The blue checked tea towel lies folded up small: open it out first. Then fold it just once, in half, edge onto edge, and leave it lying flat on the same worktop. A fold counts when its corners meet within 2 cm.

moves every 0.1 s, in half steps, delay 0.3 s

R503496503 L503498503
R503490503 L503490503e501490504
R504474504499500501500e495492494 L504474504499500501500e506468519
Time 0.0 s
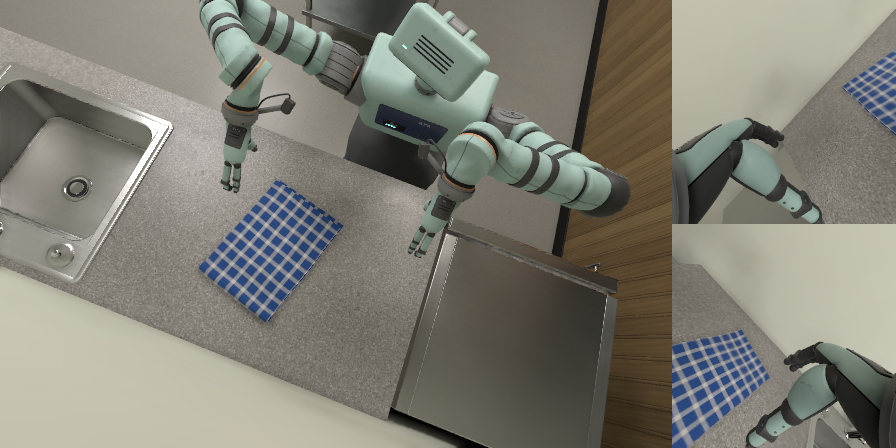C572 R466676336500600500464500407081t513490603i518589604m503590605e452656425 L557675305500600500536500593081t513510603i518411604m503410605e638649317

R507456507e492484491 L505456509e508448527
R504446507e496472490 L505446509e506442527
R503446506e499464490 L504446504e502444523
R501456501e499466493 L503456500e501452516
R500462497e500464494 L500462497e501454513
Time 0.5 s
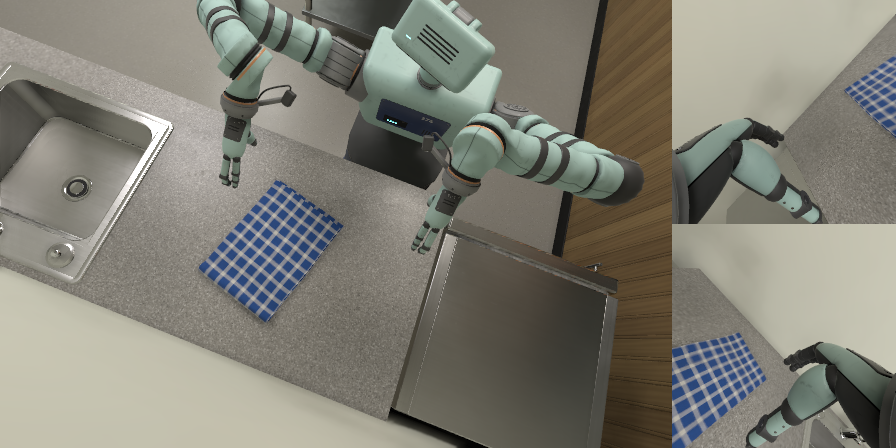C572 R466669337500600499464499407081t513490603i518589604m503590605e451654424 L557668306500600499536501593081t513510603i518411604m503410605e639643321

R502462496e500464494 L500462497e499454514
R503462497e499468493 L501462499e499456511
R501472499e497472494 L503472497500500500500e500460508
R500488497e496486493 L500488497e498474504
R501498499501500499500 L501498499
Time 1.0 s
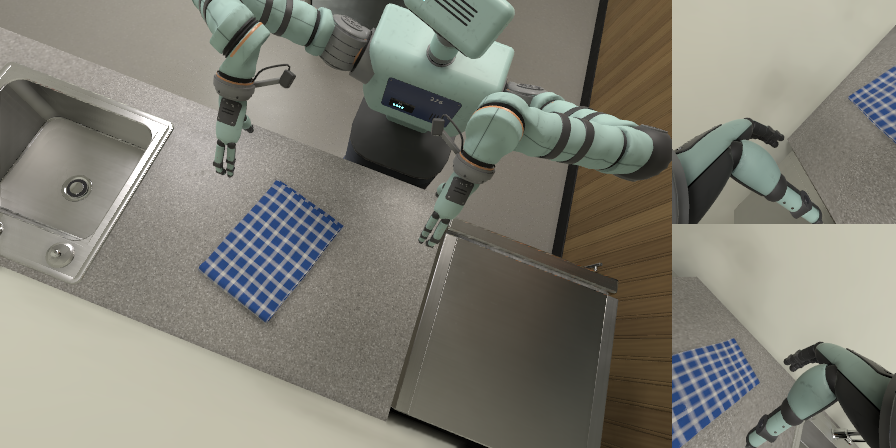C572 R466658337500600500464500407081t513490603i518589604m503590605e451644423 L557657306500600499536501593081t513510603i518411604m503410605e640628327

hold
hold
L503494503500500500500
Rt500501500i500499500m500498500 L504496504t500499500i500501500m500502500
Rt500504501i500498501m500499500 L507508502500502500500t500496501i500502501m500501500
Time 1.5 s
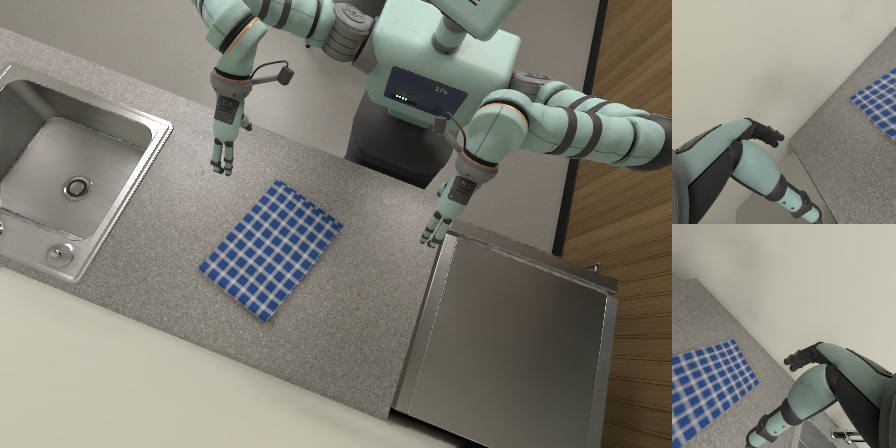C572 R466656336501600501464501407081t513490603i518589604m503590605e450641422 L557654304500600500536500593081t513510603i518411604m503410605e640622328

Rt500501500i500497501m500499500 L510524496500506500500t500499500i500503501m500501500
Rt500504501i500497501 L515546489500510500500t500496501i500503501
Rt500511502i500493501m500497500 L521566481500514500500t500489503i500507502m500503501
Rt500503501i500499500m500499500 L524580478500518500500t500497501i500501500m500501500
Rt500504500i500497500m500494500 L527586479501518501500t500496500i500505500m500506500
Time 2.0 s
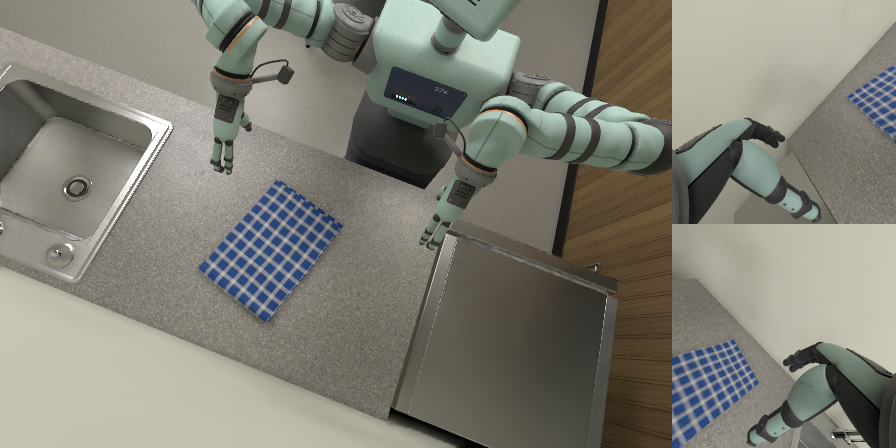C572 R466655336500600500464500407081t513492604i518587605m503589605e450641422 L558657304500600500538500593081t513508604i518413605m503412605e641624327

Ri500497499m500489500 L528588480501518501500t500500499i500507499m500511500
Rt500504499i500495500m500488500 L525588480500518500500t500497499i500504499m500511500
Rt500508500i500491500m500489500 L524586481500520500500t500493500i500506500m500511500
Rt500505500i500494500m500494500 L525586480500520500500t500490500i500506500m500505500
Rt500505500i500491500m500495500 L524584478500518500500t500490500i500505500m500505500
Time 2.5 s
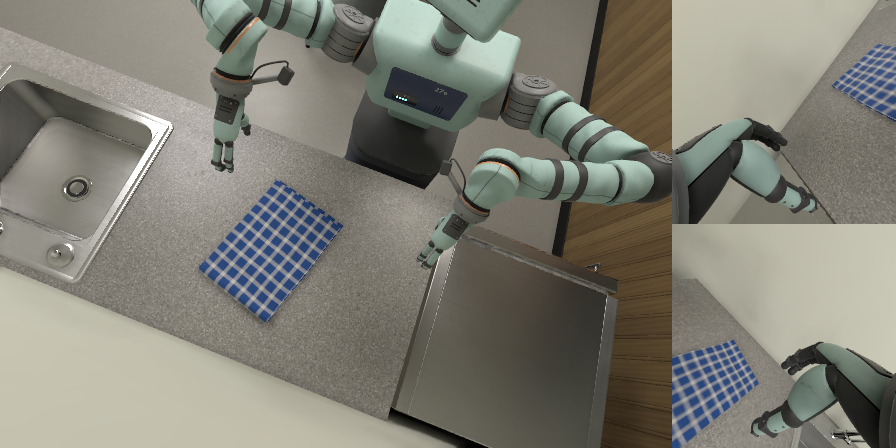C572 R466655336500600500464501407070t513499605i518581606m503582605e450641422 L563680298500600500552500585069t513501605i518421606m503418606e651638321

Rt500505500i500496500m500495500 L522580480500516500500t500491500i500504500m500505500
Rt500504500i500496500m500495500 L518562487500512500500t500498500i500505500m500505500
Rt500504500i500496500m500496500 L515542492499508501500t500497500m500505500
Rt500503500 L507520496499506501500t500501500i500502500m500501500
Rt500504500 L503504500500502500500t500491499i500505500m500503499
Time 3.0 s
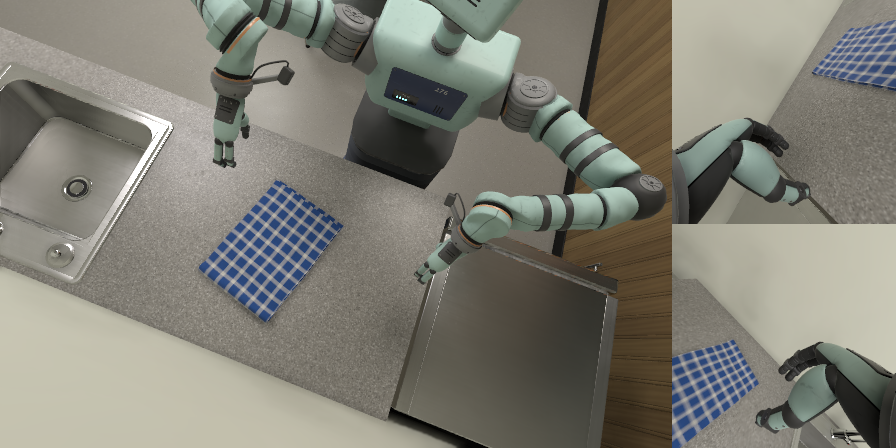C572 R466655336500600500464501407049t513508605i518570606m504569605e450641422 L570706292501600500567499574046t513489605i518429605m504431606e659653318

Rt500505500i500496500m500497500 Lt500500499i500501500m500501500
Rt500500499i500499500m500499500 Lt500497499i500503499m500502499
Rt500501500 Lt500502500i500500499m499500500
Rm500501500 Li500499500m500499500
R503496503 Lm500499500
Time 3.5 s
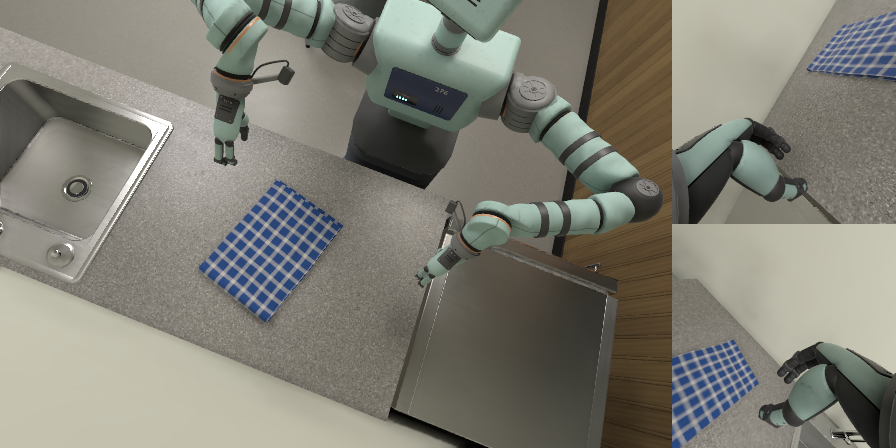C572 R466655336500600500464500407039t513513605i518565606m504565605e450641422 L571710291500600500569500572038t513485604i518435605m504435605e661657317

R504494504 L501494504t500501500
Li500501500
L503496503i500501500
R501496501
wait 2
R504498502499500499500
R510500496496500496500
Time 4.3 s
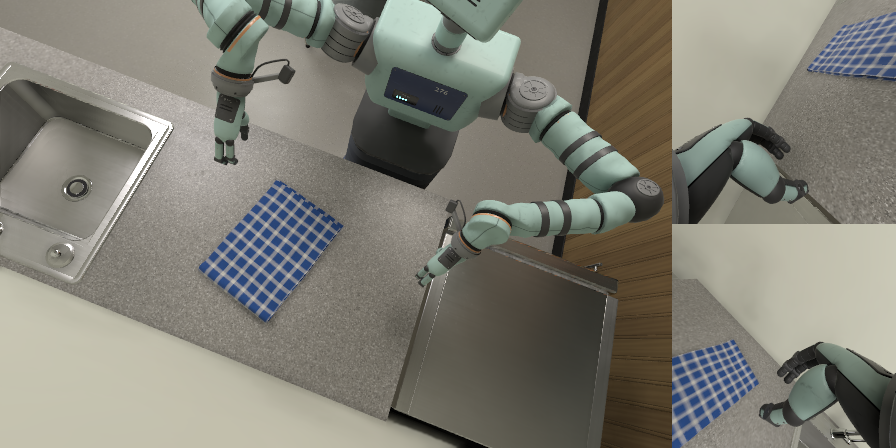C572 R466655336500600500464501407039t513513605i518565606m504565605e450641422 L571710291500600500569500572040t513487604i518435605m503434605e661657318

R516502491493500493500
R525506486491500487500
R534508480490500480500e499502496
R541510476487500474500e500500497
R552510474486502467500e499504496
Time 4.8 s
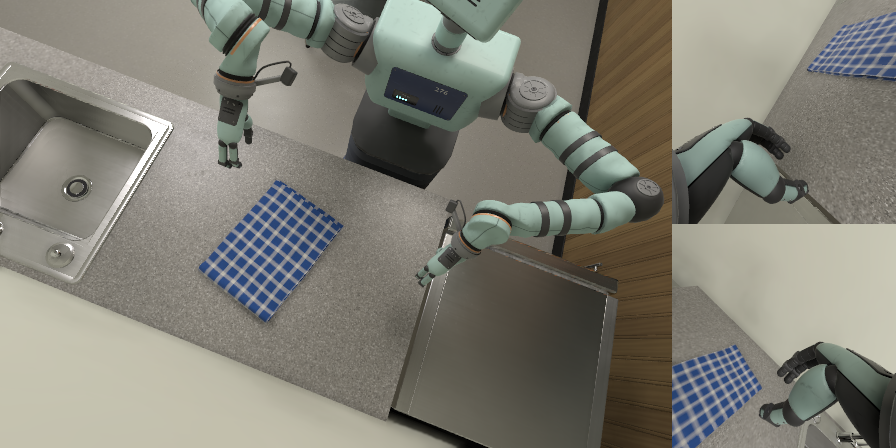C572 R468655335504600498464499407039t513513605i518565606m504565605e450641422 L571710291500600500569500572040t513487604i518435605m503434605e661657318

R562508473484502458500e497508494
R569504472484504450500e496508496
R573502474485506438500e496510496
R579494477486508429500e496512496
R582486480491510419500e495514494
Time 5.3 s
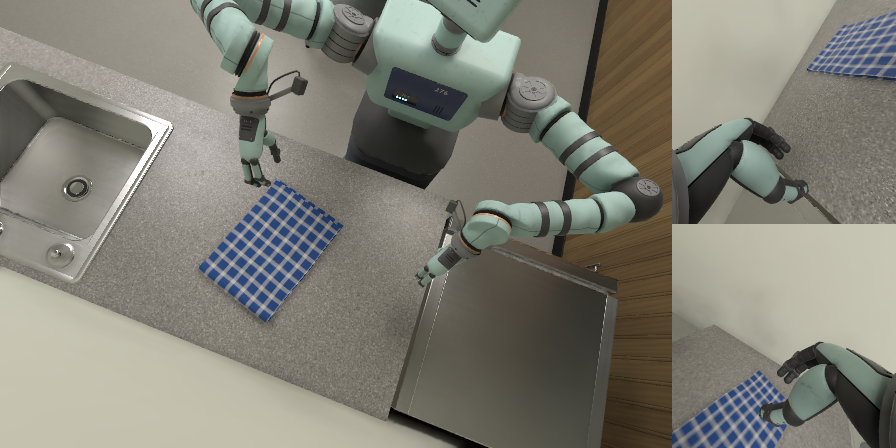C572 R484659326535592484462498407039t513513605i518565606m504565605e450642421 L571710291500600500569500572040t513487604i518435605m503434605e661657317

R579476483496512409500e496512493
R569468483501516400500e494512497
R556460484505520390500e495514494
R536454486511520382500e495514494
R513454485517522373500
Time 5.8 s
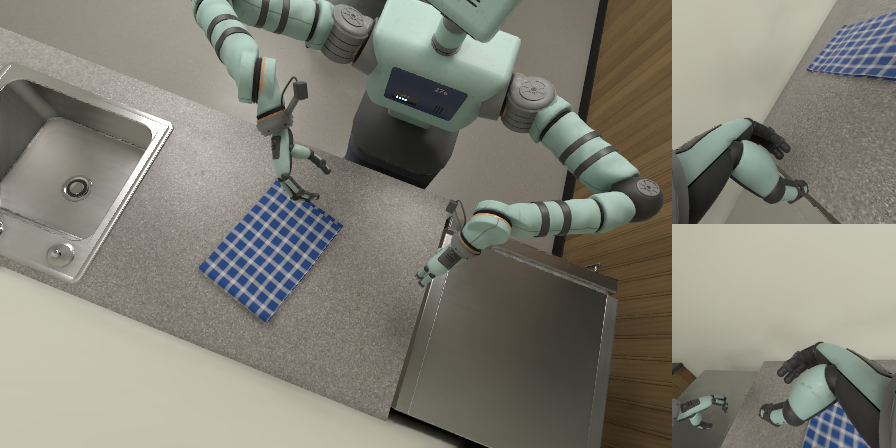C572 R506654319585544472459522411039t513513605i518565606m504565605e449645420 L571710291500600500569500572040t513487604i518435605m503434605e661657317

R490460480525524364500
R473474470537522356500
R464496460547518352500e499518463
R464520454552514352500e502516455
R468542453555512353500e505514449
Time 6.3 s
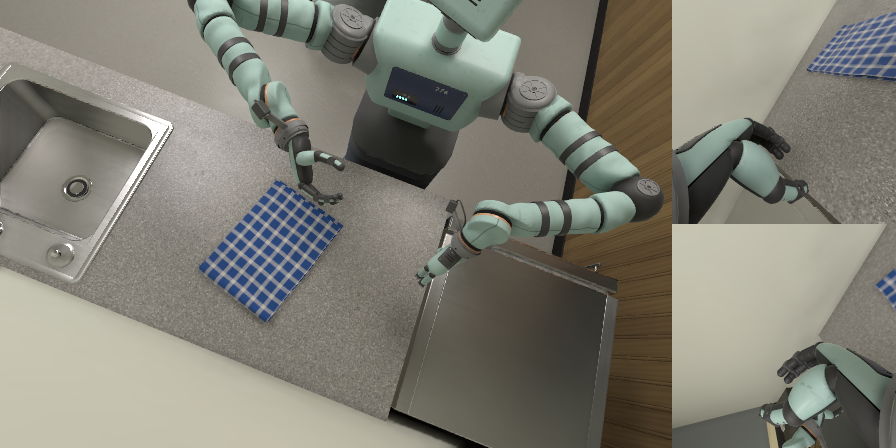C572 R511641314577456454491563423039t513513605i518565606m504565605e448648418 L571710291500600500569500572040t513487604i518435605m503434605e661656318

R474564456554512354500e507514448
R478582464552518358500e508520447
R484598474550522362500e511522447
R494608484549528366500e512518451
R502612496546534375500e514522453
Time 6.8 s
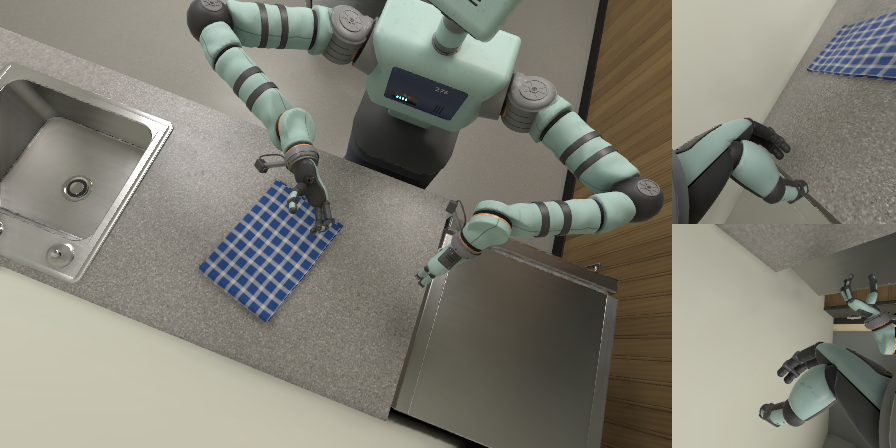C572 R497652299472453416579539452039t513513605i518565606m504565605e448652407 L571710291500600500569500572040t513487604i518435605m503434605e661656318

R510614508542540383500e512522454
R516608518538546393500e515522457
R521604527536550403500e516522458
R524594535532552414500e517520463
R525588539530554426500e516524464
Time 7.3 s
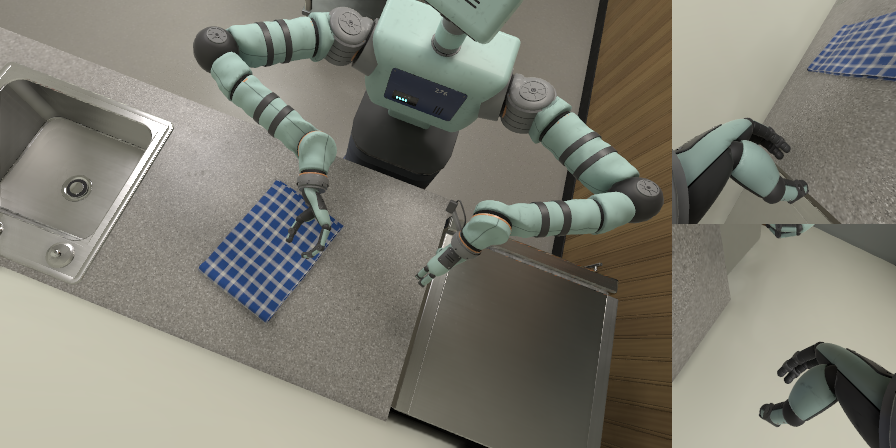C572 R496682297443539427568472432039t513513605i518565606m504565605e451658394 L571710291500600500569500572040t513487604i518435605m503434605e661657317

R526578541527554438500e517522465
R525568542525552447500e517522468
R523556544522548456500e517520474
R522550542520544466500e515522475
R519538539518540473500e515518478
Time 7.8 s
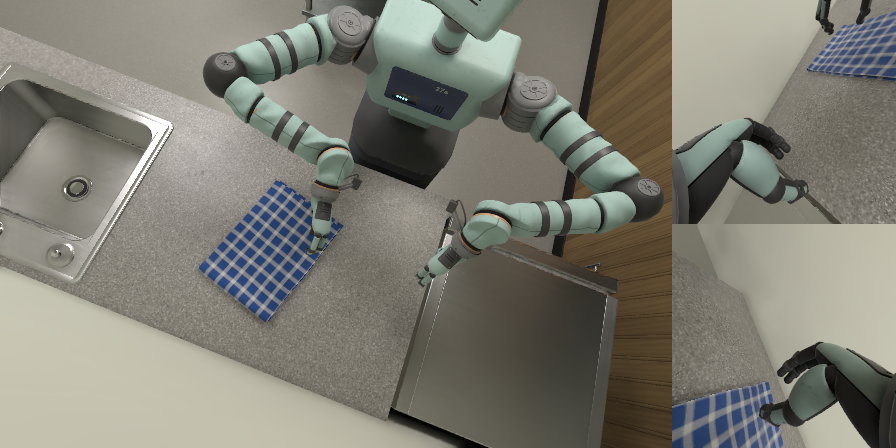C572 R503712308473593473493471405039t513513605i518565606m504565605e455665384 L571709291500600500569500572040t513487604i518435605m503434605e661656318

R517532536515536478500e512518481
R515524532512532484500e514514482
R513520526509526486500e513512485
R509514522506520492500e508510490
R508510517506514495500e506510492
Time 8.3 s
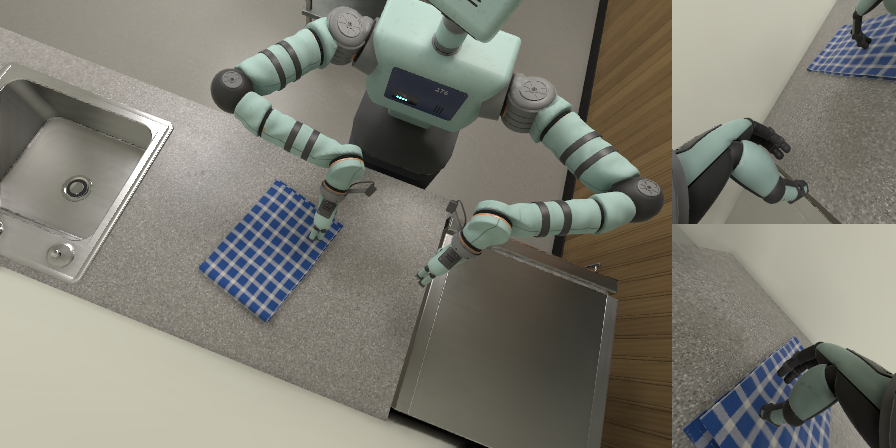C572 R509724318493600495454492411039t513513605i518565606m504565605e458670379 L571710291500600500569500572040t513487604i518435605m503434605e661656318

R504504510504510496500
R503500506
R501498504
hold
hold
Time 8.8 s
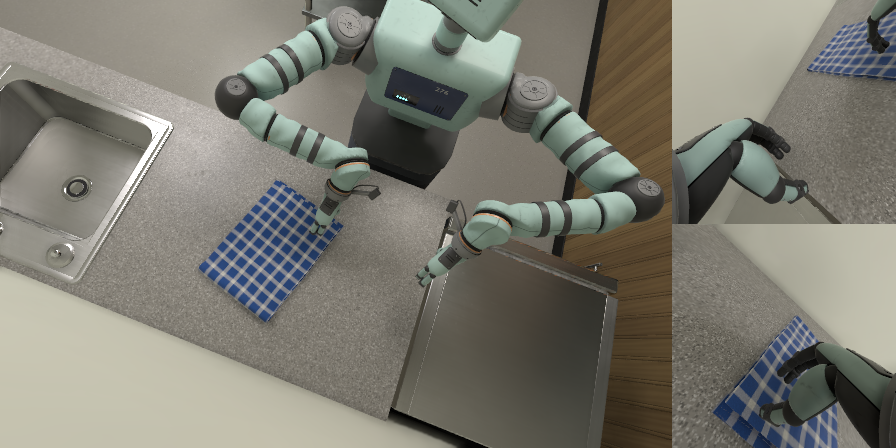C572 R512729323501600502438502421039t513513605i518565606m504565605e460672376 L571710291500600500569500572040t513487604i518435605m503434605e661656318

hold
hold
R499498501
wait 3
R501512499
R502526493
R502534490
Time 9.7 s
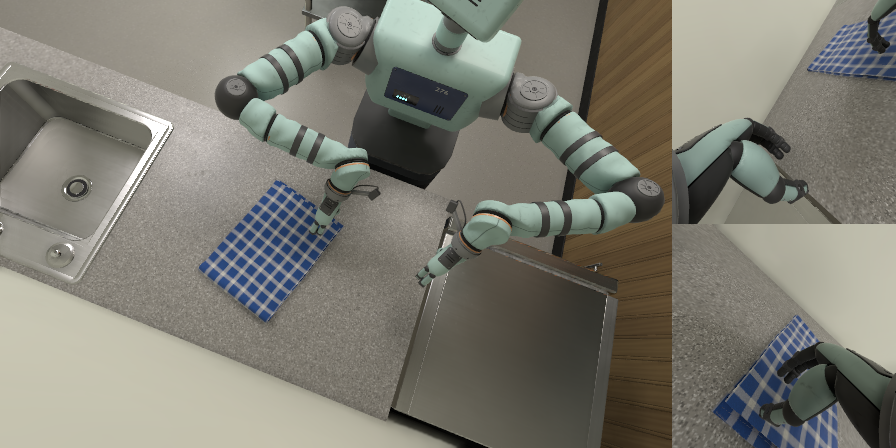C572 R512729323501600502439502421039t513513605i518565606m504565605e460672376 L571710291500600500569500572040t513487604i518435605m503434605e661656318

R503538492
R502536496
R501526499
R501512501
hold
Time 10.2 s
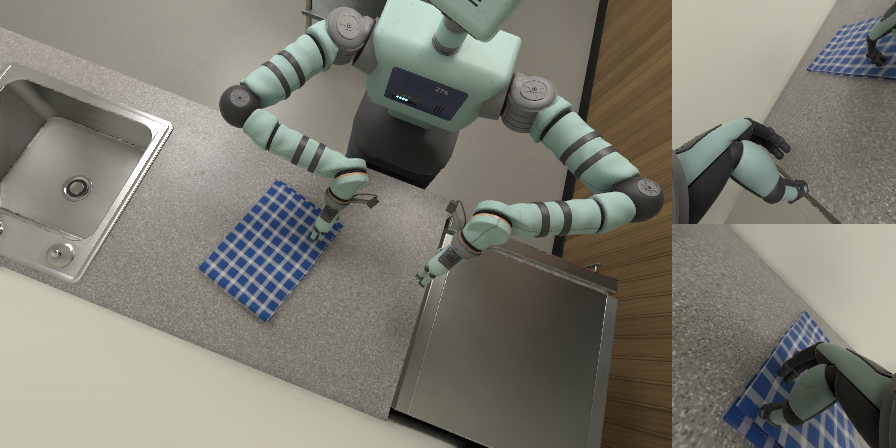C572 R512738321501600502439502421039t513513605i518565606m504565605e462677375 L571710291500600500569500572040t513487604i518435605m503434605e661656318

Ri501501500
hold
Rt500502500i501498500m500498500
R499504501t500506499i500497500
R497502500t501514498i500492499m500496499
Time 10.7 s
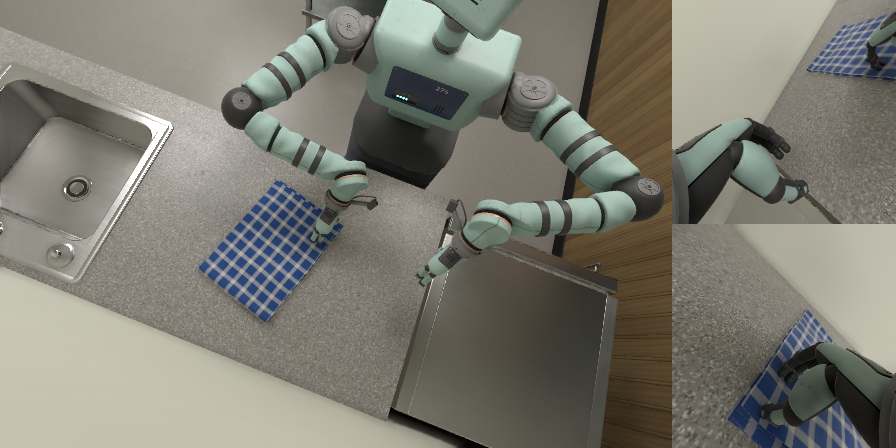C572 R512739321501600501439502421039t513513605i517565605m504565605e462680374 L571710291500600500569500572040t513487604i518435605m503434605e661656317

R497502497501500499500t502525494i500485497m500492498
R497500497503500497500t503531489i500479494m500489497
R496500498504500496500i500482494m500490497
R496496498506500495500t501510496i499491498m500493499
R496494498507500496500t500504499i499494499
R494496497507500496500t500502500i499494499m500497500
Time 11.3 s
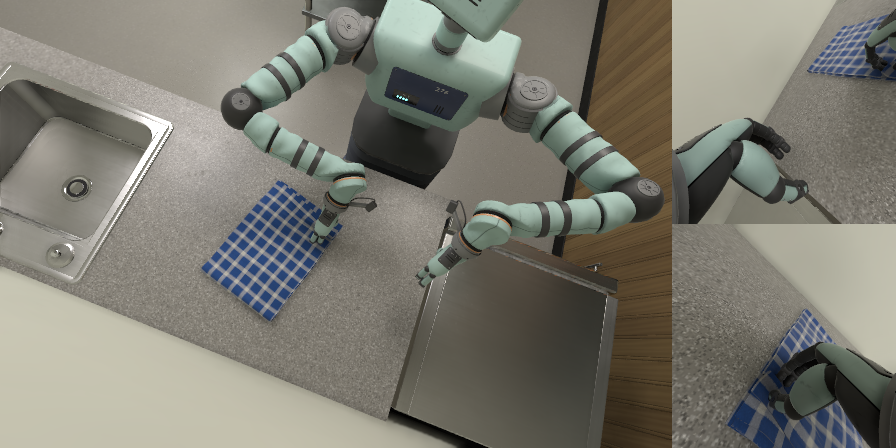C572 R512740320502600502439503421014t513530602i518555604m504559604e462680375 L571710291500600500569500572040t513487604i518435605m503434605e661656318

R496498496504500496500t500502500i500495499m500497500
R497498497503500497500
R496498498503500497500t500502500m500497500
R496498498t501505499i500493498m500496499
R497500497t501511495i500489496m500494498
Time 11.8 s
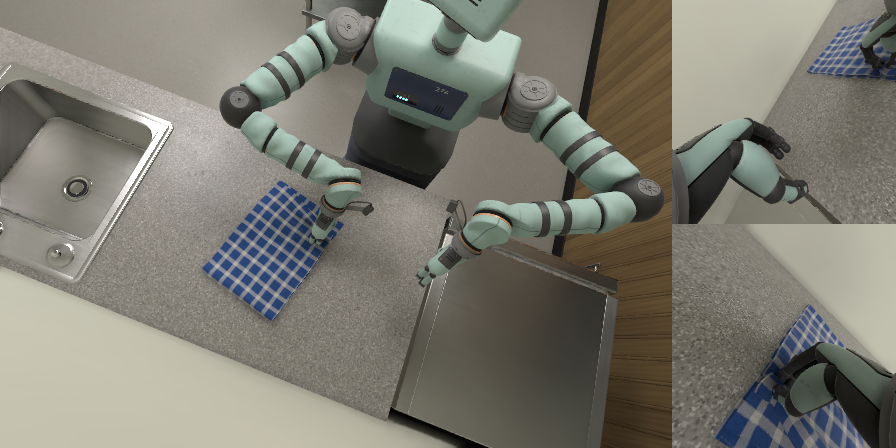C572 R511739319506599508439510422001t514538600i517549603m503552603e461679375 L571710291500600500569500572040t513487604i518435605m503434605e661656318

R497500497t502515493i500486495m500493497
R496500498t503520489i499483492m501491496
R494500497t503521489
Rt502521489m501490496
Rt501520490i496484493
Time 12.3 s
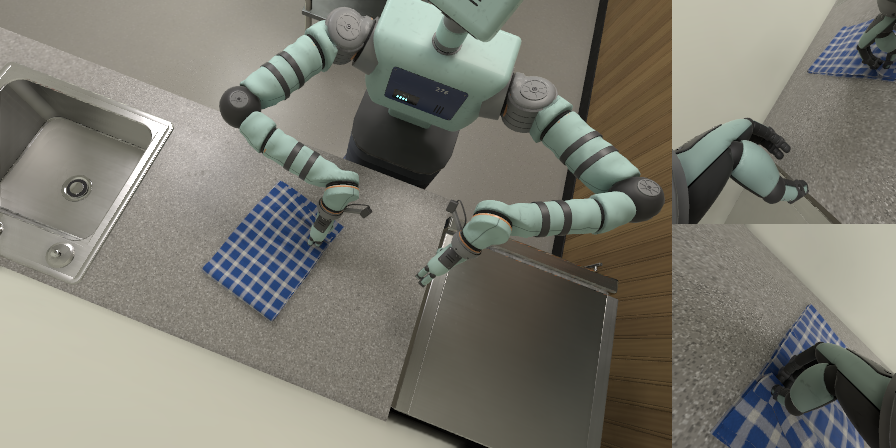C572 R510739317507599510439512422000t514537601i518548604m503551604e461679376 L571710291500600500569500572040t513487604i518435605m503434605e661656318

Rt501519490i496485493
Rt501522488i495483492m500489495
Rt501523487i495482491
R501494501499500501500
R503482503496500504500m500489495
R501468504493500507500i496481491
R501458504490500507500t502524487
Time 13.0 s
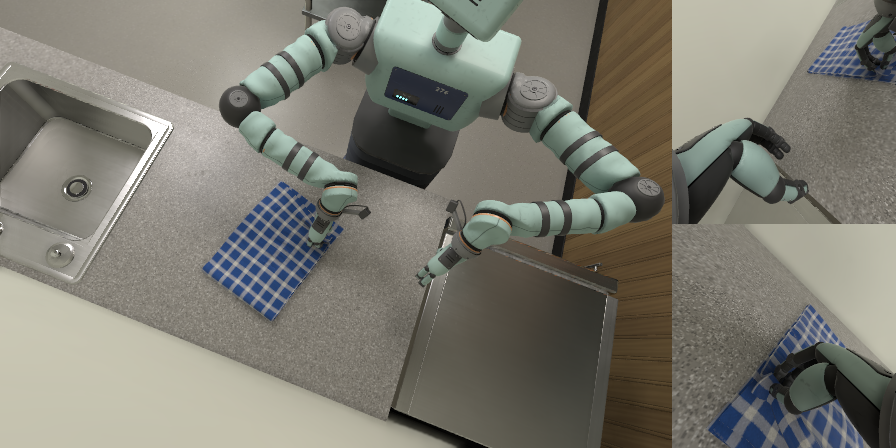C572 R509739317507599509439512422000t516537601i522547604m504550605e461680376 L571710291500600500569500572040t513487604i518435605m503434605e661656318

R501458504490500507500i497480490
R501462504493500507500i498479490m500490496
R501472501494500505500t502524486m500489495
hold
R500496503t503525486i499478489
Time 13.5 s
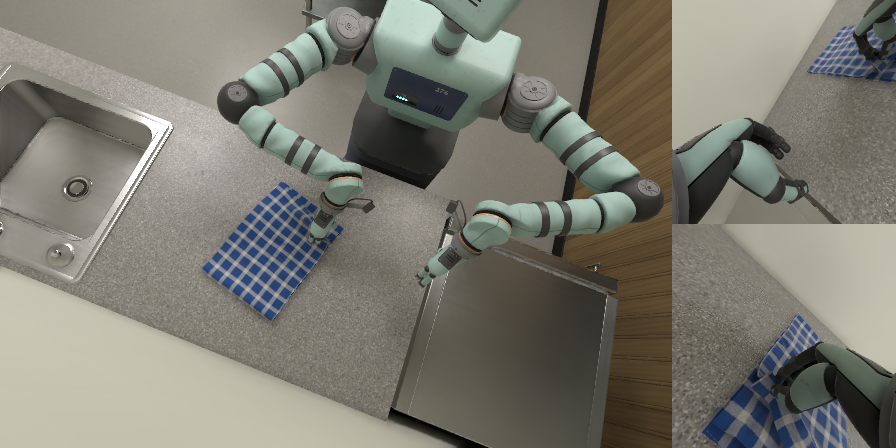C572 R509733317503600503439504421000t515537601i519549605m504548604e461675376 L571710291500600500569500572040t513487604i518435605m503434605e661656318

hold
hold
Rt503525485
hold
hold
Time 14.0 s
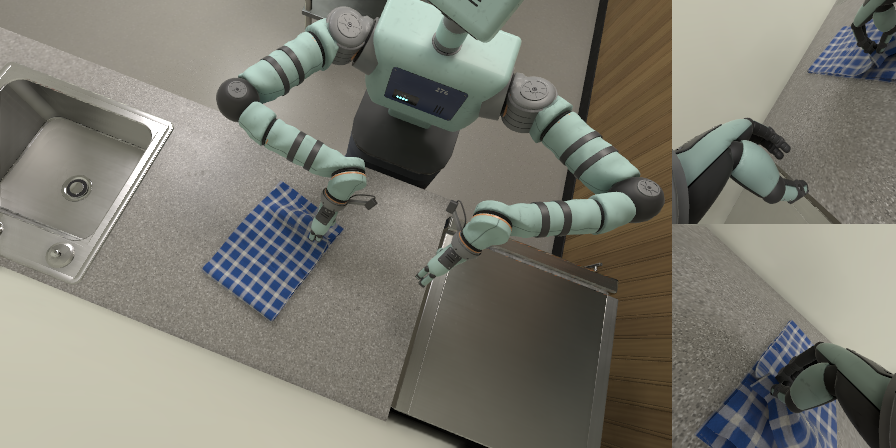C572 R509729317500600500439500421000t515538602i518549605m505548605e461672375 L571710291500600500569500572040t513487604i518435605m503434605e661656318

R487488504 L487500512
R470476508 L469502523500502500500
R451464515 L449506536
R437454517 L434510546500504500500
R430450518 L425512552
R428452519 L424514553
R431460519 L424518550e410504482
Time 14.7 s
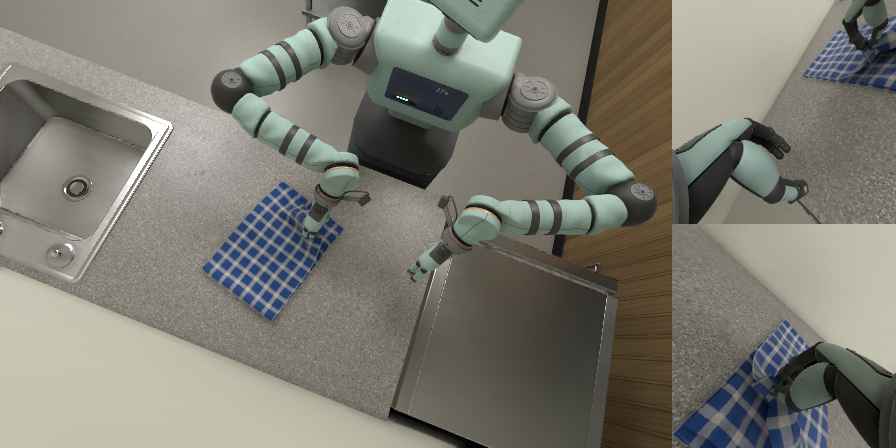C572 R503724318500600500439500421000t515538602i518549605m505548605e457670381 L565711295500600500570500572040t513487604i518435605m503434605e655657315

R434464519 L423520546500498500500
R437470520 L422522542500494500500
R438478518 L422526539500494500500
R441484518 L423528537501492501500
R444484519 L425528536501490501500
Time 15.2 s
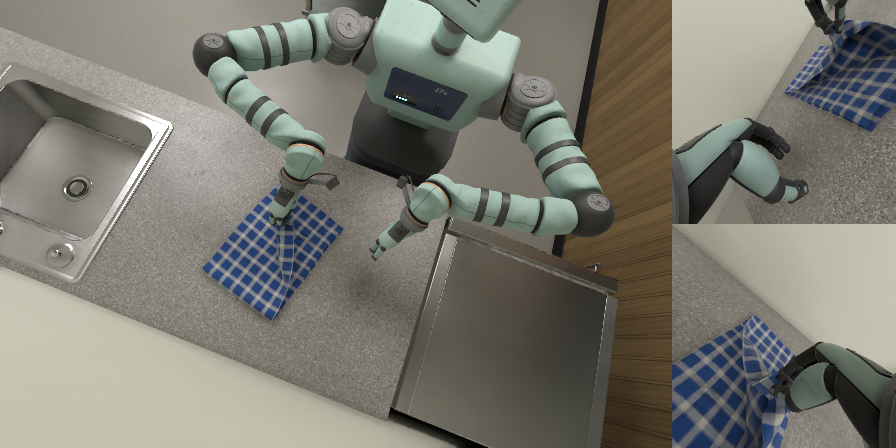C572 R484713323500600500439500421000t515538602i518549605m505548605e448664398 L544716308501600501570499571040t513487604i518435605m503434605e632658309

R445484517 L426528535500490500500
R448486517 L430526533500492500500
R461488514 L445518526500494500500
R474490510 L462512518500494503500
R488494505 L484504509
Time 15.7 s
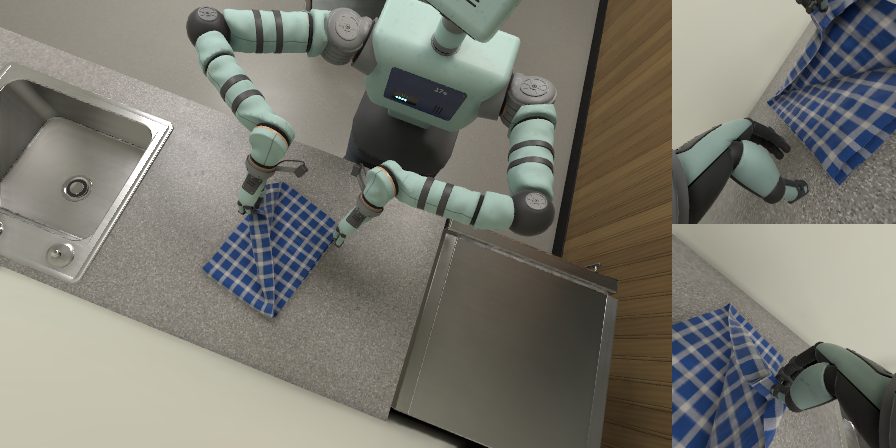C572 R467709327500600500439500421000t515538602i518549605m505548605e445662412 L522725318502600502564498577040t513487604i518435605m503434605e606662311

hold
hold
L504498502500500500500
hold
R504496502
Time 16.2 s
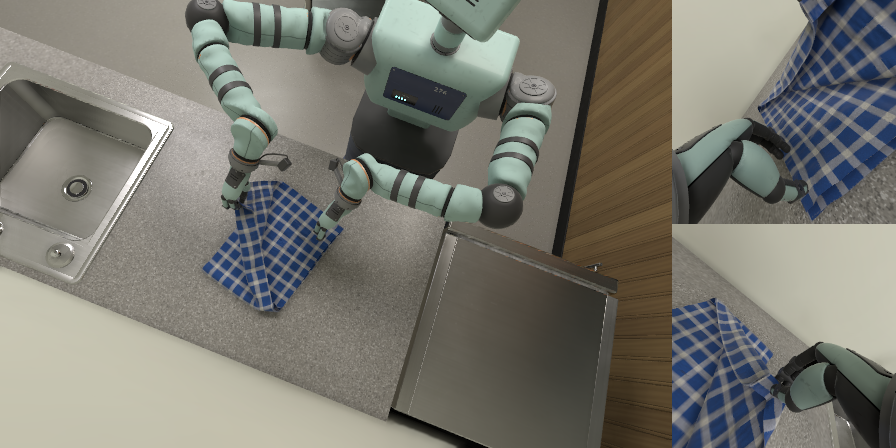C572 R460708330500600500439500421000t515538602i518549605m505548605e444661417 L512728322501600502561498579040t513487604i518435605m503434605e595665315

L503496500
hold
hold
R504498502
hold
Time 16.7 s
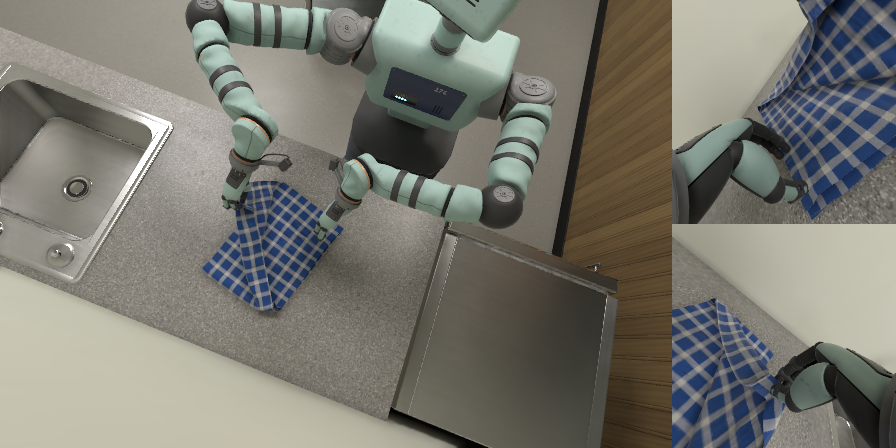C572 R460707329500600500439500421000t515538602i518549605m505548605e444661417 L513728322501600502561498579040t513487604i518435605m503434605e595665315

hold
hold
L503510497
L503526494
L503534494
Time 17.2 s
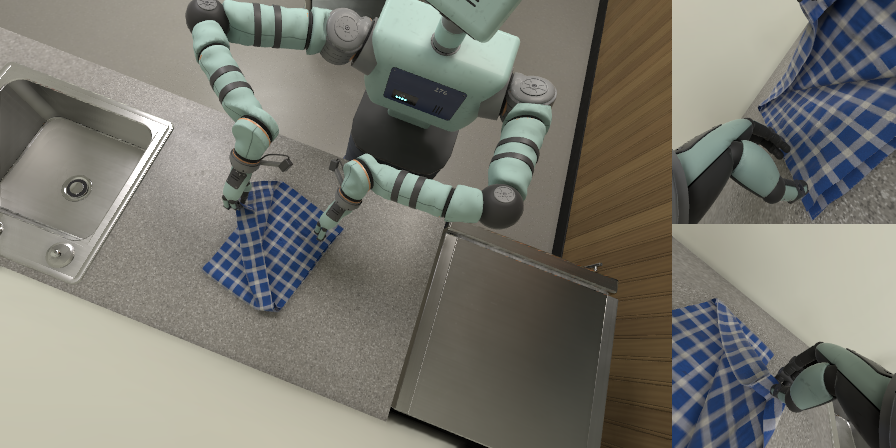C572 R460708329500600500439500421000t515538602i518549605m505548605e444661417 L513728322501600502561498579040t513487604i518435605m503434605e595665315

L502538496499500501500
L503532497
L503524500
L503512500
hold
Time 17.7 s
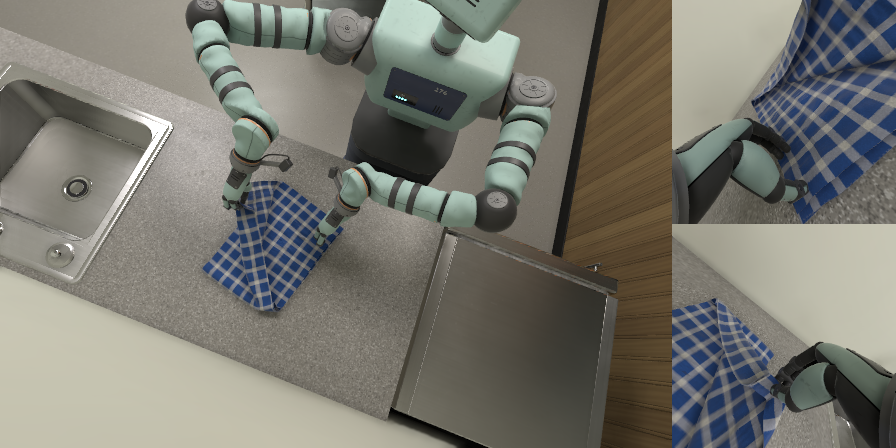C572 R460708329500600500439500421000t515538602i518549605m505548605e444661417 L513736320501600501561498579040t513487604i518435605m503434605e595670315

hold
Lm500500501
R503496500
hold
L504498502
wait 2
L501500499t500498500i500502500m500502500
L500502497t500492499i500505499m500503499
L499500496501500499500t501480496i500513498m500507498
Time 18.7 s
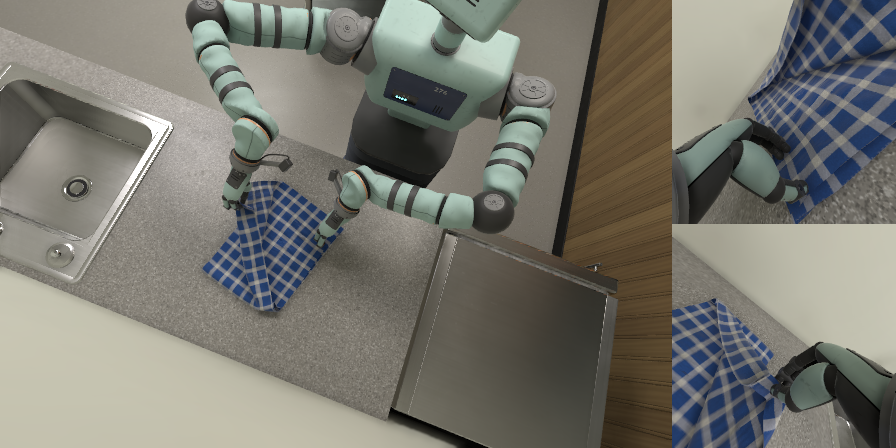C572 R460708329500600500439500421000t515538602i518549605m505548605e444661417 L513739320501600501561499579039t513487604i518435605m503435605e595673315

L499500496t503469490i500519495m500511497
L499498496503500497500t503470488i499520494m500512497
L499496496506500497500t502481492m500510498
L497496497506502497500t500495499i500507499m500506500
L500496497504500496500t498518508i501493504m500496504
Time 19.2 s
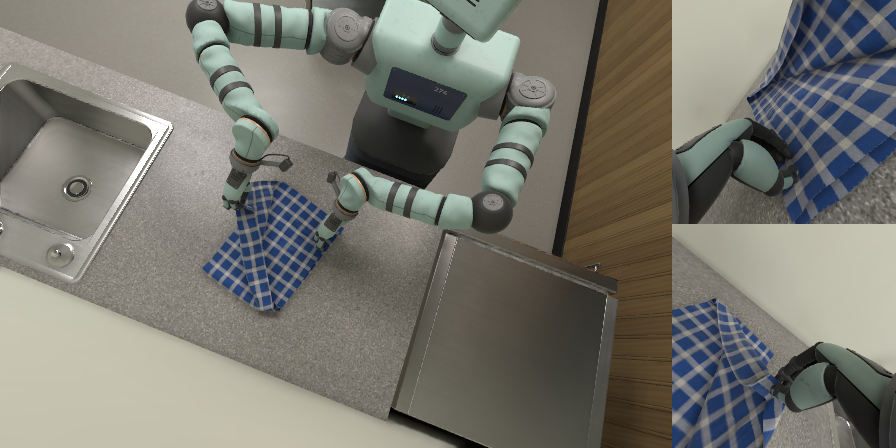C572 R460708329500600500439500421000t515538602i518549605m505548605e444661417 L512740319502600502561497579003t514463599i518451602m504444603e595673315

L500496497503500497500t499518507i501493503
L499496496503500497500t499513505i500496502m500497502
L499498496i500498501m500499501
L499498496501500499500t500499501i500501501m500501501
L499498496504500499500t500496500i500501500m500500501
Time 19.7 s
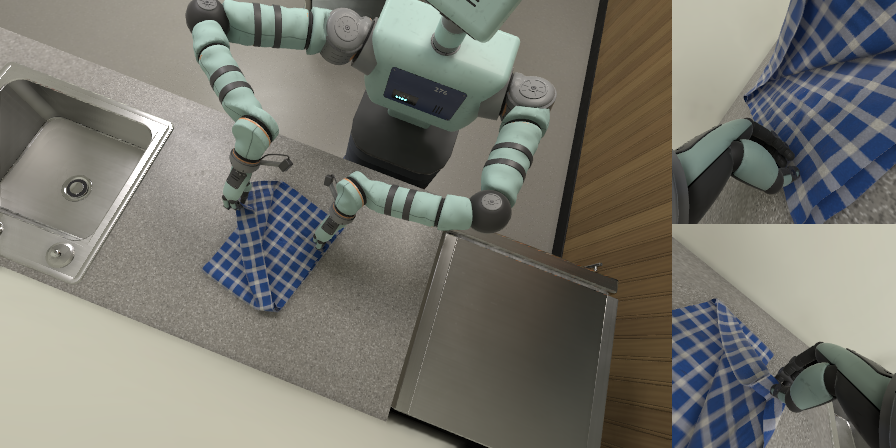C572 R460708329500600500439500421000t515538602i518549605m505548605e444661417 L511739318505600506561492579012t513472604i518448605m504448604e594673315

L499500496504500499500t501489497i500505498m500502499
L499500496503500497500t500498500i500501500m500501501
L499498496t501492498i500505499m500501500
Lt500502501i500498501m500499501
Lt500497499i500501500m500500501
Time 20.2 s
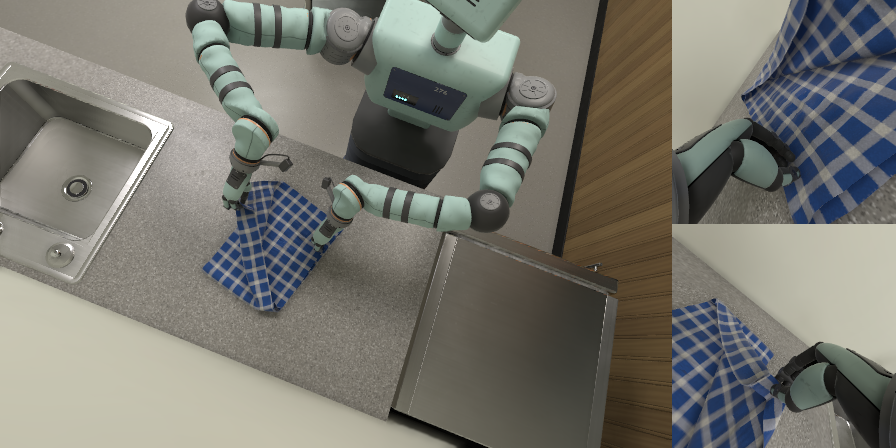C572 R460708329500600500439500421000t515538602i518549605m505548605e444661417 L510739316507599509561488579004t513468603i518452604m504451604e593674315

Lt501491496i500505498m500503499
Lt499499501i500502501m500503501
Li500501501m500503501
Lt500501502i500502501m500503501
L503496503t500497500i500504500m500504500
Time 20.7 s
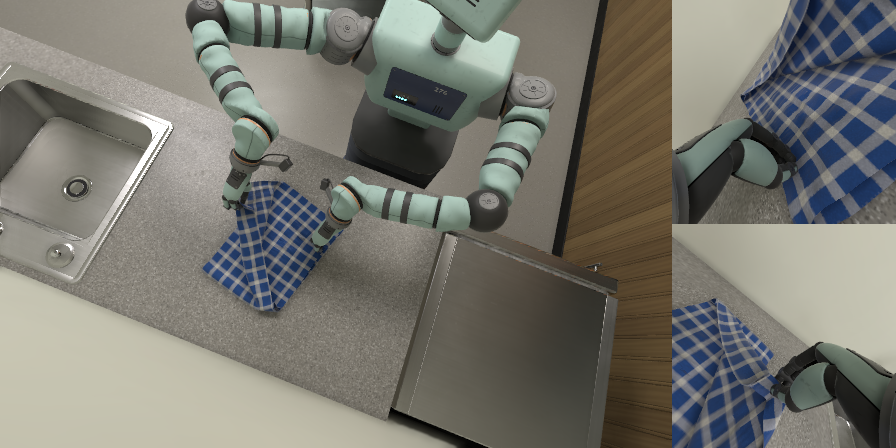C572 R460708329500600500439500421000t515538602i518549605m505548605e444661417 L510739316508599510561488578000t513463602i518455604m504454604e593674316

L503486503497500503500t500495500i500504500m500504500
L503474503494500505500t500495500i500505499m500504500
L504462502491500508500t500494499
L504456502491500508500t502484494i499511496m500505498
L503460503490500507500t504470486i497519490m501510494
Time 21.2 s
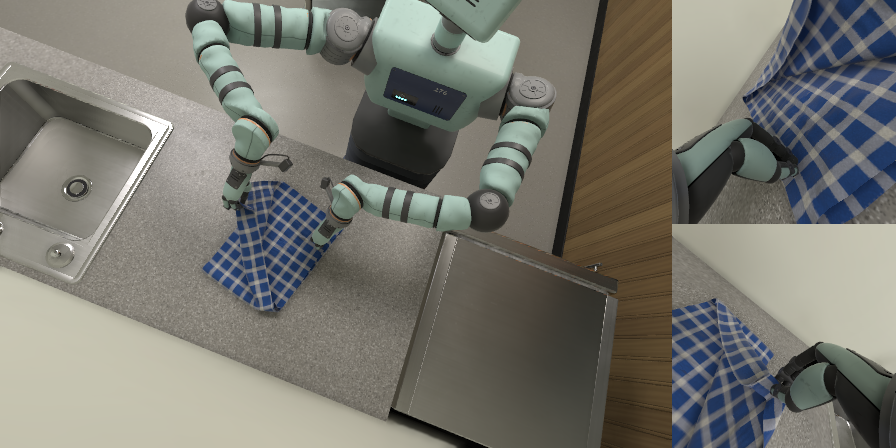C572 R460708329500600500439500421000t515538602i518549605m505548605e444661417 L510738316506599508561490579000t512465605i518456606m504458605e593673316

L503468503491500505500t501499499i499500500m500499499
L503480503t501502500
Lt501503500i500499500m501498500
L503496500t501499499m500501500
Lt501497499i500502499m500501500
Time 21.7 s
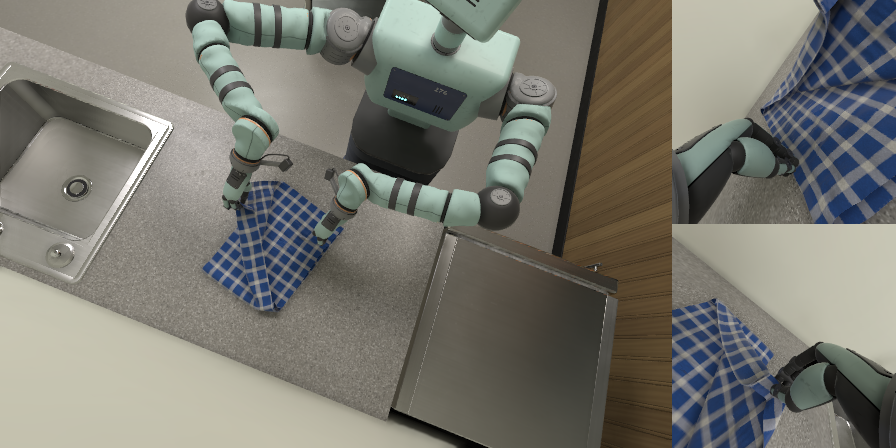C572 R460708329500600500439500421000t515538602i518549605m505548605e444661417 L510729316500600500561499579000t511461604i518459605m502460605e595667315

Lt501496498i500503499
Lm500501499
hold
L504498504
L508502509t500501500i500499500m500498500e499496501
L513504515501500499500t500503500i500498500m500497500
L516506521t500510500i500491500m500491500
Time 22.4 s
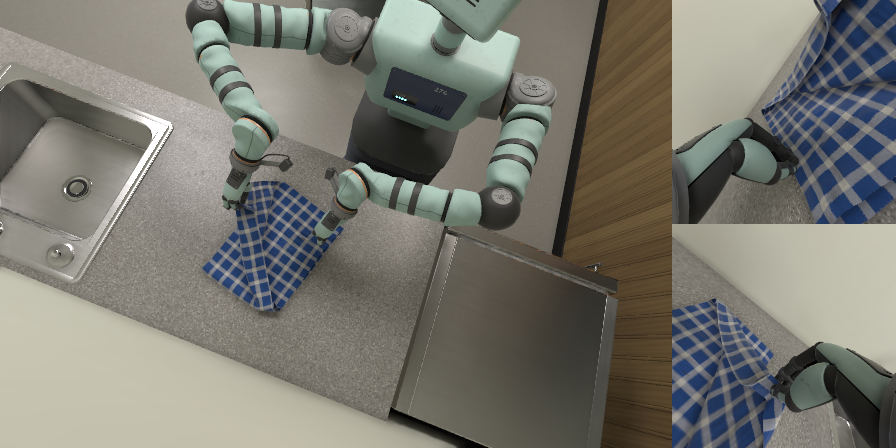C572 R460708329500600500439500421000t515538602i518549605m505548605e444661417 L510728316500600500561500579000t512463604i519458605m503459605e595667315

L515508519501500499500t500515501i500486501m500487501
L509504510t501518500i500483500m501486500
L506498503t501515500i499485499m501485500
Lt501510500i499490499m500489500
Li499495500
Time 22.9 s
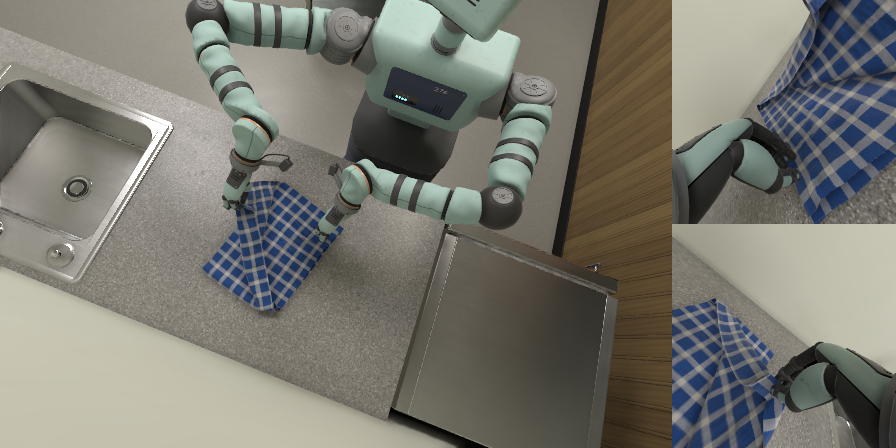C572 R460708329500600500439500421000t515538602i518549605m505548605e444661417 L512731320501600501561498579014t512474604i519447606m503448605e595666315

hold
Lm500499500
hold
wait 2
L503508500
L501520499
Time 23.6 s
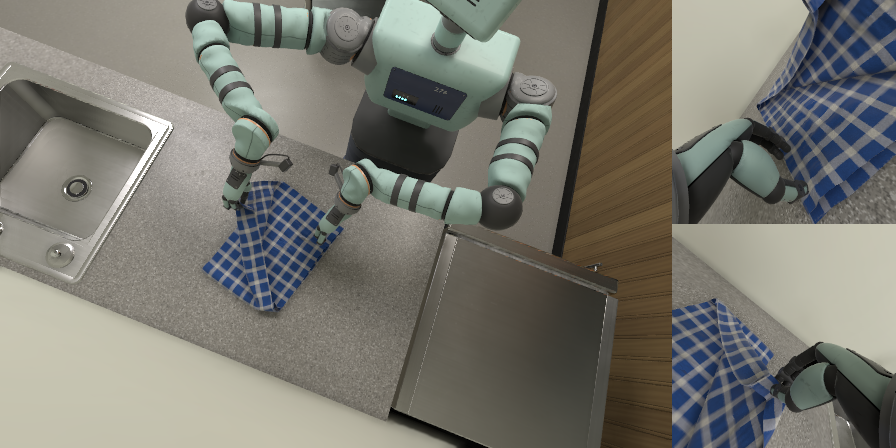C572 R460708329500600500439500421000t515538602i518549605m505548605e444661417 L513730320501600501561498579040t513487604i518435605m503435605e596666315

L501526499499500501500
L501528499
L503526500
L504518502
L503508500
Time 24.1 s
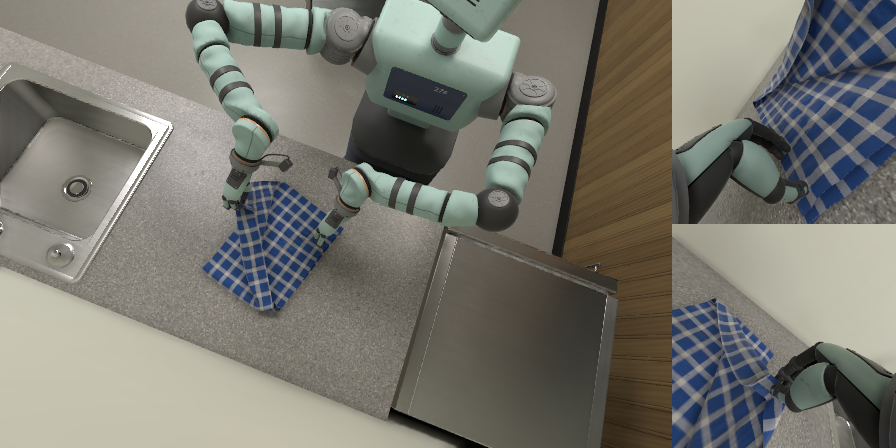C572 R460708329500600500439500421000t515538602i518549605m505548605e444661417 L512735319501600501561499579040t513487604i518435605m503435605e595669315

hold
hold
L503500503
L501502501
L503502500
hold
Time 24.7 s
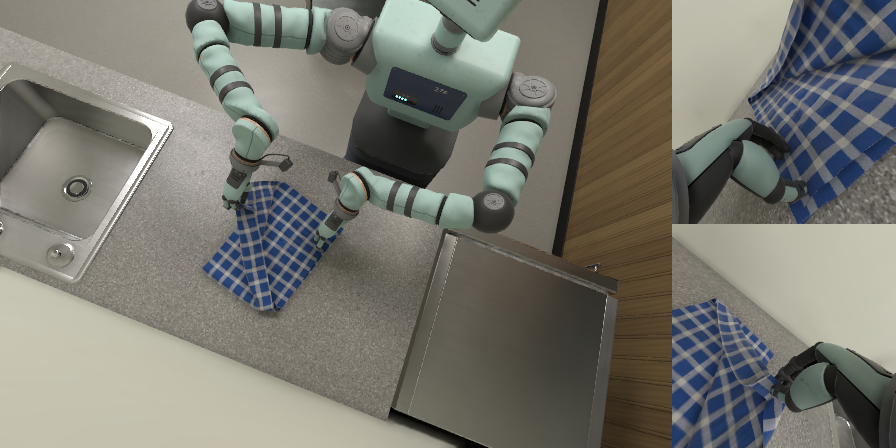C572 R460708329500600500439500421000t515538602i518549605m505548605e444661417 L512739319501600501561499579040t513487604i518435605m503435605e595672315

Lt500499500
Lm501499501
Lt500497500i500502500m500502501
L501502499t500493499i500505499m500501500
L500502497t501484497i499510498m500504499
L499502499t502474493i499517496m500508498
L499500499503500500500t503471490i499519495m500510498
L500498497504500499500i500515495m500510498
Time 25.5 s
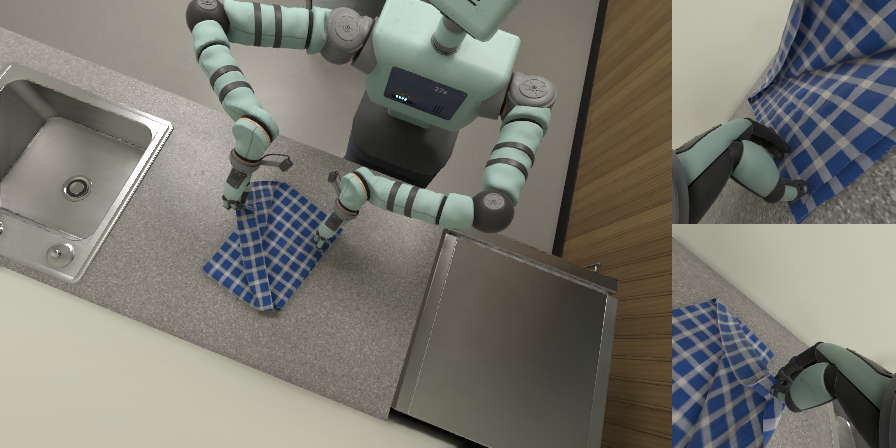C572 R460708329500600500439500421000t515538602i518549605m505548605e444661417 L512739319501600501561499579036t513485604i518437605m503436605e595672315

L499496496504500496500t501489496i500511496m500507499
L499496496504500496500t500494499i500509498m500504500
L497498497t500496499i500508498
L499498496503500500500t500496499i500508498m500504500
L500498497503500497500t500495499
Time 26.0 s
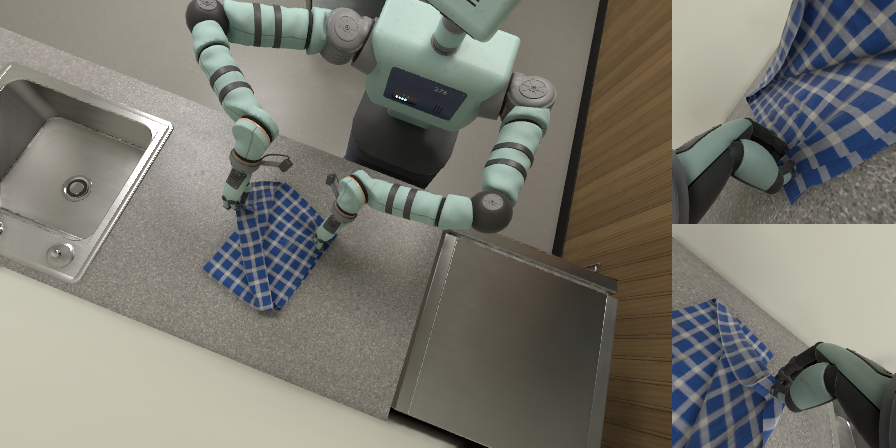C572 R460708329500600500439500421000t515538602i518549605m505548605e444661417 L512740318502600503561497579004t515463599i517449603m503446603e594673315

L499498496t500494499i500509498
L499500496501500499500t500490497i499511497m500505499
L499500496t501484493i499515494m500507498
L499500496503500497500t501480490i499517492m501509497
L499500496504500496500t502478489i499518491m501509496
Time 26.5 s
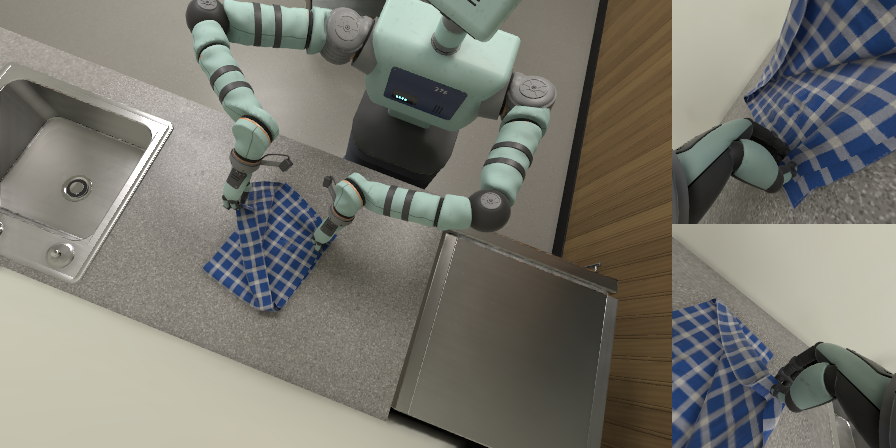C572 R460708329500600500439500421000t515538602i518549605m505548605e444661417 L510739317505600506561493579003t515465601i518450604m503448604e593673315

L499500496504500499500t502479489i500518492
L500500497503500500500
Lt501480491i497517493m500508497
Lt503482491i503516493
Lt504479489i503518492m500509497
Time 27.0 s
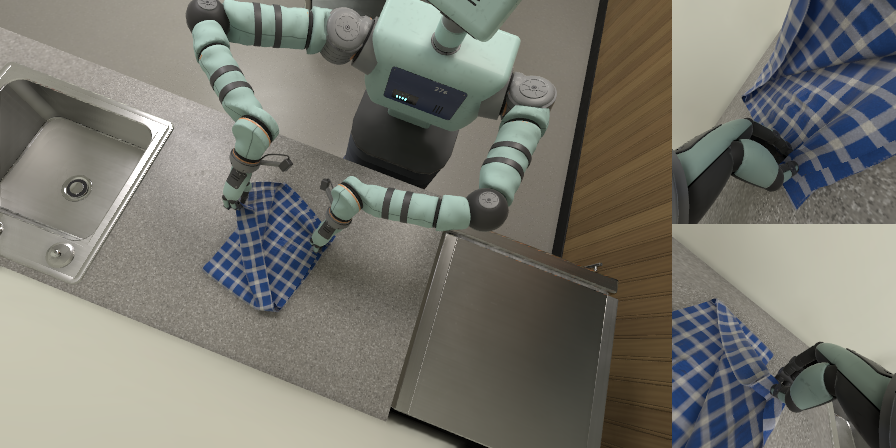C572 R460708329500600500439500421000t515538602i518549605m505548605e444661417 L509739316507599509561489578001t515464602i519451605m504450604e592673316

Lt504476487i503520491m500510496
L503498503t502475486i499521490
L503488503497500503500t502474486m500510495
L504476502493500504500
L504462502491500505500i500522489m501510495
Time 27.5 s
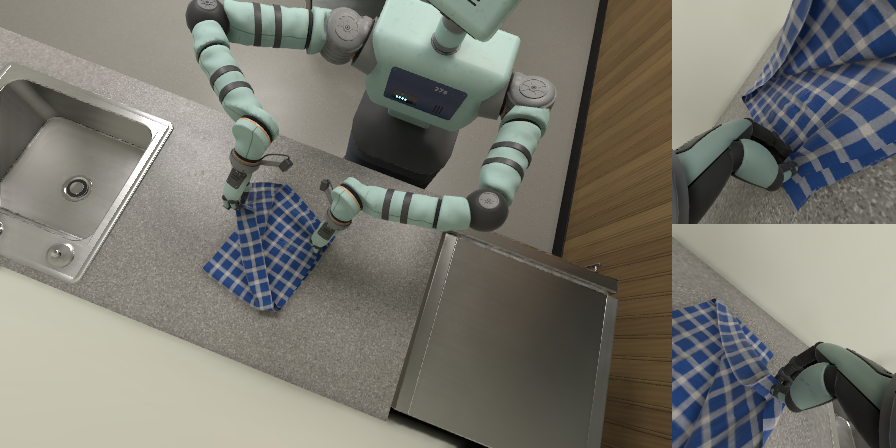C572 R460708329500600500439500421000t515538602i518549605m505548605e444661417 L509739315507599509561488578001t515465602i519451605m504451604e592673316

L504456504491500508500t503474485m501511495
L503460503491500508500
L504468502494500505500
L504480502497500503500t503473485i499523489
hold
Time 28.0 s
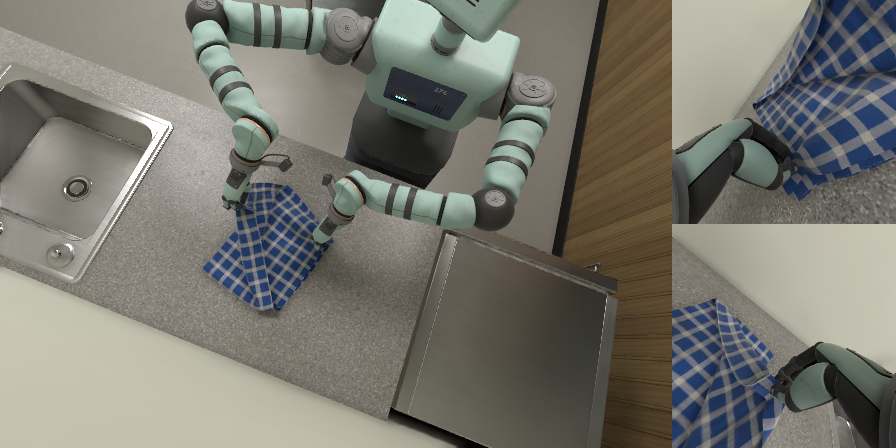C572 R460708329500600500439500421000t515538602i518549605m505548605e444661417 L509733315502600504561496579001t514464602i517451605m503451605e594669315

L501496501
hold
Li498523488m502511494
hold
hold
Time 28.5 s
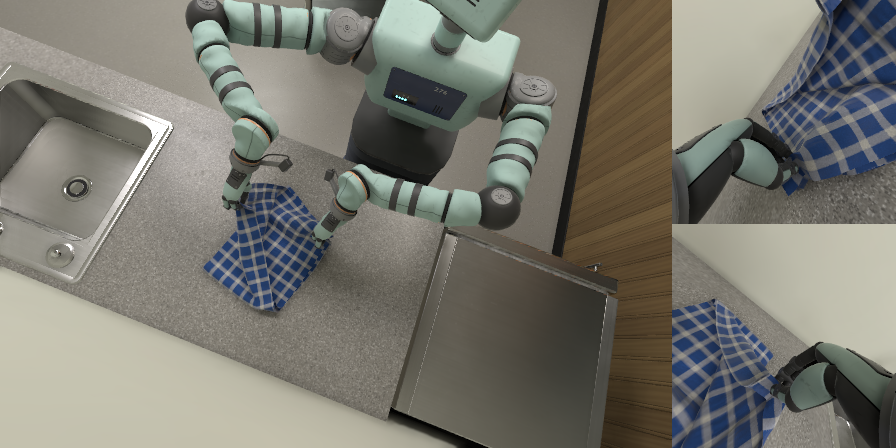C572 R460708329500600500439500421000t515538602i518549605m505548605e444661417 L509729315500600501561500579001t515465603i518451606m502452605e595667315

hold
L504508502
L504520502
L503528500
L503532500
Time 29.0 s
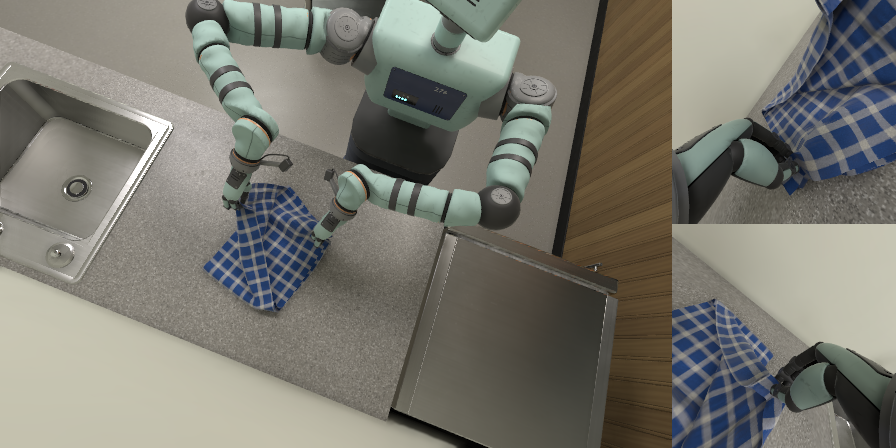C572 R460708329500600500439500421000t515538602i518549605m505548605e444661417 L509728315500600501561500579001t515465603i519452606m505452605e595667315

L501530501
L503524503
L506514503t501479490i498518492m499509496
L507502505t498495498i499507497m499502499
L505498506t498506501i500499499m499498500
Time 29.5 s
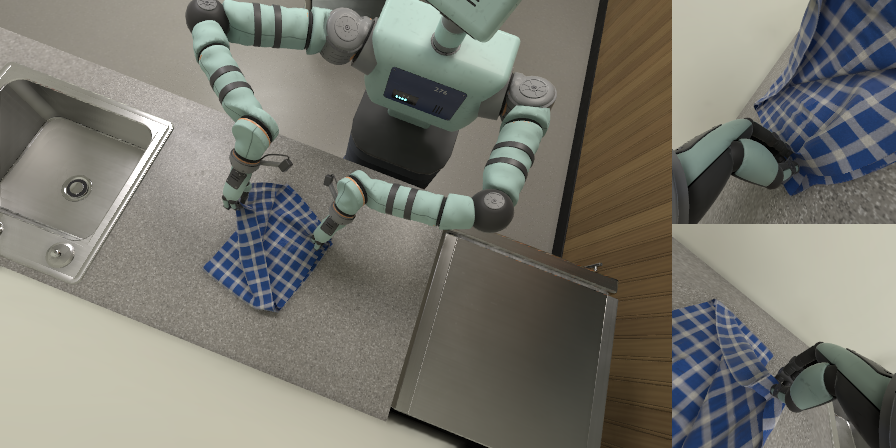C572 R460708329500600500439500421000t515538602i518549605m505548605e444661417 L509736315500600501562499579001t515465603i519452606m505452605e594672315

L505496506t499507502i502498500m500498500
L507496507t498511502i501494500m500495500
L508498506i501496500m500497500
L507498505t499507500i500494500m500494500
L505496506t500501499i500499500m500498500
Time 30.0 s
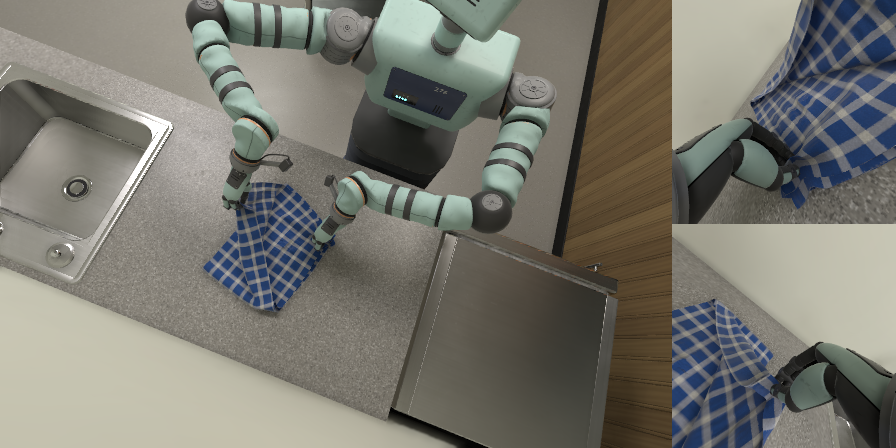C572 R460708329500600500439500421000t515538602i518549605m505548605e444661417 L510739316500600501561500579005t514468603i517451605m504450605e594673315

L507496507t500504499i500495500m500495500e494492503
L507496507t500501500i500498500m500498500e499492501
L505496506t500506500i500494500m500494500
L507498505t500503500i500497500m500497500
L508498506t500507500i500494500m500494500
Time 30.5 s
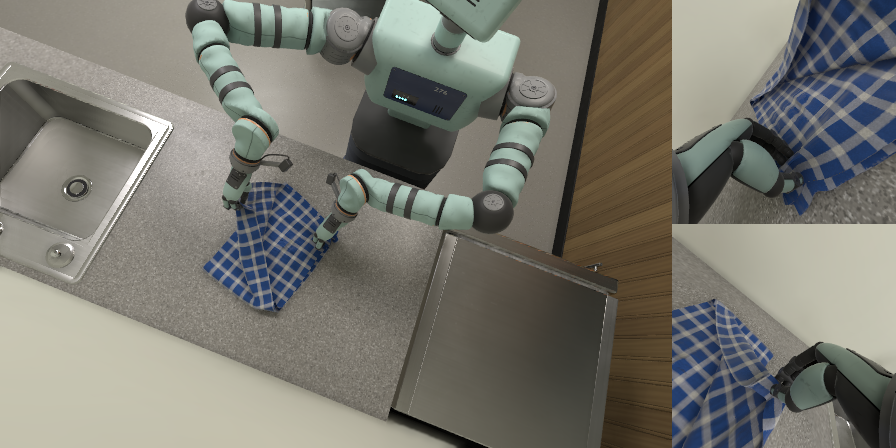C572 R460708329500600500439500421000t515538602i518549605m505548605e444661417 L511739318500600500561500579021t512478604i518444605m504444605e595672315

L508496506t500502500i500498500m500498500
L505496506t501506500i500494500m500494500
L505496506t501502500i500498500m500498500
L504486504t500504500i500497500m500497500
L503474503t500501500i500499500m500499500
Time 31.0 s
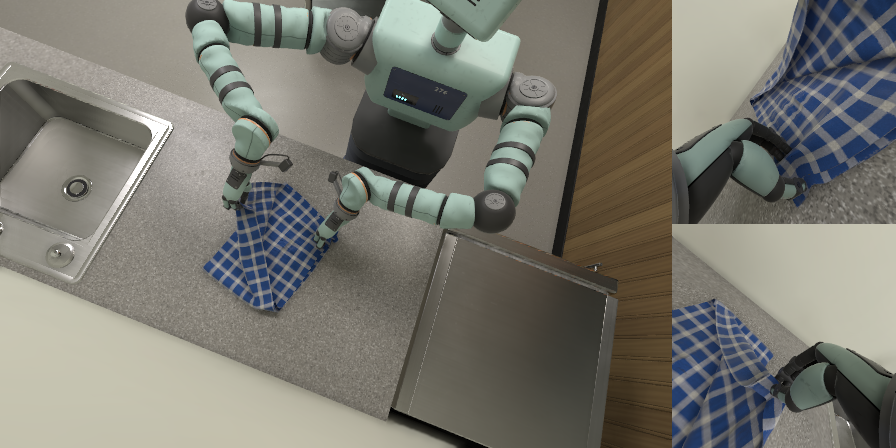C572 R460708329500600500439500421000t515538602i518549605m505548605e444661417 L512738319500600501561500579035t512484604i518437605m503437605e595671315

L503462503
L503456500t500499500i500501500m500501500
L503462500
L503468503
L503480503
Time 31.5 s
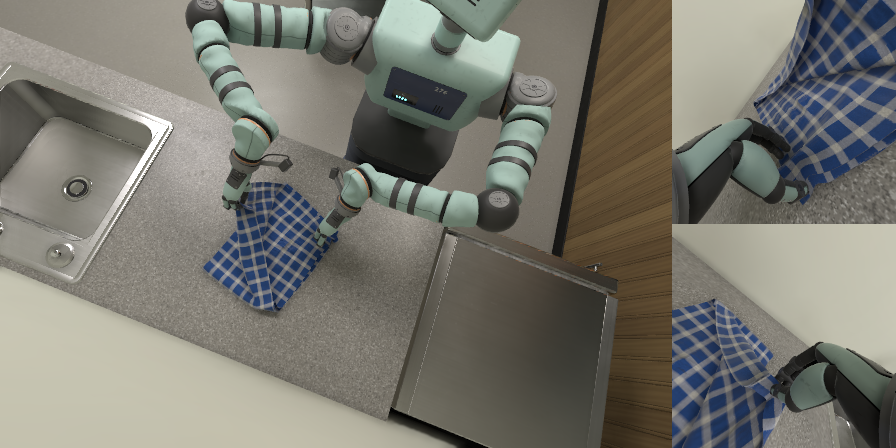C572 R460708329500600500439500421000t515538602i518549605m505548605e444661417 L513734320500600500561500579041t513487604i518434605m503434605e596668315

hold
hold
hold
L499512490499500501500
L497528481
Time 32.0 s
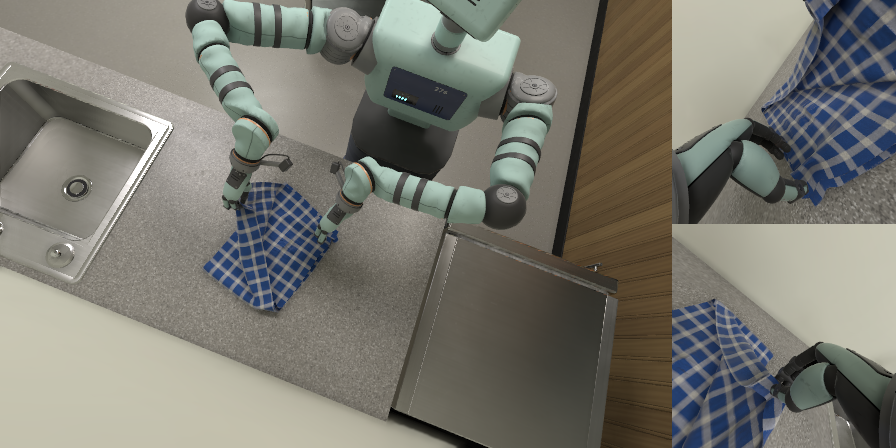C572 R460708329500600500439500421000t515538602i518549605m505548605e444661417 L513728320500600501561500579039t513487604i518435605m503435605e596664315

L497536481
L498536489499500501500
L500532494
L503526500t500502500i500498500m500498500
L504514504
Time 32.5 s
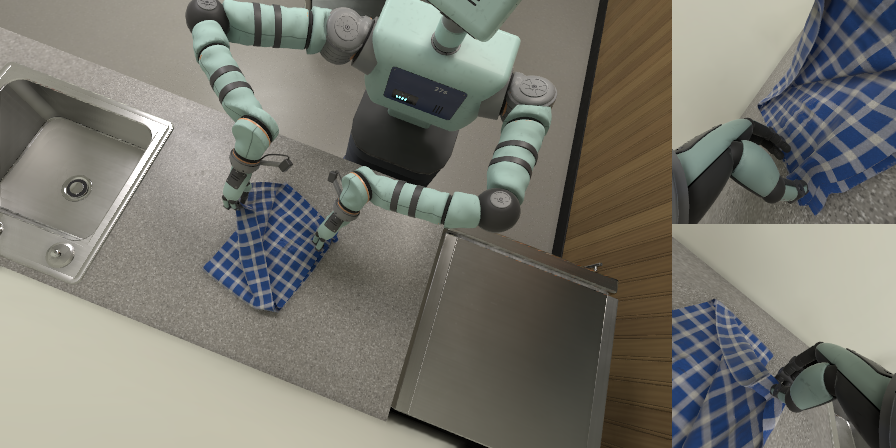C572 R460708329500600500439500421000t515538602i518549605m505548605e444661417 L512733316500600500562500579039t513487604i518435605m503435605e596669314

L504502504t500503500i500497500m500497500
L507498505t500503500m500497500
L507498505t500504500i500498500m500497500
Lt500505500i500497500m500496500
L504498504t500505500
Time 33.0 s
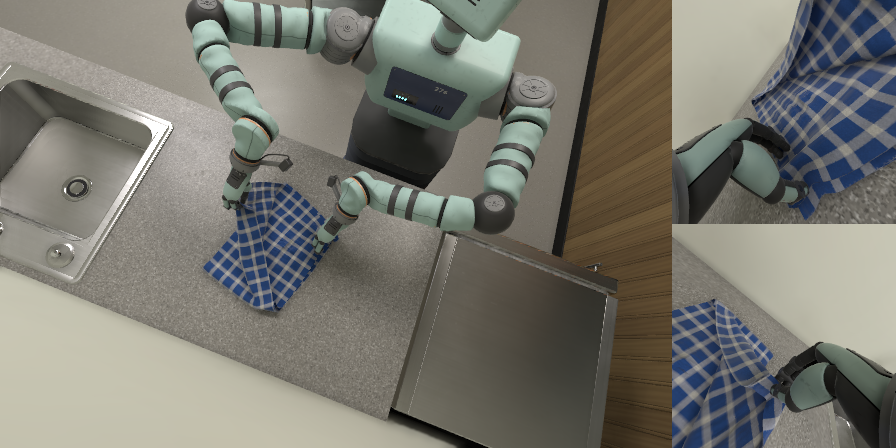C572 R460708329500600500439500421000t515538602i518549605m505548605e444661417 L512739316499600499561501579043t513488604i518432605m503432605e595673314

L505498506t500507500i500496500m500494500
L507498505t500505500i500498500m500496500
L507498505t500507500i500496500m500494500
L505498506m500495500
L505498506t501507500i500496500m500494500
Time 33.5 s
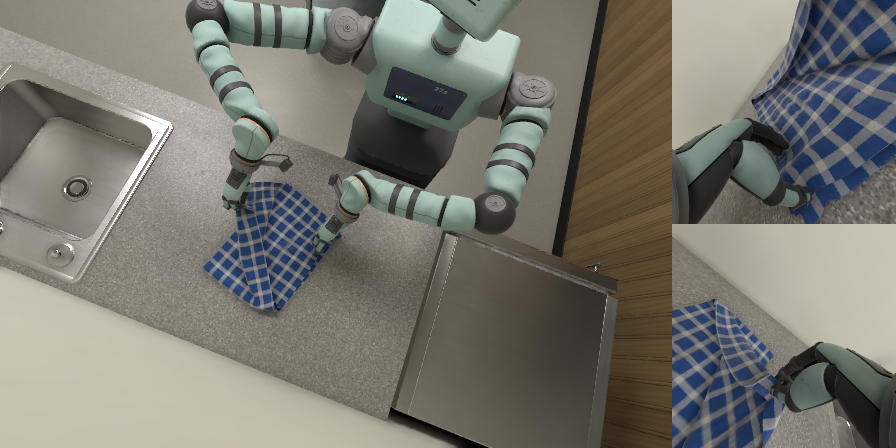C572 R460708329500600500439500421000t515538602i518549605m505548605e444661417 L512739317499600499561501579053t512494604i518429605m503428605e596673314

L504496504m500495500
L503486503
L503476503t500499500i500503500m500501500
L503468503t500495500m500505500
L503464506501500499500t499492500i500505500m500508500
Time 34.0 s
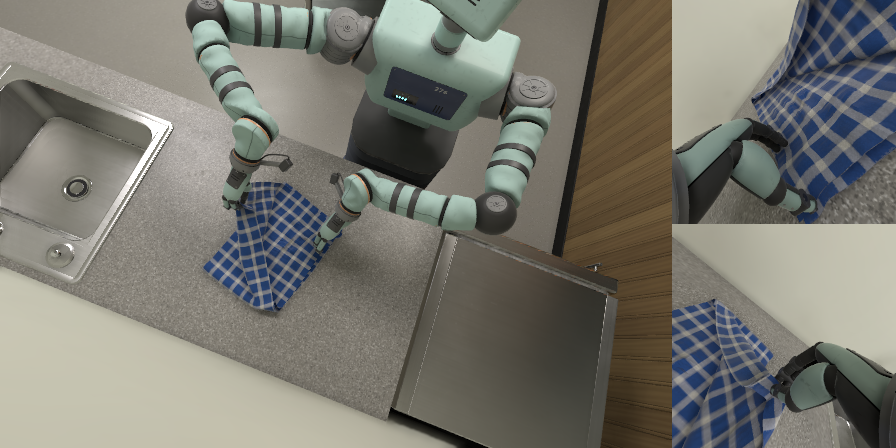C572 R460708329500600500439500421000t515538602i518549605m505548605e444661417 L513739318499600500561501579068t513503604i518424605m503420605e596673314

L501468510503500497500t499488500i500505500m500511500
L499474511503500497500t500488500i500505500m500510500
L500484508503500497500t500496500i500505500m500505500
Lt500496500i500504500m500503500
L503496500m500501500
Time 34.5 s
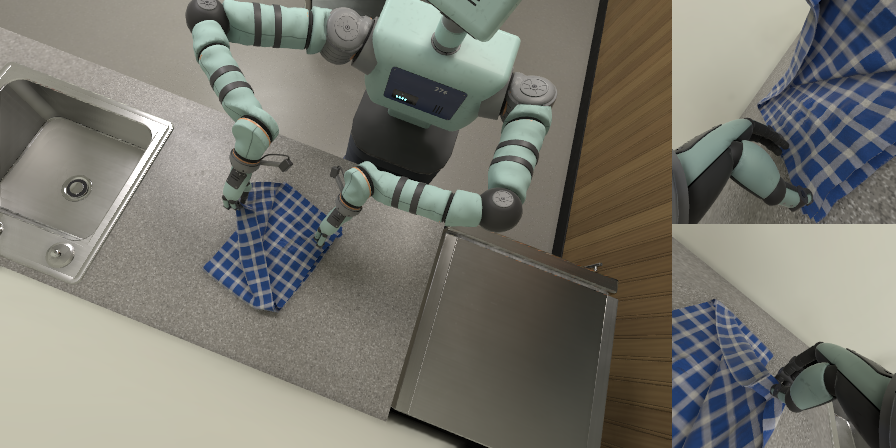C572 R460708329500600500439500421000t515538602i518549605m505548605e444661417 L513731319500600501562499579051t512493605i518430605m503429605e596668314

Lt501488498i499507499m500504499
Lt500500499i500501500m500501500
Lt500501500
L503504503
L503514503
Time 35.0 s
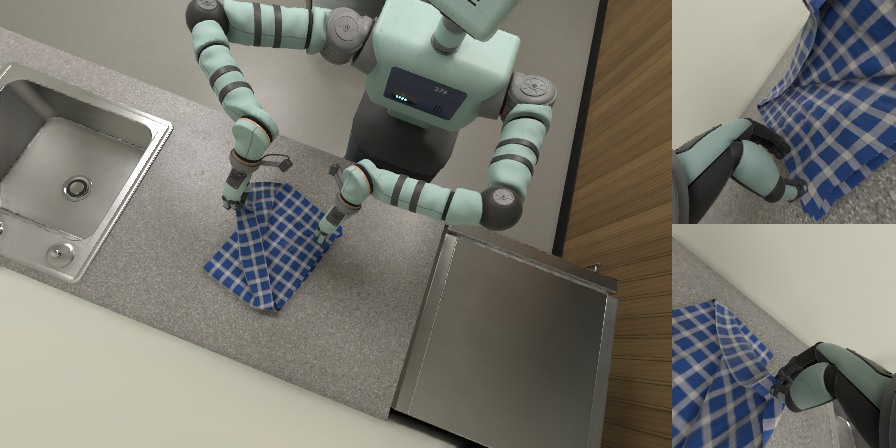C572 R460708329500600500439500421000t515538602i518549605m505548605e444661417 L513730320501600502562498579035t513483604i518437605m503435605e596666315

L501524501499500501500
L501530501
L503528503
L503524503
L503516500t500498500i500501500
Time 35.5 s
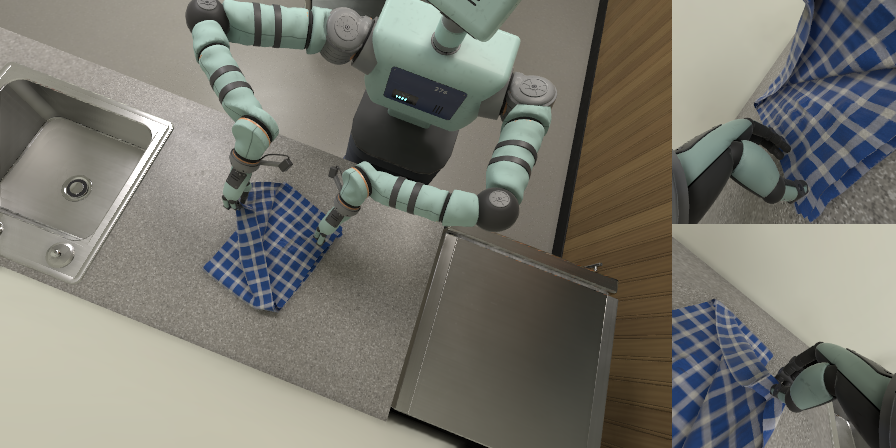C572 R460708329500600500439500421000t515538602i518549605m505548605e444661417 L513735320501600501562498579039t513487604i518435605m503435605e595669315

L501504499t500492499i500505499m500502499
L500498497t500496500i500504500m500504500
L499498496501500499500t501488498i499508499m500504500
L499498496503500497500t502477493i499515496m500508498
L499498496506500497500t503469488i499521493m500511497
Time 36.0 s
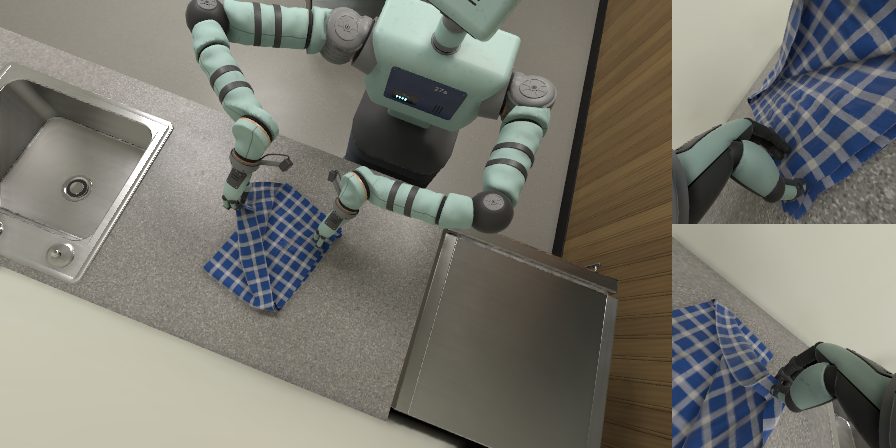C572 R460708329500600500439500421000t515538602i518549605m505548605e444661417 L512739320501600501562498579036t513485604i518437605m503435605e595673315

L499496499t502479492i500515495m500510498
Lt501493498i500507499m500505500
Lt500499501i500504500m500502501
Lt499502502i500502500m500501501
Lt499503502i500501501
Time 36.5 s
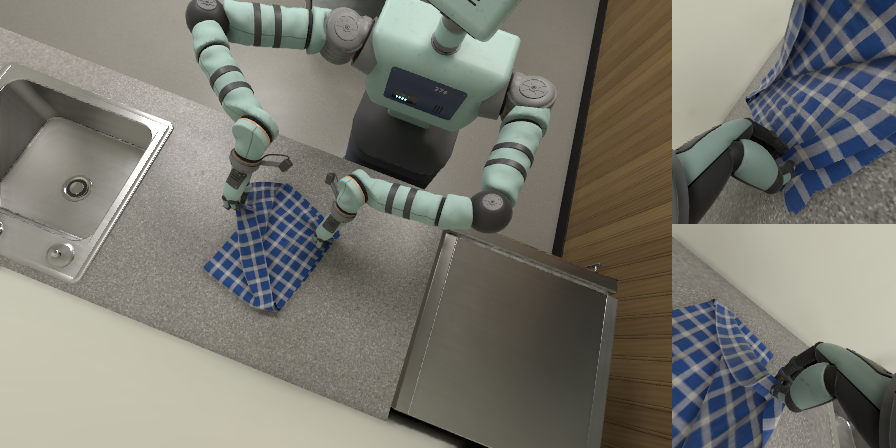C572 R460708329500600500439500421000t515538602i518549605m505548605e444661417 L511739319503600504561495579002t514463599i517450602m503447603e594673315

Lt499504502i500500501
Lt499504502m500500501
Li500499501
Lt500503501
Lt500507501i500494501m500496501
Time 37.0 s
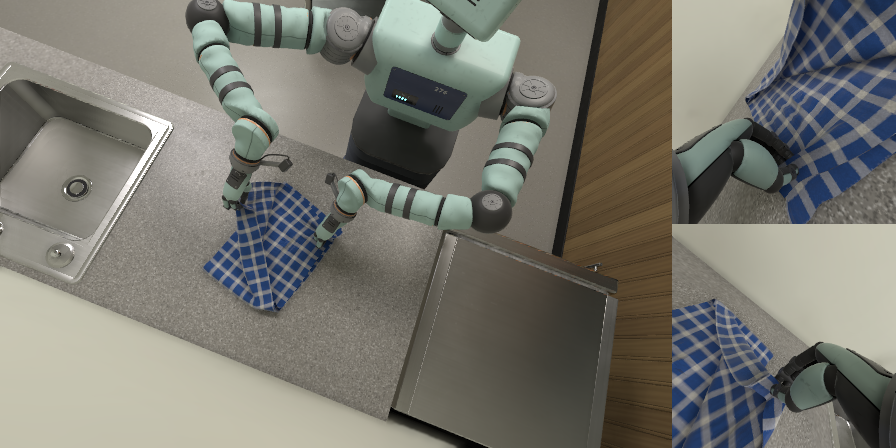C572 R460708329500600500439500421000t515538602i518549605m505548605e444661417 L511739319503600504561495579005t513467602i517451604m503448604e594673315

L503498500t500510501i500491501m500492501
Li500492500m500491501
Li500494500m500492501
Li501495500m500494500
Li500498500
Lt500501500m500497501
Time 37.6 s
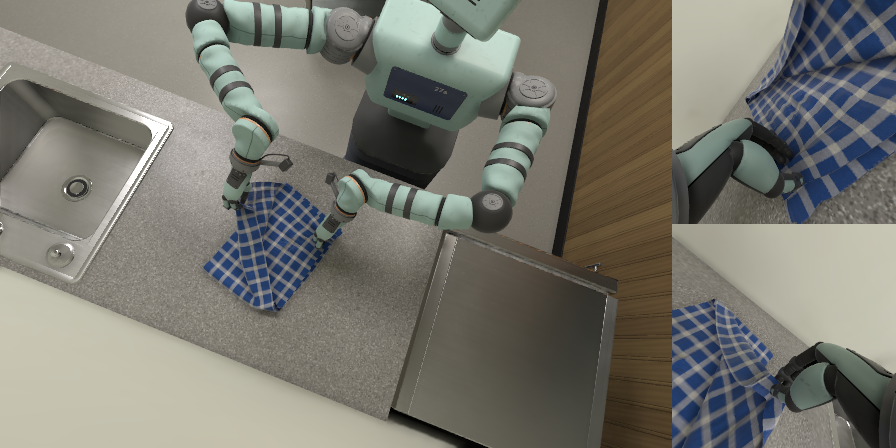C572 R460708329500600500439500421000t515538602i518549605m505548605e444661417 L511739319503600504562495579024t513479604i517443605m503442605e594673315

hold
L501498501501500499500t500498500i500503500m500503501
L501498499503500497500t500499500i501500500m500499500
L499498496504500496500t501489498i500506499m500503500
L499498496t502477492i499514496m500507498
L499498496501500499500t502478492i499514496
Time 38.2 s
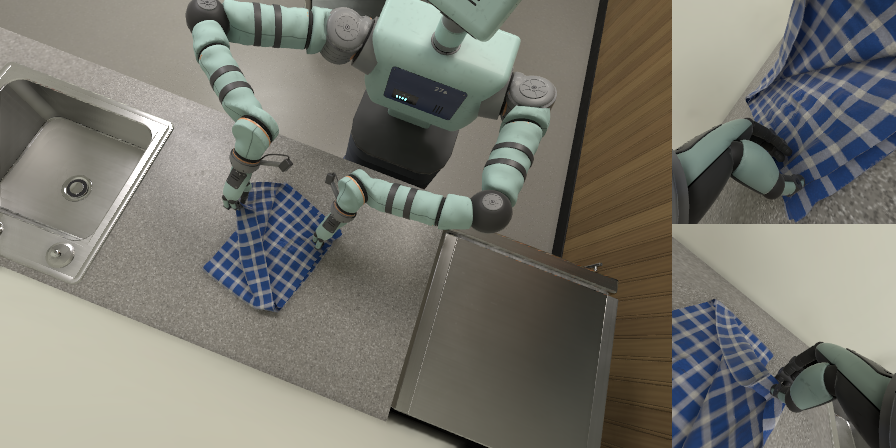C572 R460708329500600500439500421000t515538602i518549605m505548605e444661417 L511739319503600504561495579027t513480604i517441605m503439605e594673315

L499498496503500497500t499505502i500499501m500501501
L500496497504498499500t499514505i501494503m500502502
L500496497504500499500i501494502
L499498496503500497500m500503501
L499500496t500502500m500504500
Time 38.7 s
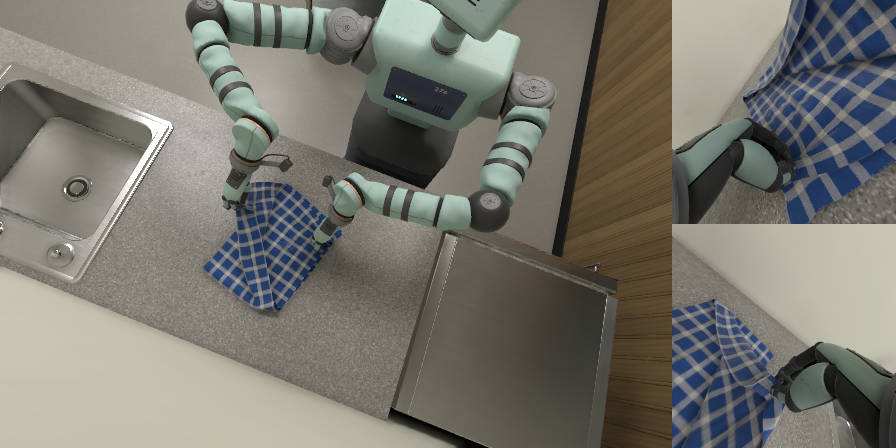C572 R460708329500600500439500421000t515538602i518549605m505548605e444661417 L510739317506600507561490578003t514464601i517450603m504446604e593673316

L500500497t501485496i500508498m500503499
Lt500497500i500501500m500501500
L501498501t500497501i500503501m500501501
Lt499500501m500503501
Lt500497501i500503501m500504501
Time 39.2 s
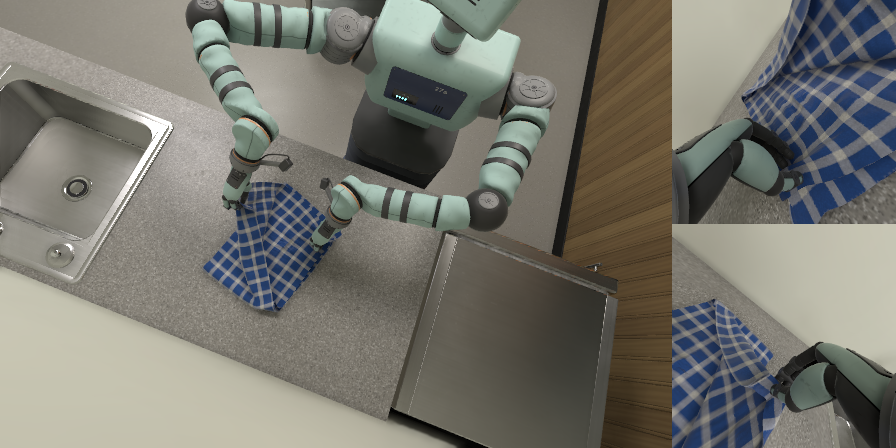C572 R460708329500600500439500421000t515538602i518549605m505548605e444661417 L510739316508599510561488579011t513473604i518448605m504451605e592674316

Lt500495500i500505500m500505500
Lt500495500i500506500m500505500
Lt500493500i500506500m500506500
Lt500496499i500507498m500506499
Lt501488496i499508497m500503498
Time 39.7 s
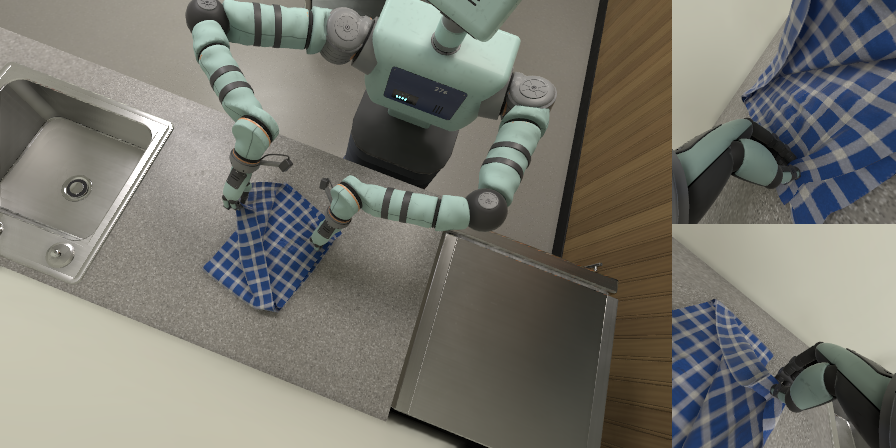C572 R460708329500600500439500421000t515538602i518549605m505548605e444661417 L509739316507599510561488579003t513469605i518453606m504455606e592674316

Lt503473490i498516493m501508495
Lt505461481i497520489m501511493
Lt506458478i497523487m501513493
hold
L503488500497500503500
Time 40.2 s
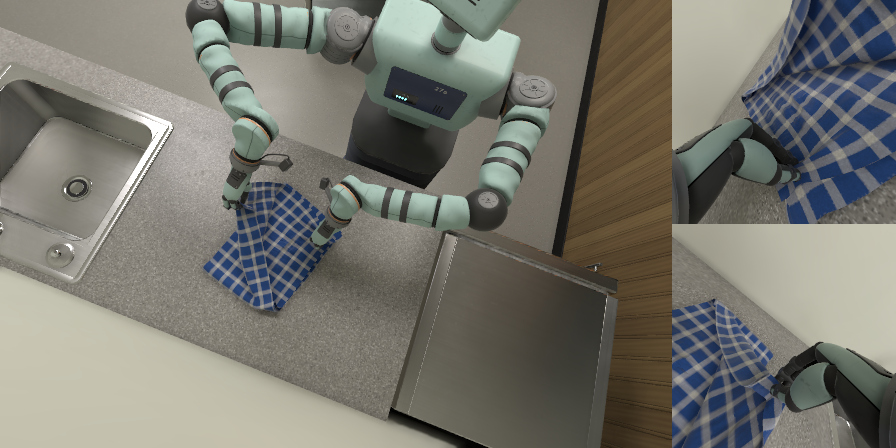C572 R460708330500600500439500421000t515538602i518549605m505548605e444661417 L509739316507599510561488579000t512471606i518459605m503459606e592673316

L504476502494500505500e501480499
L504464502493500507500
L504456502491500508500
L504458504490500507500
L503464503491500505500
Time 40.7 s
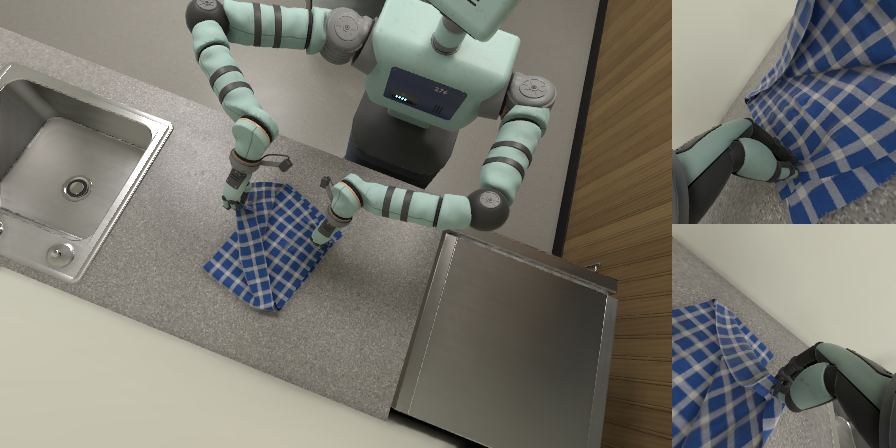C572 R460708329500600500439500421000t515538602i518549605m505548605e444661417 L509737316506600508561491579000t511468606i518458606m503458606e593671316

L503478500496500504500
hold
hold
Lm502514492
L503496503
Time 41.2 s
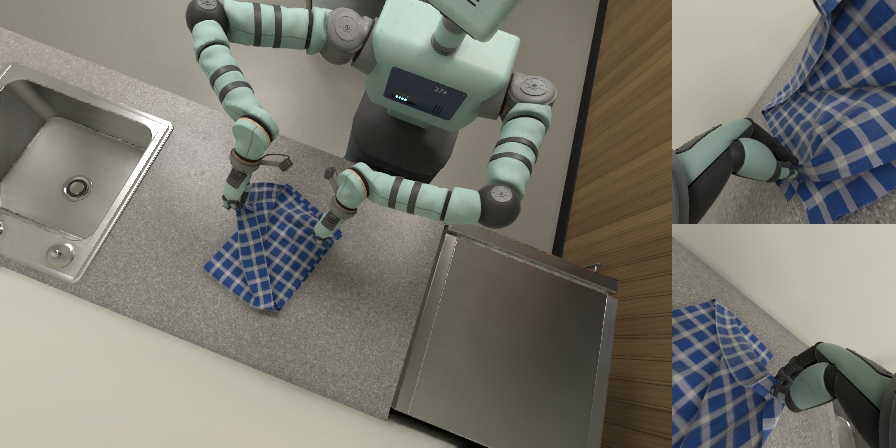C572 R460708329500600500439500421000t515538602i518549605m505548605e444661417 L509728316500600500561500579000t511467606i518458606m503458606e595665315

hold
hold
hold
R500486506499498501500 L507480499499498501500
R495472510494494503500 L513458499494494503500
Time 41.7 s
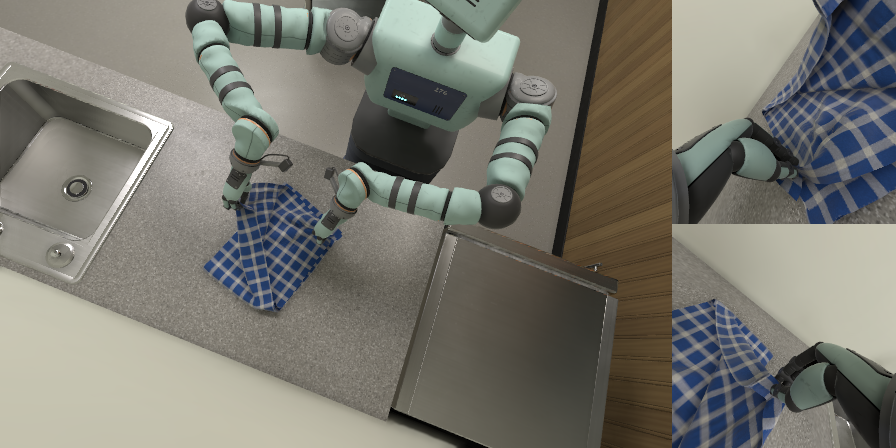C572 R460708329500600500439500421000t515538602i518549605m505548605e444661417 L510728316500600500561500579000t510467605i518458605m503458606e595665315

R489456515490490504500 L518434499490490504500
R485444522488488505500 L523414498488488505500
R482436525487486506500 L527402497487486506500
R480434523487484506500 L529396496487484506500
R482434522487484509500 L527396494487484506500
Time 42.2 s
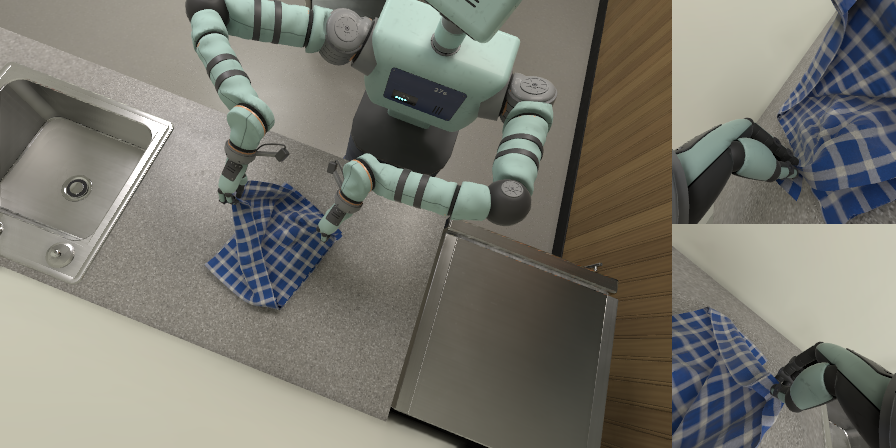C572 R458701331498600495443495418000t515538602i518549605m505548605e444659422 L512718315498600495557505582000t510467606i518458605m503458606e596659315

R481434520487486509500 L527396494485486508500
R481434520485486508500 L526396496485486508500
R482432522485486508500 L526396496485486508500
R483426523484488509500 L526396498483488508500
R485420522481492512500 L524396500481490509500
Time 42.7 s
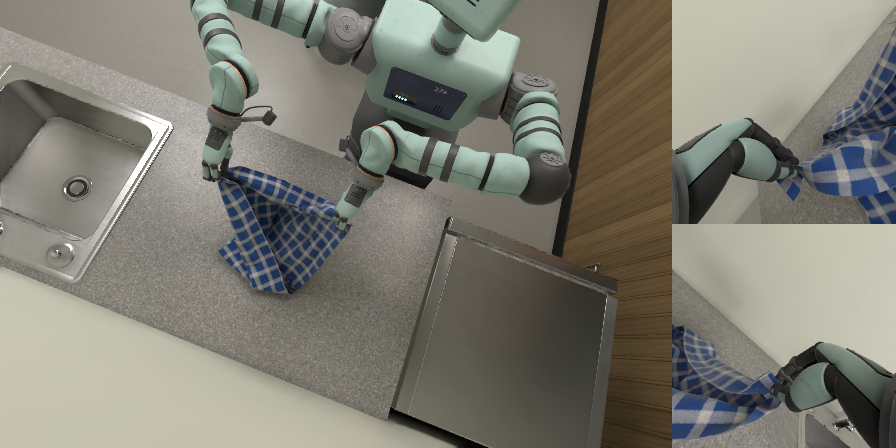C572 R452684337493598481456480412000t515538602i518549605m505548605e447653436 L519690313492598482544520588000t511467606i518459605m503458606e603641319

R489410518478494512500 L523396501477494510500
R489404515475496512500 L518396502474496510500
R491400514473498511500 L517396504473498511500
R494398514471500510500 L517396504471500513500
R494396514470500511500 L517398506470500511500
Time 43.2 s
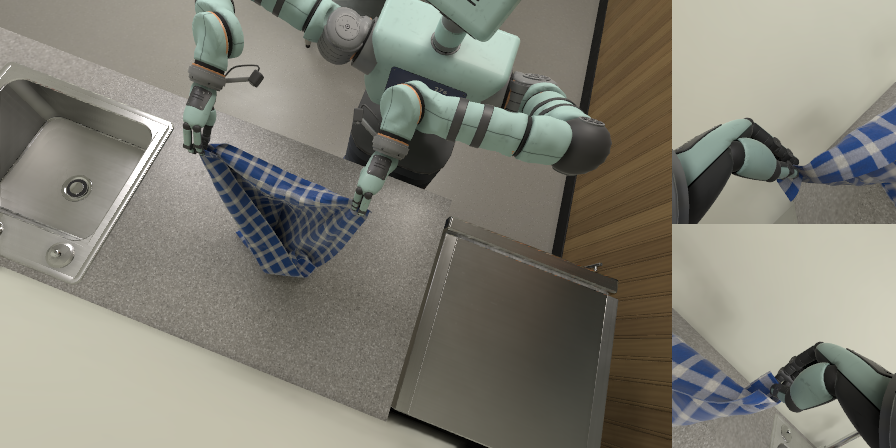C572 R447662342486592463467461414000t515538602i518549605m505548605e451649448 L524662312486592463534539586000t511467606i518459605m503458606e610625327

R494396514470500511500 L515396505471498510500
R492396515470500511500i498477489 L515398505471500510500
R494398514471500513500 L517398504470500511500
R495398513473500511500 L517398504471500513500
R494398511473500511500m499490495 L517400504473500511500
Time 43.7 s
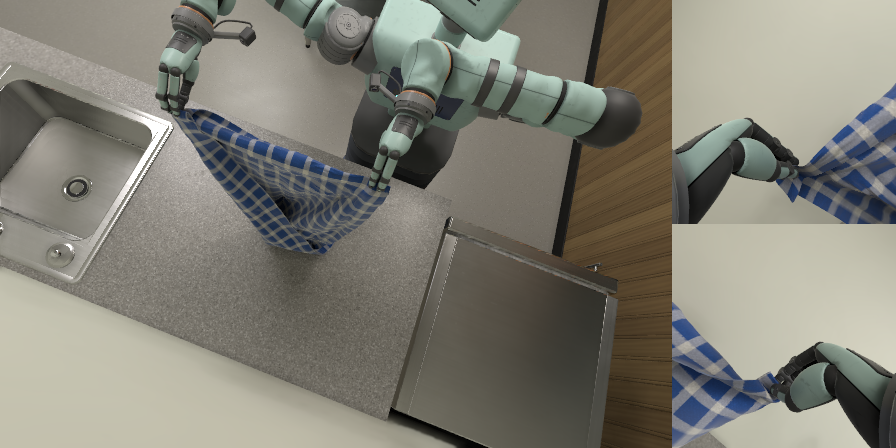C572 R444637344478579442472438427000t515538602i518549605m505548605e454647454 L527636313478579443528561574000t511467606i518459605m504458606e616616334

R495404510474500510500 L514406504476500509500
R497412508478502509500m500490495 L511412503480500508500
R497420506484502506500t501526485 L508420500483500508500
R498424504488500505500i497476488 L508426500486500505500
R500430503490500504500e491492457 L507432499489500502500
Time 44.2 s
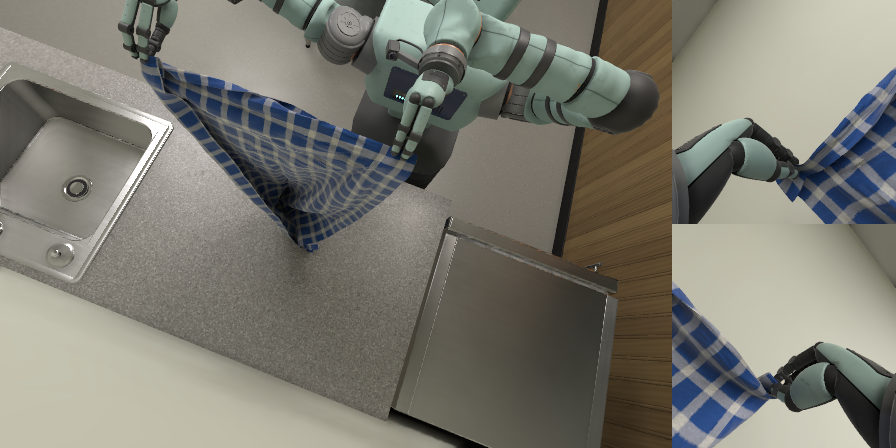C572 R441607347471557423480418446000t516538602i519549606m503546604e453647451 L530606313470558424521581554000t511467606i518459605m504459606e620611339

R501436501490502504500 L506436500491500502500
R501440499493502504500m499490495 L506440497493500504500
R498450491493502504500 L502450490493500504500
R494484481 L497484479494500503500
R489520470 L493520469
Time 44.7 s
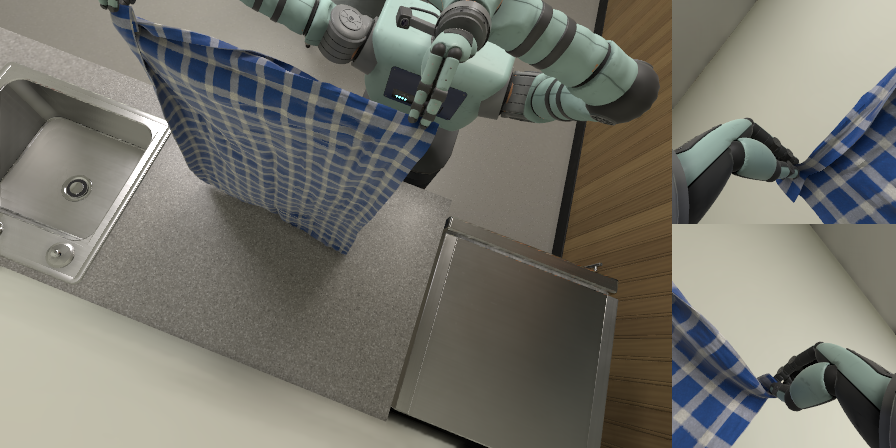C572 R441589347469549418482413455000t517538602i519550606m505546605e450646439 L530589313468549419518587546000t511467606i518459605m504459606e619609342

R486536467i497475488 L492538464
R486540467 L492542464
R487544465501500501500t501526484 L492544461e495518480
R486548461t501527484m502491495 L491548457e494520478
R482552454503500500500 L488552451501498499500e490524474
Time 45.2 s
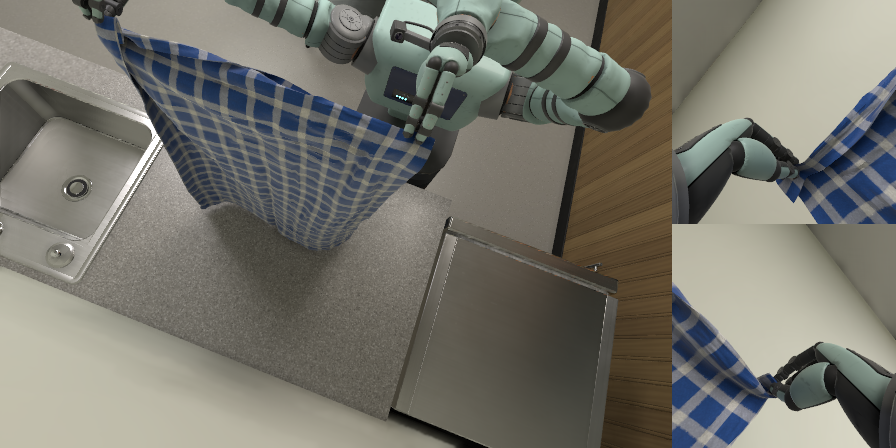C572 R438588341468546417483411458000t517538602i519550606m502545604e449646433 L528587307467546417516589543000t511467606i518459605m504459606e617611339

R481554447 L484556444503500497500
R479556441504500499500i497475487 L482558441503500497500
R477560439 L482560438504500499500
R477560439504500499500 L482560438504500499500
R479558441506502500500 L482560438504500499500e480532478
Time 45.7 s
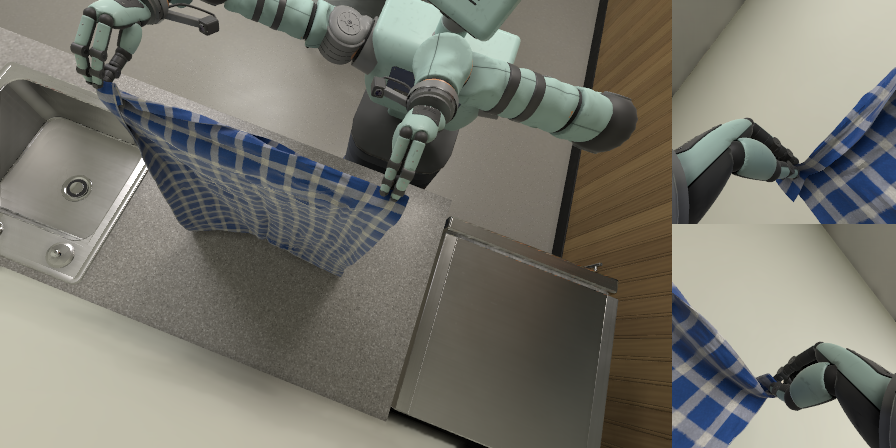C572 R433603327469547417483411457000t517538602i519550606m505545604e447649431 L523602293468547418517588544000t511467606i518459605m504459606e615617333

R479558441506502500500e496514457 L482560438504500499500
R479558441504500499500e498518459 L483558440503500497500
R477558442504500499500 L483558440503500497500
R477558442 L482560438504500499500
R479558441504502499500 L480558440504500499500
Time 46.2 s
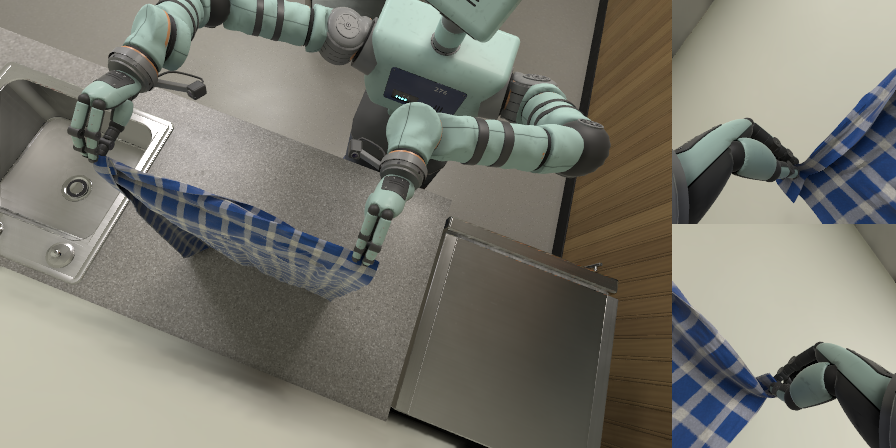C572 R427619310469550419482414453000t517538602i519550606m505545604e446654421 L516618276469550419518586547000t511467606i518459605m504459606e610626327

R479556444506502500500 L483556443504500499500
R484546455 L490546453
R489532470503500500500 L494534467501500499500e478522496
R496516487 L499518484
hold
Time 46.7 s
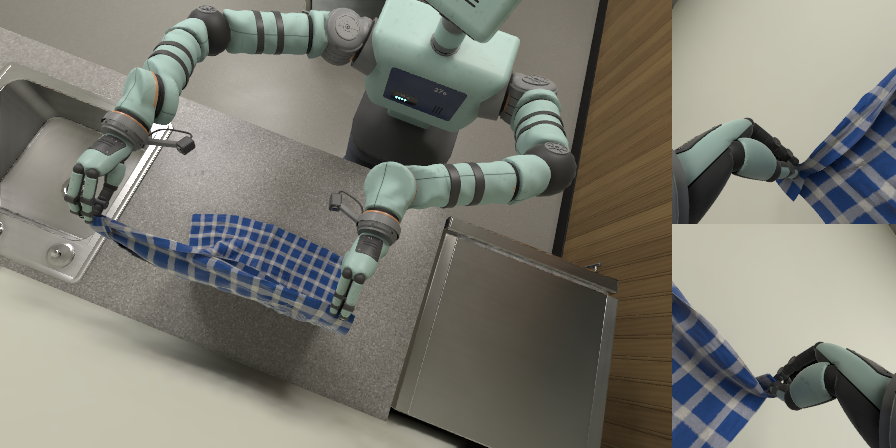C572 R421633295470553421481415451000t517538602i519550606m505545604e446660409 L511632261470553421519585550000t511467606i518459605m504459606e603636322

R503500503
hold
hold
hold
hold
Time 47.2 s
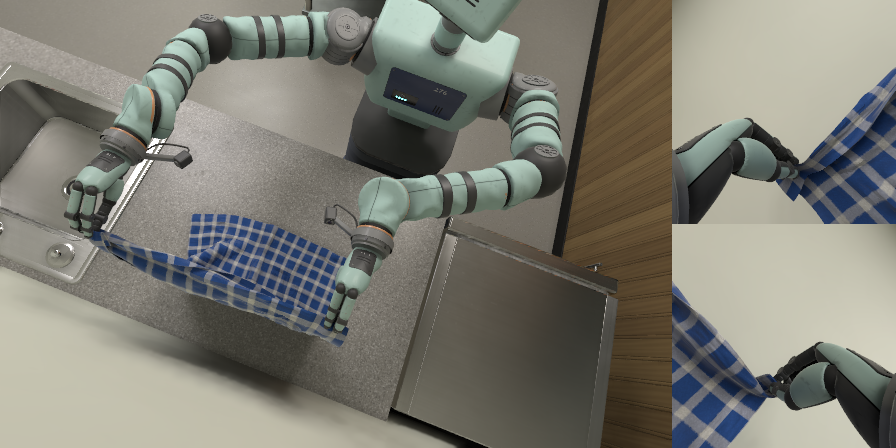C572 R419637291470554421481416450000t517538602i519550606m505545604e446662405 L509636257470554421519584550000t511467606i518459605m504459606e600638322

hold
hold
hold
hold
hold
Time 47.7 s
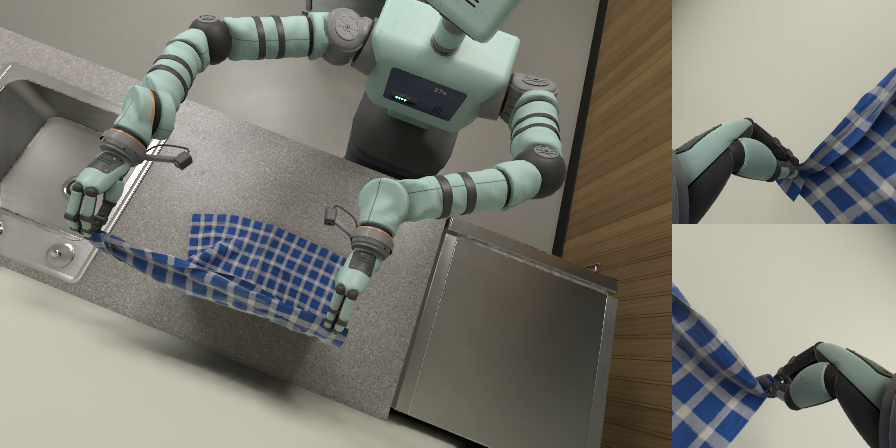C572 R419638291470554421481416450000t517538602i519550606m505545604e446662405 L509637257470554421519584550000t511467606i518459605m504459606e600638322

hold
hold
hold
hold
hold
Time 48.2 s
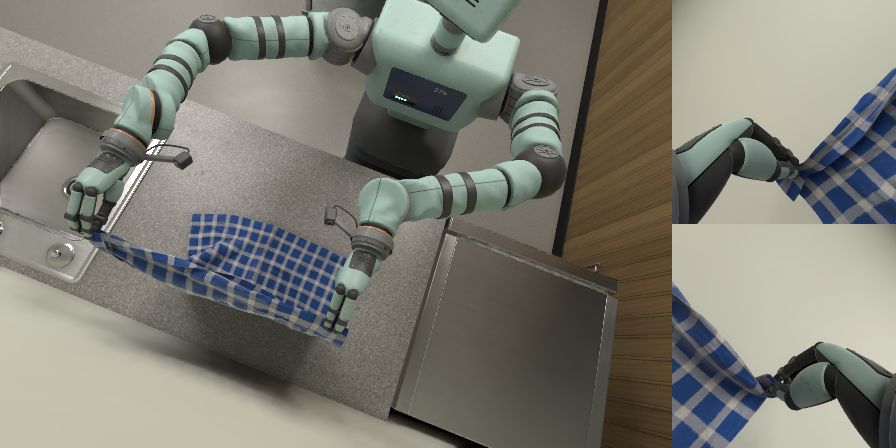C572 R419638291470554421481416450000t517538602i519550606m505545604e446662405 L509637257470554421519584550000t511467606i518459605m504459606e600638322

hold
hold
hold
hold
hold
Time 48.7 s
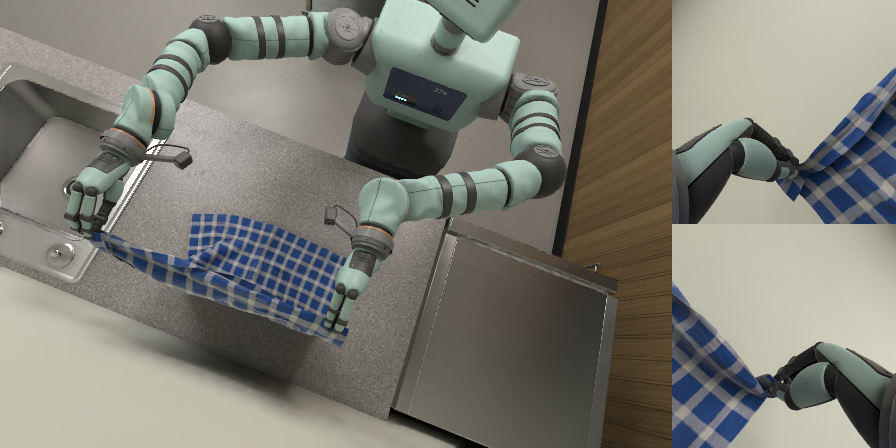C572 R419637291470554421481416450000t517538602i519550606m505545604e446662405 L509637257470554421519584550000t511467606i518459605m504459606e600638322

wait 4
Rt500526485i497475488
Rt498517491i498482492m499495497
Rt496502499i499493497m499502500
Rt495491502i499500499m499506501
Rt494490502i498501499m500507501
Rt493490502m500504501
Rt497495500
Rt500499500
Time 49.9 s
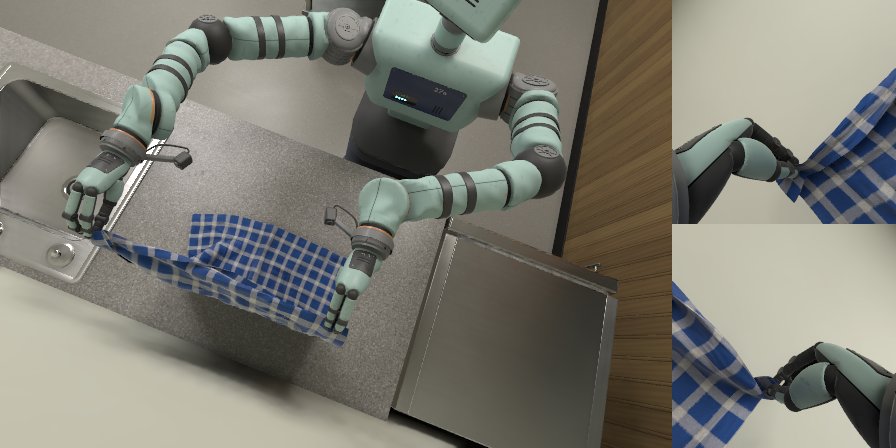C572 R419638291470554421481416450003t517533604i518549605m503548605e446662405 L509637257470554421519584550000t511467606i518459605m504459606e600638322

Rt501498500i500503500m500503500
Rt501496500i500505500m500505500
hold
hold
hold
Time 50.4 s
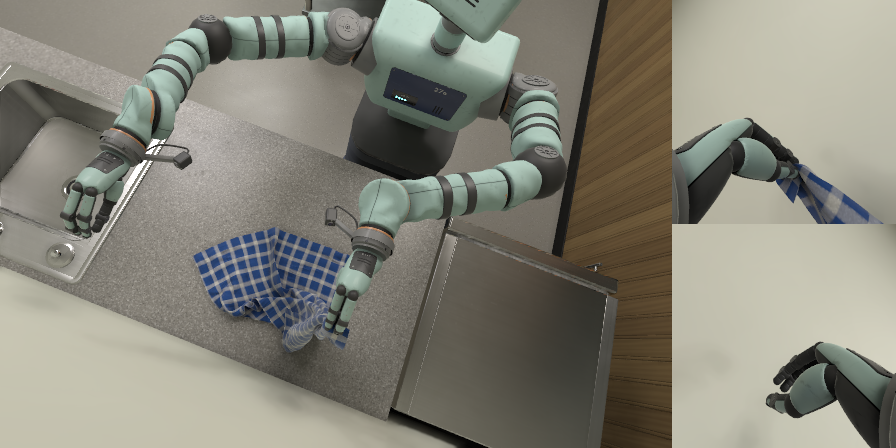C572 R419638291470554421481416450013t512526605i517552605m504552605e446662405 L509637257470554421519584551000t511467606i518459605m504459606e600639321

hold
Rt500497500i500503500m500503500
Rt500495500i500506500m500505500
Rt500495500m500505500
hold
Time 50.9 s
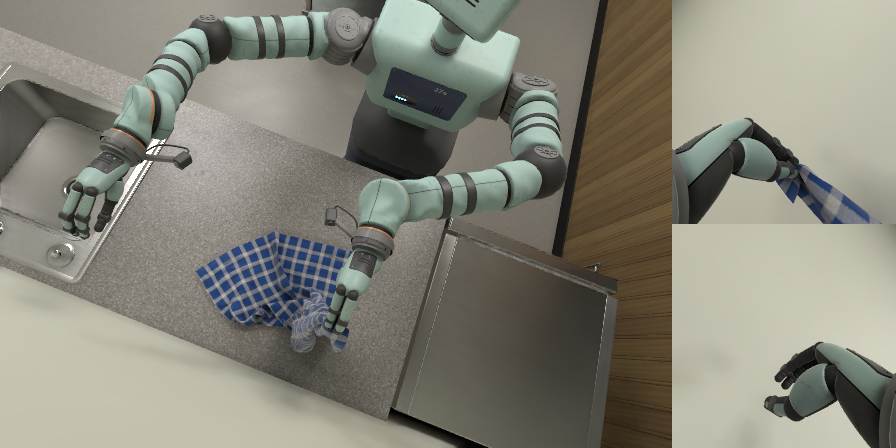C572 R419638291470554421481416449020t513523604i517556605m503556605e446662405 L509637257470554422519584551000t511467606i518459605m504459606e600639321

hold
hold
R507498505 L507496502
R514508512504500499500 L510498502
R526522522510500496500t500499500i500501500m500501500 L516500499
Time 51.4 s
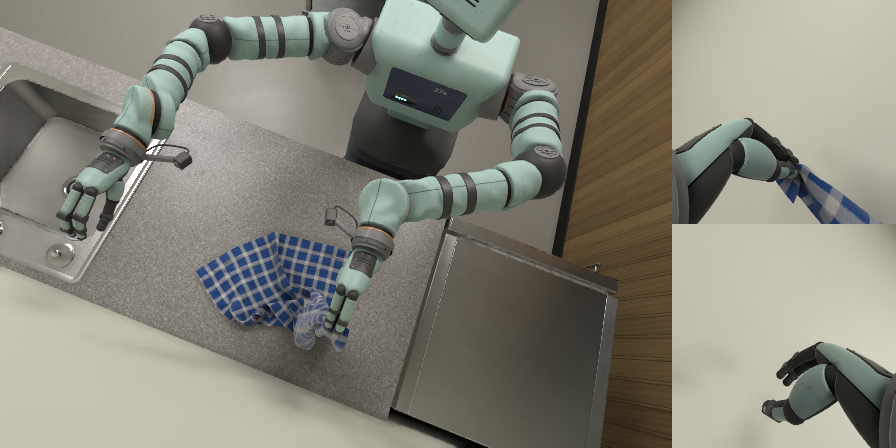C572 R419638291470554421481416449031t513518604i517561605m503561605e446662405 L509637257470554422519584551000t511467606i518459605m504459606e600639321

R538540536519500494500 L523502498
R550552546524500491500t500498500i500502500m500502500 L528506499
R556560552526500490500 L534506496
R557564554527500489500t500497500i500502500m500502500 L536506495
R557566554529500487500 L534508496
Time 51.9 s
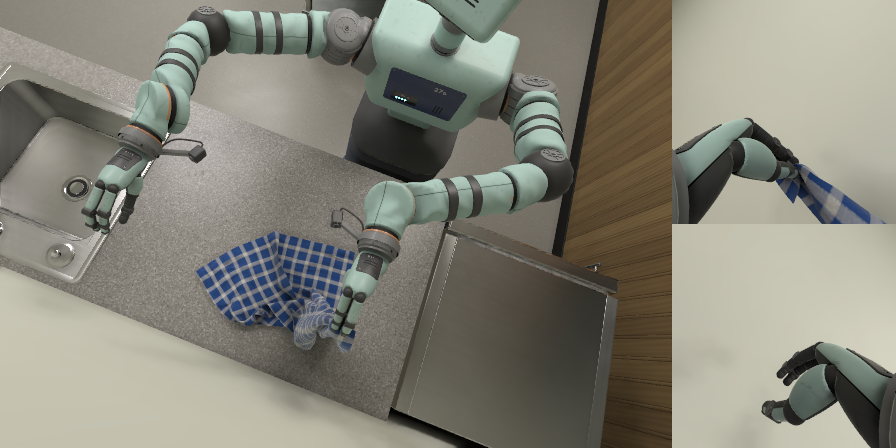C572 R425645297472563427478422441032t512517604i517562605m503562605e445662410 L512638256470554422519584551000t511467606i518459605m504459606e603639320

R558566552530498489500m500502500 L533508495
R560566551530496492500i500501500 L533508495e526498496
R561566547530496492500t500499500 L534508496504500499500
R566566540532494490500 L537508499506500497500
R570566536533490492500 L537510499509500498500
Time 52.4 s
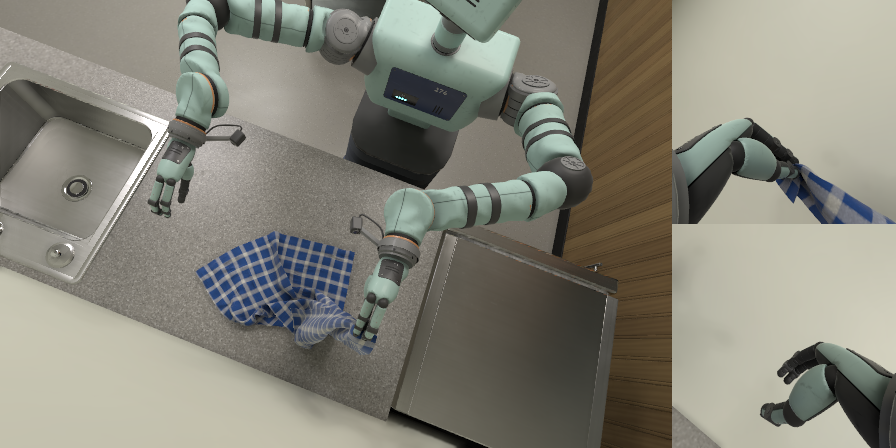C572 R440664311479581446471442424038t512514604i517564605m503565606e444659424 L521641254470554422519584551000t511467606i518459605m504459606e612639317

R572568529534484493500 L538512498510500496500
R573566523533482494500e498502483 L537510499510500496500
R574566522531482493500 L537512499510500496500
R574564522530482492500 L537512499512500495500
R571562522530482492500 L536512497512500495500
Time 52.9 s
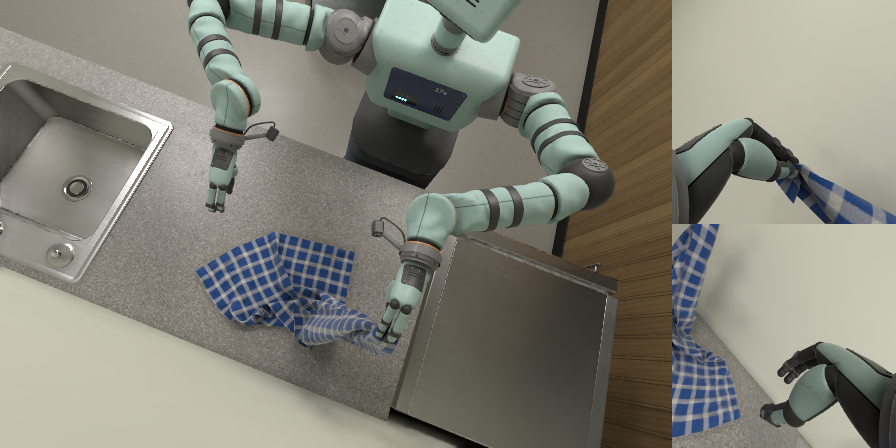C572 R458684322489595470476468408039t512514604i518565605m503565606e444659427 L530645253471560426522580556000t511467606i518459605m504459606e620638316

R566556519527484491500 L533510500511500498500
R550544514520488492500 L525506501509500498500
R536528510514490495500 L517502501506500497500
R520512507 L510500502
hold
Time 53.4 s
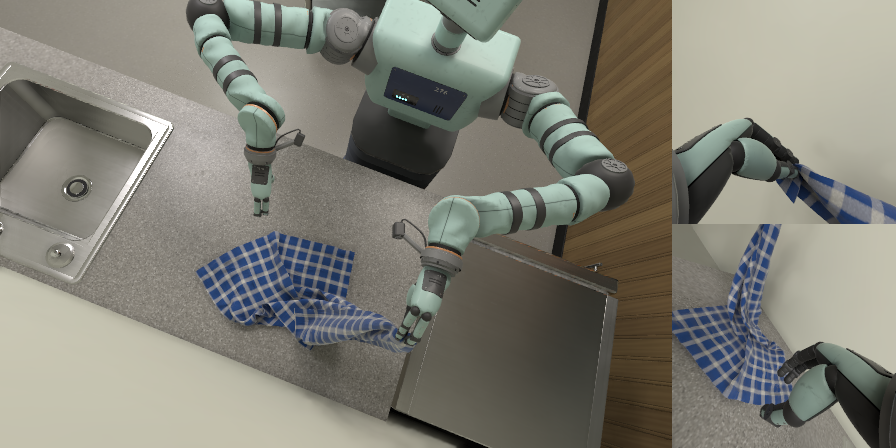C572 R475701327497600494489493401039t512514604i518565605m503565606e444661419 L538649253473568431524574563000t511467606i518459605m504459606e629638316

L503496503
hold
hold
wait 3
R503496500
R513502494500502500500
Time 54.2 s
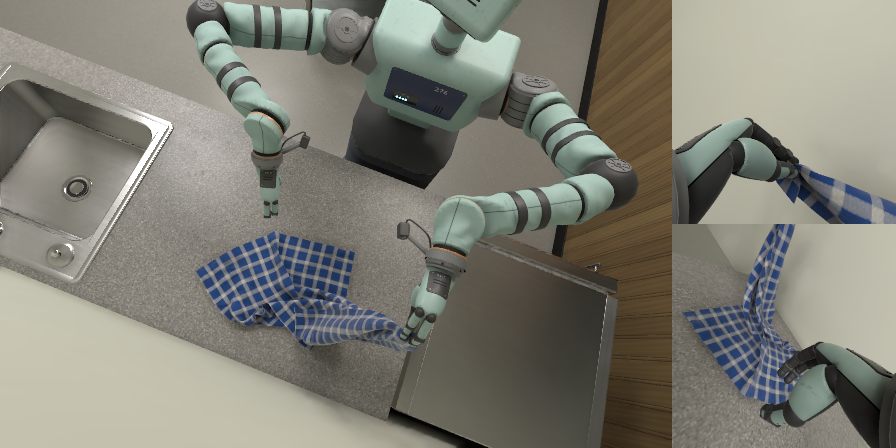C572 R480705329500600500493500400039t512514604i518565605m503565606e444663417 L540649253474570433525572565000t511467606i518459605m504458606e630638316

R528512486i500501500
R544522474500504500500
R558528463499506501500t500499500m500501500
R569532457497506500500
R573536455497506500500
R573538455497508500500
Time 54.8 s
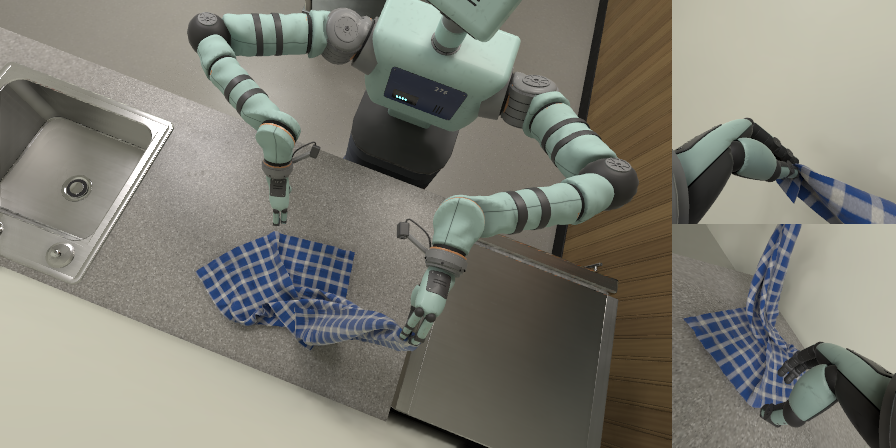C572 R485708325500600500492500400039t512514604i518565605m503565606e445665410 L540649253474570433525572565000t511467606i518459605m504458606e630638316

R573538455497508500500
R573538455499506501500
R572538454499506501500t501499500i500501500
R569536457497506500500
R563532462497506500500
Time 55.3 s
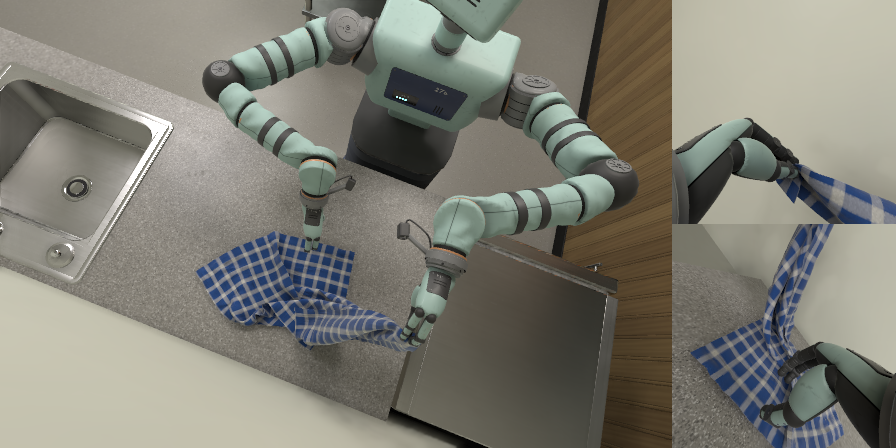C572 R504719312500600499485499401040t512513604i518566605m503566606e452674387 L540649253474570433525572565000t511467606i518459605m504458606e630638316

R548524473497504500500
R532514482497502500500
R515506492
hold
hold
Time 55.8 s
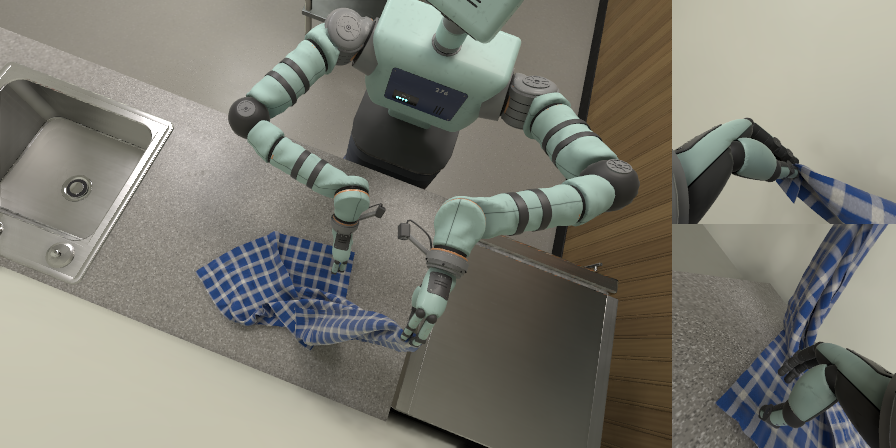C572 R522729300499600498480498402041t513512604i518567605m503566606e466681370 L540650253474570433525572565000t511467606i518459605m504458606e630638316

hold
hold
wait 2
R500496503
hold
hold
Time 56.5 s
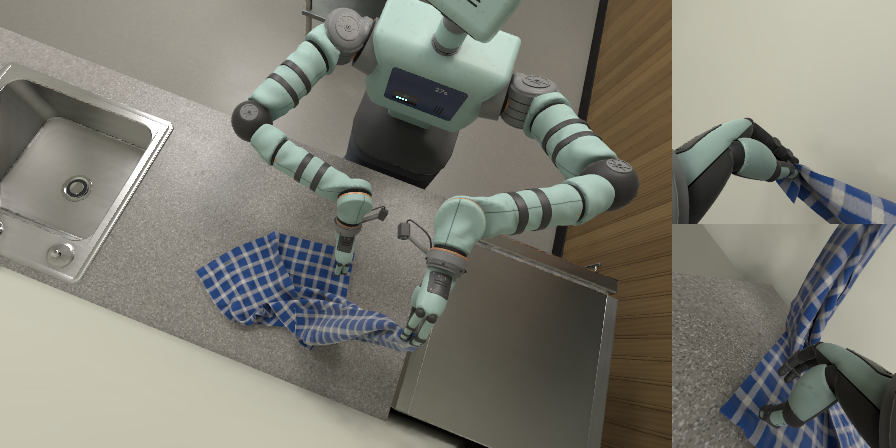C572 R523730300499600497479497402042t513512604i518567605m503566606e468682369 L540649253474570433525572565000t511467606i518459605m504458606e631638316

R503510500
R504524499
R506532497
R507534499497502500500
R506532500
R501524501e504512499
R501512501
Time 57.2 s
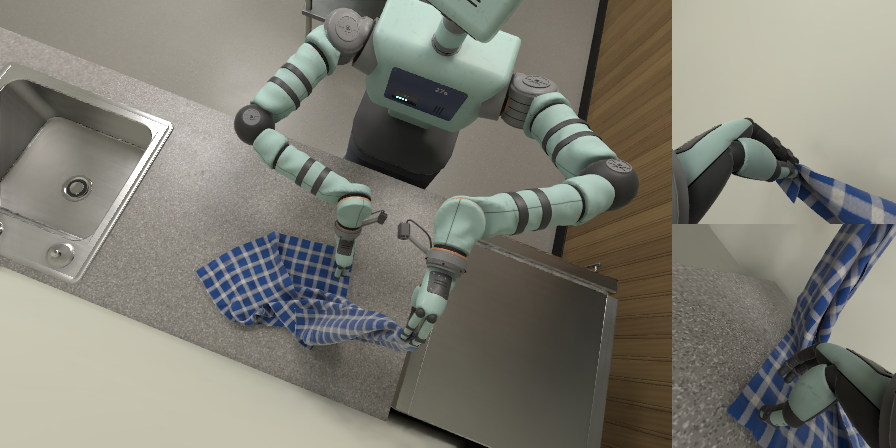C572 R524736299499600497479497402042t513512604i518567605m503566606e469685369 L540649253474570433525572565000t511467606i518459605m504458606e630638316

hold
R500502503
hold
hold
hold
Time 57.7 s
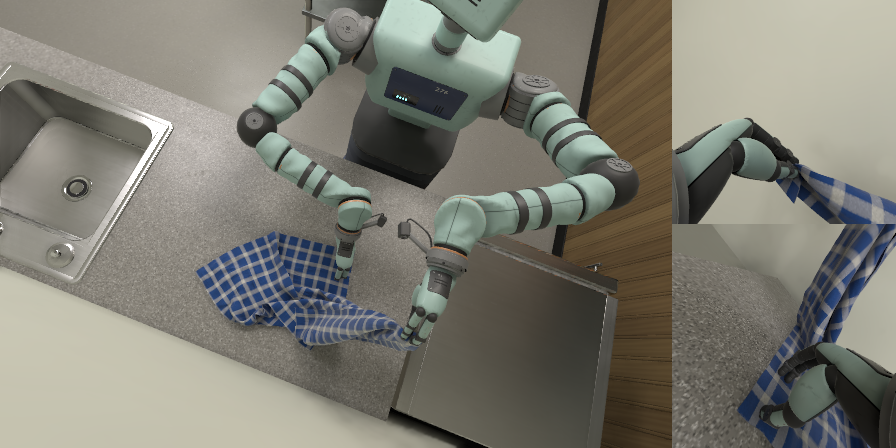C572 R524740299499600496478496402041t513512604i518567605m503566606e470688368 L540649253474570433525572565000t511467606i518459605m504458606e630638316

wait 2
R501504501500500500500t500501500m500499499
R501504501503500500500t500506500i500496500m500497499
R500504503t500502500i500498500m500498500
Rt501505500i500497500m500499500
Rt502517497i500490498m500495499
Rt500502500i500499500m500499500
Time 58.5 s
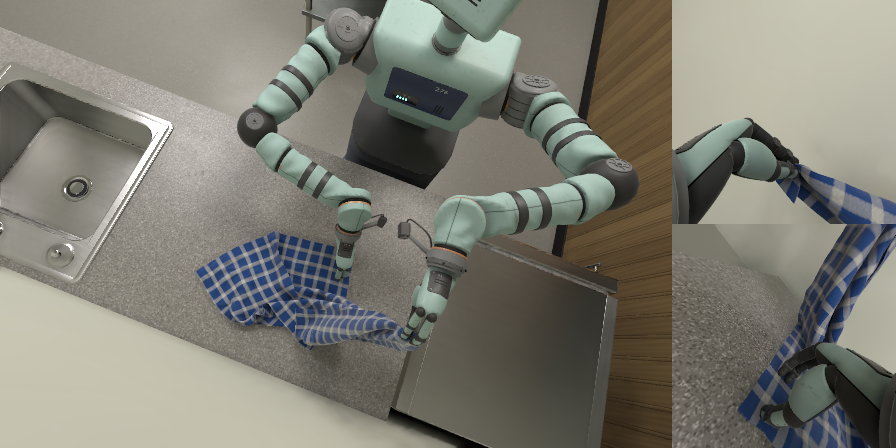C572 R524740299500600498478498402040t512513604i518566605m503565605e470688368 L540649253474570433525572565000t511467606i518459605m504458606e630638316

Rt501509499i500494500m500496500
Rt501514497i500490498m500493499
hold
Rt501510498m500494499
Rt500501500i500498500
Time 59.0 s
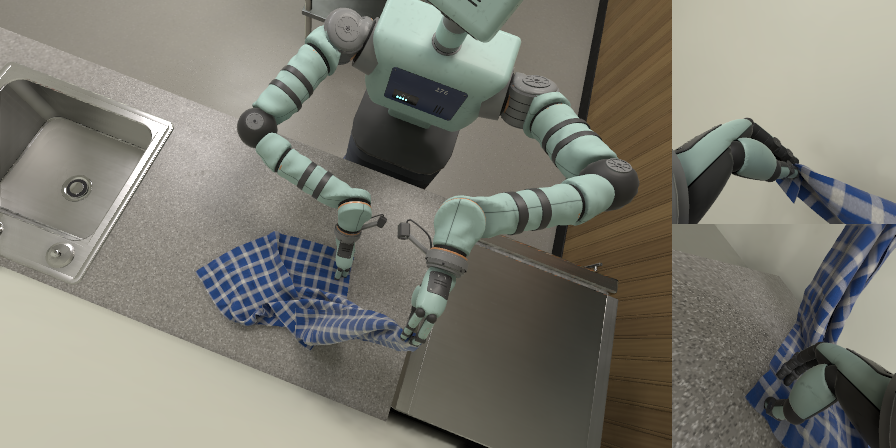C572 R524740299500600498478498402024t513522603i518558605m503561605e470688368 L540649253474570433525572565000t511467606i518459605m504458606e630638316

Rt499497501i500500501m500499501
Rt499495502i500502501m500501501
Rt499491503i500505502m500502502
Rt500496502i500503501m500501501
Rt500502500i500499500m500499500
Rt501510497i500493498m500496499
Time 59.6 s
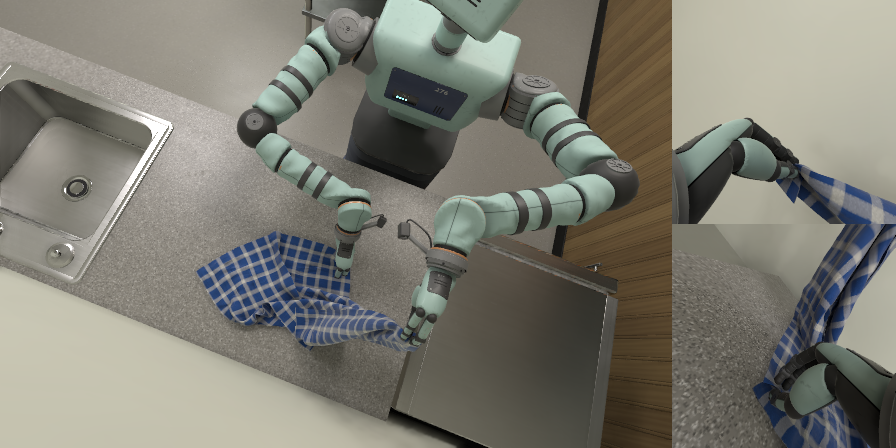C572 R524741299499600497478497402009t513531602i518551604m503554604e470688368 L540649253474570433525572565000t511467606i518459605m504458606e630638316

Rt502517494i500488496m500494498
Rt503523489i499484494m500491497
Rt503521489i499484494m500491497
Rt504521489i499484493
Rt504522488i499483492m501491496
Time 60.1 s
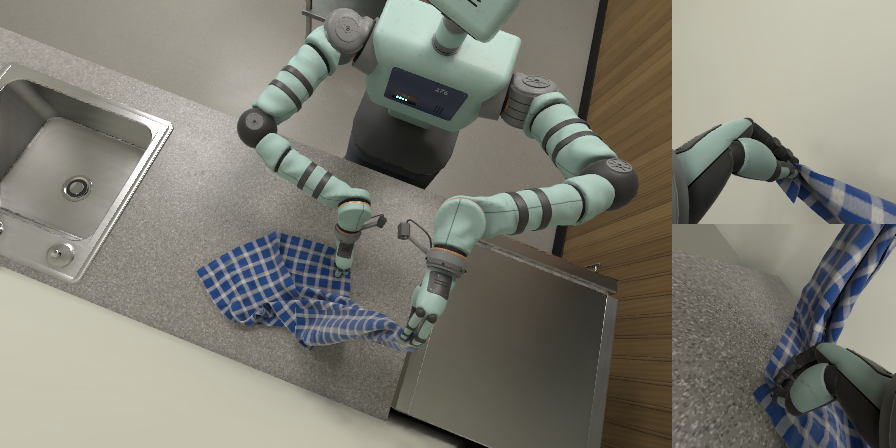C572 R524740299499600498478497402001t513536601i518549603m503551604e470688368 L540649253474570433525572565000t511467606i518459605m504458606e630638316

Rt504523487i499482492m501490496
R501500501
R501488501
R500476503i500481491
R500464503503498500500t505524487i501480491m501490496
R501456501
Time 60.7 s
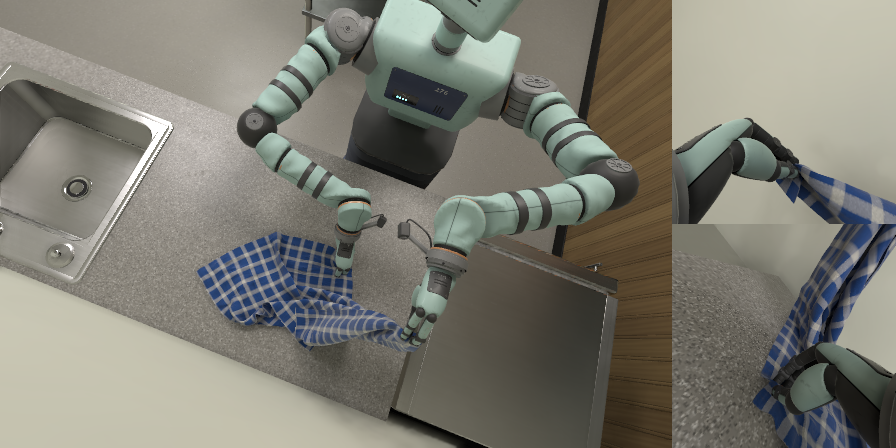C572 R524740299499600497478497402000t512537601i517549604m503550604e470688368 L540649253474570433525572565000t511467606i518459605m504458606e630638316

R501458501501500499500m500490495
R500466503501502499500t504525486i499479490m500489495
R500480503503500500500
R501490501
R501496501500500500500t504526485
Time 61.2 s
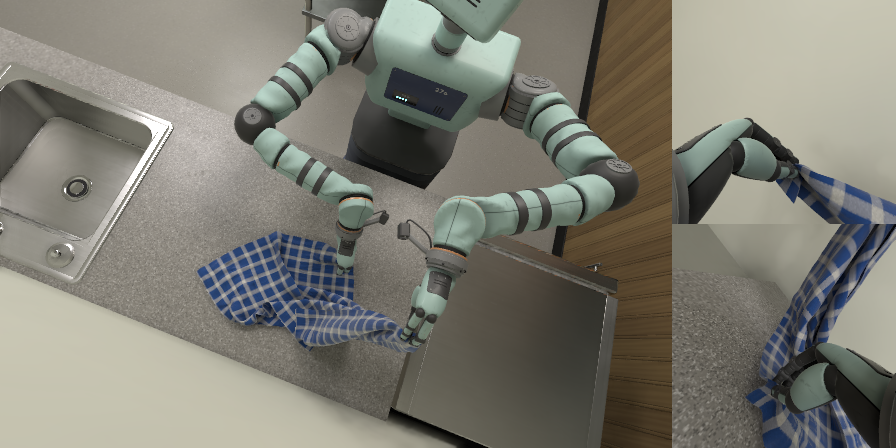C572 R524732299500600499479499402000t513537602i518548605m504549605e469683368 L540649253474570433525572565000t511467606i518459605m504458606e631638316

hold
hold
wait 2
R487486506499498501500 L500494503499500499500
R470472511496494501500 L497492503496502498500
R450454519494492503500 L493488504494506497500
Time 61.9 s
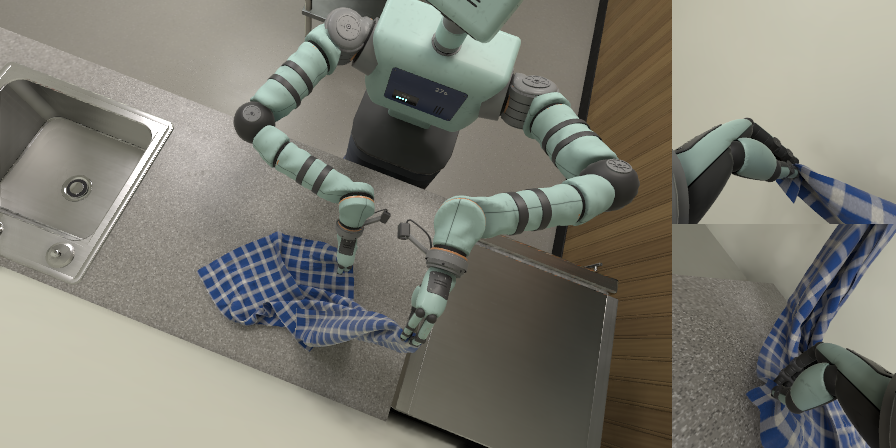C572 R524730299500600500479500402000t513537602i516548605m504548605e469681367 L540649253474570433525572565000t511467606i518459605m504458606e631638316

R434442525493488504500 L491484505492506497500
R425434528490486504500 L490482507490506495500
R422434527490486504500 L490484507490508495500e493492504
R421432526493486504500 L491482505490508495500e494494503
R421432526494486505500 L493482504490508495500
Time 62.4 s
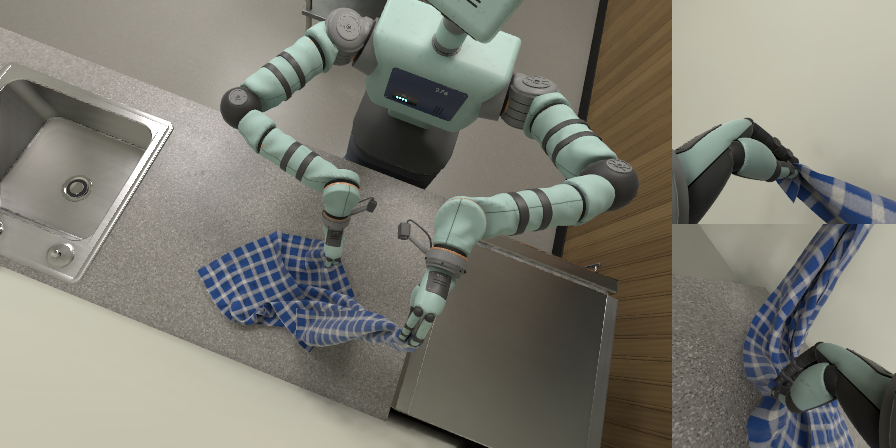C572 R516723301498600497484496401000t513537602i516548605m504548605e461677376 L539648253473568432528573562000t511467606i518459605m504458606e630638316

R422432527493488507500 L491484502489508494500
R422434527490488507500 L491484502489506494500
R422432527491486505500 L493482504490506495500
R422432527493486507500m500489494 L491482505490508495500
R422432527491486508500 L493482504490508495500
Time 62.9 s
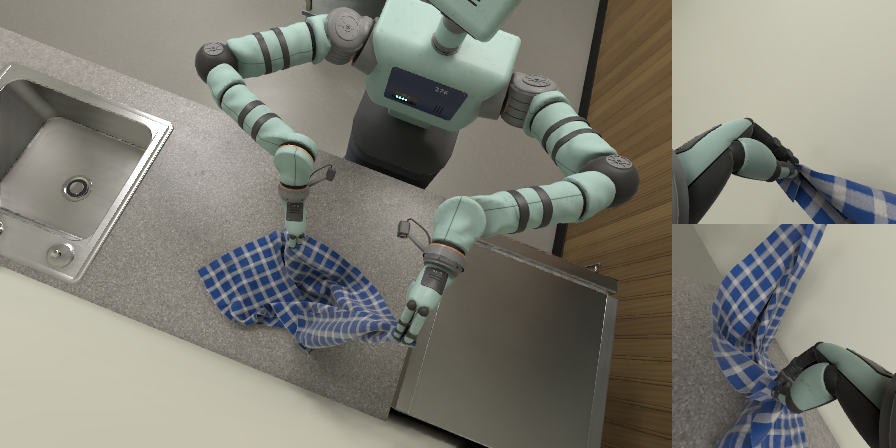C572 R491703309495599487499487401000t513537602i516549605m504548605e448668397 L536644253472562427537577552000t511467606i518459605m504458606e630636317

R422432525491486508500 L494482503490506495500
R422430522490488507500 L494482503492506494500
R423430516488492508500 L494482503492506494500
R423430508483496510500 L496482501492504497500
R425428498477498510500 L499482501492504497500
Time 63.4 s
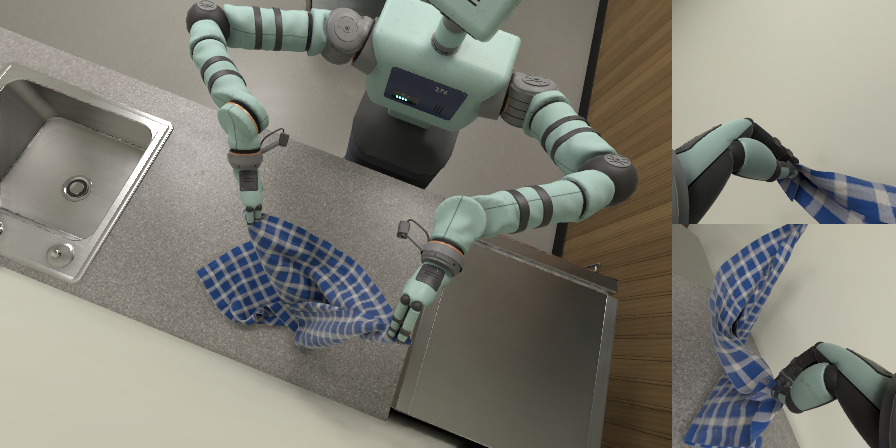C572 R469685315491597477513478403000t513537602i516549605m505548605e444661416 L533639254470557423544579542000t511467606i518459605m504458606e629636317

R428428489474502510500 L501480499493502498500
R430428482471506510500 L503478497494502500500
R432430478468508510500 L501480499494502500500
R430430477467508508500 L503480500494502500500
R430428477466508507500 L503480500496502498500
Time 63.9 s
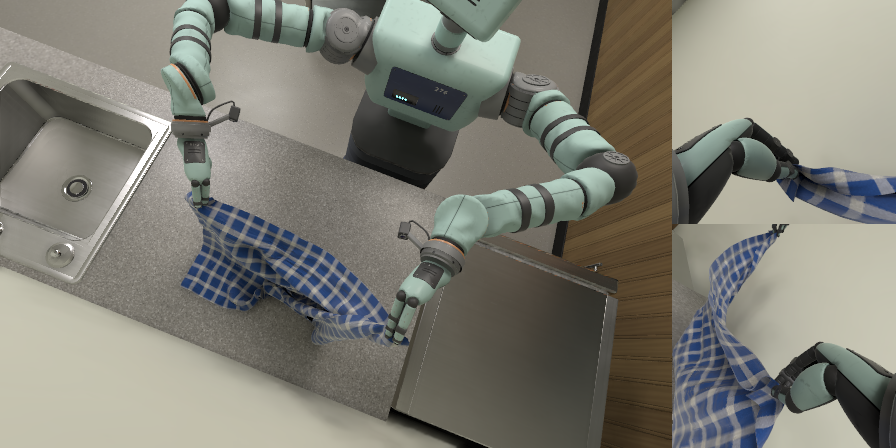C572 R447666315485590460519463409000t513537602i516549605m505548605e444659423 L531635253470553421548580535000t511467606i518459605m504458606e628635318

R430428477466508507500e501506472 L504480499496502498500
R432430475467508508500 L503480497494502500500
R432428475467506508500 L501480499494502500500
R430428474466506507500 L501480499494500500500
R432432473466506507500 L502482496494500500500e491494505
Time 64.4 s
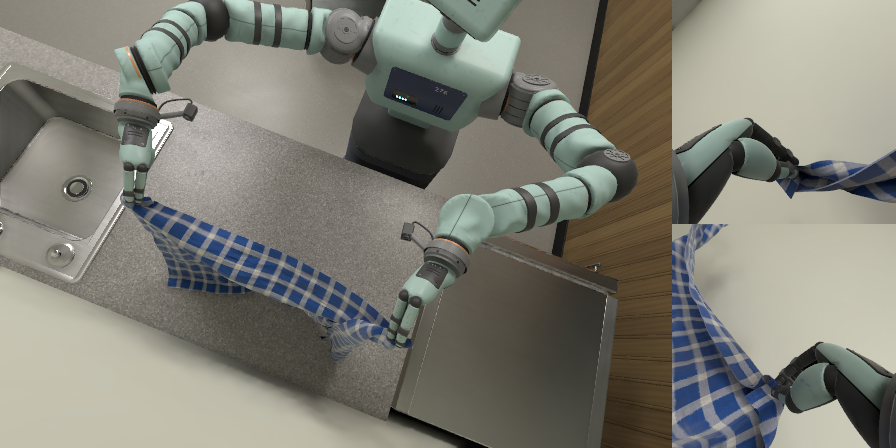C572 R427647308476573436516438423000t513537602i516549605m505548605e444660418 L531630252469550419550581530000t511467606i518459605m504458606e627634318

R438450467466506507500 L498490486492502500500
R448472458469504507500 L496502474489502502500
R467506455478502506500 L493524466489500502500
R485538462488502505500 L492544467490500504500
R498558491497504503500 L500560492499500501500
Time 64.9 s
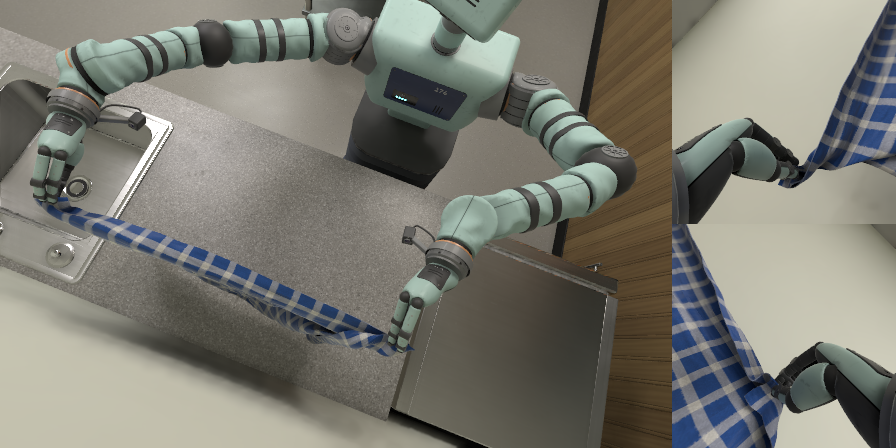C572 R409630301470552420517420442000t513537602i516549605m505548605e447664401 L530626251468546417551582526000t511467606i518459605m504458606e625633319

R509570522506502497500 L510570520506500497500e515526487
R518570543513500496500 L519570539510500493500
R523566552517498498500e472524574 L525568548515502489500
R526564552521496500500e479510575 L526566552518504487500
R527562554524494500500e484496574 L526564552519506483500
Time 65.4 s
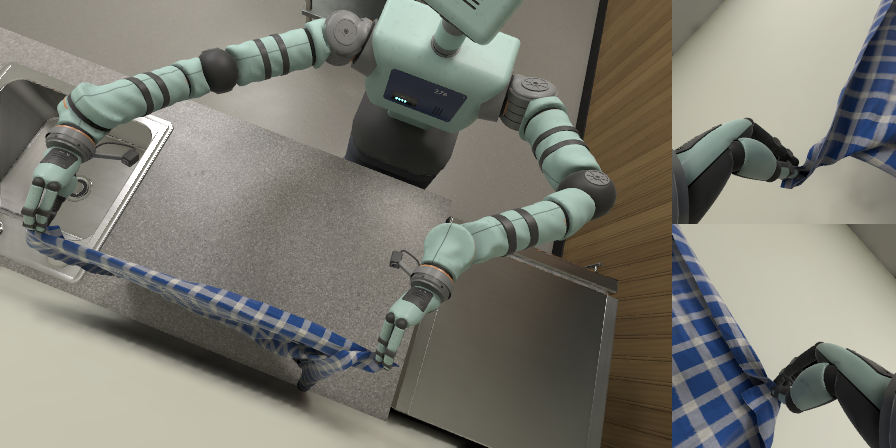C572 R402640293467542415518415451000t513537602i516549605m505548605e448673396 L528640245467542415550584522000t511467606i518459605m504459606e625643314

R529562555527492500500 L527564554519506480500
R528560558528492499500 L527560557519506480500
R525558561528492499500 L527560559521508481500
R525558561528490499500 L527558559521508481500e524484511
R527558559528490499500 L527560559521508481500
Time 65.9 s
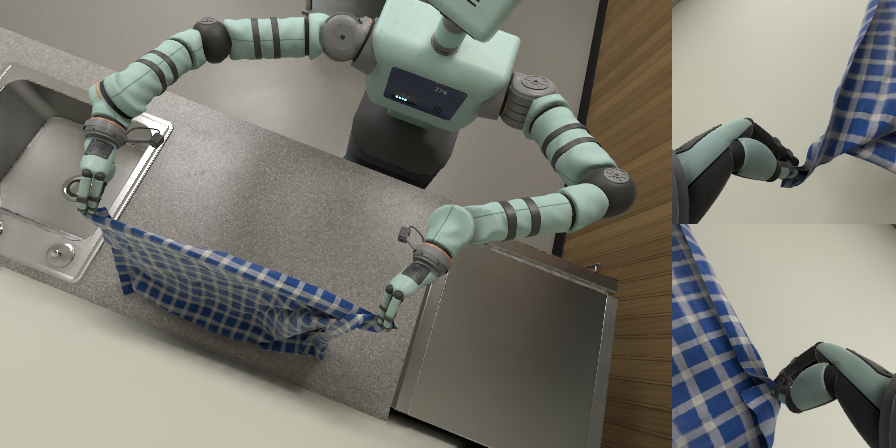C572 R407657306470556423518424438000t513537602i516549605m505548605e443675418 L533656258470556423560574530000t511467606i518459605m504458606e634642315

R525558561528492499500 L528560558521510481500
R527560559527490497500 L528560558522510483500
R527560559527490497500 L528558558522510483500
R525560561527490497500 L527560559521510484500
R525558561526492496500 L527558559521508484500e507494505
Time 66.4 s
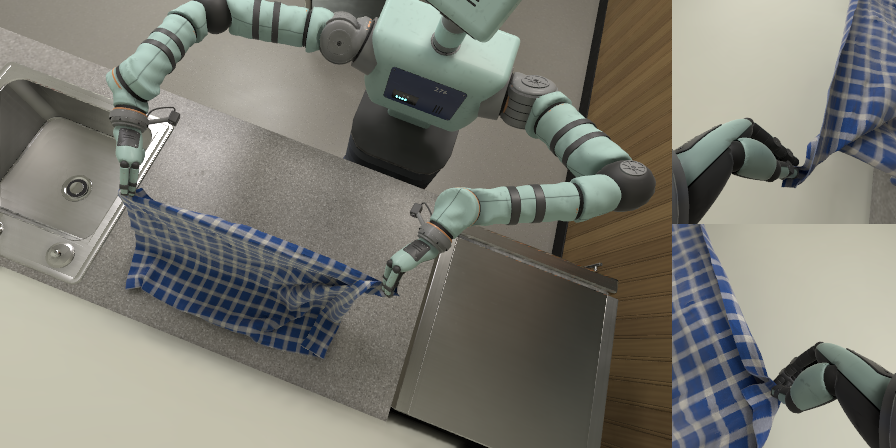C572 R413676324476575438523443421000t513537602i516549605m505548605e443670435 L539676276476575438575555537000t511467606i518459605m504458606e641640317

R525556561524494494500e514474533 L526556558520508487500e504494504
R528556561524494494500e510494532 L526554558520508487500m501514491
R530556559524494494500e507516534 L527554557519506488500
R527552559522494494500 L526552555519504491500
R527550559520496492500 L524552556519502491500
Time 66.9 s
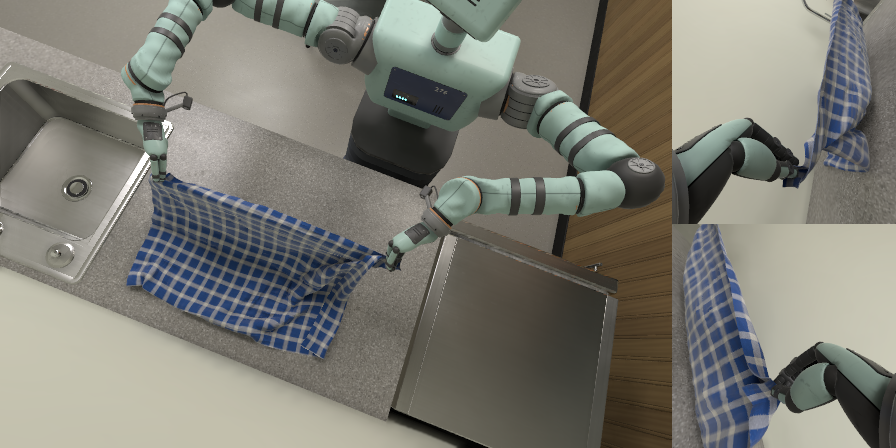C572 R419693339482587455528460413000t513537602i516549605m505548605e446663446 L545692292482588455584537539000t510467606i518459605m504458607e644639318

R527550559520496492500 L524550556519502491500
R526552558522496494500 L524550556519504491500
R527552557522498494500 L523550555519504491500
R527550557520498492500 L524550554517504492500
R527550557520496492500 L524548554517504492500
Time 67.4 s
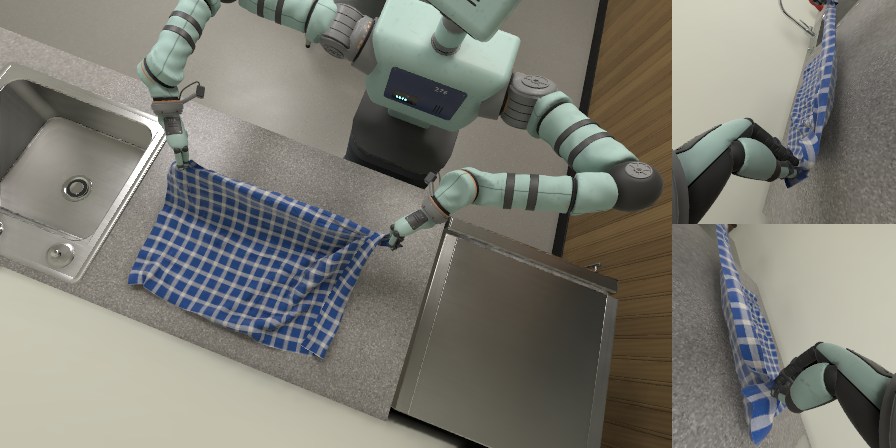C572 R425706353488594469530474408000t513537602i516549605m505548605e448670456 L551706306488595470588524541000t510466605i518459605m503457607e645642317

R526550555520496492500e509508522 L523550555520502492500
R524550554519498494500e509500519 L523550555519502494500
R524548554516498494500 L523548552516502494500
R523544552514498495500m499490495 L522544551513504494500
R520538546510498496500 L518538546510502496500e476514492
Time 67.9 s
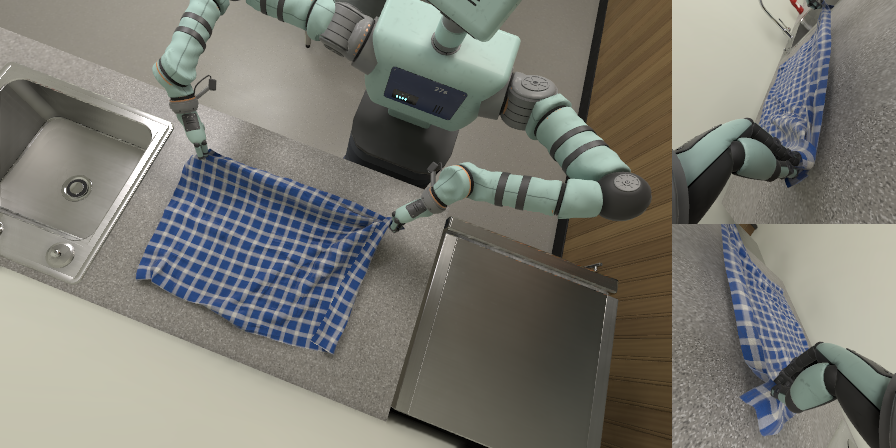C572 R431721369495599487531489406000t513537602i516549605m505548605e451675464 L557721321495599487591510541000t510466605i518459605m503457607e644647314

R518532541507498496500 L511534544506502500500e427448506
R514524533 L502526541504502502500e355374540
R509518524 L509518524501500499500e313350583
R506512519i501478489 L515512511499498496500e297374625
R506506513 L514504504e358430602
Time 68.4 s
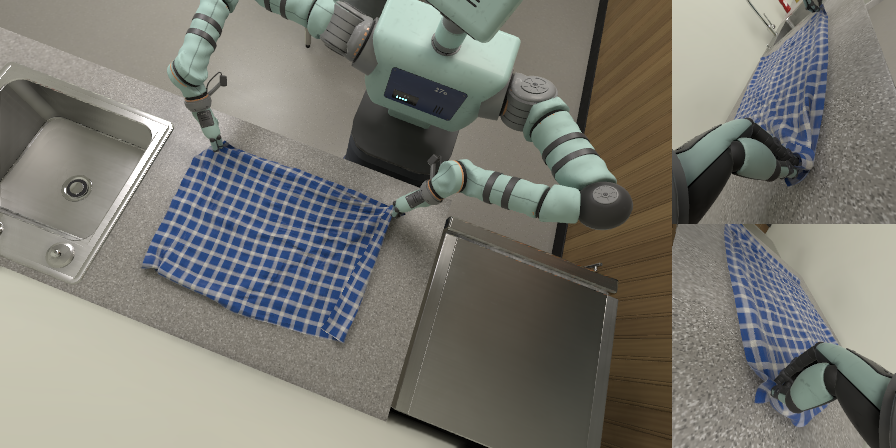C572 R437735384500600499533499405000t513537602i516549605m503547604e455678471 L562735336498600500592502539000t510466605i518459605m503457607e636649312

Rm501490495
R507494499501500501500
L506500497501500499500
hold
hold
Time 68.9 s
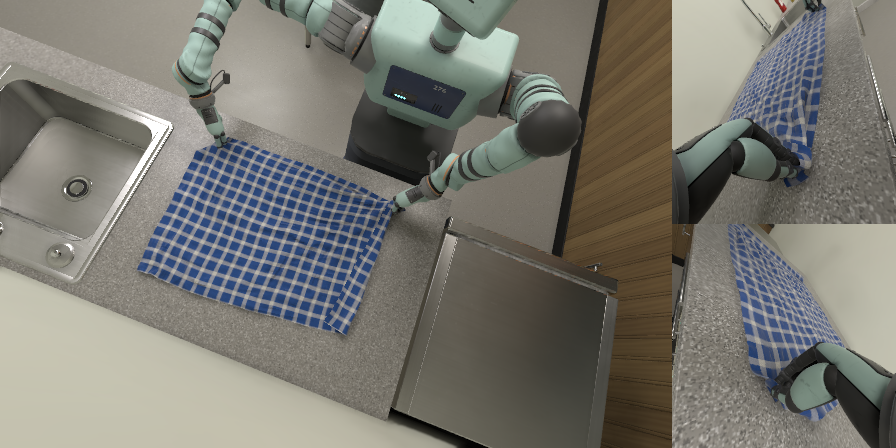C572 R438739388501600500533499406000t513537602i516549605m503547604e456680474 L564738340500600499592500539000t510466605i518459605m503457607e598624333

hold
R501496501
hold
hold
Lt507465482i497520489m501513492
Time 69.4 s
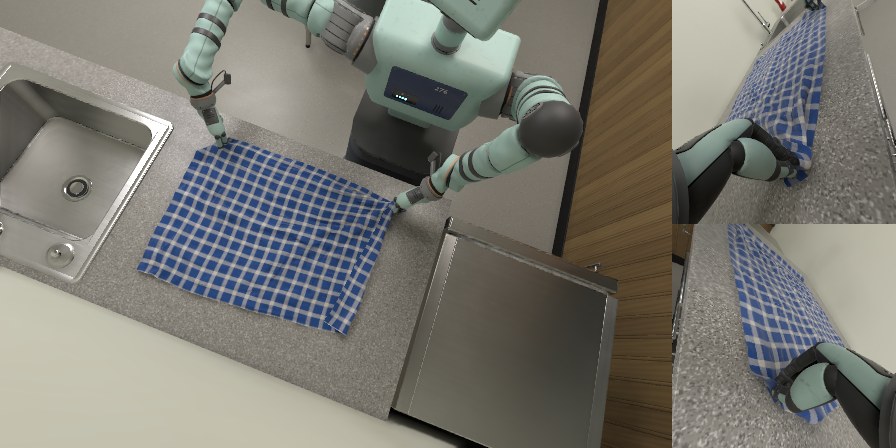C572 R438739388500600500533500406000t513537602i516549605m503547604e456679474 L564738339501600500592499539000t510466605i518459605m503457607e598623333

Lt505480491i498509495m501505495
Lt503499498i499496499m500496498
Lt503506499i500489501m500493498
Lt504507499i500492500
Lt502507500i500493500
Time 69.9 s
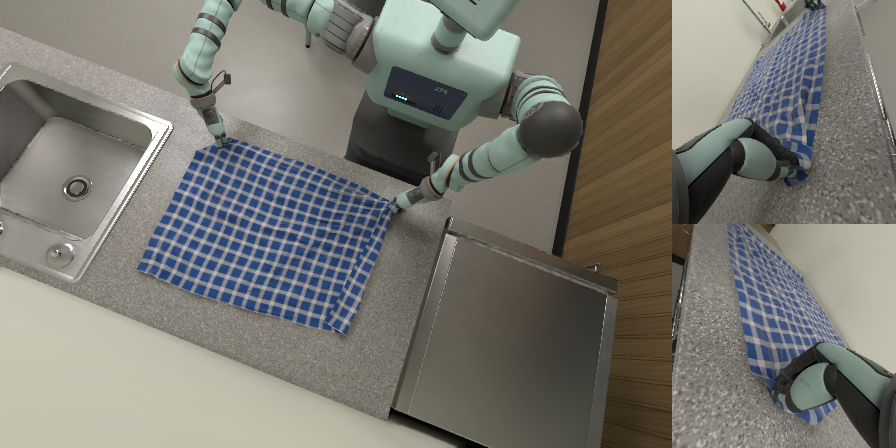C572 R438738388500600500533500406000t513537602i516549605m503547604e456679474 L564738339501600500592499539000t510466605i518458605m504456607e598624333

Lt500503500i500499499m500499500
Li500501500
Lt500504500i500496500m500496500
hold
hold
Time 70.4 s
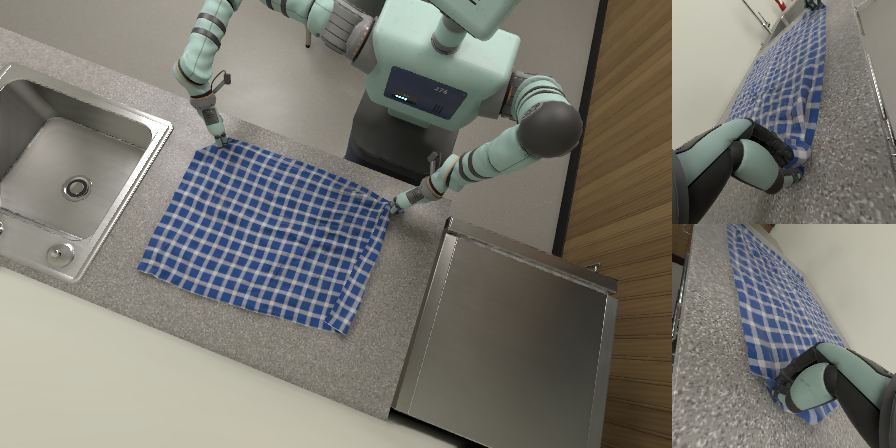C572 R438738388500600500533500406000t513537602i516549605m503547604e456679474 L564738339501600500592499539011t513473604i517449605m504449605e598624333

hold
Lt500506500i500495500m500494500
hold
hold
hold
L504492499501504501500t500502500i500498500m500499500
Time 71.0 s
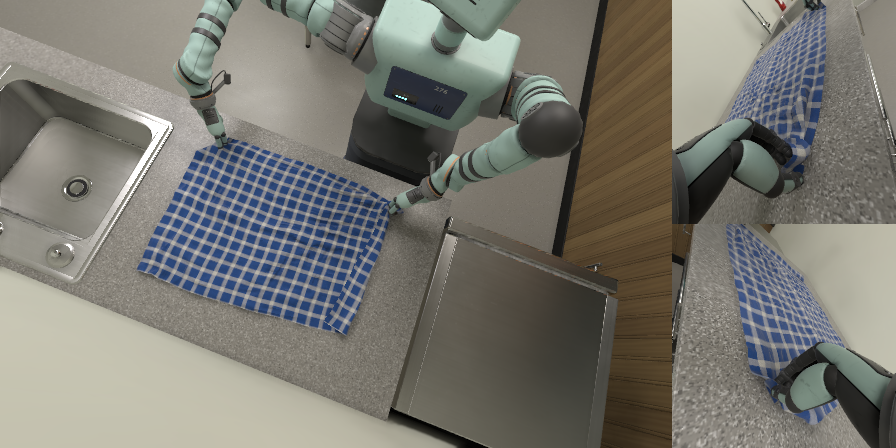C572 R438738388500600500533500406000t513537602i516549605m503547604e456679474 L564738339501600500592499539024t513479604i517442605m504442605e598624333

L507480496501512501500e542490489
L510468491500522500500t500503500i500497500m500497500e573484485
L511460485500530500500e594482485
L511458482500534500500t500503500i500497500m500497500e597488488
L511462485500536500500e591496490
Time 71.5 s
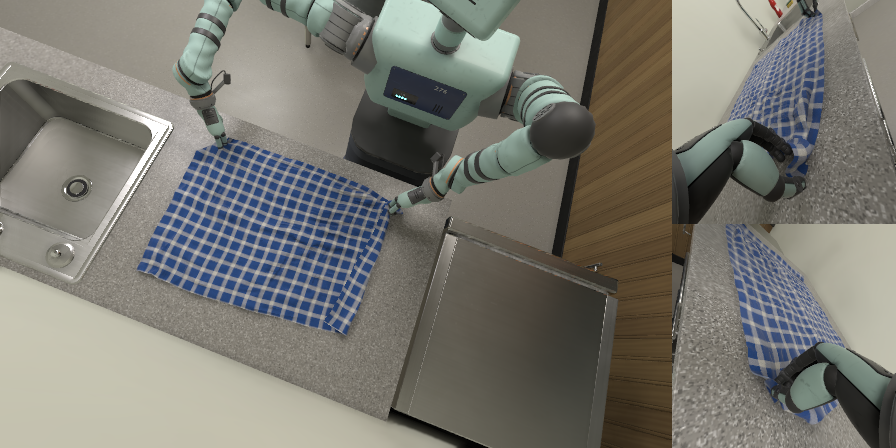C572 R438739388500600500533500406000t513537602i516549605m503547604e456679474 L565735339500600501594500533031t513482604i518439605m504439605e602622332

L509470489500536500500t500502500i500498500m500498500
L506480492500536500500
L505486493500536500500t500502500i500498500m500498500
L507490496500536500500
L507492496501532501500t500502500
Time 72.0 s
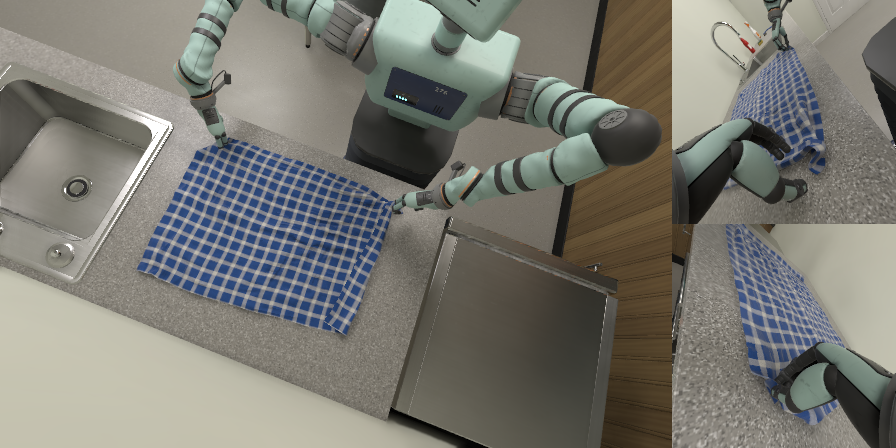C572 R438738388500600500533500406000t513537602i516549605m503547604e456680474 L567726335500600500600500501038t512486604i518435605m503435605e627620329

L504494496501524501500m500499500
L504494499500516500500
hold
hold
hold
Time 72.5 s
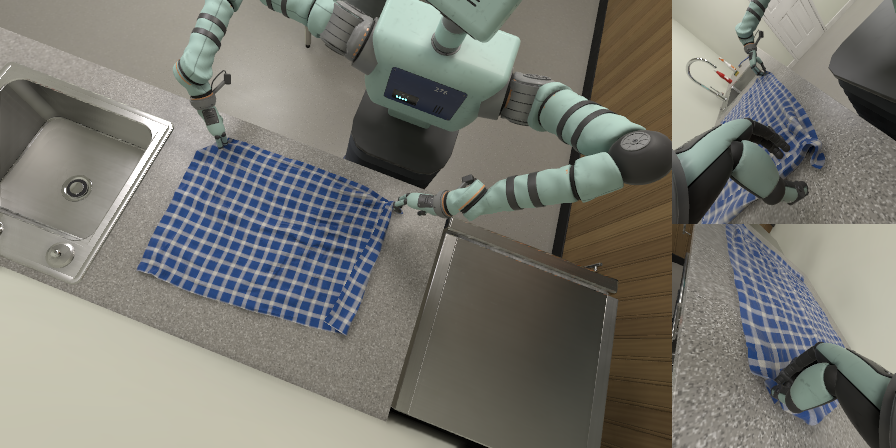C572 R438738388500600500533500406000t513537602i516549605m503547604e456680474 L567725333500600500597500474042t512488604i518434605m503434605e639627324

hold
hold
L487500509
L466502520501502501500
L448504529500504503500
L435508535500506503500
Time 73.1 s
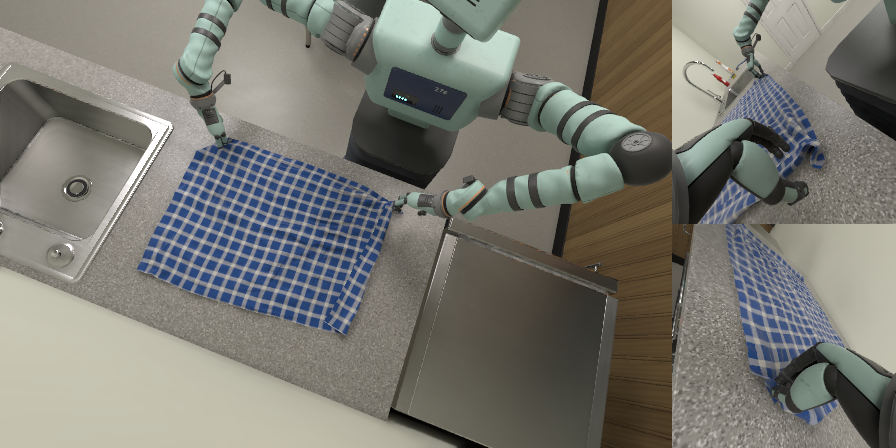C572 R438738388500600500533500406000t513537602i516549605m503547604e456680474 L568724333500600500596500471042t512488604i518434605m503433605e640628324

L427508539500506503500
L426510540501504504500
L433516536501504504500
L445522531500504503500
L469532520500504503500
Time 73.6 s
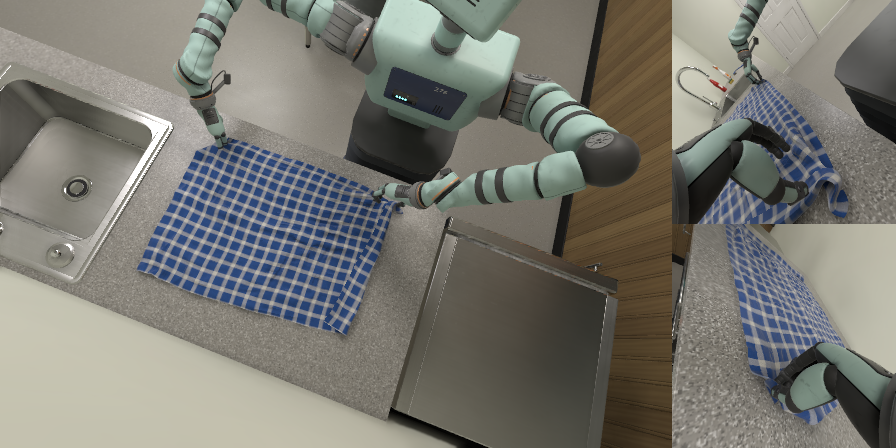C572 R438739388500600500533500406000t513537602i516549605m503547604e456680474 L552726341499600501594501467042t512488604i518434605m503433605e621628323

L491538508
L506538500
L513532496
L522520494
L530506492
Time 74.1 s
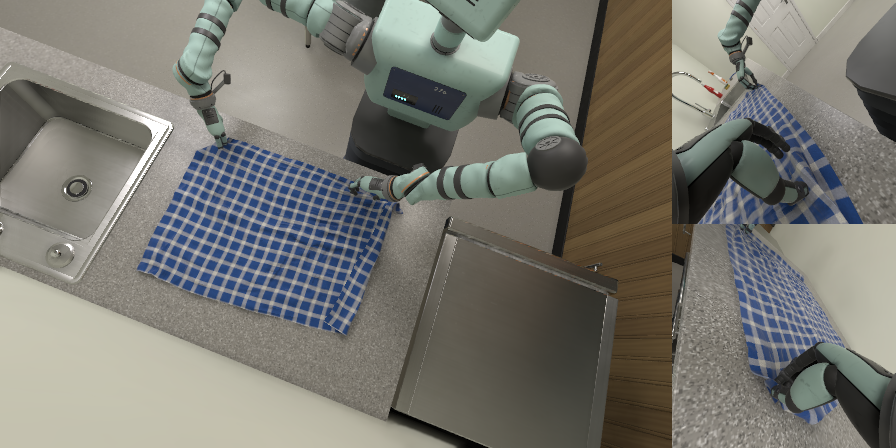C572 R438739388500600500533500406000t513537602i516549605m503547604e456680474 L540733347498600501593502464042t512488604i518434605m503433605e605634322

L533498489
L535498488
L536498489
L535498487
L535498487
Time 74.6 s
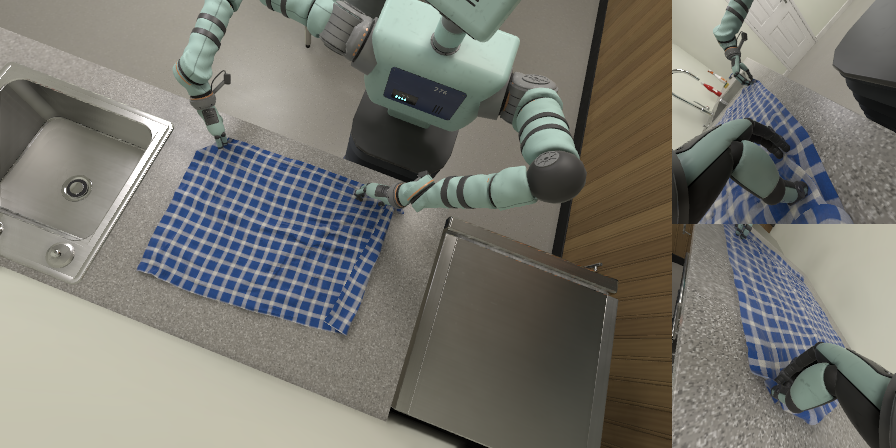C572 R438738388500600500533500406000t513537602i516549605m503547604e456680474 L545739345497600501593503464042t512488604i518433605m503433605e609638319

L535498487
L535498488
L536498489
L535498488
L535498488
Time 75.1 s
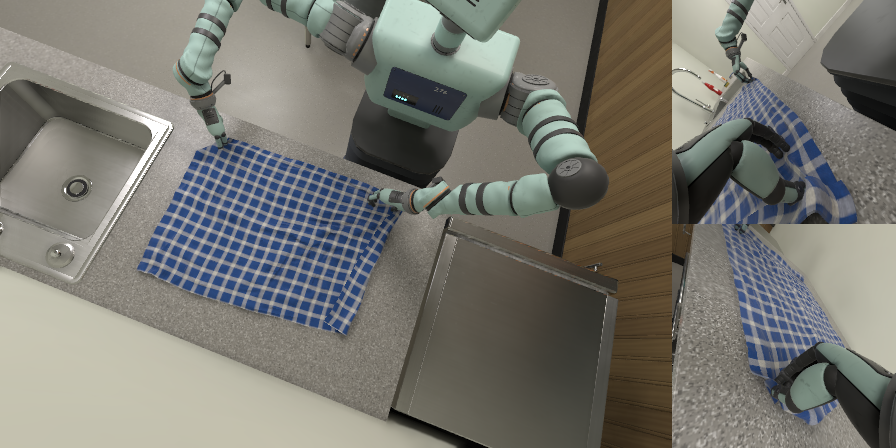C572 R438738388500600500533500406000t513537602i516549605m503547604e456680474 L553740342497600501593503464042t512488604i518433605m503433605e619639316

L533496489
L529496490
L519498494
Lt500501501
hold
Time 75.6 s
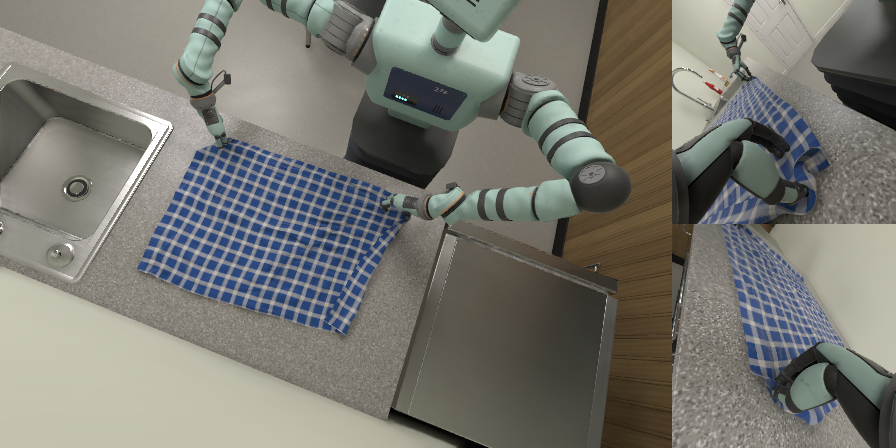C572 R438738388500600500533500406000t513537602i516549605m503547604e456680474 L563740338497600501593503464042t512488604i518433605m503433605e630640315

Lt501502501
L503498503
L510498508
L515498513
L518498516
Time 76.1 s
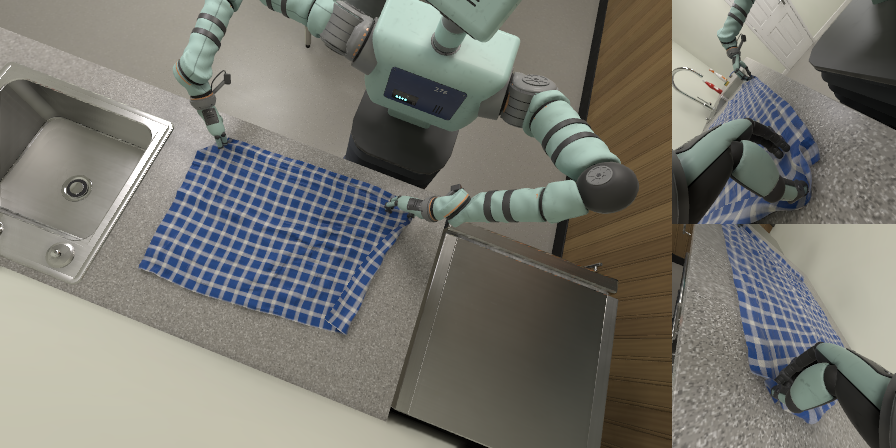C572 R438738388500600500533500406000t513537602i516549605m503547605e456680474 L565740337497600501593503464041t512487605i518433605m503433605e632640315

L518498516
L516498518t500503499
L513498515
L511498509
Lt500501500
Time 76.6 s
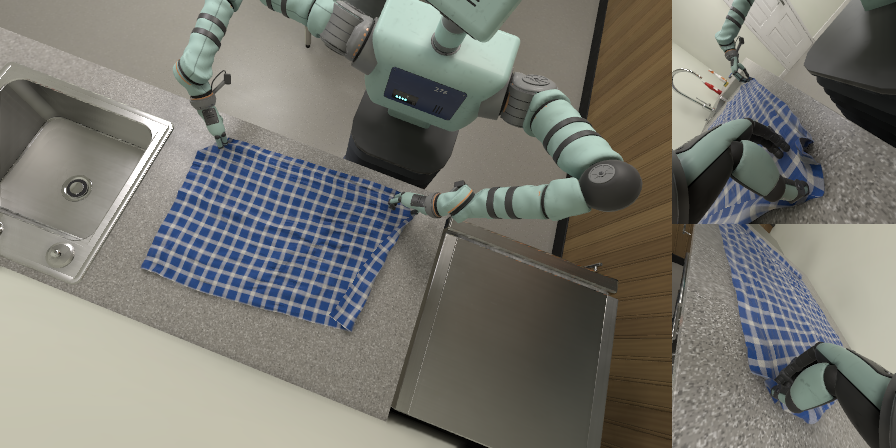C572 R438738388500600500533500406000t513537602i516549605m503547605e456680474 L568740340497600501593503464042t513488605i518433605m503433605e633639316

Lt500499500
hold
L501496501
L503486503t500499500
L503478506500498500500
L502478517500496500500
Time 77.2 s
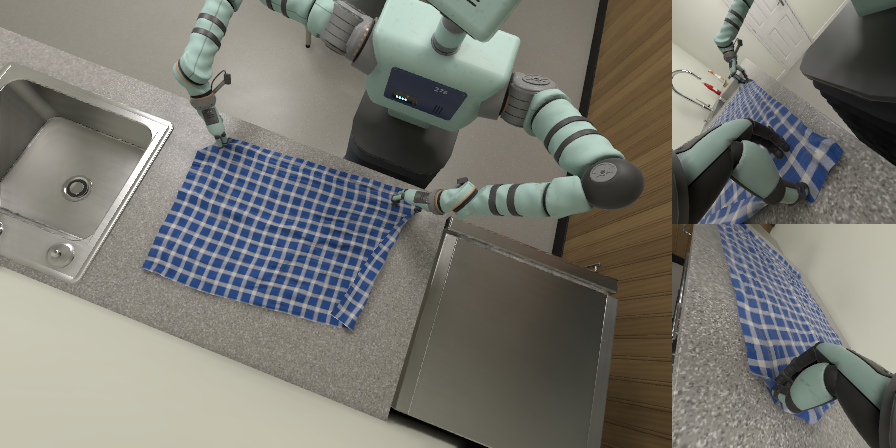C572 R438738388500600500533500406000t513537602i516549605m503547605e456680474 L570740342497600501593503464044t513489604i518433605m503433605e633638316

L503482527501492501500
L501490528501490501500
L503496524500492503500
L502498514
hold
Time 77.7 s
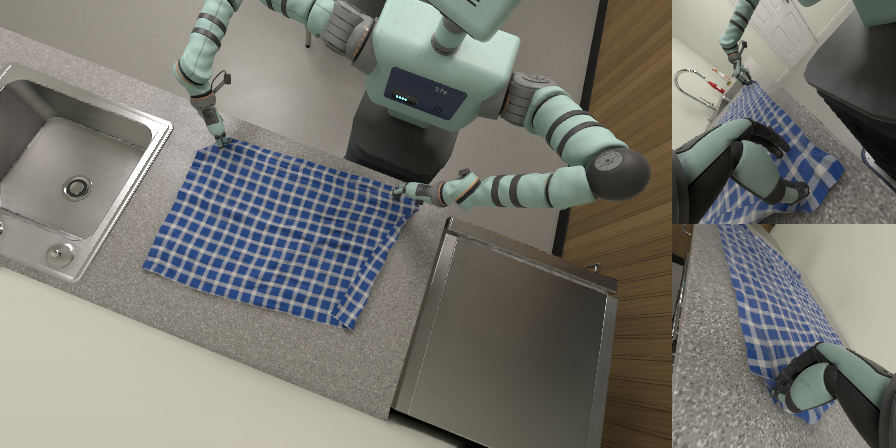C572 R438738388500600500533500406000t513537602i516549605m503547605e456680474 L570735346497600501595503468043t513489604i518433605m503433605e633634319

L503498500500500500500
hold
L503498503
L503506503
L501514501
L503518500
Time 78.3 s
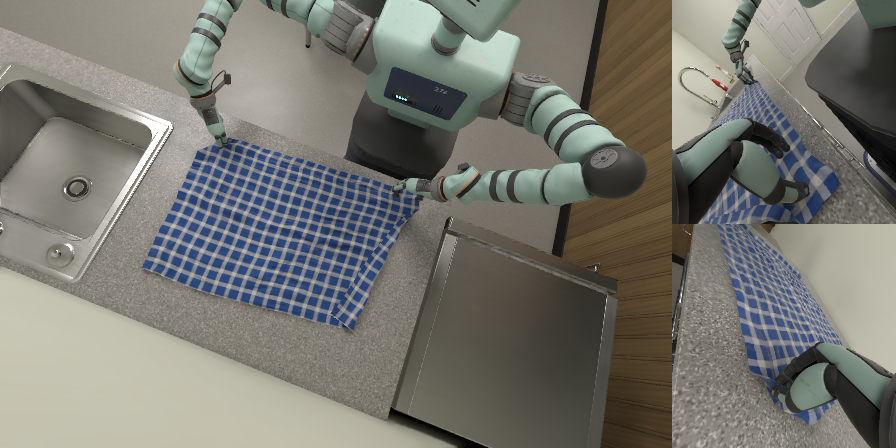C572 R438738388500600500533500406000t513537602i516549605m503547605e456680474 L570735348496600501596504471043t513489604i518433605m503433605e630633319

L503518500
L503510503
hold
hold
L503500500
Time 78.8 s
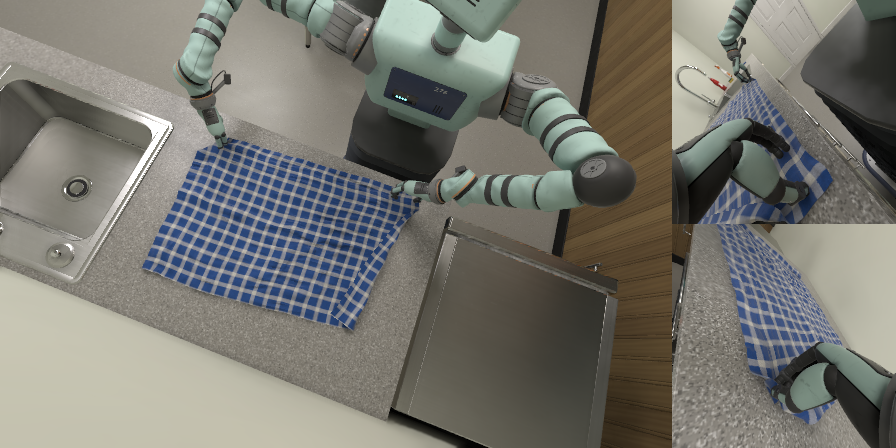C572 R438738388500600500533500406000t513537602i516549605m503547605e456680474 L570740348496600501596504471043t513489604i518433605m503433605e628637317

hold
L503502500t500499500
L503504500t500499501
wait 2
L500506500499500499500t501496500i500502500m500501500
L500508500499500496500t501486498i500509499m500505499
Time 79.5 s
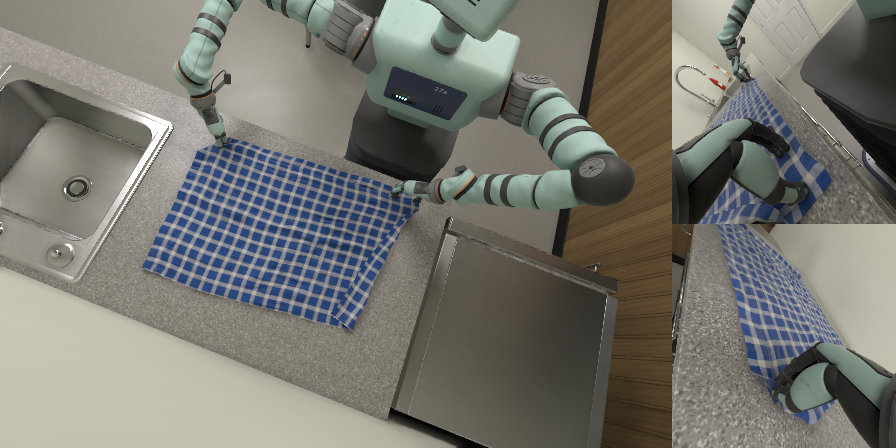C572 R438738388500600500533500406000t513537602i516549605m503547605e456680474 L570740348497600501596504471043t512488604i518433605m503433605e628637317

Lt502474493i500516497m500509498
Lt503465488i500521494m500512497
L503504500t503472489i499519494m500512497
Lt501489496i499511497m500508499
Ri500478489 Lt500499501i500506500m500504501
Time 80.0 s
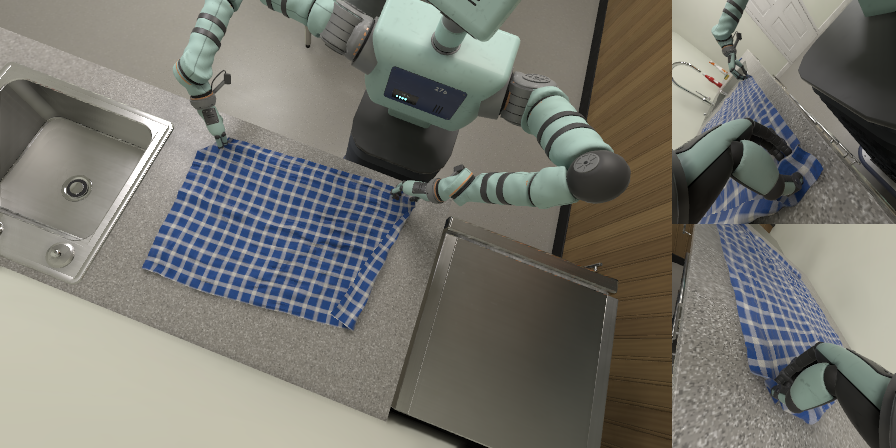C572 R438739388500600500533500406000t513537602i516549605m503547605e456680474 L570740348500600500596500471017t513472601i518444603m503439604e625635318

Lt500503503i500503501m500502501
Lt500504503
Lt500506503i500499501m500500501
Lt500510503i500495501m500498501
Lt499512503i501492502m500497502
Lt499512502i501492502m500497501
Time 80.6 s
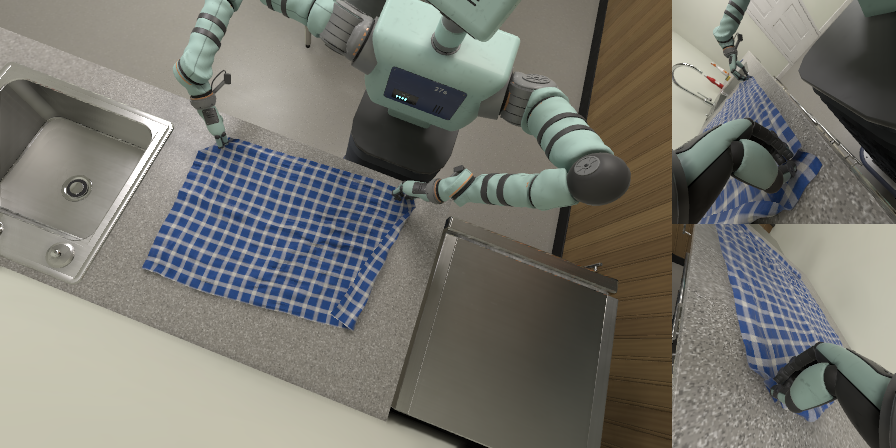C572 R438738388500600500533500406000t514537602i518548605m503548605e456680474 L570740348499600501596501471004t513465601i517451603m503446604e625636317

Lt499512502i500493502m500497501
Lt499511501i500494501
Lt500510501i500494501
Lt500503501i500499500m500502500
Lt501495500i500503500m500501500
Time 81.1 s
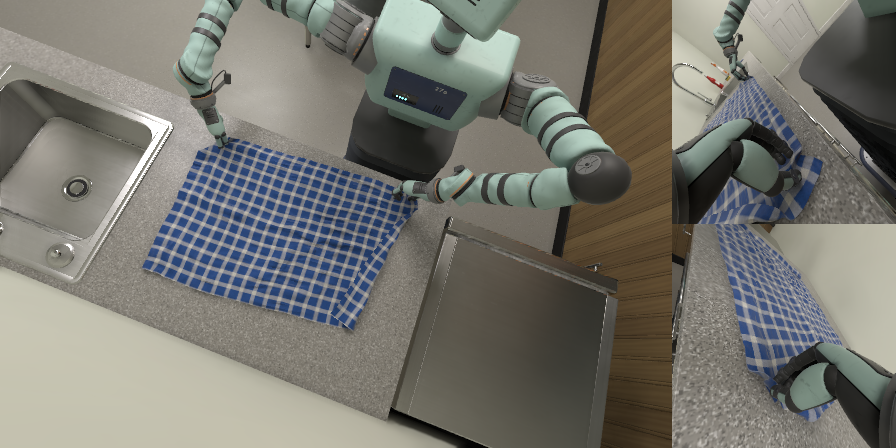C572 R438738388500600500533500406000t514537602i518548605m503548605e456680474 L570740348499600500596501471017t513474603i518445605m503443605e626636318

Lt501485497i500509498m500504499
Lt503476492i500514495m500508497
Lt503474490i499516494m501510497
Li499512495
Lt502486494i499511496
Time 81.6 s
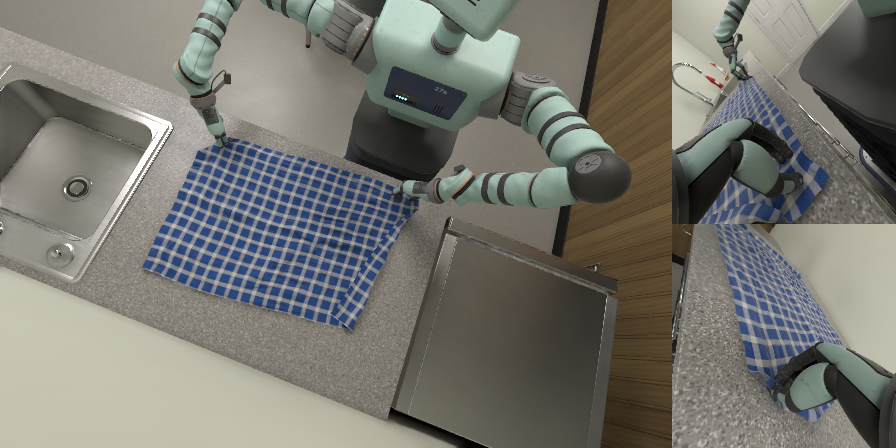C572 R438738388500600500533500406000t514537602i518548605m503548605e456680474 L570740348499600500596501471017t513475604i518447605m503443605e625635318

Lt503482491i500515495m500508498
Lt503483491
Lt503480489i499517493m500510497
Lt503479489
Lt504478488i497517492m500510496
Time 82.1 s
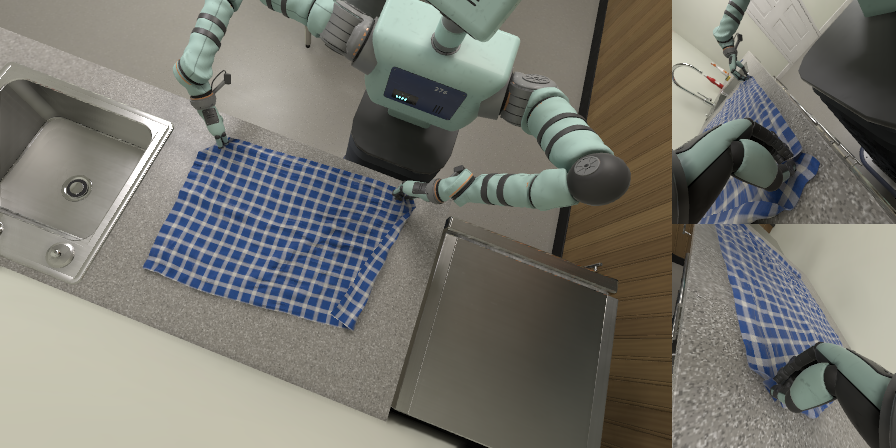C572 R438738388500600500533500406000t514537602i518548605m503548605e456680474 L570740348499600501596502471000t513463601i518451603m504448604e625636317

Li498518491m500510496
L504496499t504477487m500511496
L504484499i498519491m501511496
L503470500
L503460503499500499500i499519491m501512495
L506458503
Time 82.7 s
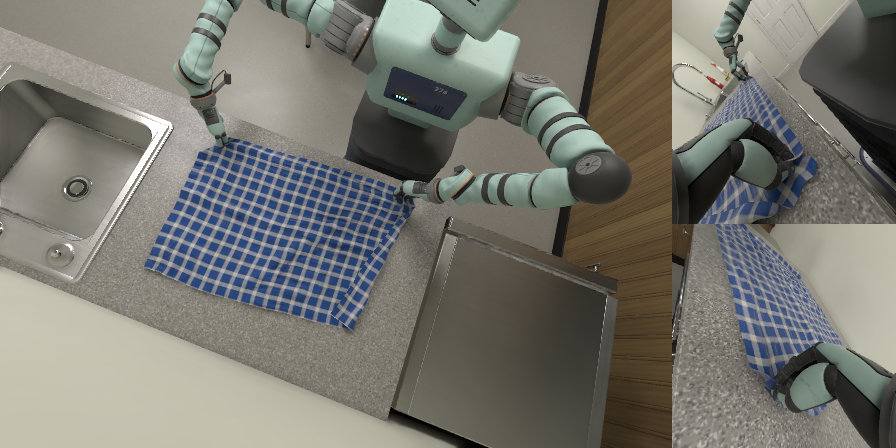C572 R438738388500600500533500406000t514537602i518548605m503548605e456680474 L570740348499600501596501471000t511461601i517452604m503449605e626636318

L504462502e506462527
L503474500500498497500t506478487m501513494e496468522
Li497518491e492484512
L504496499500500500500
hold
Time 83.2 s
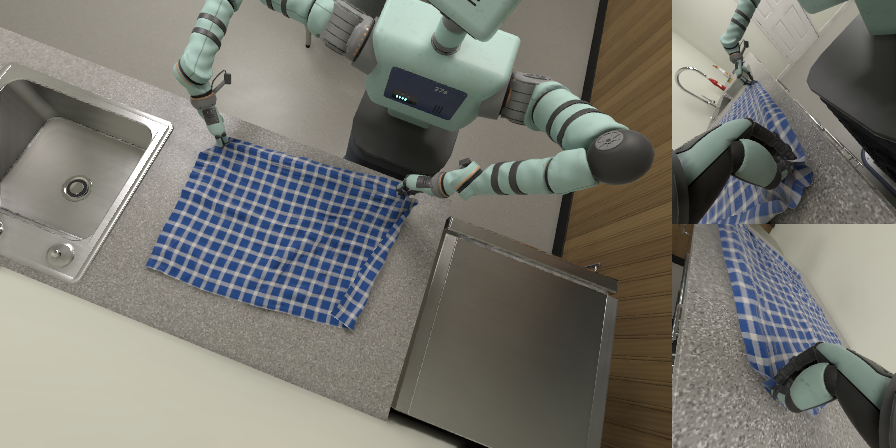C572 R438738388500600500533500406000t514537602i518548605m503548605e456680474 L570730348499600500596501471000t510461601i519455604m503449605e629627323

hold
hold
hold
hold
Re501520501
Re508552506
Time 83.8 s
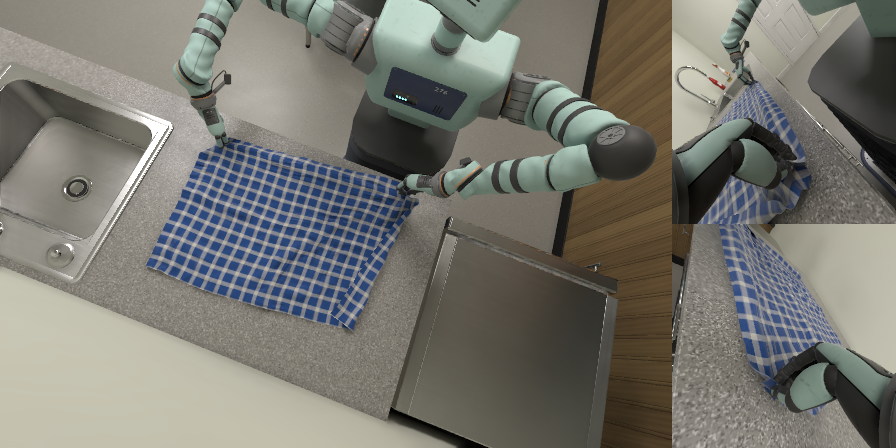C572 R438738388500600500533500406000t514537602i518548605m503548605e456680474 L570730348500600500596500471000t511460601i519455604m504449605e628625325

Re513578505
Re514592495
Re516590488
R500494497e514576482 L503494497
R498482486499502501500e500538479 L495484486497496500500
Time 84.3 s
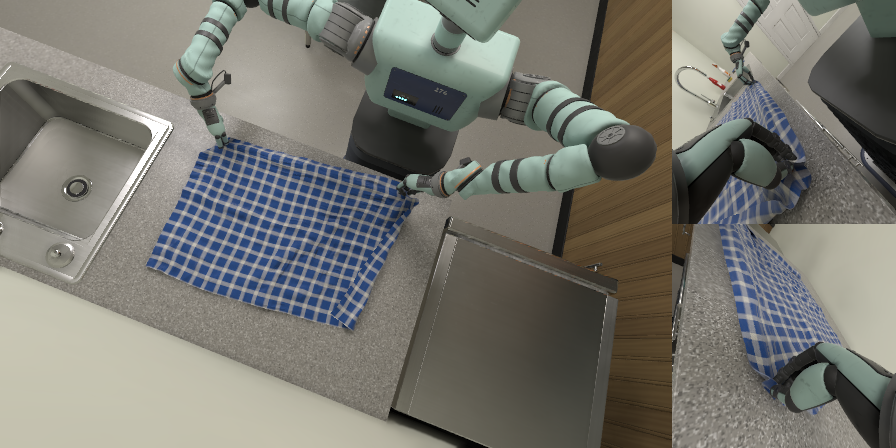C572 R438738388500600500533500406000t514537602i518548605m503548605e458690475 L570730348500600500596500471000t511460601i519455604m504449605e628625325

R496466471497502503500 L487472471496492501500
R494448454493502504500e475490466 L474456453494488503500
R492434440491504505500e470486455 L465442440493486504500t506477487
R490426433490506504500e466476450 L459434432490484504500
R491424430490506504500e464466449 L458434430488484505500i498518490
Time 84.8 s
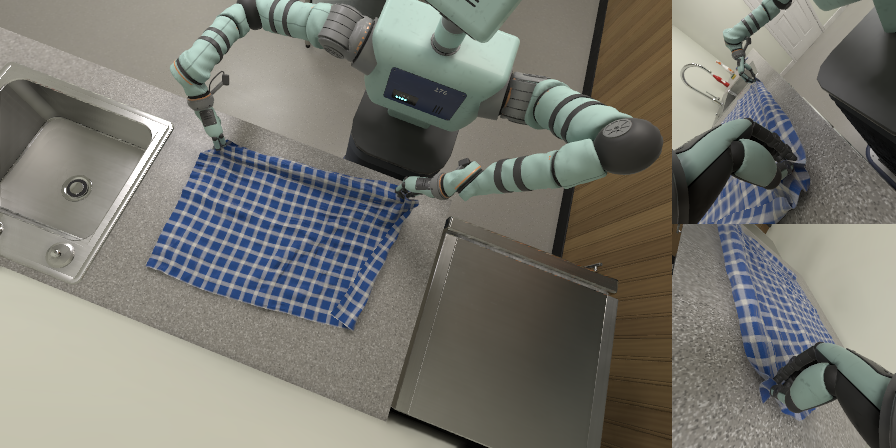C572 R438735384500600499532499405000t514537602i518548605m503548605e459703470 L568727345499600499596500473000t510460601i519455604m504449605e630623326

R491424430490504504500 L458434430490484507500m500512495
R492422429488504505500 L458432430490484507500
R493422430487506504500 L458432430490484507500i499519490
R492422432489506502500 L458434430490484507500
R492422432487504504500 L458434430490484507500
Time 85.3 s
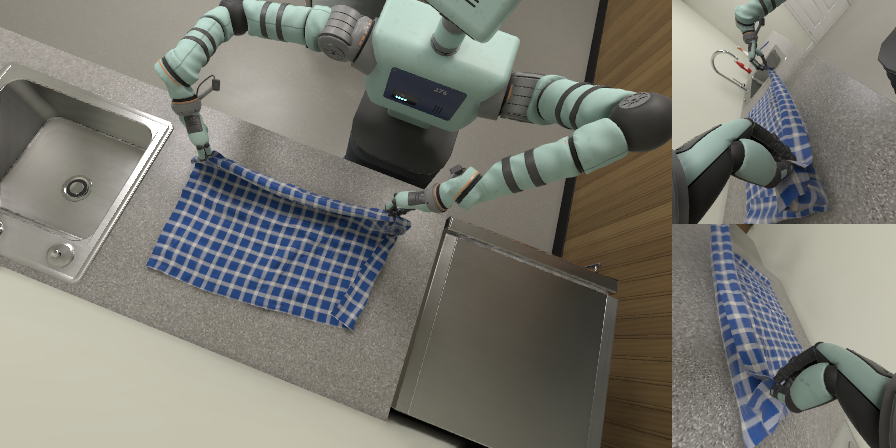C572 R434716366496600491528492404000t514537602i518548605m503548605e450695457 L556711326496599490599502487000t510460601i517455604m504451605e632616333

R493424430488504505500e485466438 L458436430491484508500t507477486
R492424429488506505500e486474429 L458434430491484508500
R492422429487506504500 L461434430488484508500
R489420432484504503500 L464432430487484509500e472500501
R486420437483504505500 L468428435484484512500
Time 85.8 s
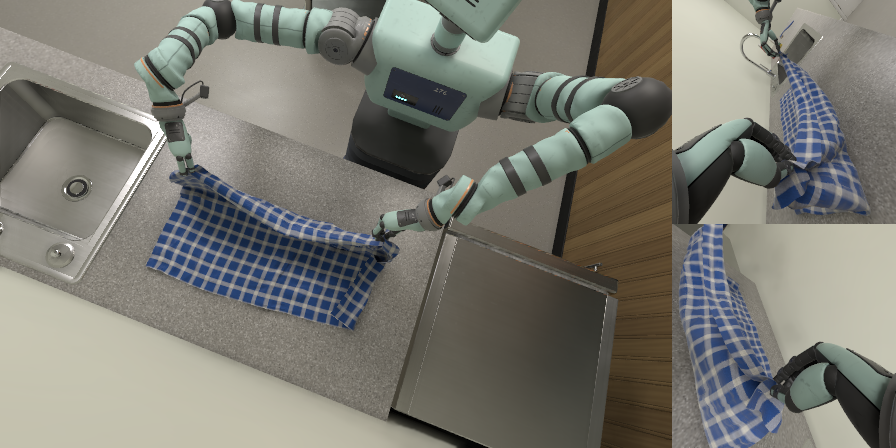C572 R431694344492598481524483404000t514537602i518548605m503548605e444683441 L542691304493598481600508503000t510460601i517455604m505451605e627612337

R482418441477506507500 L478424437481484515500
R478416447471508507500 L486422440475484517500
R475418455468508510500 L494422446472484520500
R469422460466508510500 L501422450472484520500
R469422463466508510500 L502424452471486518500
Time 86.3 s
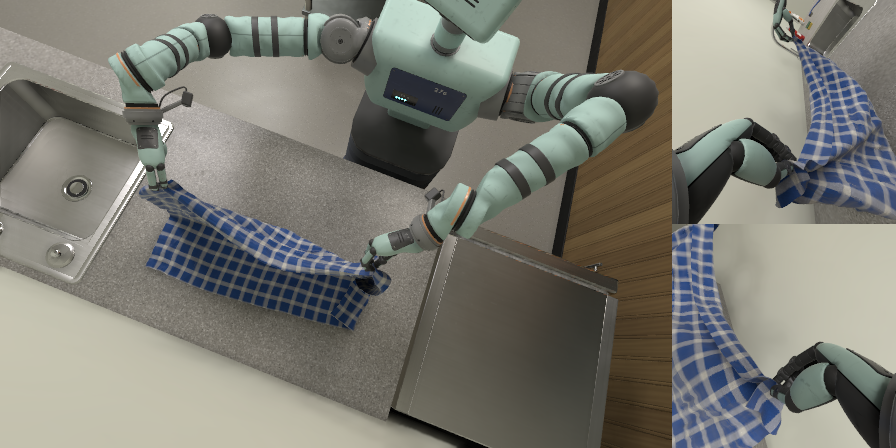C572 R426675327488594468520471406000t514537602i518548605m503548605e442678422 L533674287488594468597518515000t510460601i517455604m505451605e620611339

R469424463467508508500 L502426452469486520500
R469426463466508507500 L504426451472486523500
R469426463464508508500 L504424451472488523500
R469424463464506508500 L504426451472488523500e492508491
R469424463464506508500 L502426452472488526500e498514480
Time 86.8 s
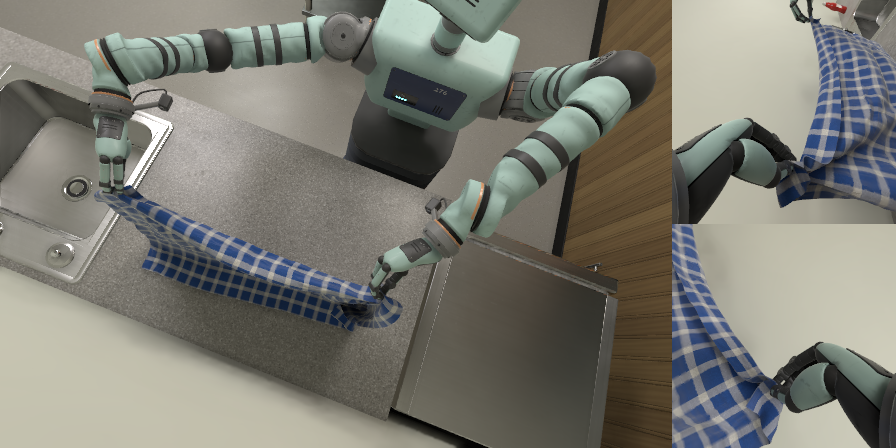C572 R417654315479580444516446417000t514537602i518548605m503548605e444676410 L531653271478579443590539521000t510460601i517455604m505451605e617608345

R471426462466506507500 L504426451472490526500e501520469
R469434460466506507500 L502434449472492523500e505530455
R471460453469504507500 L497462446475494520500e503548438
R475492452474504507500 L493494444478496515500e502564428
R482528459484504506500 L494526454484498509500e505568431
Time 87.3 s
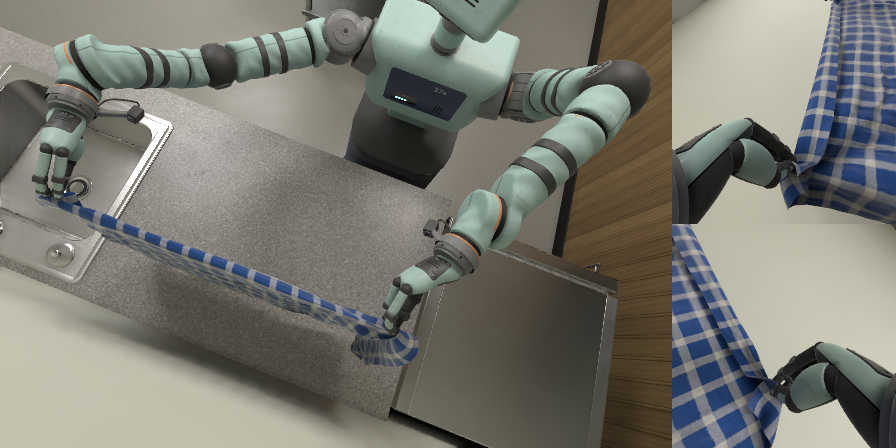C572 R406631303471554421516422440000t514537602i518548605m503548605e448672396 L531630255469554422575565515000t510460601i517455604m505451605e616609342

R491552478 L498550474
R502566509503502500500 L508566506501500501500t507477486
R511570536509500498500 L515572532509502495500
R517570549514498498500 L520572546512504489500
R521568553520498498500 L524568551513506485500
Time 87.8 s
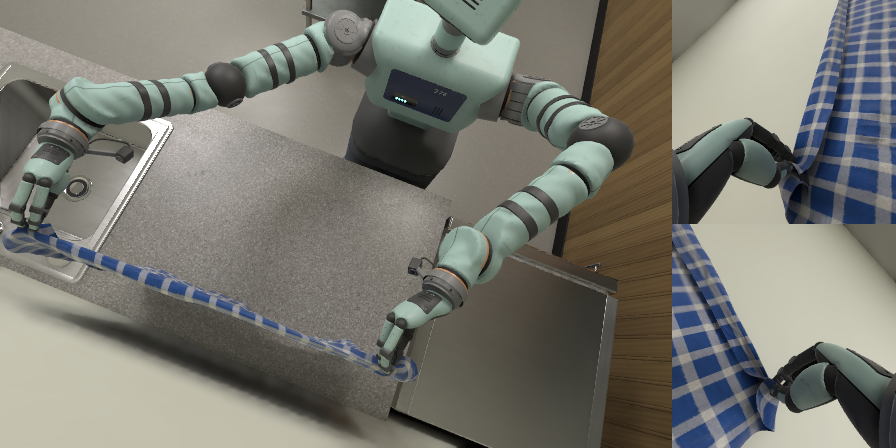C572 R401634292467540414519414453000t514537602i518549605m503548605e454672385 L528633244467540414568573508000t510460601i517455604m505451605e618623328

R523566555524496500500 L527566551517508480500
R523562555526494498500 L526562552520510477500
R524560556526494498500 L526560555520510477500
R524560559527492500500 L526558558518512475500
R523558561527492500500 L527558559518514475500
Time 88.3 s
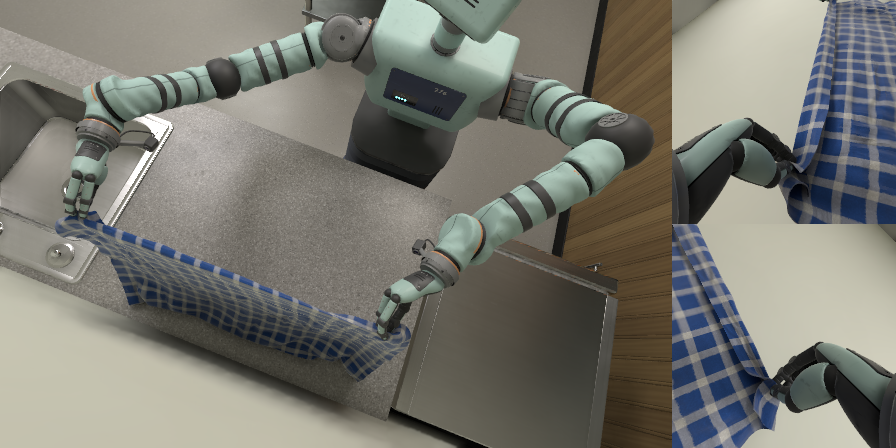C572 R406655305470554422519423439000t515537602i518549605m503548605e447689401 L533655256470554422577562513000t510460601i517456604m505450605e625621328

R524558559528492499500 L527558559517514477500
R526558558528492499500 L527558557518516478500
R526558558526490498500 L527558557520516477500
R526558558527490497500 L527560557520516477500
R524558559527492497500 L526560558519516480500
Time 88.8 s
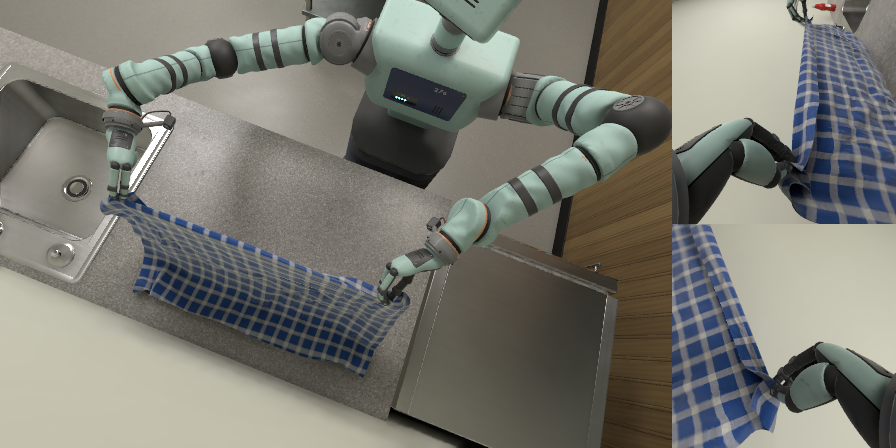C572 R411672320475571435522439424000t515537602i518549605m503548605e444692419 L539671272475571434590542511000t509460601i517456604m505450606e629617332

R524560559527492497500 L527558559521516481500
R524560559526492496500 L528558561521514481500
R524556559526492496500t503527484 L527556559521512484500
R524556559524494494500 L527556559520510487500
R526554558522494494500 L526554558519508488500
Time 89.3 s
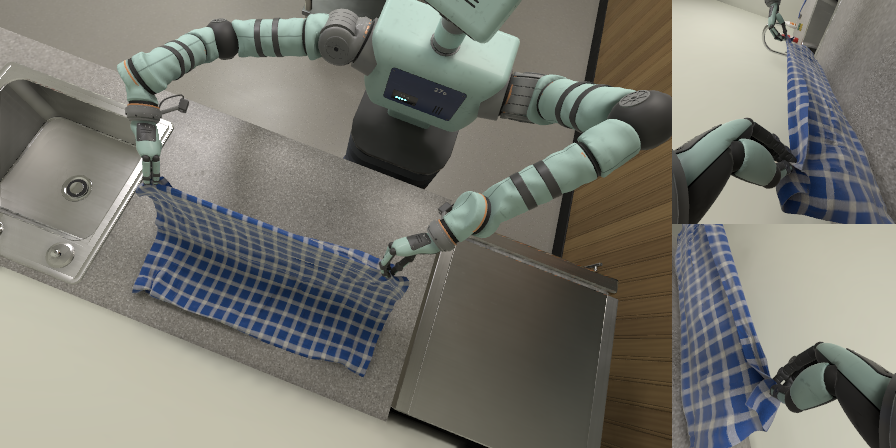C572 R417688335481585450527456414000t515537602i518548605m503548605e444693435 L545688287481585451597523503000t509460601i517457604m505450606e632615334

R526554558522496494500 L526554558520508490500m499513493
R524552559522496494500 L526554558520506490500
R524552559522496494500m501489494 L527552559519506491500
R526552558522496494500 L527552559519506491500
R526552558522496494500 L526552558519506491500
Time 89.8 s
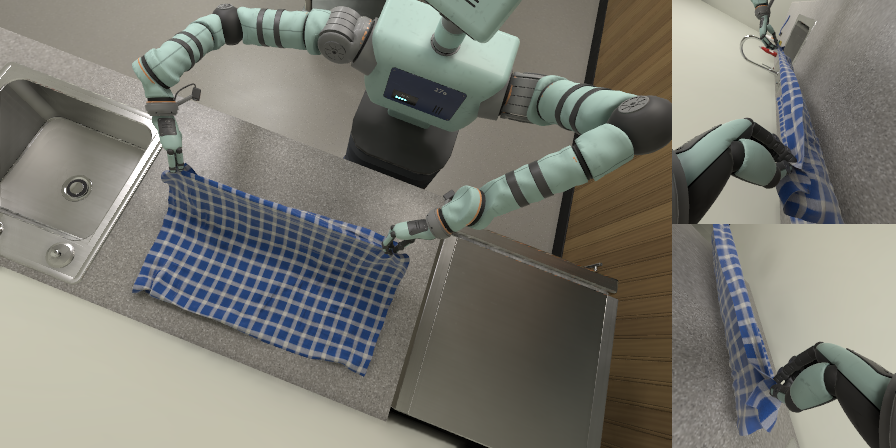C572 R423704351487593467529471409000t515537602i518549605m503548605e446694447 L551703302487594467599513498000t509460601i517457604m503450606e632617333

R526554558522498494500 L526552558519506491500
R526552558522498494500 L526552558520506490500
R524552559522496494500 L527552559522506491500i499517491
R523552558520496492500 L527552559520506492500
R524550556519498494500 L524550556516506494500
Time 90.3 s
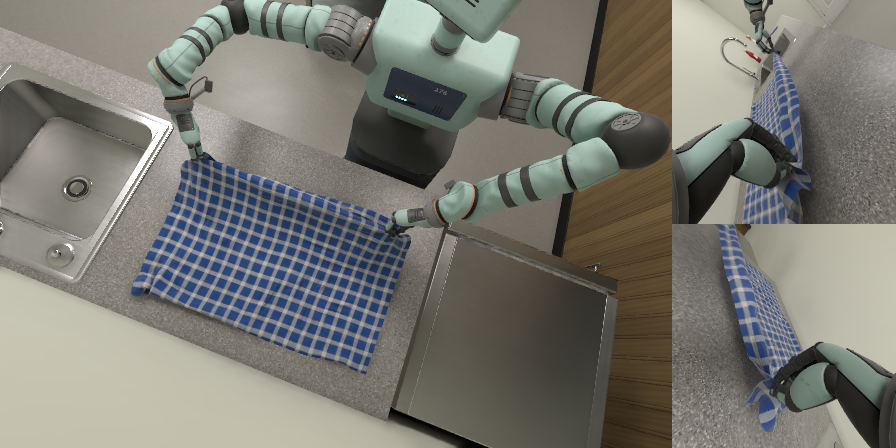C572 R428717365493598481530484406000t515537602i519549605m504547605e450696458 L556717316493598481600506495000t509460601i517457604m502451606e632621328

R524546554516498494500 L524546554514504495500
R522540551512498495500 L524540551512502495500e491530478
R521534543509498498500 L520534546507502496500e487526482
R517528539 L517528539e491526484
R514522530 L514520530e496524487
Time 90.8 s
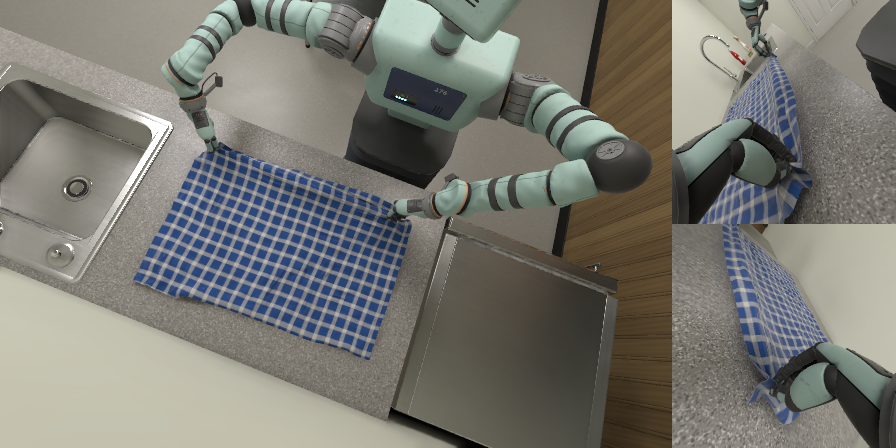C572 R435732381499600497532498405000t515537602i519549605m504547605e455698467 L562732332499600498600501492000t509460601i517458604m502451606e631630321

R510510517 L510508517e499512493
Le500504497
hold
L504500504
hold
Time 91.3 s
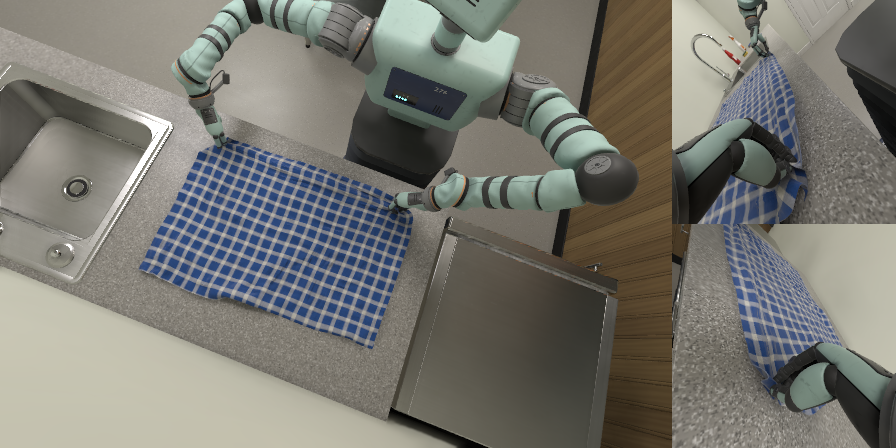C572 R437738387500600499533499405000t515537602i519548605m504547605e460701473 L565737339500600499600500491000t509460601i517458604m502451606e629636317

hold
R505498509 L508498515501506501500
R506498513 L513498523501512501500
R508498515 L516498529501514499500
R509498516 L515498532501514499500
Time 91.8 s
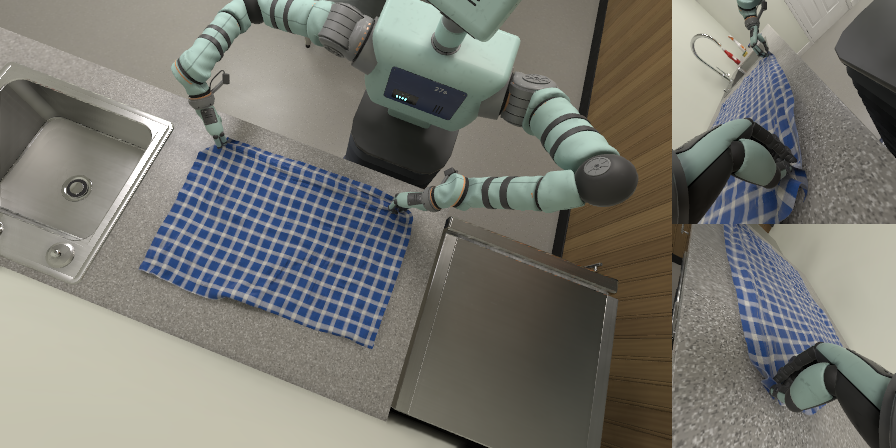C572 R437738387500600500533500405000t515537602i519548605m504547605e460701473 L565738339500600500600500491000t509460601i517458604m502451606e629636317

R509498516 L515498532501514501500
R506498513t502527484 L514498528501514501500t508477487m502513494
R505498509t501519490i498483492m500493496 L510498517t507484492i499511494m502510495
Rt499504499i499494498m499498499 L505498509501504499500t505500500i500501499m502504498
Rt498493502i499501500m499502500 Lt504511503i500493501m502500499
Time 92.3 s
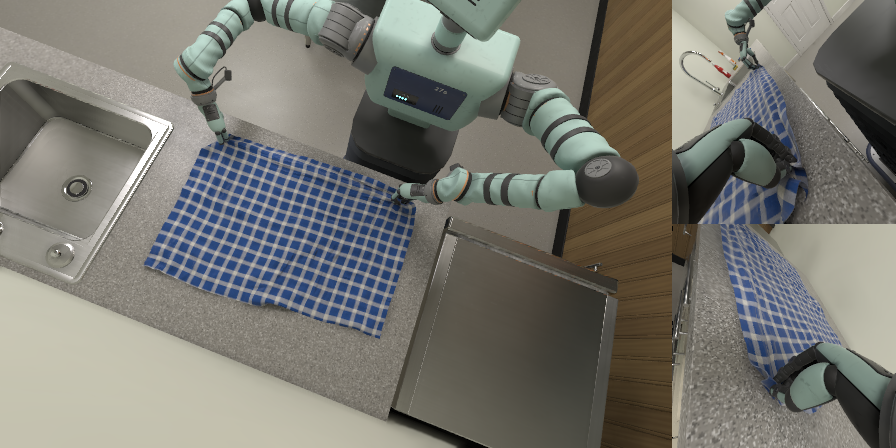C572 R438738391500600500533500405000t515537602i519548605m504547605e462701476 L567738346499600499598500479000t508460601i517458604m502451605e630637317

Rt497491502i499502500m499502500 Lt504513504i500492502m501499500
Rt497491501m500503500 Lt505513503i499494501m500499499
Ri500503500 Li500495501m500498500
Rt500494500i500505500m500505500 Lt500506500i500495500m500495500
hold
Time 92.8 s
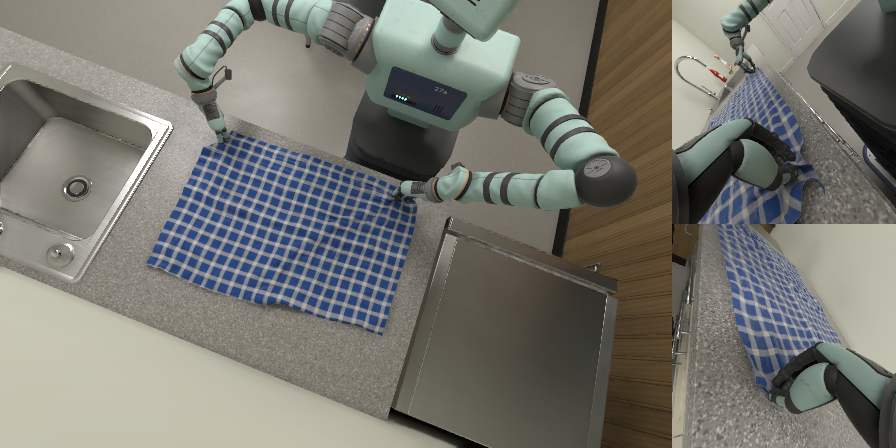C572 R438738391500600500533500405007t513530604i518550605m503550605e462701476 L568738347500600500597500476007t512469604i518450605m504450605e629637317

hold
Rt500498500i500503500m500503500 Lt500502500i500498500m500498500
Rt500495500i500506500m500506500 Lt500505500i500495500m500495500
Ri500505500m500505500
hold
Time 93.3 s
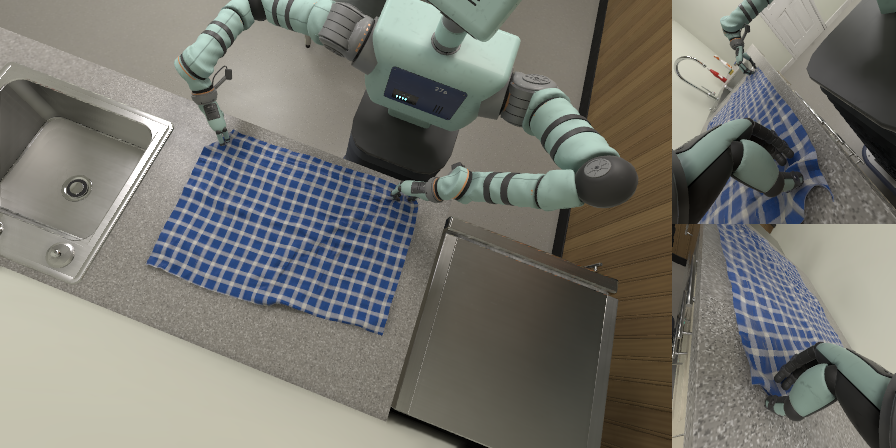C572 R439738391500600500533500405019t513523604i518555605m503555605e462701476 L568738347500600500597500476019t513477604i518445605m503445605e629637317

hold
hold
R503494500t500498500i500501500m500501500 L503494500t500502500i500499500m500498500
R502480496 L501482499
R499462493t500497500i500503500m500503500 L499464493500498500500t500502500i500498500m500498500
R494442481500502500500t500497500i500503500m500503500 L497444481500494500500t500503500i500497500m500497500
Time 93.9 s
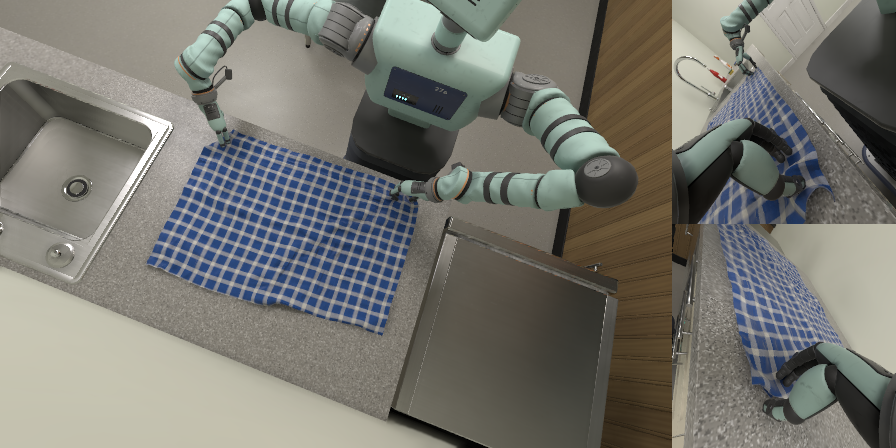C572 R439738391500600500533500406029t513519604i518560605m503560605e462701476 L568738347500600500597500476029t513481604i518440605m503440605e629637317

R489434473500506500500i500503500 L494434473500486500500m500498500
R485450468500512500500t500498500m500502500 L495452467500476500500t500503500i500497500m500498500
R483476467499516501500 L495476464500468500500
R485492465499516501500i500501500 L496492466500466500500m500499500e492488510
R483496467499516501500t500499500 L496498469500466500500m500499500
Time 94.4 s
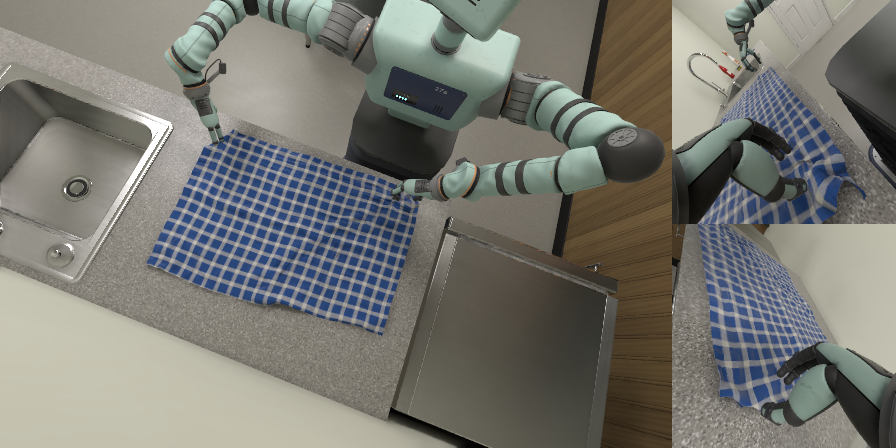C572 R436726386500600501530501404036t512515604i518564605m503564605e458694473 L567726342500600500599500483036t512485604i518437605m503436605e633626324

R482498468500518500500 L496500469500464500500
R483498469500518500500t500499500i500501500m500501500 L497498470499464501500t500501500m500499500
R486496470499516501500 L497498470499466501500
R486496470499516501500t501499500 L497498470500466500500i500499500
R485498468499518501500 L497500470499466499500
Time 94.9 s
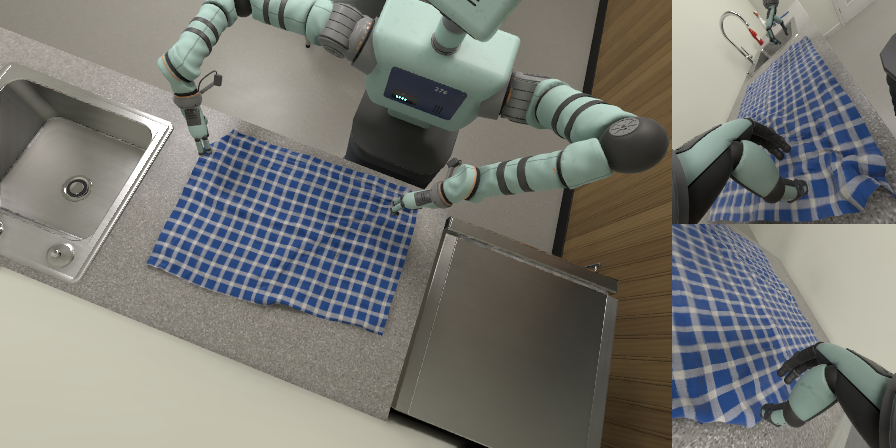C572 R431725378500600501515501401038t512514604i518565605m503565605e453690467 L565725334500600501599499513039t512486604i518435605m503435605e632622327

R482498468499518501500t500499500i500501500m500501500 L496500469497464500500m500499500
R482498468499518501500 L496498469499464501500
R485496468500516500500t500499500 L497498470500466500500t500501500i500499500
R485496468500516500500 L497498470500466500500
R485496468499516501500t500499500 L497498470499466501500e480504499
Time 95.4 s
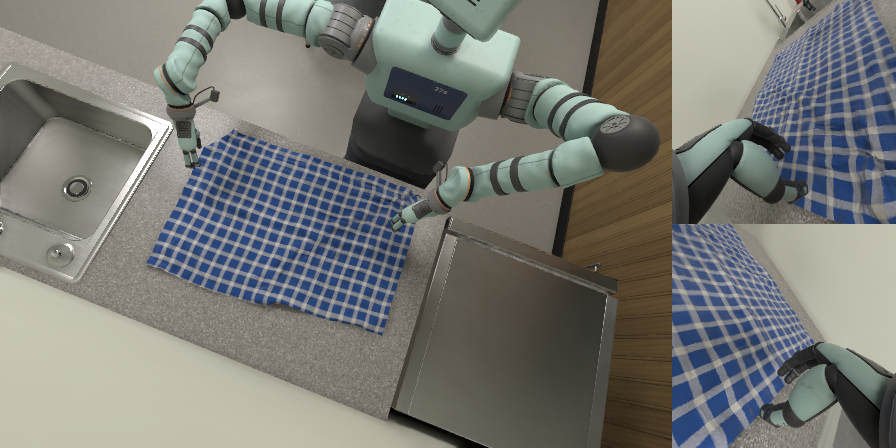C572 R426726369500600500499500400040t513513604i518566605m503566605e449685460 L563725325500600500589500545040t512487604i518434605m503434605e628622327

R485496468499518501500 L496498469499464501500e486510494
R485498468499518501500t500499500i500501500m500501500 L496498469500464500500t500501500i500499500m500499500e486512491
R483498469499516501500 L497498470499466499500e488514490
R484496471500516500500t500499500 L496498471499466499500e486514488
R486496470500516500500 L497500470500466500500e486516488
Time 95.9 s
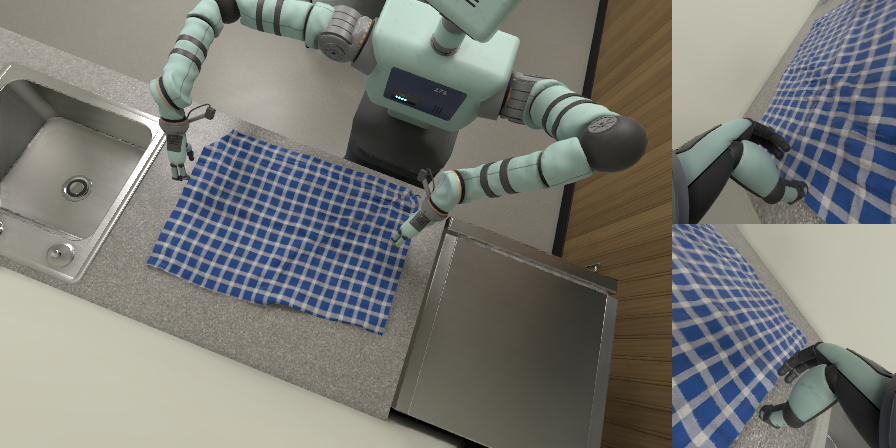C572 R420726358500600500481500402041t513512604i518566605m503566605e446681452 L561725315500600501567500574041t512488604i518434605m503434605e623622327

R487496471499516501500 L497498473499468501500e489516488
R490498477499512501500 L500498479499476501500e491516490
R494496484499508501500 L499496484500484500500e493512493
L500496494500490500500
R501496501500502500500 L503498500
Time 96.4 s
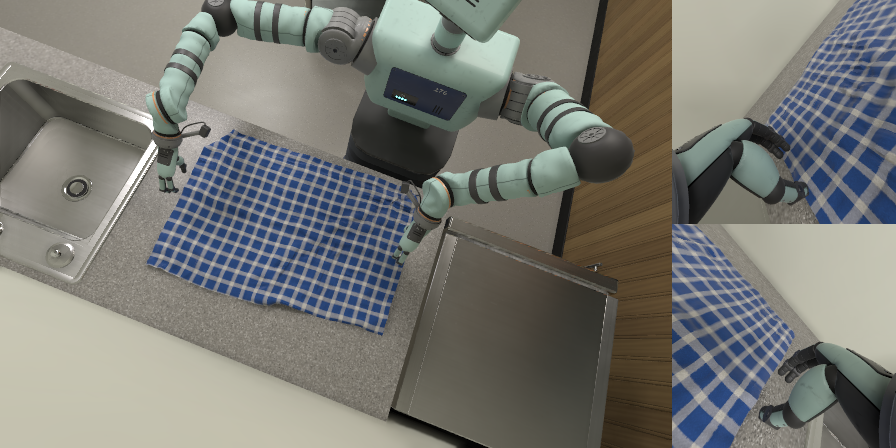C572 R416726350501600500468500405043t512511604i518567605m503567605e444683443 L560726308500600500543500590043t512488604i518433605m503433605e620626324

hold
hold
hold
hold
R504496502
hold
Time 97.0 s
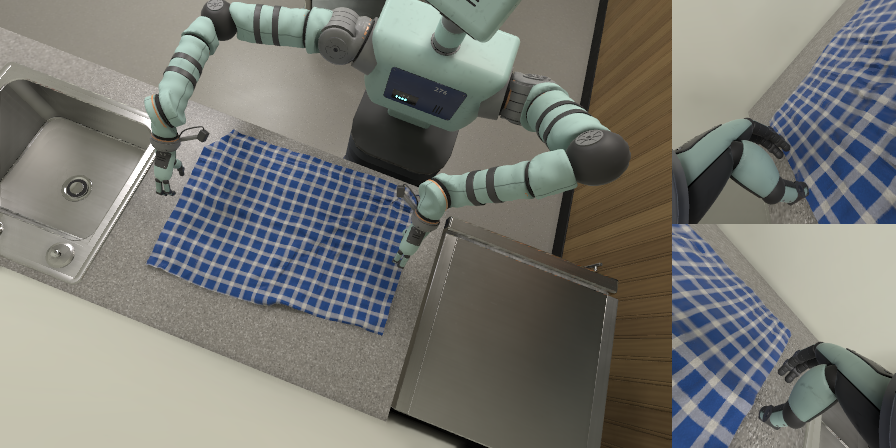C572 R415726348501600500464500407043t512511604i518567605m503567605e444684441 L560725306500600500535500594043t512488604i518433605m503433605e619627323

R504496502
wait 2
R510508505499498501500 L506508503499500501500
R517520509499496501500 L508520506e504528480
R523528514499494501500 L511530506496500501500e508544471
R528532513496494501500 L513536505496498501500e509552468
R525536513496494501500 L510538505497498503500e509556468
R518534511 L508536506e507556472
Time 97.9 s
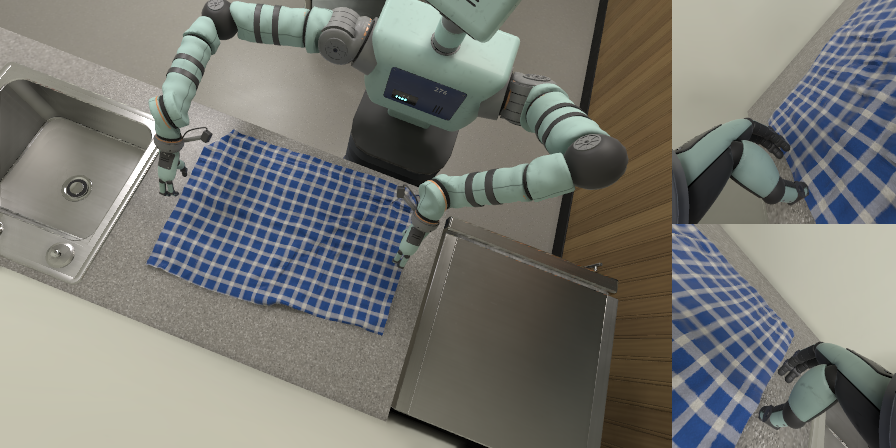C572 R416729349500600500465500406043t512511604i518567605m503567605e444685442 L560728306500600500535500594043t512488604i518433605m503433605e620630321

R512528508499498501500 L507530505499500501500e507548478
R507524505 L504524502e502540485
R504512502 L503512500e499520493
Le500510497
hold
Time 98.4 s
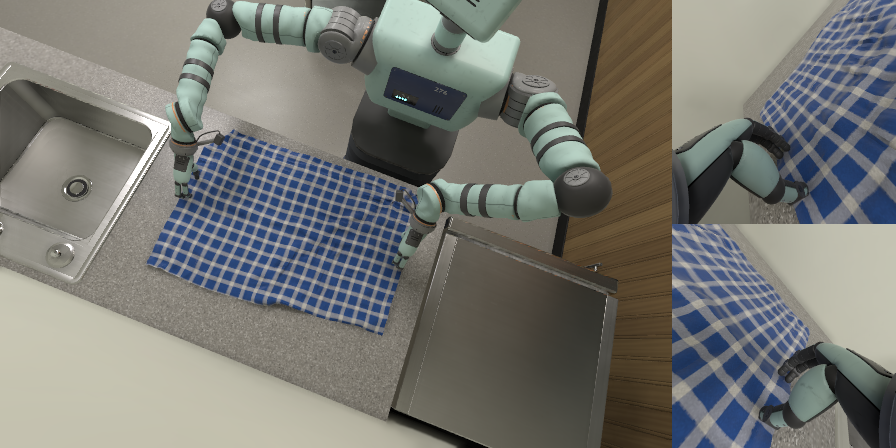C572 R421739352499600497470497405043t512511604i518567605m503567605e445689447 L562738307499600497534503594043t512488604i518433605m503433605e622644314

L501500501t501501500
hold
Rt502500501 L501502501
L503504500
hold
Lt501501501
Rt502499500
hold
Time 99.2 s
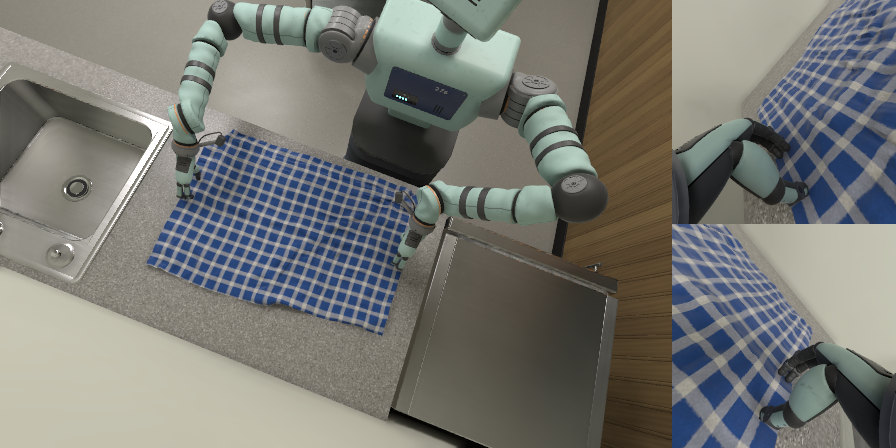C572 R422740352499600497470497405043t512512605i518567605m503567605e445690446 L562740307499600497535503594043t512488604i518433605m503433605e623646313

hold
R501502501 Lt501502500
Rt502502500i500498500m500498500 Lt501499500i500502500m500502500
R501504501500500500500t501505500i500497500 L501506501t501494500i500504500
R501504501501500499500t500502500i500498500 Lt501486498i499509499m500505499
Rt501505500i500497500m500499500 Lt502474494i499516497m500509498
Rt501515498i500491499m501495499 Lt503471491i499518495m500511497
Rt502525494i499485497m501492498 Lt502483495i500511497m500508498
Rt502524494i499486497m500491498 Lt500498500i500502500m500505500
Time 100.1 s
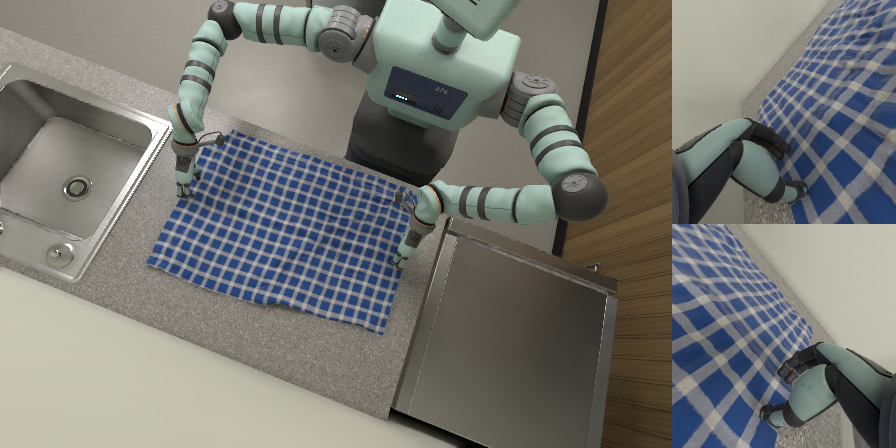C572 R422740352499600498470497405040t512513604i518565605m503566605e445690446 L562740307499600498535503594040t512487604i518436605m503434605e623646313

Rt501511497i500492498m500493499 Lt498523506i501485504m500492503
Rt500499501i500498500m500496501 Li501484504m500489504
Rt499494503i500501501 Li501484503m500488504
R503498500t499492503i500503502m500500501 Lt500513502i500488501m500491502
Rm500500501 Lt500512502m500492502
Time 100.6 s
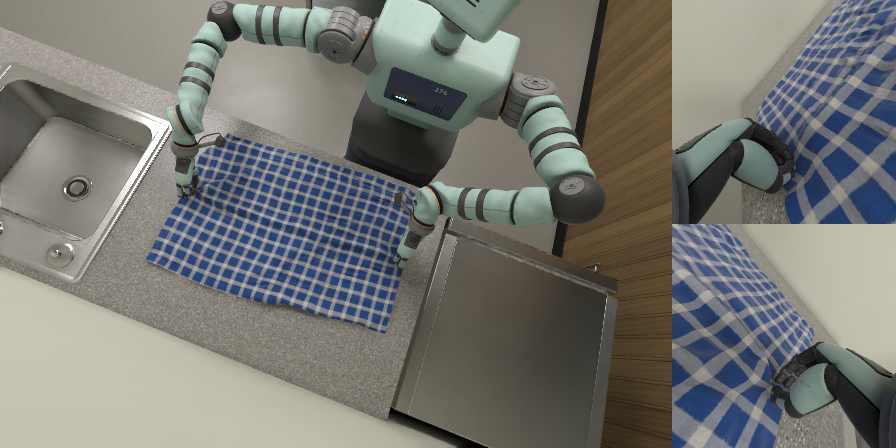C572 R421741351499600498470498405004t514536600i517550603m504556603e445690446 L562741307499600497534503594007t514467601i517449603m503445603e622647312

Lt500512502
R503498500 L503500500t500511501i500503500
Lt500511501i500505500
R501498501t500498501 Lm500496500
hold
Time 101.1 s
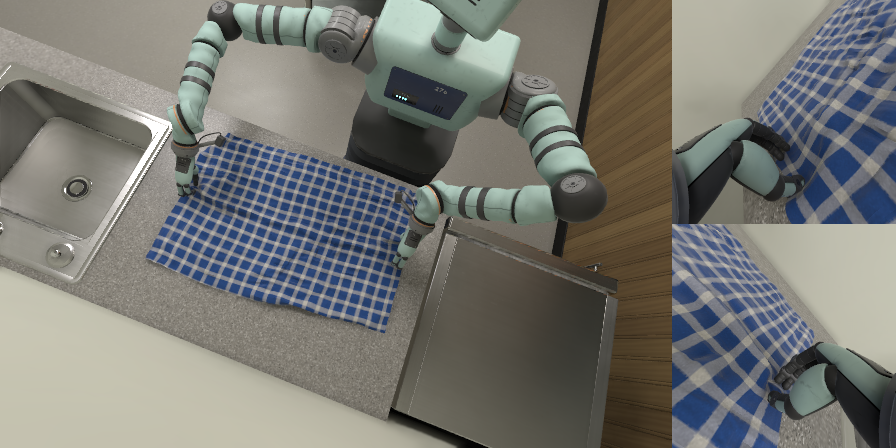C572 R421740352499600498470497405011t513529603i517551604m504554604e445690446 L562740307498600497534503594035t513481604i518432606m503436606e623646313

Lm500498500
Rt500498501 Lm501500500
Rt500497501 Lt500503500m500504499
Ri500501501 L501504501t500502500m500505499
R503502503 L501510501t500501500
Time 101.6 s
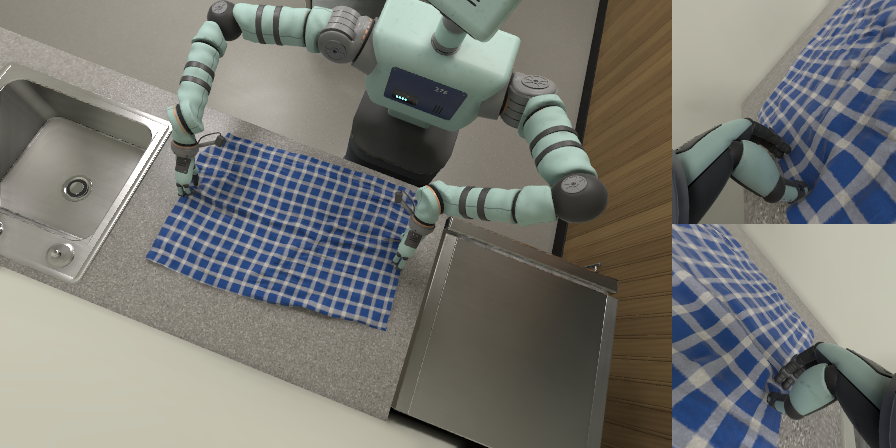C572 R421740351499600498470498405012t513528603i517552604m504554605e445690446 L562740307499600497534503594041t513488605i518436606m503432606e623646313

R503504503t500496501i500501501 L503514503497500500500t500500501i500501500
R503504503t500494501i501504500m500502501 L503514503t501499501
Rt500492501i501506500m500505501 Lt501499501
Rt499491501i500506500m500505500
Rt499491501i500505500m500505500 Lt502499500
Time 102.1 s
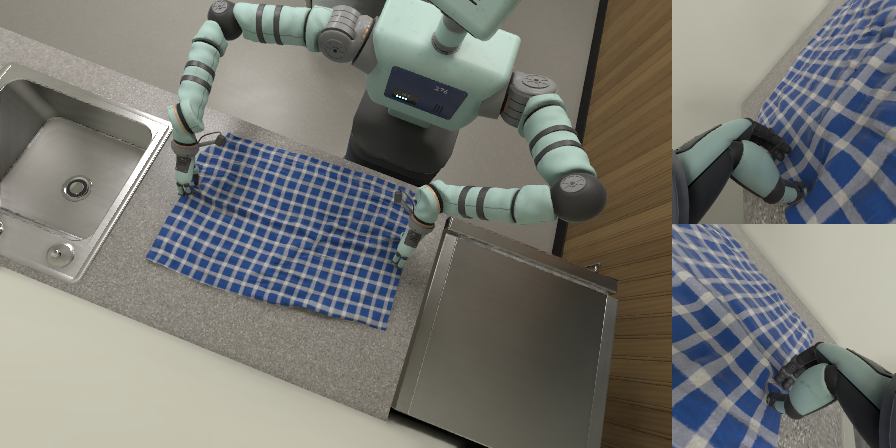C572 R422740352499600497470497405014t513528603i517553605m504554605e445690446 L562740307499600497535503594038t512488604i518437606m504437605e622646313

Rt499491501i500504500m500504500 Lt503499500
Rt500491501i500503500 Lt503498500
Rt500491501i500501500m500502500
Rt500491501i500499500 Lt504497501
hold
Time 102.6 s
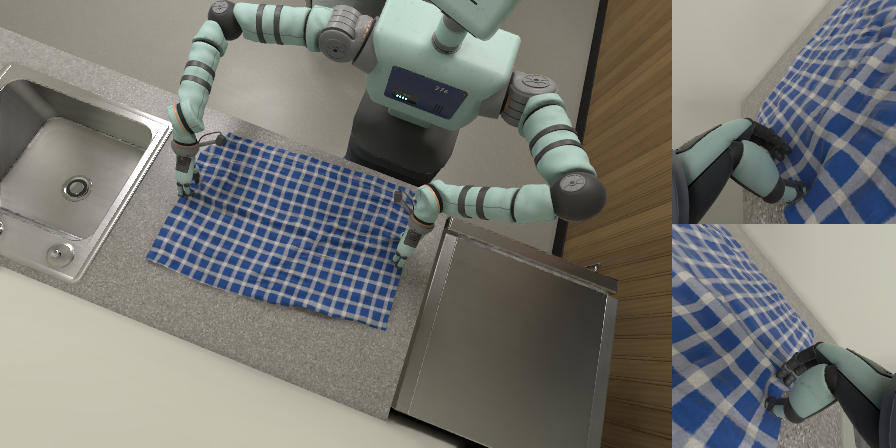C572 R422740352499600498470497405025t513523604i518560605m504560605e445690446 L562740307499600497535503594037t511487604i518437606m504437605e622646313

Rt500494501
Rt500503500i500498500m500499500 Lt504497501
Rt501508499i500495499m500497500 Lt504496500
Rt501511498i500494498m500496499 Lt505496500
Rt501509499i500496499 Lt505496500
Rt500503500i500499500
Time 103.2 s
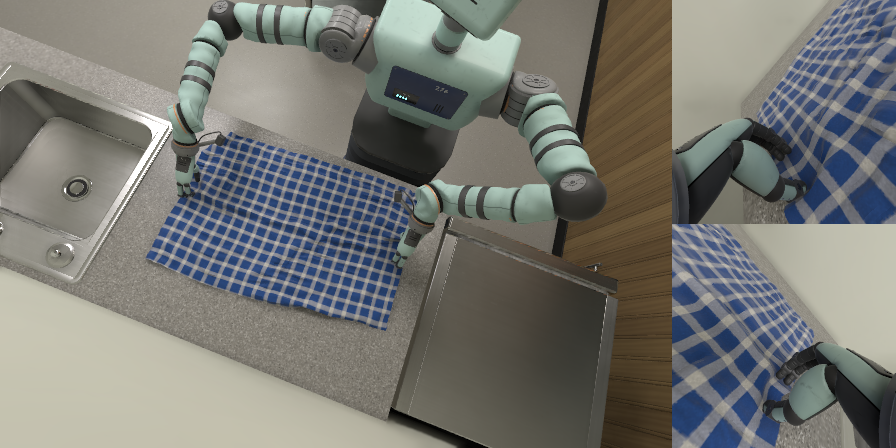C572 R422740352499600498470498405030t512519604i518560605m504562605e445690446 L562740308499600497535503594036t511486605i518437606m504437605e622646313

Rt500498501i500501501m500500501
Rm500500501 Lt506496500
Rt500496501 Lt506495500
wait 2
Rt500496501i500501500
hold
Lt506494500
Ri500501501
hold
Rt500496501
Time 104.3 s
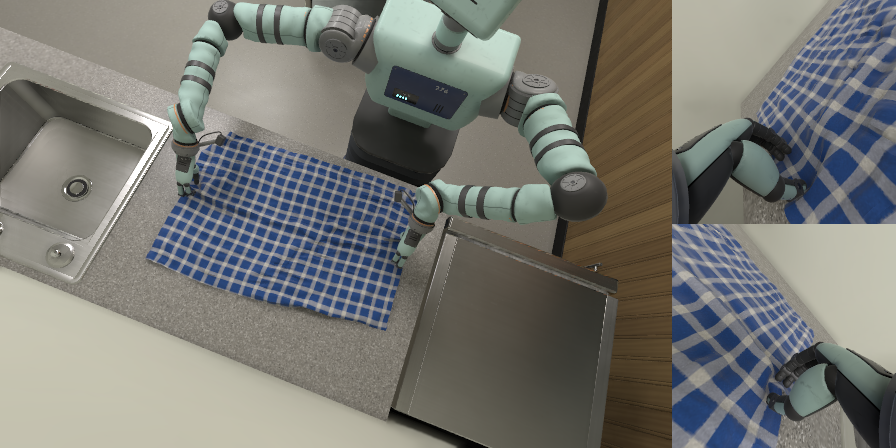C572 R422740352499600497470497405017t513527603i518555605m504558605e445690446 L562740308499600497535503594035t512485604i518437606m504437605e622646313

hold
Lt506495500
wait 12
Lt505496500
hold
hold
hold
hold
Lt505497500
hold
hold
hold
hold
Rt500496501i500502500
Rt500495501 Lt504498501
hold
Rt500495501i500502500
Rt499494502
Rt499493502
Rm500500501
Rt500492501
hold
Rt500492501
hold
Rm500500499
Lt503498500
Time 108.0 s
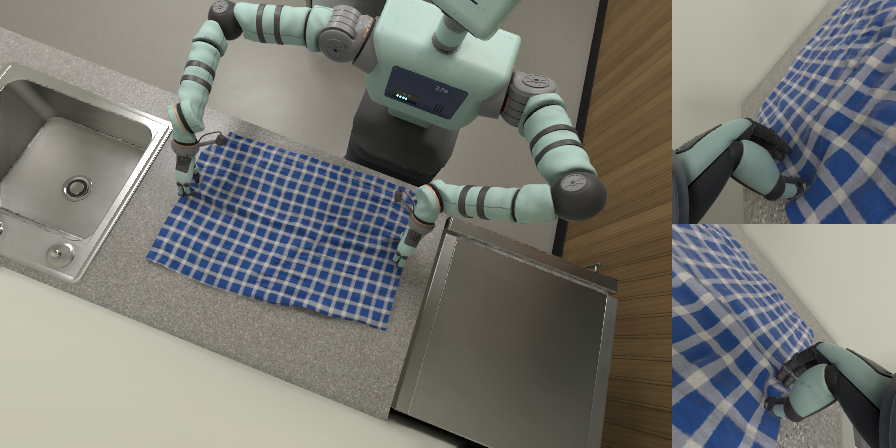C572 R422740352499600498470498405023t513522604i518558605m504558606e445690446 L562740308499600497535503594034t513484605i518437606m504437605e622646313

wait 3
Lt503499500
Rt500501500i500499500
Rt501506499i500497499m500499500
Rt501508498i500495499m500498500
hold
Ri500498500
Rt500500501i500500501 Lt503499501
Rt499498501i500502500
Rt499497501i500502500
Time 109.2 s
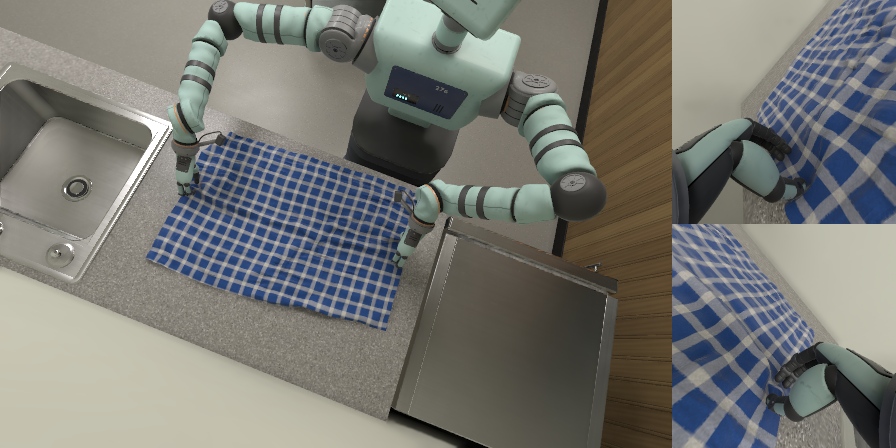C572 R422740352499600498470498405016t513527603i518554604m504556604e445690446 L562740308499600497535503594034t513484604i518437606m504437605e622647313

hold
Ri500501501
hold
Rt499496502
hold
hold
Rt500497501
Rm500499501
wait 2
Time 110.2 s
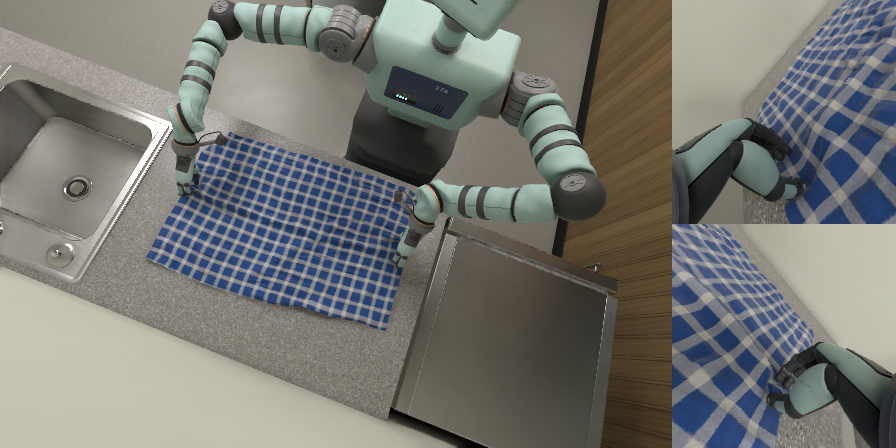C572 R422740352499600498470497405015t513528604i518555605m504556605e445690446 L562740308499600497535503594034t513484604i518437606m504437605e622646313

Ri500499500
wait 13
Lt501495500i500506499m500505500
Ri500501500 Lt500495500i500506500
Rt499496501 Li500506500m500505500
Rm500501500 Li500502500m500501500
Rt499495501 Lt502481496i500511497m500505498
Rt499494501 Lt504469489i499518493m500510496
Rt500498501m499500500 Lt504467487i499519492m500511496
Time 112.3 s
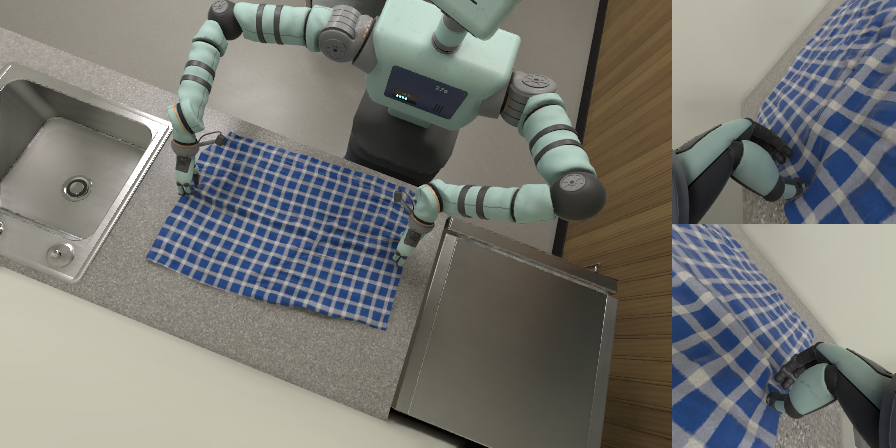C572 R422740352499600497470497405015t513528604i518555605m504555605e445690446 L562740308499600497535503594028t512483604i518444606m504442605e622646313

Rt500504499i500496499m500498499 Li500513494m500509497
Rt501511497i500492498m500496499 Lt502483492i500512495m500505499
Rt501514495i500491497m500495498 Lt502485494i499511497m500504500
Rt501510497m500496499 Lt501488495i498509497
Rt500504499i500498499 Lt501491497i500507498m500503500
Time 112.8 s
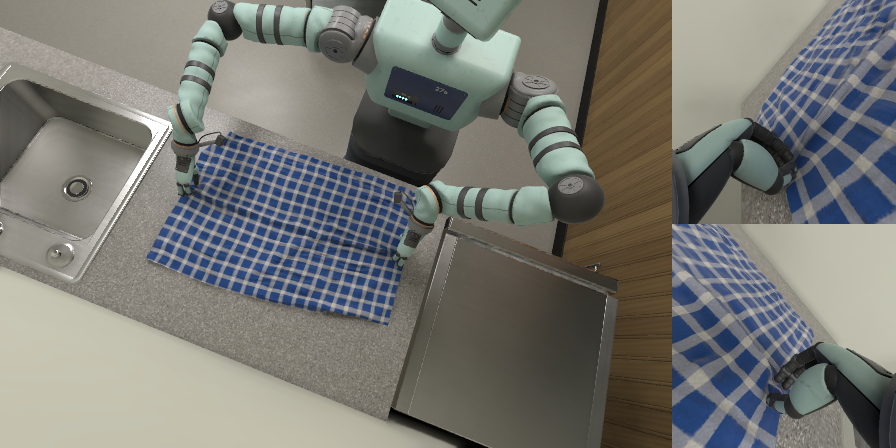C572 R422740352499600498470498405012t513528604i518553605m503554605e445690446 L562741307499600496535504594000t514465600i518454602m503451602e622647312

Rt500504499i500497499 Lt501493499i500506499
Rt501512495i499492497m500495499 Lt500494499i500505499m500502500
Rt502515493i499489496m500494498 Lt500492498i500507498m500503500
Rt503521489i499484494m501491497 Lt501484493i499512495m501506498
Rt503522488i499483493 Lt502481491i499514494m501507498
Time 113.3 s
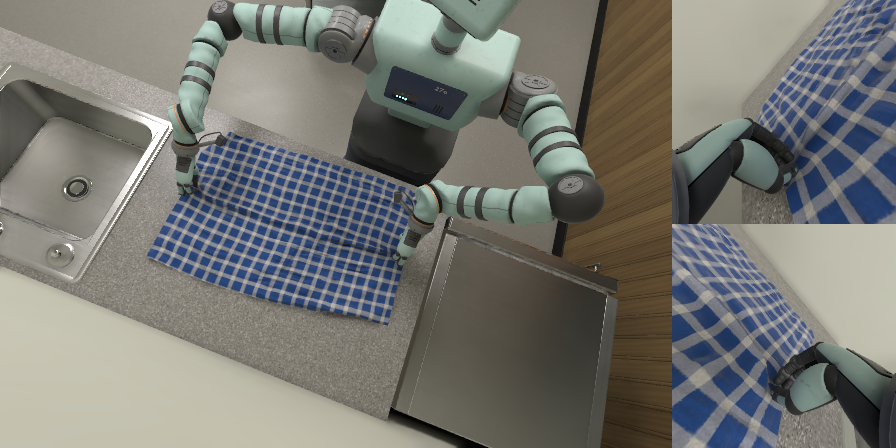C572 R422741352499600497470497405001t514536601i518549603m503551604e445690446 L562740307498600496535505594000t514466602i517454603m503452603e622647312

Rt503523487i499483492m501491496 Lt503476488i499517492m501508497
R501500501t503523487i497482492 Lt504475487i501518491m500508496
R501486501m500491497 L506494500503500500500t504475486i501519491m500509496
R500470500503500500500t504523487i499481491 L503478500504500499500t503474486
R503460500504500499500i499480490m500491496 L500464500506500497500i499521490m501509496
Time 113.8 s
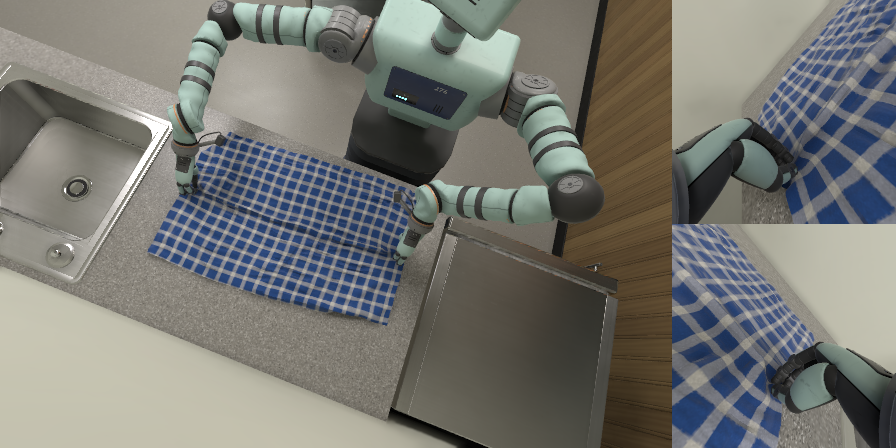C572 R422740352499600497470497405000t514538601i519548604m504549603e445690446 L562740307498600496535505594000t513466602i516454604m504454604e622647312

R503458503t504524486 L501458501m501509496
R503470503 L504472504503500500500t504473485i499522489
R503486503 Lm500510496
L503496500m500510495
L501498499t503472484i498522488
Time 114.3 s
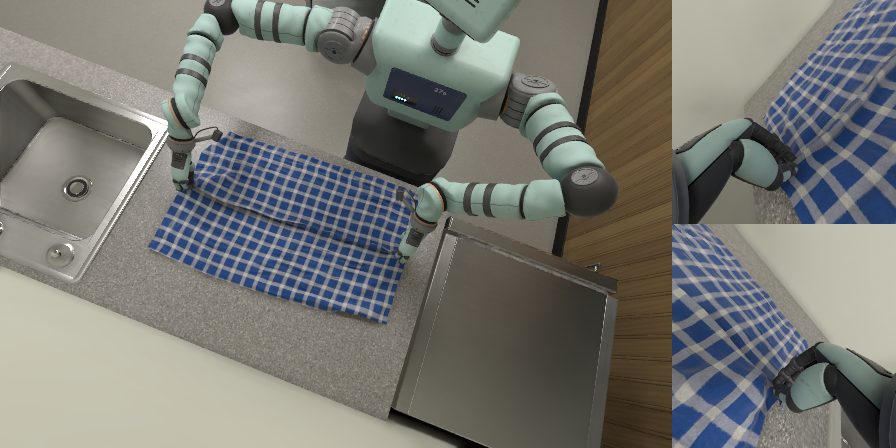C572 R421733352500600500470500405000t513538601i517548604m504547604e445685446 L561734307500600499535501594000t514466603i518454605m504455604e625642314

Lm500510495
R504496502
Rm500491496
Lt503471484
hold
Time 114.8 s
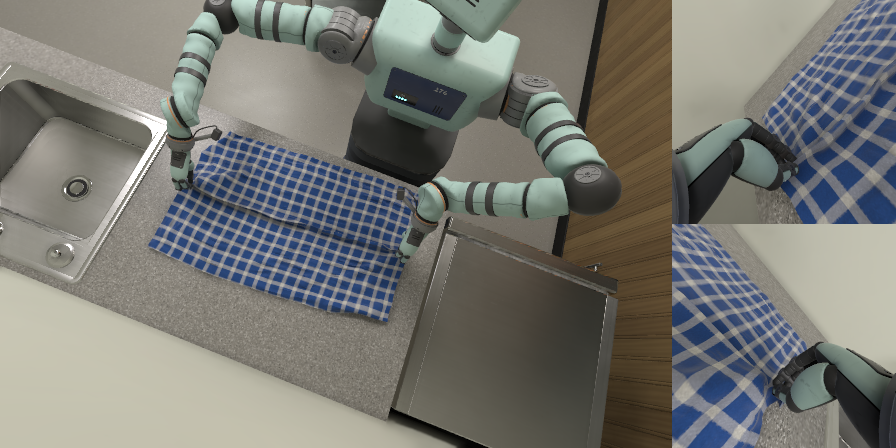C572 R421732352500600500470500405000t513539601i517548604m504547604e445684446 L562733307500600500535500594000t514466603i518455605m503456604e625641315

Li498523488
Ri499480490
Rt504524486 Lt503473484m502508496
Li498523488
hold
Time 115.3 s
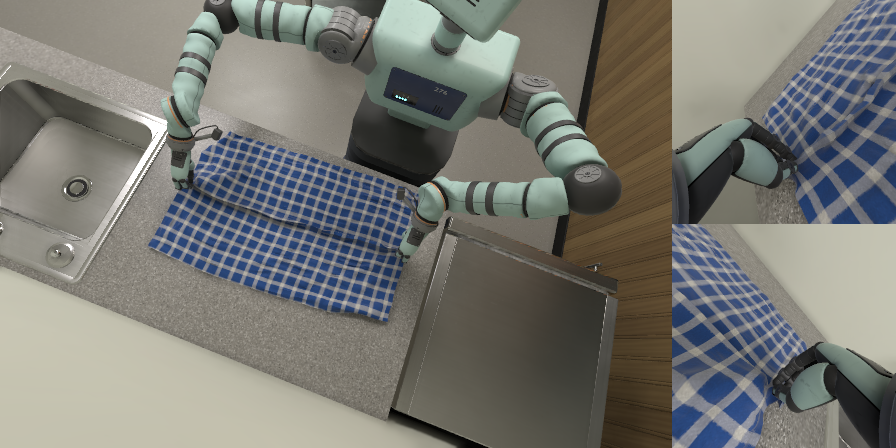C572 R422732352500600500470500405000t513539601i517548604m503546604e445684446 L562733307500600500535500594000t514463602i518455605m502459603e625641315

Rt504524486 Lt502473484
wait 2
Ri498480490
R503490503 L504490502
R503474506t504524485m501491496 L504474502
R502456511 L506454503
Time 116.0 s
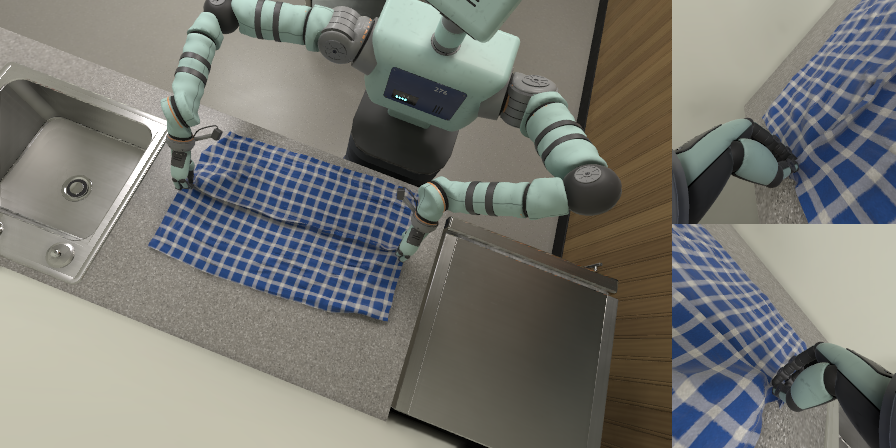C572 R422732352500600500470500405000t513539602i518547604m503546604e445684446 L562733307500600500535500594000t516463603i518456606m506458604e625641315

R502438517 L508436506
R502422520500502500500t504525485 L508422509e524446532
R503414521i499479490e508446512 L507414510
R504410526500504500500e510458517 L504410510
R506408527500504500500e508478515 L501408510
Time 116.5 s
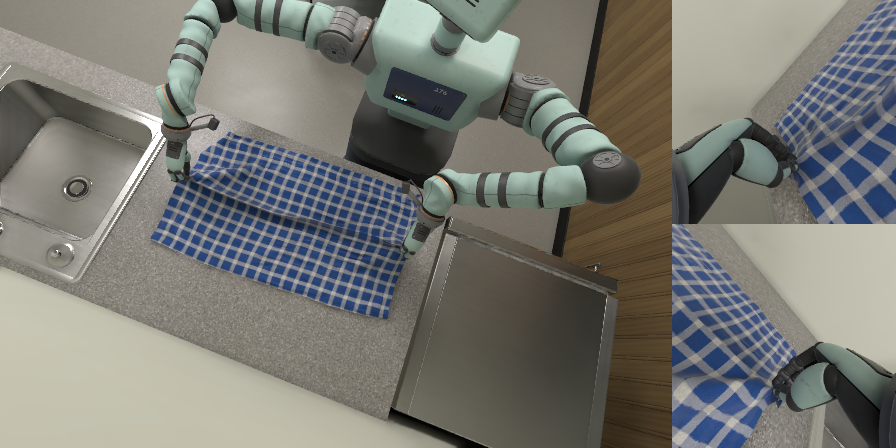C572 R421722354500600500470500405000t513539602i518547605m504546604e445677448 L562722308499600500535500594000t516463603i518456606m506458604e629635318

R506404527501504501500i499479489m500491495e505490512 L501406510500502500500
R506404527501506501500e504490507 L502406511
R507404526t505526484e503484500 L504406513
R509406524501502499500e502484496 L504408513
R510414523e502484496 L507418510
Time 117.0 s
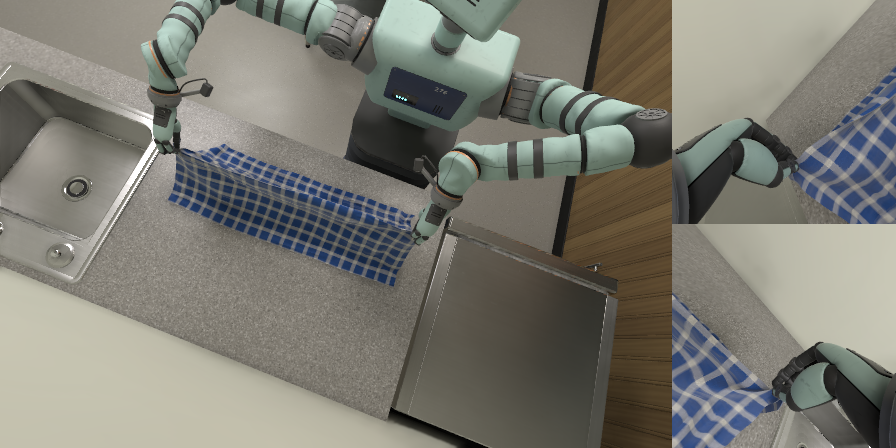C572 R422697361500600500466499406000t512539602i518547605m503545604e447668452 L563697310499600500535501594000t516463603i518456606m506458604e638621329

R508434520500502500500e503482497 L504436507
R506458513 L504458504
R504480504 L503480503
R503492500
L503498500
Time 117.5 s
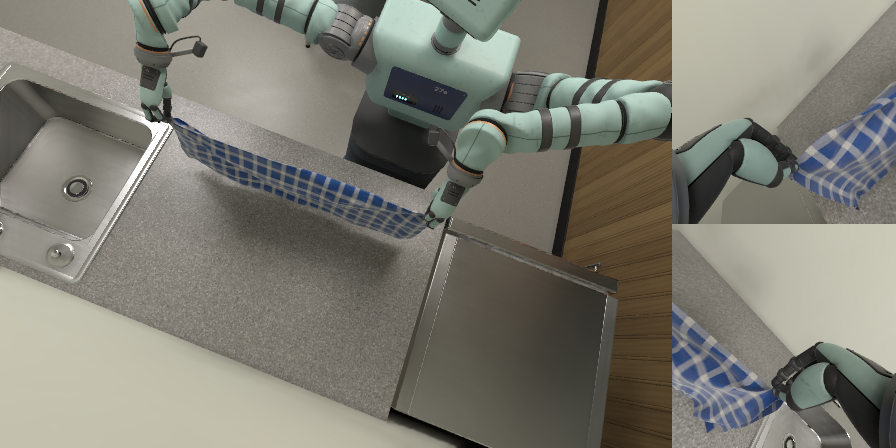C572 R423677366500600500464500407000t512539602i518547605m502545604e448664452 L563678313499600500535500594000t516463603i518456606m506458604e645614338

hold
L504496502500502500500
hold
L504498502
hold
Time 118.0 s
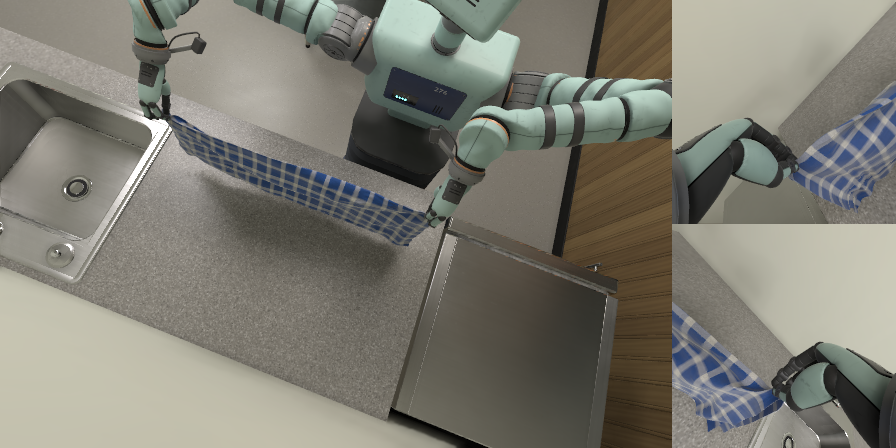C572 R423675366500600500464500407000t512539602i518547605m502545604e448663452 L563675313500600500535500594000t516463603i518456606m506458604e645613339

hold
hold
hold
hold
hold
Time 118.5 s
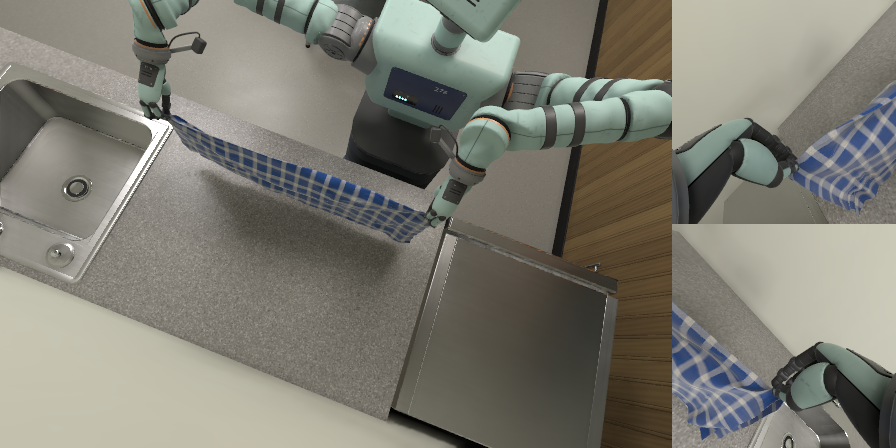C572 R423675366500600500464500407000t512539602i518547605m502545604e448663452 L563675313500600500536500593000t516463603i518456606m506458604e645614339

hold
hold
hold
hold
hold
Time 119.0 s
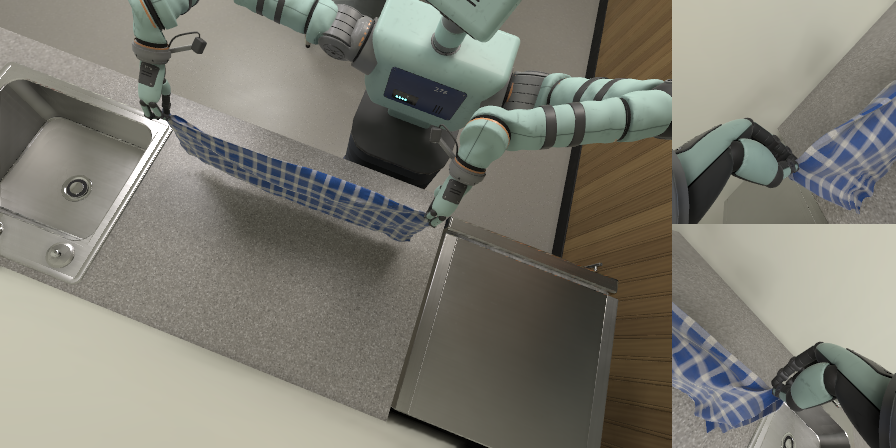C572 R423675367500600500464500407000t512539602i518547605m502545604e448663452 L563675313500600500536500593000t516463603i518456606m506458604e645614339

hold
hold
hold
hold
hold
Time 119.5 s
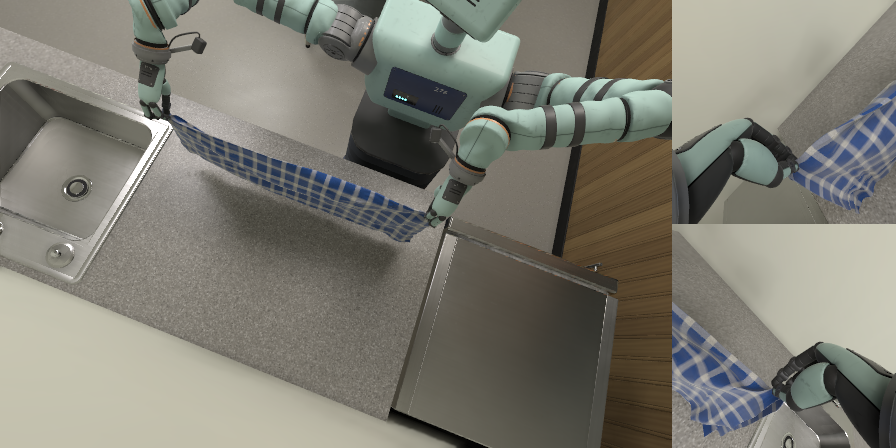C572 R423675367500600500464500407000t512539602i518547605m502545604e448663452 L563675313500600500536500593000t516463603i518456606m506458604e645614339

hold
Re497508497
R503496503e492518488
Re491526487
Re491526484
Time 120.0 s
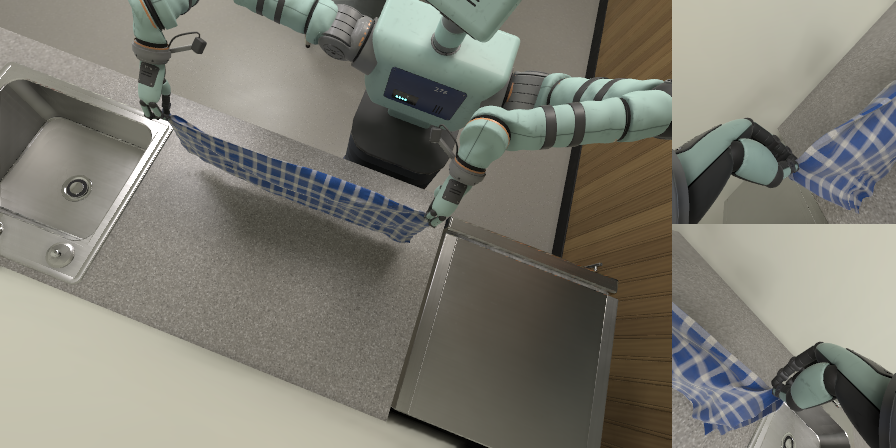C572 R423675367500600500464500407000t512539602i518547605m502545604e448663452 L563675313500600500536500593000t516463603i518456606m506458604e645614339

Re490532480
R503498500e490532477 L501498499
R499508490e491526476 L499510490
R494518478e493520477 L497520479
R490526471 L494528470
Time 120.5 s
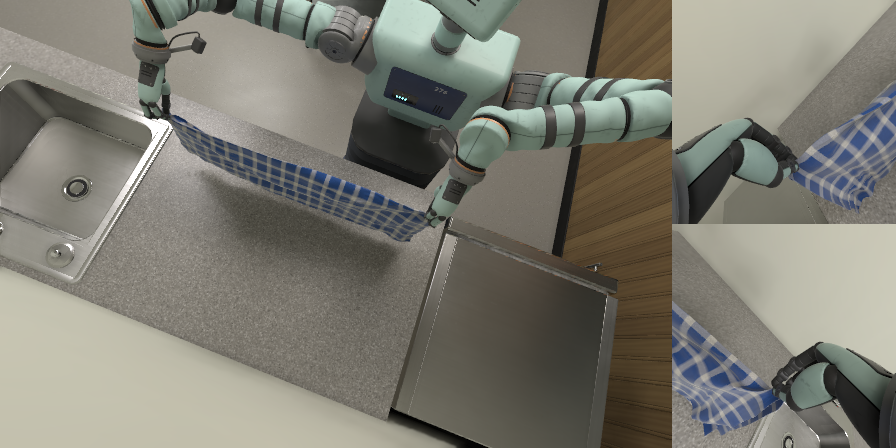C572 R423675367500600500464500407000t512539602i518547605m502545604e446671448 L563675313500600500536500593000t516463603i518456606m506458604e645614339

R489530470 L492532467
R489536470 L492538467
R489540470 L493542469
R490544468 L492546467
R490548466e496536469 L490548466
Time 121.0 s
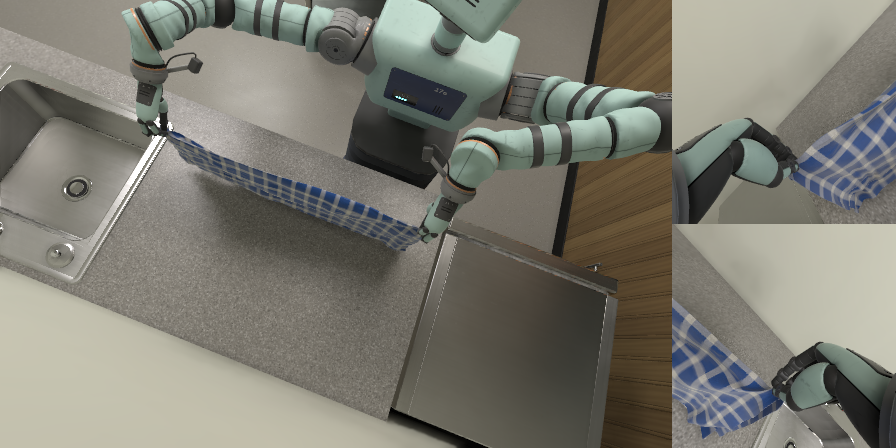C572 R420683360500600500464500407000t512539602i518547605m502545604e444676443 L561683306500600500536500593000t516463603i518456606m506458604e642617334

R488550463e496540460 L489550464
R486550461e499542460 L488550460
R486548458 L485550457
R487548455 L487550455
R487548455 L487548455
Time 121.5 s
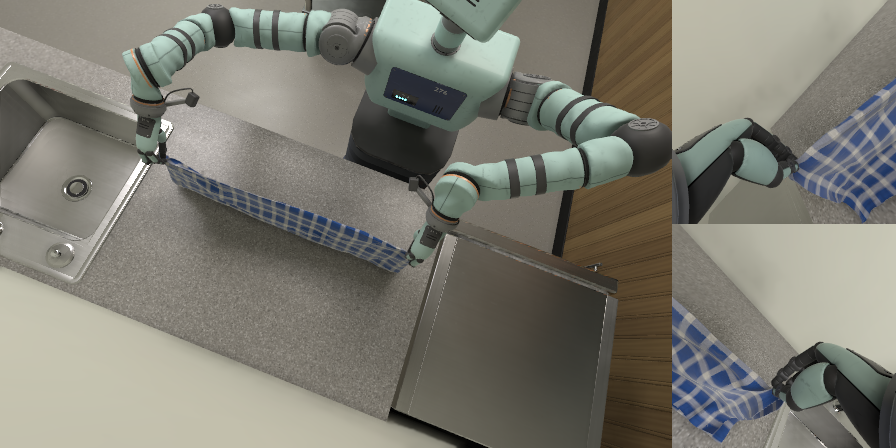C572 R417695351500600500464500407000t512539602i518547605m502545604e443684435 L557695297500600500536500593000t516463603i518456606m506458604e636623327

R485546457 L487548455
R485546457 L487548455
R485548457 L487550455
R485548457 L485550457e467544479
R487548455 L485548454e464544481
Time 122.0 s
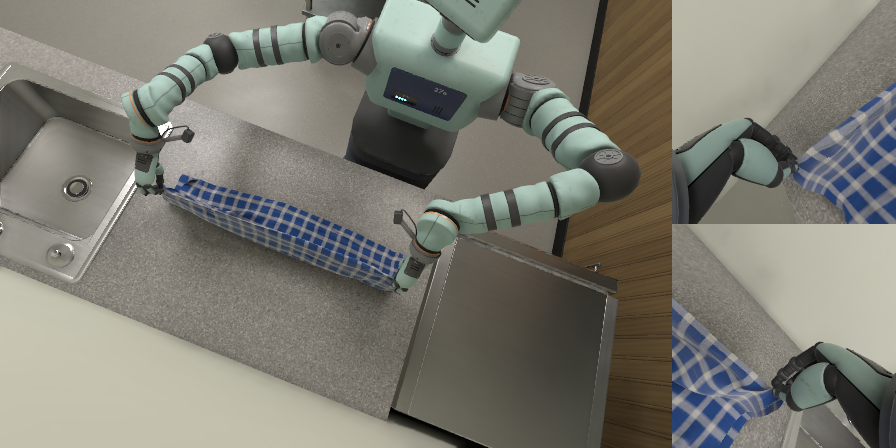C572 R411711337501600500464500407000t512539602i518547605m502545604e444693423 L552711283500600500536500593000t516463603i518456606m506458604e628634319

R487546455 L485546454
R485546457 L487546455
R486542458 L486542458
R488536460 L486538458
R488530463 L488532463
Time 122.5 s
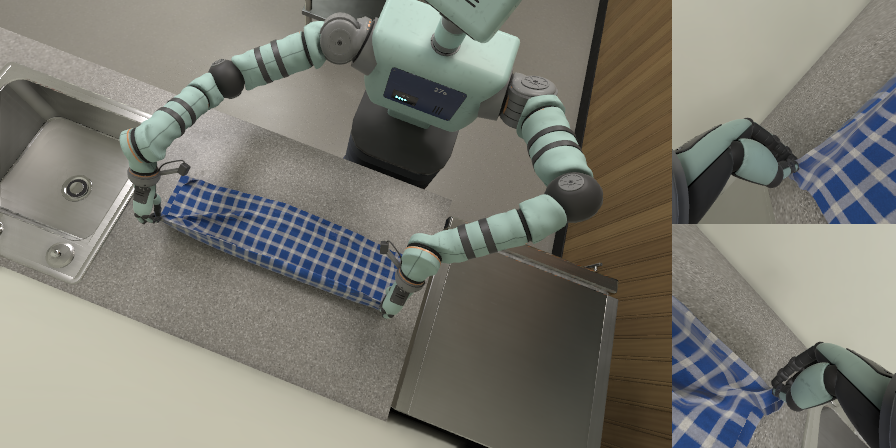C572 R407725324501600500464500407000t512539602i518547605m502545604e447699410 L547726270500600501536499593000t516463603i518456606m506458604e620645313

R489524467 L489524467
R491518473 L492518470
R494512478 L493514477
R498504489 L498506489
hold
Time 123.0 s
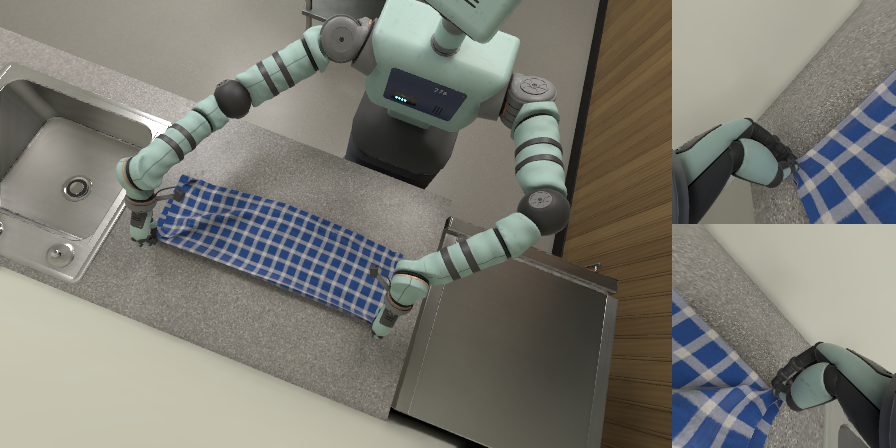C572 R403735314501600500464500407000t512539602i518547605m502545604e452699395 L544735260500600500536500593000t516463603i518456606m506458604e613658310

hold
hold
hold
hold
R503496500t504525485i498480490m502492496 L501498499t502473485
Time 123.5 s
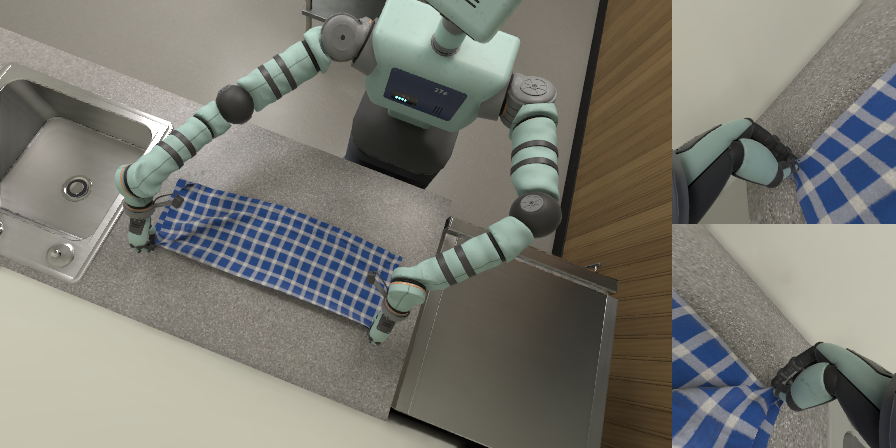C572 R401737311500600500464500407000t512539602i518546605m502544604e454697390 L542737257500600500536500593000t516463603i518456606m506458604e611661310

R504496499t503517492i498485494m502495498 L501496499t500481491i498516492m498506497
R503496497t501498500i499499499m501504501 L501496499t498500499i499500498m498496500
R501496499t501492502i501502500 L502496496t497505502i499498500m499495501
R501494499t502484502i502508500m501510500 L502498496t497513502i499492499m499488501
R503492500t502488502i501504500m501504500 L501494499t497511502i499497499m499492501
R504476502t500490501i500507500m500507500 L503478503t498511501i500493500m499491501
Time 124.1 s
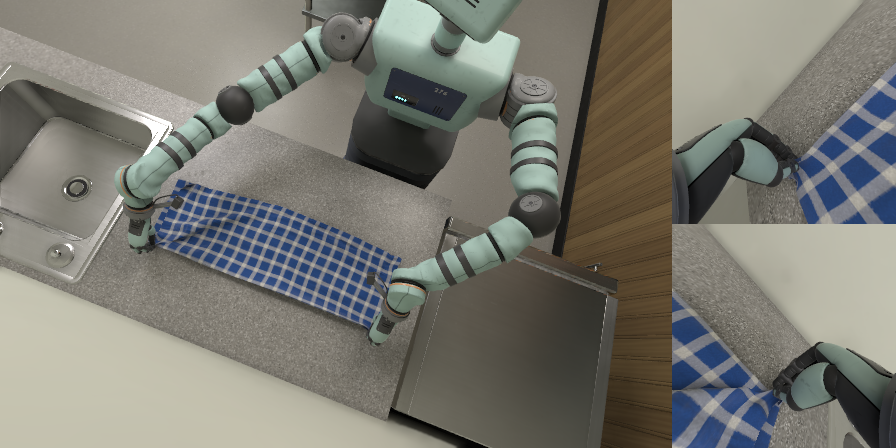C572 R401737310500600500464500407000t511539602i516547605m503545604e455696388 L542737256500600500536500593000t516463603i519455606m505458604e611662310

R505456506t500497500i500503500m500502500 L504460507t499503500i500498500m500498500
R509434513500496500500t500493500i500507500m500507500 L508436512499504501500t500506500i500494500m500494500e513462505
R513422520500492500500i500506500 L516424515500510503500t500506500i500493500m500494500
R517438531500484500500 L524444521501520507500
R519468536500476500500t500499500i500501500 L533474524502530511500t500501500i500499500m500499500
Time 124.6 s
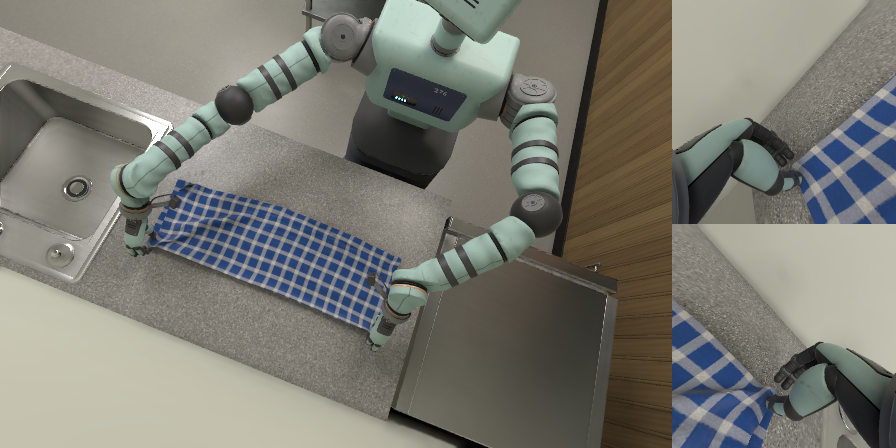C572 R401733309500600500464500407019t513523604i518555605m504555605e454694388 L542733256500600500536500593018t512476605i517446605m503445605e612660310

R518488535500474500500 L534494523501534513500t500501500i500499500m500499500
R518496535500474500500m500499500 L534504523501534513500i501500500m500501500
R518498535500472500500 L534506523501534513500m501500500
R517498536500472500500i500501500m500501500 L536506524499534514500t500499500i500501500m500501500
R518498538501474499500t500504500i500498500m500499500 L536506524499534514500
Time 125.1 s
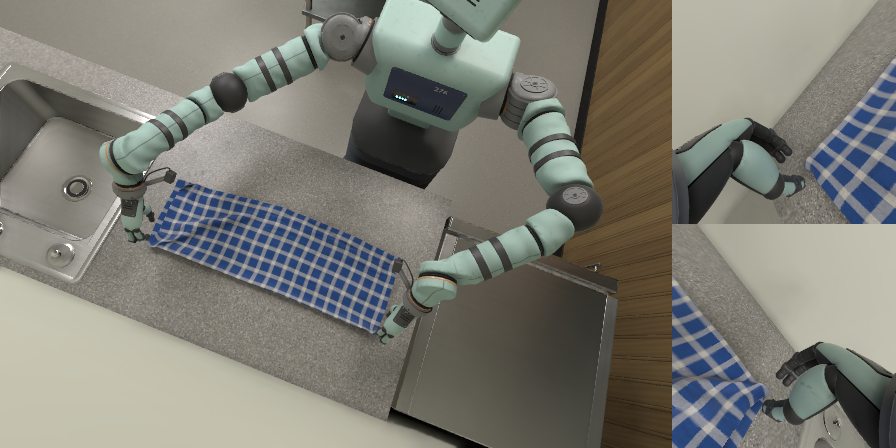C572 R404721316500600500478500403029t513518604i518560605m504560605e450694396 L547722260493600501552503585028t512481605i517440605m503440605e627653310

R518498538501474499500t500501500i500499500 L534506526498534513500t501498500
R517498536499472499500t500504500i500498500 L534506526496534514500t500499500
R518498535500472500500t500499500 L534506523496534514500i500501500
R518498535501474499500t500503500i500498500 L534506523494534514500
R517498536501474499500t500499500i500501500m500501500 L534506523494532514500m500501500
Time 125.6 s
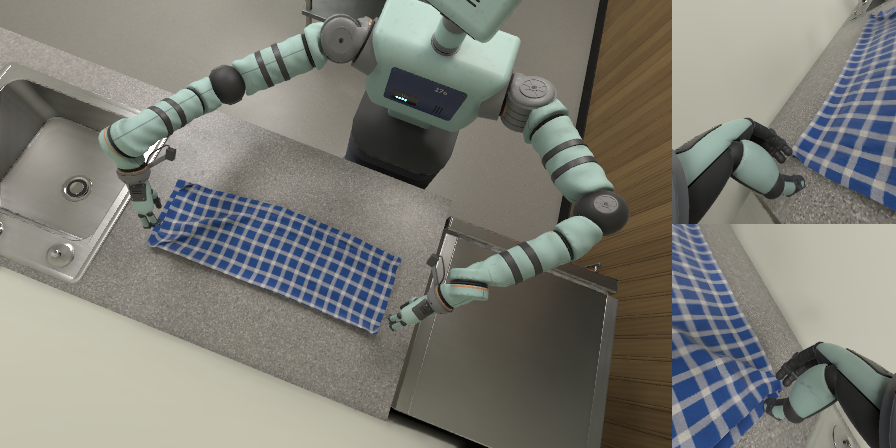C572 R408721327499600500506500400026t513521604i518559605m504559605e448697404 L556724267481598504578513562027t512480605i518441605m503441605e645659311

R517498536500474500500i500500501m500499500 L533506524494532514500
R517498536500472500500 L533506524492534515500t500499500
R517498536501472499500i500499500 L533506524491534514500
R515498535501474499500t500501500 L533506524491534514500
R515498535500474500500t500501500 L533506524489532515500i500501500m500501500
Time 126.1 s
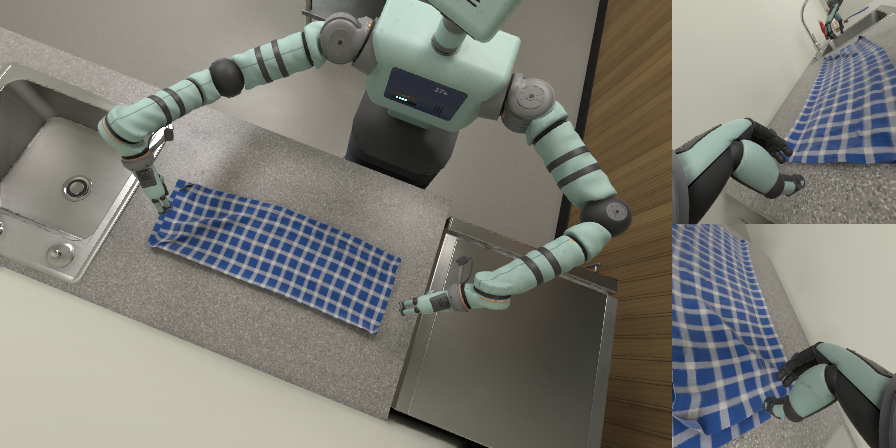C572 R412722336499600500531500405025t513521604i518558605m504559605e447699411 L564726273470595506590526535026t512480605i518442605m503442605e660674314

R517500536500474500500i500499500m500499500 L533506524489532515500t500499500i500499500
R517498536500474500500t500503499i500497499 L531504523489530515500i500501500e513556518
R515498532501476499500t499500500i500499500 L530504521489528515500e509558519
R513498526501480499500 L525504518491524511500e504542513
R509498519500486500500t500499501 L516502512494516508500e500526508
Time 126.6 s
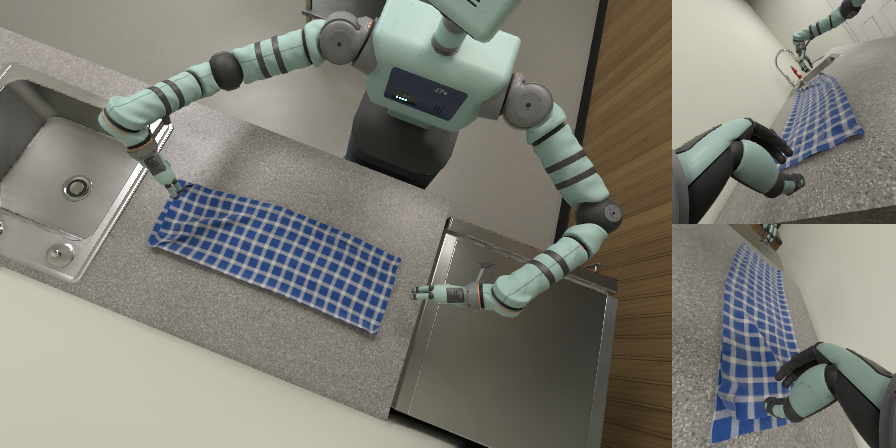C572 R416722344500600500552500415023t513522604i518557605m504558605e446700416 L572728279460592508592539506024t513479605i518442605m503442605e668688320

Ri500501500 L508502506497508506500
R503496503500498500500 L503498503
hold
hold
hold
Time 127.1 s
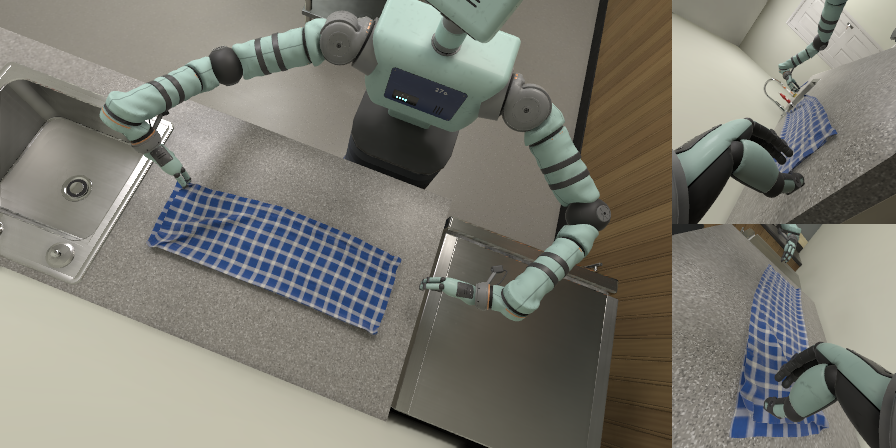C572 R419723351500600499567500425022t513522605i518556605m504557605e446699420 L578729283452587509586549483023t513478605i518443605m503443605e670698324

hold
R504498502 L498498504502494496500
R506498500500498500500 L495498507505488493500t500501500i500499500m500499500e501500501
R506500497 L490498509508482490500
R507502496500498500500 L485498511510474488500t500502500i500498500m500498500
R509504495500496500500 L484498512512470486500t500502500
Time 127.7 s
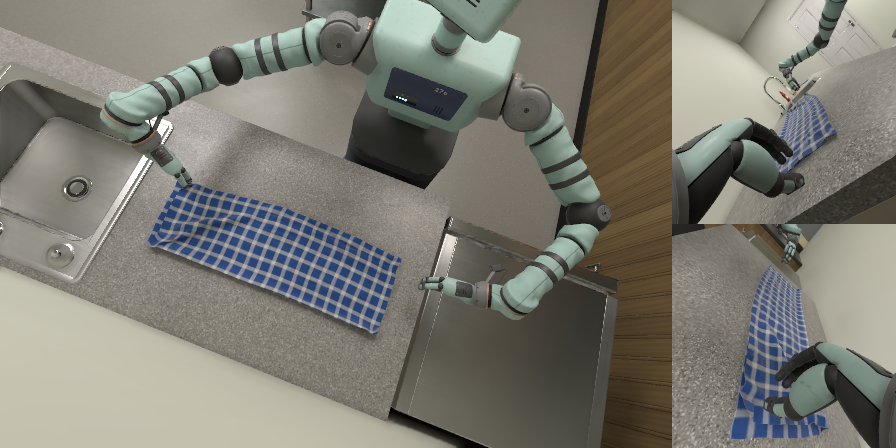C572 R419723351500600500567500426022t513522605i518557605m504557605e446699420 L577729284454588509587547486023t513478605i518443605m503443605e670697323

R510502493499496499500t500499499i500501500m500501500 L482498513511470485500t500502500i500498500m500498500
R512502495499496499500 L481498515509468486500t500502500i500498500m500498500
R510504496500496500500t500499500 L482498513509468486500t500502500i500498500m500498500
R509504495500496500500 L482498513509468486500t500502500i500498500m500498500
R509504495500496500500 L482498513508468485500t500502500i500498500m500498500
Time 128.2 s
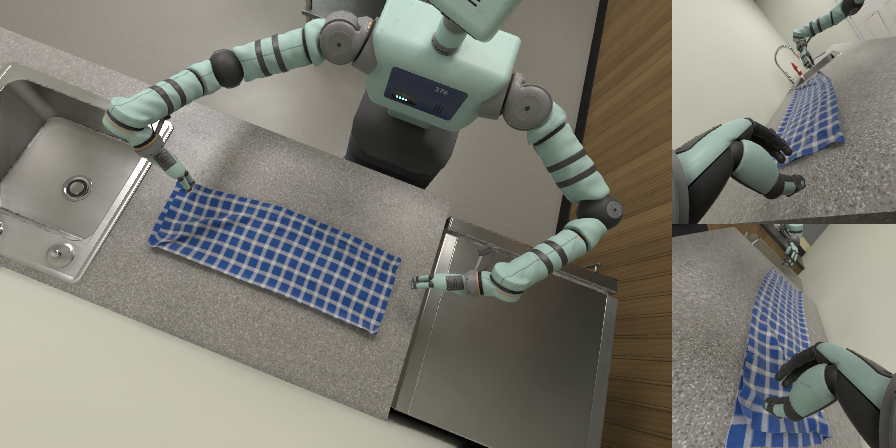C572 R421724349501600499569499428023t513522604i518557605m504557605e446700418 L573730286463593507592536513028t512481605i518440605m503440605e672691323

R509504495500496500500 L482498513506468486500t500503500i500498500m500498500
R510502496t500499500i500501500m500501500 L481498515508466488500
R510502496499496499500 L481498515506466486500t500503500i500498500m500498500e474490483
R509502495 L481498512505466487500i500498500e470498482
R510502493500496500500 L481498512503464489500t501502500i500498500m500498500
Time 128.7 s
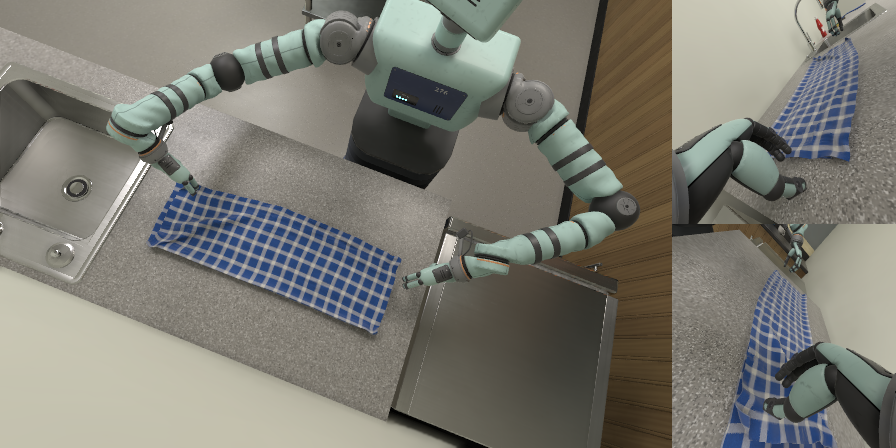C572 R423726347501600500572499431025t513521605i518558605m504558605e447701416 L568731290474596505587522543034t512484605i518437605m503437605e669678319

R510502493t500499500m500501500 L481498512502464487500i500498500m500498500
R509502495499496501500 L482498513502466487500t500502500i500498500m500497500
R510502496i500501500 L482498513503466489500t500502500i500498500
R510502496500496500500 L482498513502464487500t500503500i500497500m500498500
R509504495499496499500 L482500513501466489500i500498500
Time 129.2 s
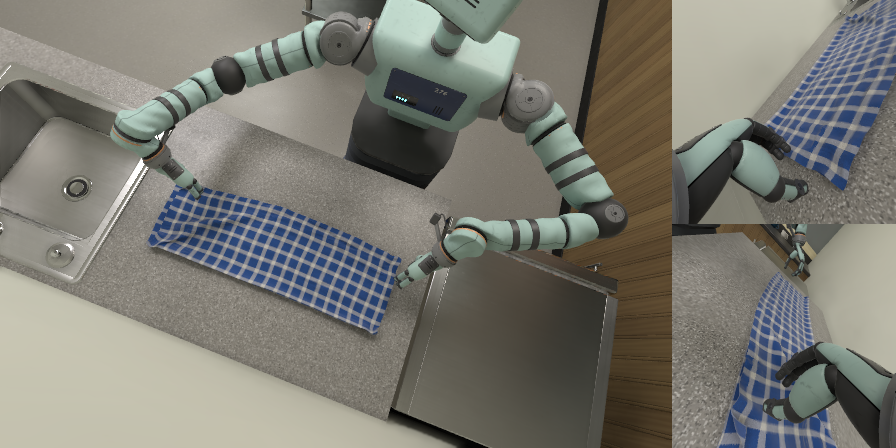C572 R425728345501600499574499433027t512520605i518559605m504559605e447703415 L563731292485599502571510570039t513486605i518435605m503435605e661677315

R510504493499496499500 L482500513499468487500t500503500i500498500m500498500
R510502496 L484498512498468489500i500498500m500498500
R509500498500498500500 L488498508498474491500
L494498508499484496500
R506496500 L500496506499492499500
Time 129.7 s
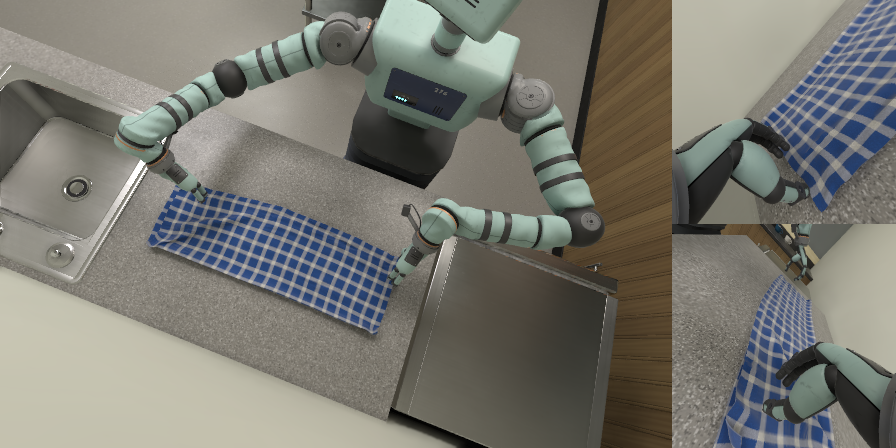C572 R427730343502600498577498436028t512519605i518560605m504560605e448704413 L557732296496600499546502589046t513490605i518432605m503432605e646677309

hold
L501498501
L501498501
hold
hold
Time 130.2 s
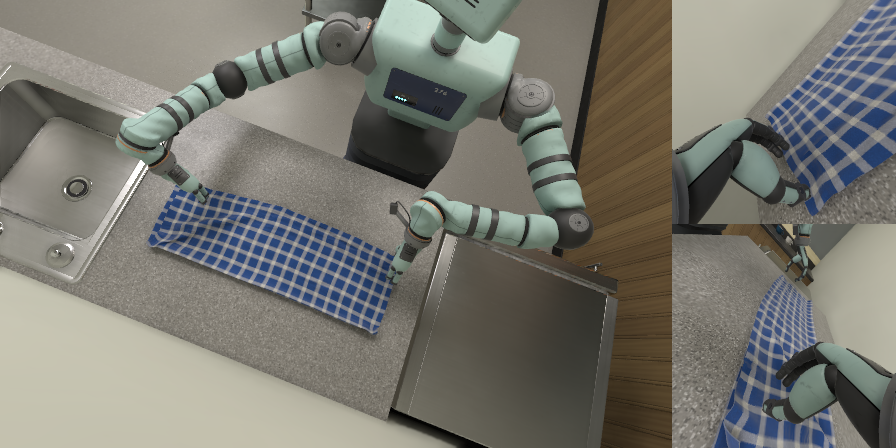C572 R428730343502600499577498436028t512519605i518560605m504560605e448704413 L556732297499600498536503593048t513491605i518430605m503431605e639676308

R501510501 L503508500
R501522501 L503518500501500499500
R504530502 L501526501
R504532502 L503528503
R503528500 L503526503
R504522502 L503522503
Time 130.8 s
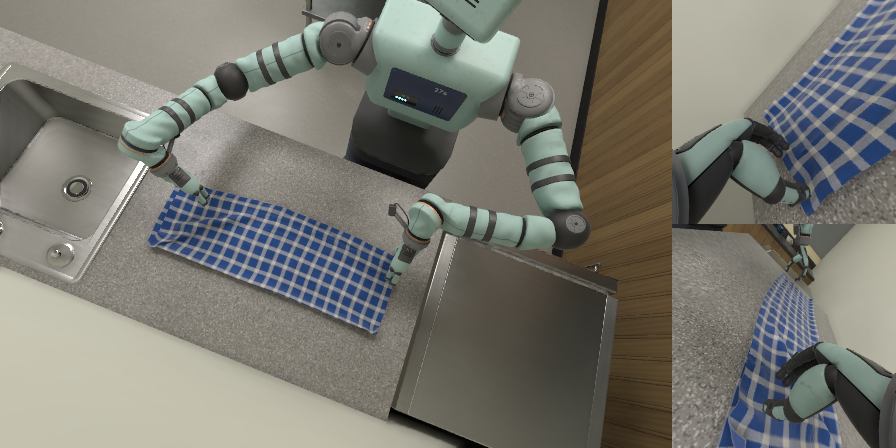C572 R427734343502600498577498436028t512519605i518560605m504560605e449706413 L556735296500600498536502593048t513491605i518430605m503431605e638677308

R504510502
L504504502
hold
hold
R498500504t502495500i500504500m500505500 L503502500
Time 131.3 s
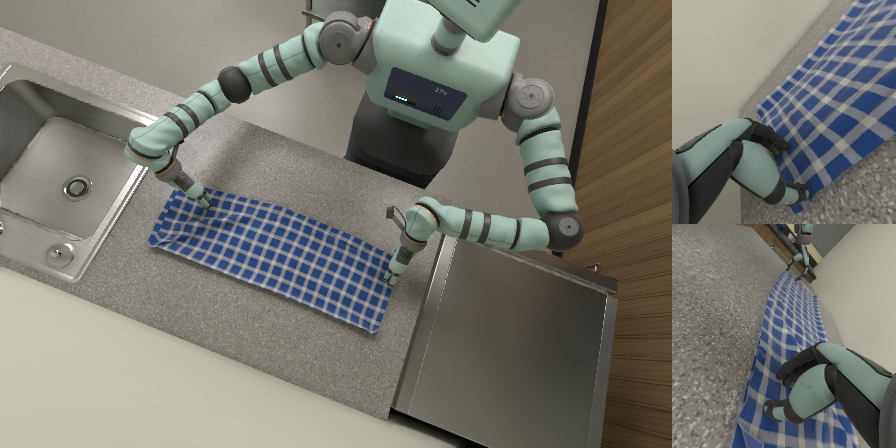C572 R428740343502600498577498436028t512519604i518560605m504560605e450709413 L556740297499600498536502593048t512491605i518430605m503430605e638681308

R495500507i500503500m500503500 Lt500498500i500502500m500502500
R494500505t502488500i500508500m500507500 L501502499t500493500i500504500
R494500508t501492500i500502500m500502500 L500500497t501485498i500509499m500504499
R494500508t501486500i500506500m500506500 L500500497t502474495i499516498m500508499
R494500508t500491500i500502500m500502500 L502500496t503468490i499521495m500513498
R494500508t500485500i500507500m500507500 L500498494504500499500t502478493m500511498
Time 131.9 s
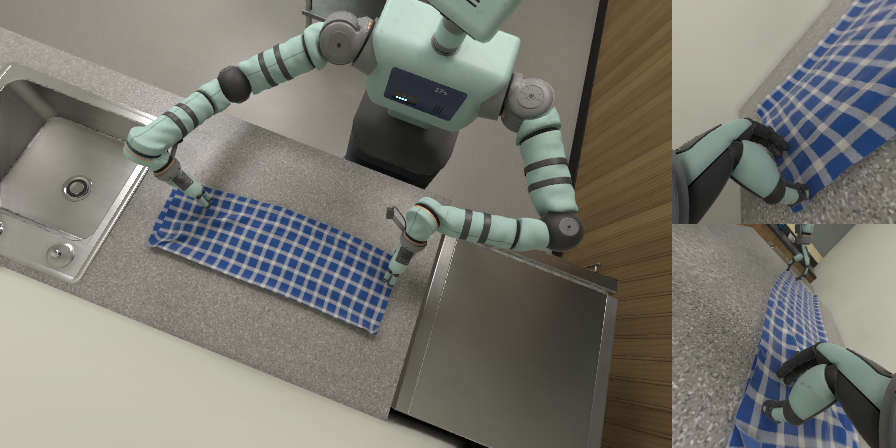C572 R427740344502600499577498436034t513517604i518564605m504564605e450709413 L556740296499600498536502593046t513490605i518432605m503431605e638681308

R492500510t499489500i500502500m500502500 L499498496t500491497i500508498m500507499
R492500510t499483499i500507500m500507500 L500498497504500499500t499501501i500503500m500502500
R492500510t499487499i500502500m500503500 L500498497t498512504i500496502m500497502
R492500510t499482498i500507500m500507500 L500498497t498519505i500491502m500495502
R492500510t498486498i500504500m500504500 Lt498518504i500491502m500495502
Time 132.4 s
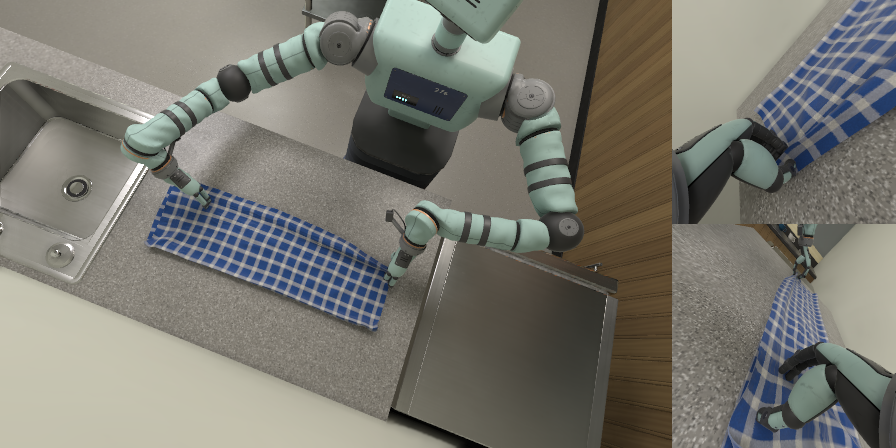C572 R425740345502600499577498436049t514509604i518570605m504570605e450708413 L555740295500600500536500593003t515462599i517448603m503444603e637681308

R492500510t498482496i500508500m500508500 Lt499511502i501491501m500495501
R494498505t499483494i500511499m500512500 Lt500504501i501492501m500496501
R497498503t500486494i500509499m500512500 Lt500501500
Rt500495497m500509500 Li500495501
Rt500507504m500506500 Lm500499501
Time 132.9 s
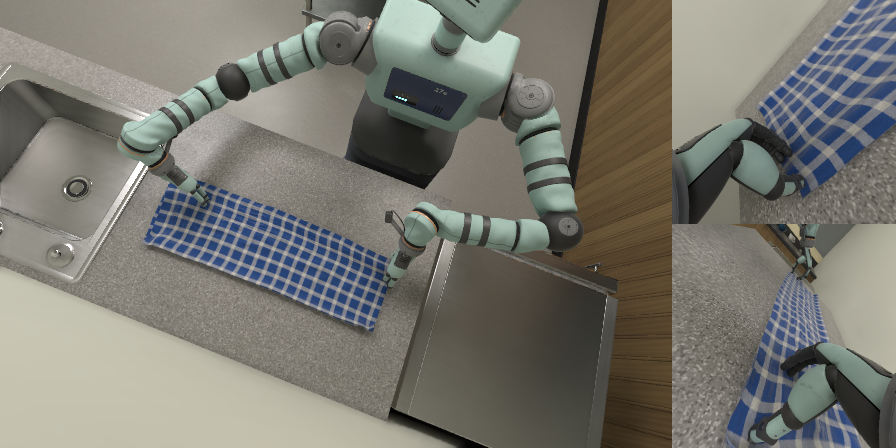C572 R423740347502600499577498436072t513493604i518578606m504578605e449708414 L555740295500600502536498593026t513480604i517443605m503441605e637681308

R504496502t501511505
Rt501510504m500501499
Rt500506502m500499499
Rt500505502m500496500
Li500498500m499500500
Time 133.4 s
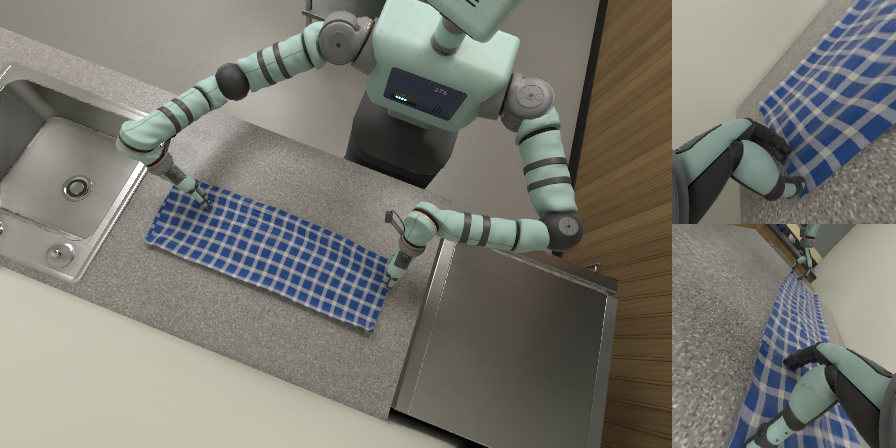C572 R422740348502600498577498436081t513485601i518588605m503593605e449707414 L555740295500600501536499593032t513482604i518438605m504438605e637681308

Rt500504501m500497501 Lt500497500i500502500m500503500
L503502497t500496500i500503500m500502500
Rm500499500 L502500496t501487497i500509498m500505498
L501502499499500501500t502477493i499516496m500509498
L501502501493500504500t502478492i499515495m500509497
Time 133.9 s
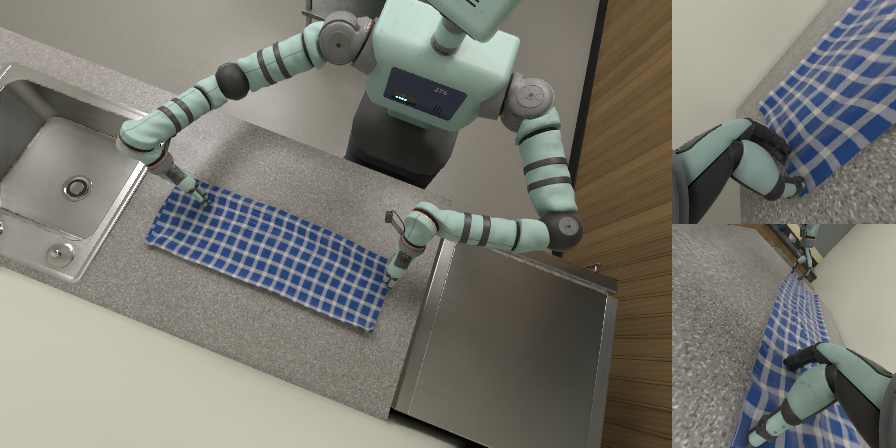C572 R422740348502600499577498436081t513490603i518588605m503589605e449707414 L555740295500600501536499593031t513482604i518438605m503439605e637681308

L503500503488500505500t501489496i500508498m500505499
L503498503487500504500t500498500i500503500m500502500
L503498500t499503502i500499501m500499501
L502500496t499510503i500495501m500496501
L499498493t498520504i501486502m500489502
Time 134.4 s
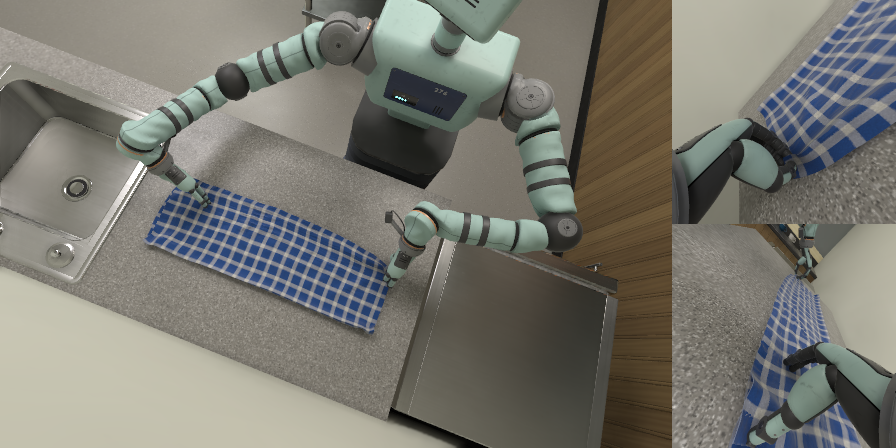C572 R422740347502600499577498436081t513491604i518588605m504588605e449707414 L555740294498600496536504593002t514464600i517451603m504448603e637682308

L499498493503500500500t499512503i501493502m500497501
Rt501502500 L499500493t499515502i501490502m500494501
Rt501503500 L500502494i500498500m500499500
L500502494501500499500t500516500i500494500m500493500
R503494500 L500500494t500521499i500491500m500490500
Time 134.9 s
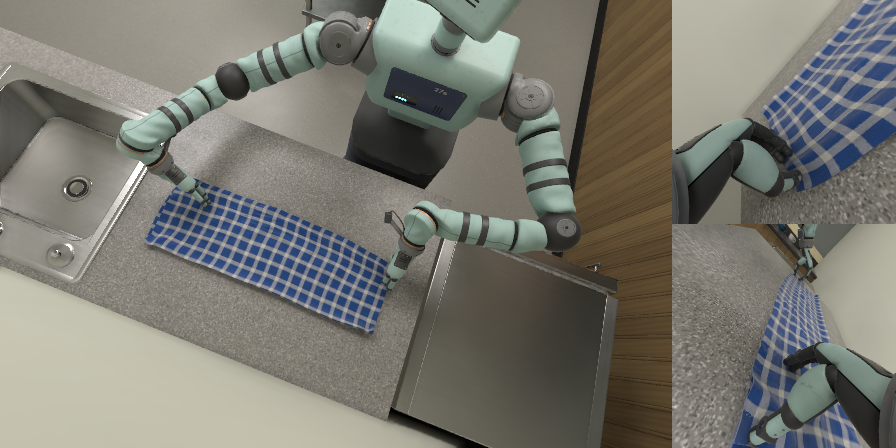C572 R422740348502600499577498436081t513492604i518588605m504588605e449707414 L554740292498600494536506593022t513476604i518441605m504440605e637682308

R503480500t500502500 L502486496503500500500t500520498
R503462500501500501500t500503500i500499500m500498500e498486491 L503470500503500500500t500510499i500499500m500499500
R503442503t500499501m500499500 L506452500504506502500t500501500i500498500m500499500
R501434504501500501500t499499501i500498501m500498500 L510444499507514502500t500497501i500500499
R497450506501502501500t499498501 L516460497505524506500t500493501i500499500m500499500
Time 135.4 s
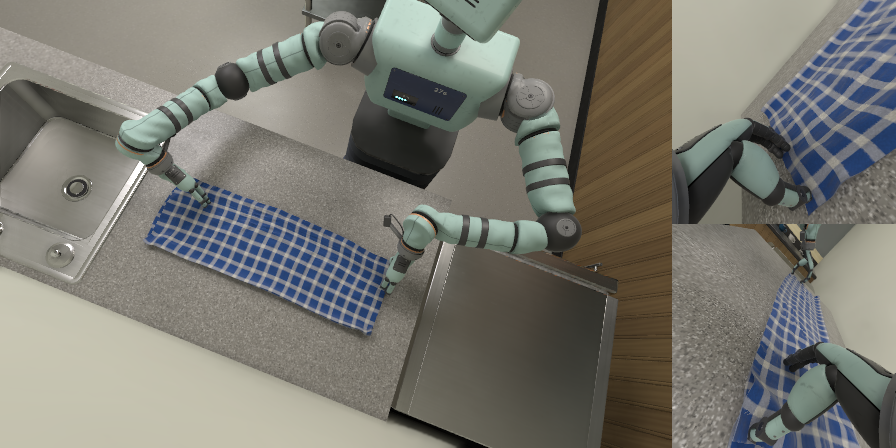C572 R422739347502600499577498436081t513494603i518588605m504588605e449707414 L554739291498600496536504593053t513497604i518431606m503431605e637682308

R494472505t500502500i500497500m500497500 L519482494502530511500i500501500m500501500
R494484505500504500500t500505501i500497501m500499500 L522494494501532513500t500494500
R494488505500504500500t500512502i500494501m500497500 L523498493501534513500t500495500i500502500m500502500
R494488505499504501500t500502500i500498500m500497500 L522498494499534511500t500497500
R494488505499504501500t500504501i500496501 L520498492498532513500t500491499i499507499m500504499e540500515
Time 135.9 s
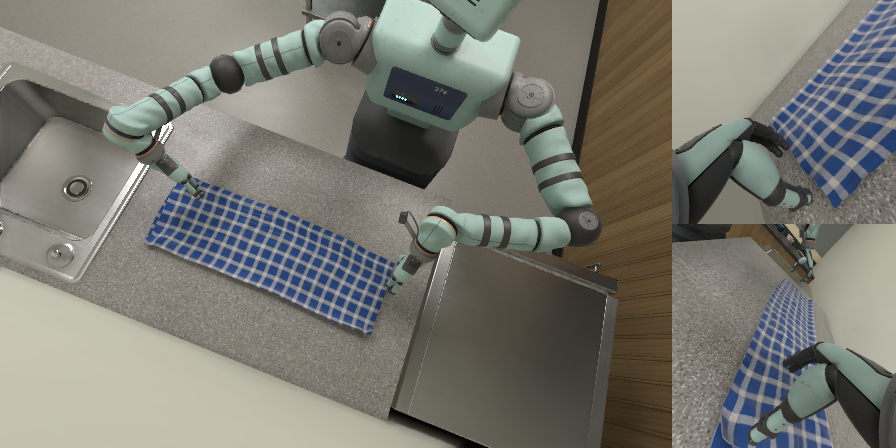C572 R421727348500600500577500436080t513493604i518586605m504586605e447700414 L556729290495600500548502588052t513495604i518431605m503431605e646677309

R493488507500504500500t500494498i500502499m500498500 L522498494496532514500t500499500i500501500m500501500
R494488505t500499499i500498499m500496500 L522498494496534514500t500493500i500505500m500503500
R494488505500504500500i500499499m500496500 L522500494496534514500t500500501i500499500m500501500
R494490505t500502499i500497499m500495500 L522498494496532514500t500499500i500501500m500502500
R494488505500504500500t500503500i500497500 L522498494495532513500
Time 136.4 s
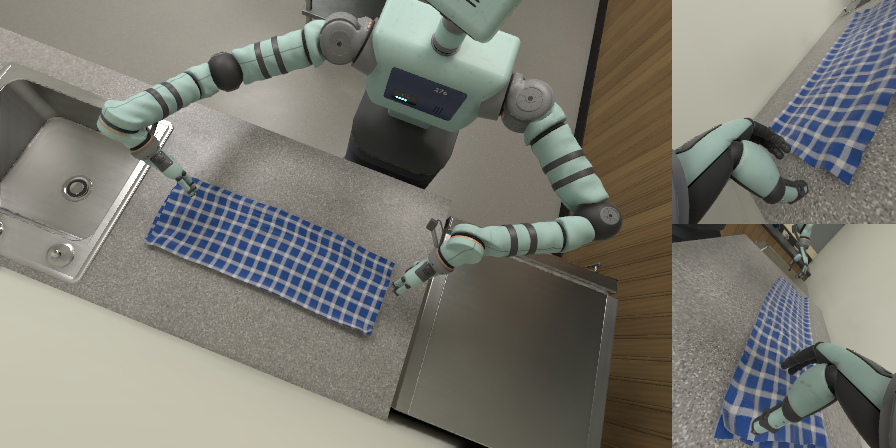C572 R418724349500600500574500433069t513500606i518581606m504582605e446699415 L561729288483598503574511566039t513486604i518436605m504434605e659678314

R494488505t500504500i500496500m500496500 L520498492492532512500t500499500i500501500m500502500
R493488507501504501500m500499500 L520500492491532514500t500496500i500503500m500501500
R493488507501504501500t500511500i500493500m500496500 L520498492491532514500t500498500i500502500m500502500
R494488505499504501500t500503500i500497500m500497500 L520498495491532514500t500496500i500503500
R494488505t500504500i500496500 L520500495492532515500t500492498i500505499m500503499
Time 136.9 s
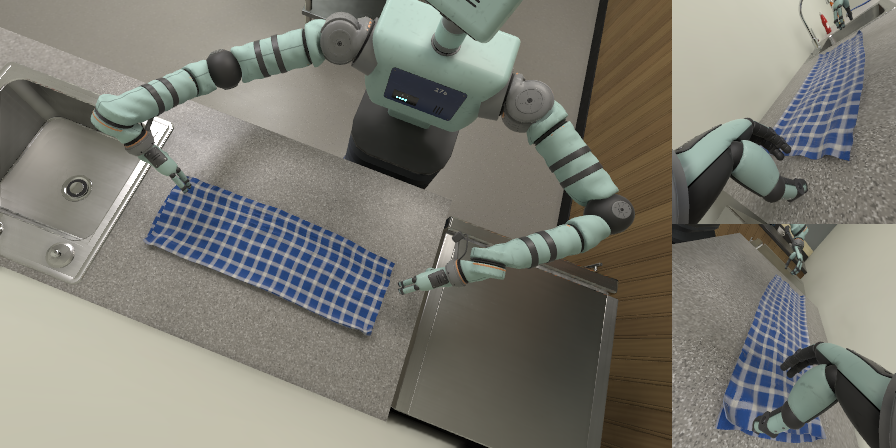C572 R416722350501600500572499430063t513501605i518577605m504576605e445697415 L565729286473596506588522543036t513485604i518436605m504436605e666678318

R493488507500504500500t501514498i500490499m500493499 L520500495489532515500t500499500i500501500m499500500
R493488507t500503500i500497500m500496500 L520498495489532515500t500496500i500503500m500502500
R494490505500504500500t500506500i500495500m500496500 L519498494489532515500t500502501i500499501m500501501
R494490505t499496500i500502500m500499500 L517498495488530514500t500499500i500501500m500501500
R495490507500502500500 L516498497490524512500t500502500i500499500m500501500e484540503
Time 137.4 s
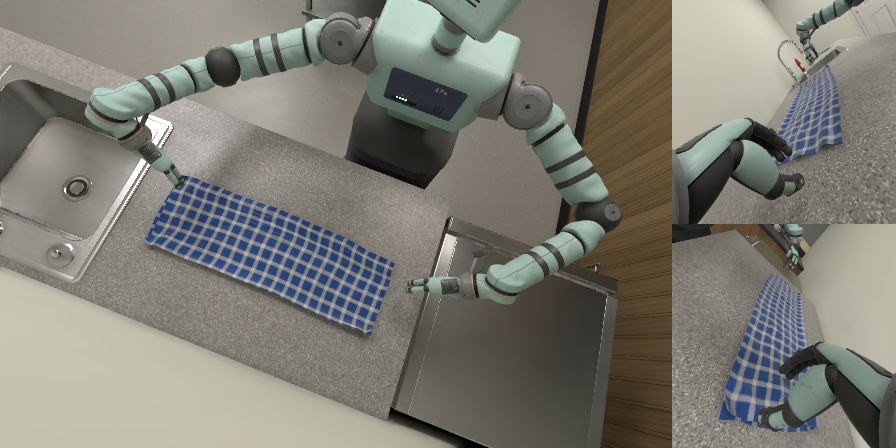C572 R413720351500600500569500428046t513511605i518568605m504571605e445695415 L571729284462592508592538510026t513478604i518442605m503439605e669690321

R497490506500502500500i500502500 L511498498492516510500m500501500e486536505
L508500500496508504500e490520501
hold
hold
hold
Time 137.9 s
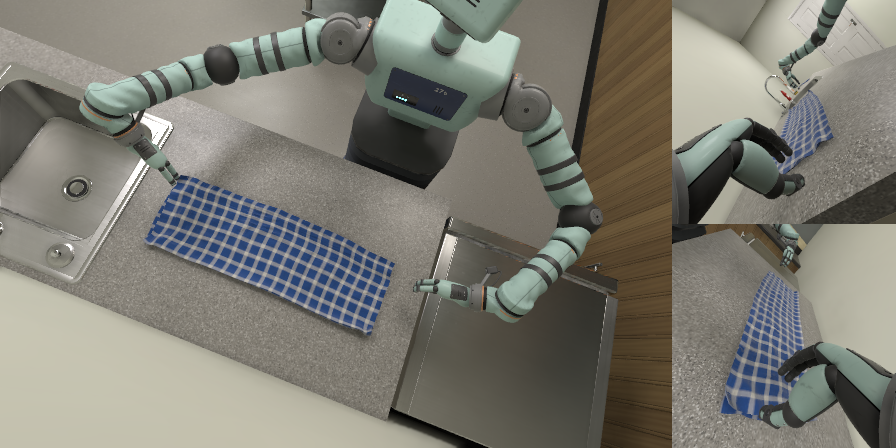C572 R411718352500600500567499426043t513512604i518567605m504567605e445693415 L574729282453588510586548484026t513480604i518441605m503440605e667701322

hold
R507506499500504500500t500501500 L507500496501502507500
R510514496499510501500t501506500i500496500m500499500 L513506491504502513500e488532508
R515524492497516500500t500502500i500498500 L519512483505502520500e480550510
R519534488499520499500t500505500i500495500m500496500 L525516477506504527500e471558513
R522540485497522497500t500504500i500495500 L528520474507504531500e463556510
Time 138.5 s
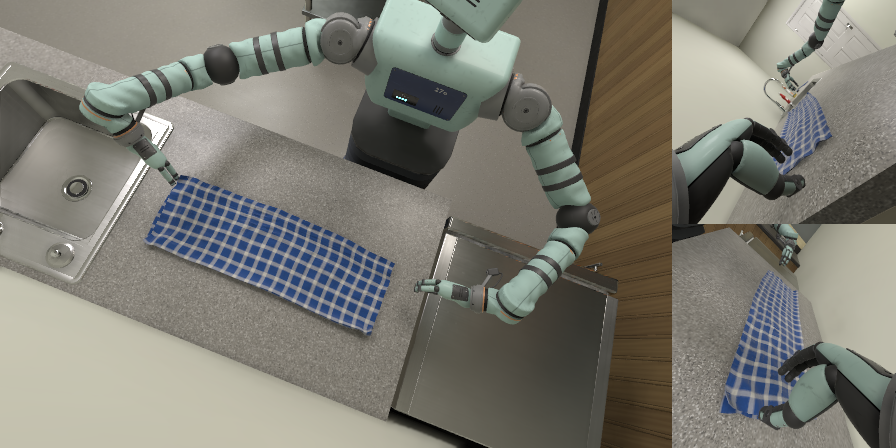C572 R411718352500600500566500425043t512511604i518567605m504567605e445694415 L575730281451587510585550483027t513480604i518441605m503441605e666702323

R520538487496522498500m500496500 L527520476506504530500e457548506
R516530491497518500500t500504500i500496500m500496501 L521516481505504523500e459536502
R510520496499512499500i500498500m500496501 L515510489503502516500e466524498
R507508499t500504500i500497500m500499500 L507504496502500509500
Rt501511498i500492499m500497499
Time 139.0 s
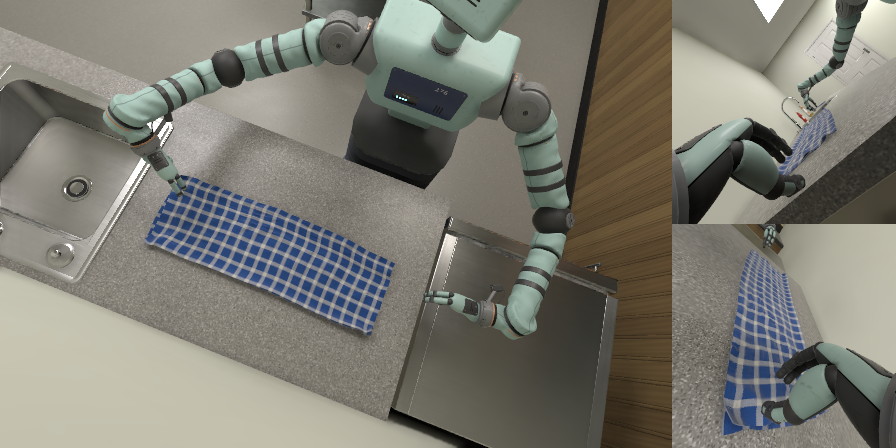C572 R416728349501600498551497414032t513517604i518561605m504563605e447703421 L581734275432571517569570483027t513480604i518441605m503441605e659716326

Rt500502500i500498500
Rt499497500i500502500m500499500
R501498501t499494501
R501508501
R503520503
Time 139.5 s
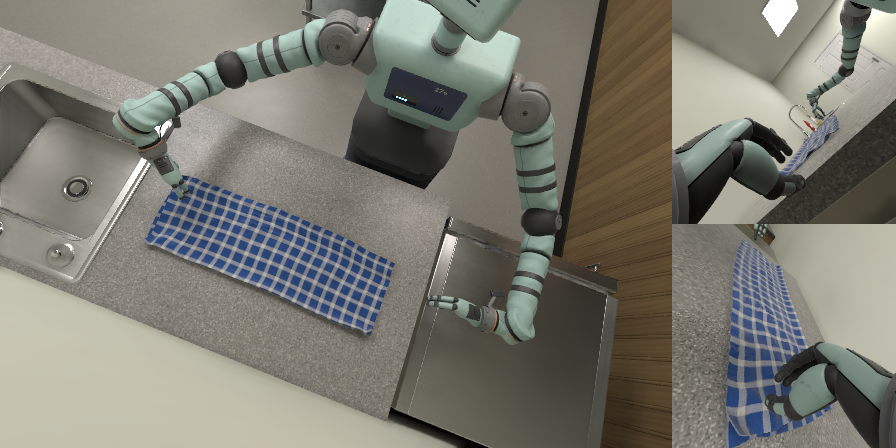C572 R417731348502600497547497412018t514526604i518554605m504559605e448706422 L582736274427565519564576484027t513480604i518441605m503441605e655720326

R503526503
R501528501
R501524501
R503520500
hold
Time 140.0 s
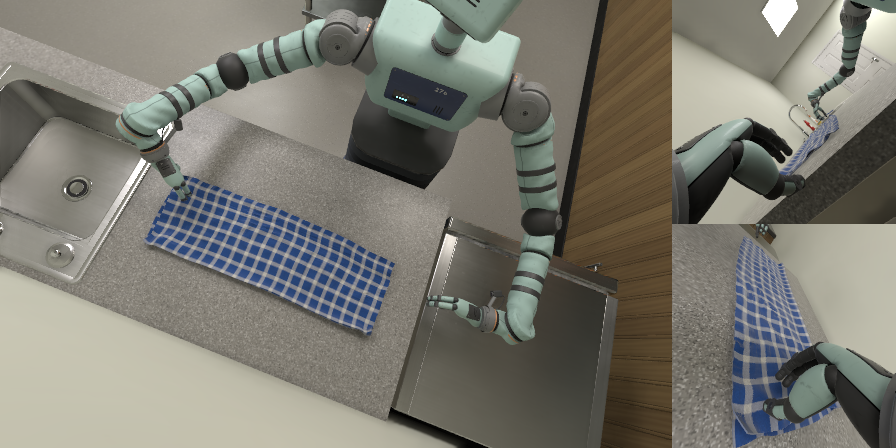C572 R417735348502600497547497412026t513520604i518558605m504559605e449708423 L582736273427566519564575484027t513480604i518441605m503441605e655719326

R503502503
hold
hold
R498504504t501498500i500503500m500503500
R498504507t501497500
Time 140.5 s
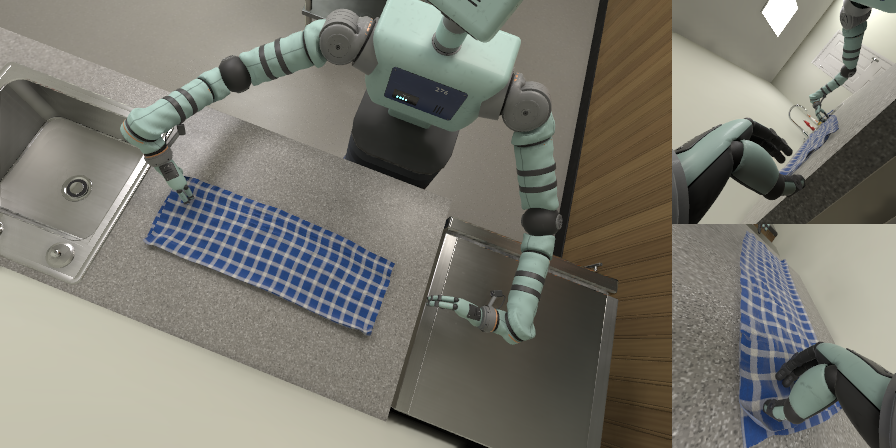C572 R417740348502600497547497412026t512519604i518558605m504559605e449710422 L583736274427566519564576484027t513480604i518441605m503441605e655719326

R498504507t501493500i500505500m500505500
R497504508i500503500m500502500
R497504508t501488500i500505500m500505500
R498504510t501490501i500502500m500502500
R497504511t501485500i500506500m500506500
R495504510t501489501i500502500m500502500
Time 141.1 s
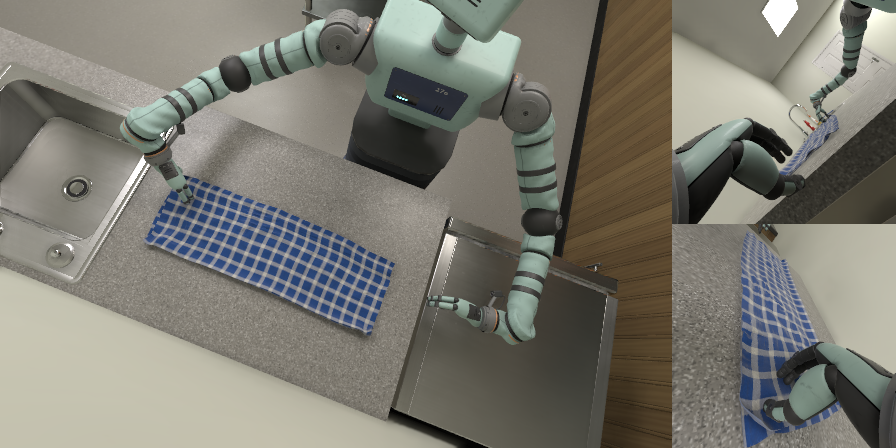C572 R417740349501600497547497412032t513519604i518563605m504563605e449710423 L583736273427566519564576484027t513480604i518441605m503441605e655719326

R497504508t501485500i500506500m500506500
R497504508i500504500m500504500
R495504510t501486499i500507500m500507500
R495504510t500490499
hold
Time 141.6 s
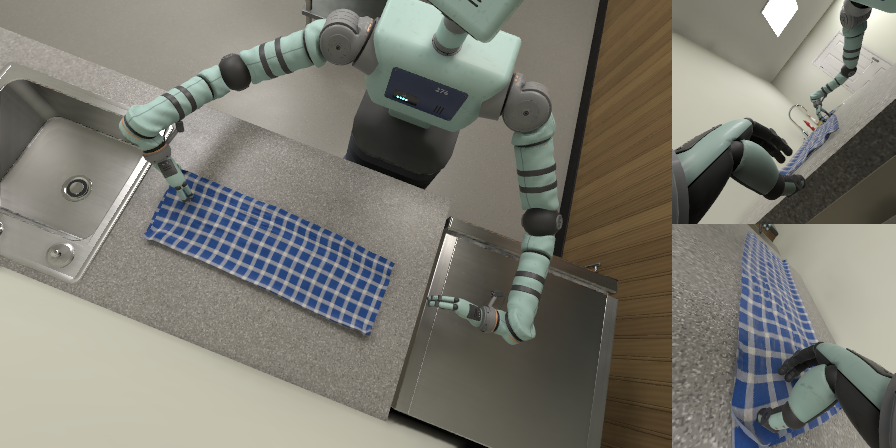C572 R416740350501600497547497412047t513508604i518568605m504568605e449710424 L583736273427566519564576484027t513480604i518441605m503441605e655719326

Rt499499500i500499500m500499500
Rt499509501i500495500m500497500
Rt500517502i500491500m500495500
Rt500521501i500489500m500494500
Rt500517501i500493500
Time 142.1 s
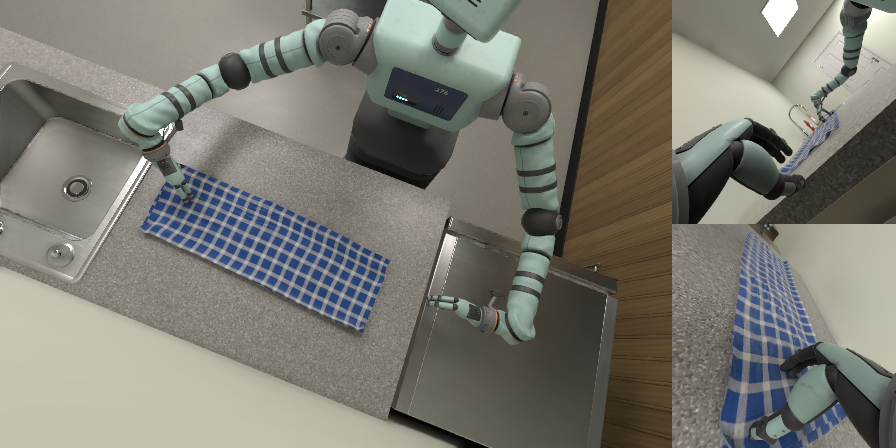C572 R415740351501600498547497412066t513495604i518574605m504574605e449710424 L583736273427566519564576484027t513480604i518441605m503441605e655719326

Rt500500499i500509500m500505500
hold
Rt500494499
R500504503
R500504503501500501500t500496500
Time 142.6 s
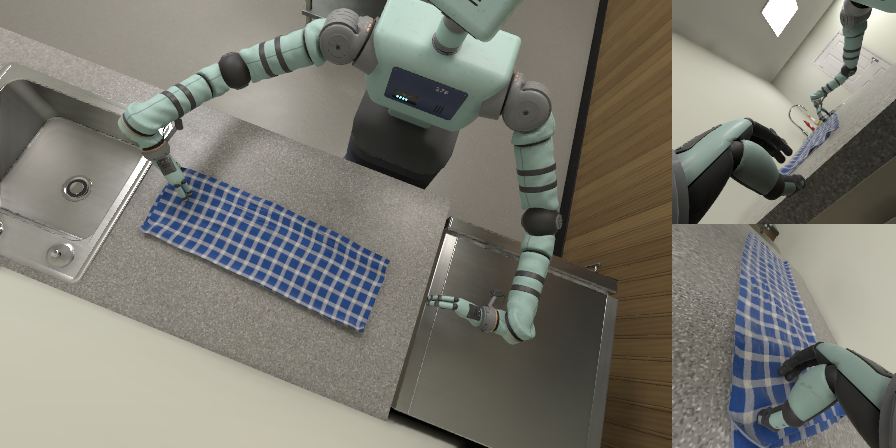C572 R415740352501600498547498412051t513507605i518570606m504572605e449710424 L583736274427566519564576484027t513480604i518441605m503441605e655719326

R500502503507500505500t500496500
R500500503511500506500t500495500i500501500m500502500
R498498504511500506500t500496500i500501500
R498500507510500505500t500497500i500504500m500505501 L501498501
R497500508504500502500t500498500i500505500m500506501
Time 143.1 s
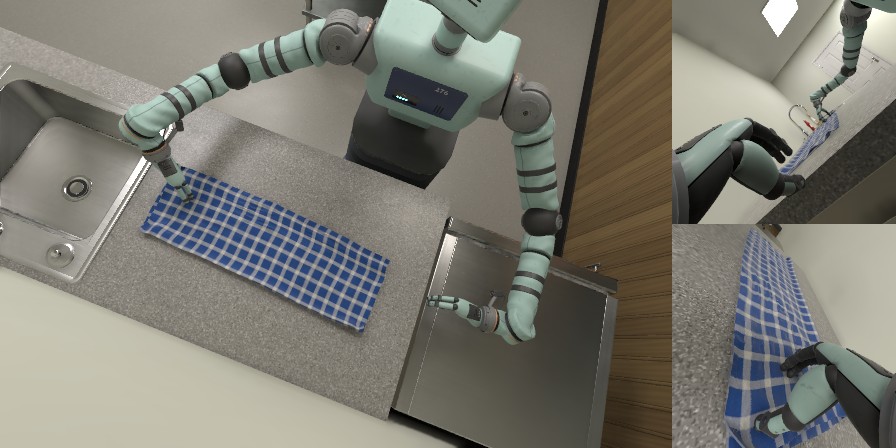C572 R415740351499600501547502412061t513502604i518576605m504576605e449709424 L583736274427566519564576484027t513480604i518441605m503441605e655719326

R497502511t500498501i500505500m500506501
R497502511t500495500i500506500m499509500
R497502511500500500500t500497500i500503500m499506500
R497502511499500499500t500494499i500505499m500510500
R497502508497500497500m500509500
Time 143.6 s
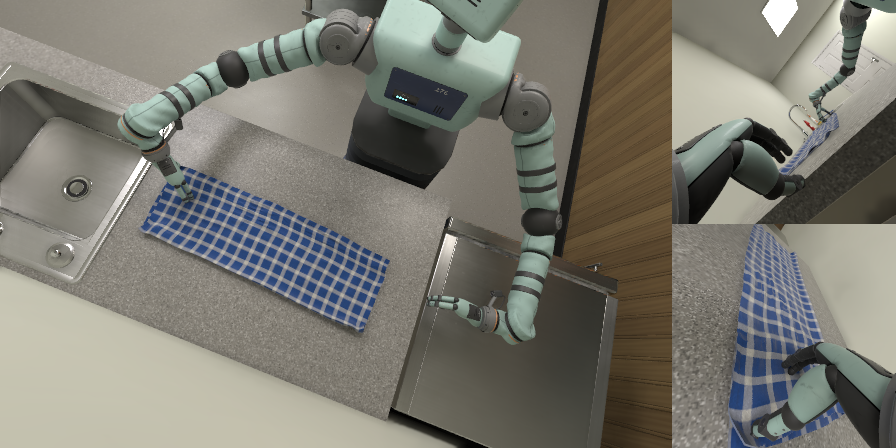C572 R415739353497600505547506412071t512498604i518582605m504581605e448708424 L583736274427566519564576484027t513480604i518441605m503441605e655719326

R498504507493500495500
R500504506493500495500
R500500503496500498500m500501500
Rm500499500
Rm500498500
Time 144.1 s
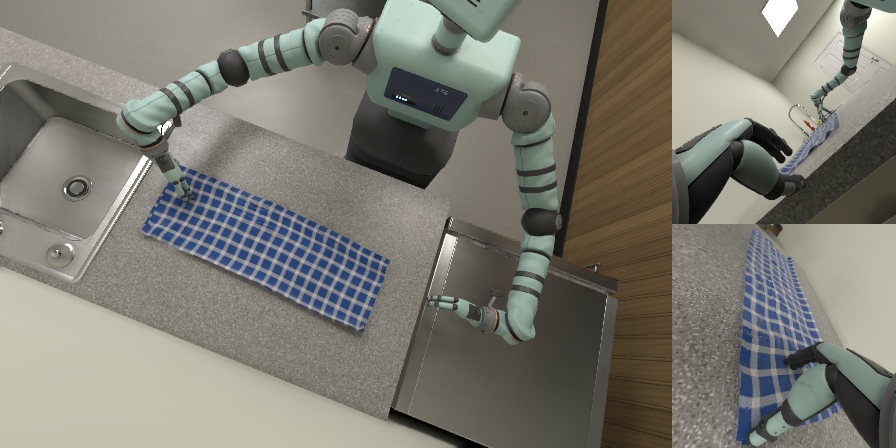C572 R414740355500600500547500412081t512490603i518589604m503594605e448709426 L582736273427566519564575484027t513480604i518441605m503441605e655719326

Rm500497500
R501496504497500497500i500497501m500497500
R498492507492500497500t500509502i499491502m500494501
R498490510490504495500t501521504i499484504m500491502e505512506
R502490514493512495500t501535502i499476501m500485501
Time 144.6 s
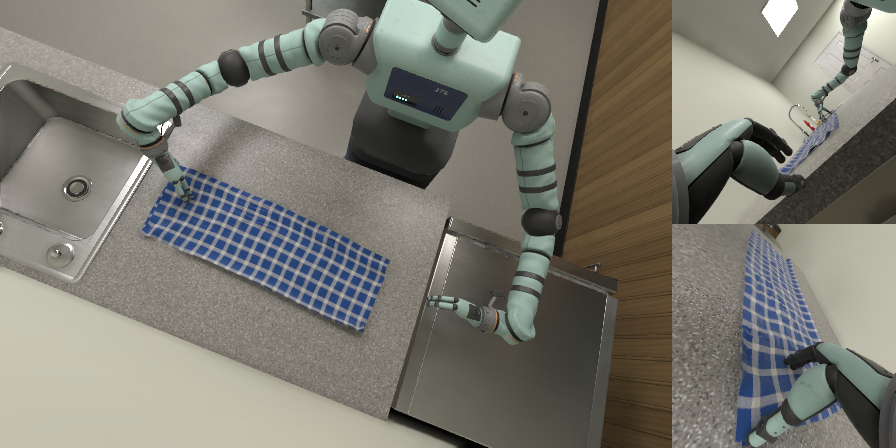C572 R414740354500600499547499412081t513490603i518589604m503592605e449709426 L583736273427566519564575484027t513480604i518441605m503441605e655719326

R502492517496518498500t500501499i500500498m500497499
R501494518496524498500t500496498i501503498m500497499
R501496518496518498500t500494497i501501498m500494499
R502498520493500498500t500504499i500492499m500488500
R501502518493486498500t500509499i500490499m500488500
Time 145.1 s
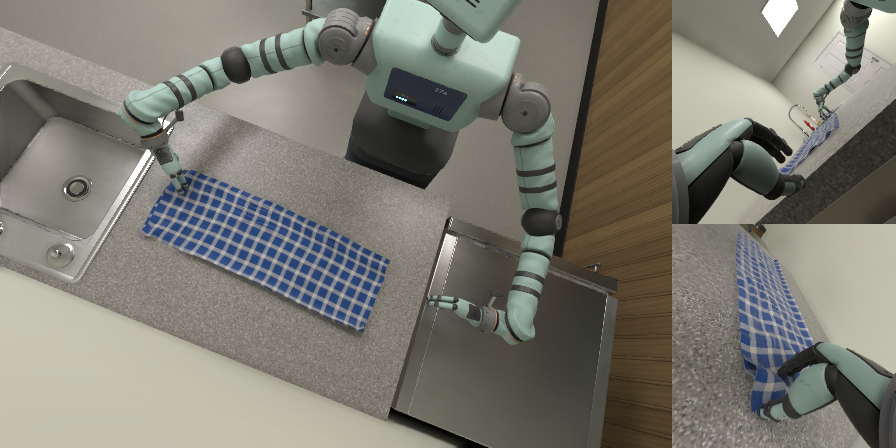C572 R413739357503600493537492407054t513510606i517572606m503580606e450712431 L582736273427566519564575484027t513480604i518441605m503441605e655720326

R501504516500476500500t500511500i500493500m500488500
R501504513508476503500t500504500i500495500m500493500
R503504506518488508500t500503500i500496500m500495500
R504504499518498508500t499502500i500495500m500495500
R504502499510500505500t500503500m500495500
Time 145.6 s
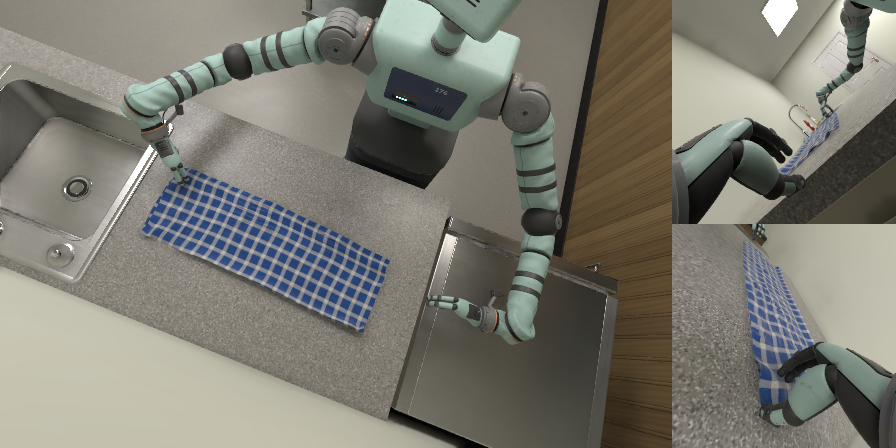C572 R413740362504599490544490411037t513515604i518564605m503565605e450713434 L582736274427566519564575484027t513480604i518441605m503441605e655720326

R504502499i500496500m500495500
R503502497501500501500t500504500i500496500m500495500
R503502497t500504500
Rt500504500
R501496501t501510498i500494499m500497499
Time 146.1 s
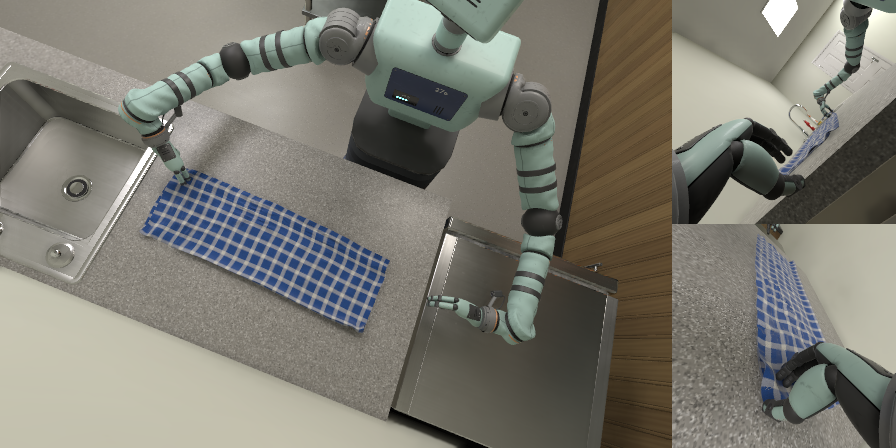C572 R414740361500600500547500411026t513519604i518558605m503558605e449710432 L583736273427566519564576484027t513480604i518441605m503441605e655720326

R500484503t502521493i500486496m500493498
R501466501t502523491i499485495m500491497
R503452500t501512495i499492497m500494498
R503450503t498486505i500510503m500506502
R503458503499500499500i501509503
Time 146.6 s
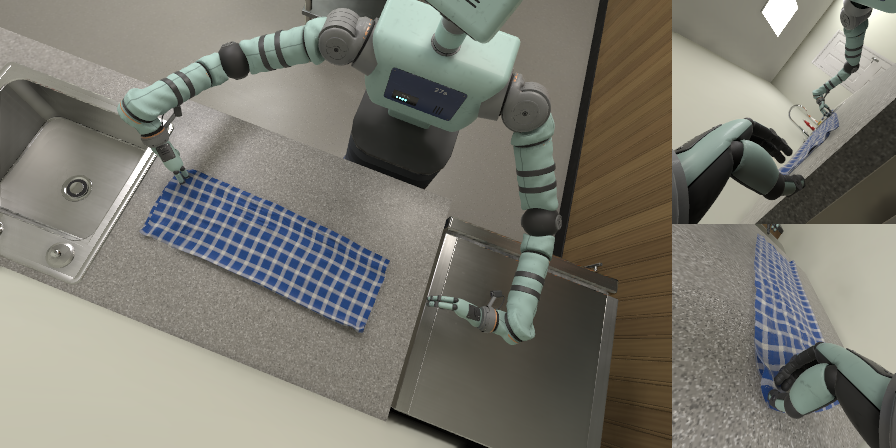C572 R413738361500600501547501412001t514535601i518547603m503551604e449709432 L582736273427566519564575484027t513480604i518441605m503441605e655720326

R501472501t499487504
hold
hold
hold
R504494502 L500494503
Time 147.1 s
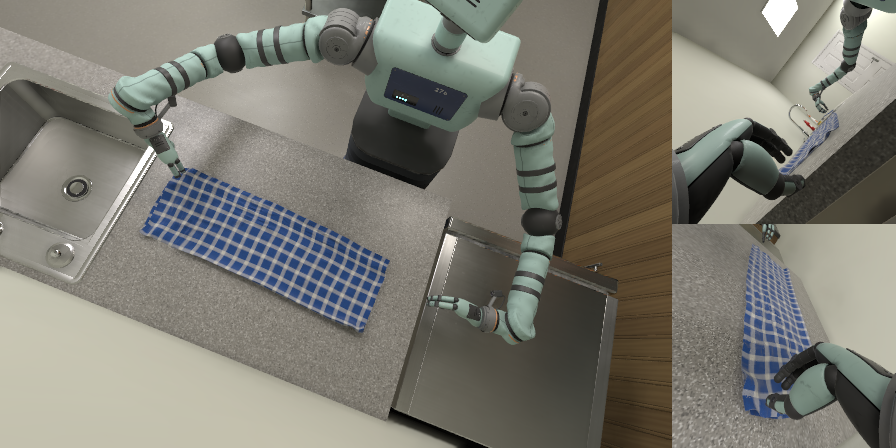C572 R414729361500600500547500412017t512525604i518554605m503555605e447703433 L583736274427566519564575484027t513480604i518441605m503441605e655720326

R504492502
L501494501499500499500e492504500
Le492504500
hold
hold
hold
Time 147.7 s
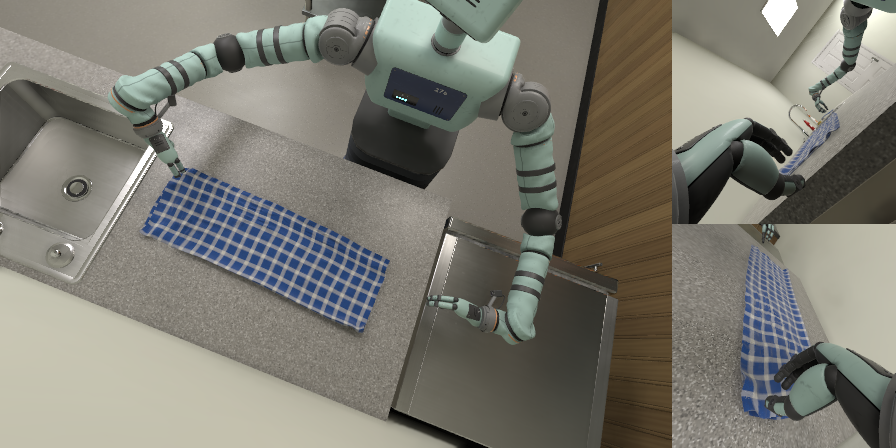C572 R414728361500600500547500412019t512524604i518555605m503555605e446703433 L582735273427566518564575484027t513480604i518441605m503441605e655720326

R517494490500504500500t500499500i500502500m500501500
R534490475500510500500t500497500i500503500m500502500
R554486459500514500500t500496500i500504500m500503500
R572482445499518501500t500497500i500502500
R582482439499520501500t500496500i500504500m500504500
R588484436499522499500t500498500i500502500m500502500e503512473
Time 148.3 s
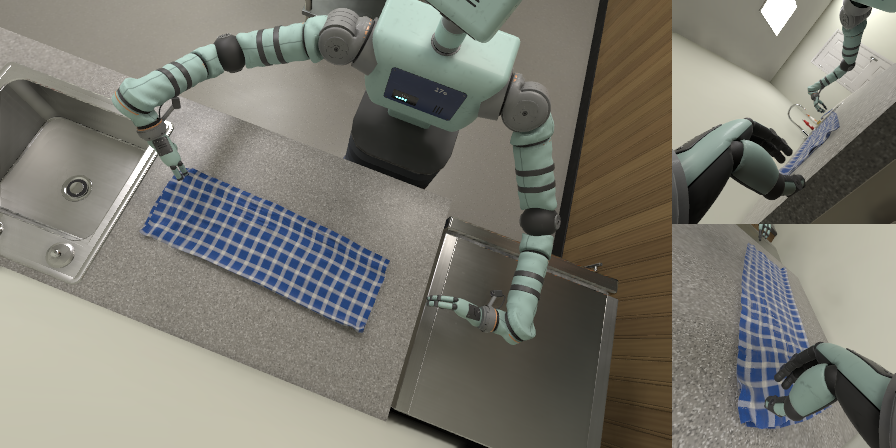C572 R417727358500600500543500410021t512523604i518556605m503556605e447703433 L582735274427566518564575484027t513480604i518441605m503441605e654720326

R591486436499522499500t500496500i500504500m500505500e503512468
R592488438499520499500t500498500i500502500m500502500e503508462
R592490441499520499500t500495500i500504500m500504500e504506456
R593492442499520499500t501498500i500502500m500502500e505506449
R596494445499520499500t501496500i500504500m500504500e507508442
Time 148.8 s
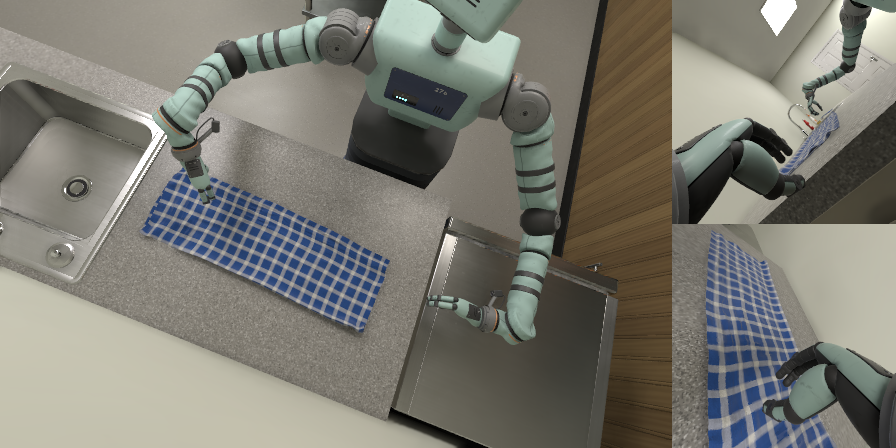C572 R439724342499600501525501403030t512518604i518561605m503561605e447706429 L582735273427566518564575484027t513480604i518441605m503441605e654720326

R596496448499520499500t500498500i500502500m500502500e512508435
R596498448499520499500t500496500i500503500m500503500e516508429
R596498448500520500500t500498500e522506420
R596498448500520500500t500497500i500503500m500503500e529506416
R597496449499518499500e535504414
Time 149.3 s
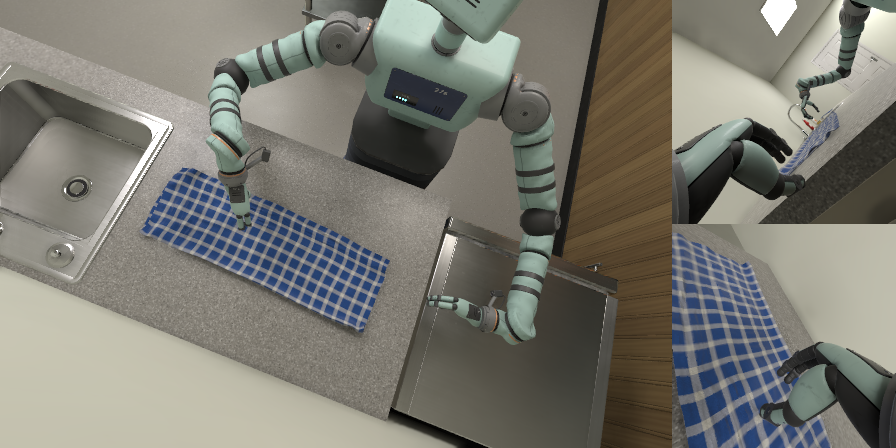C572 R464723326500600501507501400039t513514604i518566605m503566605e449707415 L582735273427566518564575484027t513480604i518441605m503441605e654720326

R596496451499518499500t500497500i500503500m500503500e542504413
R594498449500520500500e552502412
R594498449500520500500t500497500i500503500m500503500
R596498451499520499500
R596500451499520499500t500497500i500503500m500503500
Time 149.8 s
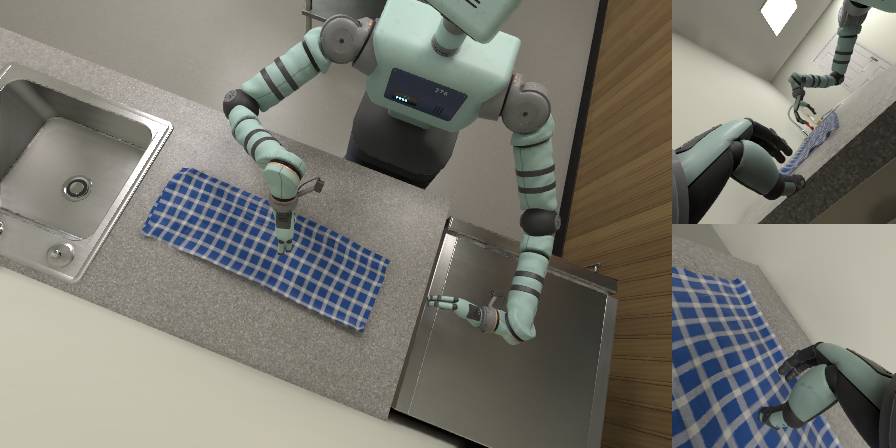C572 R490723311500600501488501401047t513510604i518569605m503569605e457708392 L582735273427566518564575484027t513480604i518441605m503441605e655720326

R596500451500518500500t500497500
R593506453499514501500
R594514458497512500500
R592520462
R585524469499502499500
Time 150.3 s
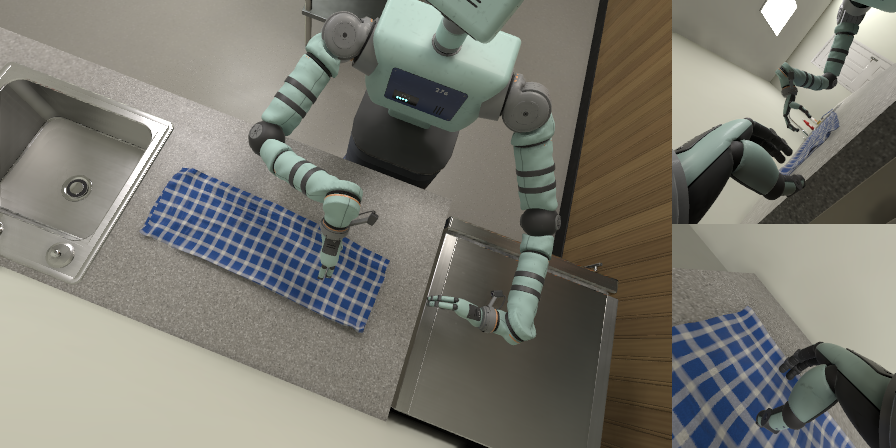C572 R517724296500600502470502405054t512506605i518573605m503573605e476705369 L582735273427566518564575484027t513480604i518441605m503441605e654720327

R566522478
R543516485
R519508494
R504500502
R498498504
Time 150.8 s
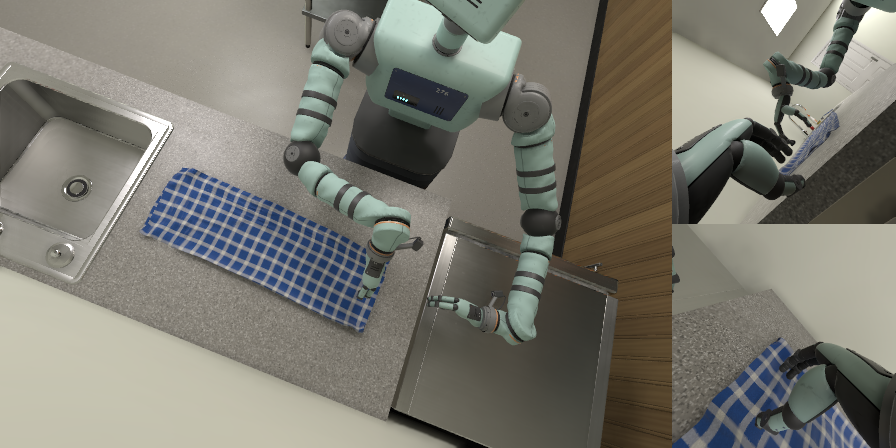C572 R539729286500600502464502407056t512505605i518573605m503574605e497704358 L583735273427566518564575484027t513480604i518441605m503441605e654720327

hold
hold
hold
R497496503
R496496504
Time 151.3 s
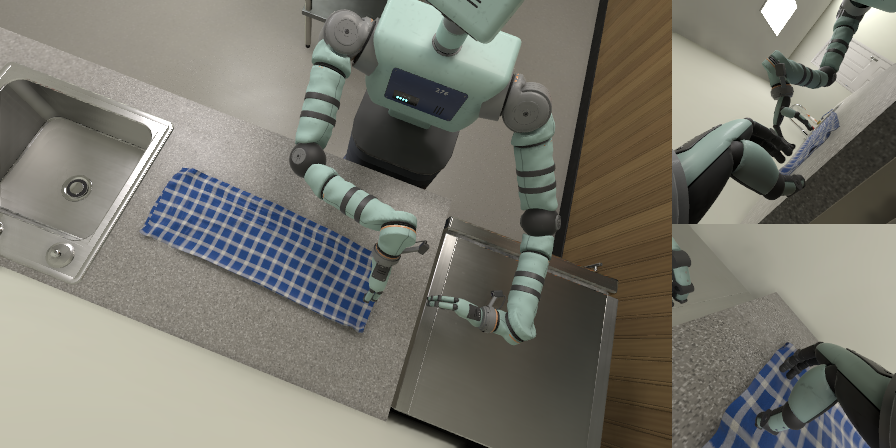C572 R543731285500600501464501407056t512505605i518573605m503574605e499704358 L583735273427566518564575484027t513480604i518441605m503441605e654720327

hold
hold
hold
R498508504
R498520504
R500526503
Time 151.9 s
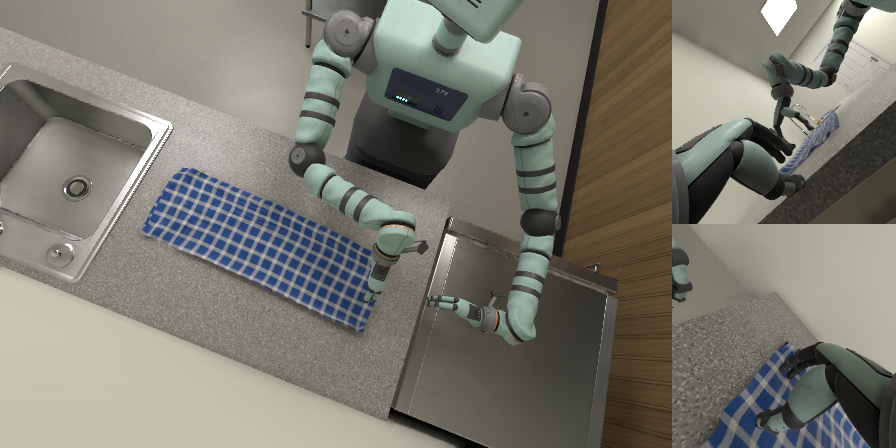C572 R543731285500600501464501407056t512505605i518573605m503574605e499704358 L582735273427566518564575484027t513480604i518441605m503441605e654720327

R500528503
R498524504
R497518503
R499510501
hold
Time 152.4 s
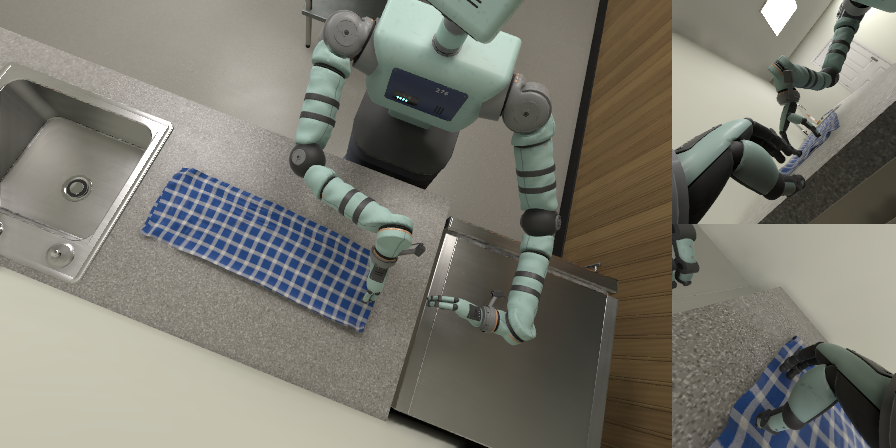C572 R543738285500600501464501407056t512505605i518573605m503574605e499707359 L583735273427566518564575484027t513480604i518441605m503441605e654720327

hold
Ri500501500
Rm500501500
R498500504i499501500
R498500504501500499500m501501500
R499500501504500499500t501502500i500499500m500498500
R497500500t501506500i500496500
R496500498504500499500t501515499i500491500m500495500
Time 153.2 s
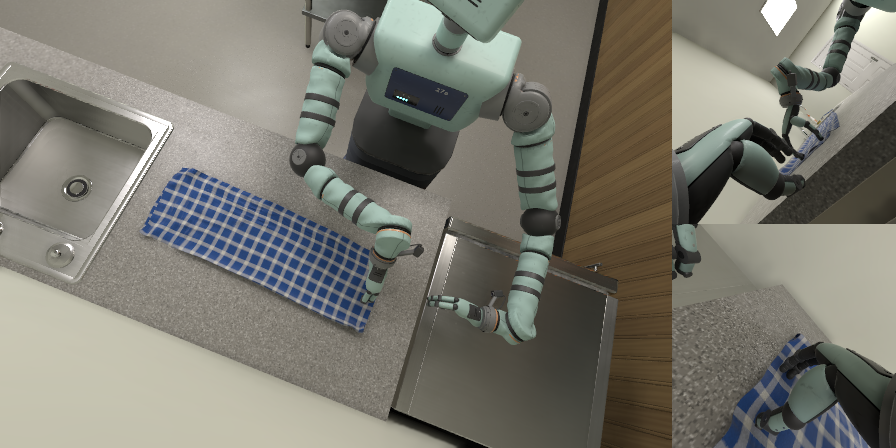C572 R543740285500600501464501407056t512505605i518574605m503574605e499708359 L583735273427566518564575484027t513480604i518441605m503441605e654720326

R496500498t501525496i500483498m500491499
R496500498504500499500t501525494i500481497m500489498
Rt499490501i500503501m500501501
Ri500512502
Ri500516502m500507502
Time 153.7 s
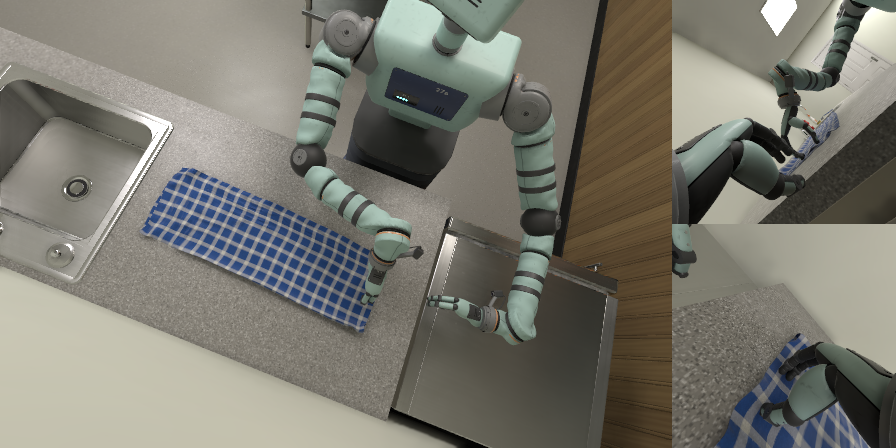C572 R542740284501600503464503407036t513519604i518566605m503569605e499707359 L583735273427566518564575484027t513480604i518441605m503441605e654720326

Ri500513500m500505500
Ri500509500
R499498501500500500500
Ri501504500
Ri501502499m500499500
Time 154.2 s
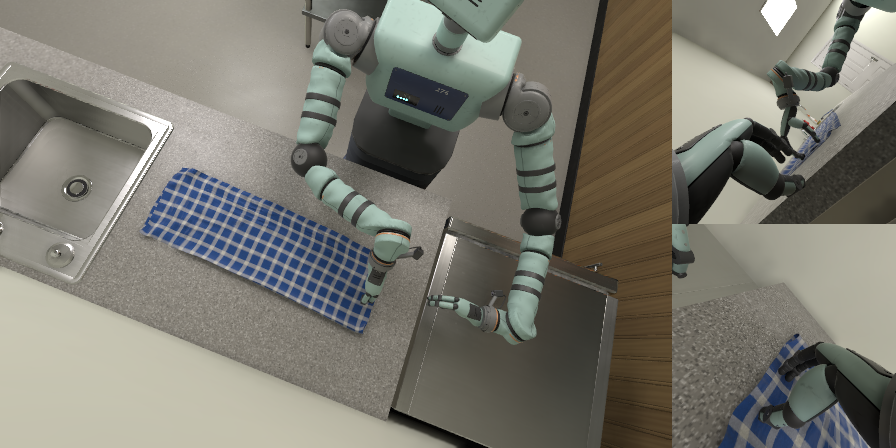C572 R542739284501600504465504407047t512510605i517570606m503570606e500707359 L583735274427566518564575484027t513480604i518441605m503441605e654720326

Ri501500499m500498500
Ri500499500
Ri500498500m500498500
R497500503501500499500i500497500 L498496504
R497502503i500496500 L497496506
R498502504501502499500i500496500 Le490506501
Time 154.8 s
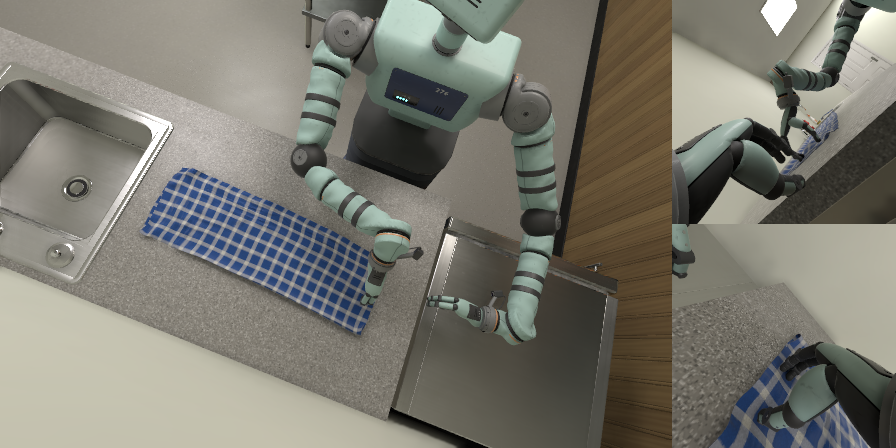C572 R542740284501600504465504407051t512509605i518574605m503571605e500707359 L583735273427566518564575484027t513480604i518441605m503441605e654720326

Rm500499500
Ri500496500
Ri500496501
hold
hold
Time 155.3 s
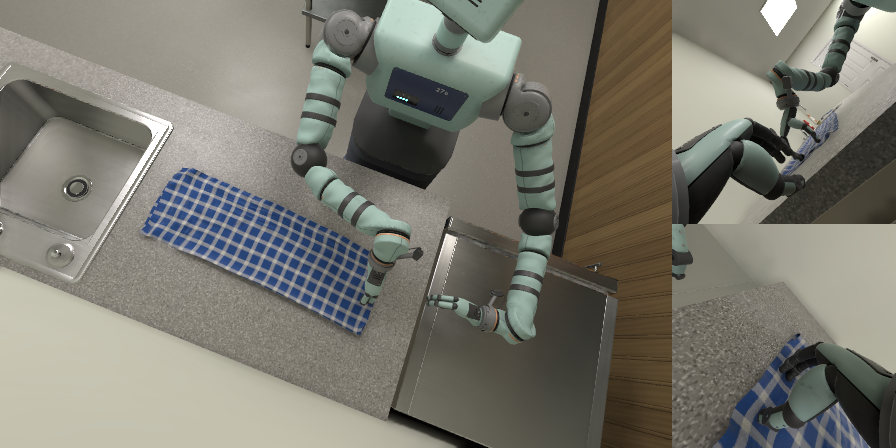C572 R542740284502600504464505407049t512509605i518572605m503570605e500707359 L582735274427566518564575484027t513480604i518441605m503441605e654721327

Ri500496500 L496496504
hold
Rm500501500
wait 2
R502486511496500501500i500498500
R508472520491500502500t500502500i500497500m500498500
R515474535t501505500i500497500
R523488549t500502500i500498500
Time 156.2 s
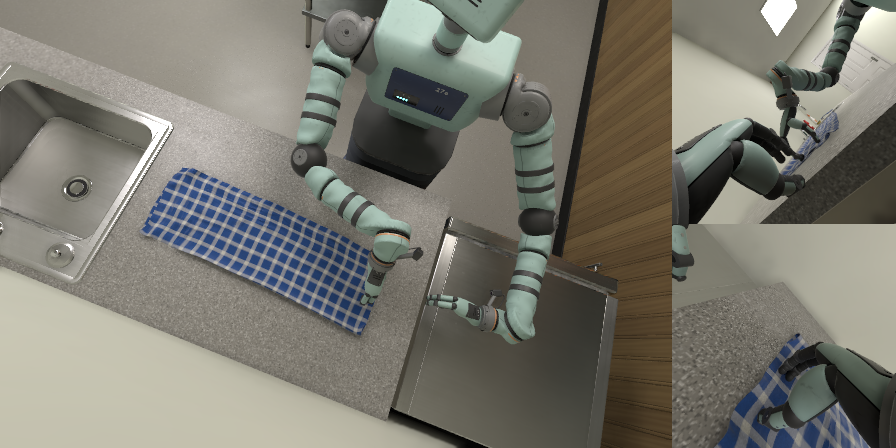C572 R542740284502600504464504407048t512509605i518569605m503570605e500707359 L582735274427566518564575484027t513480604i518441605m503441605e654721327

R524500554499500501500t500503500i500497500m500499500
R522510545t501510498i500493499m500496499
R511520527499500501500t500502500i500499500m500499500
R504522513t500501500m500498500
R500514503499500501500t499498501m500498501
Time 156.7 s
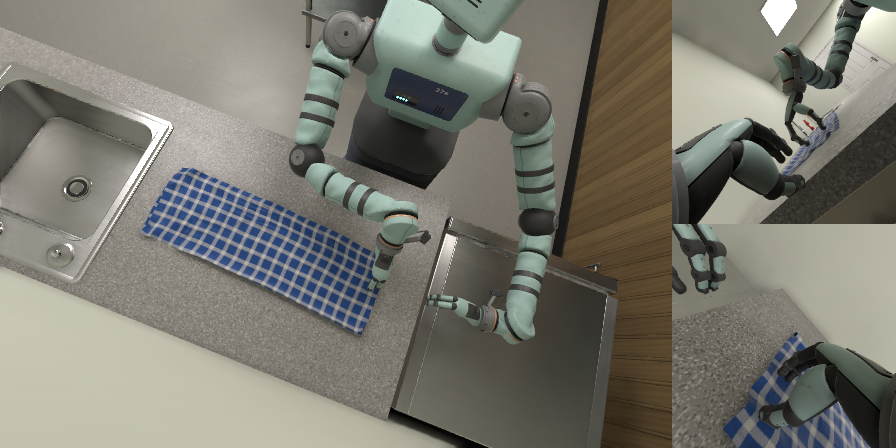C572 R547736293500600499464499407042t513512605i518565605m503568605e498711361 L582735274427566518564575484027t513480604i518441605m503441605e654721327

R499502499t500501500i500499500
R496502498t500503500i500498500m500499500
R496502496t501513498i500492499m500497499
R496502496501500499500t502523494i499486497m500493498
Rt502524492i499484496m500492498
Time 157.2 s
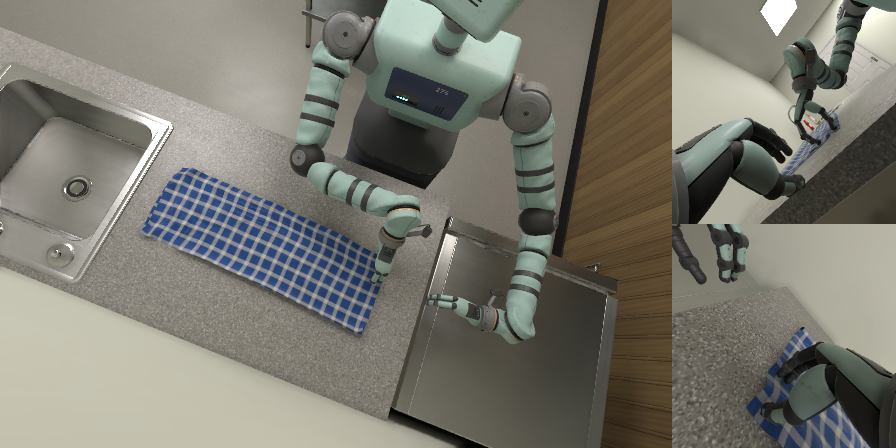C572 R549740296499600498464498407036t513515604i518563605m503565605e499714363 L582735274427566518564575484027t513480604i518441605m503441605e654721327

Rt501513496i500490498m500494499
Rt500501500i500497500m500497500
Rt500496503i500500501m500499501
Rt500495503i500501501
Rt500495502i500502501
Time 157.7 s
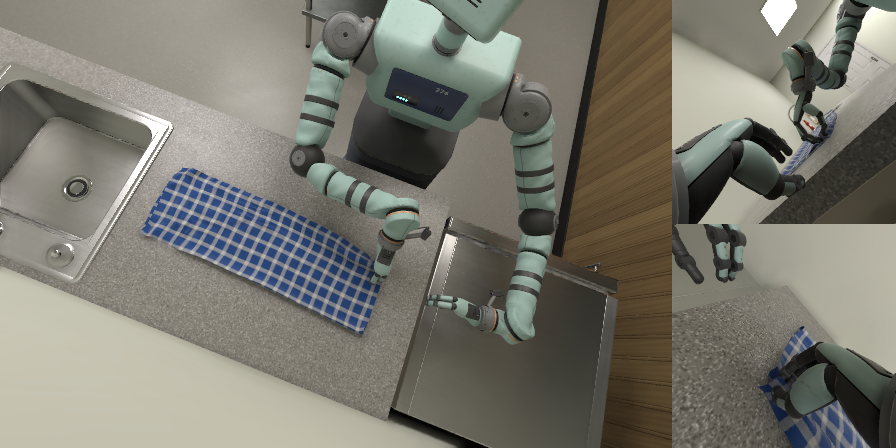C572 R548740295500600499464499407004t513536599i517549603m503556603e499714362 L582735274427566518564575484027t513480604i518441605m503441605e654721327

hold
Rt500497501m500500501
Rt500497501i500503501
Rt500497501
hold
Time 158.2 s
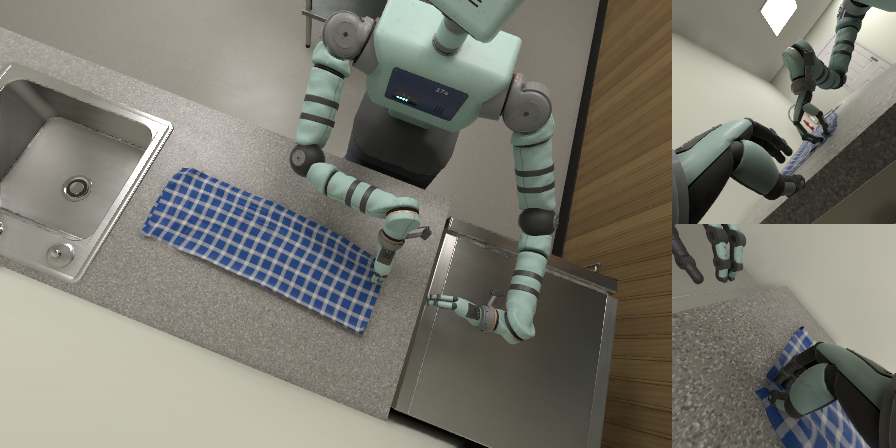C572 R548740295500600498464498407010t513530603i517550604m503556604e499714362 L582735274427566518564575484027t513480604i518441605m503441605e654721327

Rt500498501
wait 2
R499484501
R499466501501500499500
R499458501t500495500i500505501m500501500e499478487
R498460504503500500500t500492500i500508501m500505500
R498472504
hold
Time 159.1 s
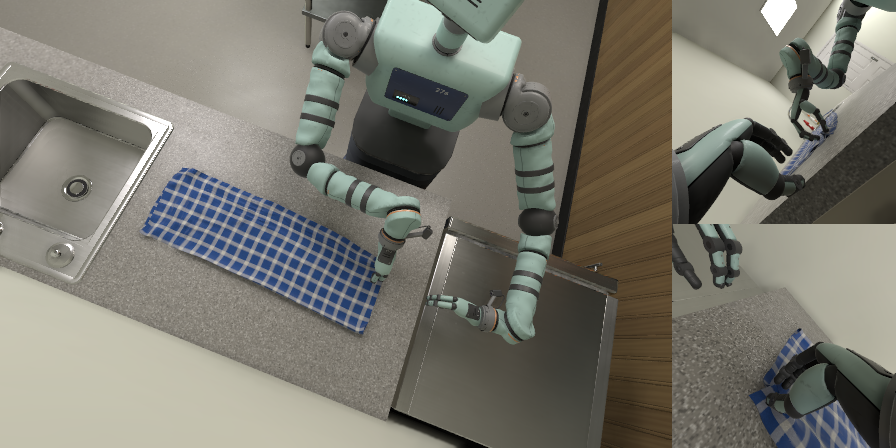C572 R548737295500600499464499407015t513527604i517552605m503556605e499712362 L582735274427566518564575484027t513480604i518441605m503441605e654721327

hold
hold
R498508507
R498518513t500499500
R498524515
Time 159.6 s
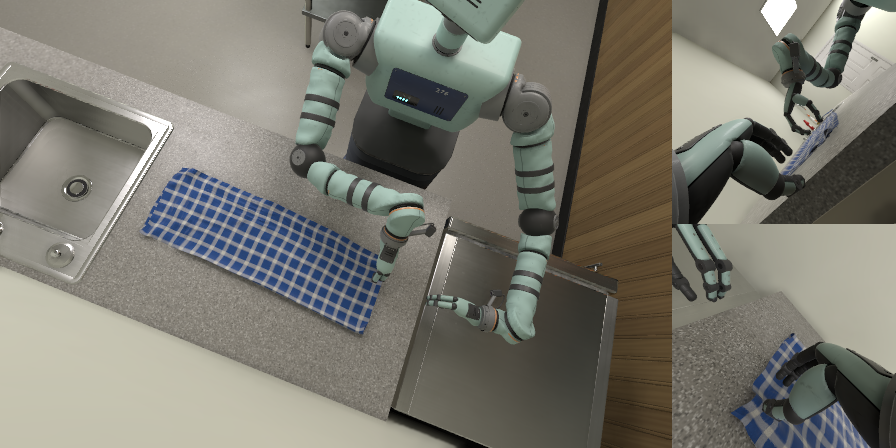C572 R548732295500600500464500407028t513519604i517560606m503560605e499709360 L582735274427566518564575484027t513480604i518441605m503441605e654721327

R498526513
R498522507
R498518504t500502500i500497499m500498500
R497508500t500503500i500496499m500499500
R497500497501500499500t501510498i500492498m500497499
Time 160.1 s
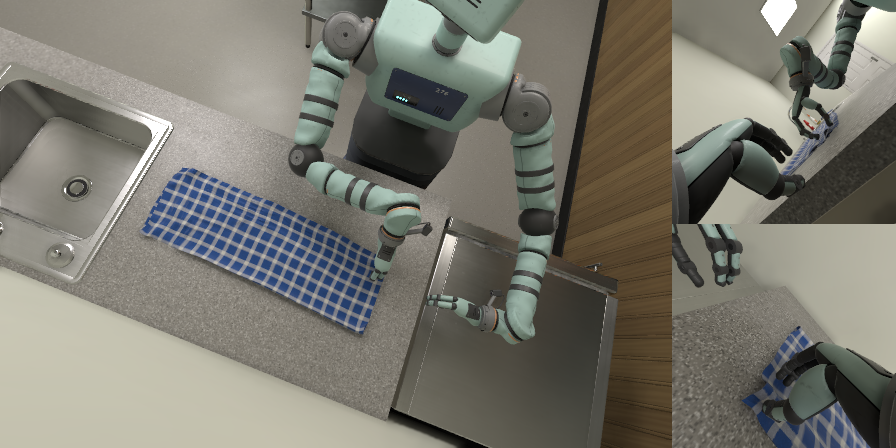C572 R548738297500600500464500407029t513518604i517560606m503561605e498713362 L582735274427566518564575484027t513480604i518441605m503441605e654721327

R496498496506500497500t500503500i500496500m500496500
R496496496510500496500t500505499i500498500m500498500
R497496494512500495500t501516495i500491497m500494498
R496496496512500495500t503528488i500483493m500490496
R496496496t503527487i500483493m500490496
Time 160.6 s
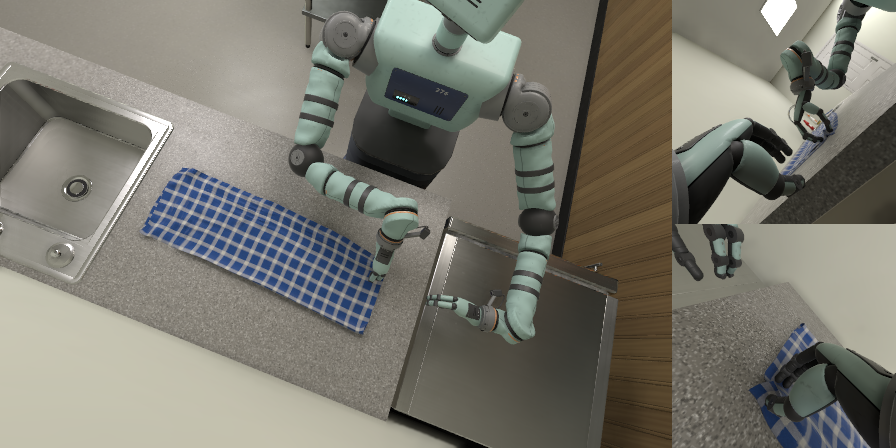C572 R547740296501600503464503407018t513524604i517554604m503556605e498713362 L582735274427566518564575484027t513480604i518441605m503441605e654721327

R497496497t503520490m500492498
R497496500t503520490i498484494m501493498
R499496501t503521489m501492497
R499498501t503522488i497482492m501491497
Rt504523488i499481492m500491497
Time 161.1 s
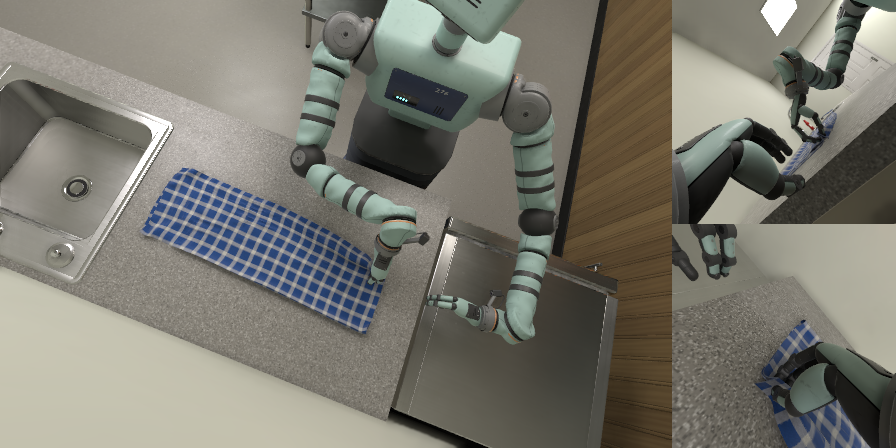C572 R547740294504599510464510407001t514536601i520549603m503550603e499711361 L582735274427566518564575484027t513480604i518441605m503441605e654721327

Rm500490497
Rt503524487m500490496
Rt504525486i500480490m501490496
hold
Rt505526486
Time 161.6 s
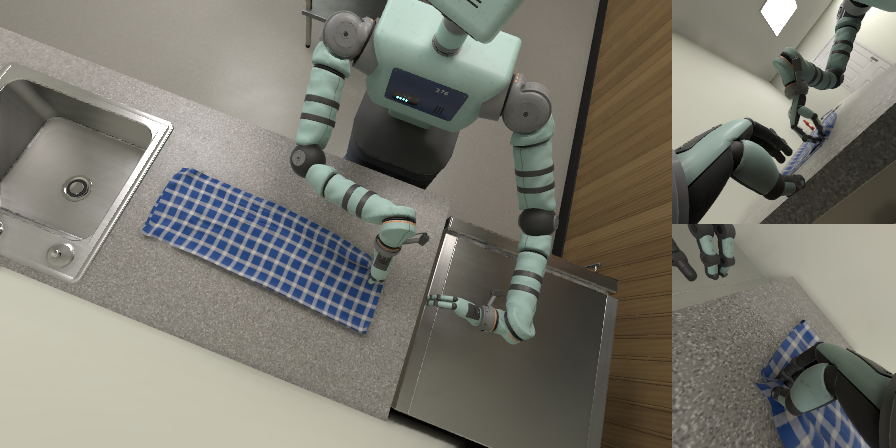C572 R547740294504599510464510407000t512535602i516548604m503548604e499711361 L582735274427566518564575484027t513480604i518441605m503441605e654721327

R499496501497500500500i500479490
R497488500496500501500
R494478500494500503500t504526485m500489495
R492470497493500504500
R490466495491500502500t504527485i499478489
R492468497491500502500
R493472498493500504500m499489495
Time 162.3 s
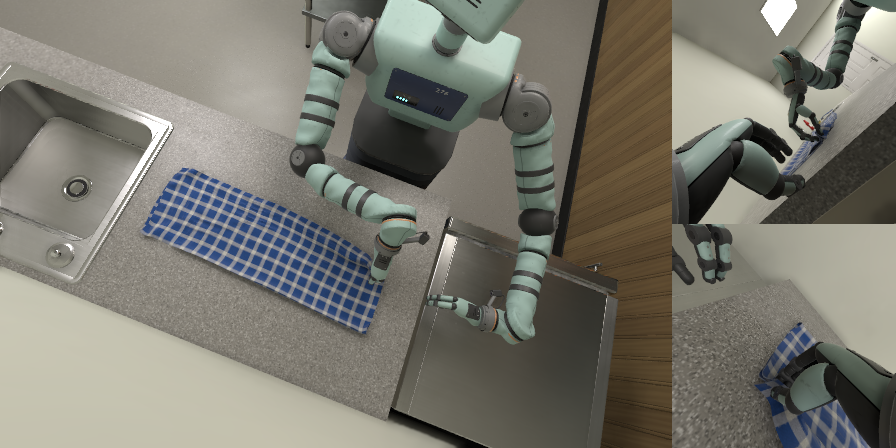C572 R546738294503600507464507407000t513536602i517548605m505548604e499711361 L582735274427566518564575484027t513480604i518441605m503441605e654721327

R496482501
hold
Rm500488494
Rt504528484
hold
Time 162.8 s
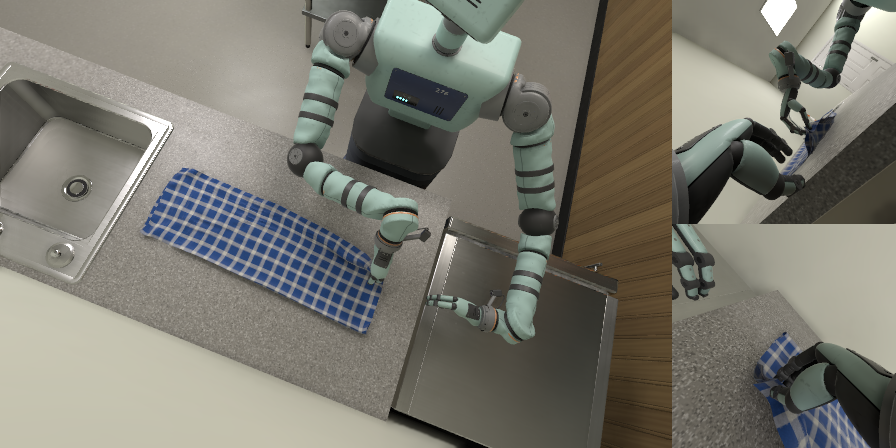C572 R544731292500600501464501407000t514535603i519548605m504548605e497708360 L582735274427566518564575484027t513480604i518441605m503441605e654721327

R501506507
R505516512
R509522513
R509524513
R509522513
R506518513499500499500
R502510509t502521490i498483492m500491496
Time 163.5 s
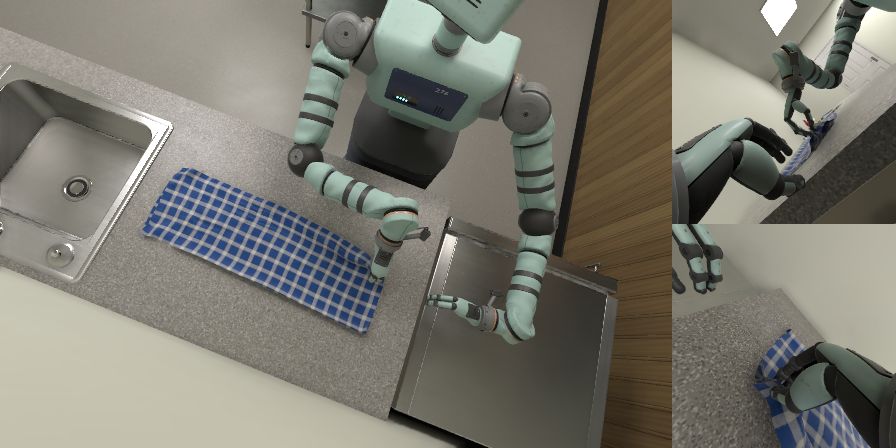C572 R545734293500600501464501407000t514535603i519548605m504548605e498710361 L582735274427566518564575484027t513480604i518441605m503441605e654721327

Rt500505498i499494497m500498498
Rt500492501i500504500m500505500
Rt500490501i502505500m500506500
Rt500489502i501506501
Rt500494501i500503500
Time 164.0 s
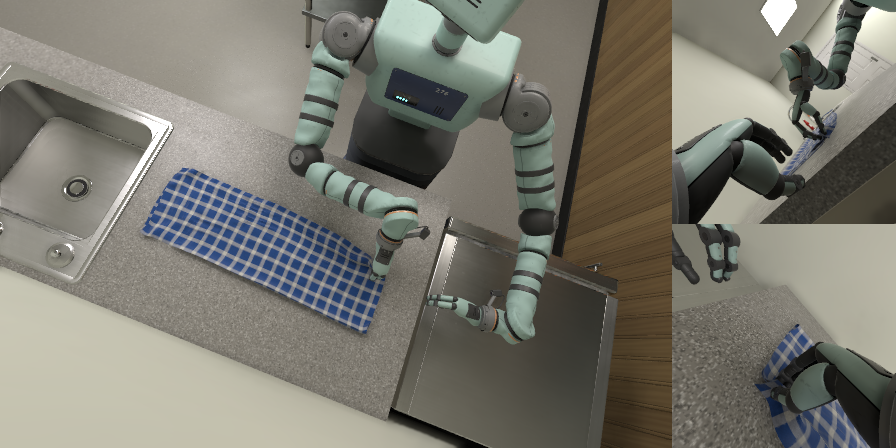C572 R547739295500600500464500407000t512535603i516548605m503548605e498713362 L582735274427566518564575484027t513480604i518441605m503441605e654721327

Rt500498500i500501500
Rt500501500
Rt500501500m500499500
hold
hold
R500490506
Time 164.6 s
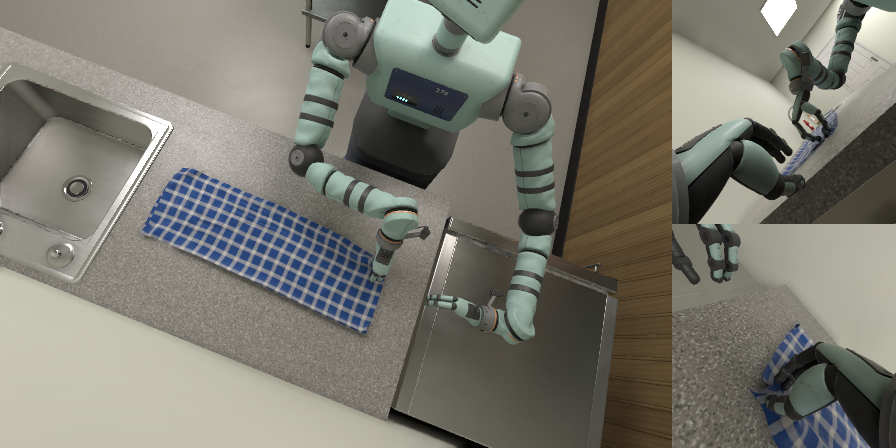C572 R547739295500600500464500407016t513525604i518553605m503554605e498713362 L582735274427566518564575484027t513480604i518441605m503441605e654721327

R501484507t500502500i500498500m500498500
R501488507t500503500i500499500m500499500
Rt501513496i500492498m500496499
Rt500502500i500497500m500498500
Rt501508497i500494498m500497499
Rt499496502i500501501m500500501
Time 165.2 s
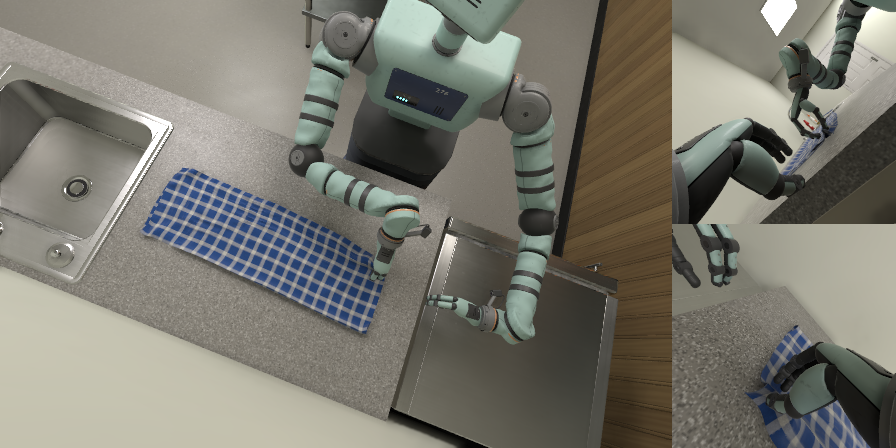C572 R547737296500600500464500407013t513526604i518553605m503552605e498713362 L582735274427566518564575484027t513480604i518441605m503441605e654721327

Rt500502500i500499500m500499500
Rt501513495i499491497m500495498
Rt504526486i499482491m501490495
Rt500495502i500503501m500499501
Rt500495502m500499502
Rt501506498i501496499m499500500
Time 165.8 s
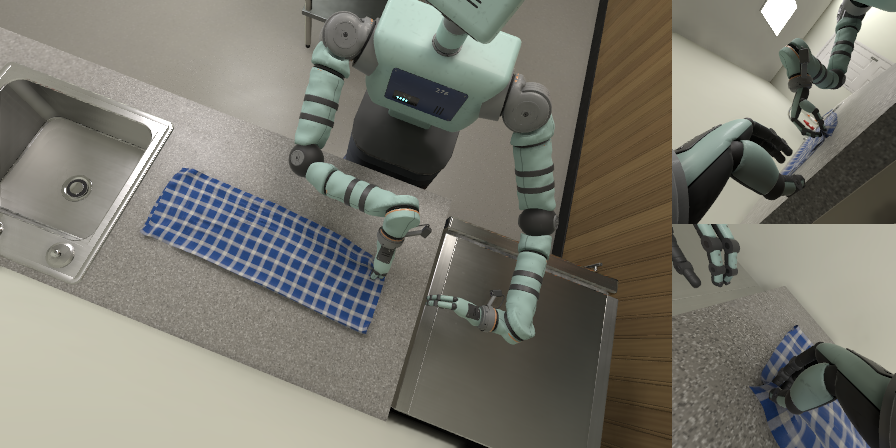C572 R548737296500600500464500407000t513534603i518547604m503548604e498713362 L582735274427566518564575484027t513480604i518441605m503441605e654721327

Rt502521491i500486495m500494497
Rt504531482i499479489m501491494
Rt504529483i498480490m501491495
hold
R499494501
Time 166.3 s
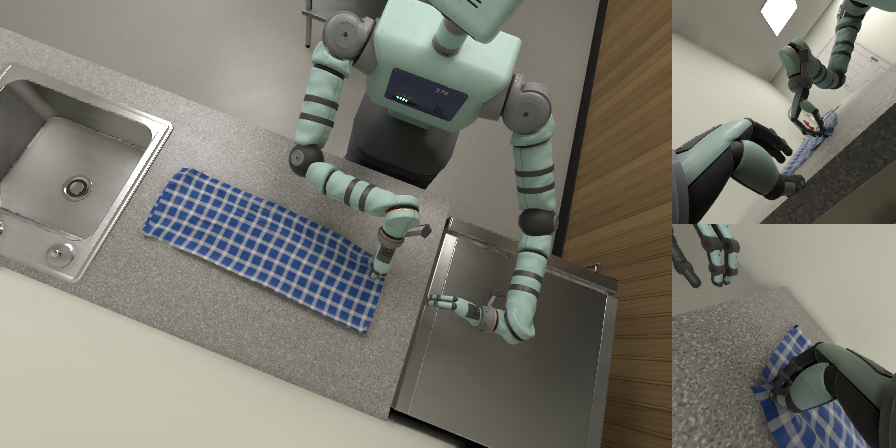C572 R548737296500600500464500407000t513535603i518547605m503545604e498713362 L582735274427566518564575484027t513480604i518441605m503441605e654721327

R496484498
R492474497t504529483
R490470495e495478491
R492472494m500491495
R494482497
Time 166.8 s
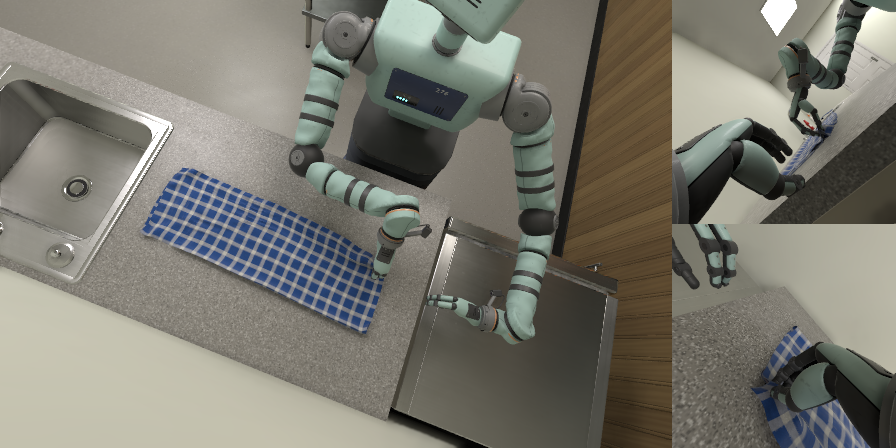C572 R547736296500600500464500407000t513536603i519546605m505545604e498712362 L582735274427566518564575484027t513480604i518441605m503441605e654721327

R497492503
hold
hold
R487486495500490500500 L495488507497500494500
R475476487500482500500 L494478511495500486500e507494499
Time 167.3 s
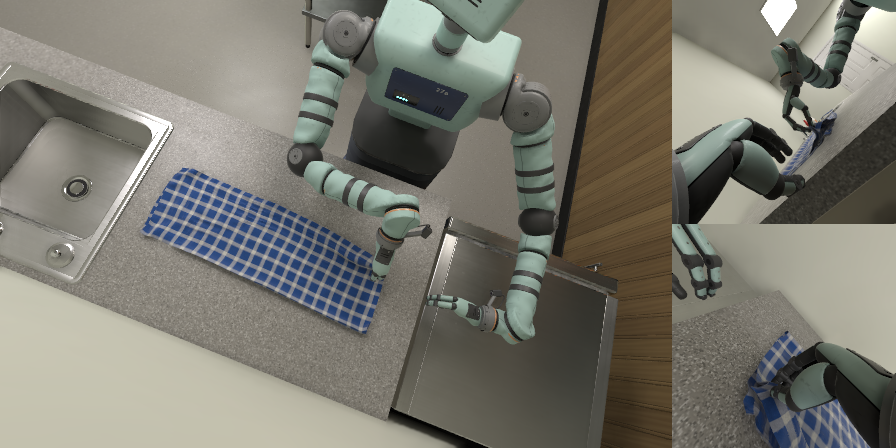C572 R546731294500600500464500407000t513536603i519546605m506545604e497709360 L582735274427566518564575484027t513480604i518441605m503441605e654721327

R463466480500474500500 L491472517495500477500e510492499
R454462477500466500500 L485470519494498473500i500501500
R450462475499464499500 L476470522494496470500t500499500m500501500
R447464475499464499500 L469474528496494469500t500500501m501500500
R447468478500464500500 L462480532496490469500t500496500i500503500m500501500
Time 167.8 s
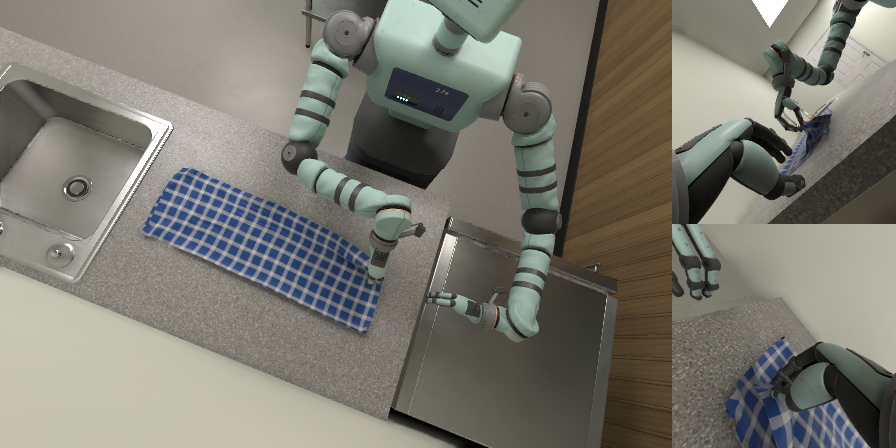C572 R541727291500600501476501403000t513536603i519546605m506545604e492706361 L581732275434574517571568482027t513480604i518441605m503441605e656720327

R447472480499464501500 L454486536494486470500t500498500i500501500m500502500
R448476482499466501500 L447492540494484470500
R451480485500468500500 L440496541496484469500
R460484488500474500500 L434500541496484469500
R468486491499480499500 L430504542496484469500
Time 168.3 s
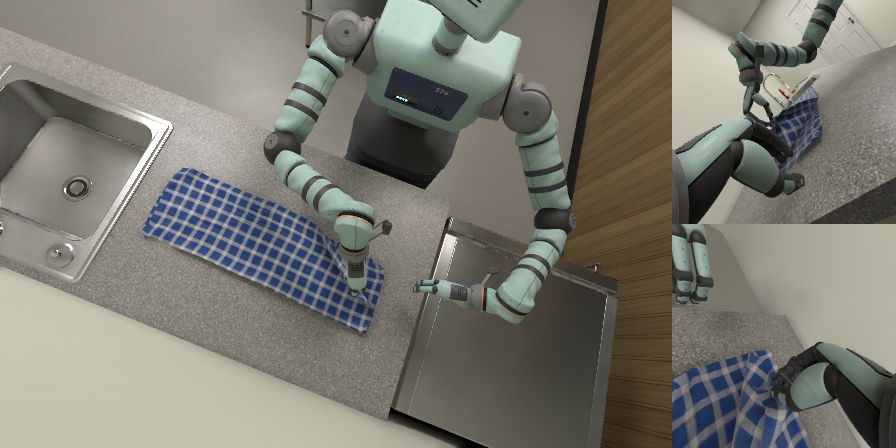C572 R527719284500600500510500401000t513536603i519546605m506545604e483700363 L573728282458590508589543486023t513478605i518443605m504442605e660713325

R480490496499488499500 L429506540497486470500
R492494500499494501500 L430508539499488472500
L442506531500490476500
R500496503 L456504523499492484500
R500496503500500500500 L477500513499494493500
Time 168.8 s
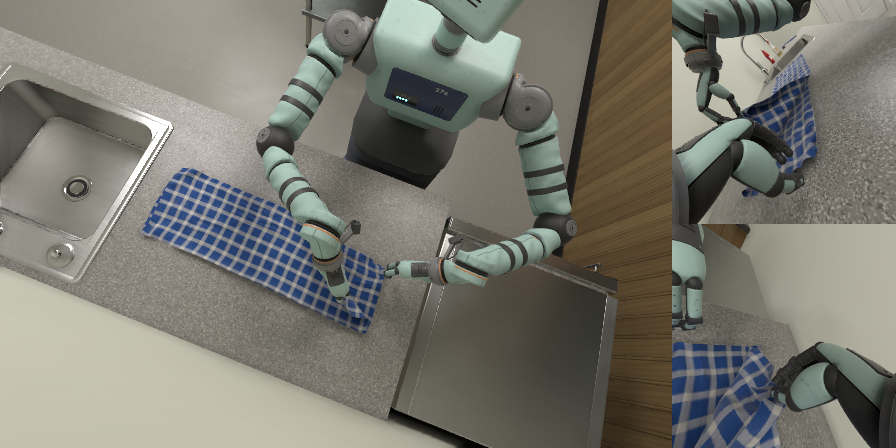C572 R517715280501600500531500405000t513536603i519546605m506545604e480698364 L555729293486599500599514499022t513478605i518443605m504443605e651704317

L493498507500498497500
hold
hold
L501496501
hold
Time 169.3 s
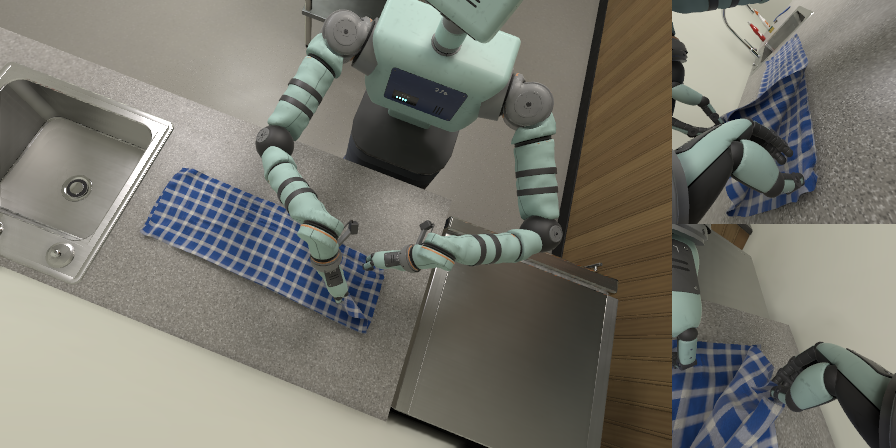C572 R517715280500600500533500405000t513536603i519546605m506545604e480697364 L546731297500600500600500506023t513478605i518443605m504443605e640701312

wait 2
L503498503
hold
L501496501
hold
L494502503500502500500t500498500i500501500
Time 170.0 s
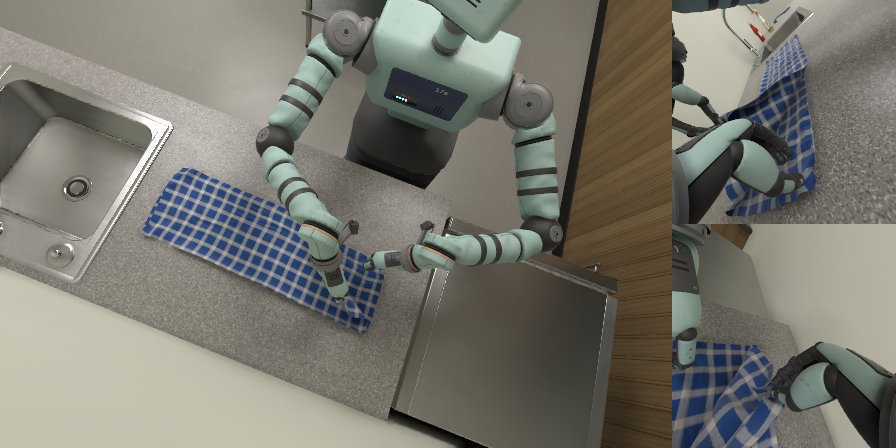C572 R517715280500600500532500405000t513536603i519546605m506545604e480697364 L546731297499600500600501506023t513478605i518443605m504443605e640701312

L484512506500504500500t500493498i500505499m500502499
L477520507500506500500t500499500i500501500m500501500
L477528507499506499500t500493498i500505499m500503499
L481530506499504499500t500501501i500501501m500501501
L490526507500502500500t500497500i500502500m500501500
L497516503500502500500t501490497i500507498m500503499
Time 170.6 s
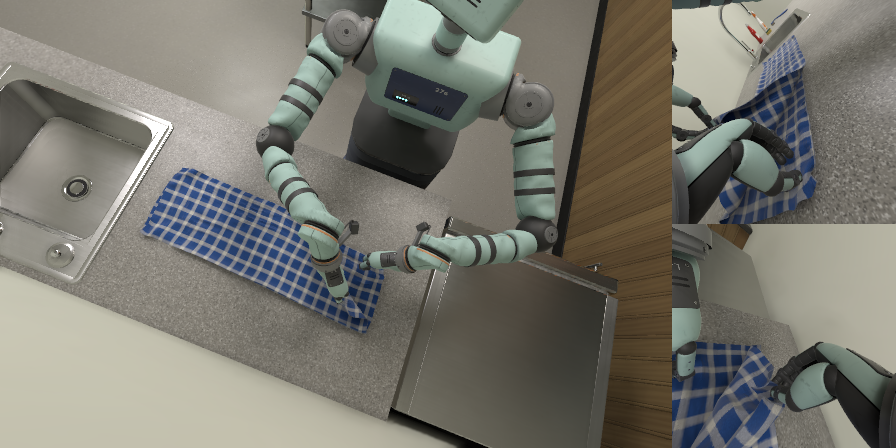C572 R517715280500600500532500405000t513536603i519546605m506545604e480697364 L543734298499600500600501503017t513474604i518446605m504444605e637702313

L501506501t500502500i500499500m500501500
hold
Li500495501
Lt500505502i500495502m500499501
hold
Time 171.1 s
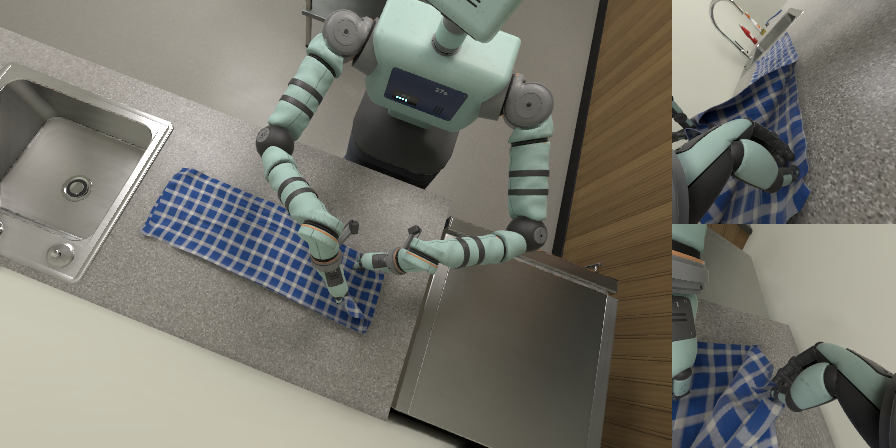C572 R517715280500600500532500405000t513536603i519546605m506545604e480697364 L541740299500600500600500500007t513468603i518450604m504447604e634706314

Lt499505501i500495501
Lt499505501
L500502503500500497500
L499502501499500490500t499505501i500495501
L501502501499500490500t499508501i500493501m500496501
L506502500t500507500i500492501m500495500
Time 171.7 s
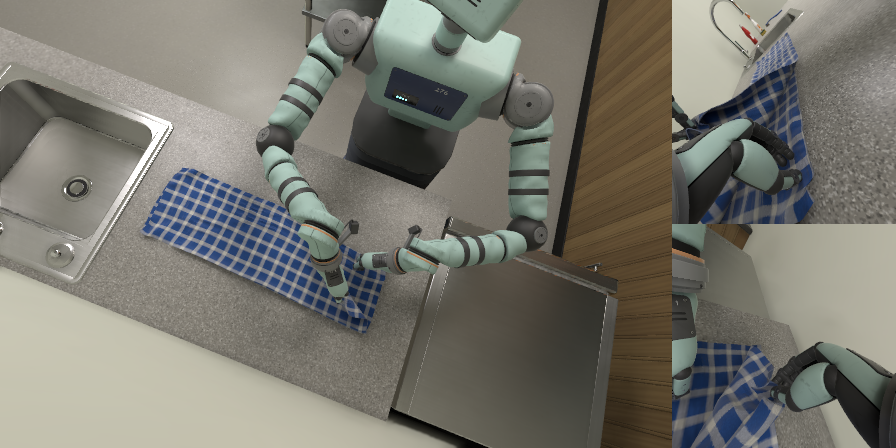C572 R517715280500600500532500405000t513536603i519546605m506545604e480697364 L541740299500600500600500500015t513474604i518447605m504446605e634706314

L508504500i500489500m500493500
L510504502501500501500i501489500m500492500
L510504502i501489500m500493500
L508502500t500505499i501488500m500491500
L507502502500500500500t500507500i500488501m499491501
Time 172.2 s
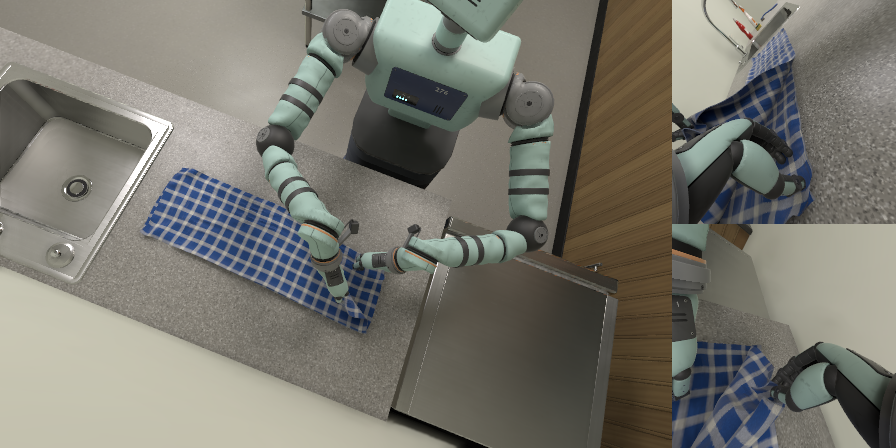C572 R517715280500600500532500405000t513536603i519546605m506545604e480697364 L542740299504600500600496500027t512481605i517442605m504442605e633704313

L508502503t500510500i500489500m499491500
Lt500508500
L504504502t500508500m500496500
L501494501500500500500t500499500i500497500m500497500
L501476501499500501500t501489499i500506500m501502500
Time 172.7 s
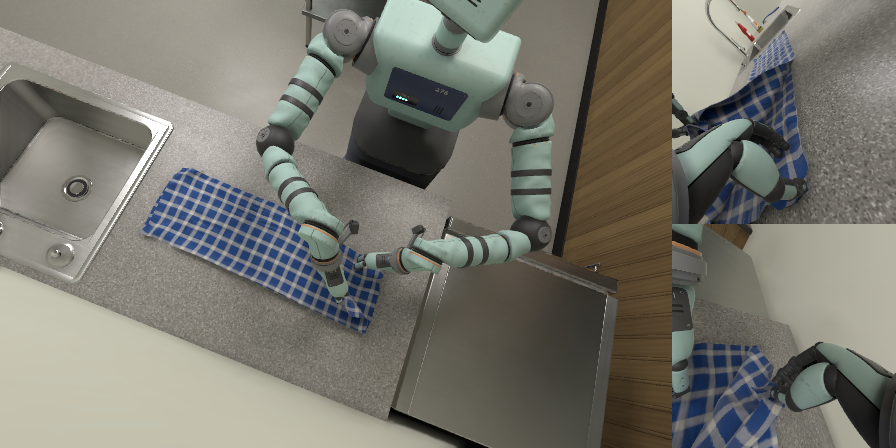C572 R517715280500600500532500405000t513536603i519546605m506545604e480697364 L544740299503600500600497500044t513487604i518429605m503430605e636704313

L512460495500502508500t500497501i500504501m501502501
L532454485503506519500t500499501i500506501m500505501e538504506
L551462473504510526500t500501500i500506500m500505500e553518517
L564480463503514530500t500499500i500505500m500505500
L568490459504516531500t500497500i500505500m500505500
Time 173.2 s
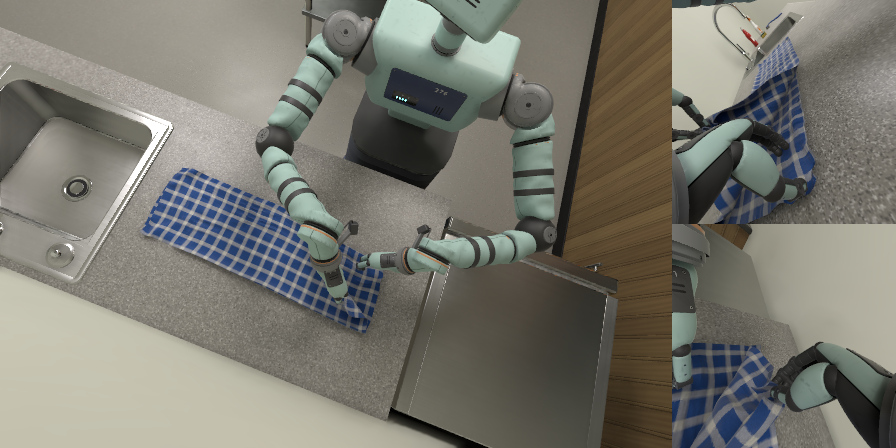C572 R517715280500600500532500405000t513536603i519546605m506545604e480697364 L545734297498600500600502499043t513485604i518430605m504430605e638703313

L567494461504516531500t500497500i500502500m500501500
L558496463501514528500t501487498i500508499m500504499
L545498472500510524500t500498500i500502500m500501500
L529496484499506514500t500490498i500507499m500505499
L512496495t499505500i500499500m500501500
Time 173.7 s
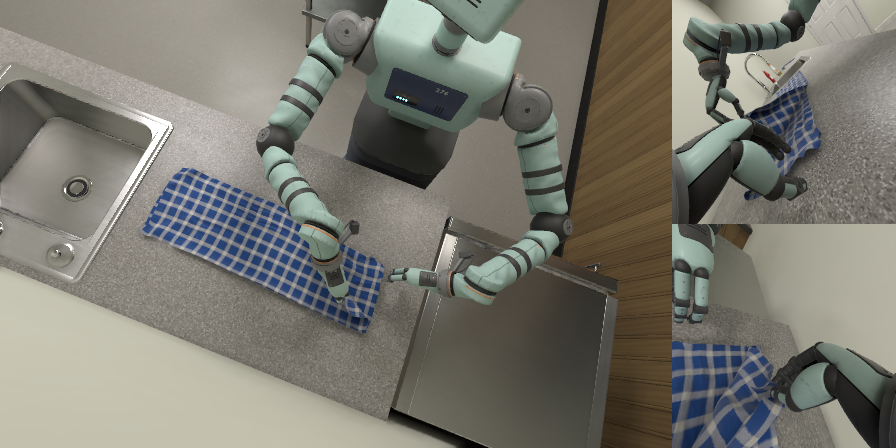C572 R517715280500600500532500405000t513536603i519546605m506545604e480698364 L562730287470595506594530486034t513483605i518437605m503436605e653709319

L501498501500502500500i500498500
Lt500506501
L500498503500500500500
L500496503
hold
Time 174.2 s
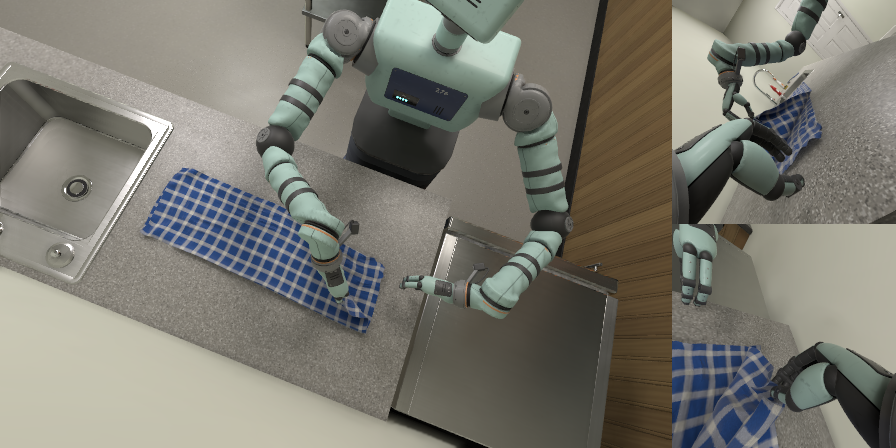C572 R517715280500600500532500405000t513536603i519546605m506545604e480697364 L567730284462592508590539482029t512481604i518440605m504439605e656712322

R505500506500504500500 L504498499501500504500m500501500
R516504512500514500500 L513502494502500511500
R527510518500524500500 L525506488503502519500t500497499m500499500
R536516522500532500500 L533510483506504524500t500493499i500503500m500501500
R540518523500534500500 L538512479506504527500t500498500i500501500m500500501
R540516523500536500500 L536512478507502529500t500495499i500503499m500502500
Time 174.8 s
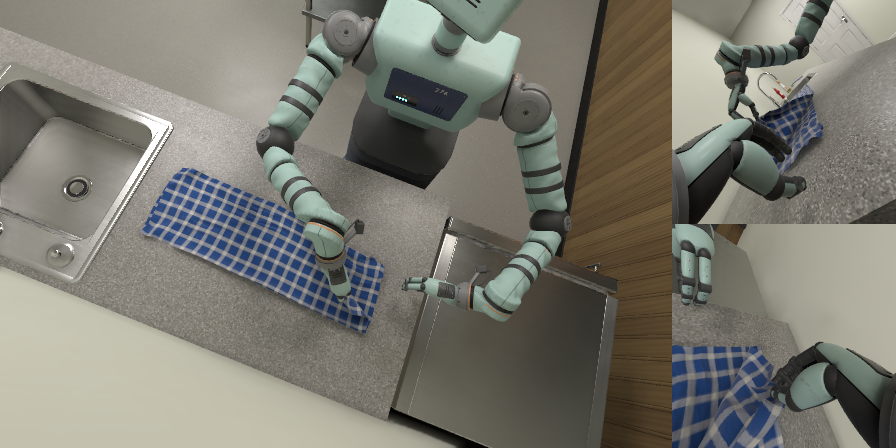C572 R519716281500600500525500403000t513536603i519546605m506545604e480698364 L569731282456590509588545482031t513482604i518439605m504439605e657714323

R541518525500538500500 L535510479507502529500t500501500i499500500m500499500
R543520526501536499500 L534510480506502527500t500497500i500502500m500501500e473526506
R540524529501534499500 L529510484505502523500t500503501i500500501m500501500e469522504
R541528533500530500500 L519506491502502517500t500499500e473514500
R538532536500526500500 L510502496501502510500t500503500e480506499
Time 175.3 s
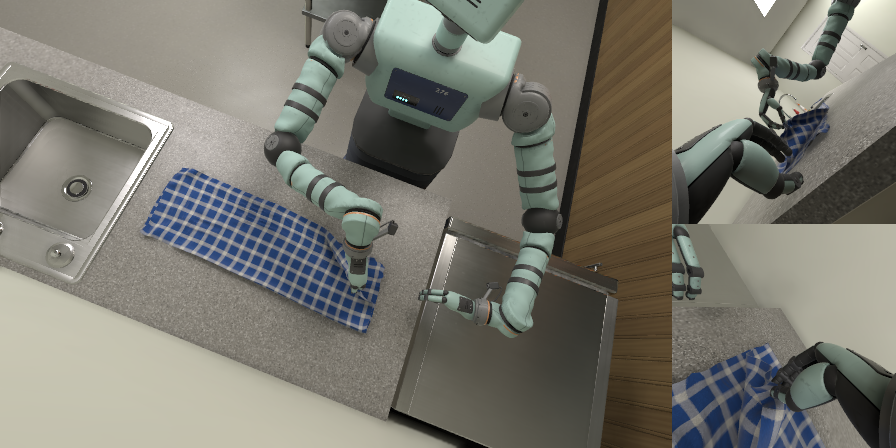C572 R529721286500600500495500400000t513536603i519546605m506545604e484702363 L577733277437576515574565483024t513477604i518442605m504440605e656720327

R535536536500522500500 Lt500502500e485504498
R528536531500516500500
R519536521500510500500
R509534513i497480489
R504530507500502500500
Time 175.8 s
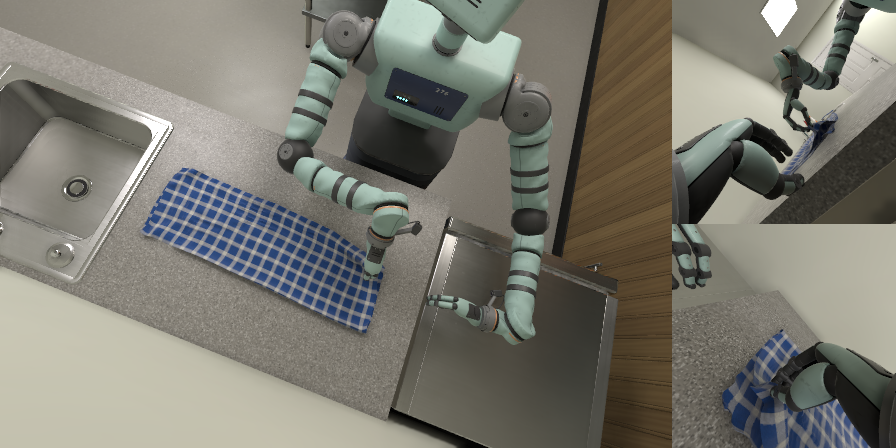C572 R540730294500600500469500405000t513536603i519546605m506545604e491707362 L582735274427566518564576484025t513479604i518441606m504441605e650724328

R500520503
hold
R498500504
hold
hold
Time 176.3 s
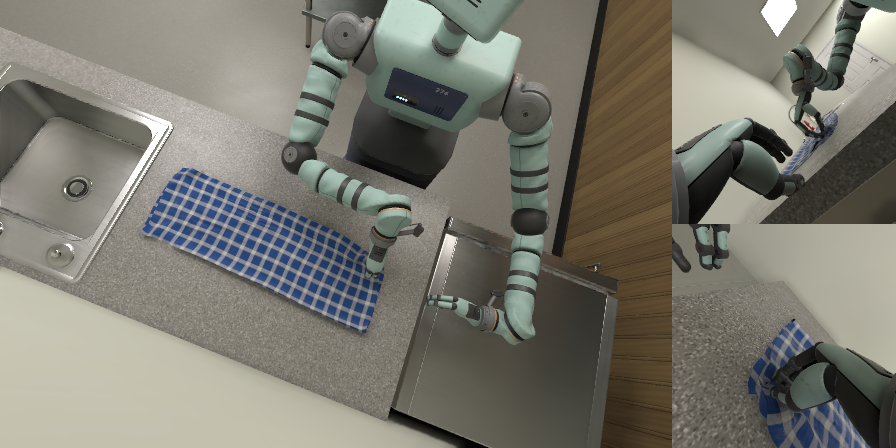C572 R543739297500600500464500407000t514536603i519546605m506545604e493712363 L582735274427566518564575484026t513480604i518441606m504441605e650725328

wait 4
R499502501494500503500t503526486i497481491m498491496
R499504501487500504500t501514494i498489496m498496499 L497496503
R499504501490500504500t500499500i498499499m499502500
R497502500t500493501i499502500m500504500
R496502498t500490501i499505500m500506500
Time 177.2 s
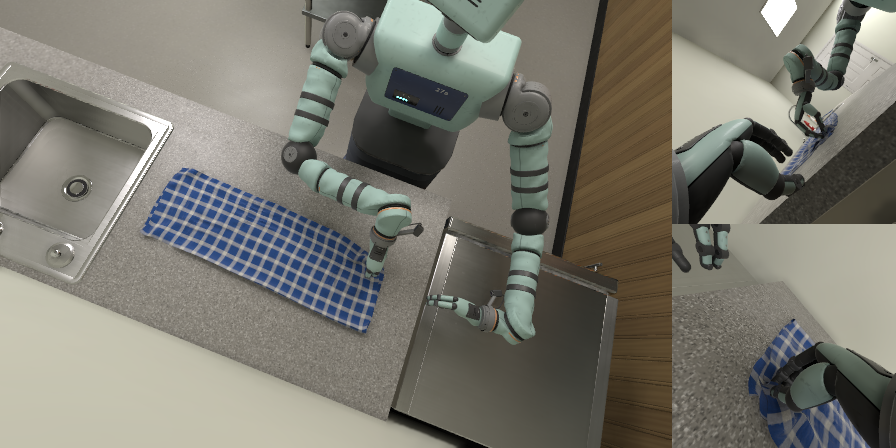C572 R543739297500600499464499407000t514536603i519546605m506545604e493713364 L582735274427566518564575484026t513480604i518441606m504441605e650724328

R496500498t501490502
R496500498t500487502i500507501m500505501
R497500497t500487502m500503500
R497502497t500485501i500504500m500504500
Rt500486502
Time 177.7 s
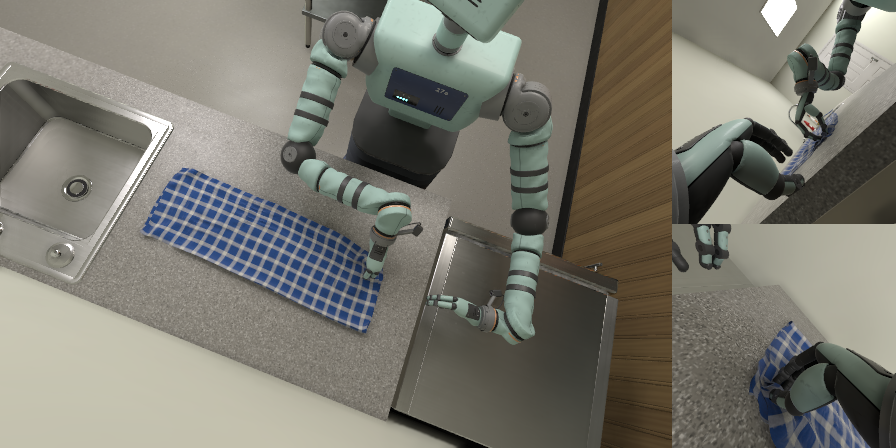C572 R543740296498600494464494407006t513532603i518550605m503551605e493713364 L582735274427566518564575484026t513480604i518441606m504441605e650724328

R497502500t500485501i500503500m500504500
R496502498t500486501i500503500m500503500
R497504497t501485500i500504500m500504500
R497504497t501487500i500504500m500504500
R497502500t501487500i500504500m500504500
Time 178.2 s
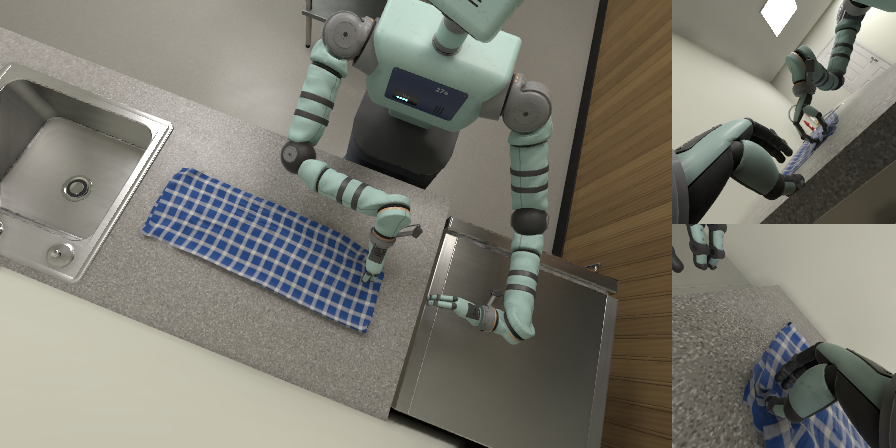C572 R542740295498600494464494407022t513522604i518556605m503556605e493712364 L582735274427566518564575484026t513480604i518441606m504441605e650724328

R497502500
R499504501500500500500t500493501
Rt500496501
Rt500498501
Rt500499501
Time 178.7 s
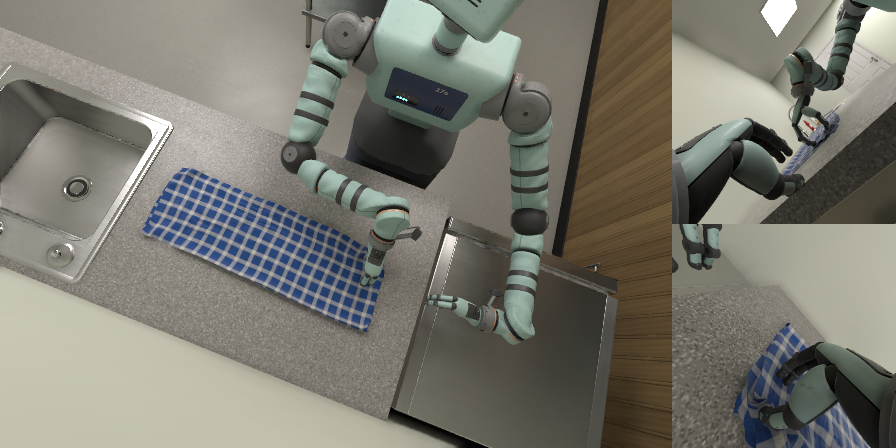C572 R542740294498600494464494407038t513511604i518561605m503561605e493712363 L582735274427566518564575484026t513480604i518441606m504441605e650725328

R499504501500498500500t500500501
R499504501506500497500t500501501
R497504500510500496500t500500501i500502500m500503500
R497504500507500496500t500501500
R496502498t500499500i500504500m500504500
R496502498500500500500i500504500
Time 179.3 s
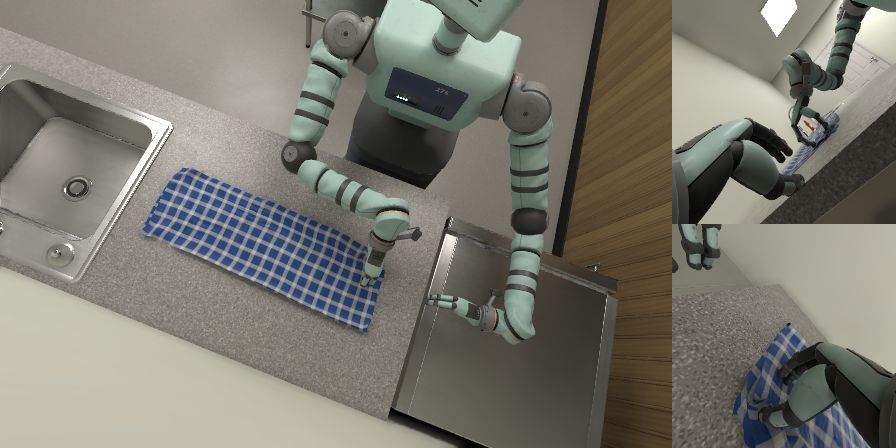C572 R542740293499600496464496407039t513510605i518562605m503562605e493711363 L582735274427566518564575484026t513480604i518441606m504441605e650724328

R494502497t500498499i500507500m500506500
R494502497i500507500m500506500
R496502496t501497499i500508500m500507500
R496502496t500495500i500509500m500507500
hold
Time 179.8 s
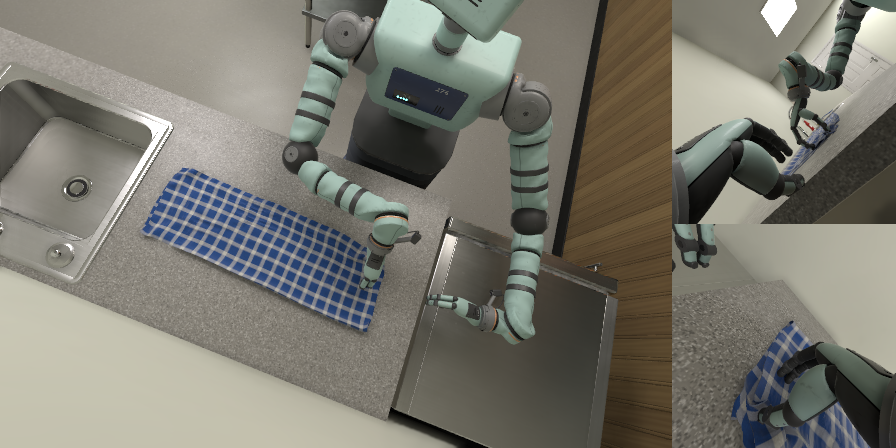C572 R542740293501600501464501407043t512509605i518565605m503566605e494711362 L582735274427566518564575484026t513480604i518441606m504441605e650724328

R496500498t500492500i500511499m501508500
R494500497t500493500i500509500m501505501
R494500497t500490499i500510499m500507500
R496500498m500506501
R497500497t500491499i500506499m500509500
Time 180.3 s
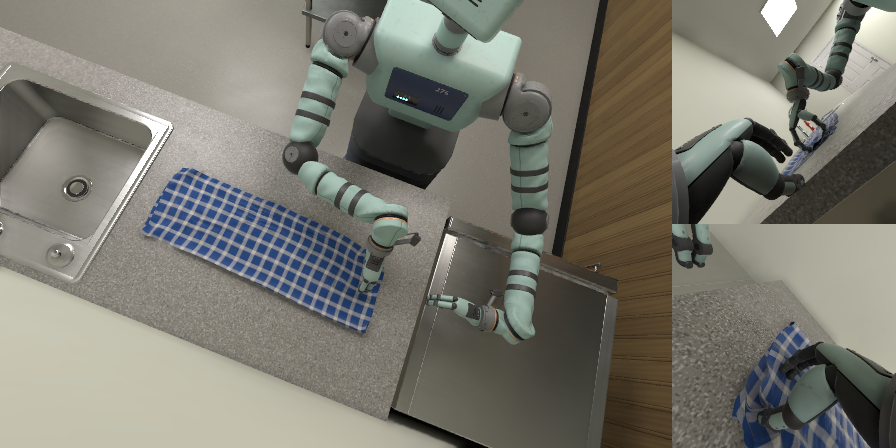C572 R541740292501600501464501407051t513508604i518571605m503573605e494710362 L582735274427566518564575484026t513480604i518441606m504441605e650724328

R497500497
R496500498i500499500m500507500
Rt500498500i500495501
Rt500506502i500494502m500499501
R497500503t500513502i500492502m500495501
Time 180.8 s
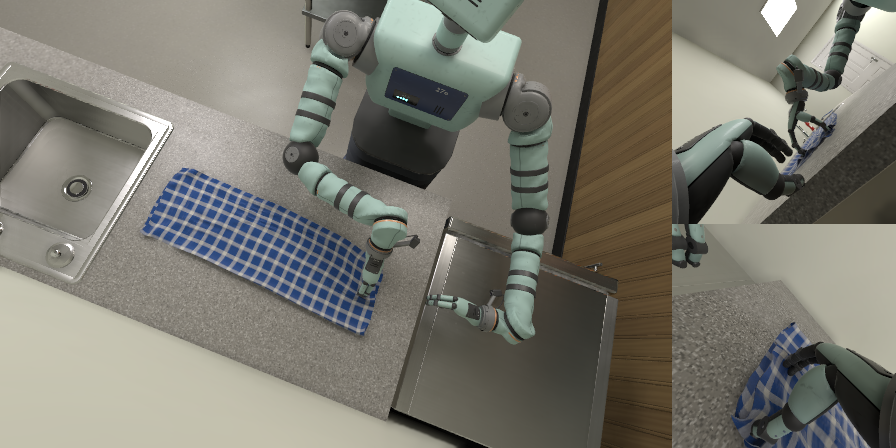C572 R541740290500600501464501407073t513496603i518584604m504580605e494710362 L582735274427566518564575484026t513480604i518441606m504441605e650724328

Rt500518501i500490501m500493500
Rt501522499i500487500m500491500
Rt501518499i500489500m500493500
Rt501511499i500492499m500493500
Rt500506499i500493499m500492500
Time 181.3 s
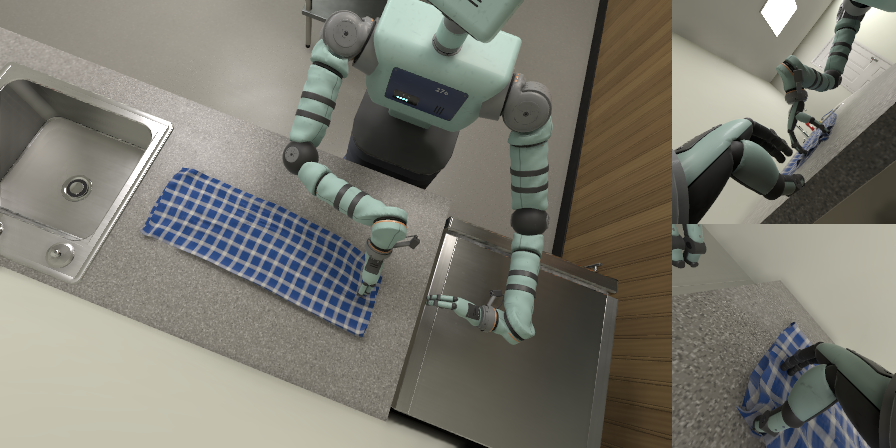C572 R541740290500600501464501407060t513504605i517576606m504579605e494710362 L582735274427566518564575484026t513480604i518441606m504441605e650724328

Rt500502499i500494499m500493500
Rt500501500m500495500
Rt500499500m500496500
hold
hold
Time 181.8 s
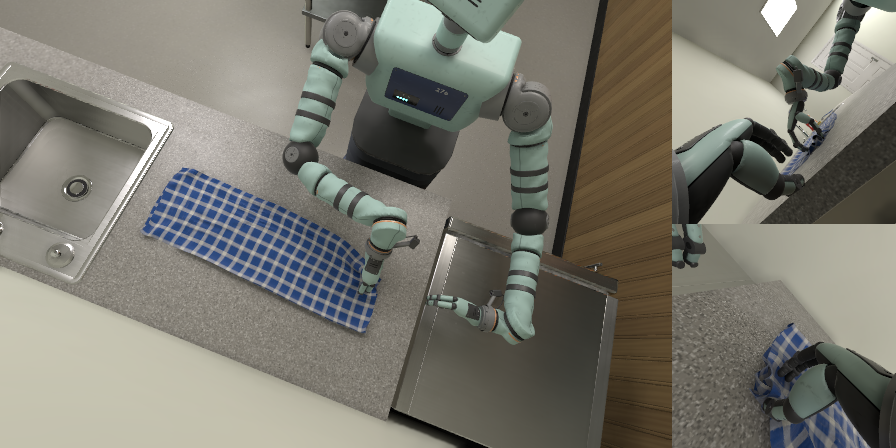C572 R541740290501600501464501407033t513520604i517564605m504567605e494710362 L582735274427566518564575484026t513480604i518441606m504441605e650724328

Rt500499500
R498500504499500501500
R498500504494500503500t500497500i500501500m499501500
R498498504490500504500t500497501i500500501m499499501
R498498504486500505500t499496501m500499500
R500498506484498506500t499499501i500497500m500497500
R501500510488498505500t500502500m500498499
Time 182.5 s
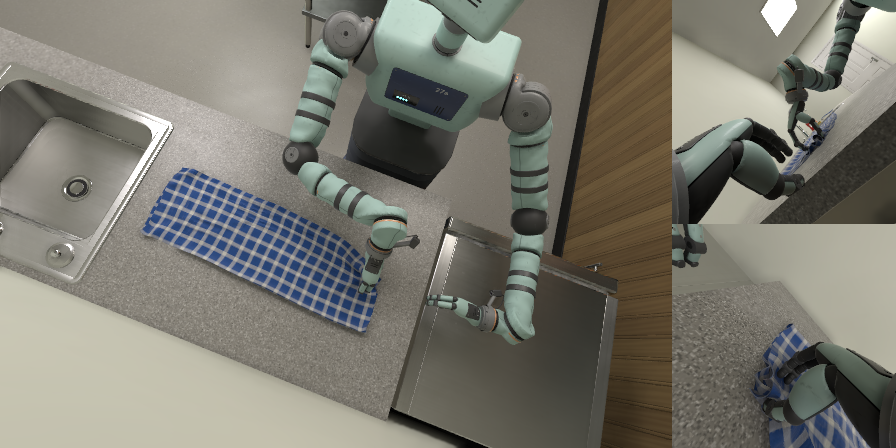C572 R541740290500600499464499407031t513519604i517563605m504564605e494710362 L582735274427566518564575484026t513480604i518441606m504441605e650725328

R504502513494500503500t500499501m500499500
R505502517m500499500
R508500520t499495501
R508500520t499494501
R508502520t499493501
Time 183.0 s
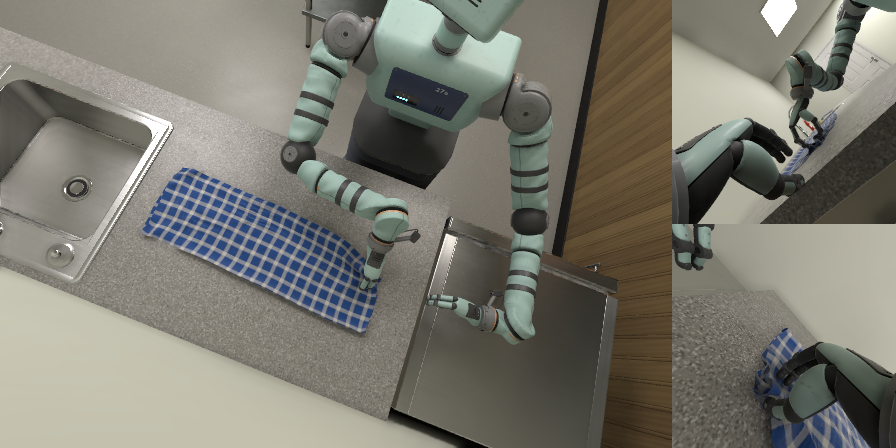C572 R541739291496599488464488407026t513522604i517561605m503561605e493712364 L582735274427566518564575484026t513480604i518441606m504441605e650724328

R508502517t499493501
R506502516
R505502514t500492501
R502502511
R500502508t500492501
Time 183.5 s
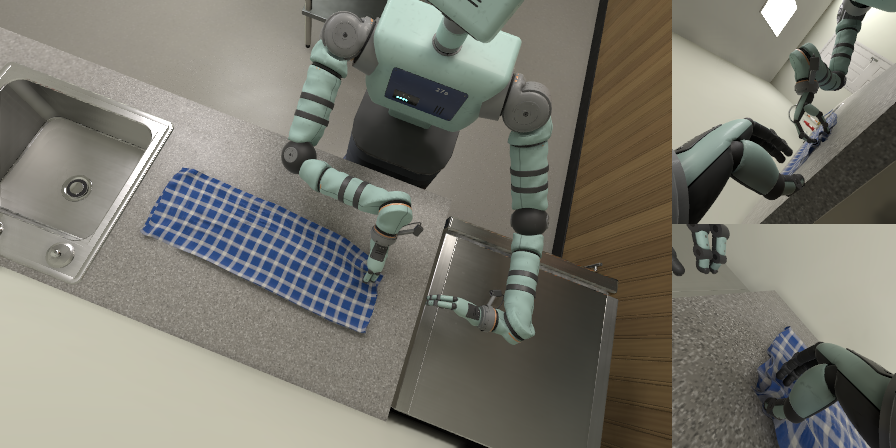C572 R543739295495599488464487407027t512521604i517560605m503561605e493714365 L582735274427566518564575484026t513480604i518441606m504441605e650724328

R500502506t500492501
hold
Rt501492501
L496496501500500497500m500501500
L484492501496500490500e483500494
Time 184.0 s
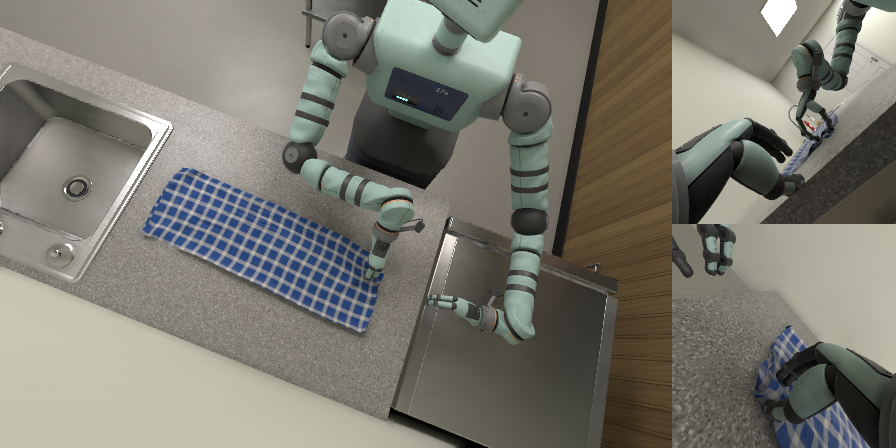C572 R544739297496599488464488407029t512519604i517560605m503561605e494715365 L582735274427566518564575484026t513480604i518441606m504441605e650724328

L469486499494502481500i500501500m500499500e472496487
L452482495493502474500t500495499i500504499m500501500
L439480493490502468500t500498500i500503500m500503500
Rt501494500 L435478491489504464500t500496499i500504499m500502499
L435478494489504464500t500502501i500499500m500500501
L434482498489502464500t500500501i500501500m500500501
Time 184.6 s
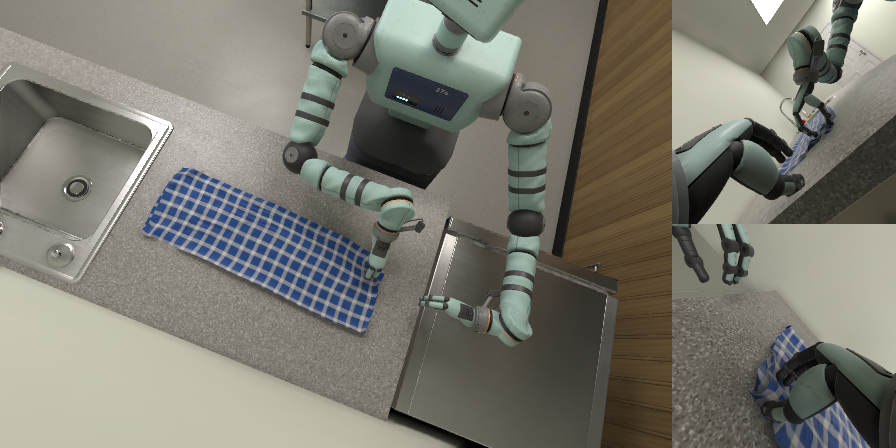C572 R544739297496599489464488407031t512517605i517560605m503561605e494715365 L576734273436575517573566481025t513479604i518443605m504441605e646723325

Rt501495501 L430486504489502464500t501493499i500505499m500503500
L427492509489502464500t500498500i500501500
Rt501496501 L426498513489500464500t500493499i500503500m500503499
L425502519489500464500t499502501i500498501m500501500
L428506522490500468500
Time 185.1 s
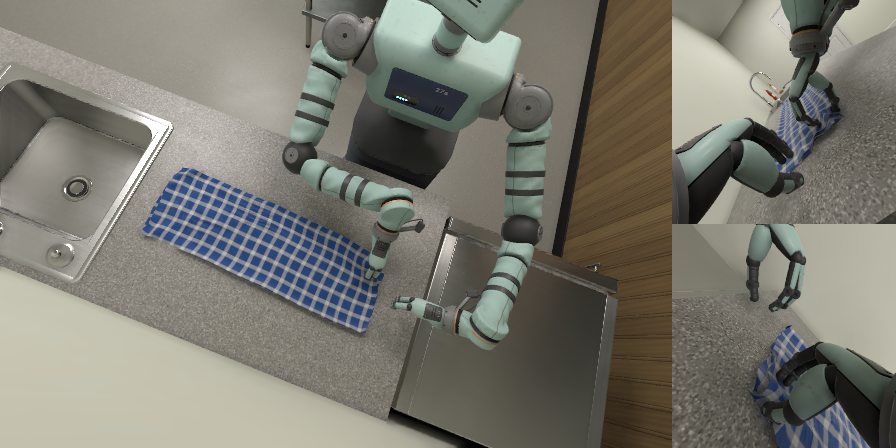C572 R544739297496599489464488407031t512517604i517560605m503561605e494715365 L558730271466594510589535473019t513476604i518446605m504443606e634711316

Rt501496501 L442506520491500476500
L460502515494500481500i500499500
L481500509
Rt501496500
Rt500497500
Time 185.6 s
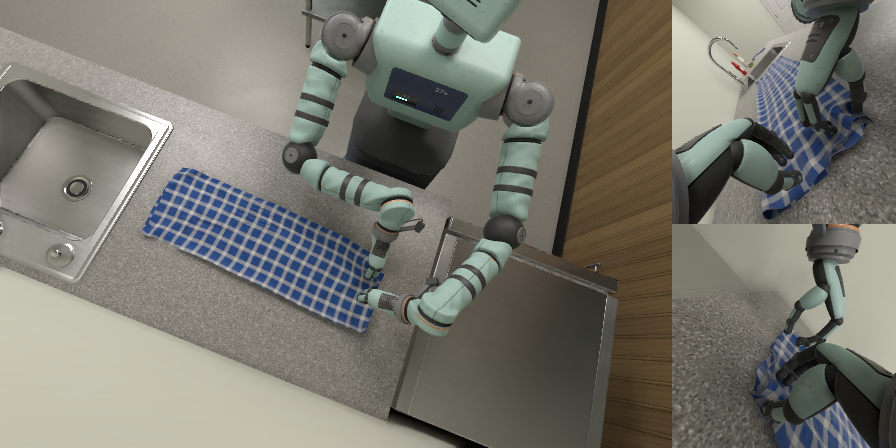C572 R544739297496599489464488407031t513517605i517560605m503561605e494715365 L542732275494600502595506471016t513475605i518446605m504446605e617702313

L501496501
hold
hold
L500508503
L500524503
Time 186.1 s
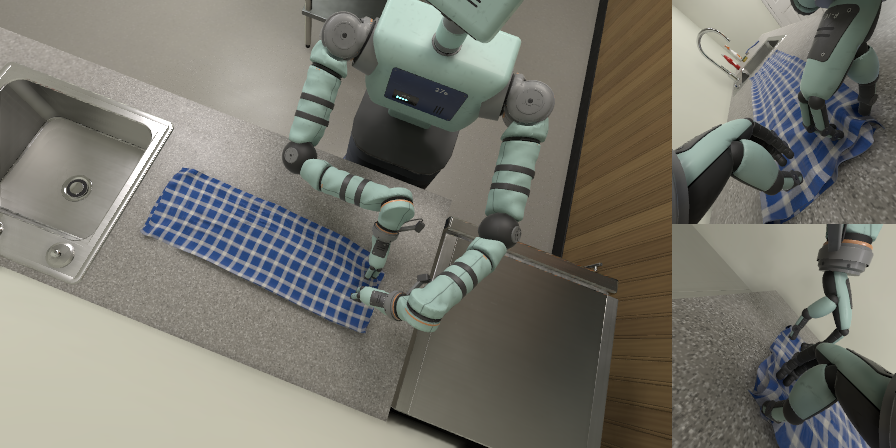C572 R544739297496599489464488407030t513517604i517560605m503561605e494715365 L538732276500600500596500471017t512475605i518446605m504446605e614701313

L500532503
L501530501
L501518501
Rt500498501 L501506501
hold
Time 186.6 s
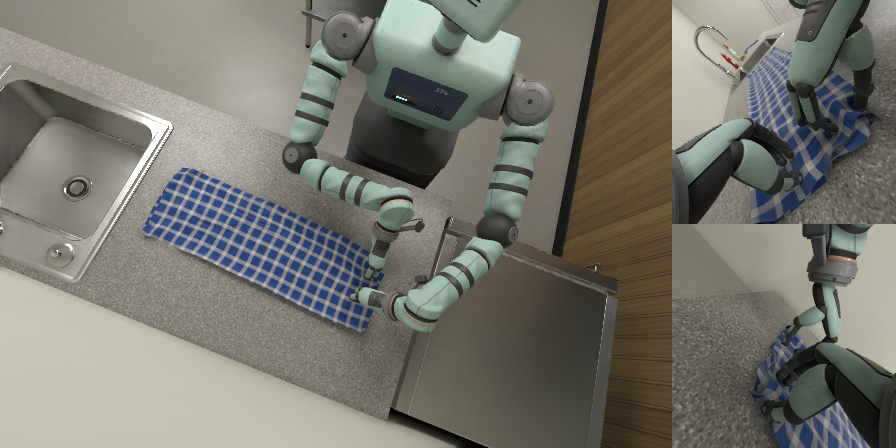C572 R544739297496599489464488407030t513517604i517560605m503561605e494715365 L538737276500600500596500471017t512475605i518446605m504446605e613703314

hold
L497500497
L495500491t501501500
L495500488
L496500487t500502500
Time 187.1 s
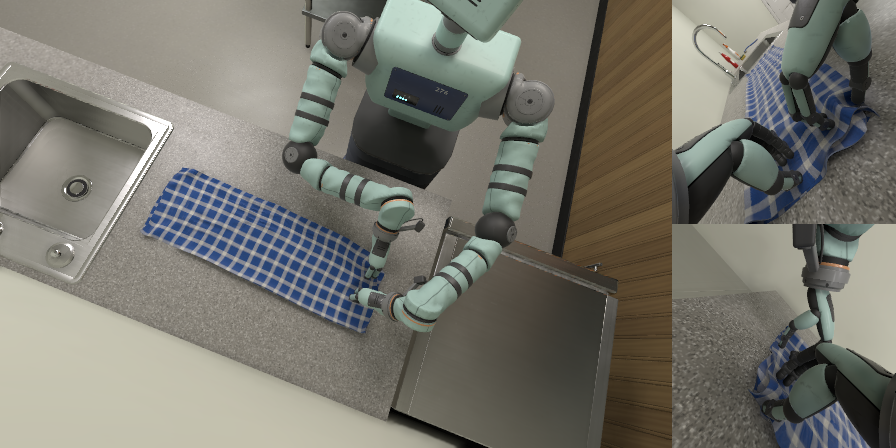C572 R544739297496599488464488407030t513518605i517560605m503561605e494715365 L538740276500600500596500471017t513475605i518446605m504446605e613704314

L496500487t499502500
L496500490
Rt500497500 L497500494t498502500
hold
hold
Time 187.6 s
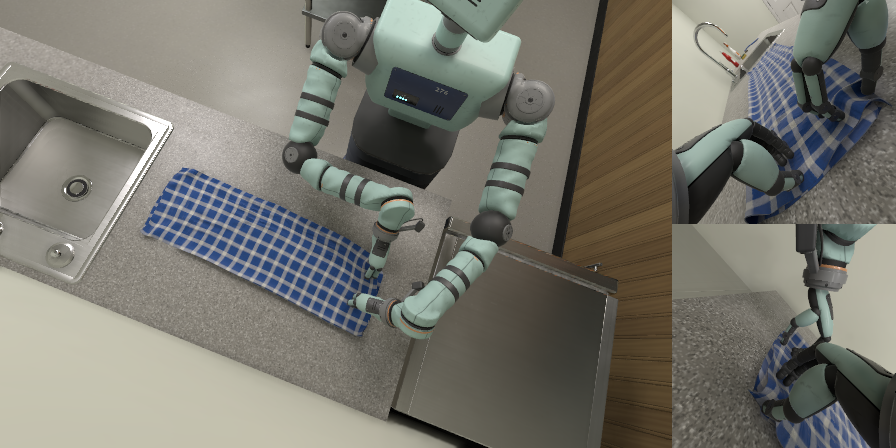C572 R544739297496599489464488407030t513518605i517560605m503561605e494715365 L537740272500600500596500471017t514476604i518446605m504446605e609701314

Lt497501500
hold
L499500496
L498500491
L496498490
L496498490
L497500494t497501501i500499500
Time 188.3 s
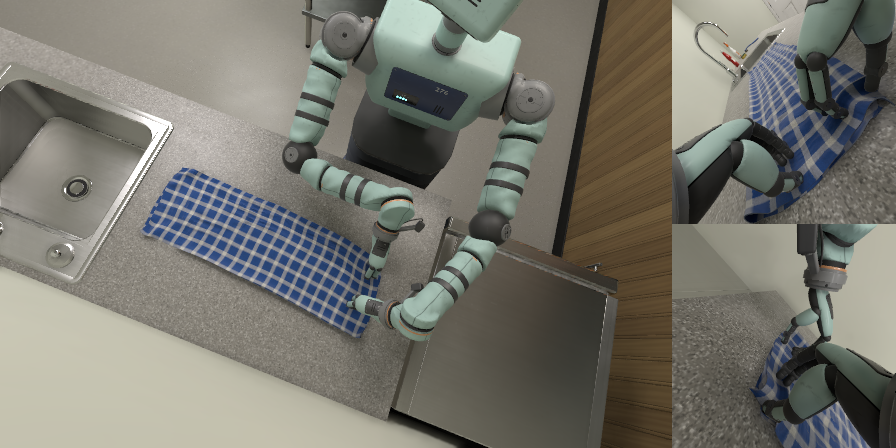C572 R544739297496599488464488407030t513518604i517560605m503561605e494715365 L536740271500600500596500471018t513476604i518446605m504446605e607700314

hold
hold
hold
L503484500
R499500501 L506468500t497501500i500501500
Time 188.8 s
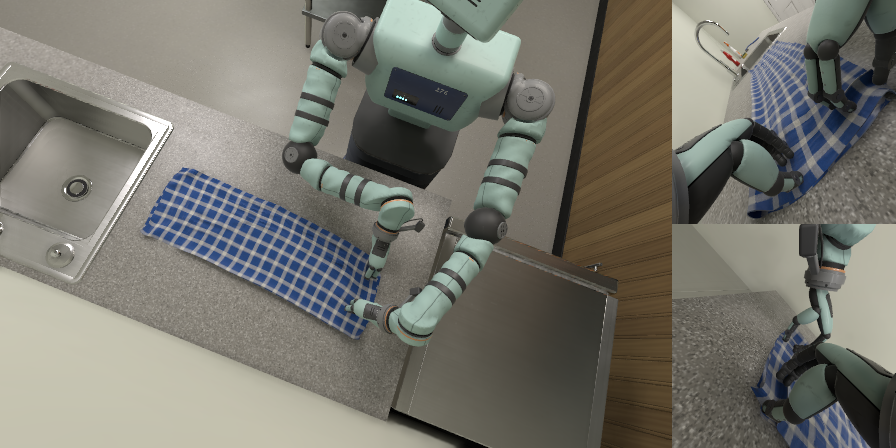C572 R544739297496599488464488407029t513518604i517560605m503561605e494715365 L535740269500600500596500471018t513476605i518445605m504446605e604697314

R499486501e496490496 L518460499t500500499
R499472501e496484493 L534458499t502499499
R497456506t500499500 L548462497t502499500
R491446511500498500500t500501500i500501500 L557466497500500503500t501500500i500499500m500499500
R472444526501492501500t500502500 L561474504502498509500
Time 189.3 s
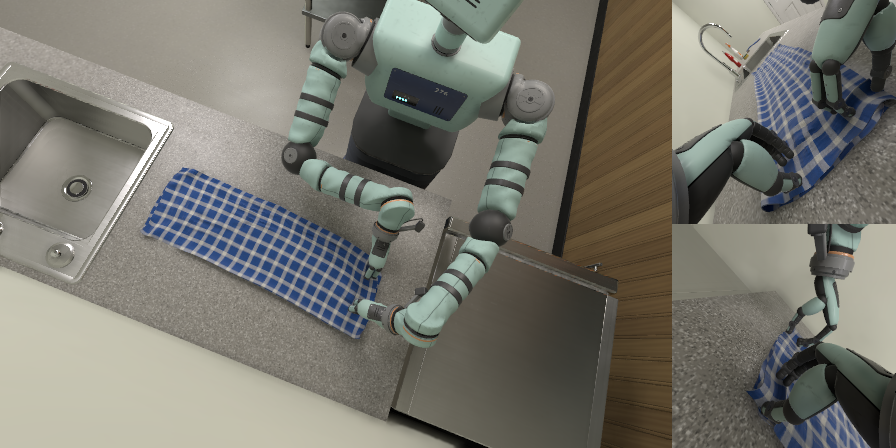C572 R544738297496599489464488407032t513516605i517560605m503561605e494715365 L538733268500600500596500471018t511476605i518446605m504446605e606696313

R450446540503488500500m500501500 L558482510503496516500t501501500m500498500
R432450551504486499500 L552490515505496520500i500499500m500499500
R424454556507484499500t500500499 L546494518506496522500t500502500i500499500m500499500
R422456557508484500500 L544494519506496522500i500499500m500499500
R422456557507484502500t500499500i500501500m500501500 L546494521507496523500i500498500
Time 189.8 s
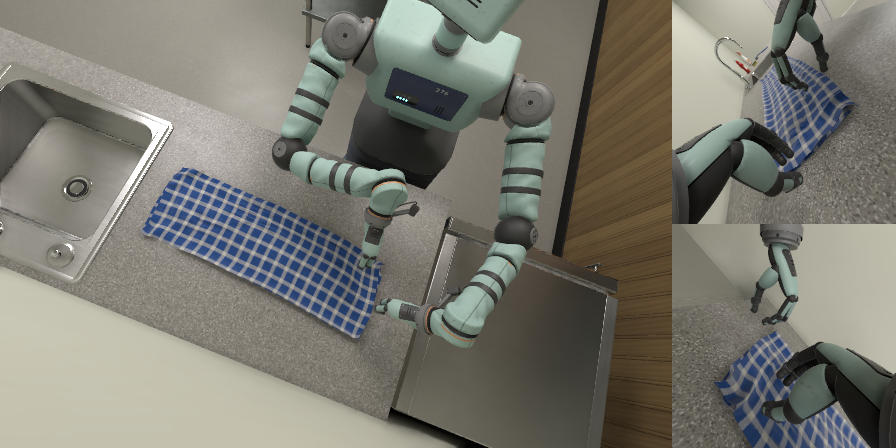C572 R536724303497599489471489405031t513517605i517561605m503561605e487712366 L553727268491600501596509473019t512476604i518445605m504445605e623700312

R424456559506484500500 L547496519507498523500t500501500m500499500
R424456559507484499500 L546496518506498522500t500501500m500498500
R424456556507482499500 L546496518506496522500i500499500
R424456556507482499500t500499500i500501500m500501500 L544496519507496523500t500502500i500499500
R427458556507484499500e453480564 L543496518506498522500
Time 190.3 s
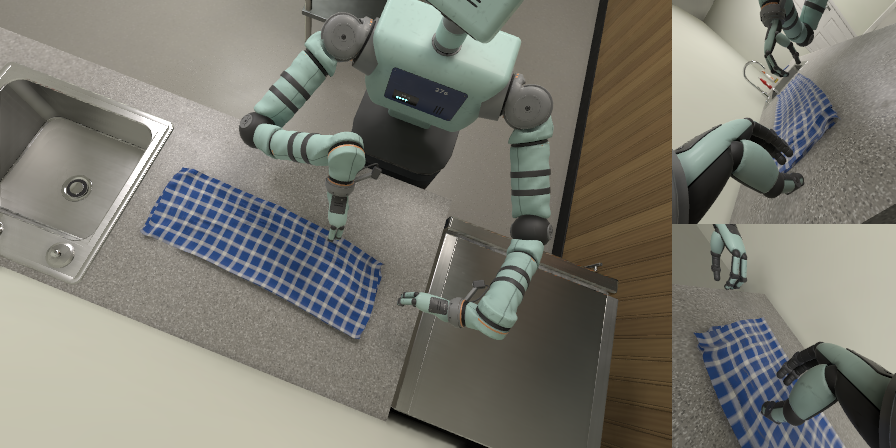C572 R515713318498600494486494401033t513516604i517562605m503562605e467707379 L565726273470595506593530477023t512478604i518443605m504443605e641711317

R432460551507486499500e463484561 L539496516506498519500i500499500m500499500
R447468540504488499500e474486548 L531498513505498514500
R463478528503492500500e483490532 L522498510504498510500
R481488515e492496512 L513498505
Re499498501 L504496502501500501500
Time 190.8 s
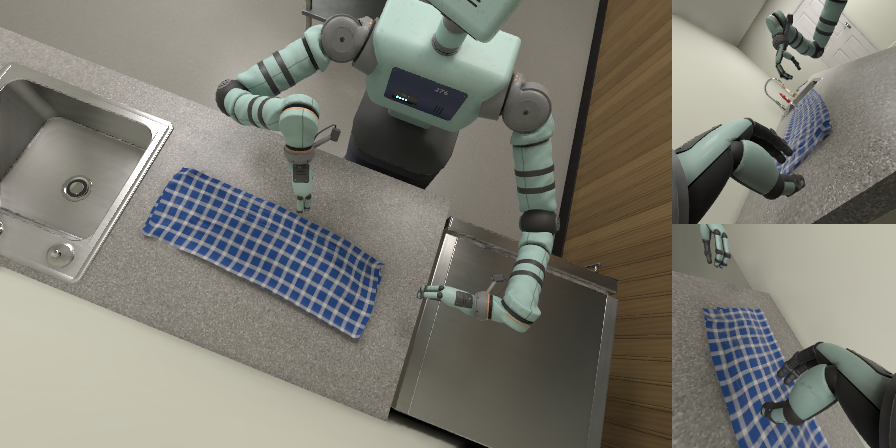C572 R496702332500600499501499400035t513516605i517563605m503563605e452701397 L576725277452587509585549482026t512480604i518442605m503441605e653719325

hold
hold
L500498503
hold
R501498501
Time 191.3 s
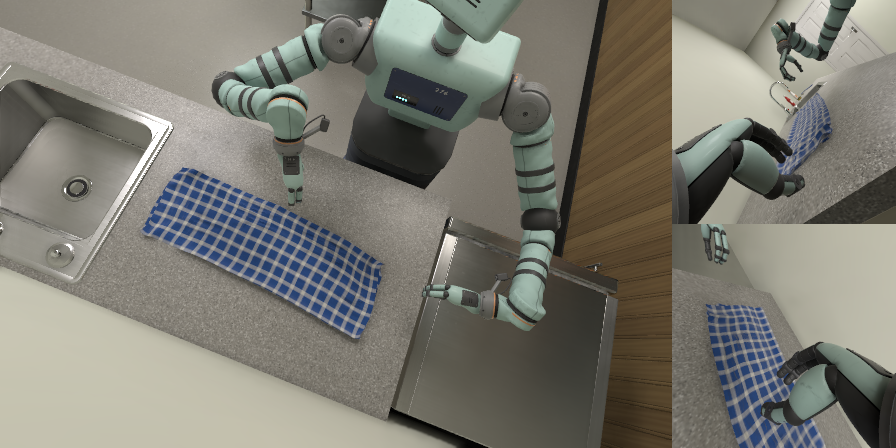C572 R492700335500600500503500400035t513516605i517563605m503563605e450700401 L578725278449585510584552484026t512480604i518441605m503441605e655720327

L501498501
R503498503
hold
hold
hold
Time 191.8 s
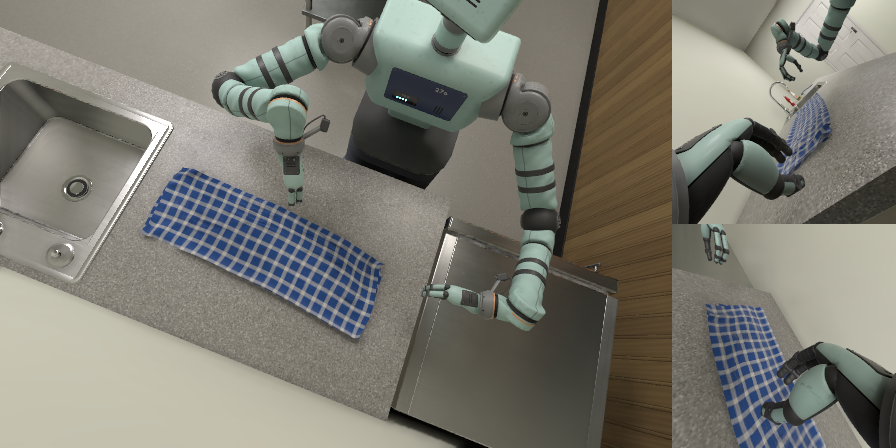C572 R493700335500600500503500400035t513516605i517563605m503563605e450700401 L578725278449585510584552484026t512480604i518441605m503441605e655720327

hold
hold
hold
hold
hold
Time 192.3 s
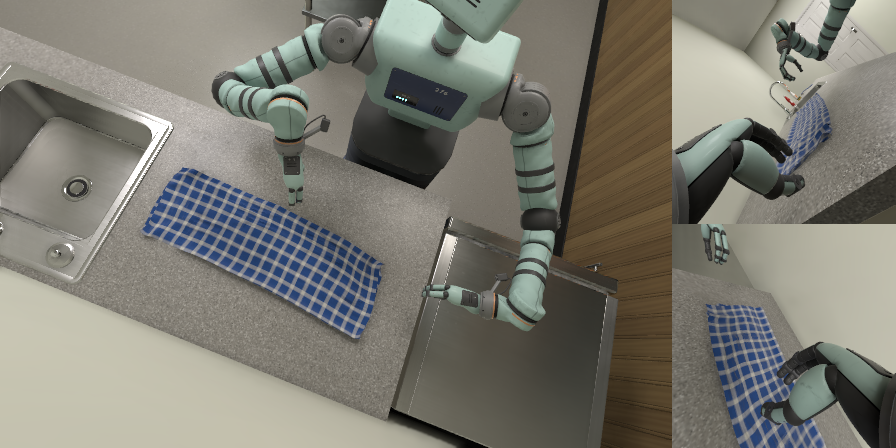C572 R493700335500600500503500400035t513516605i517563605m503563605e450700401 L578725278449585510584552484026t512480604i518441605m503441605e655720327

done
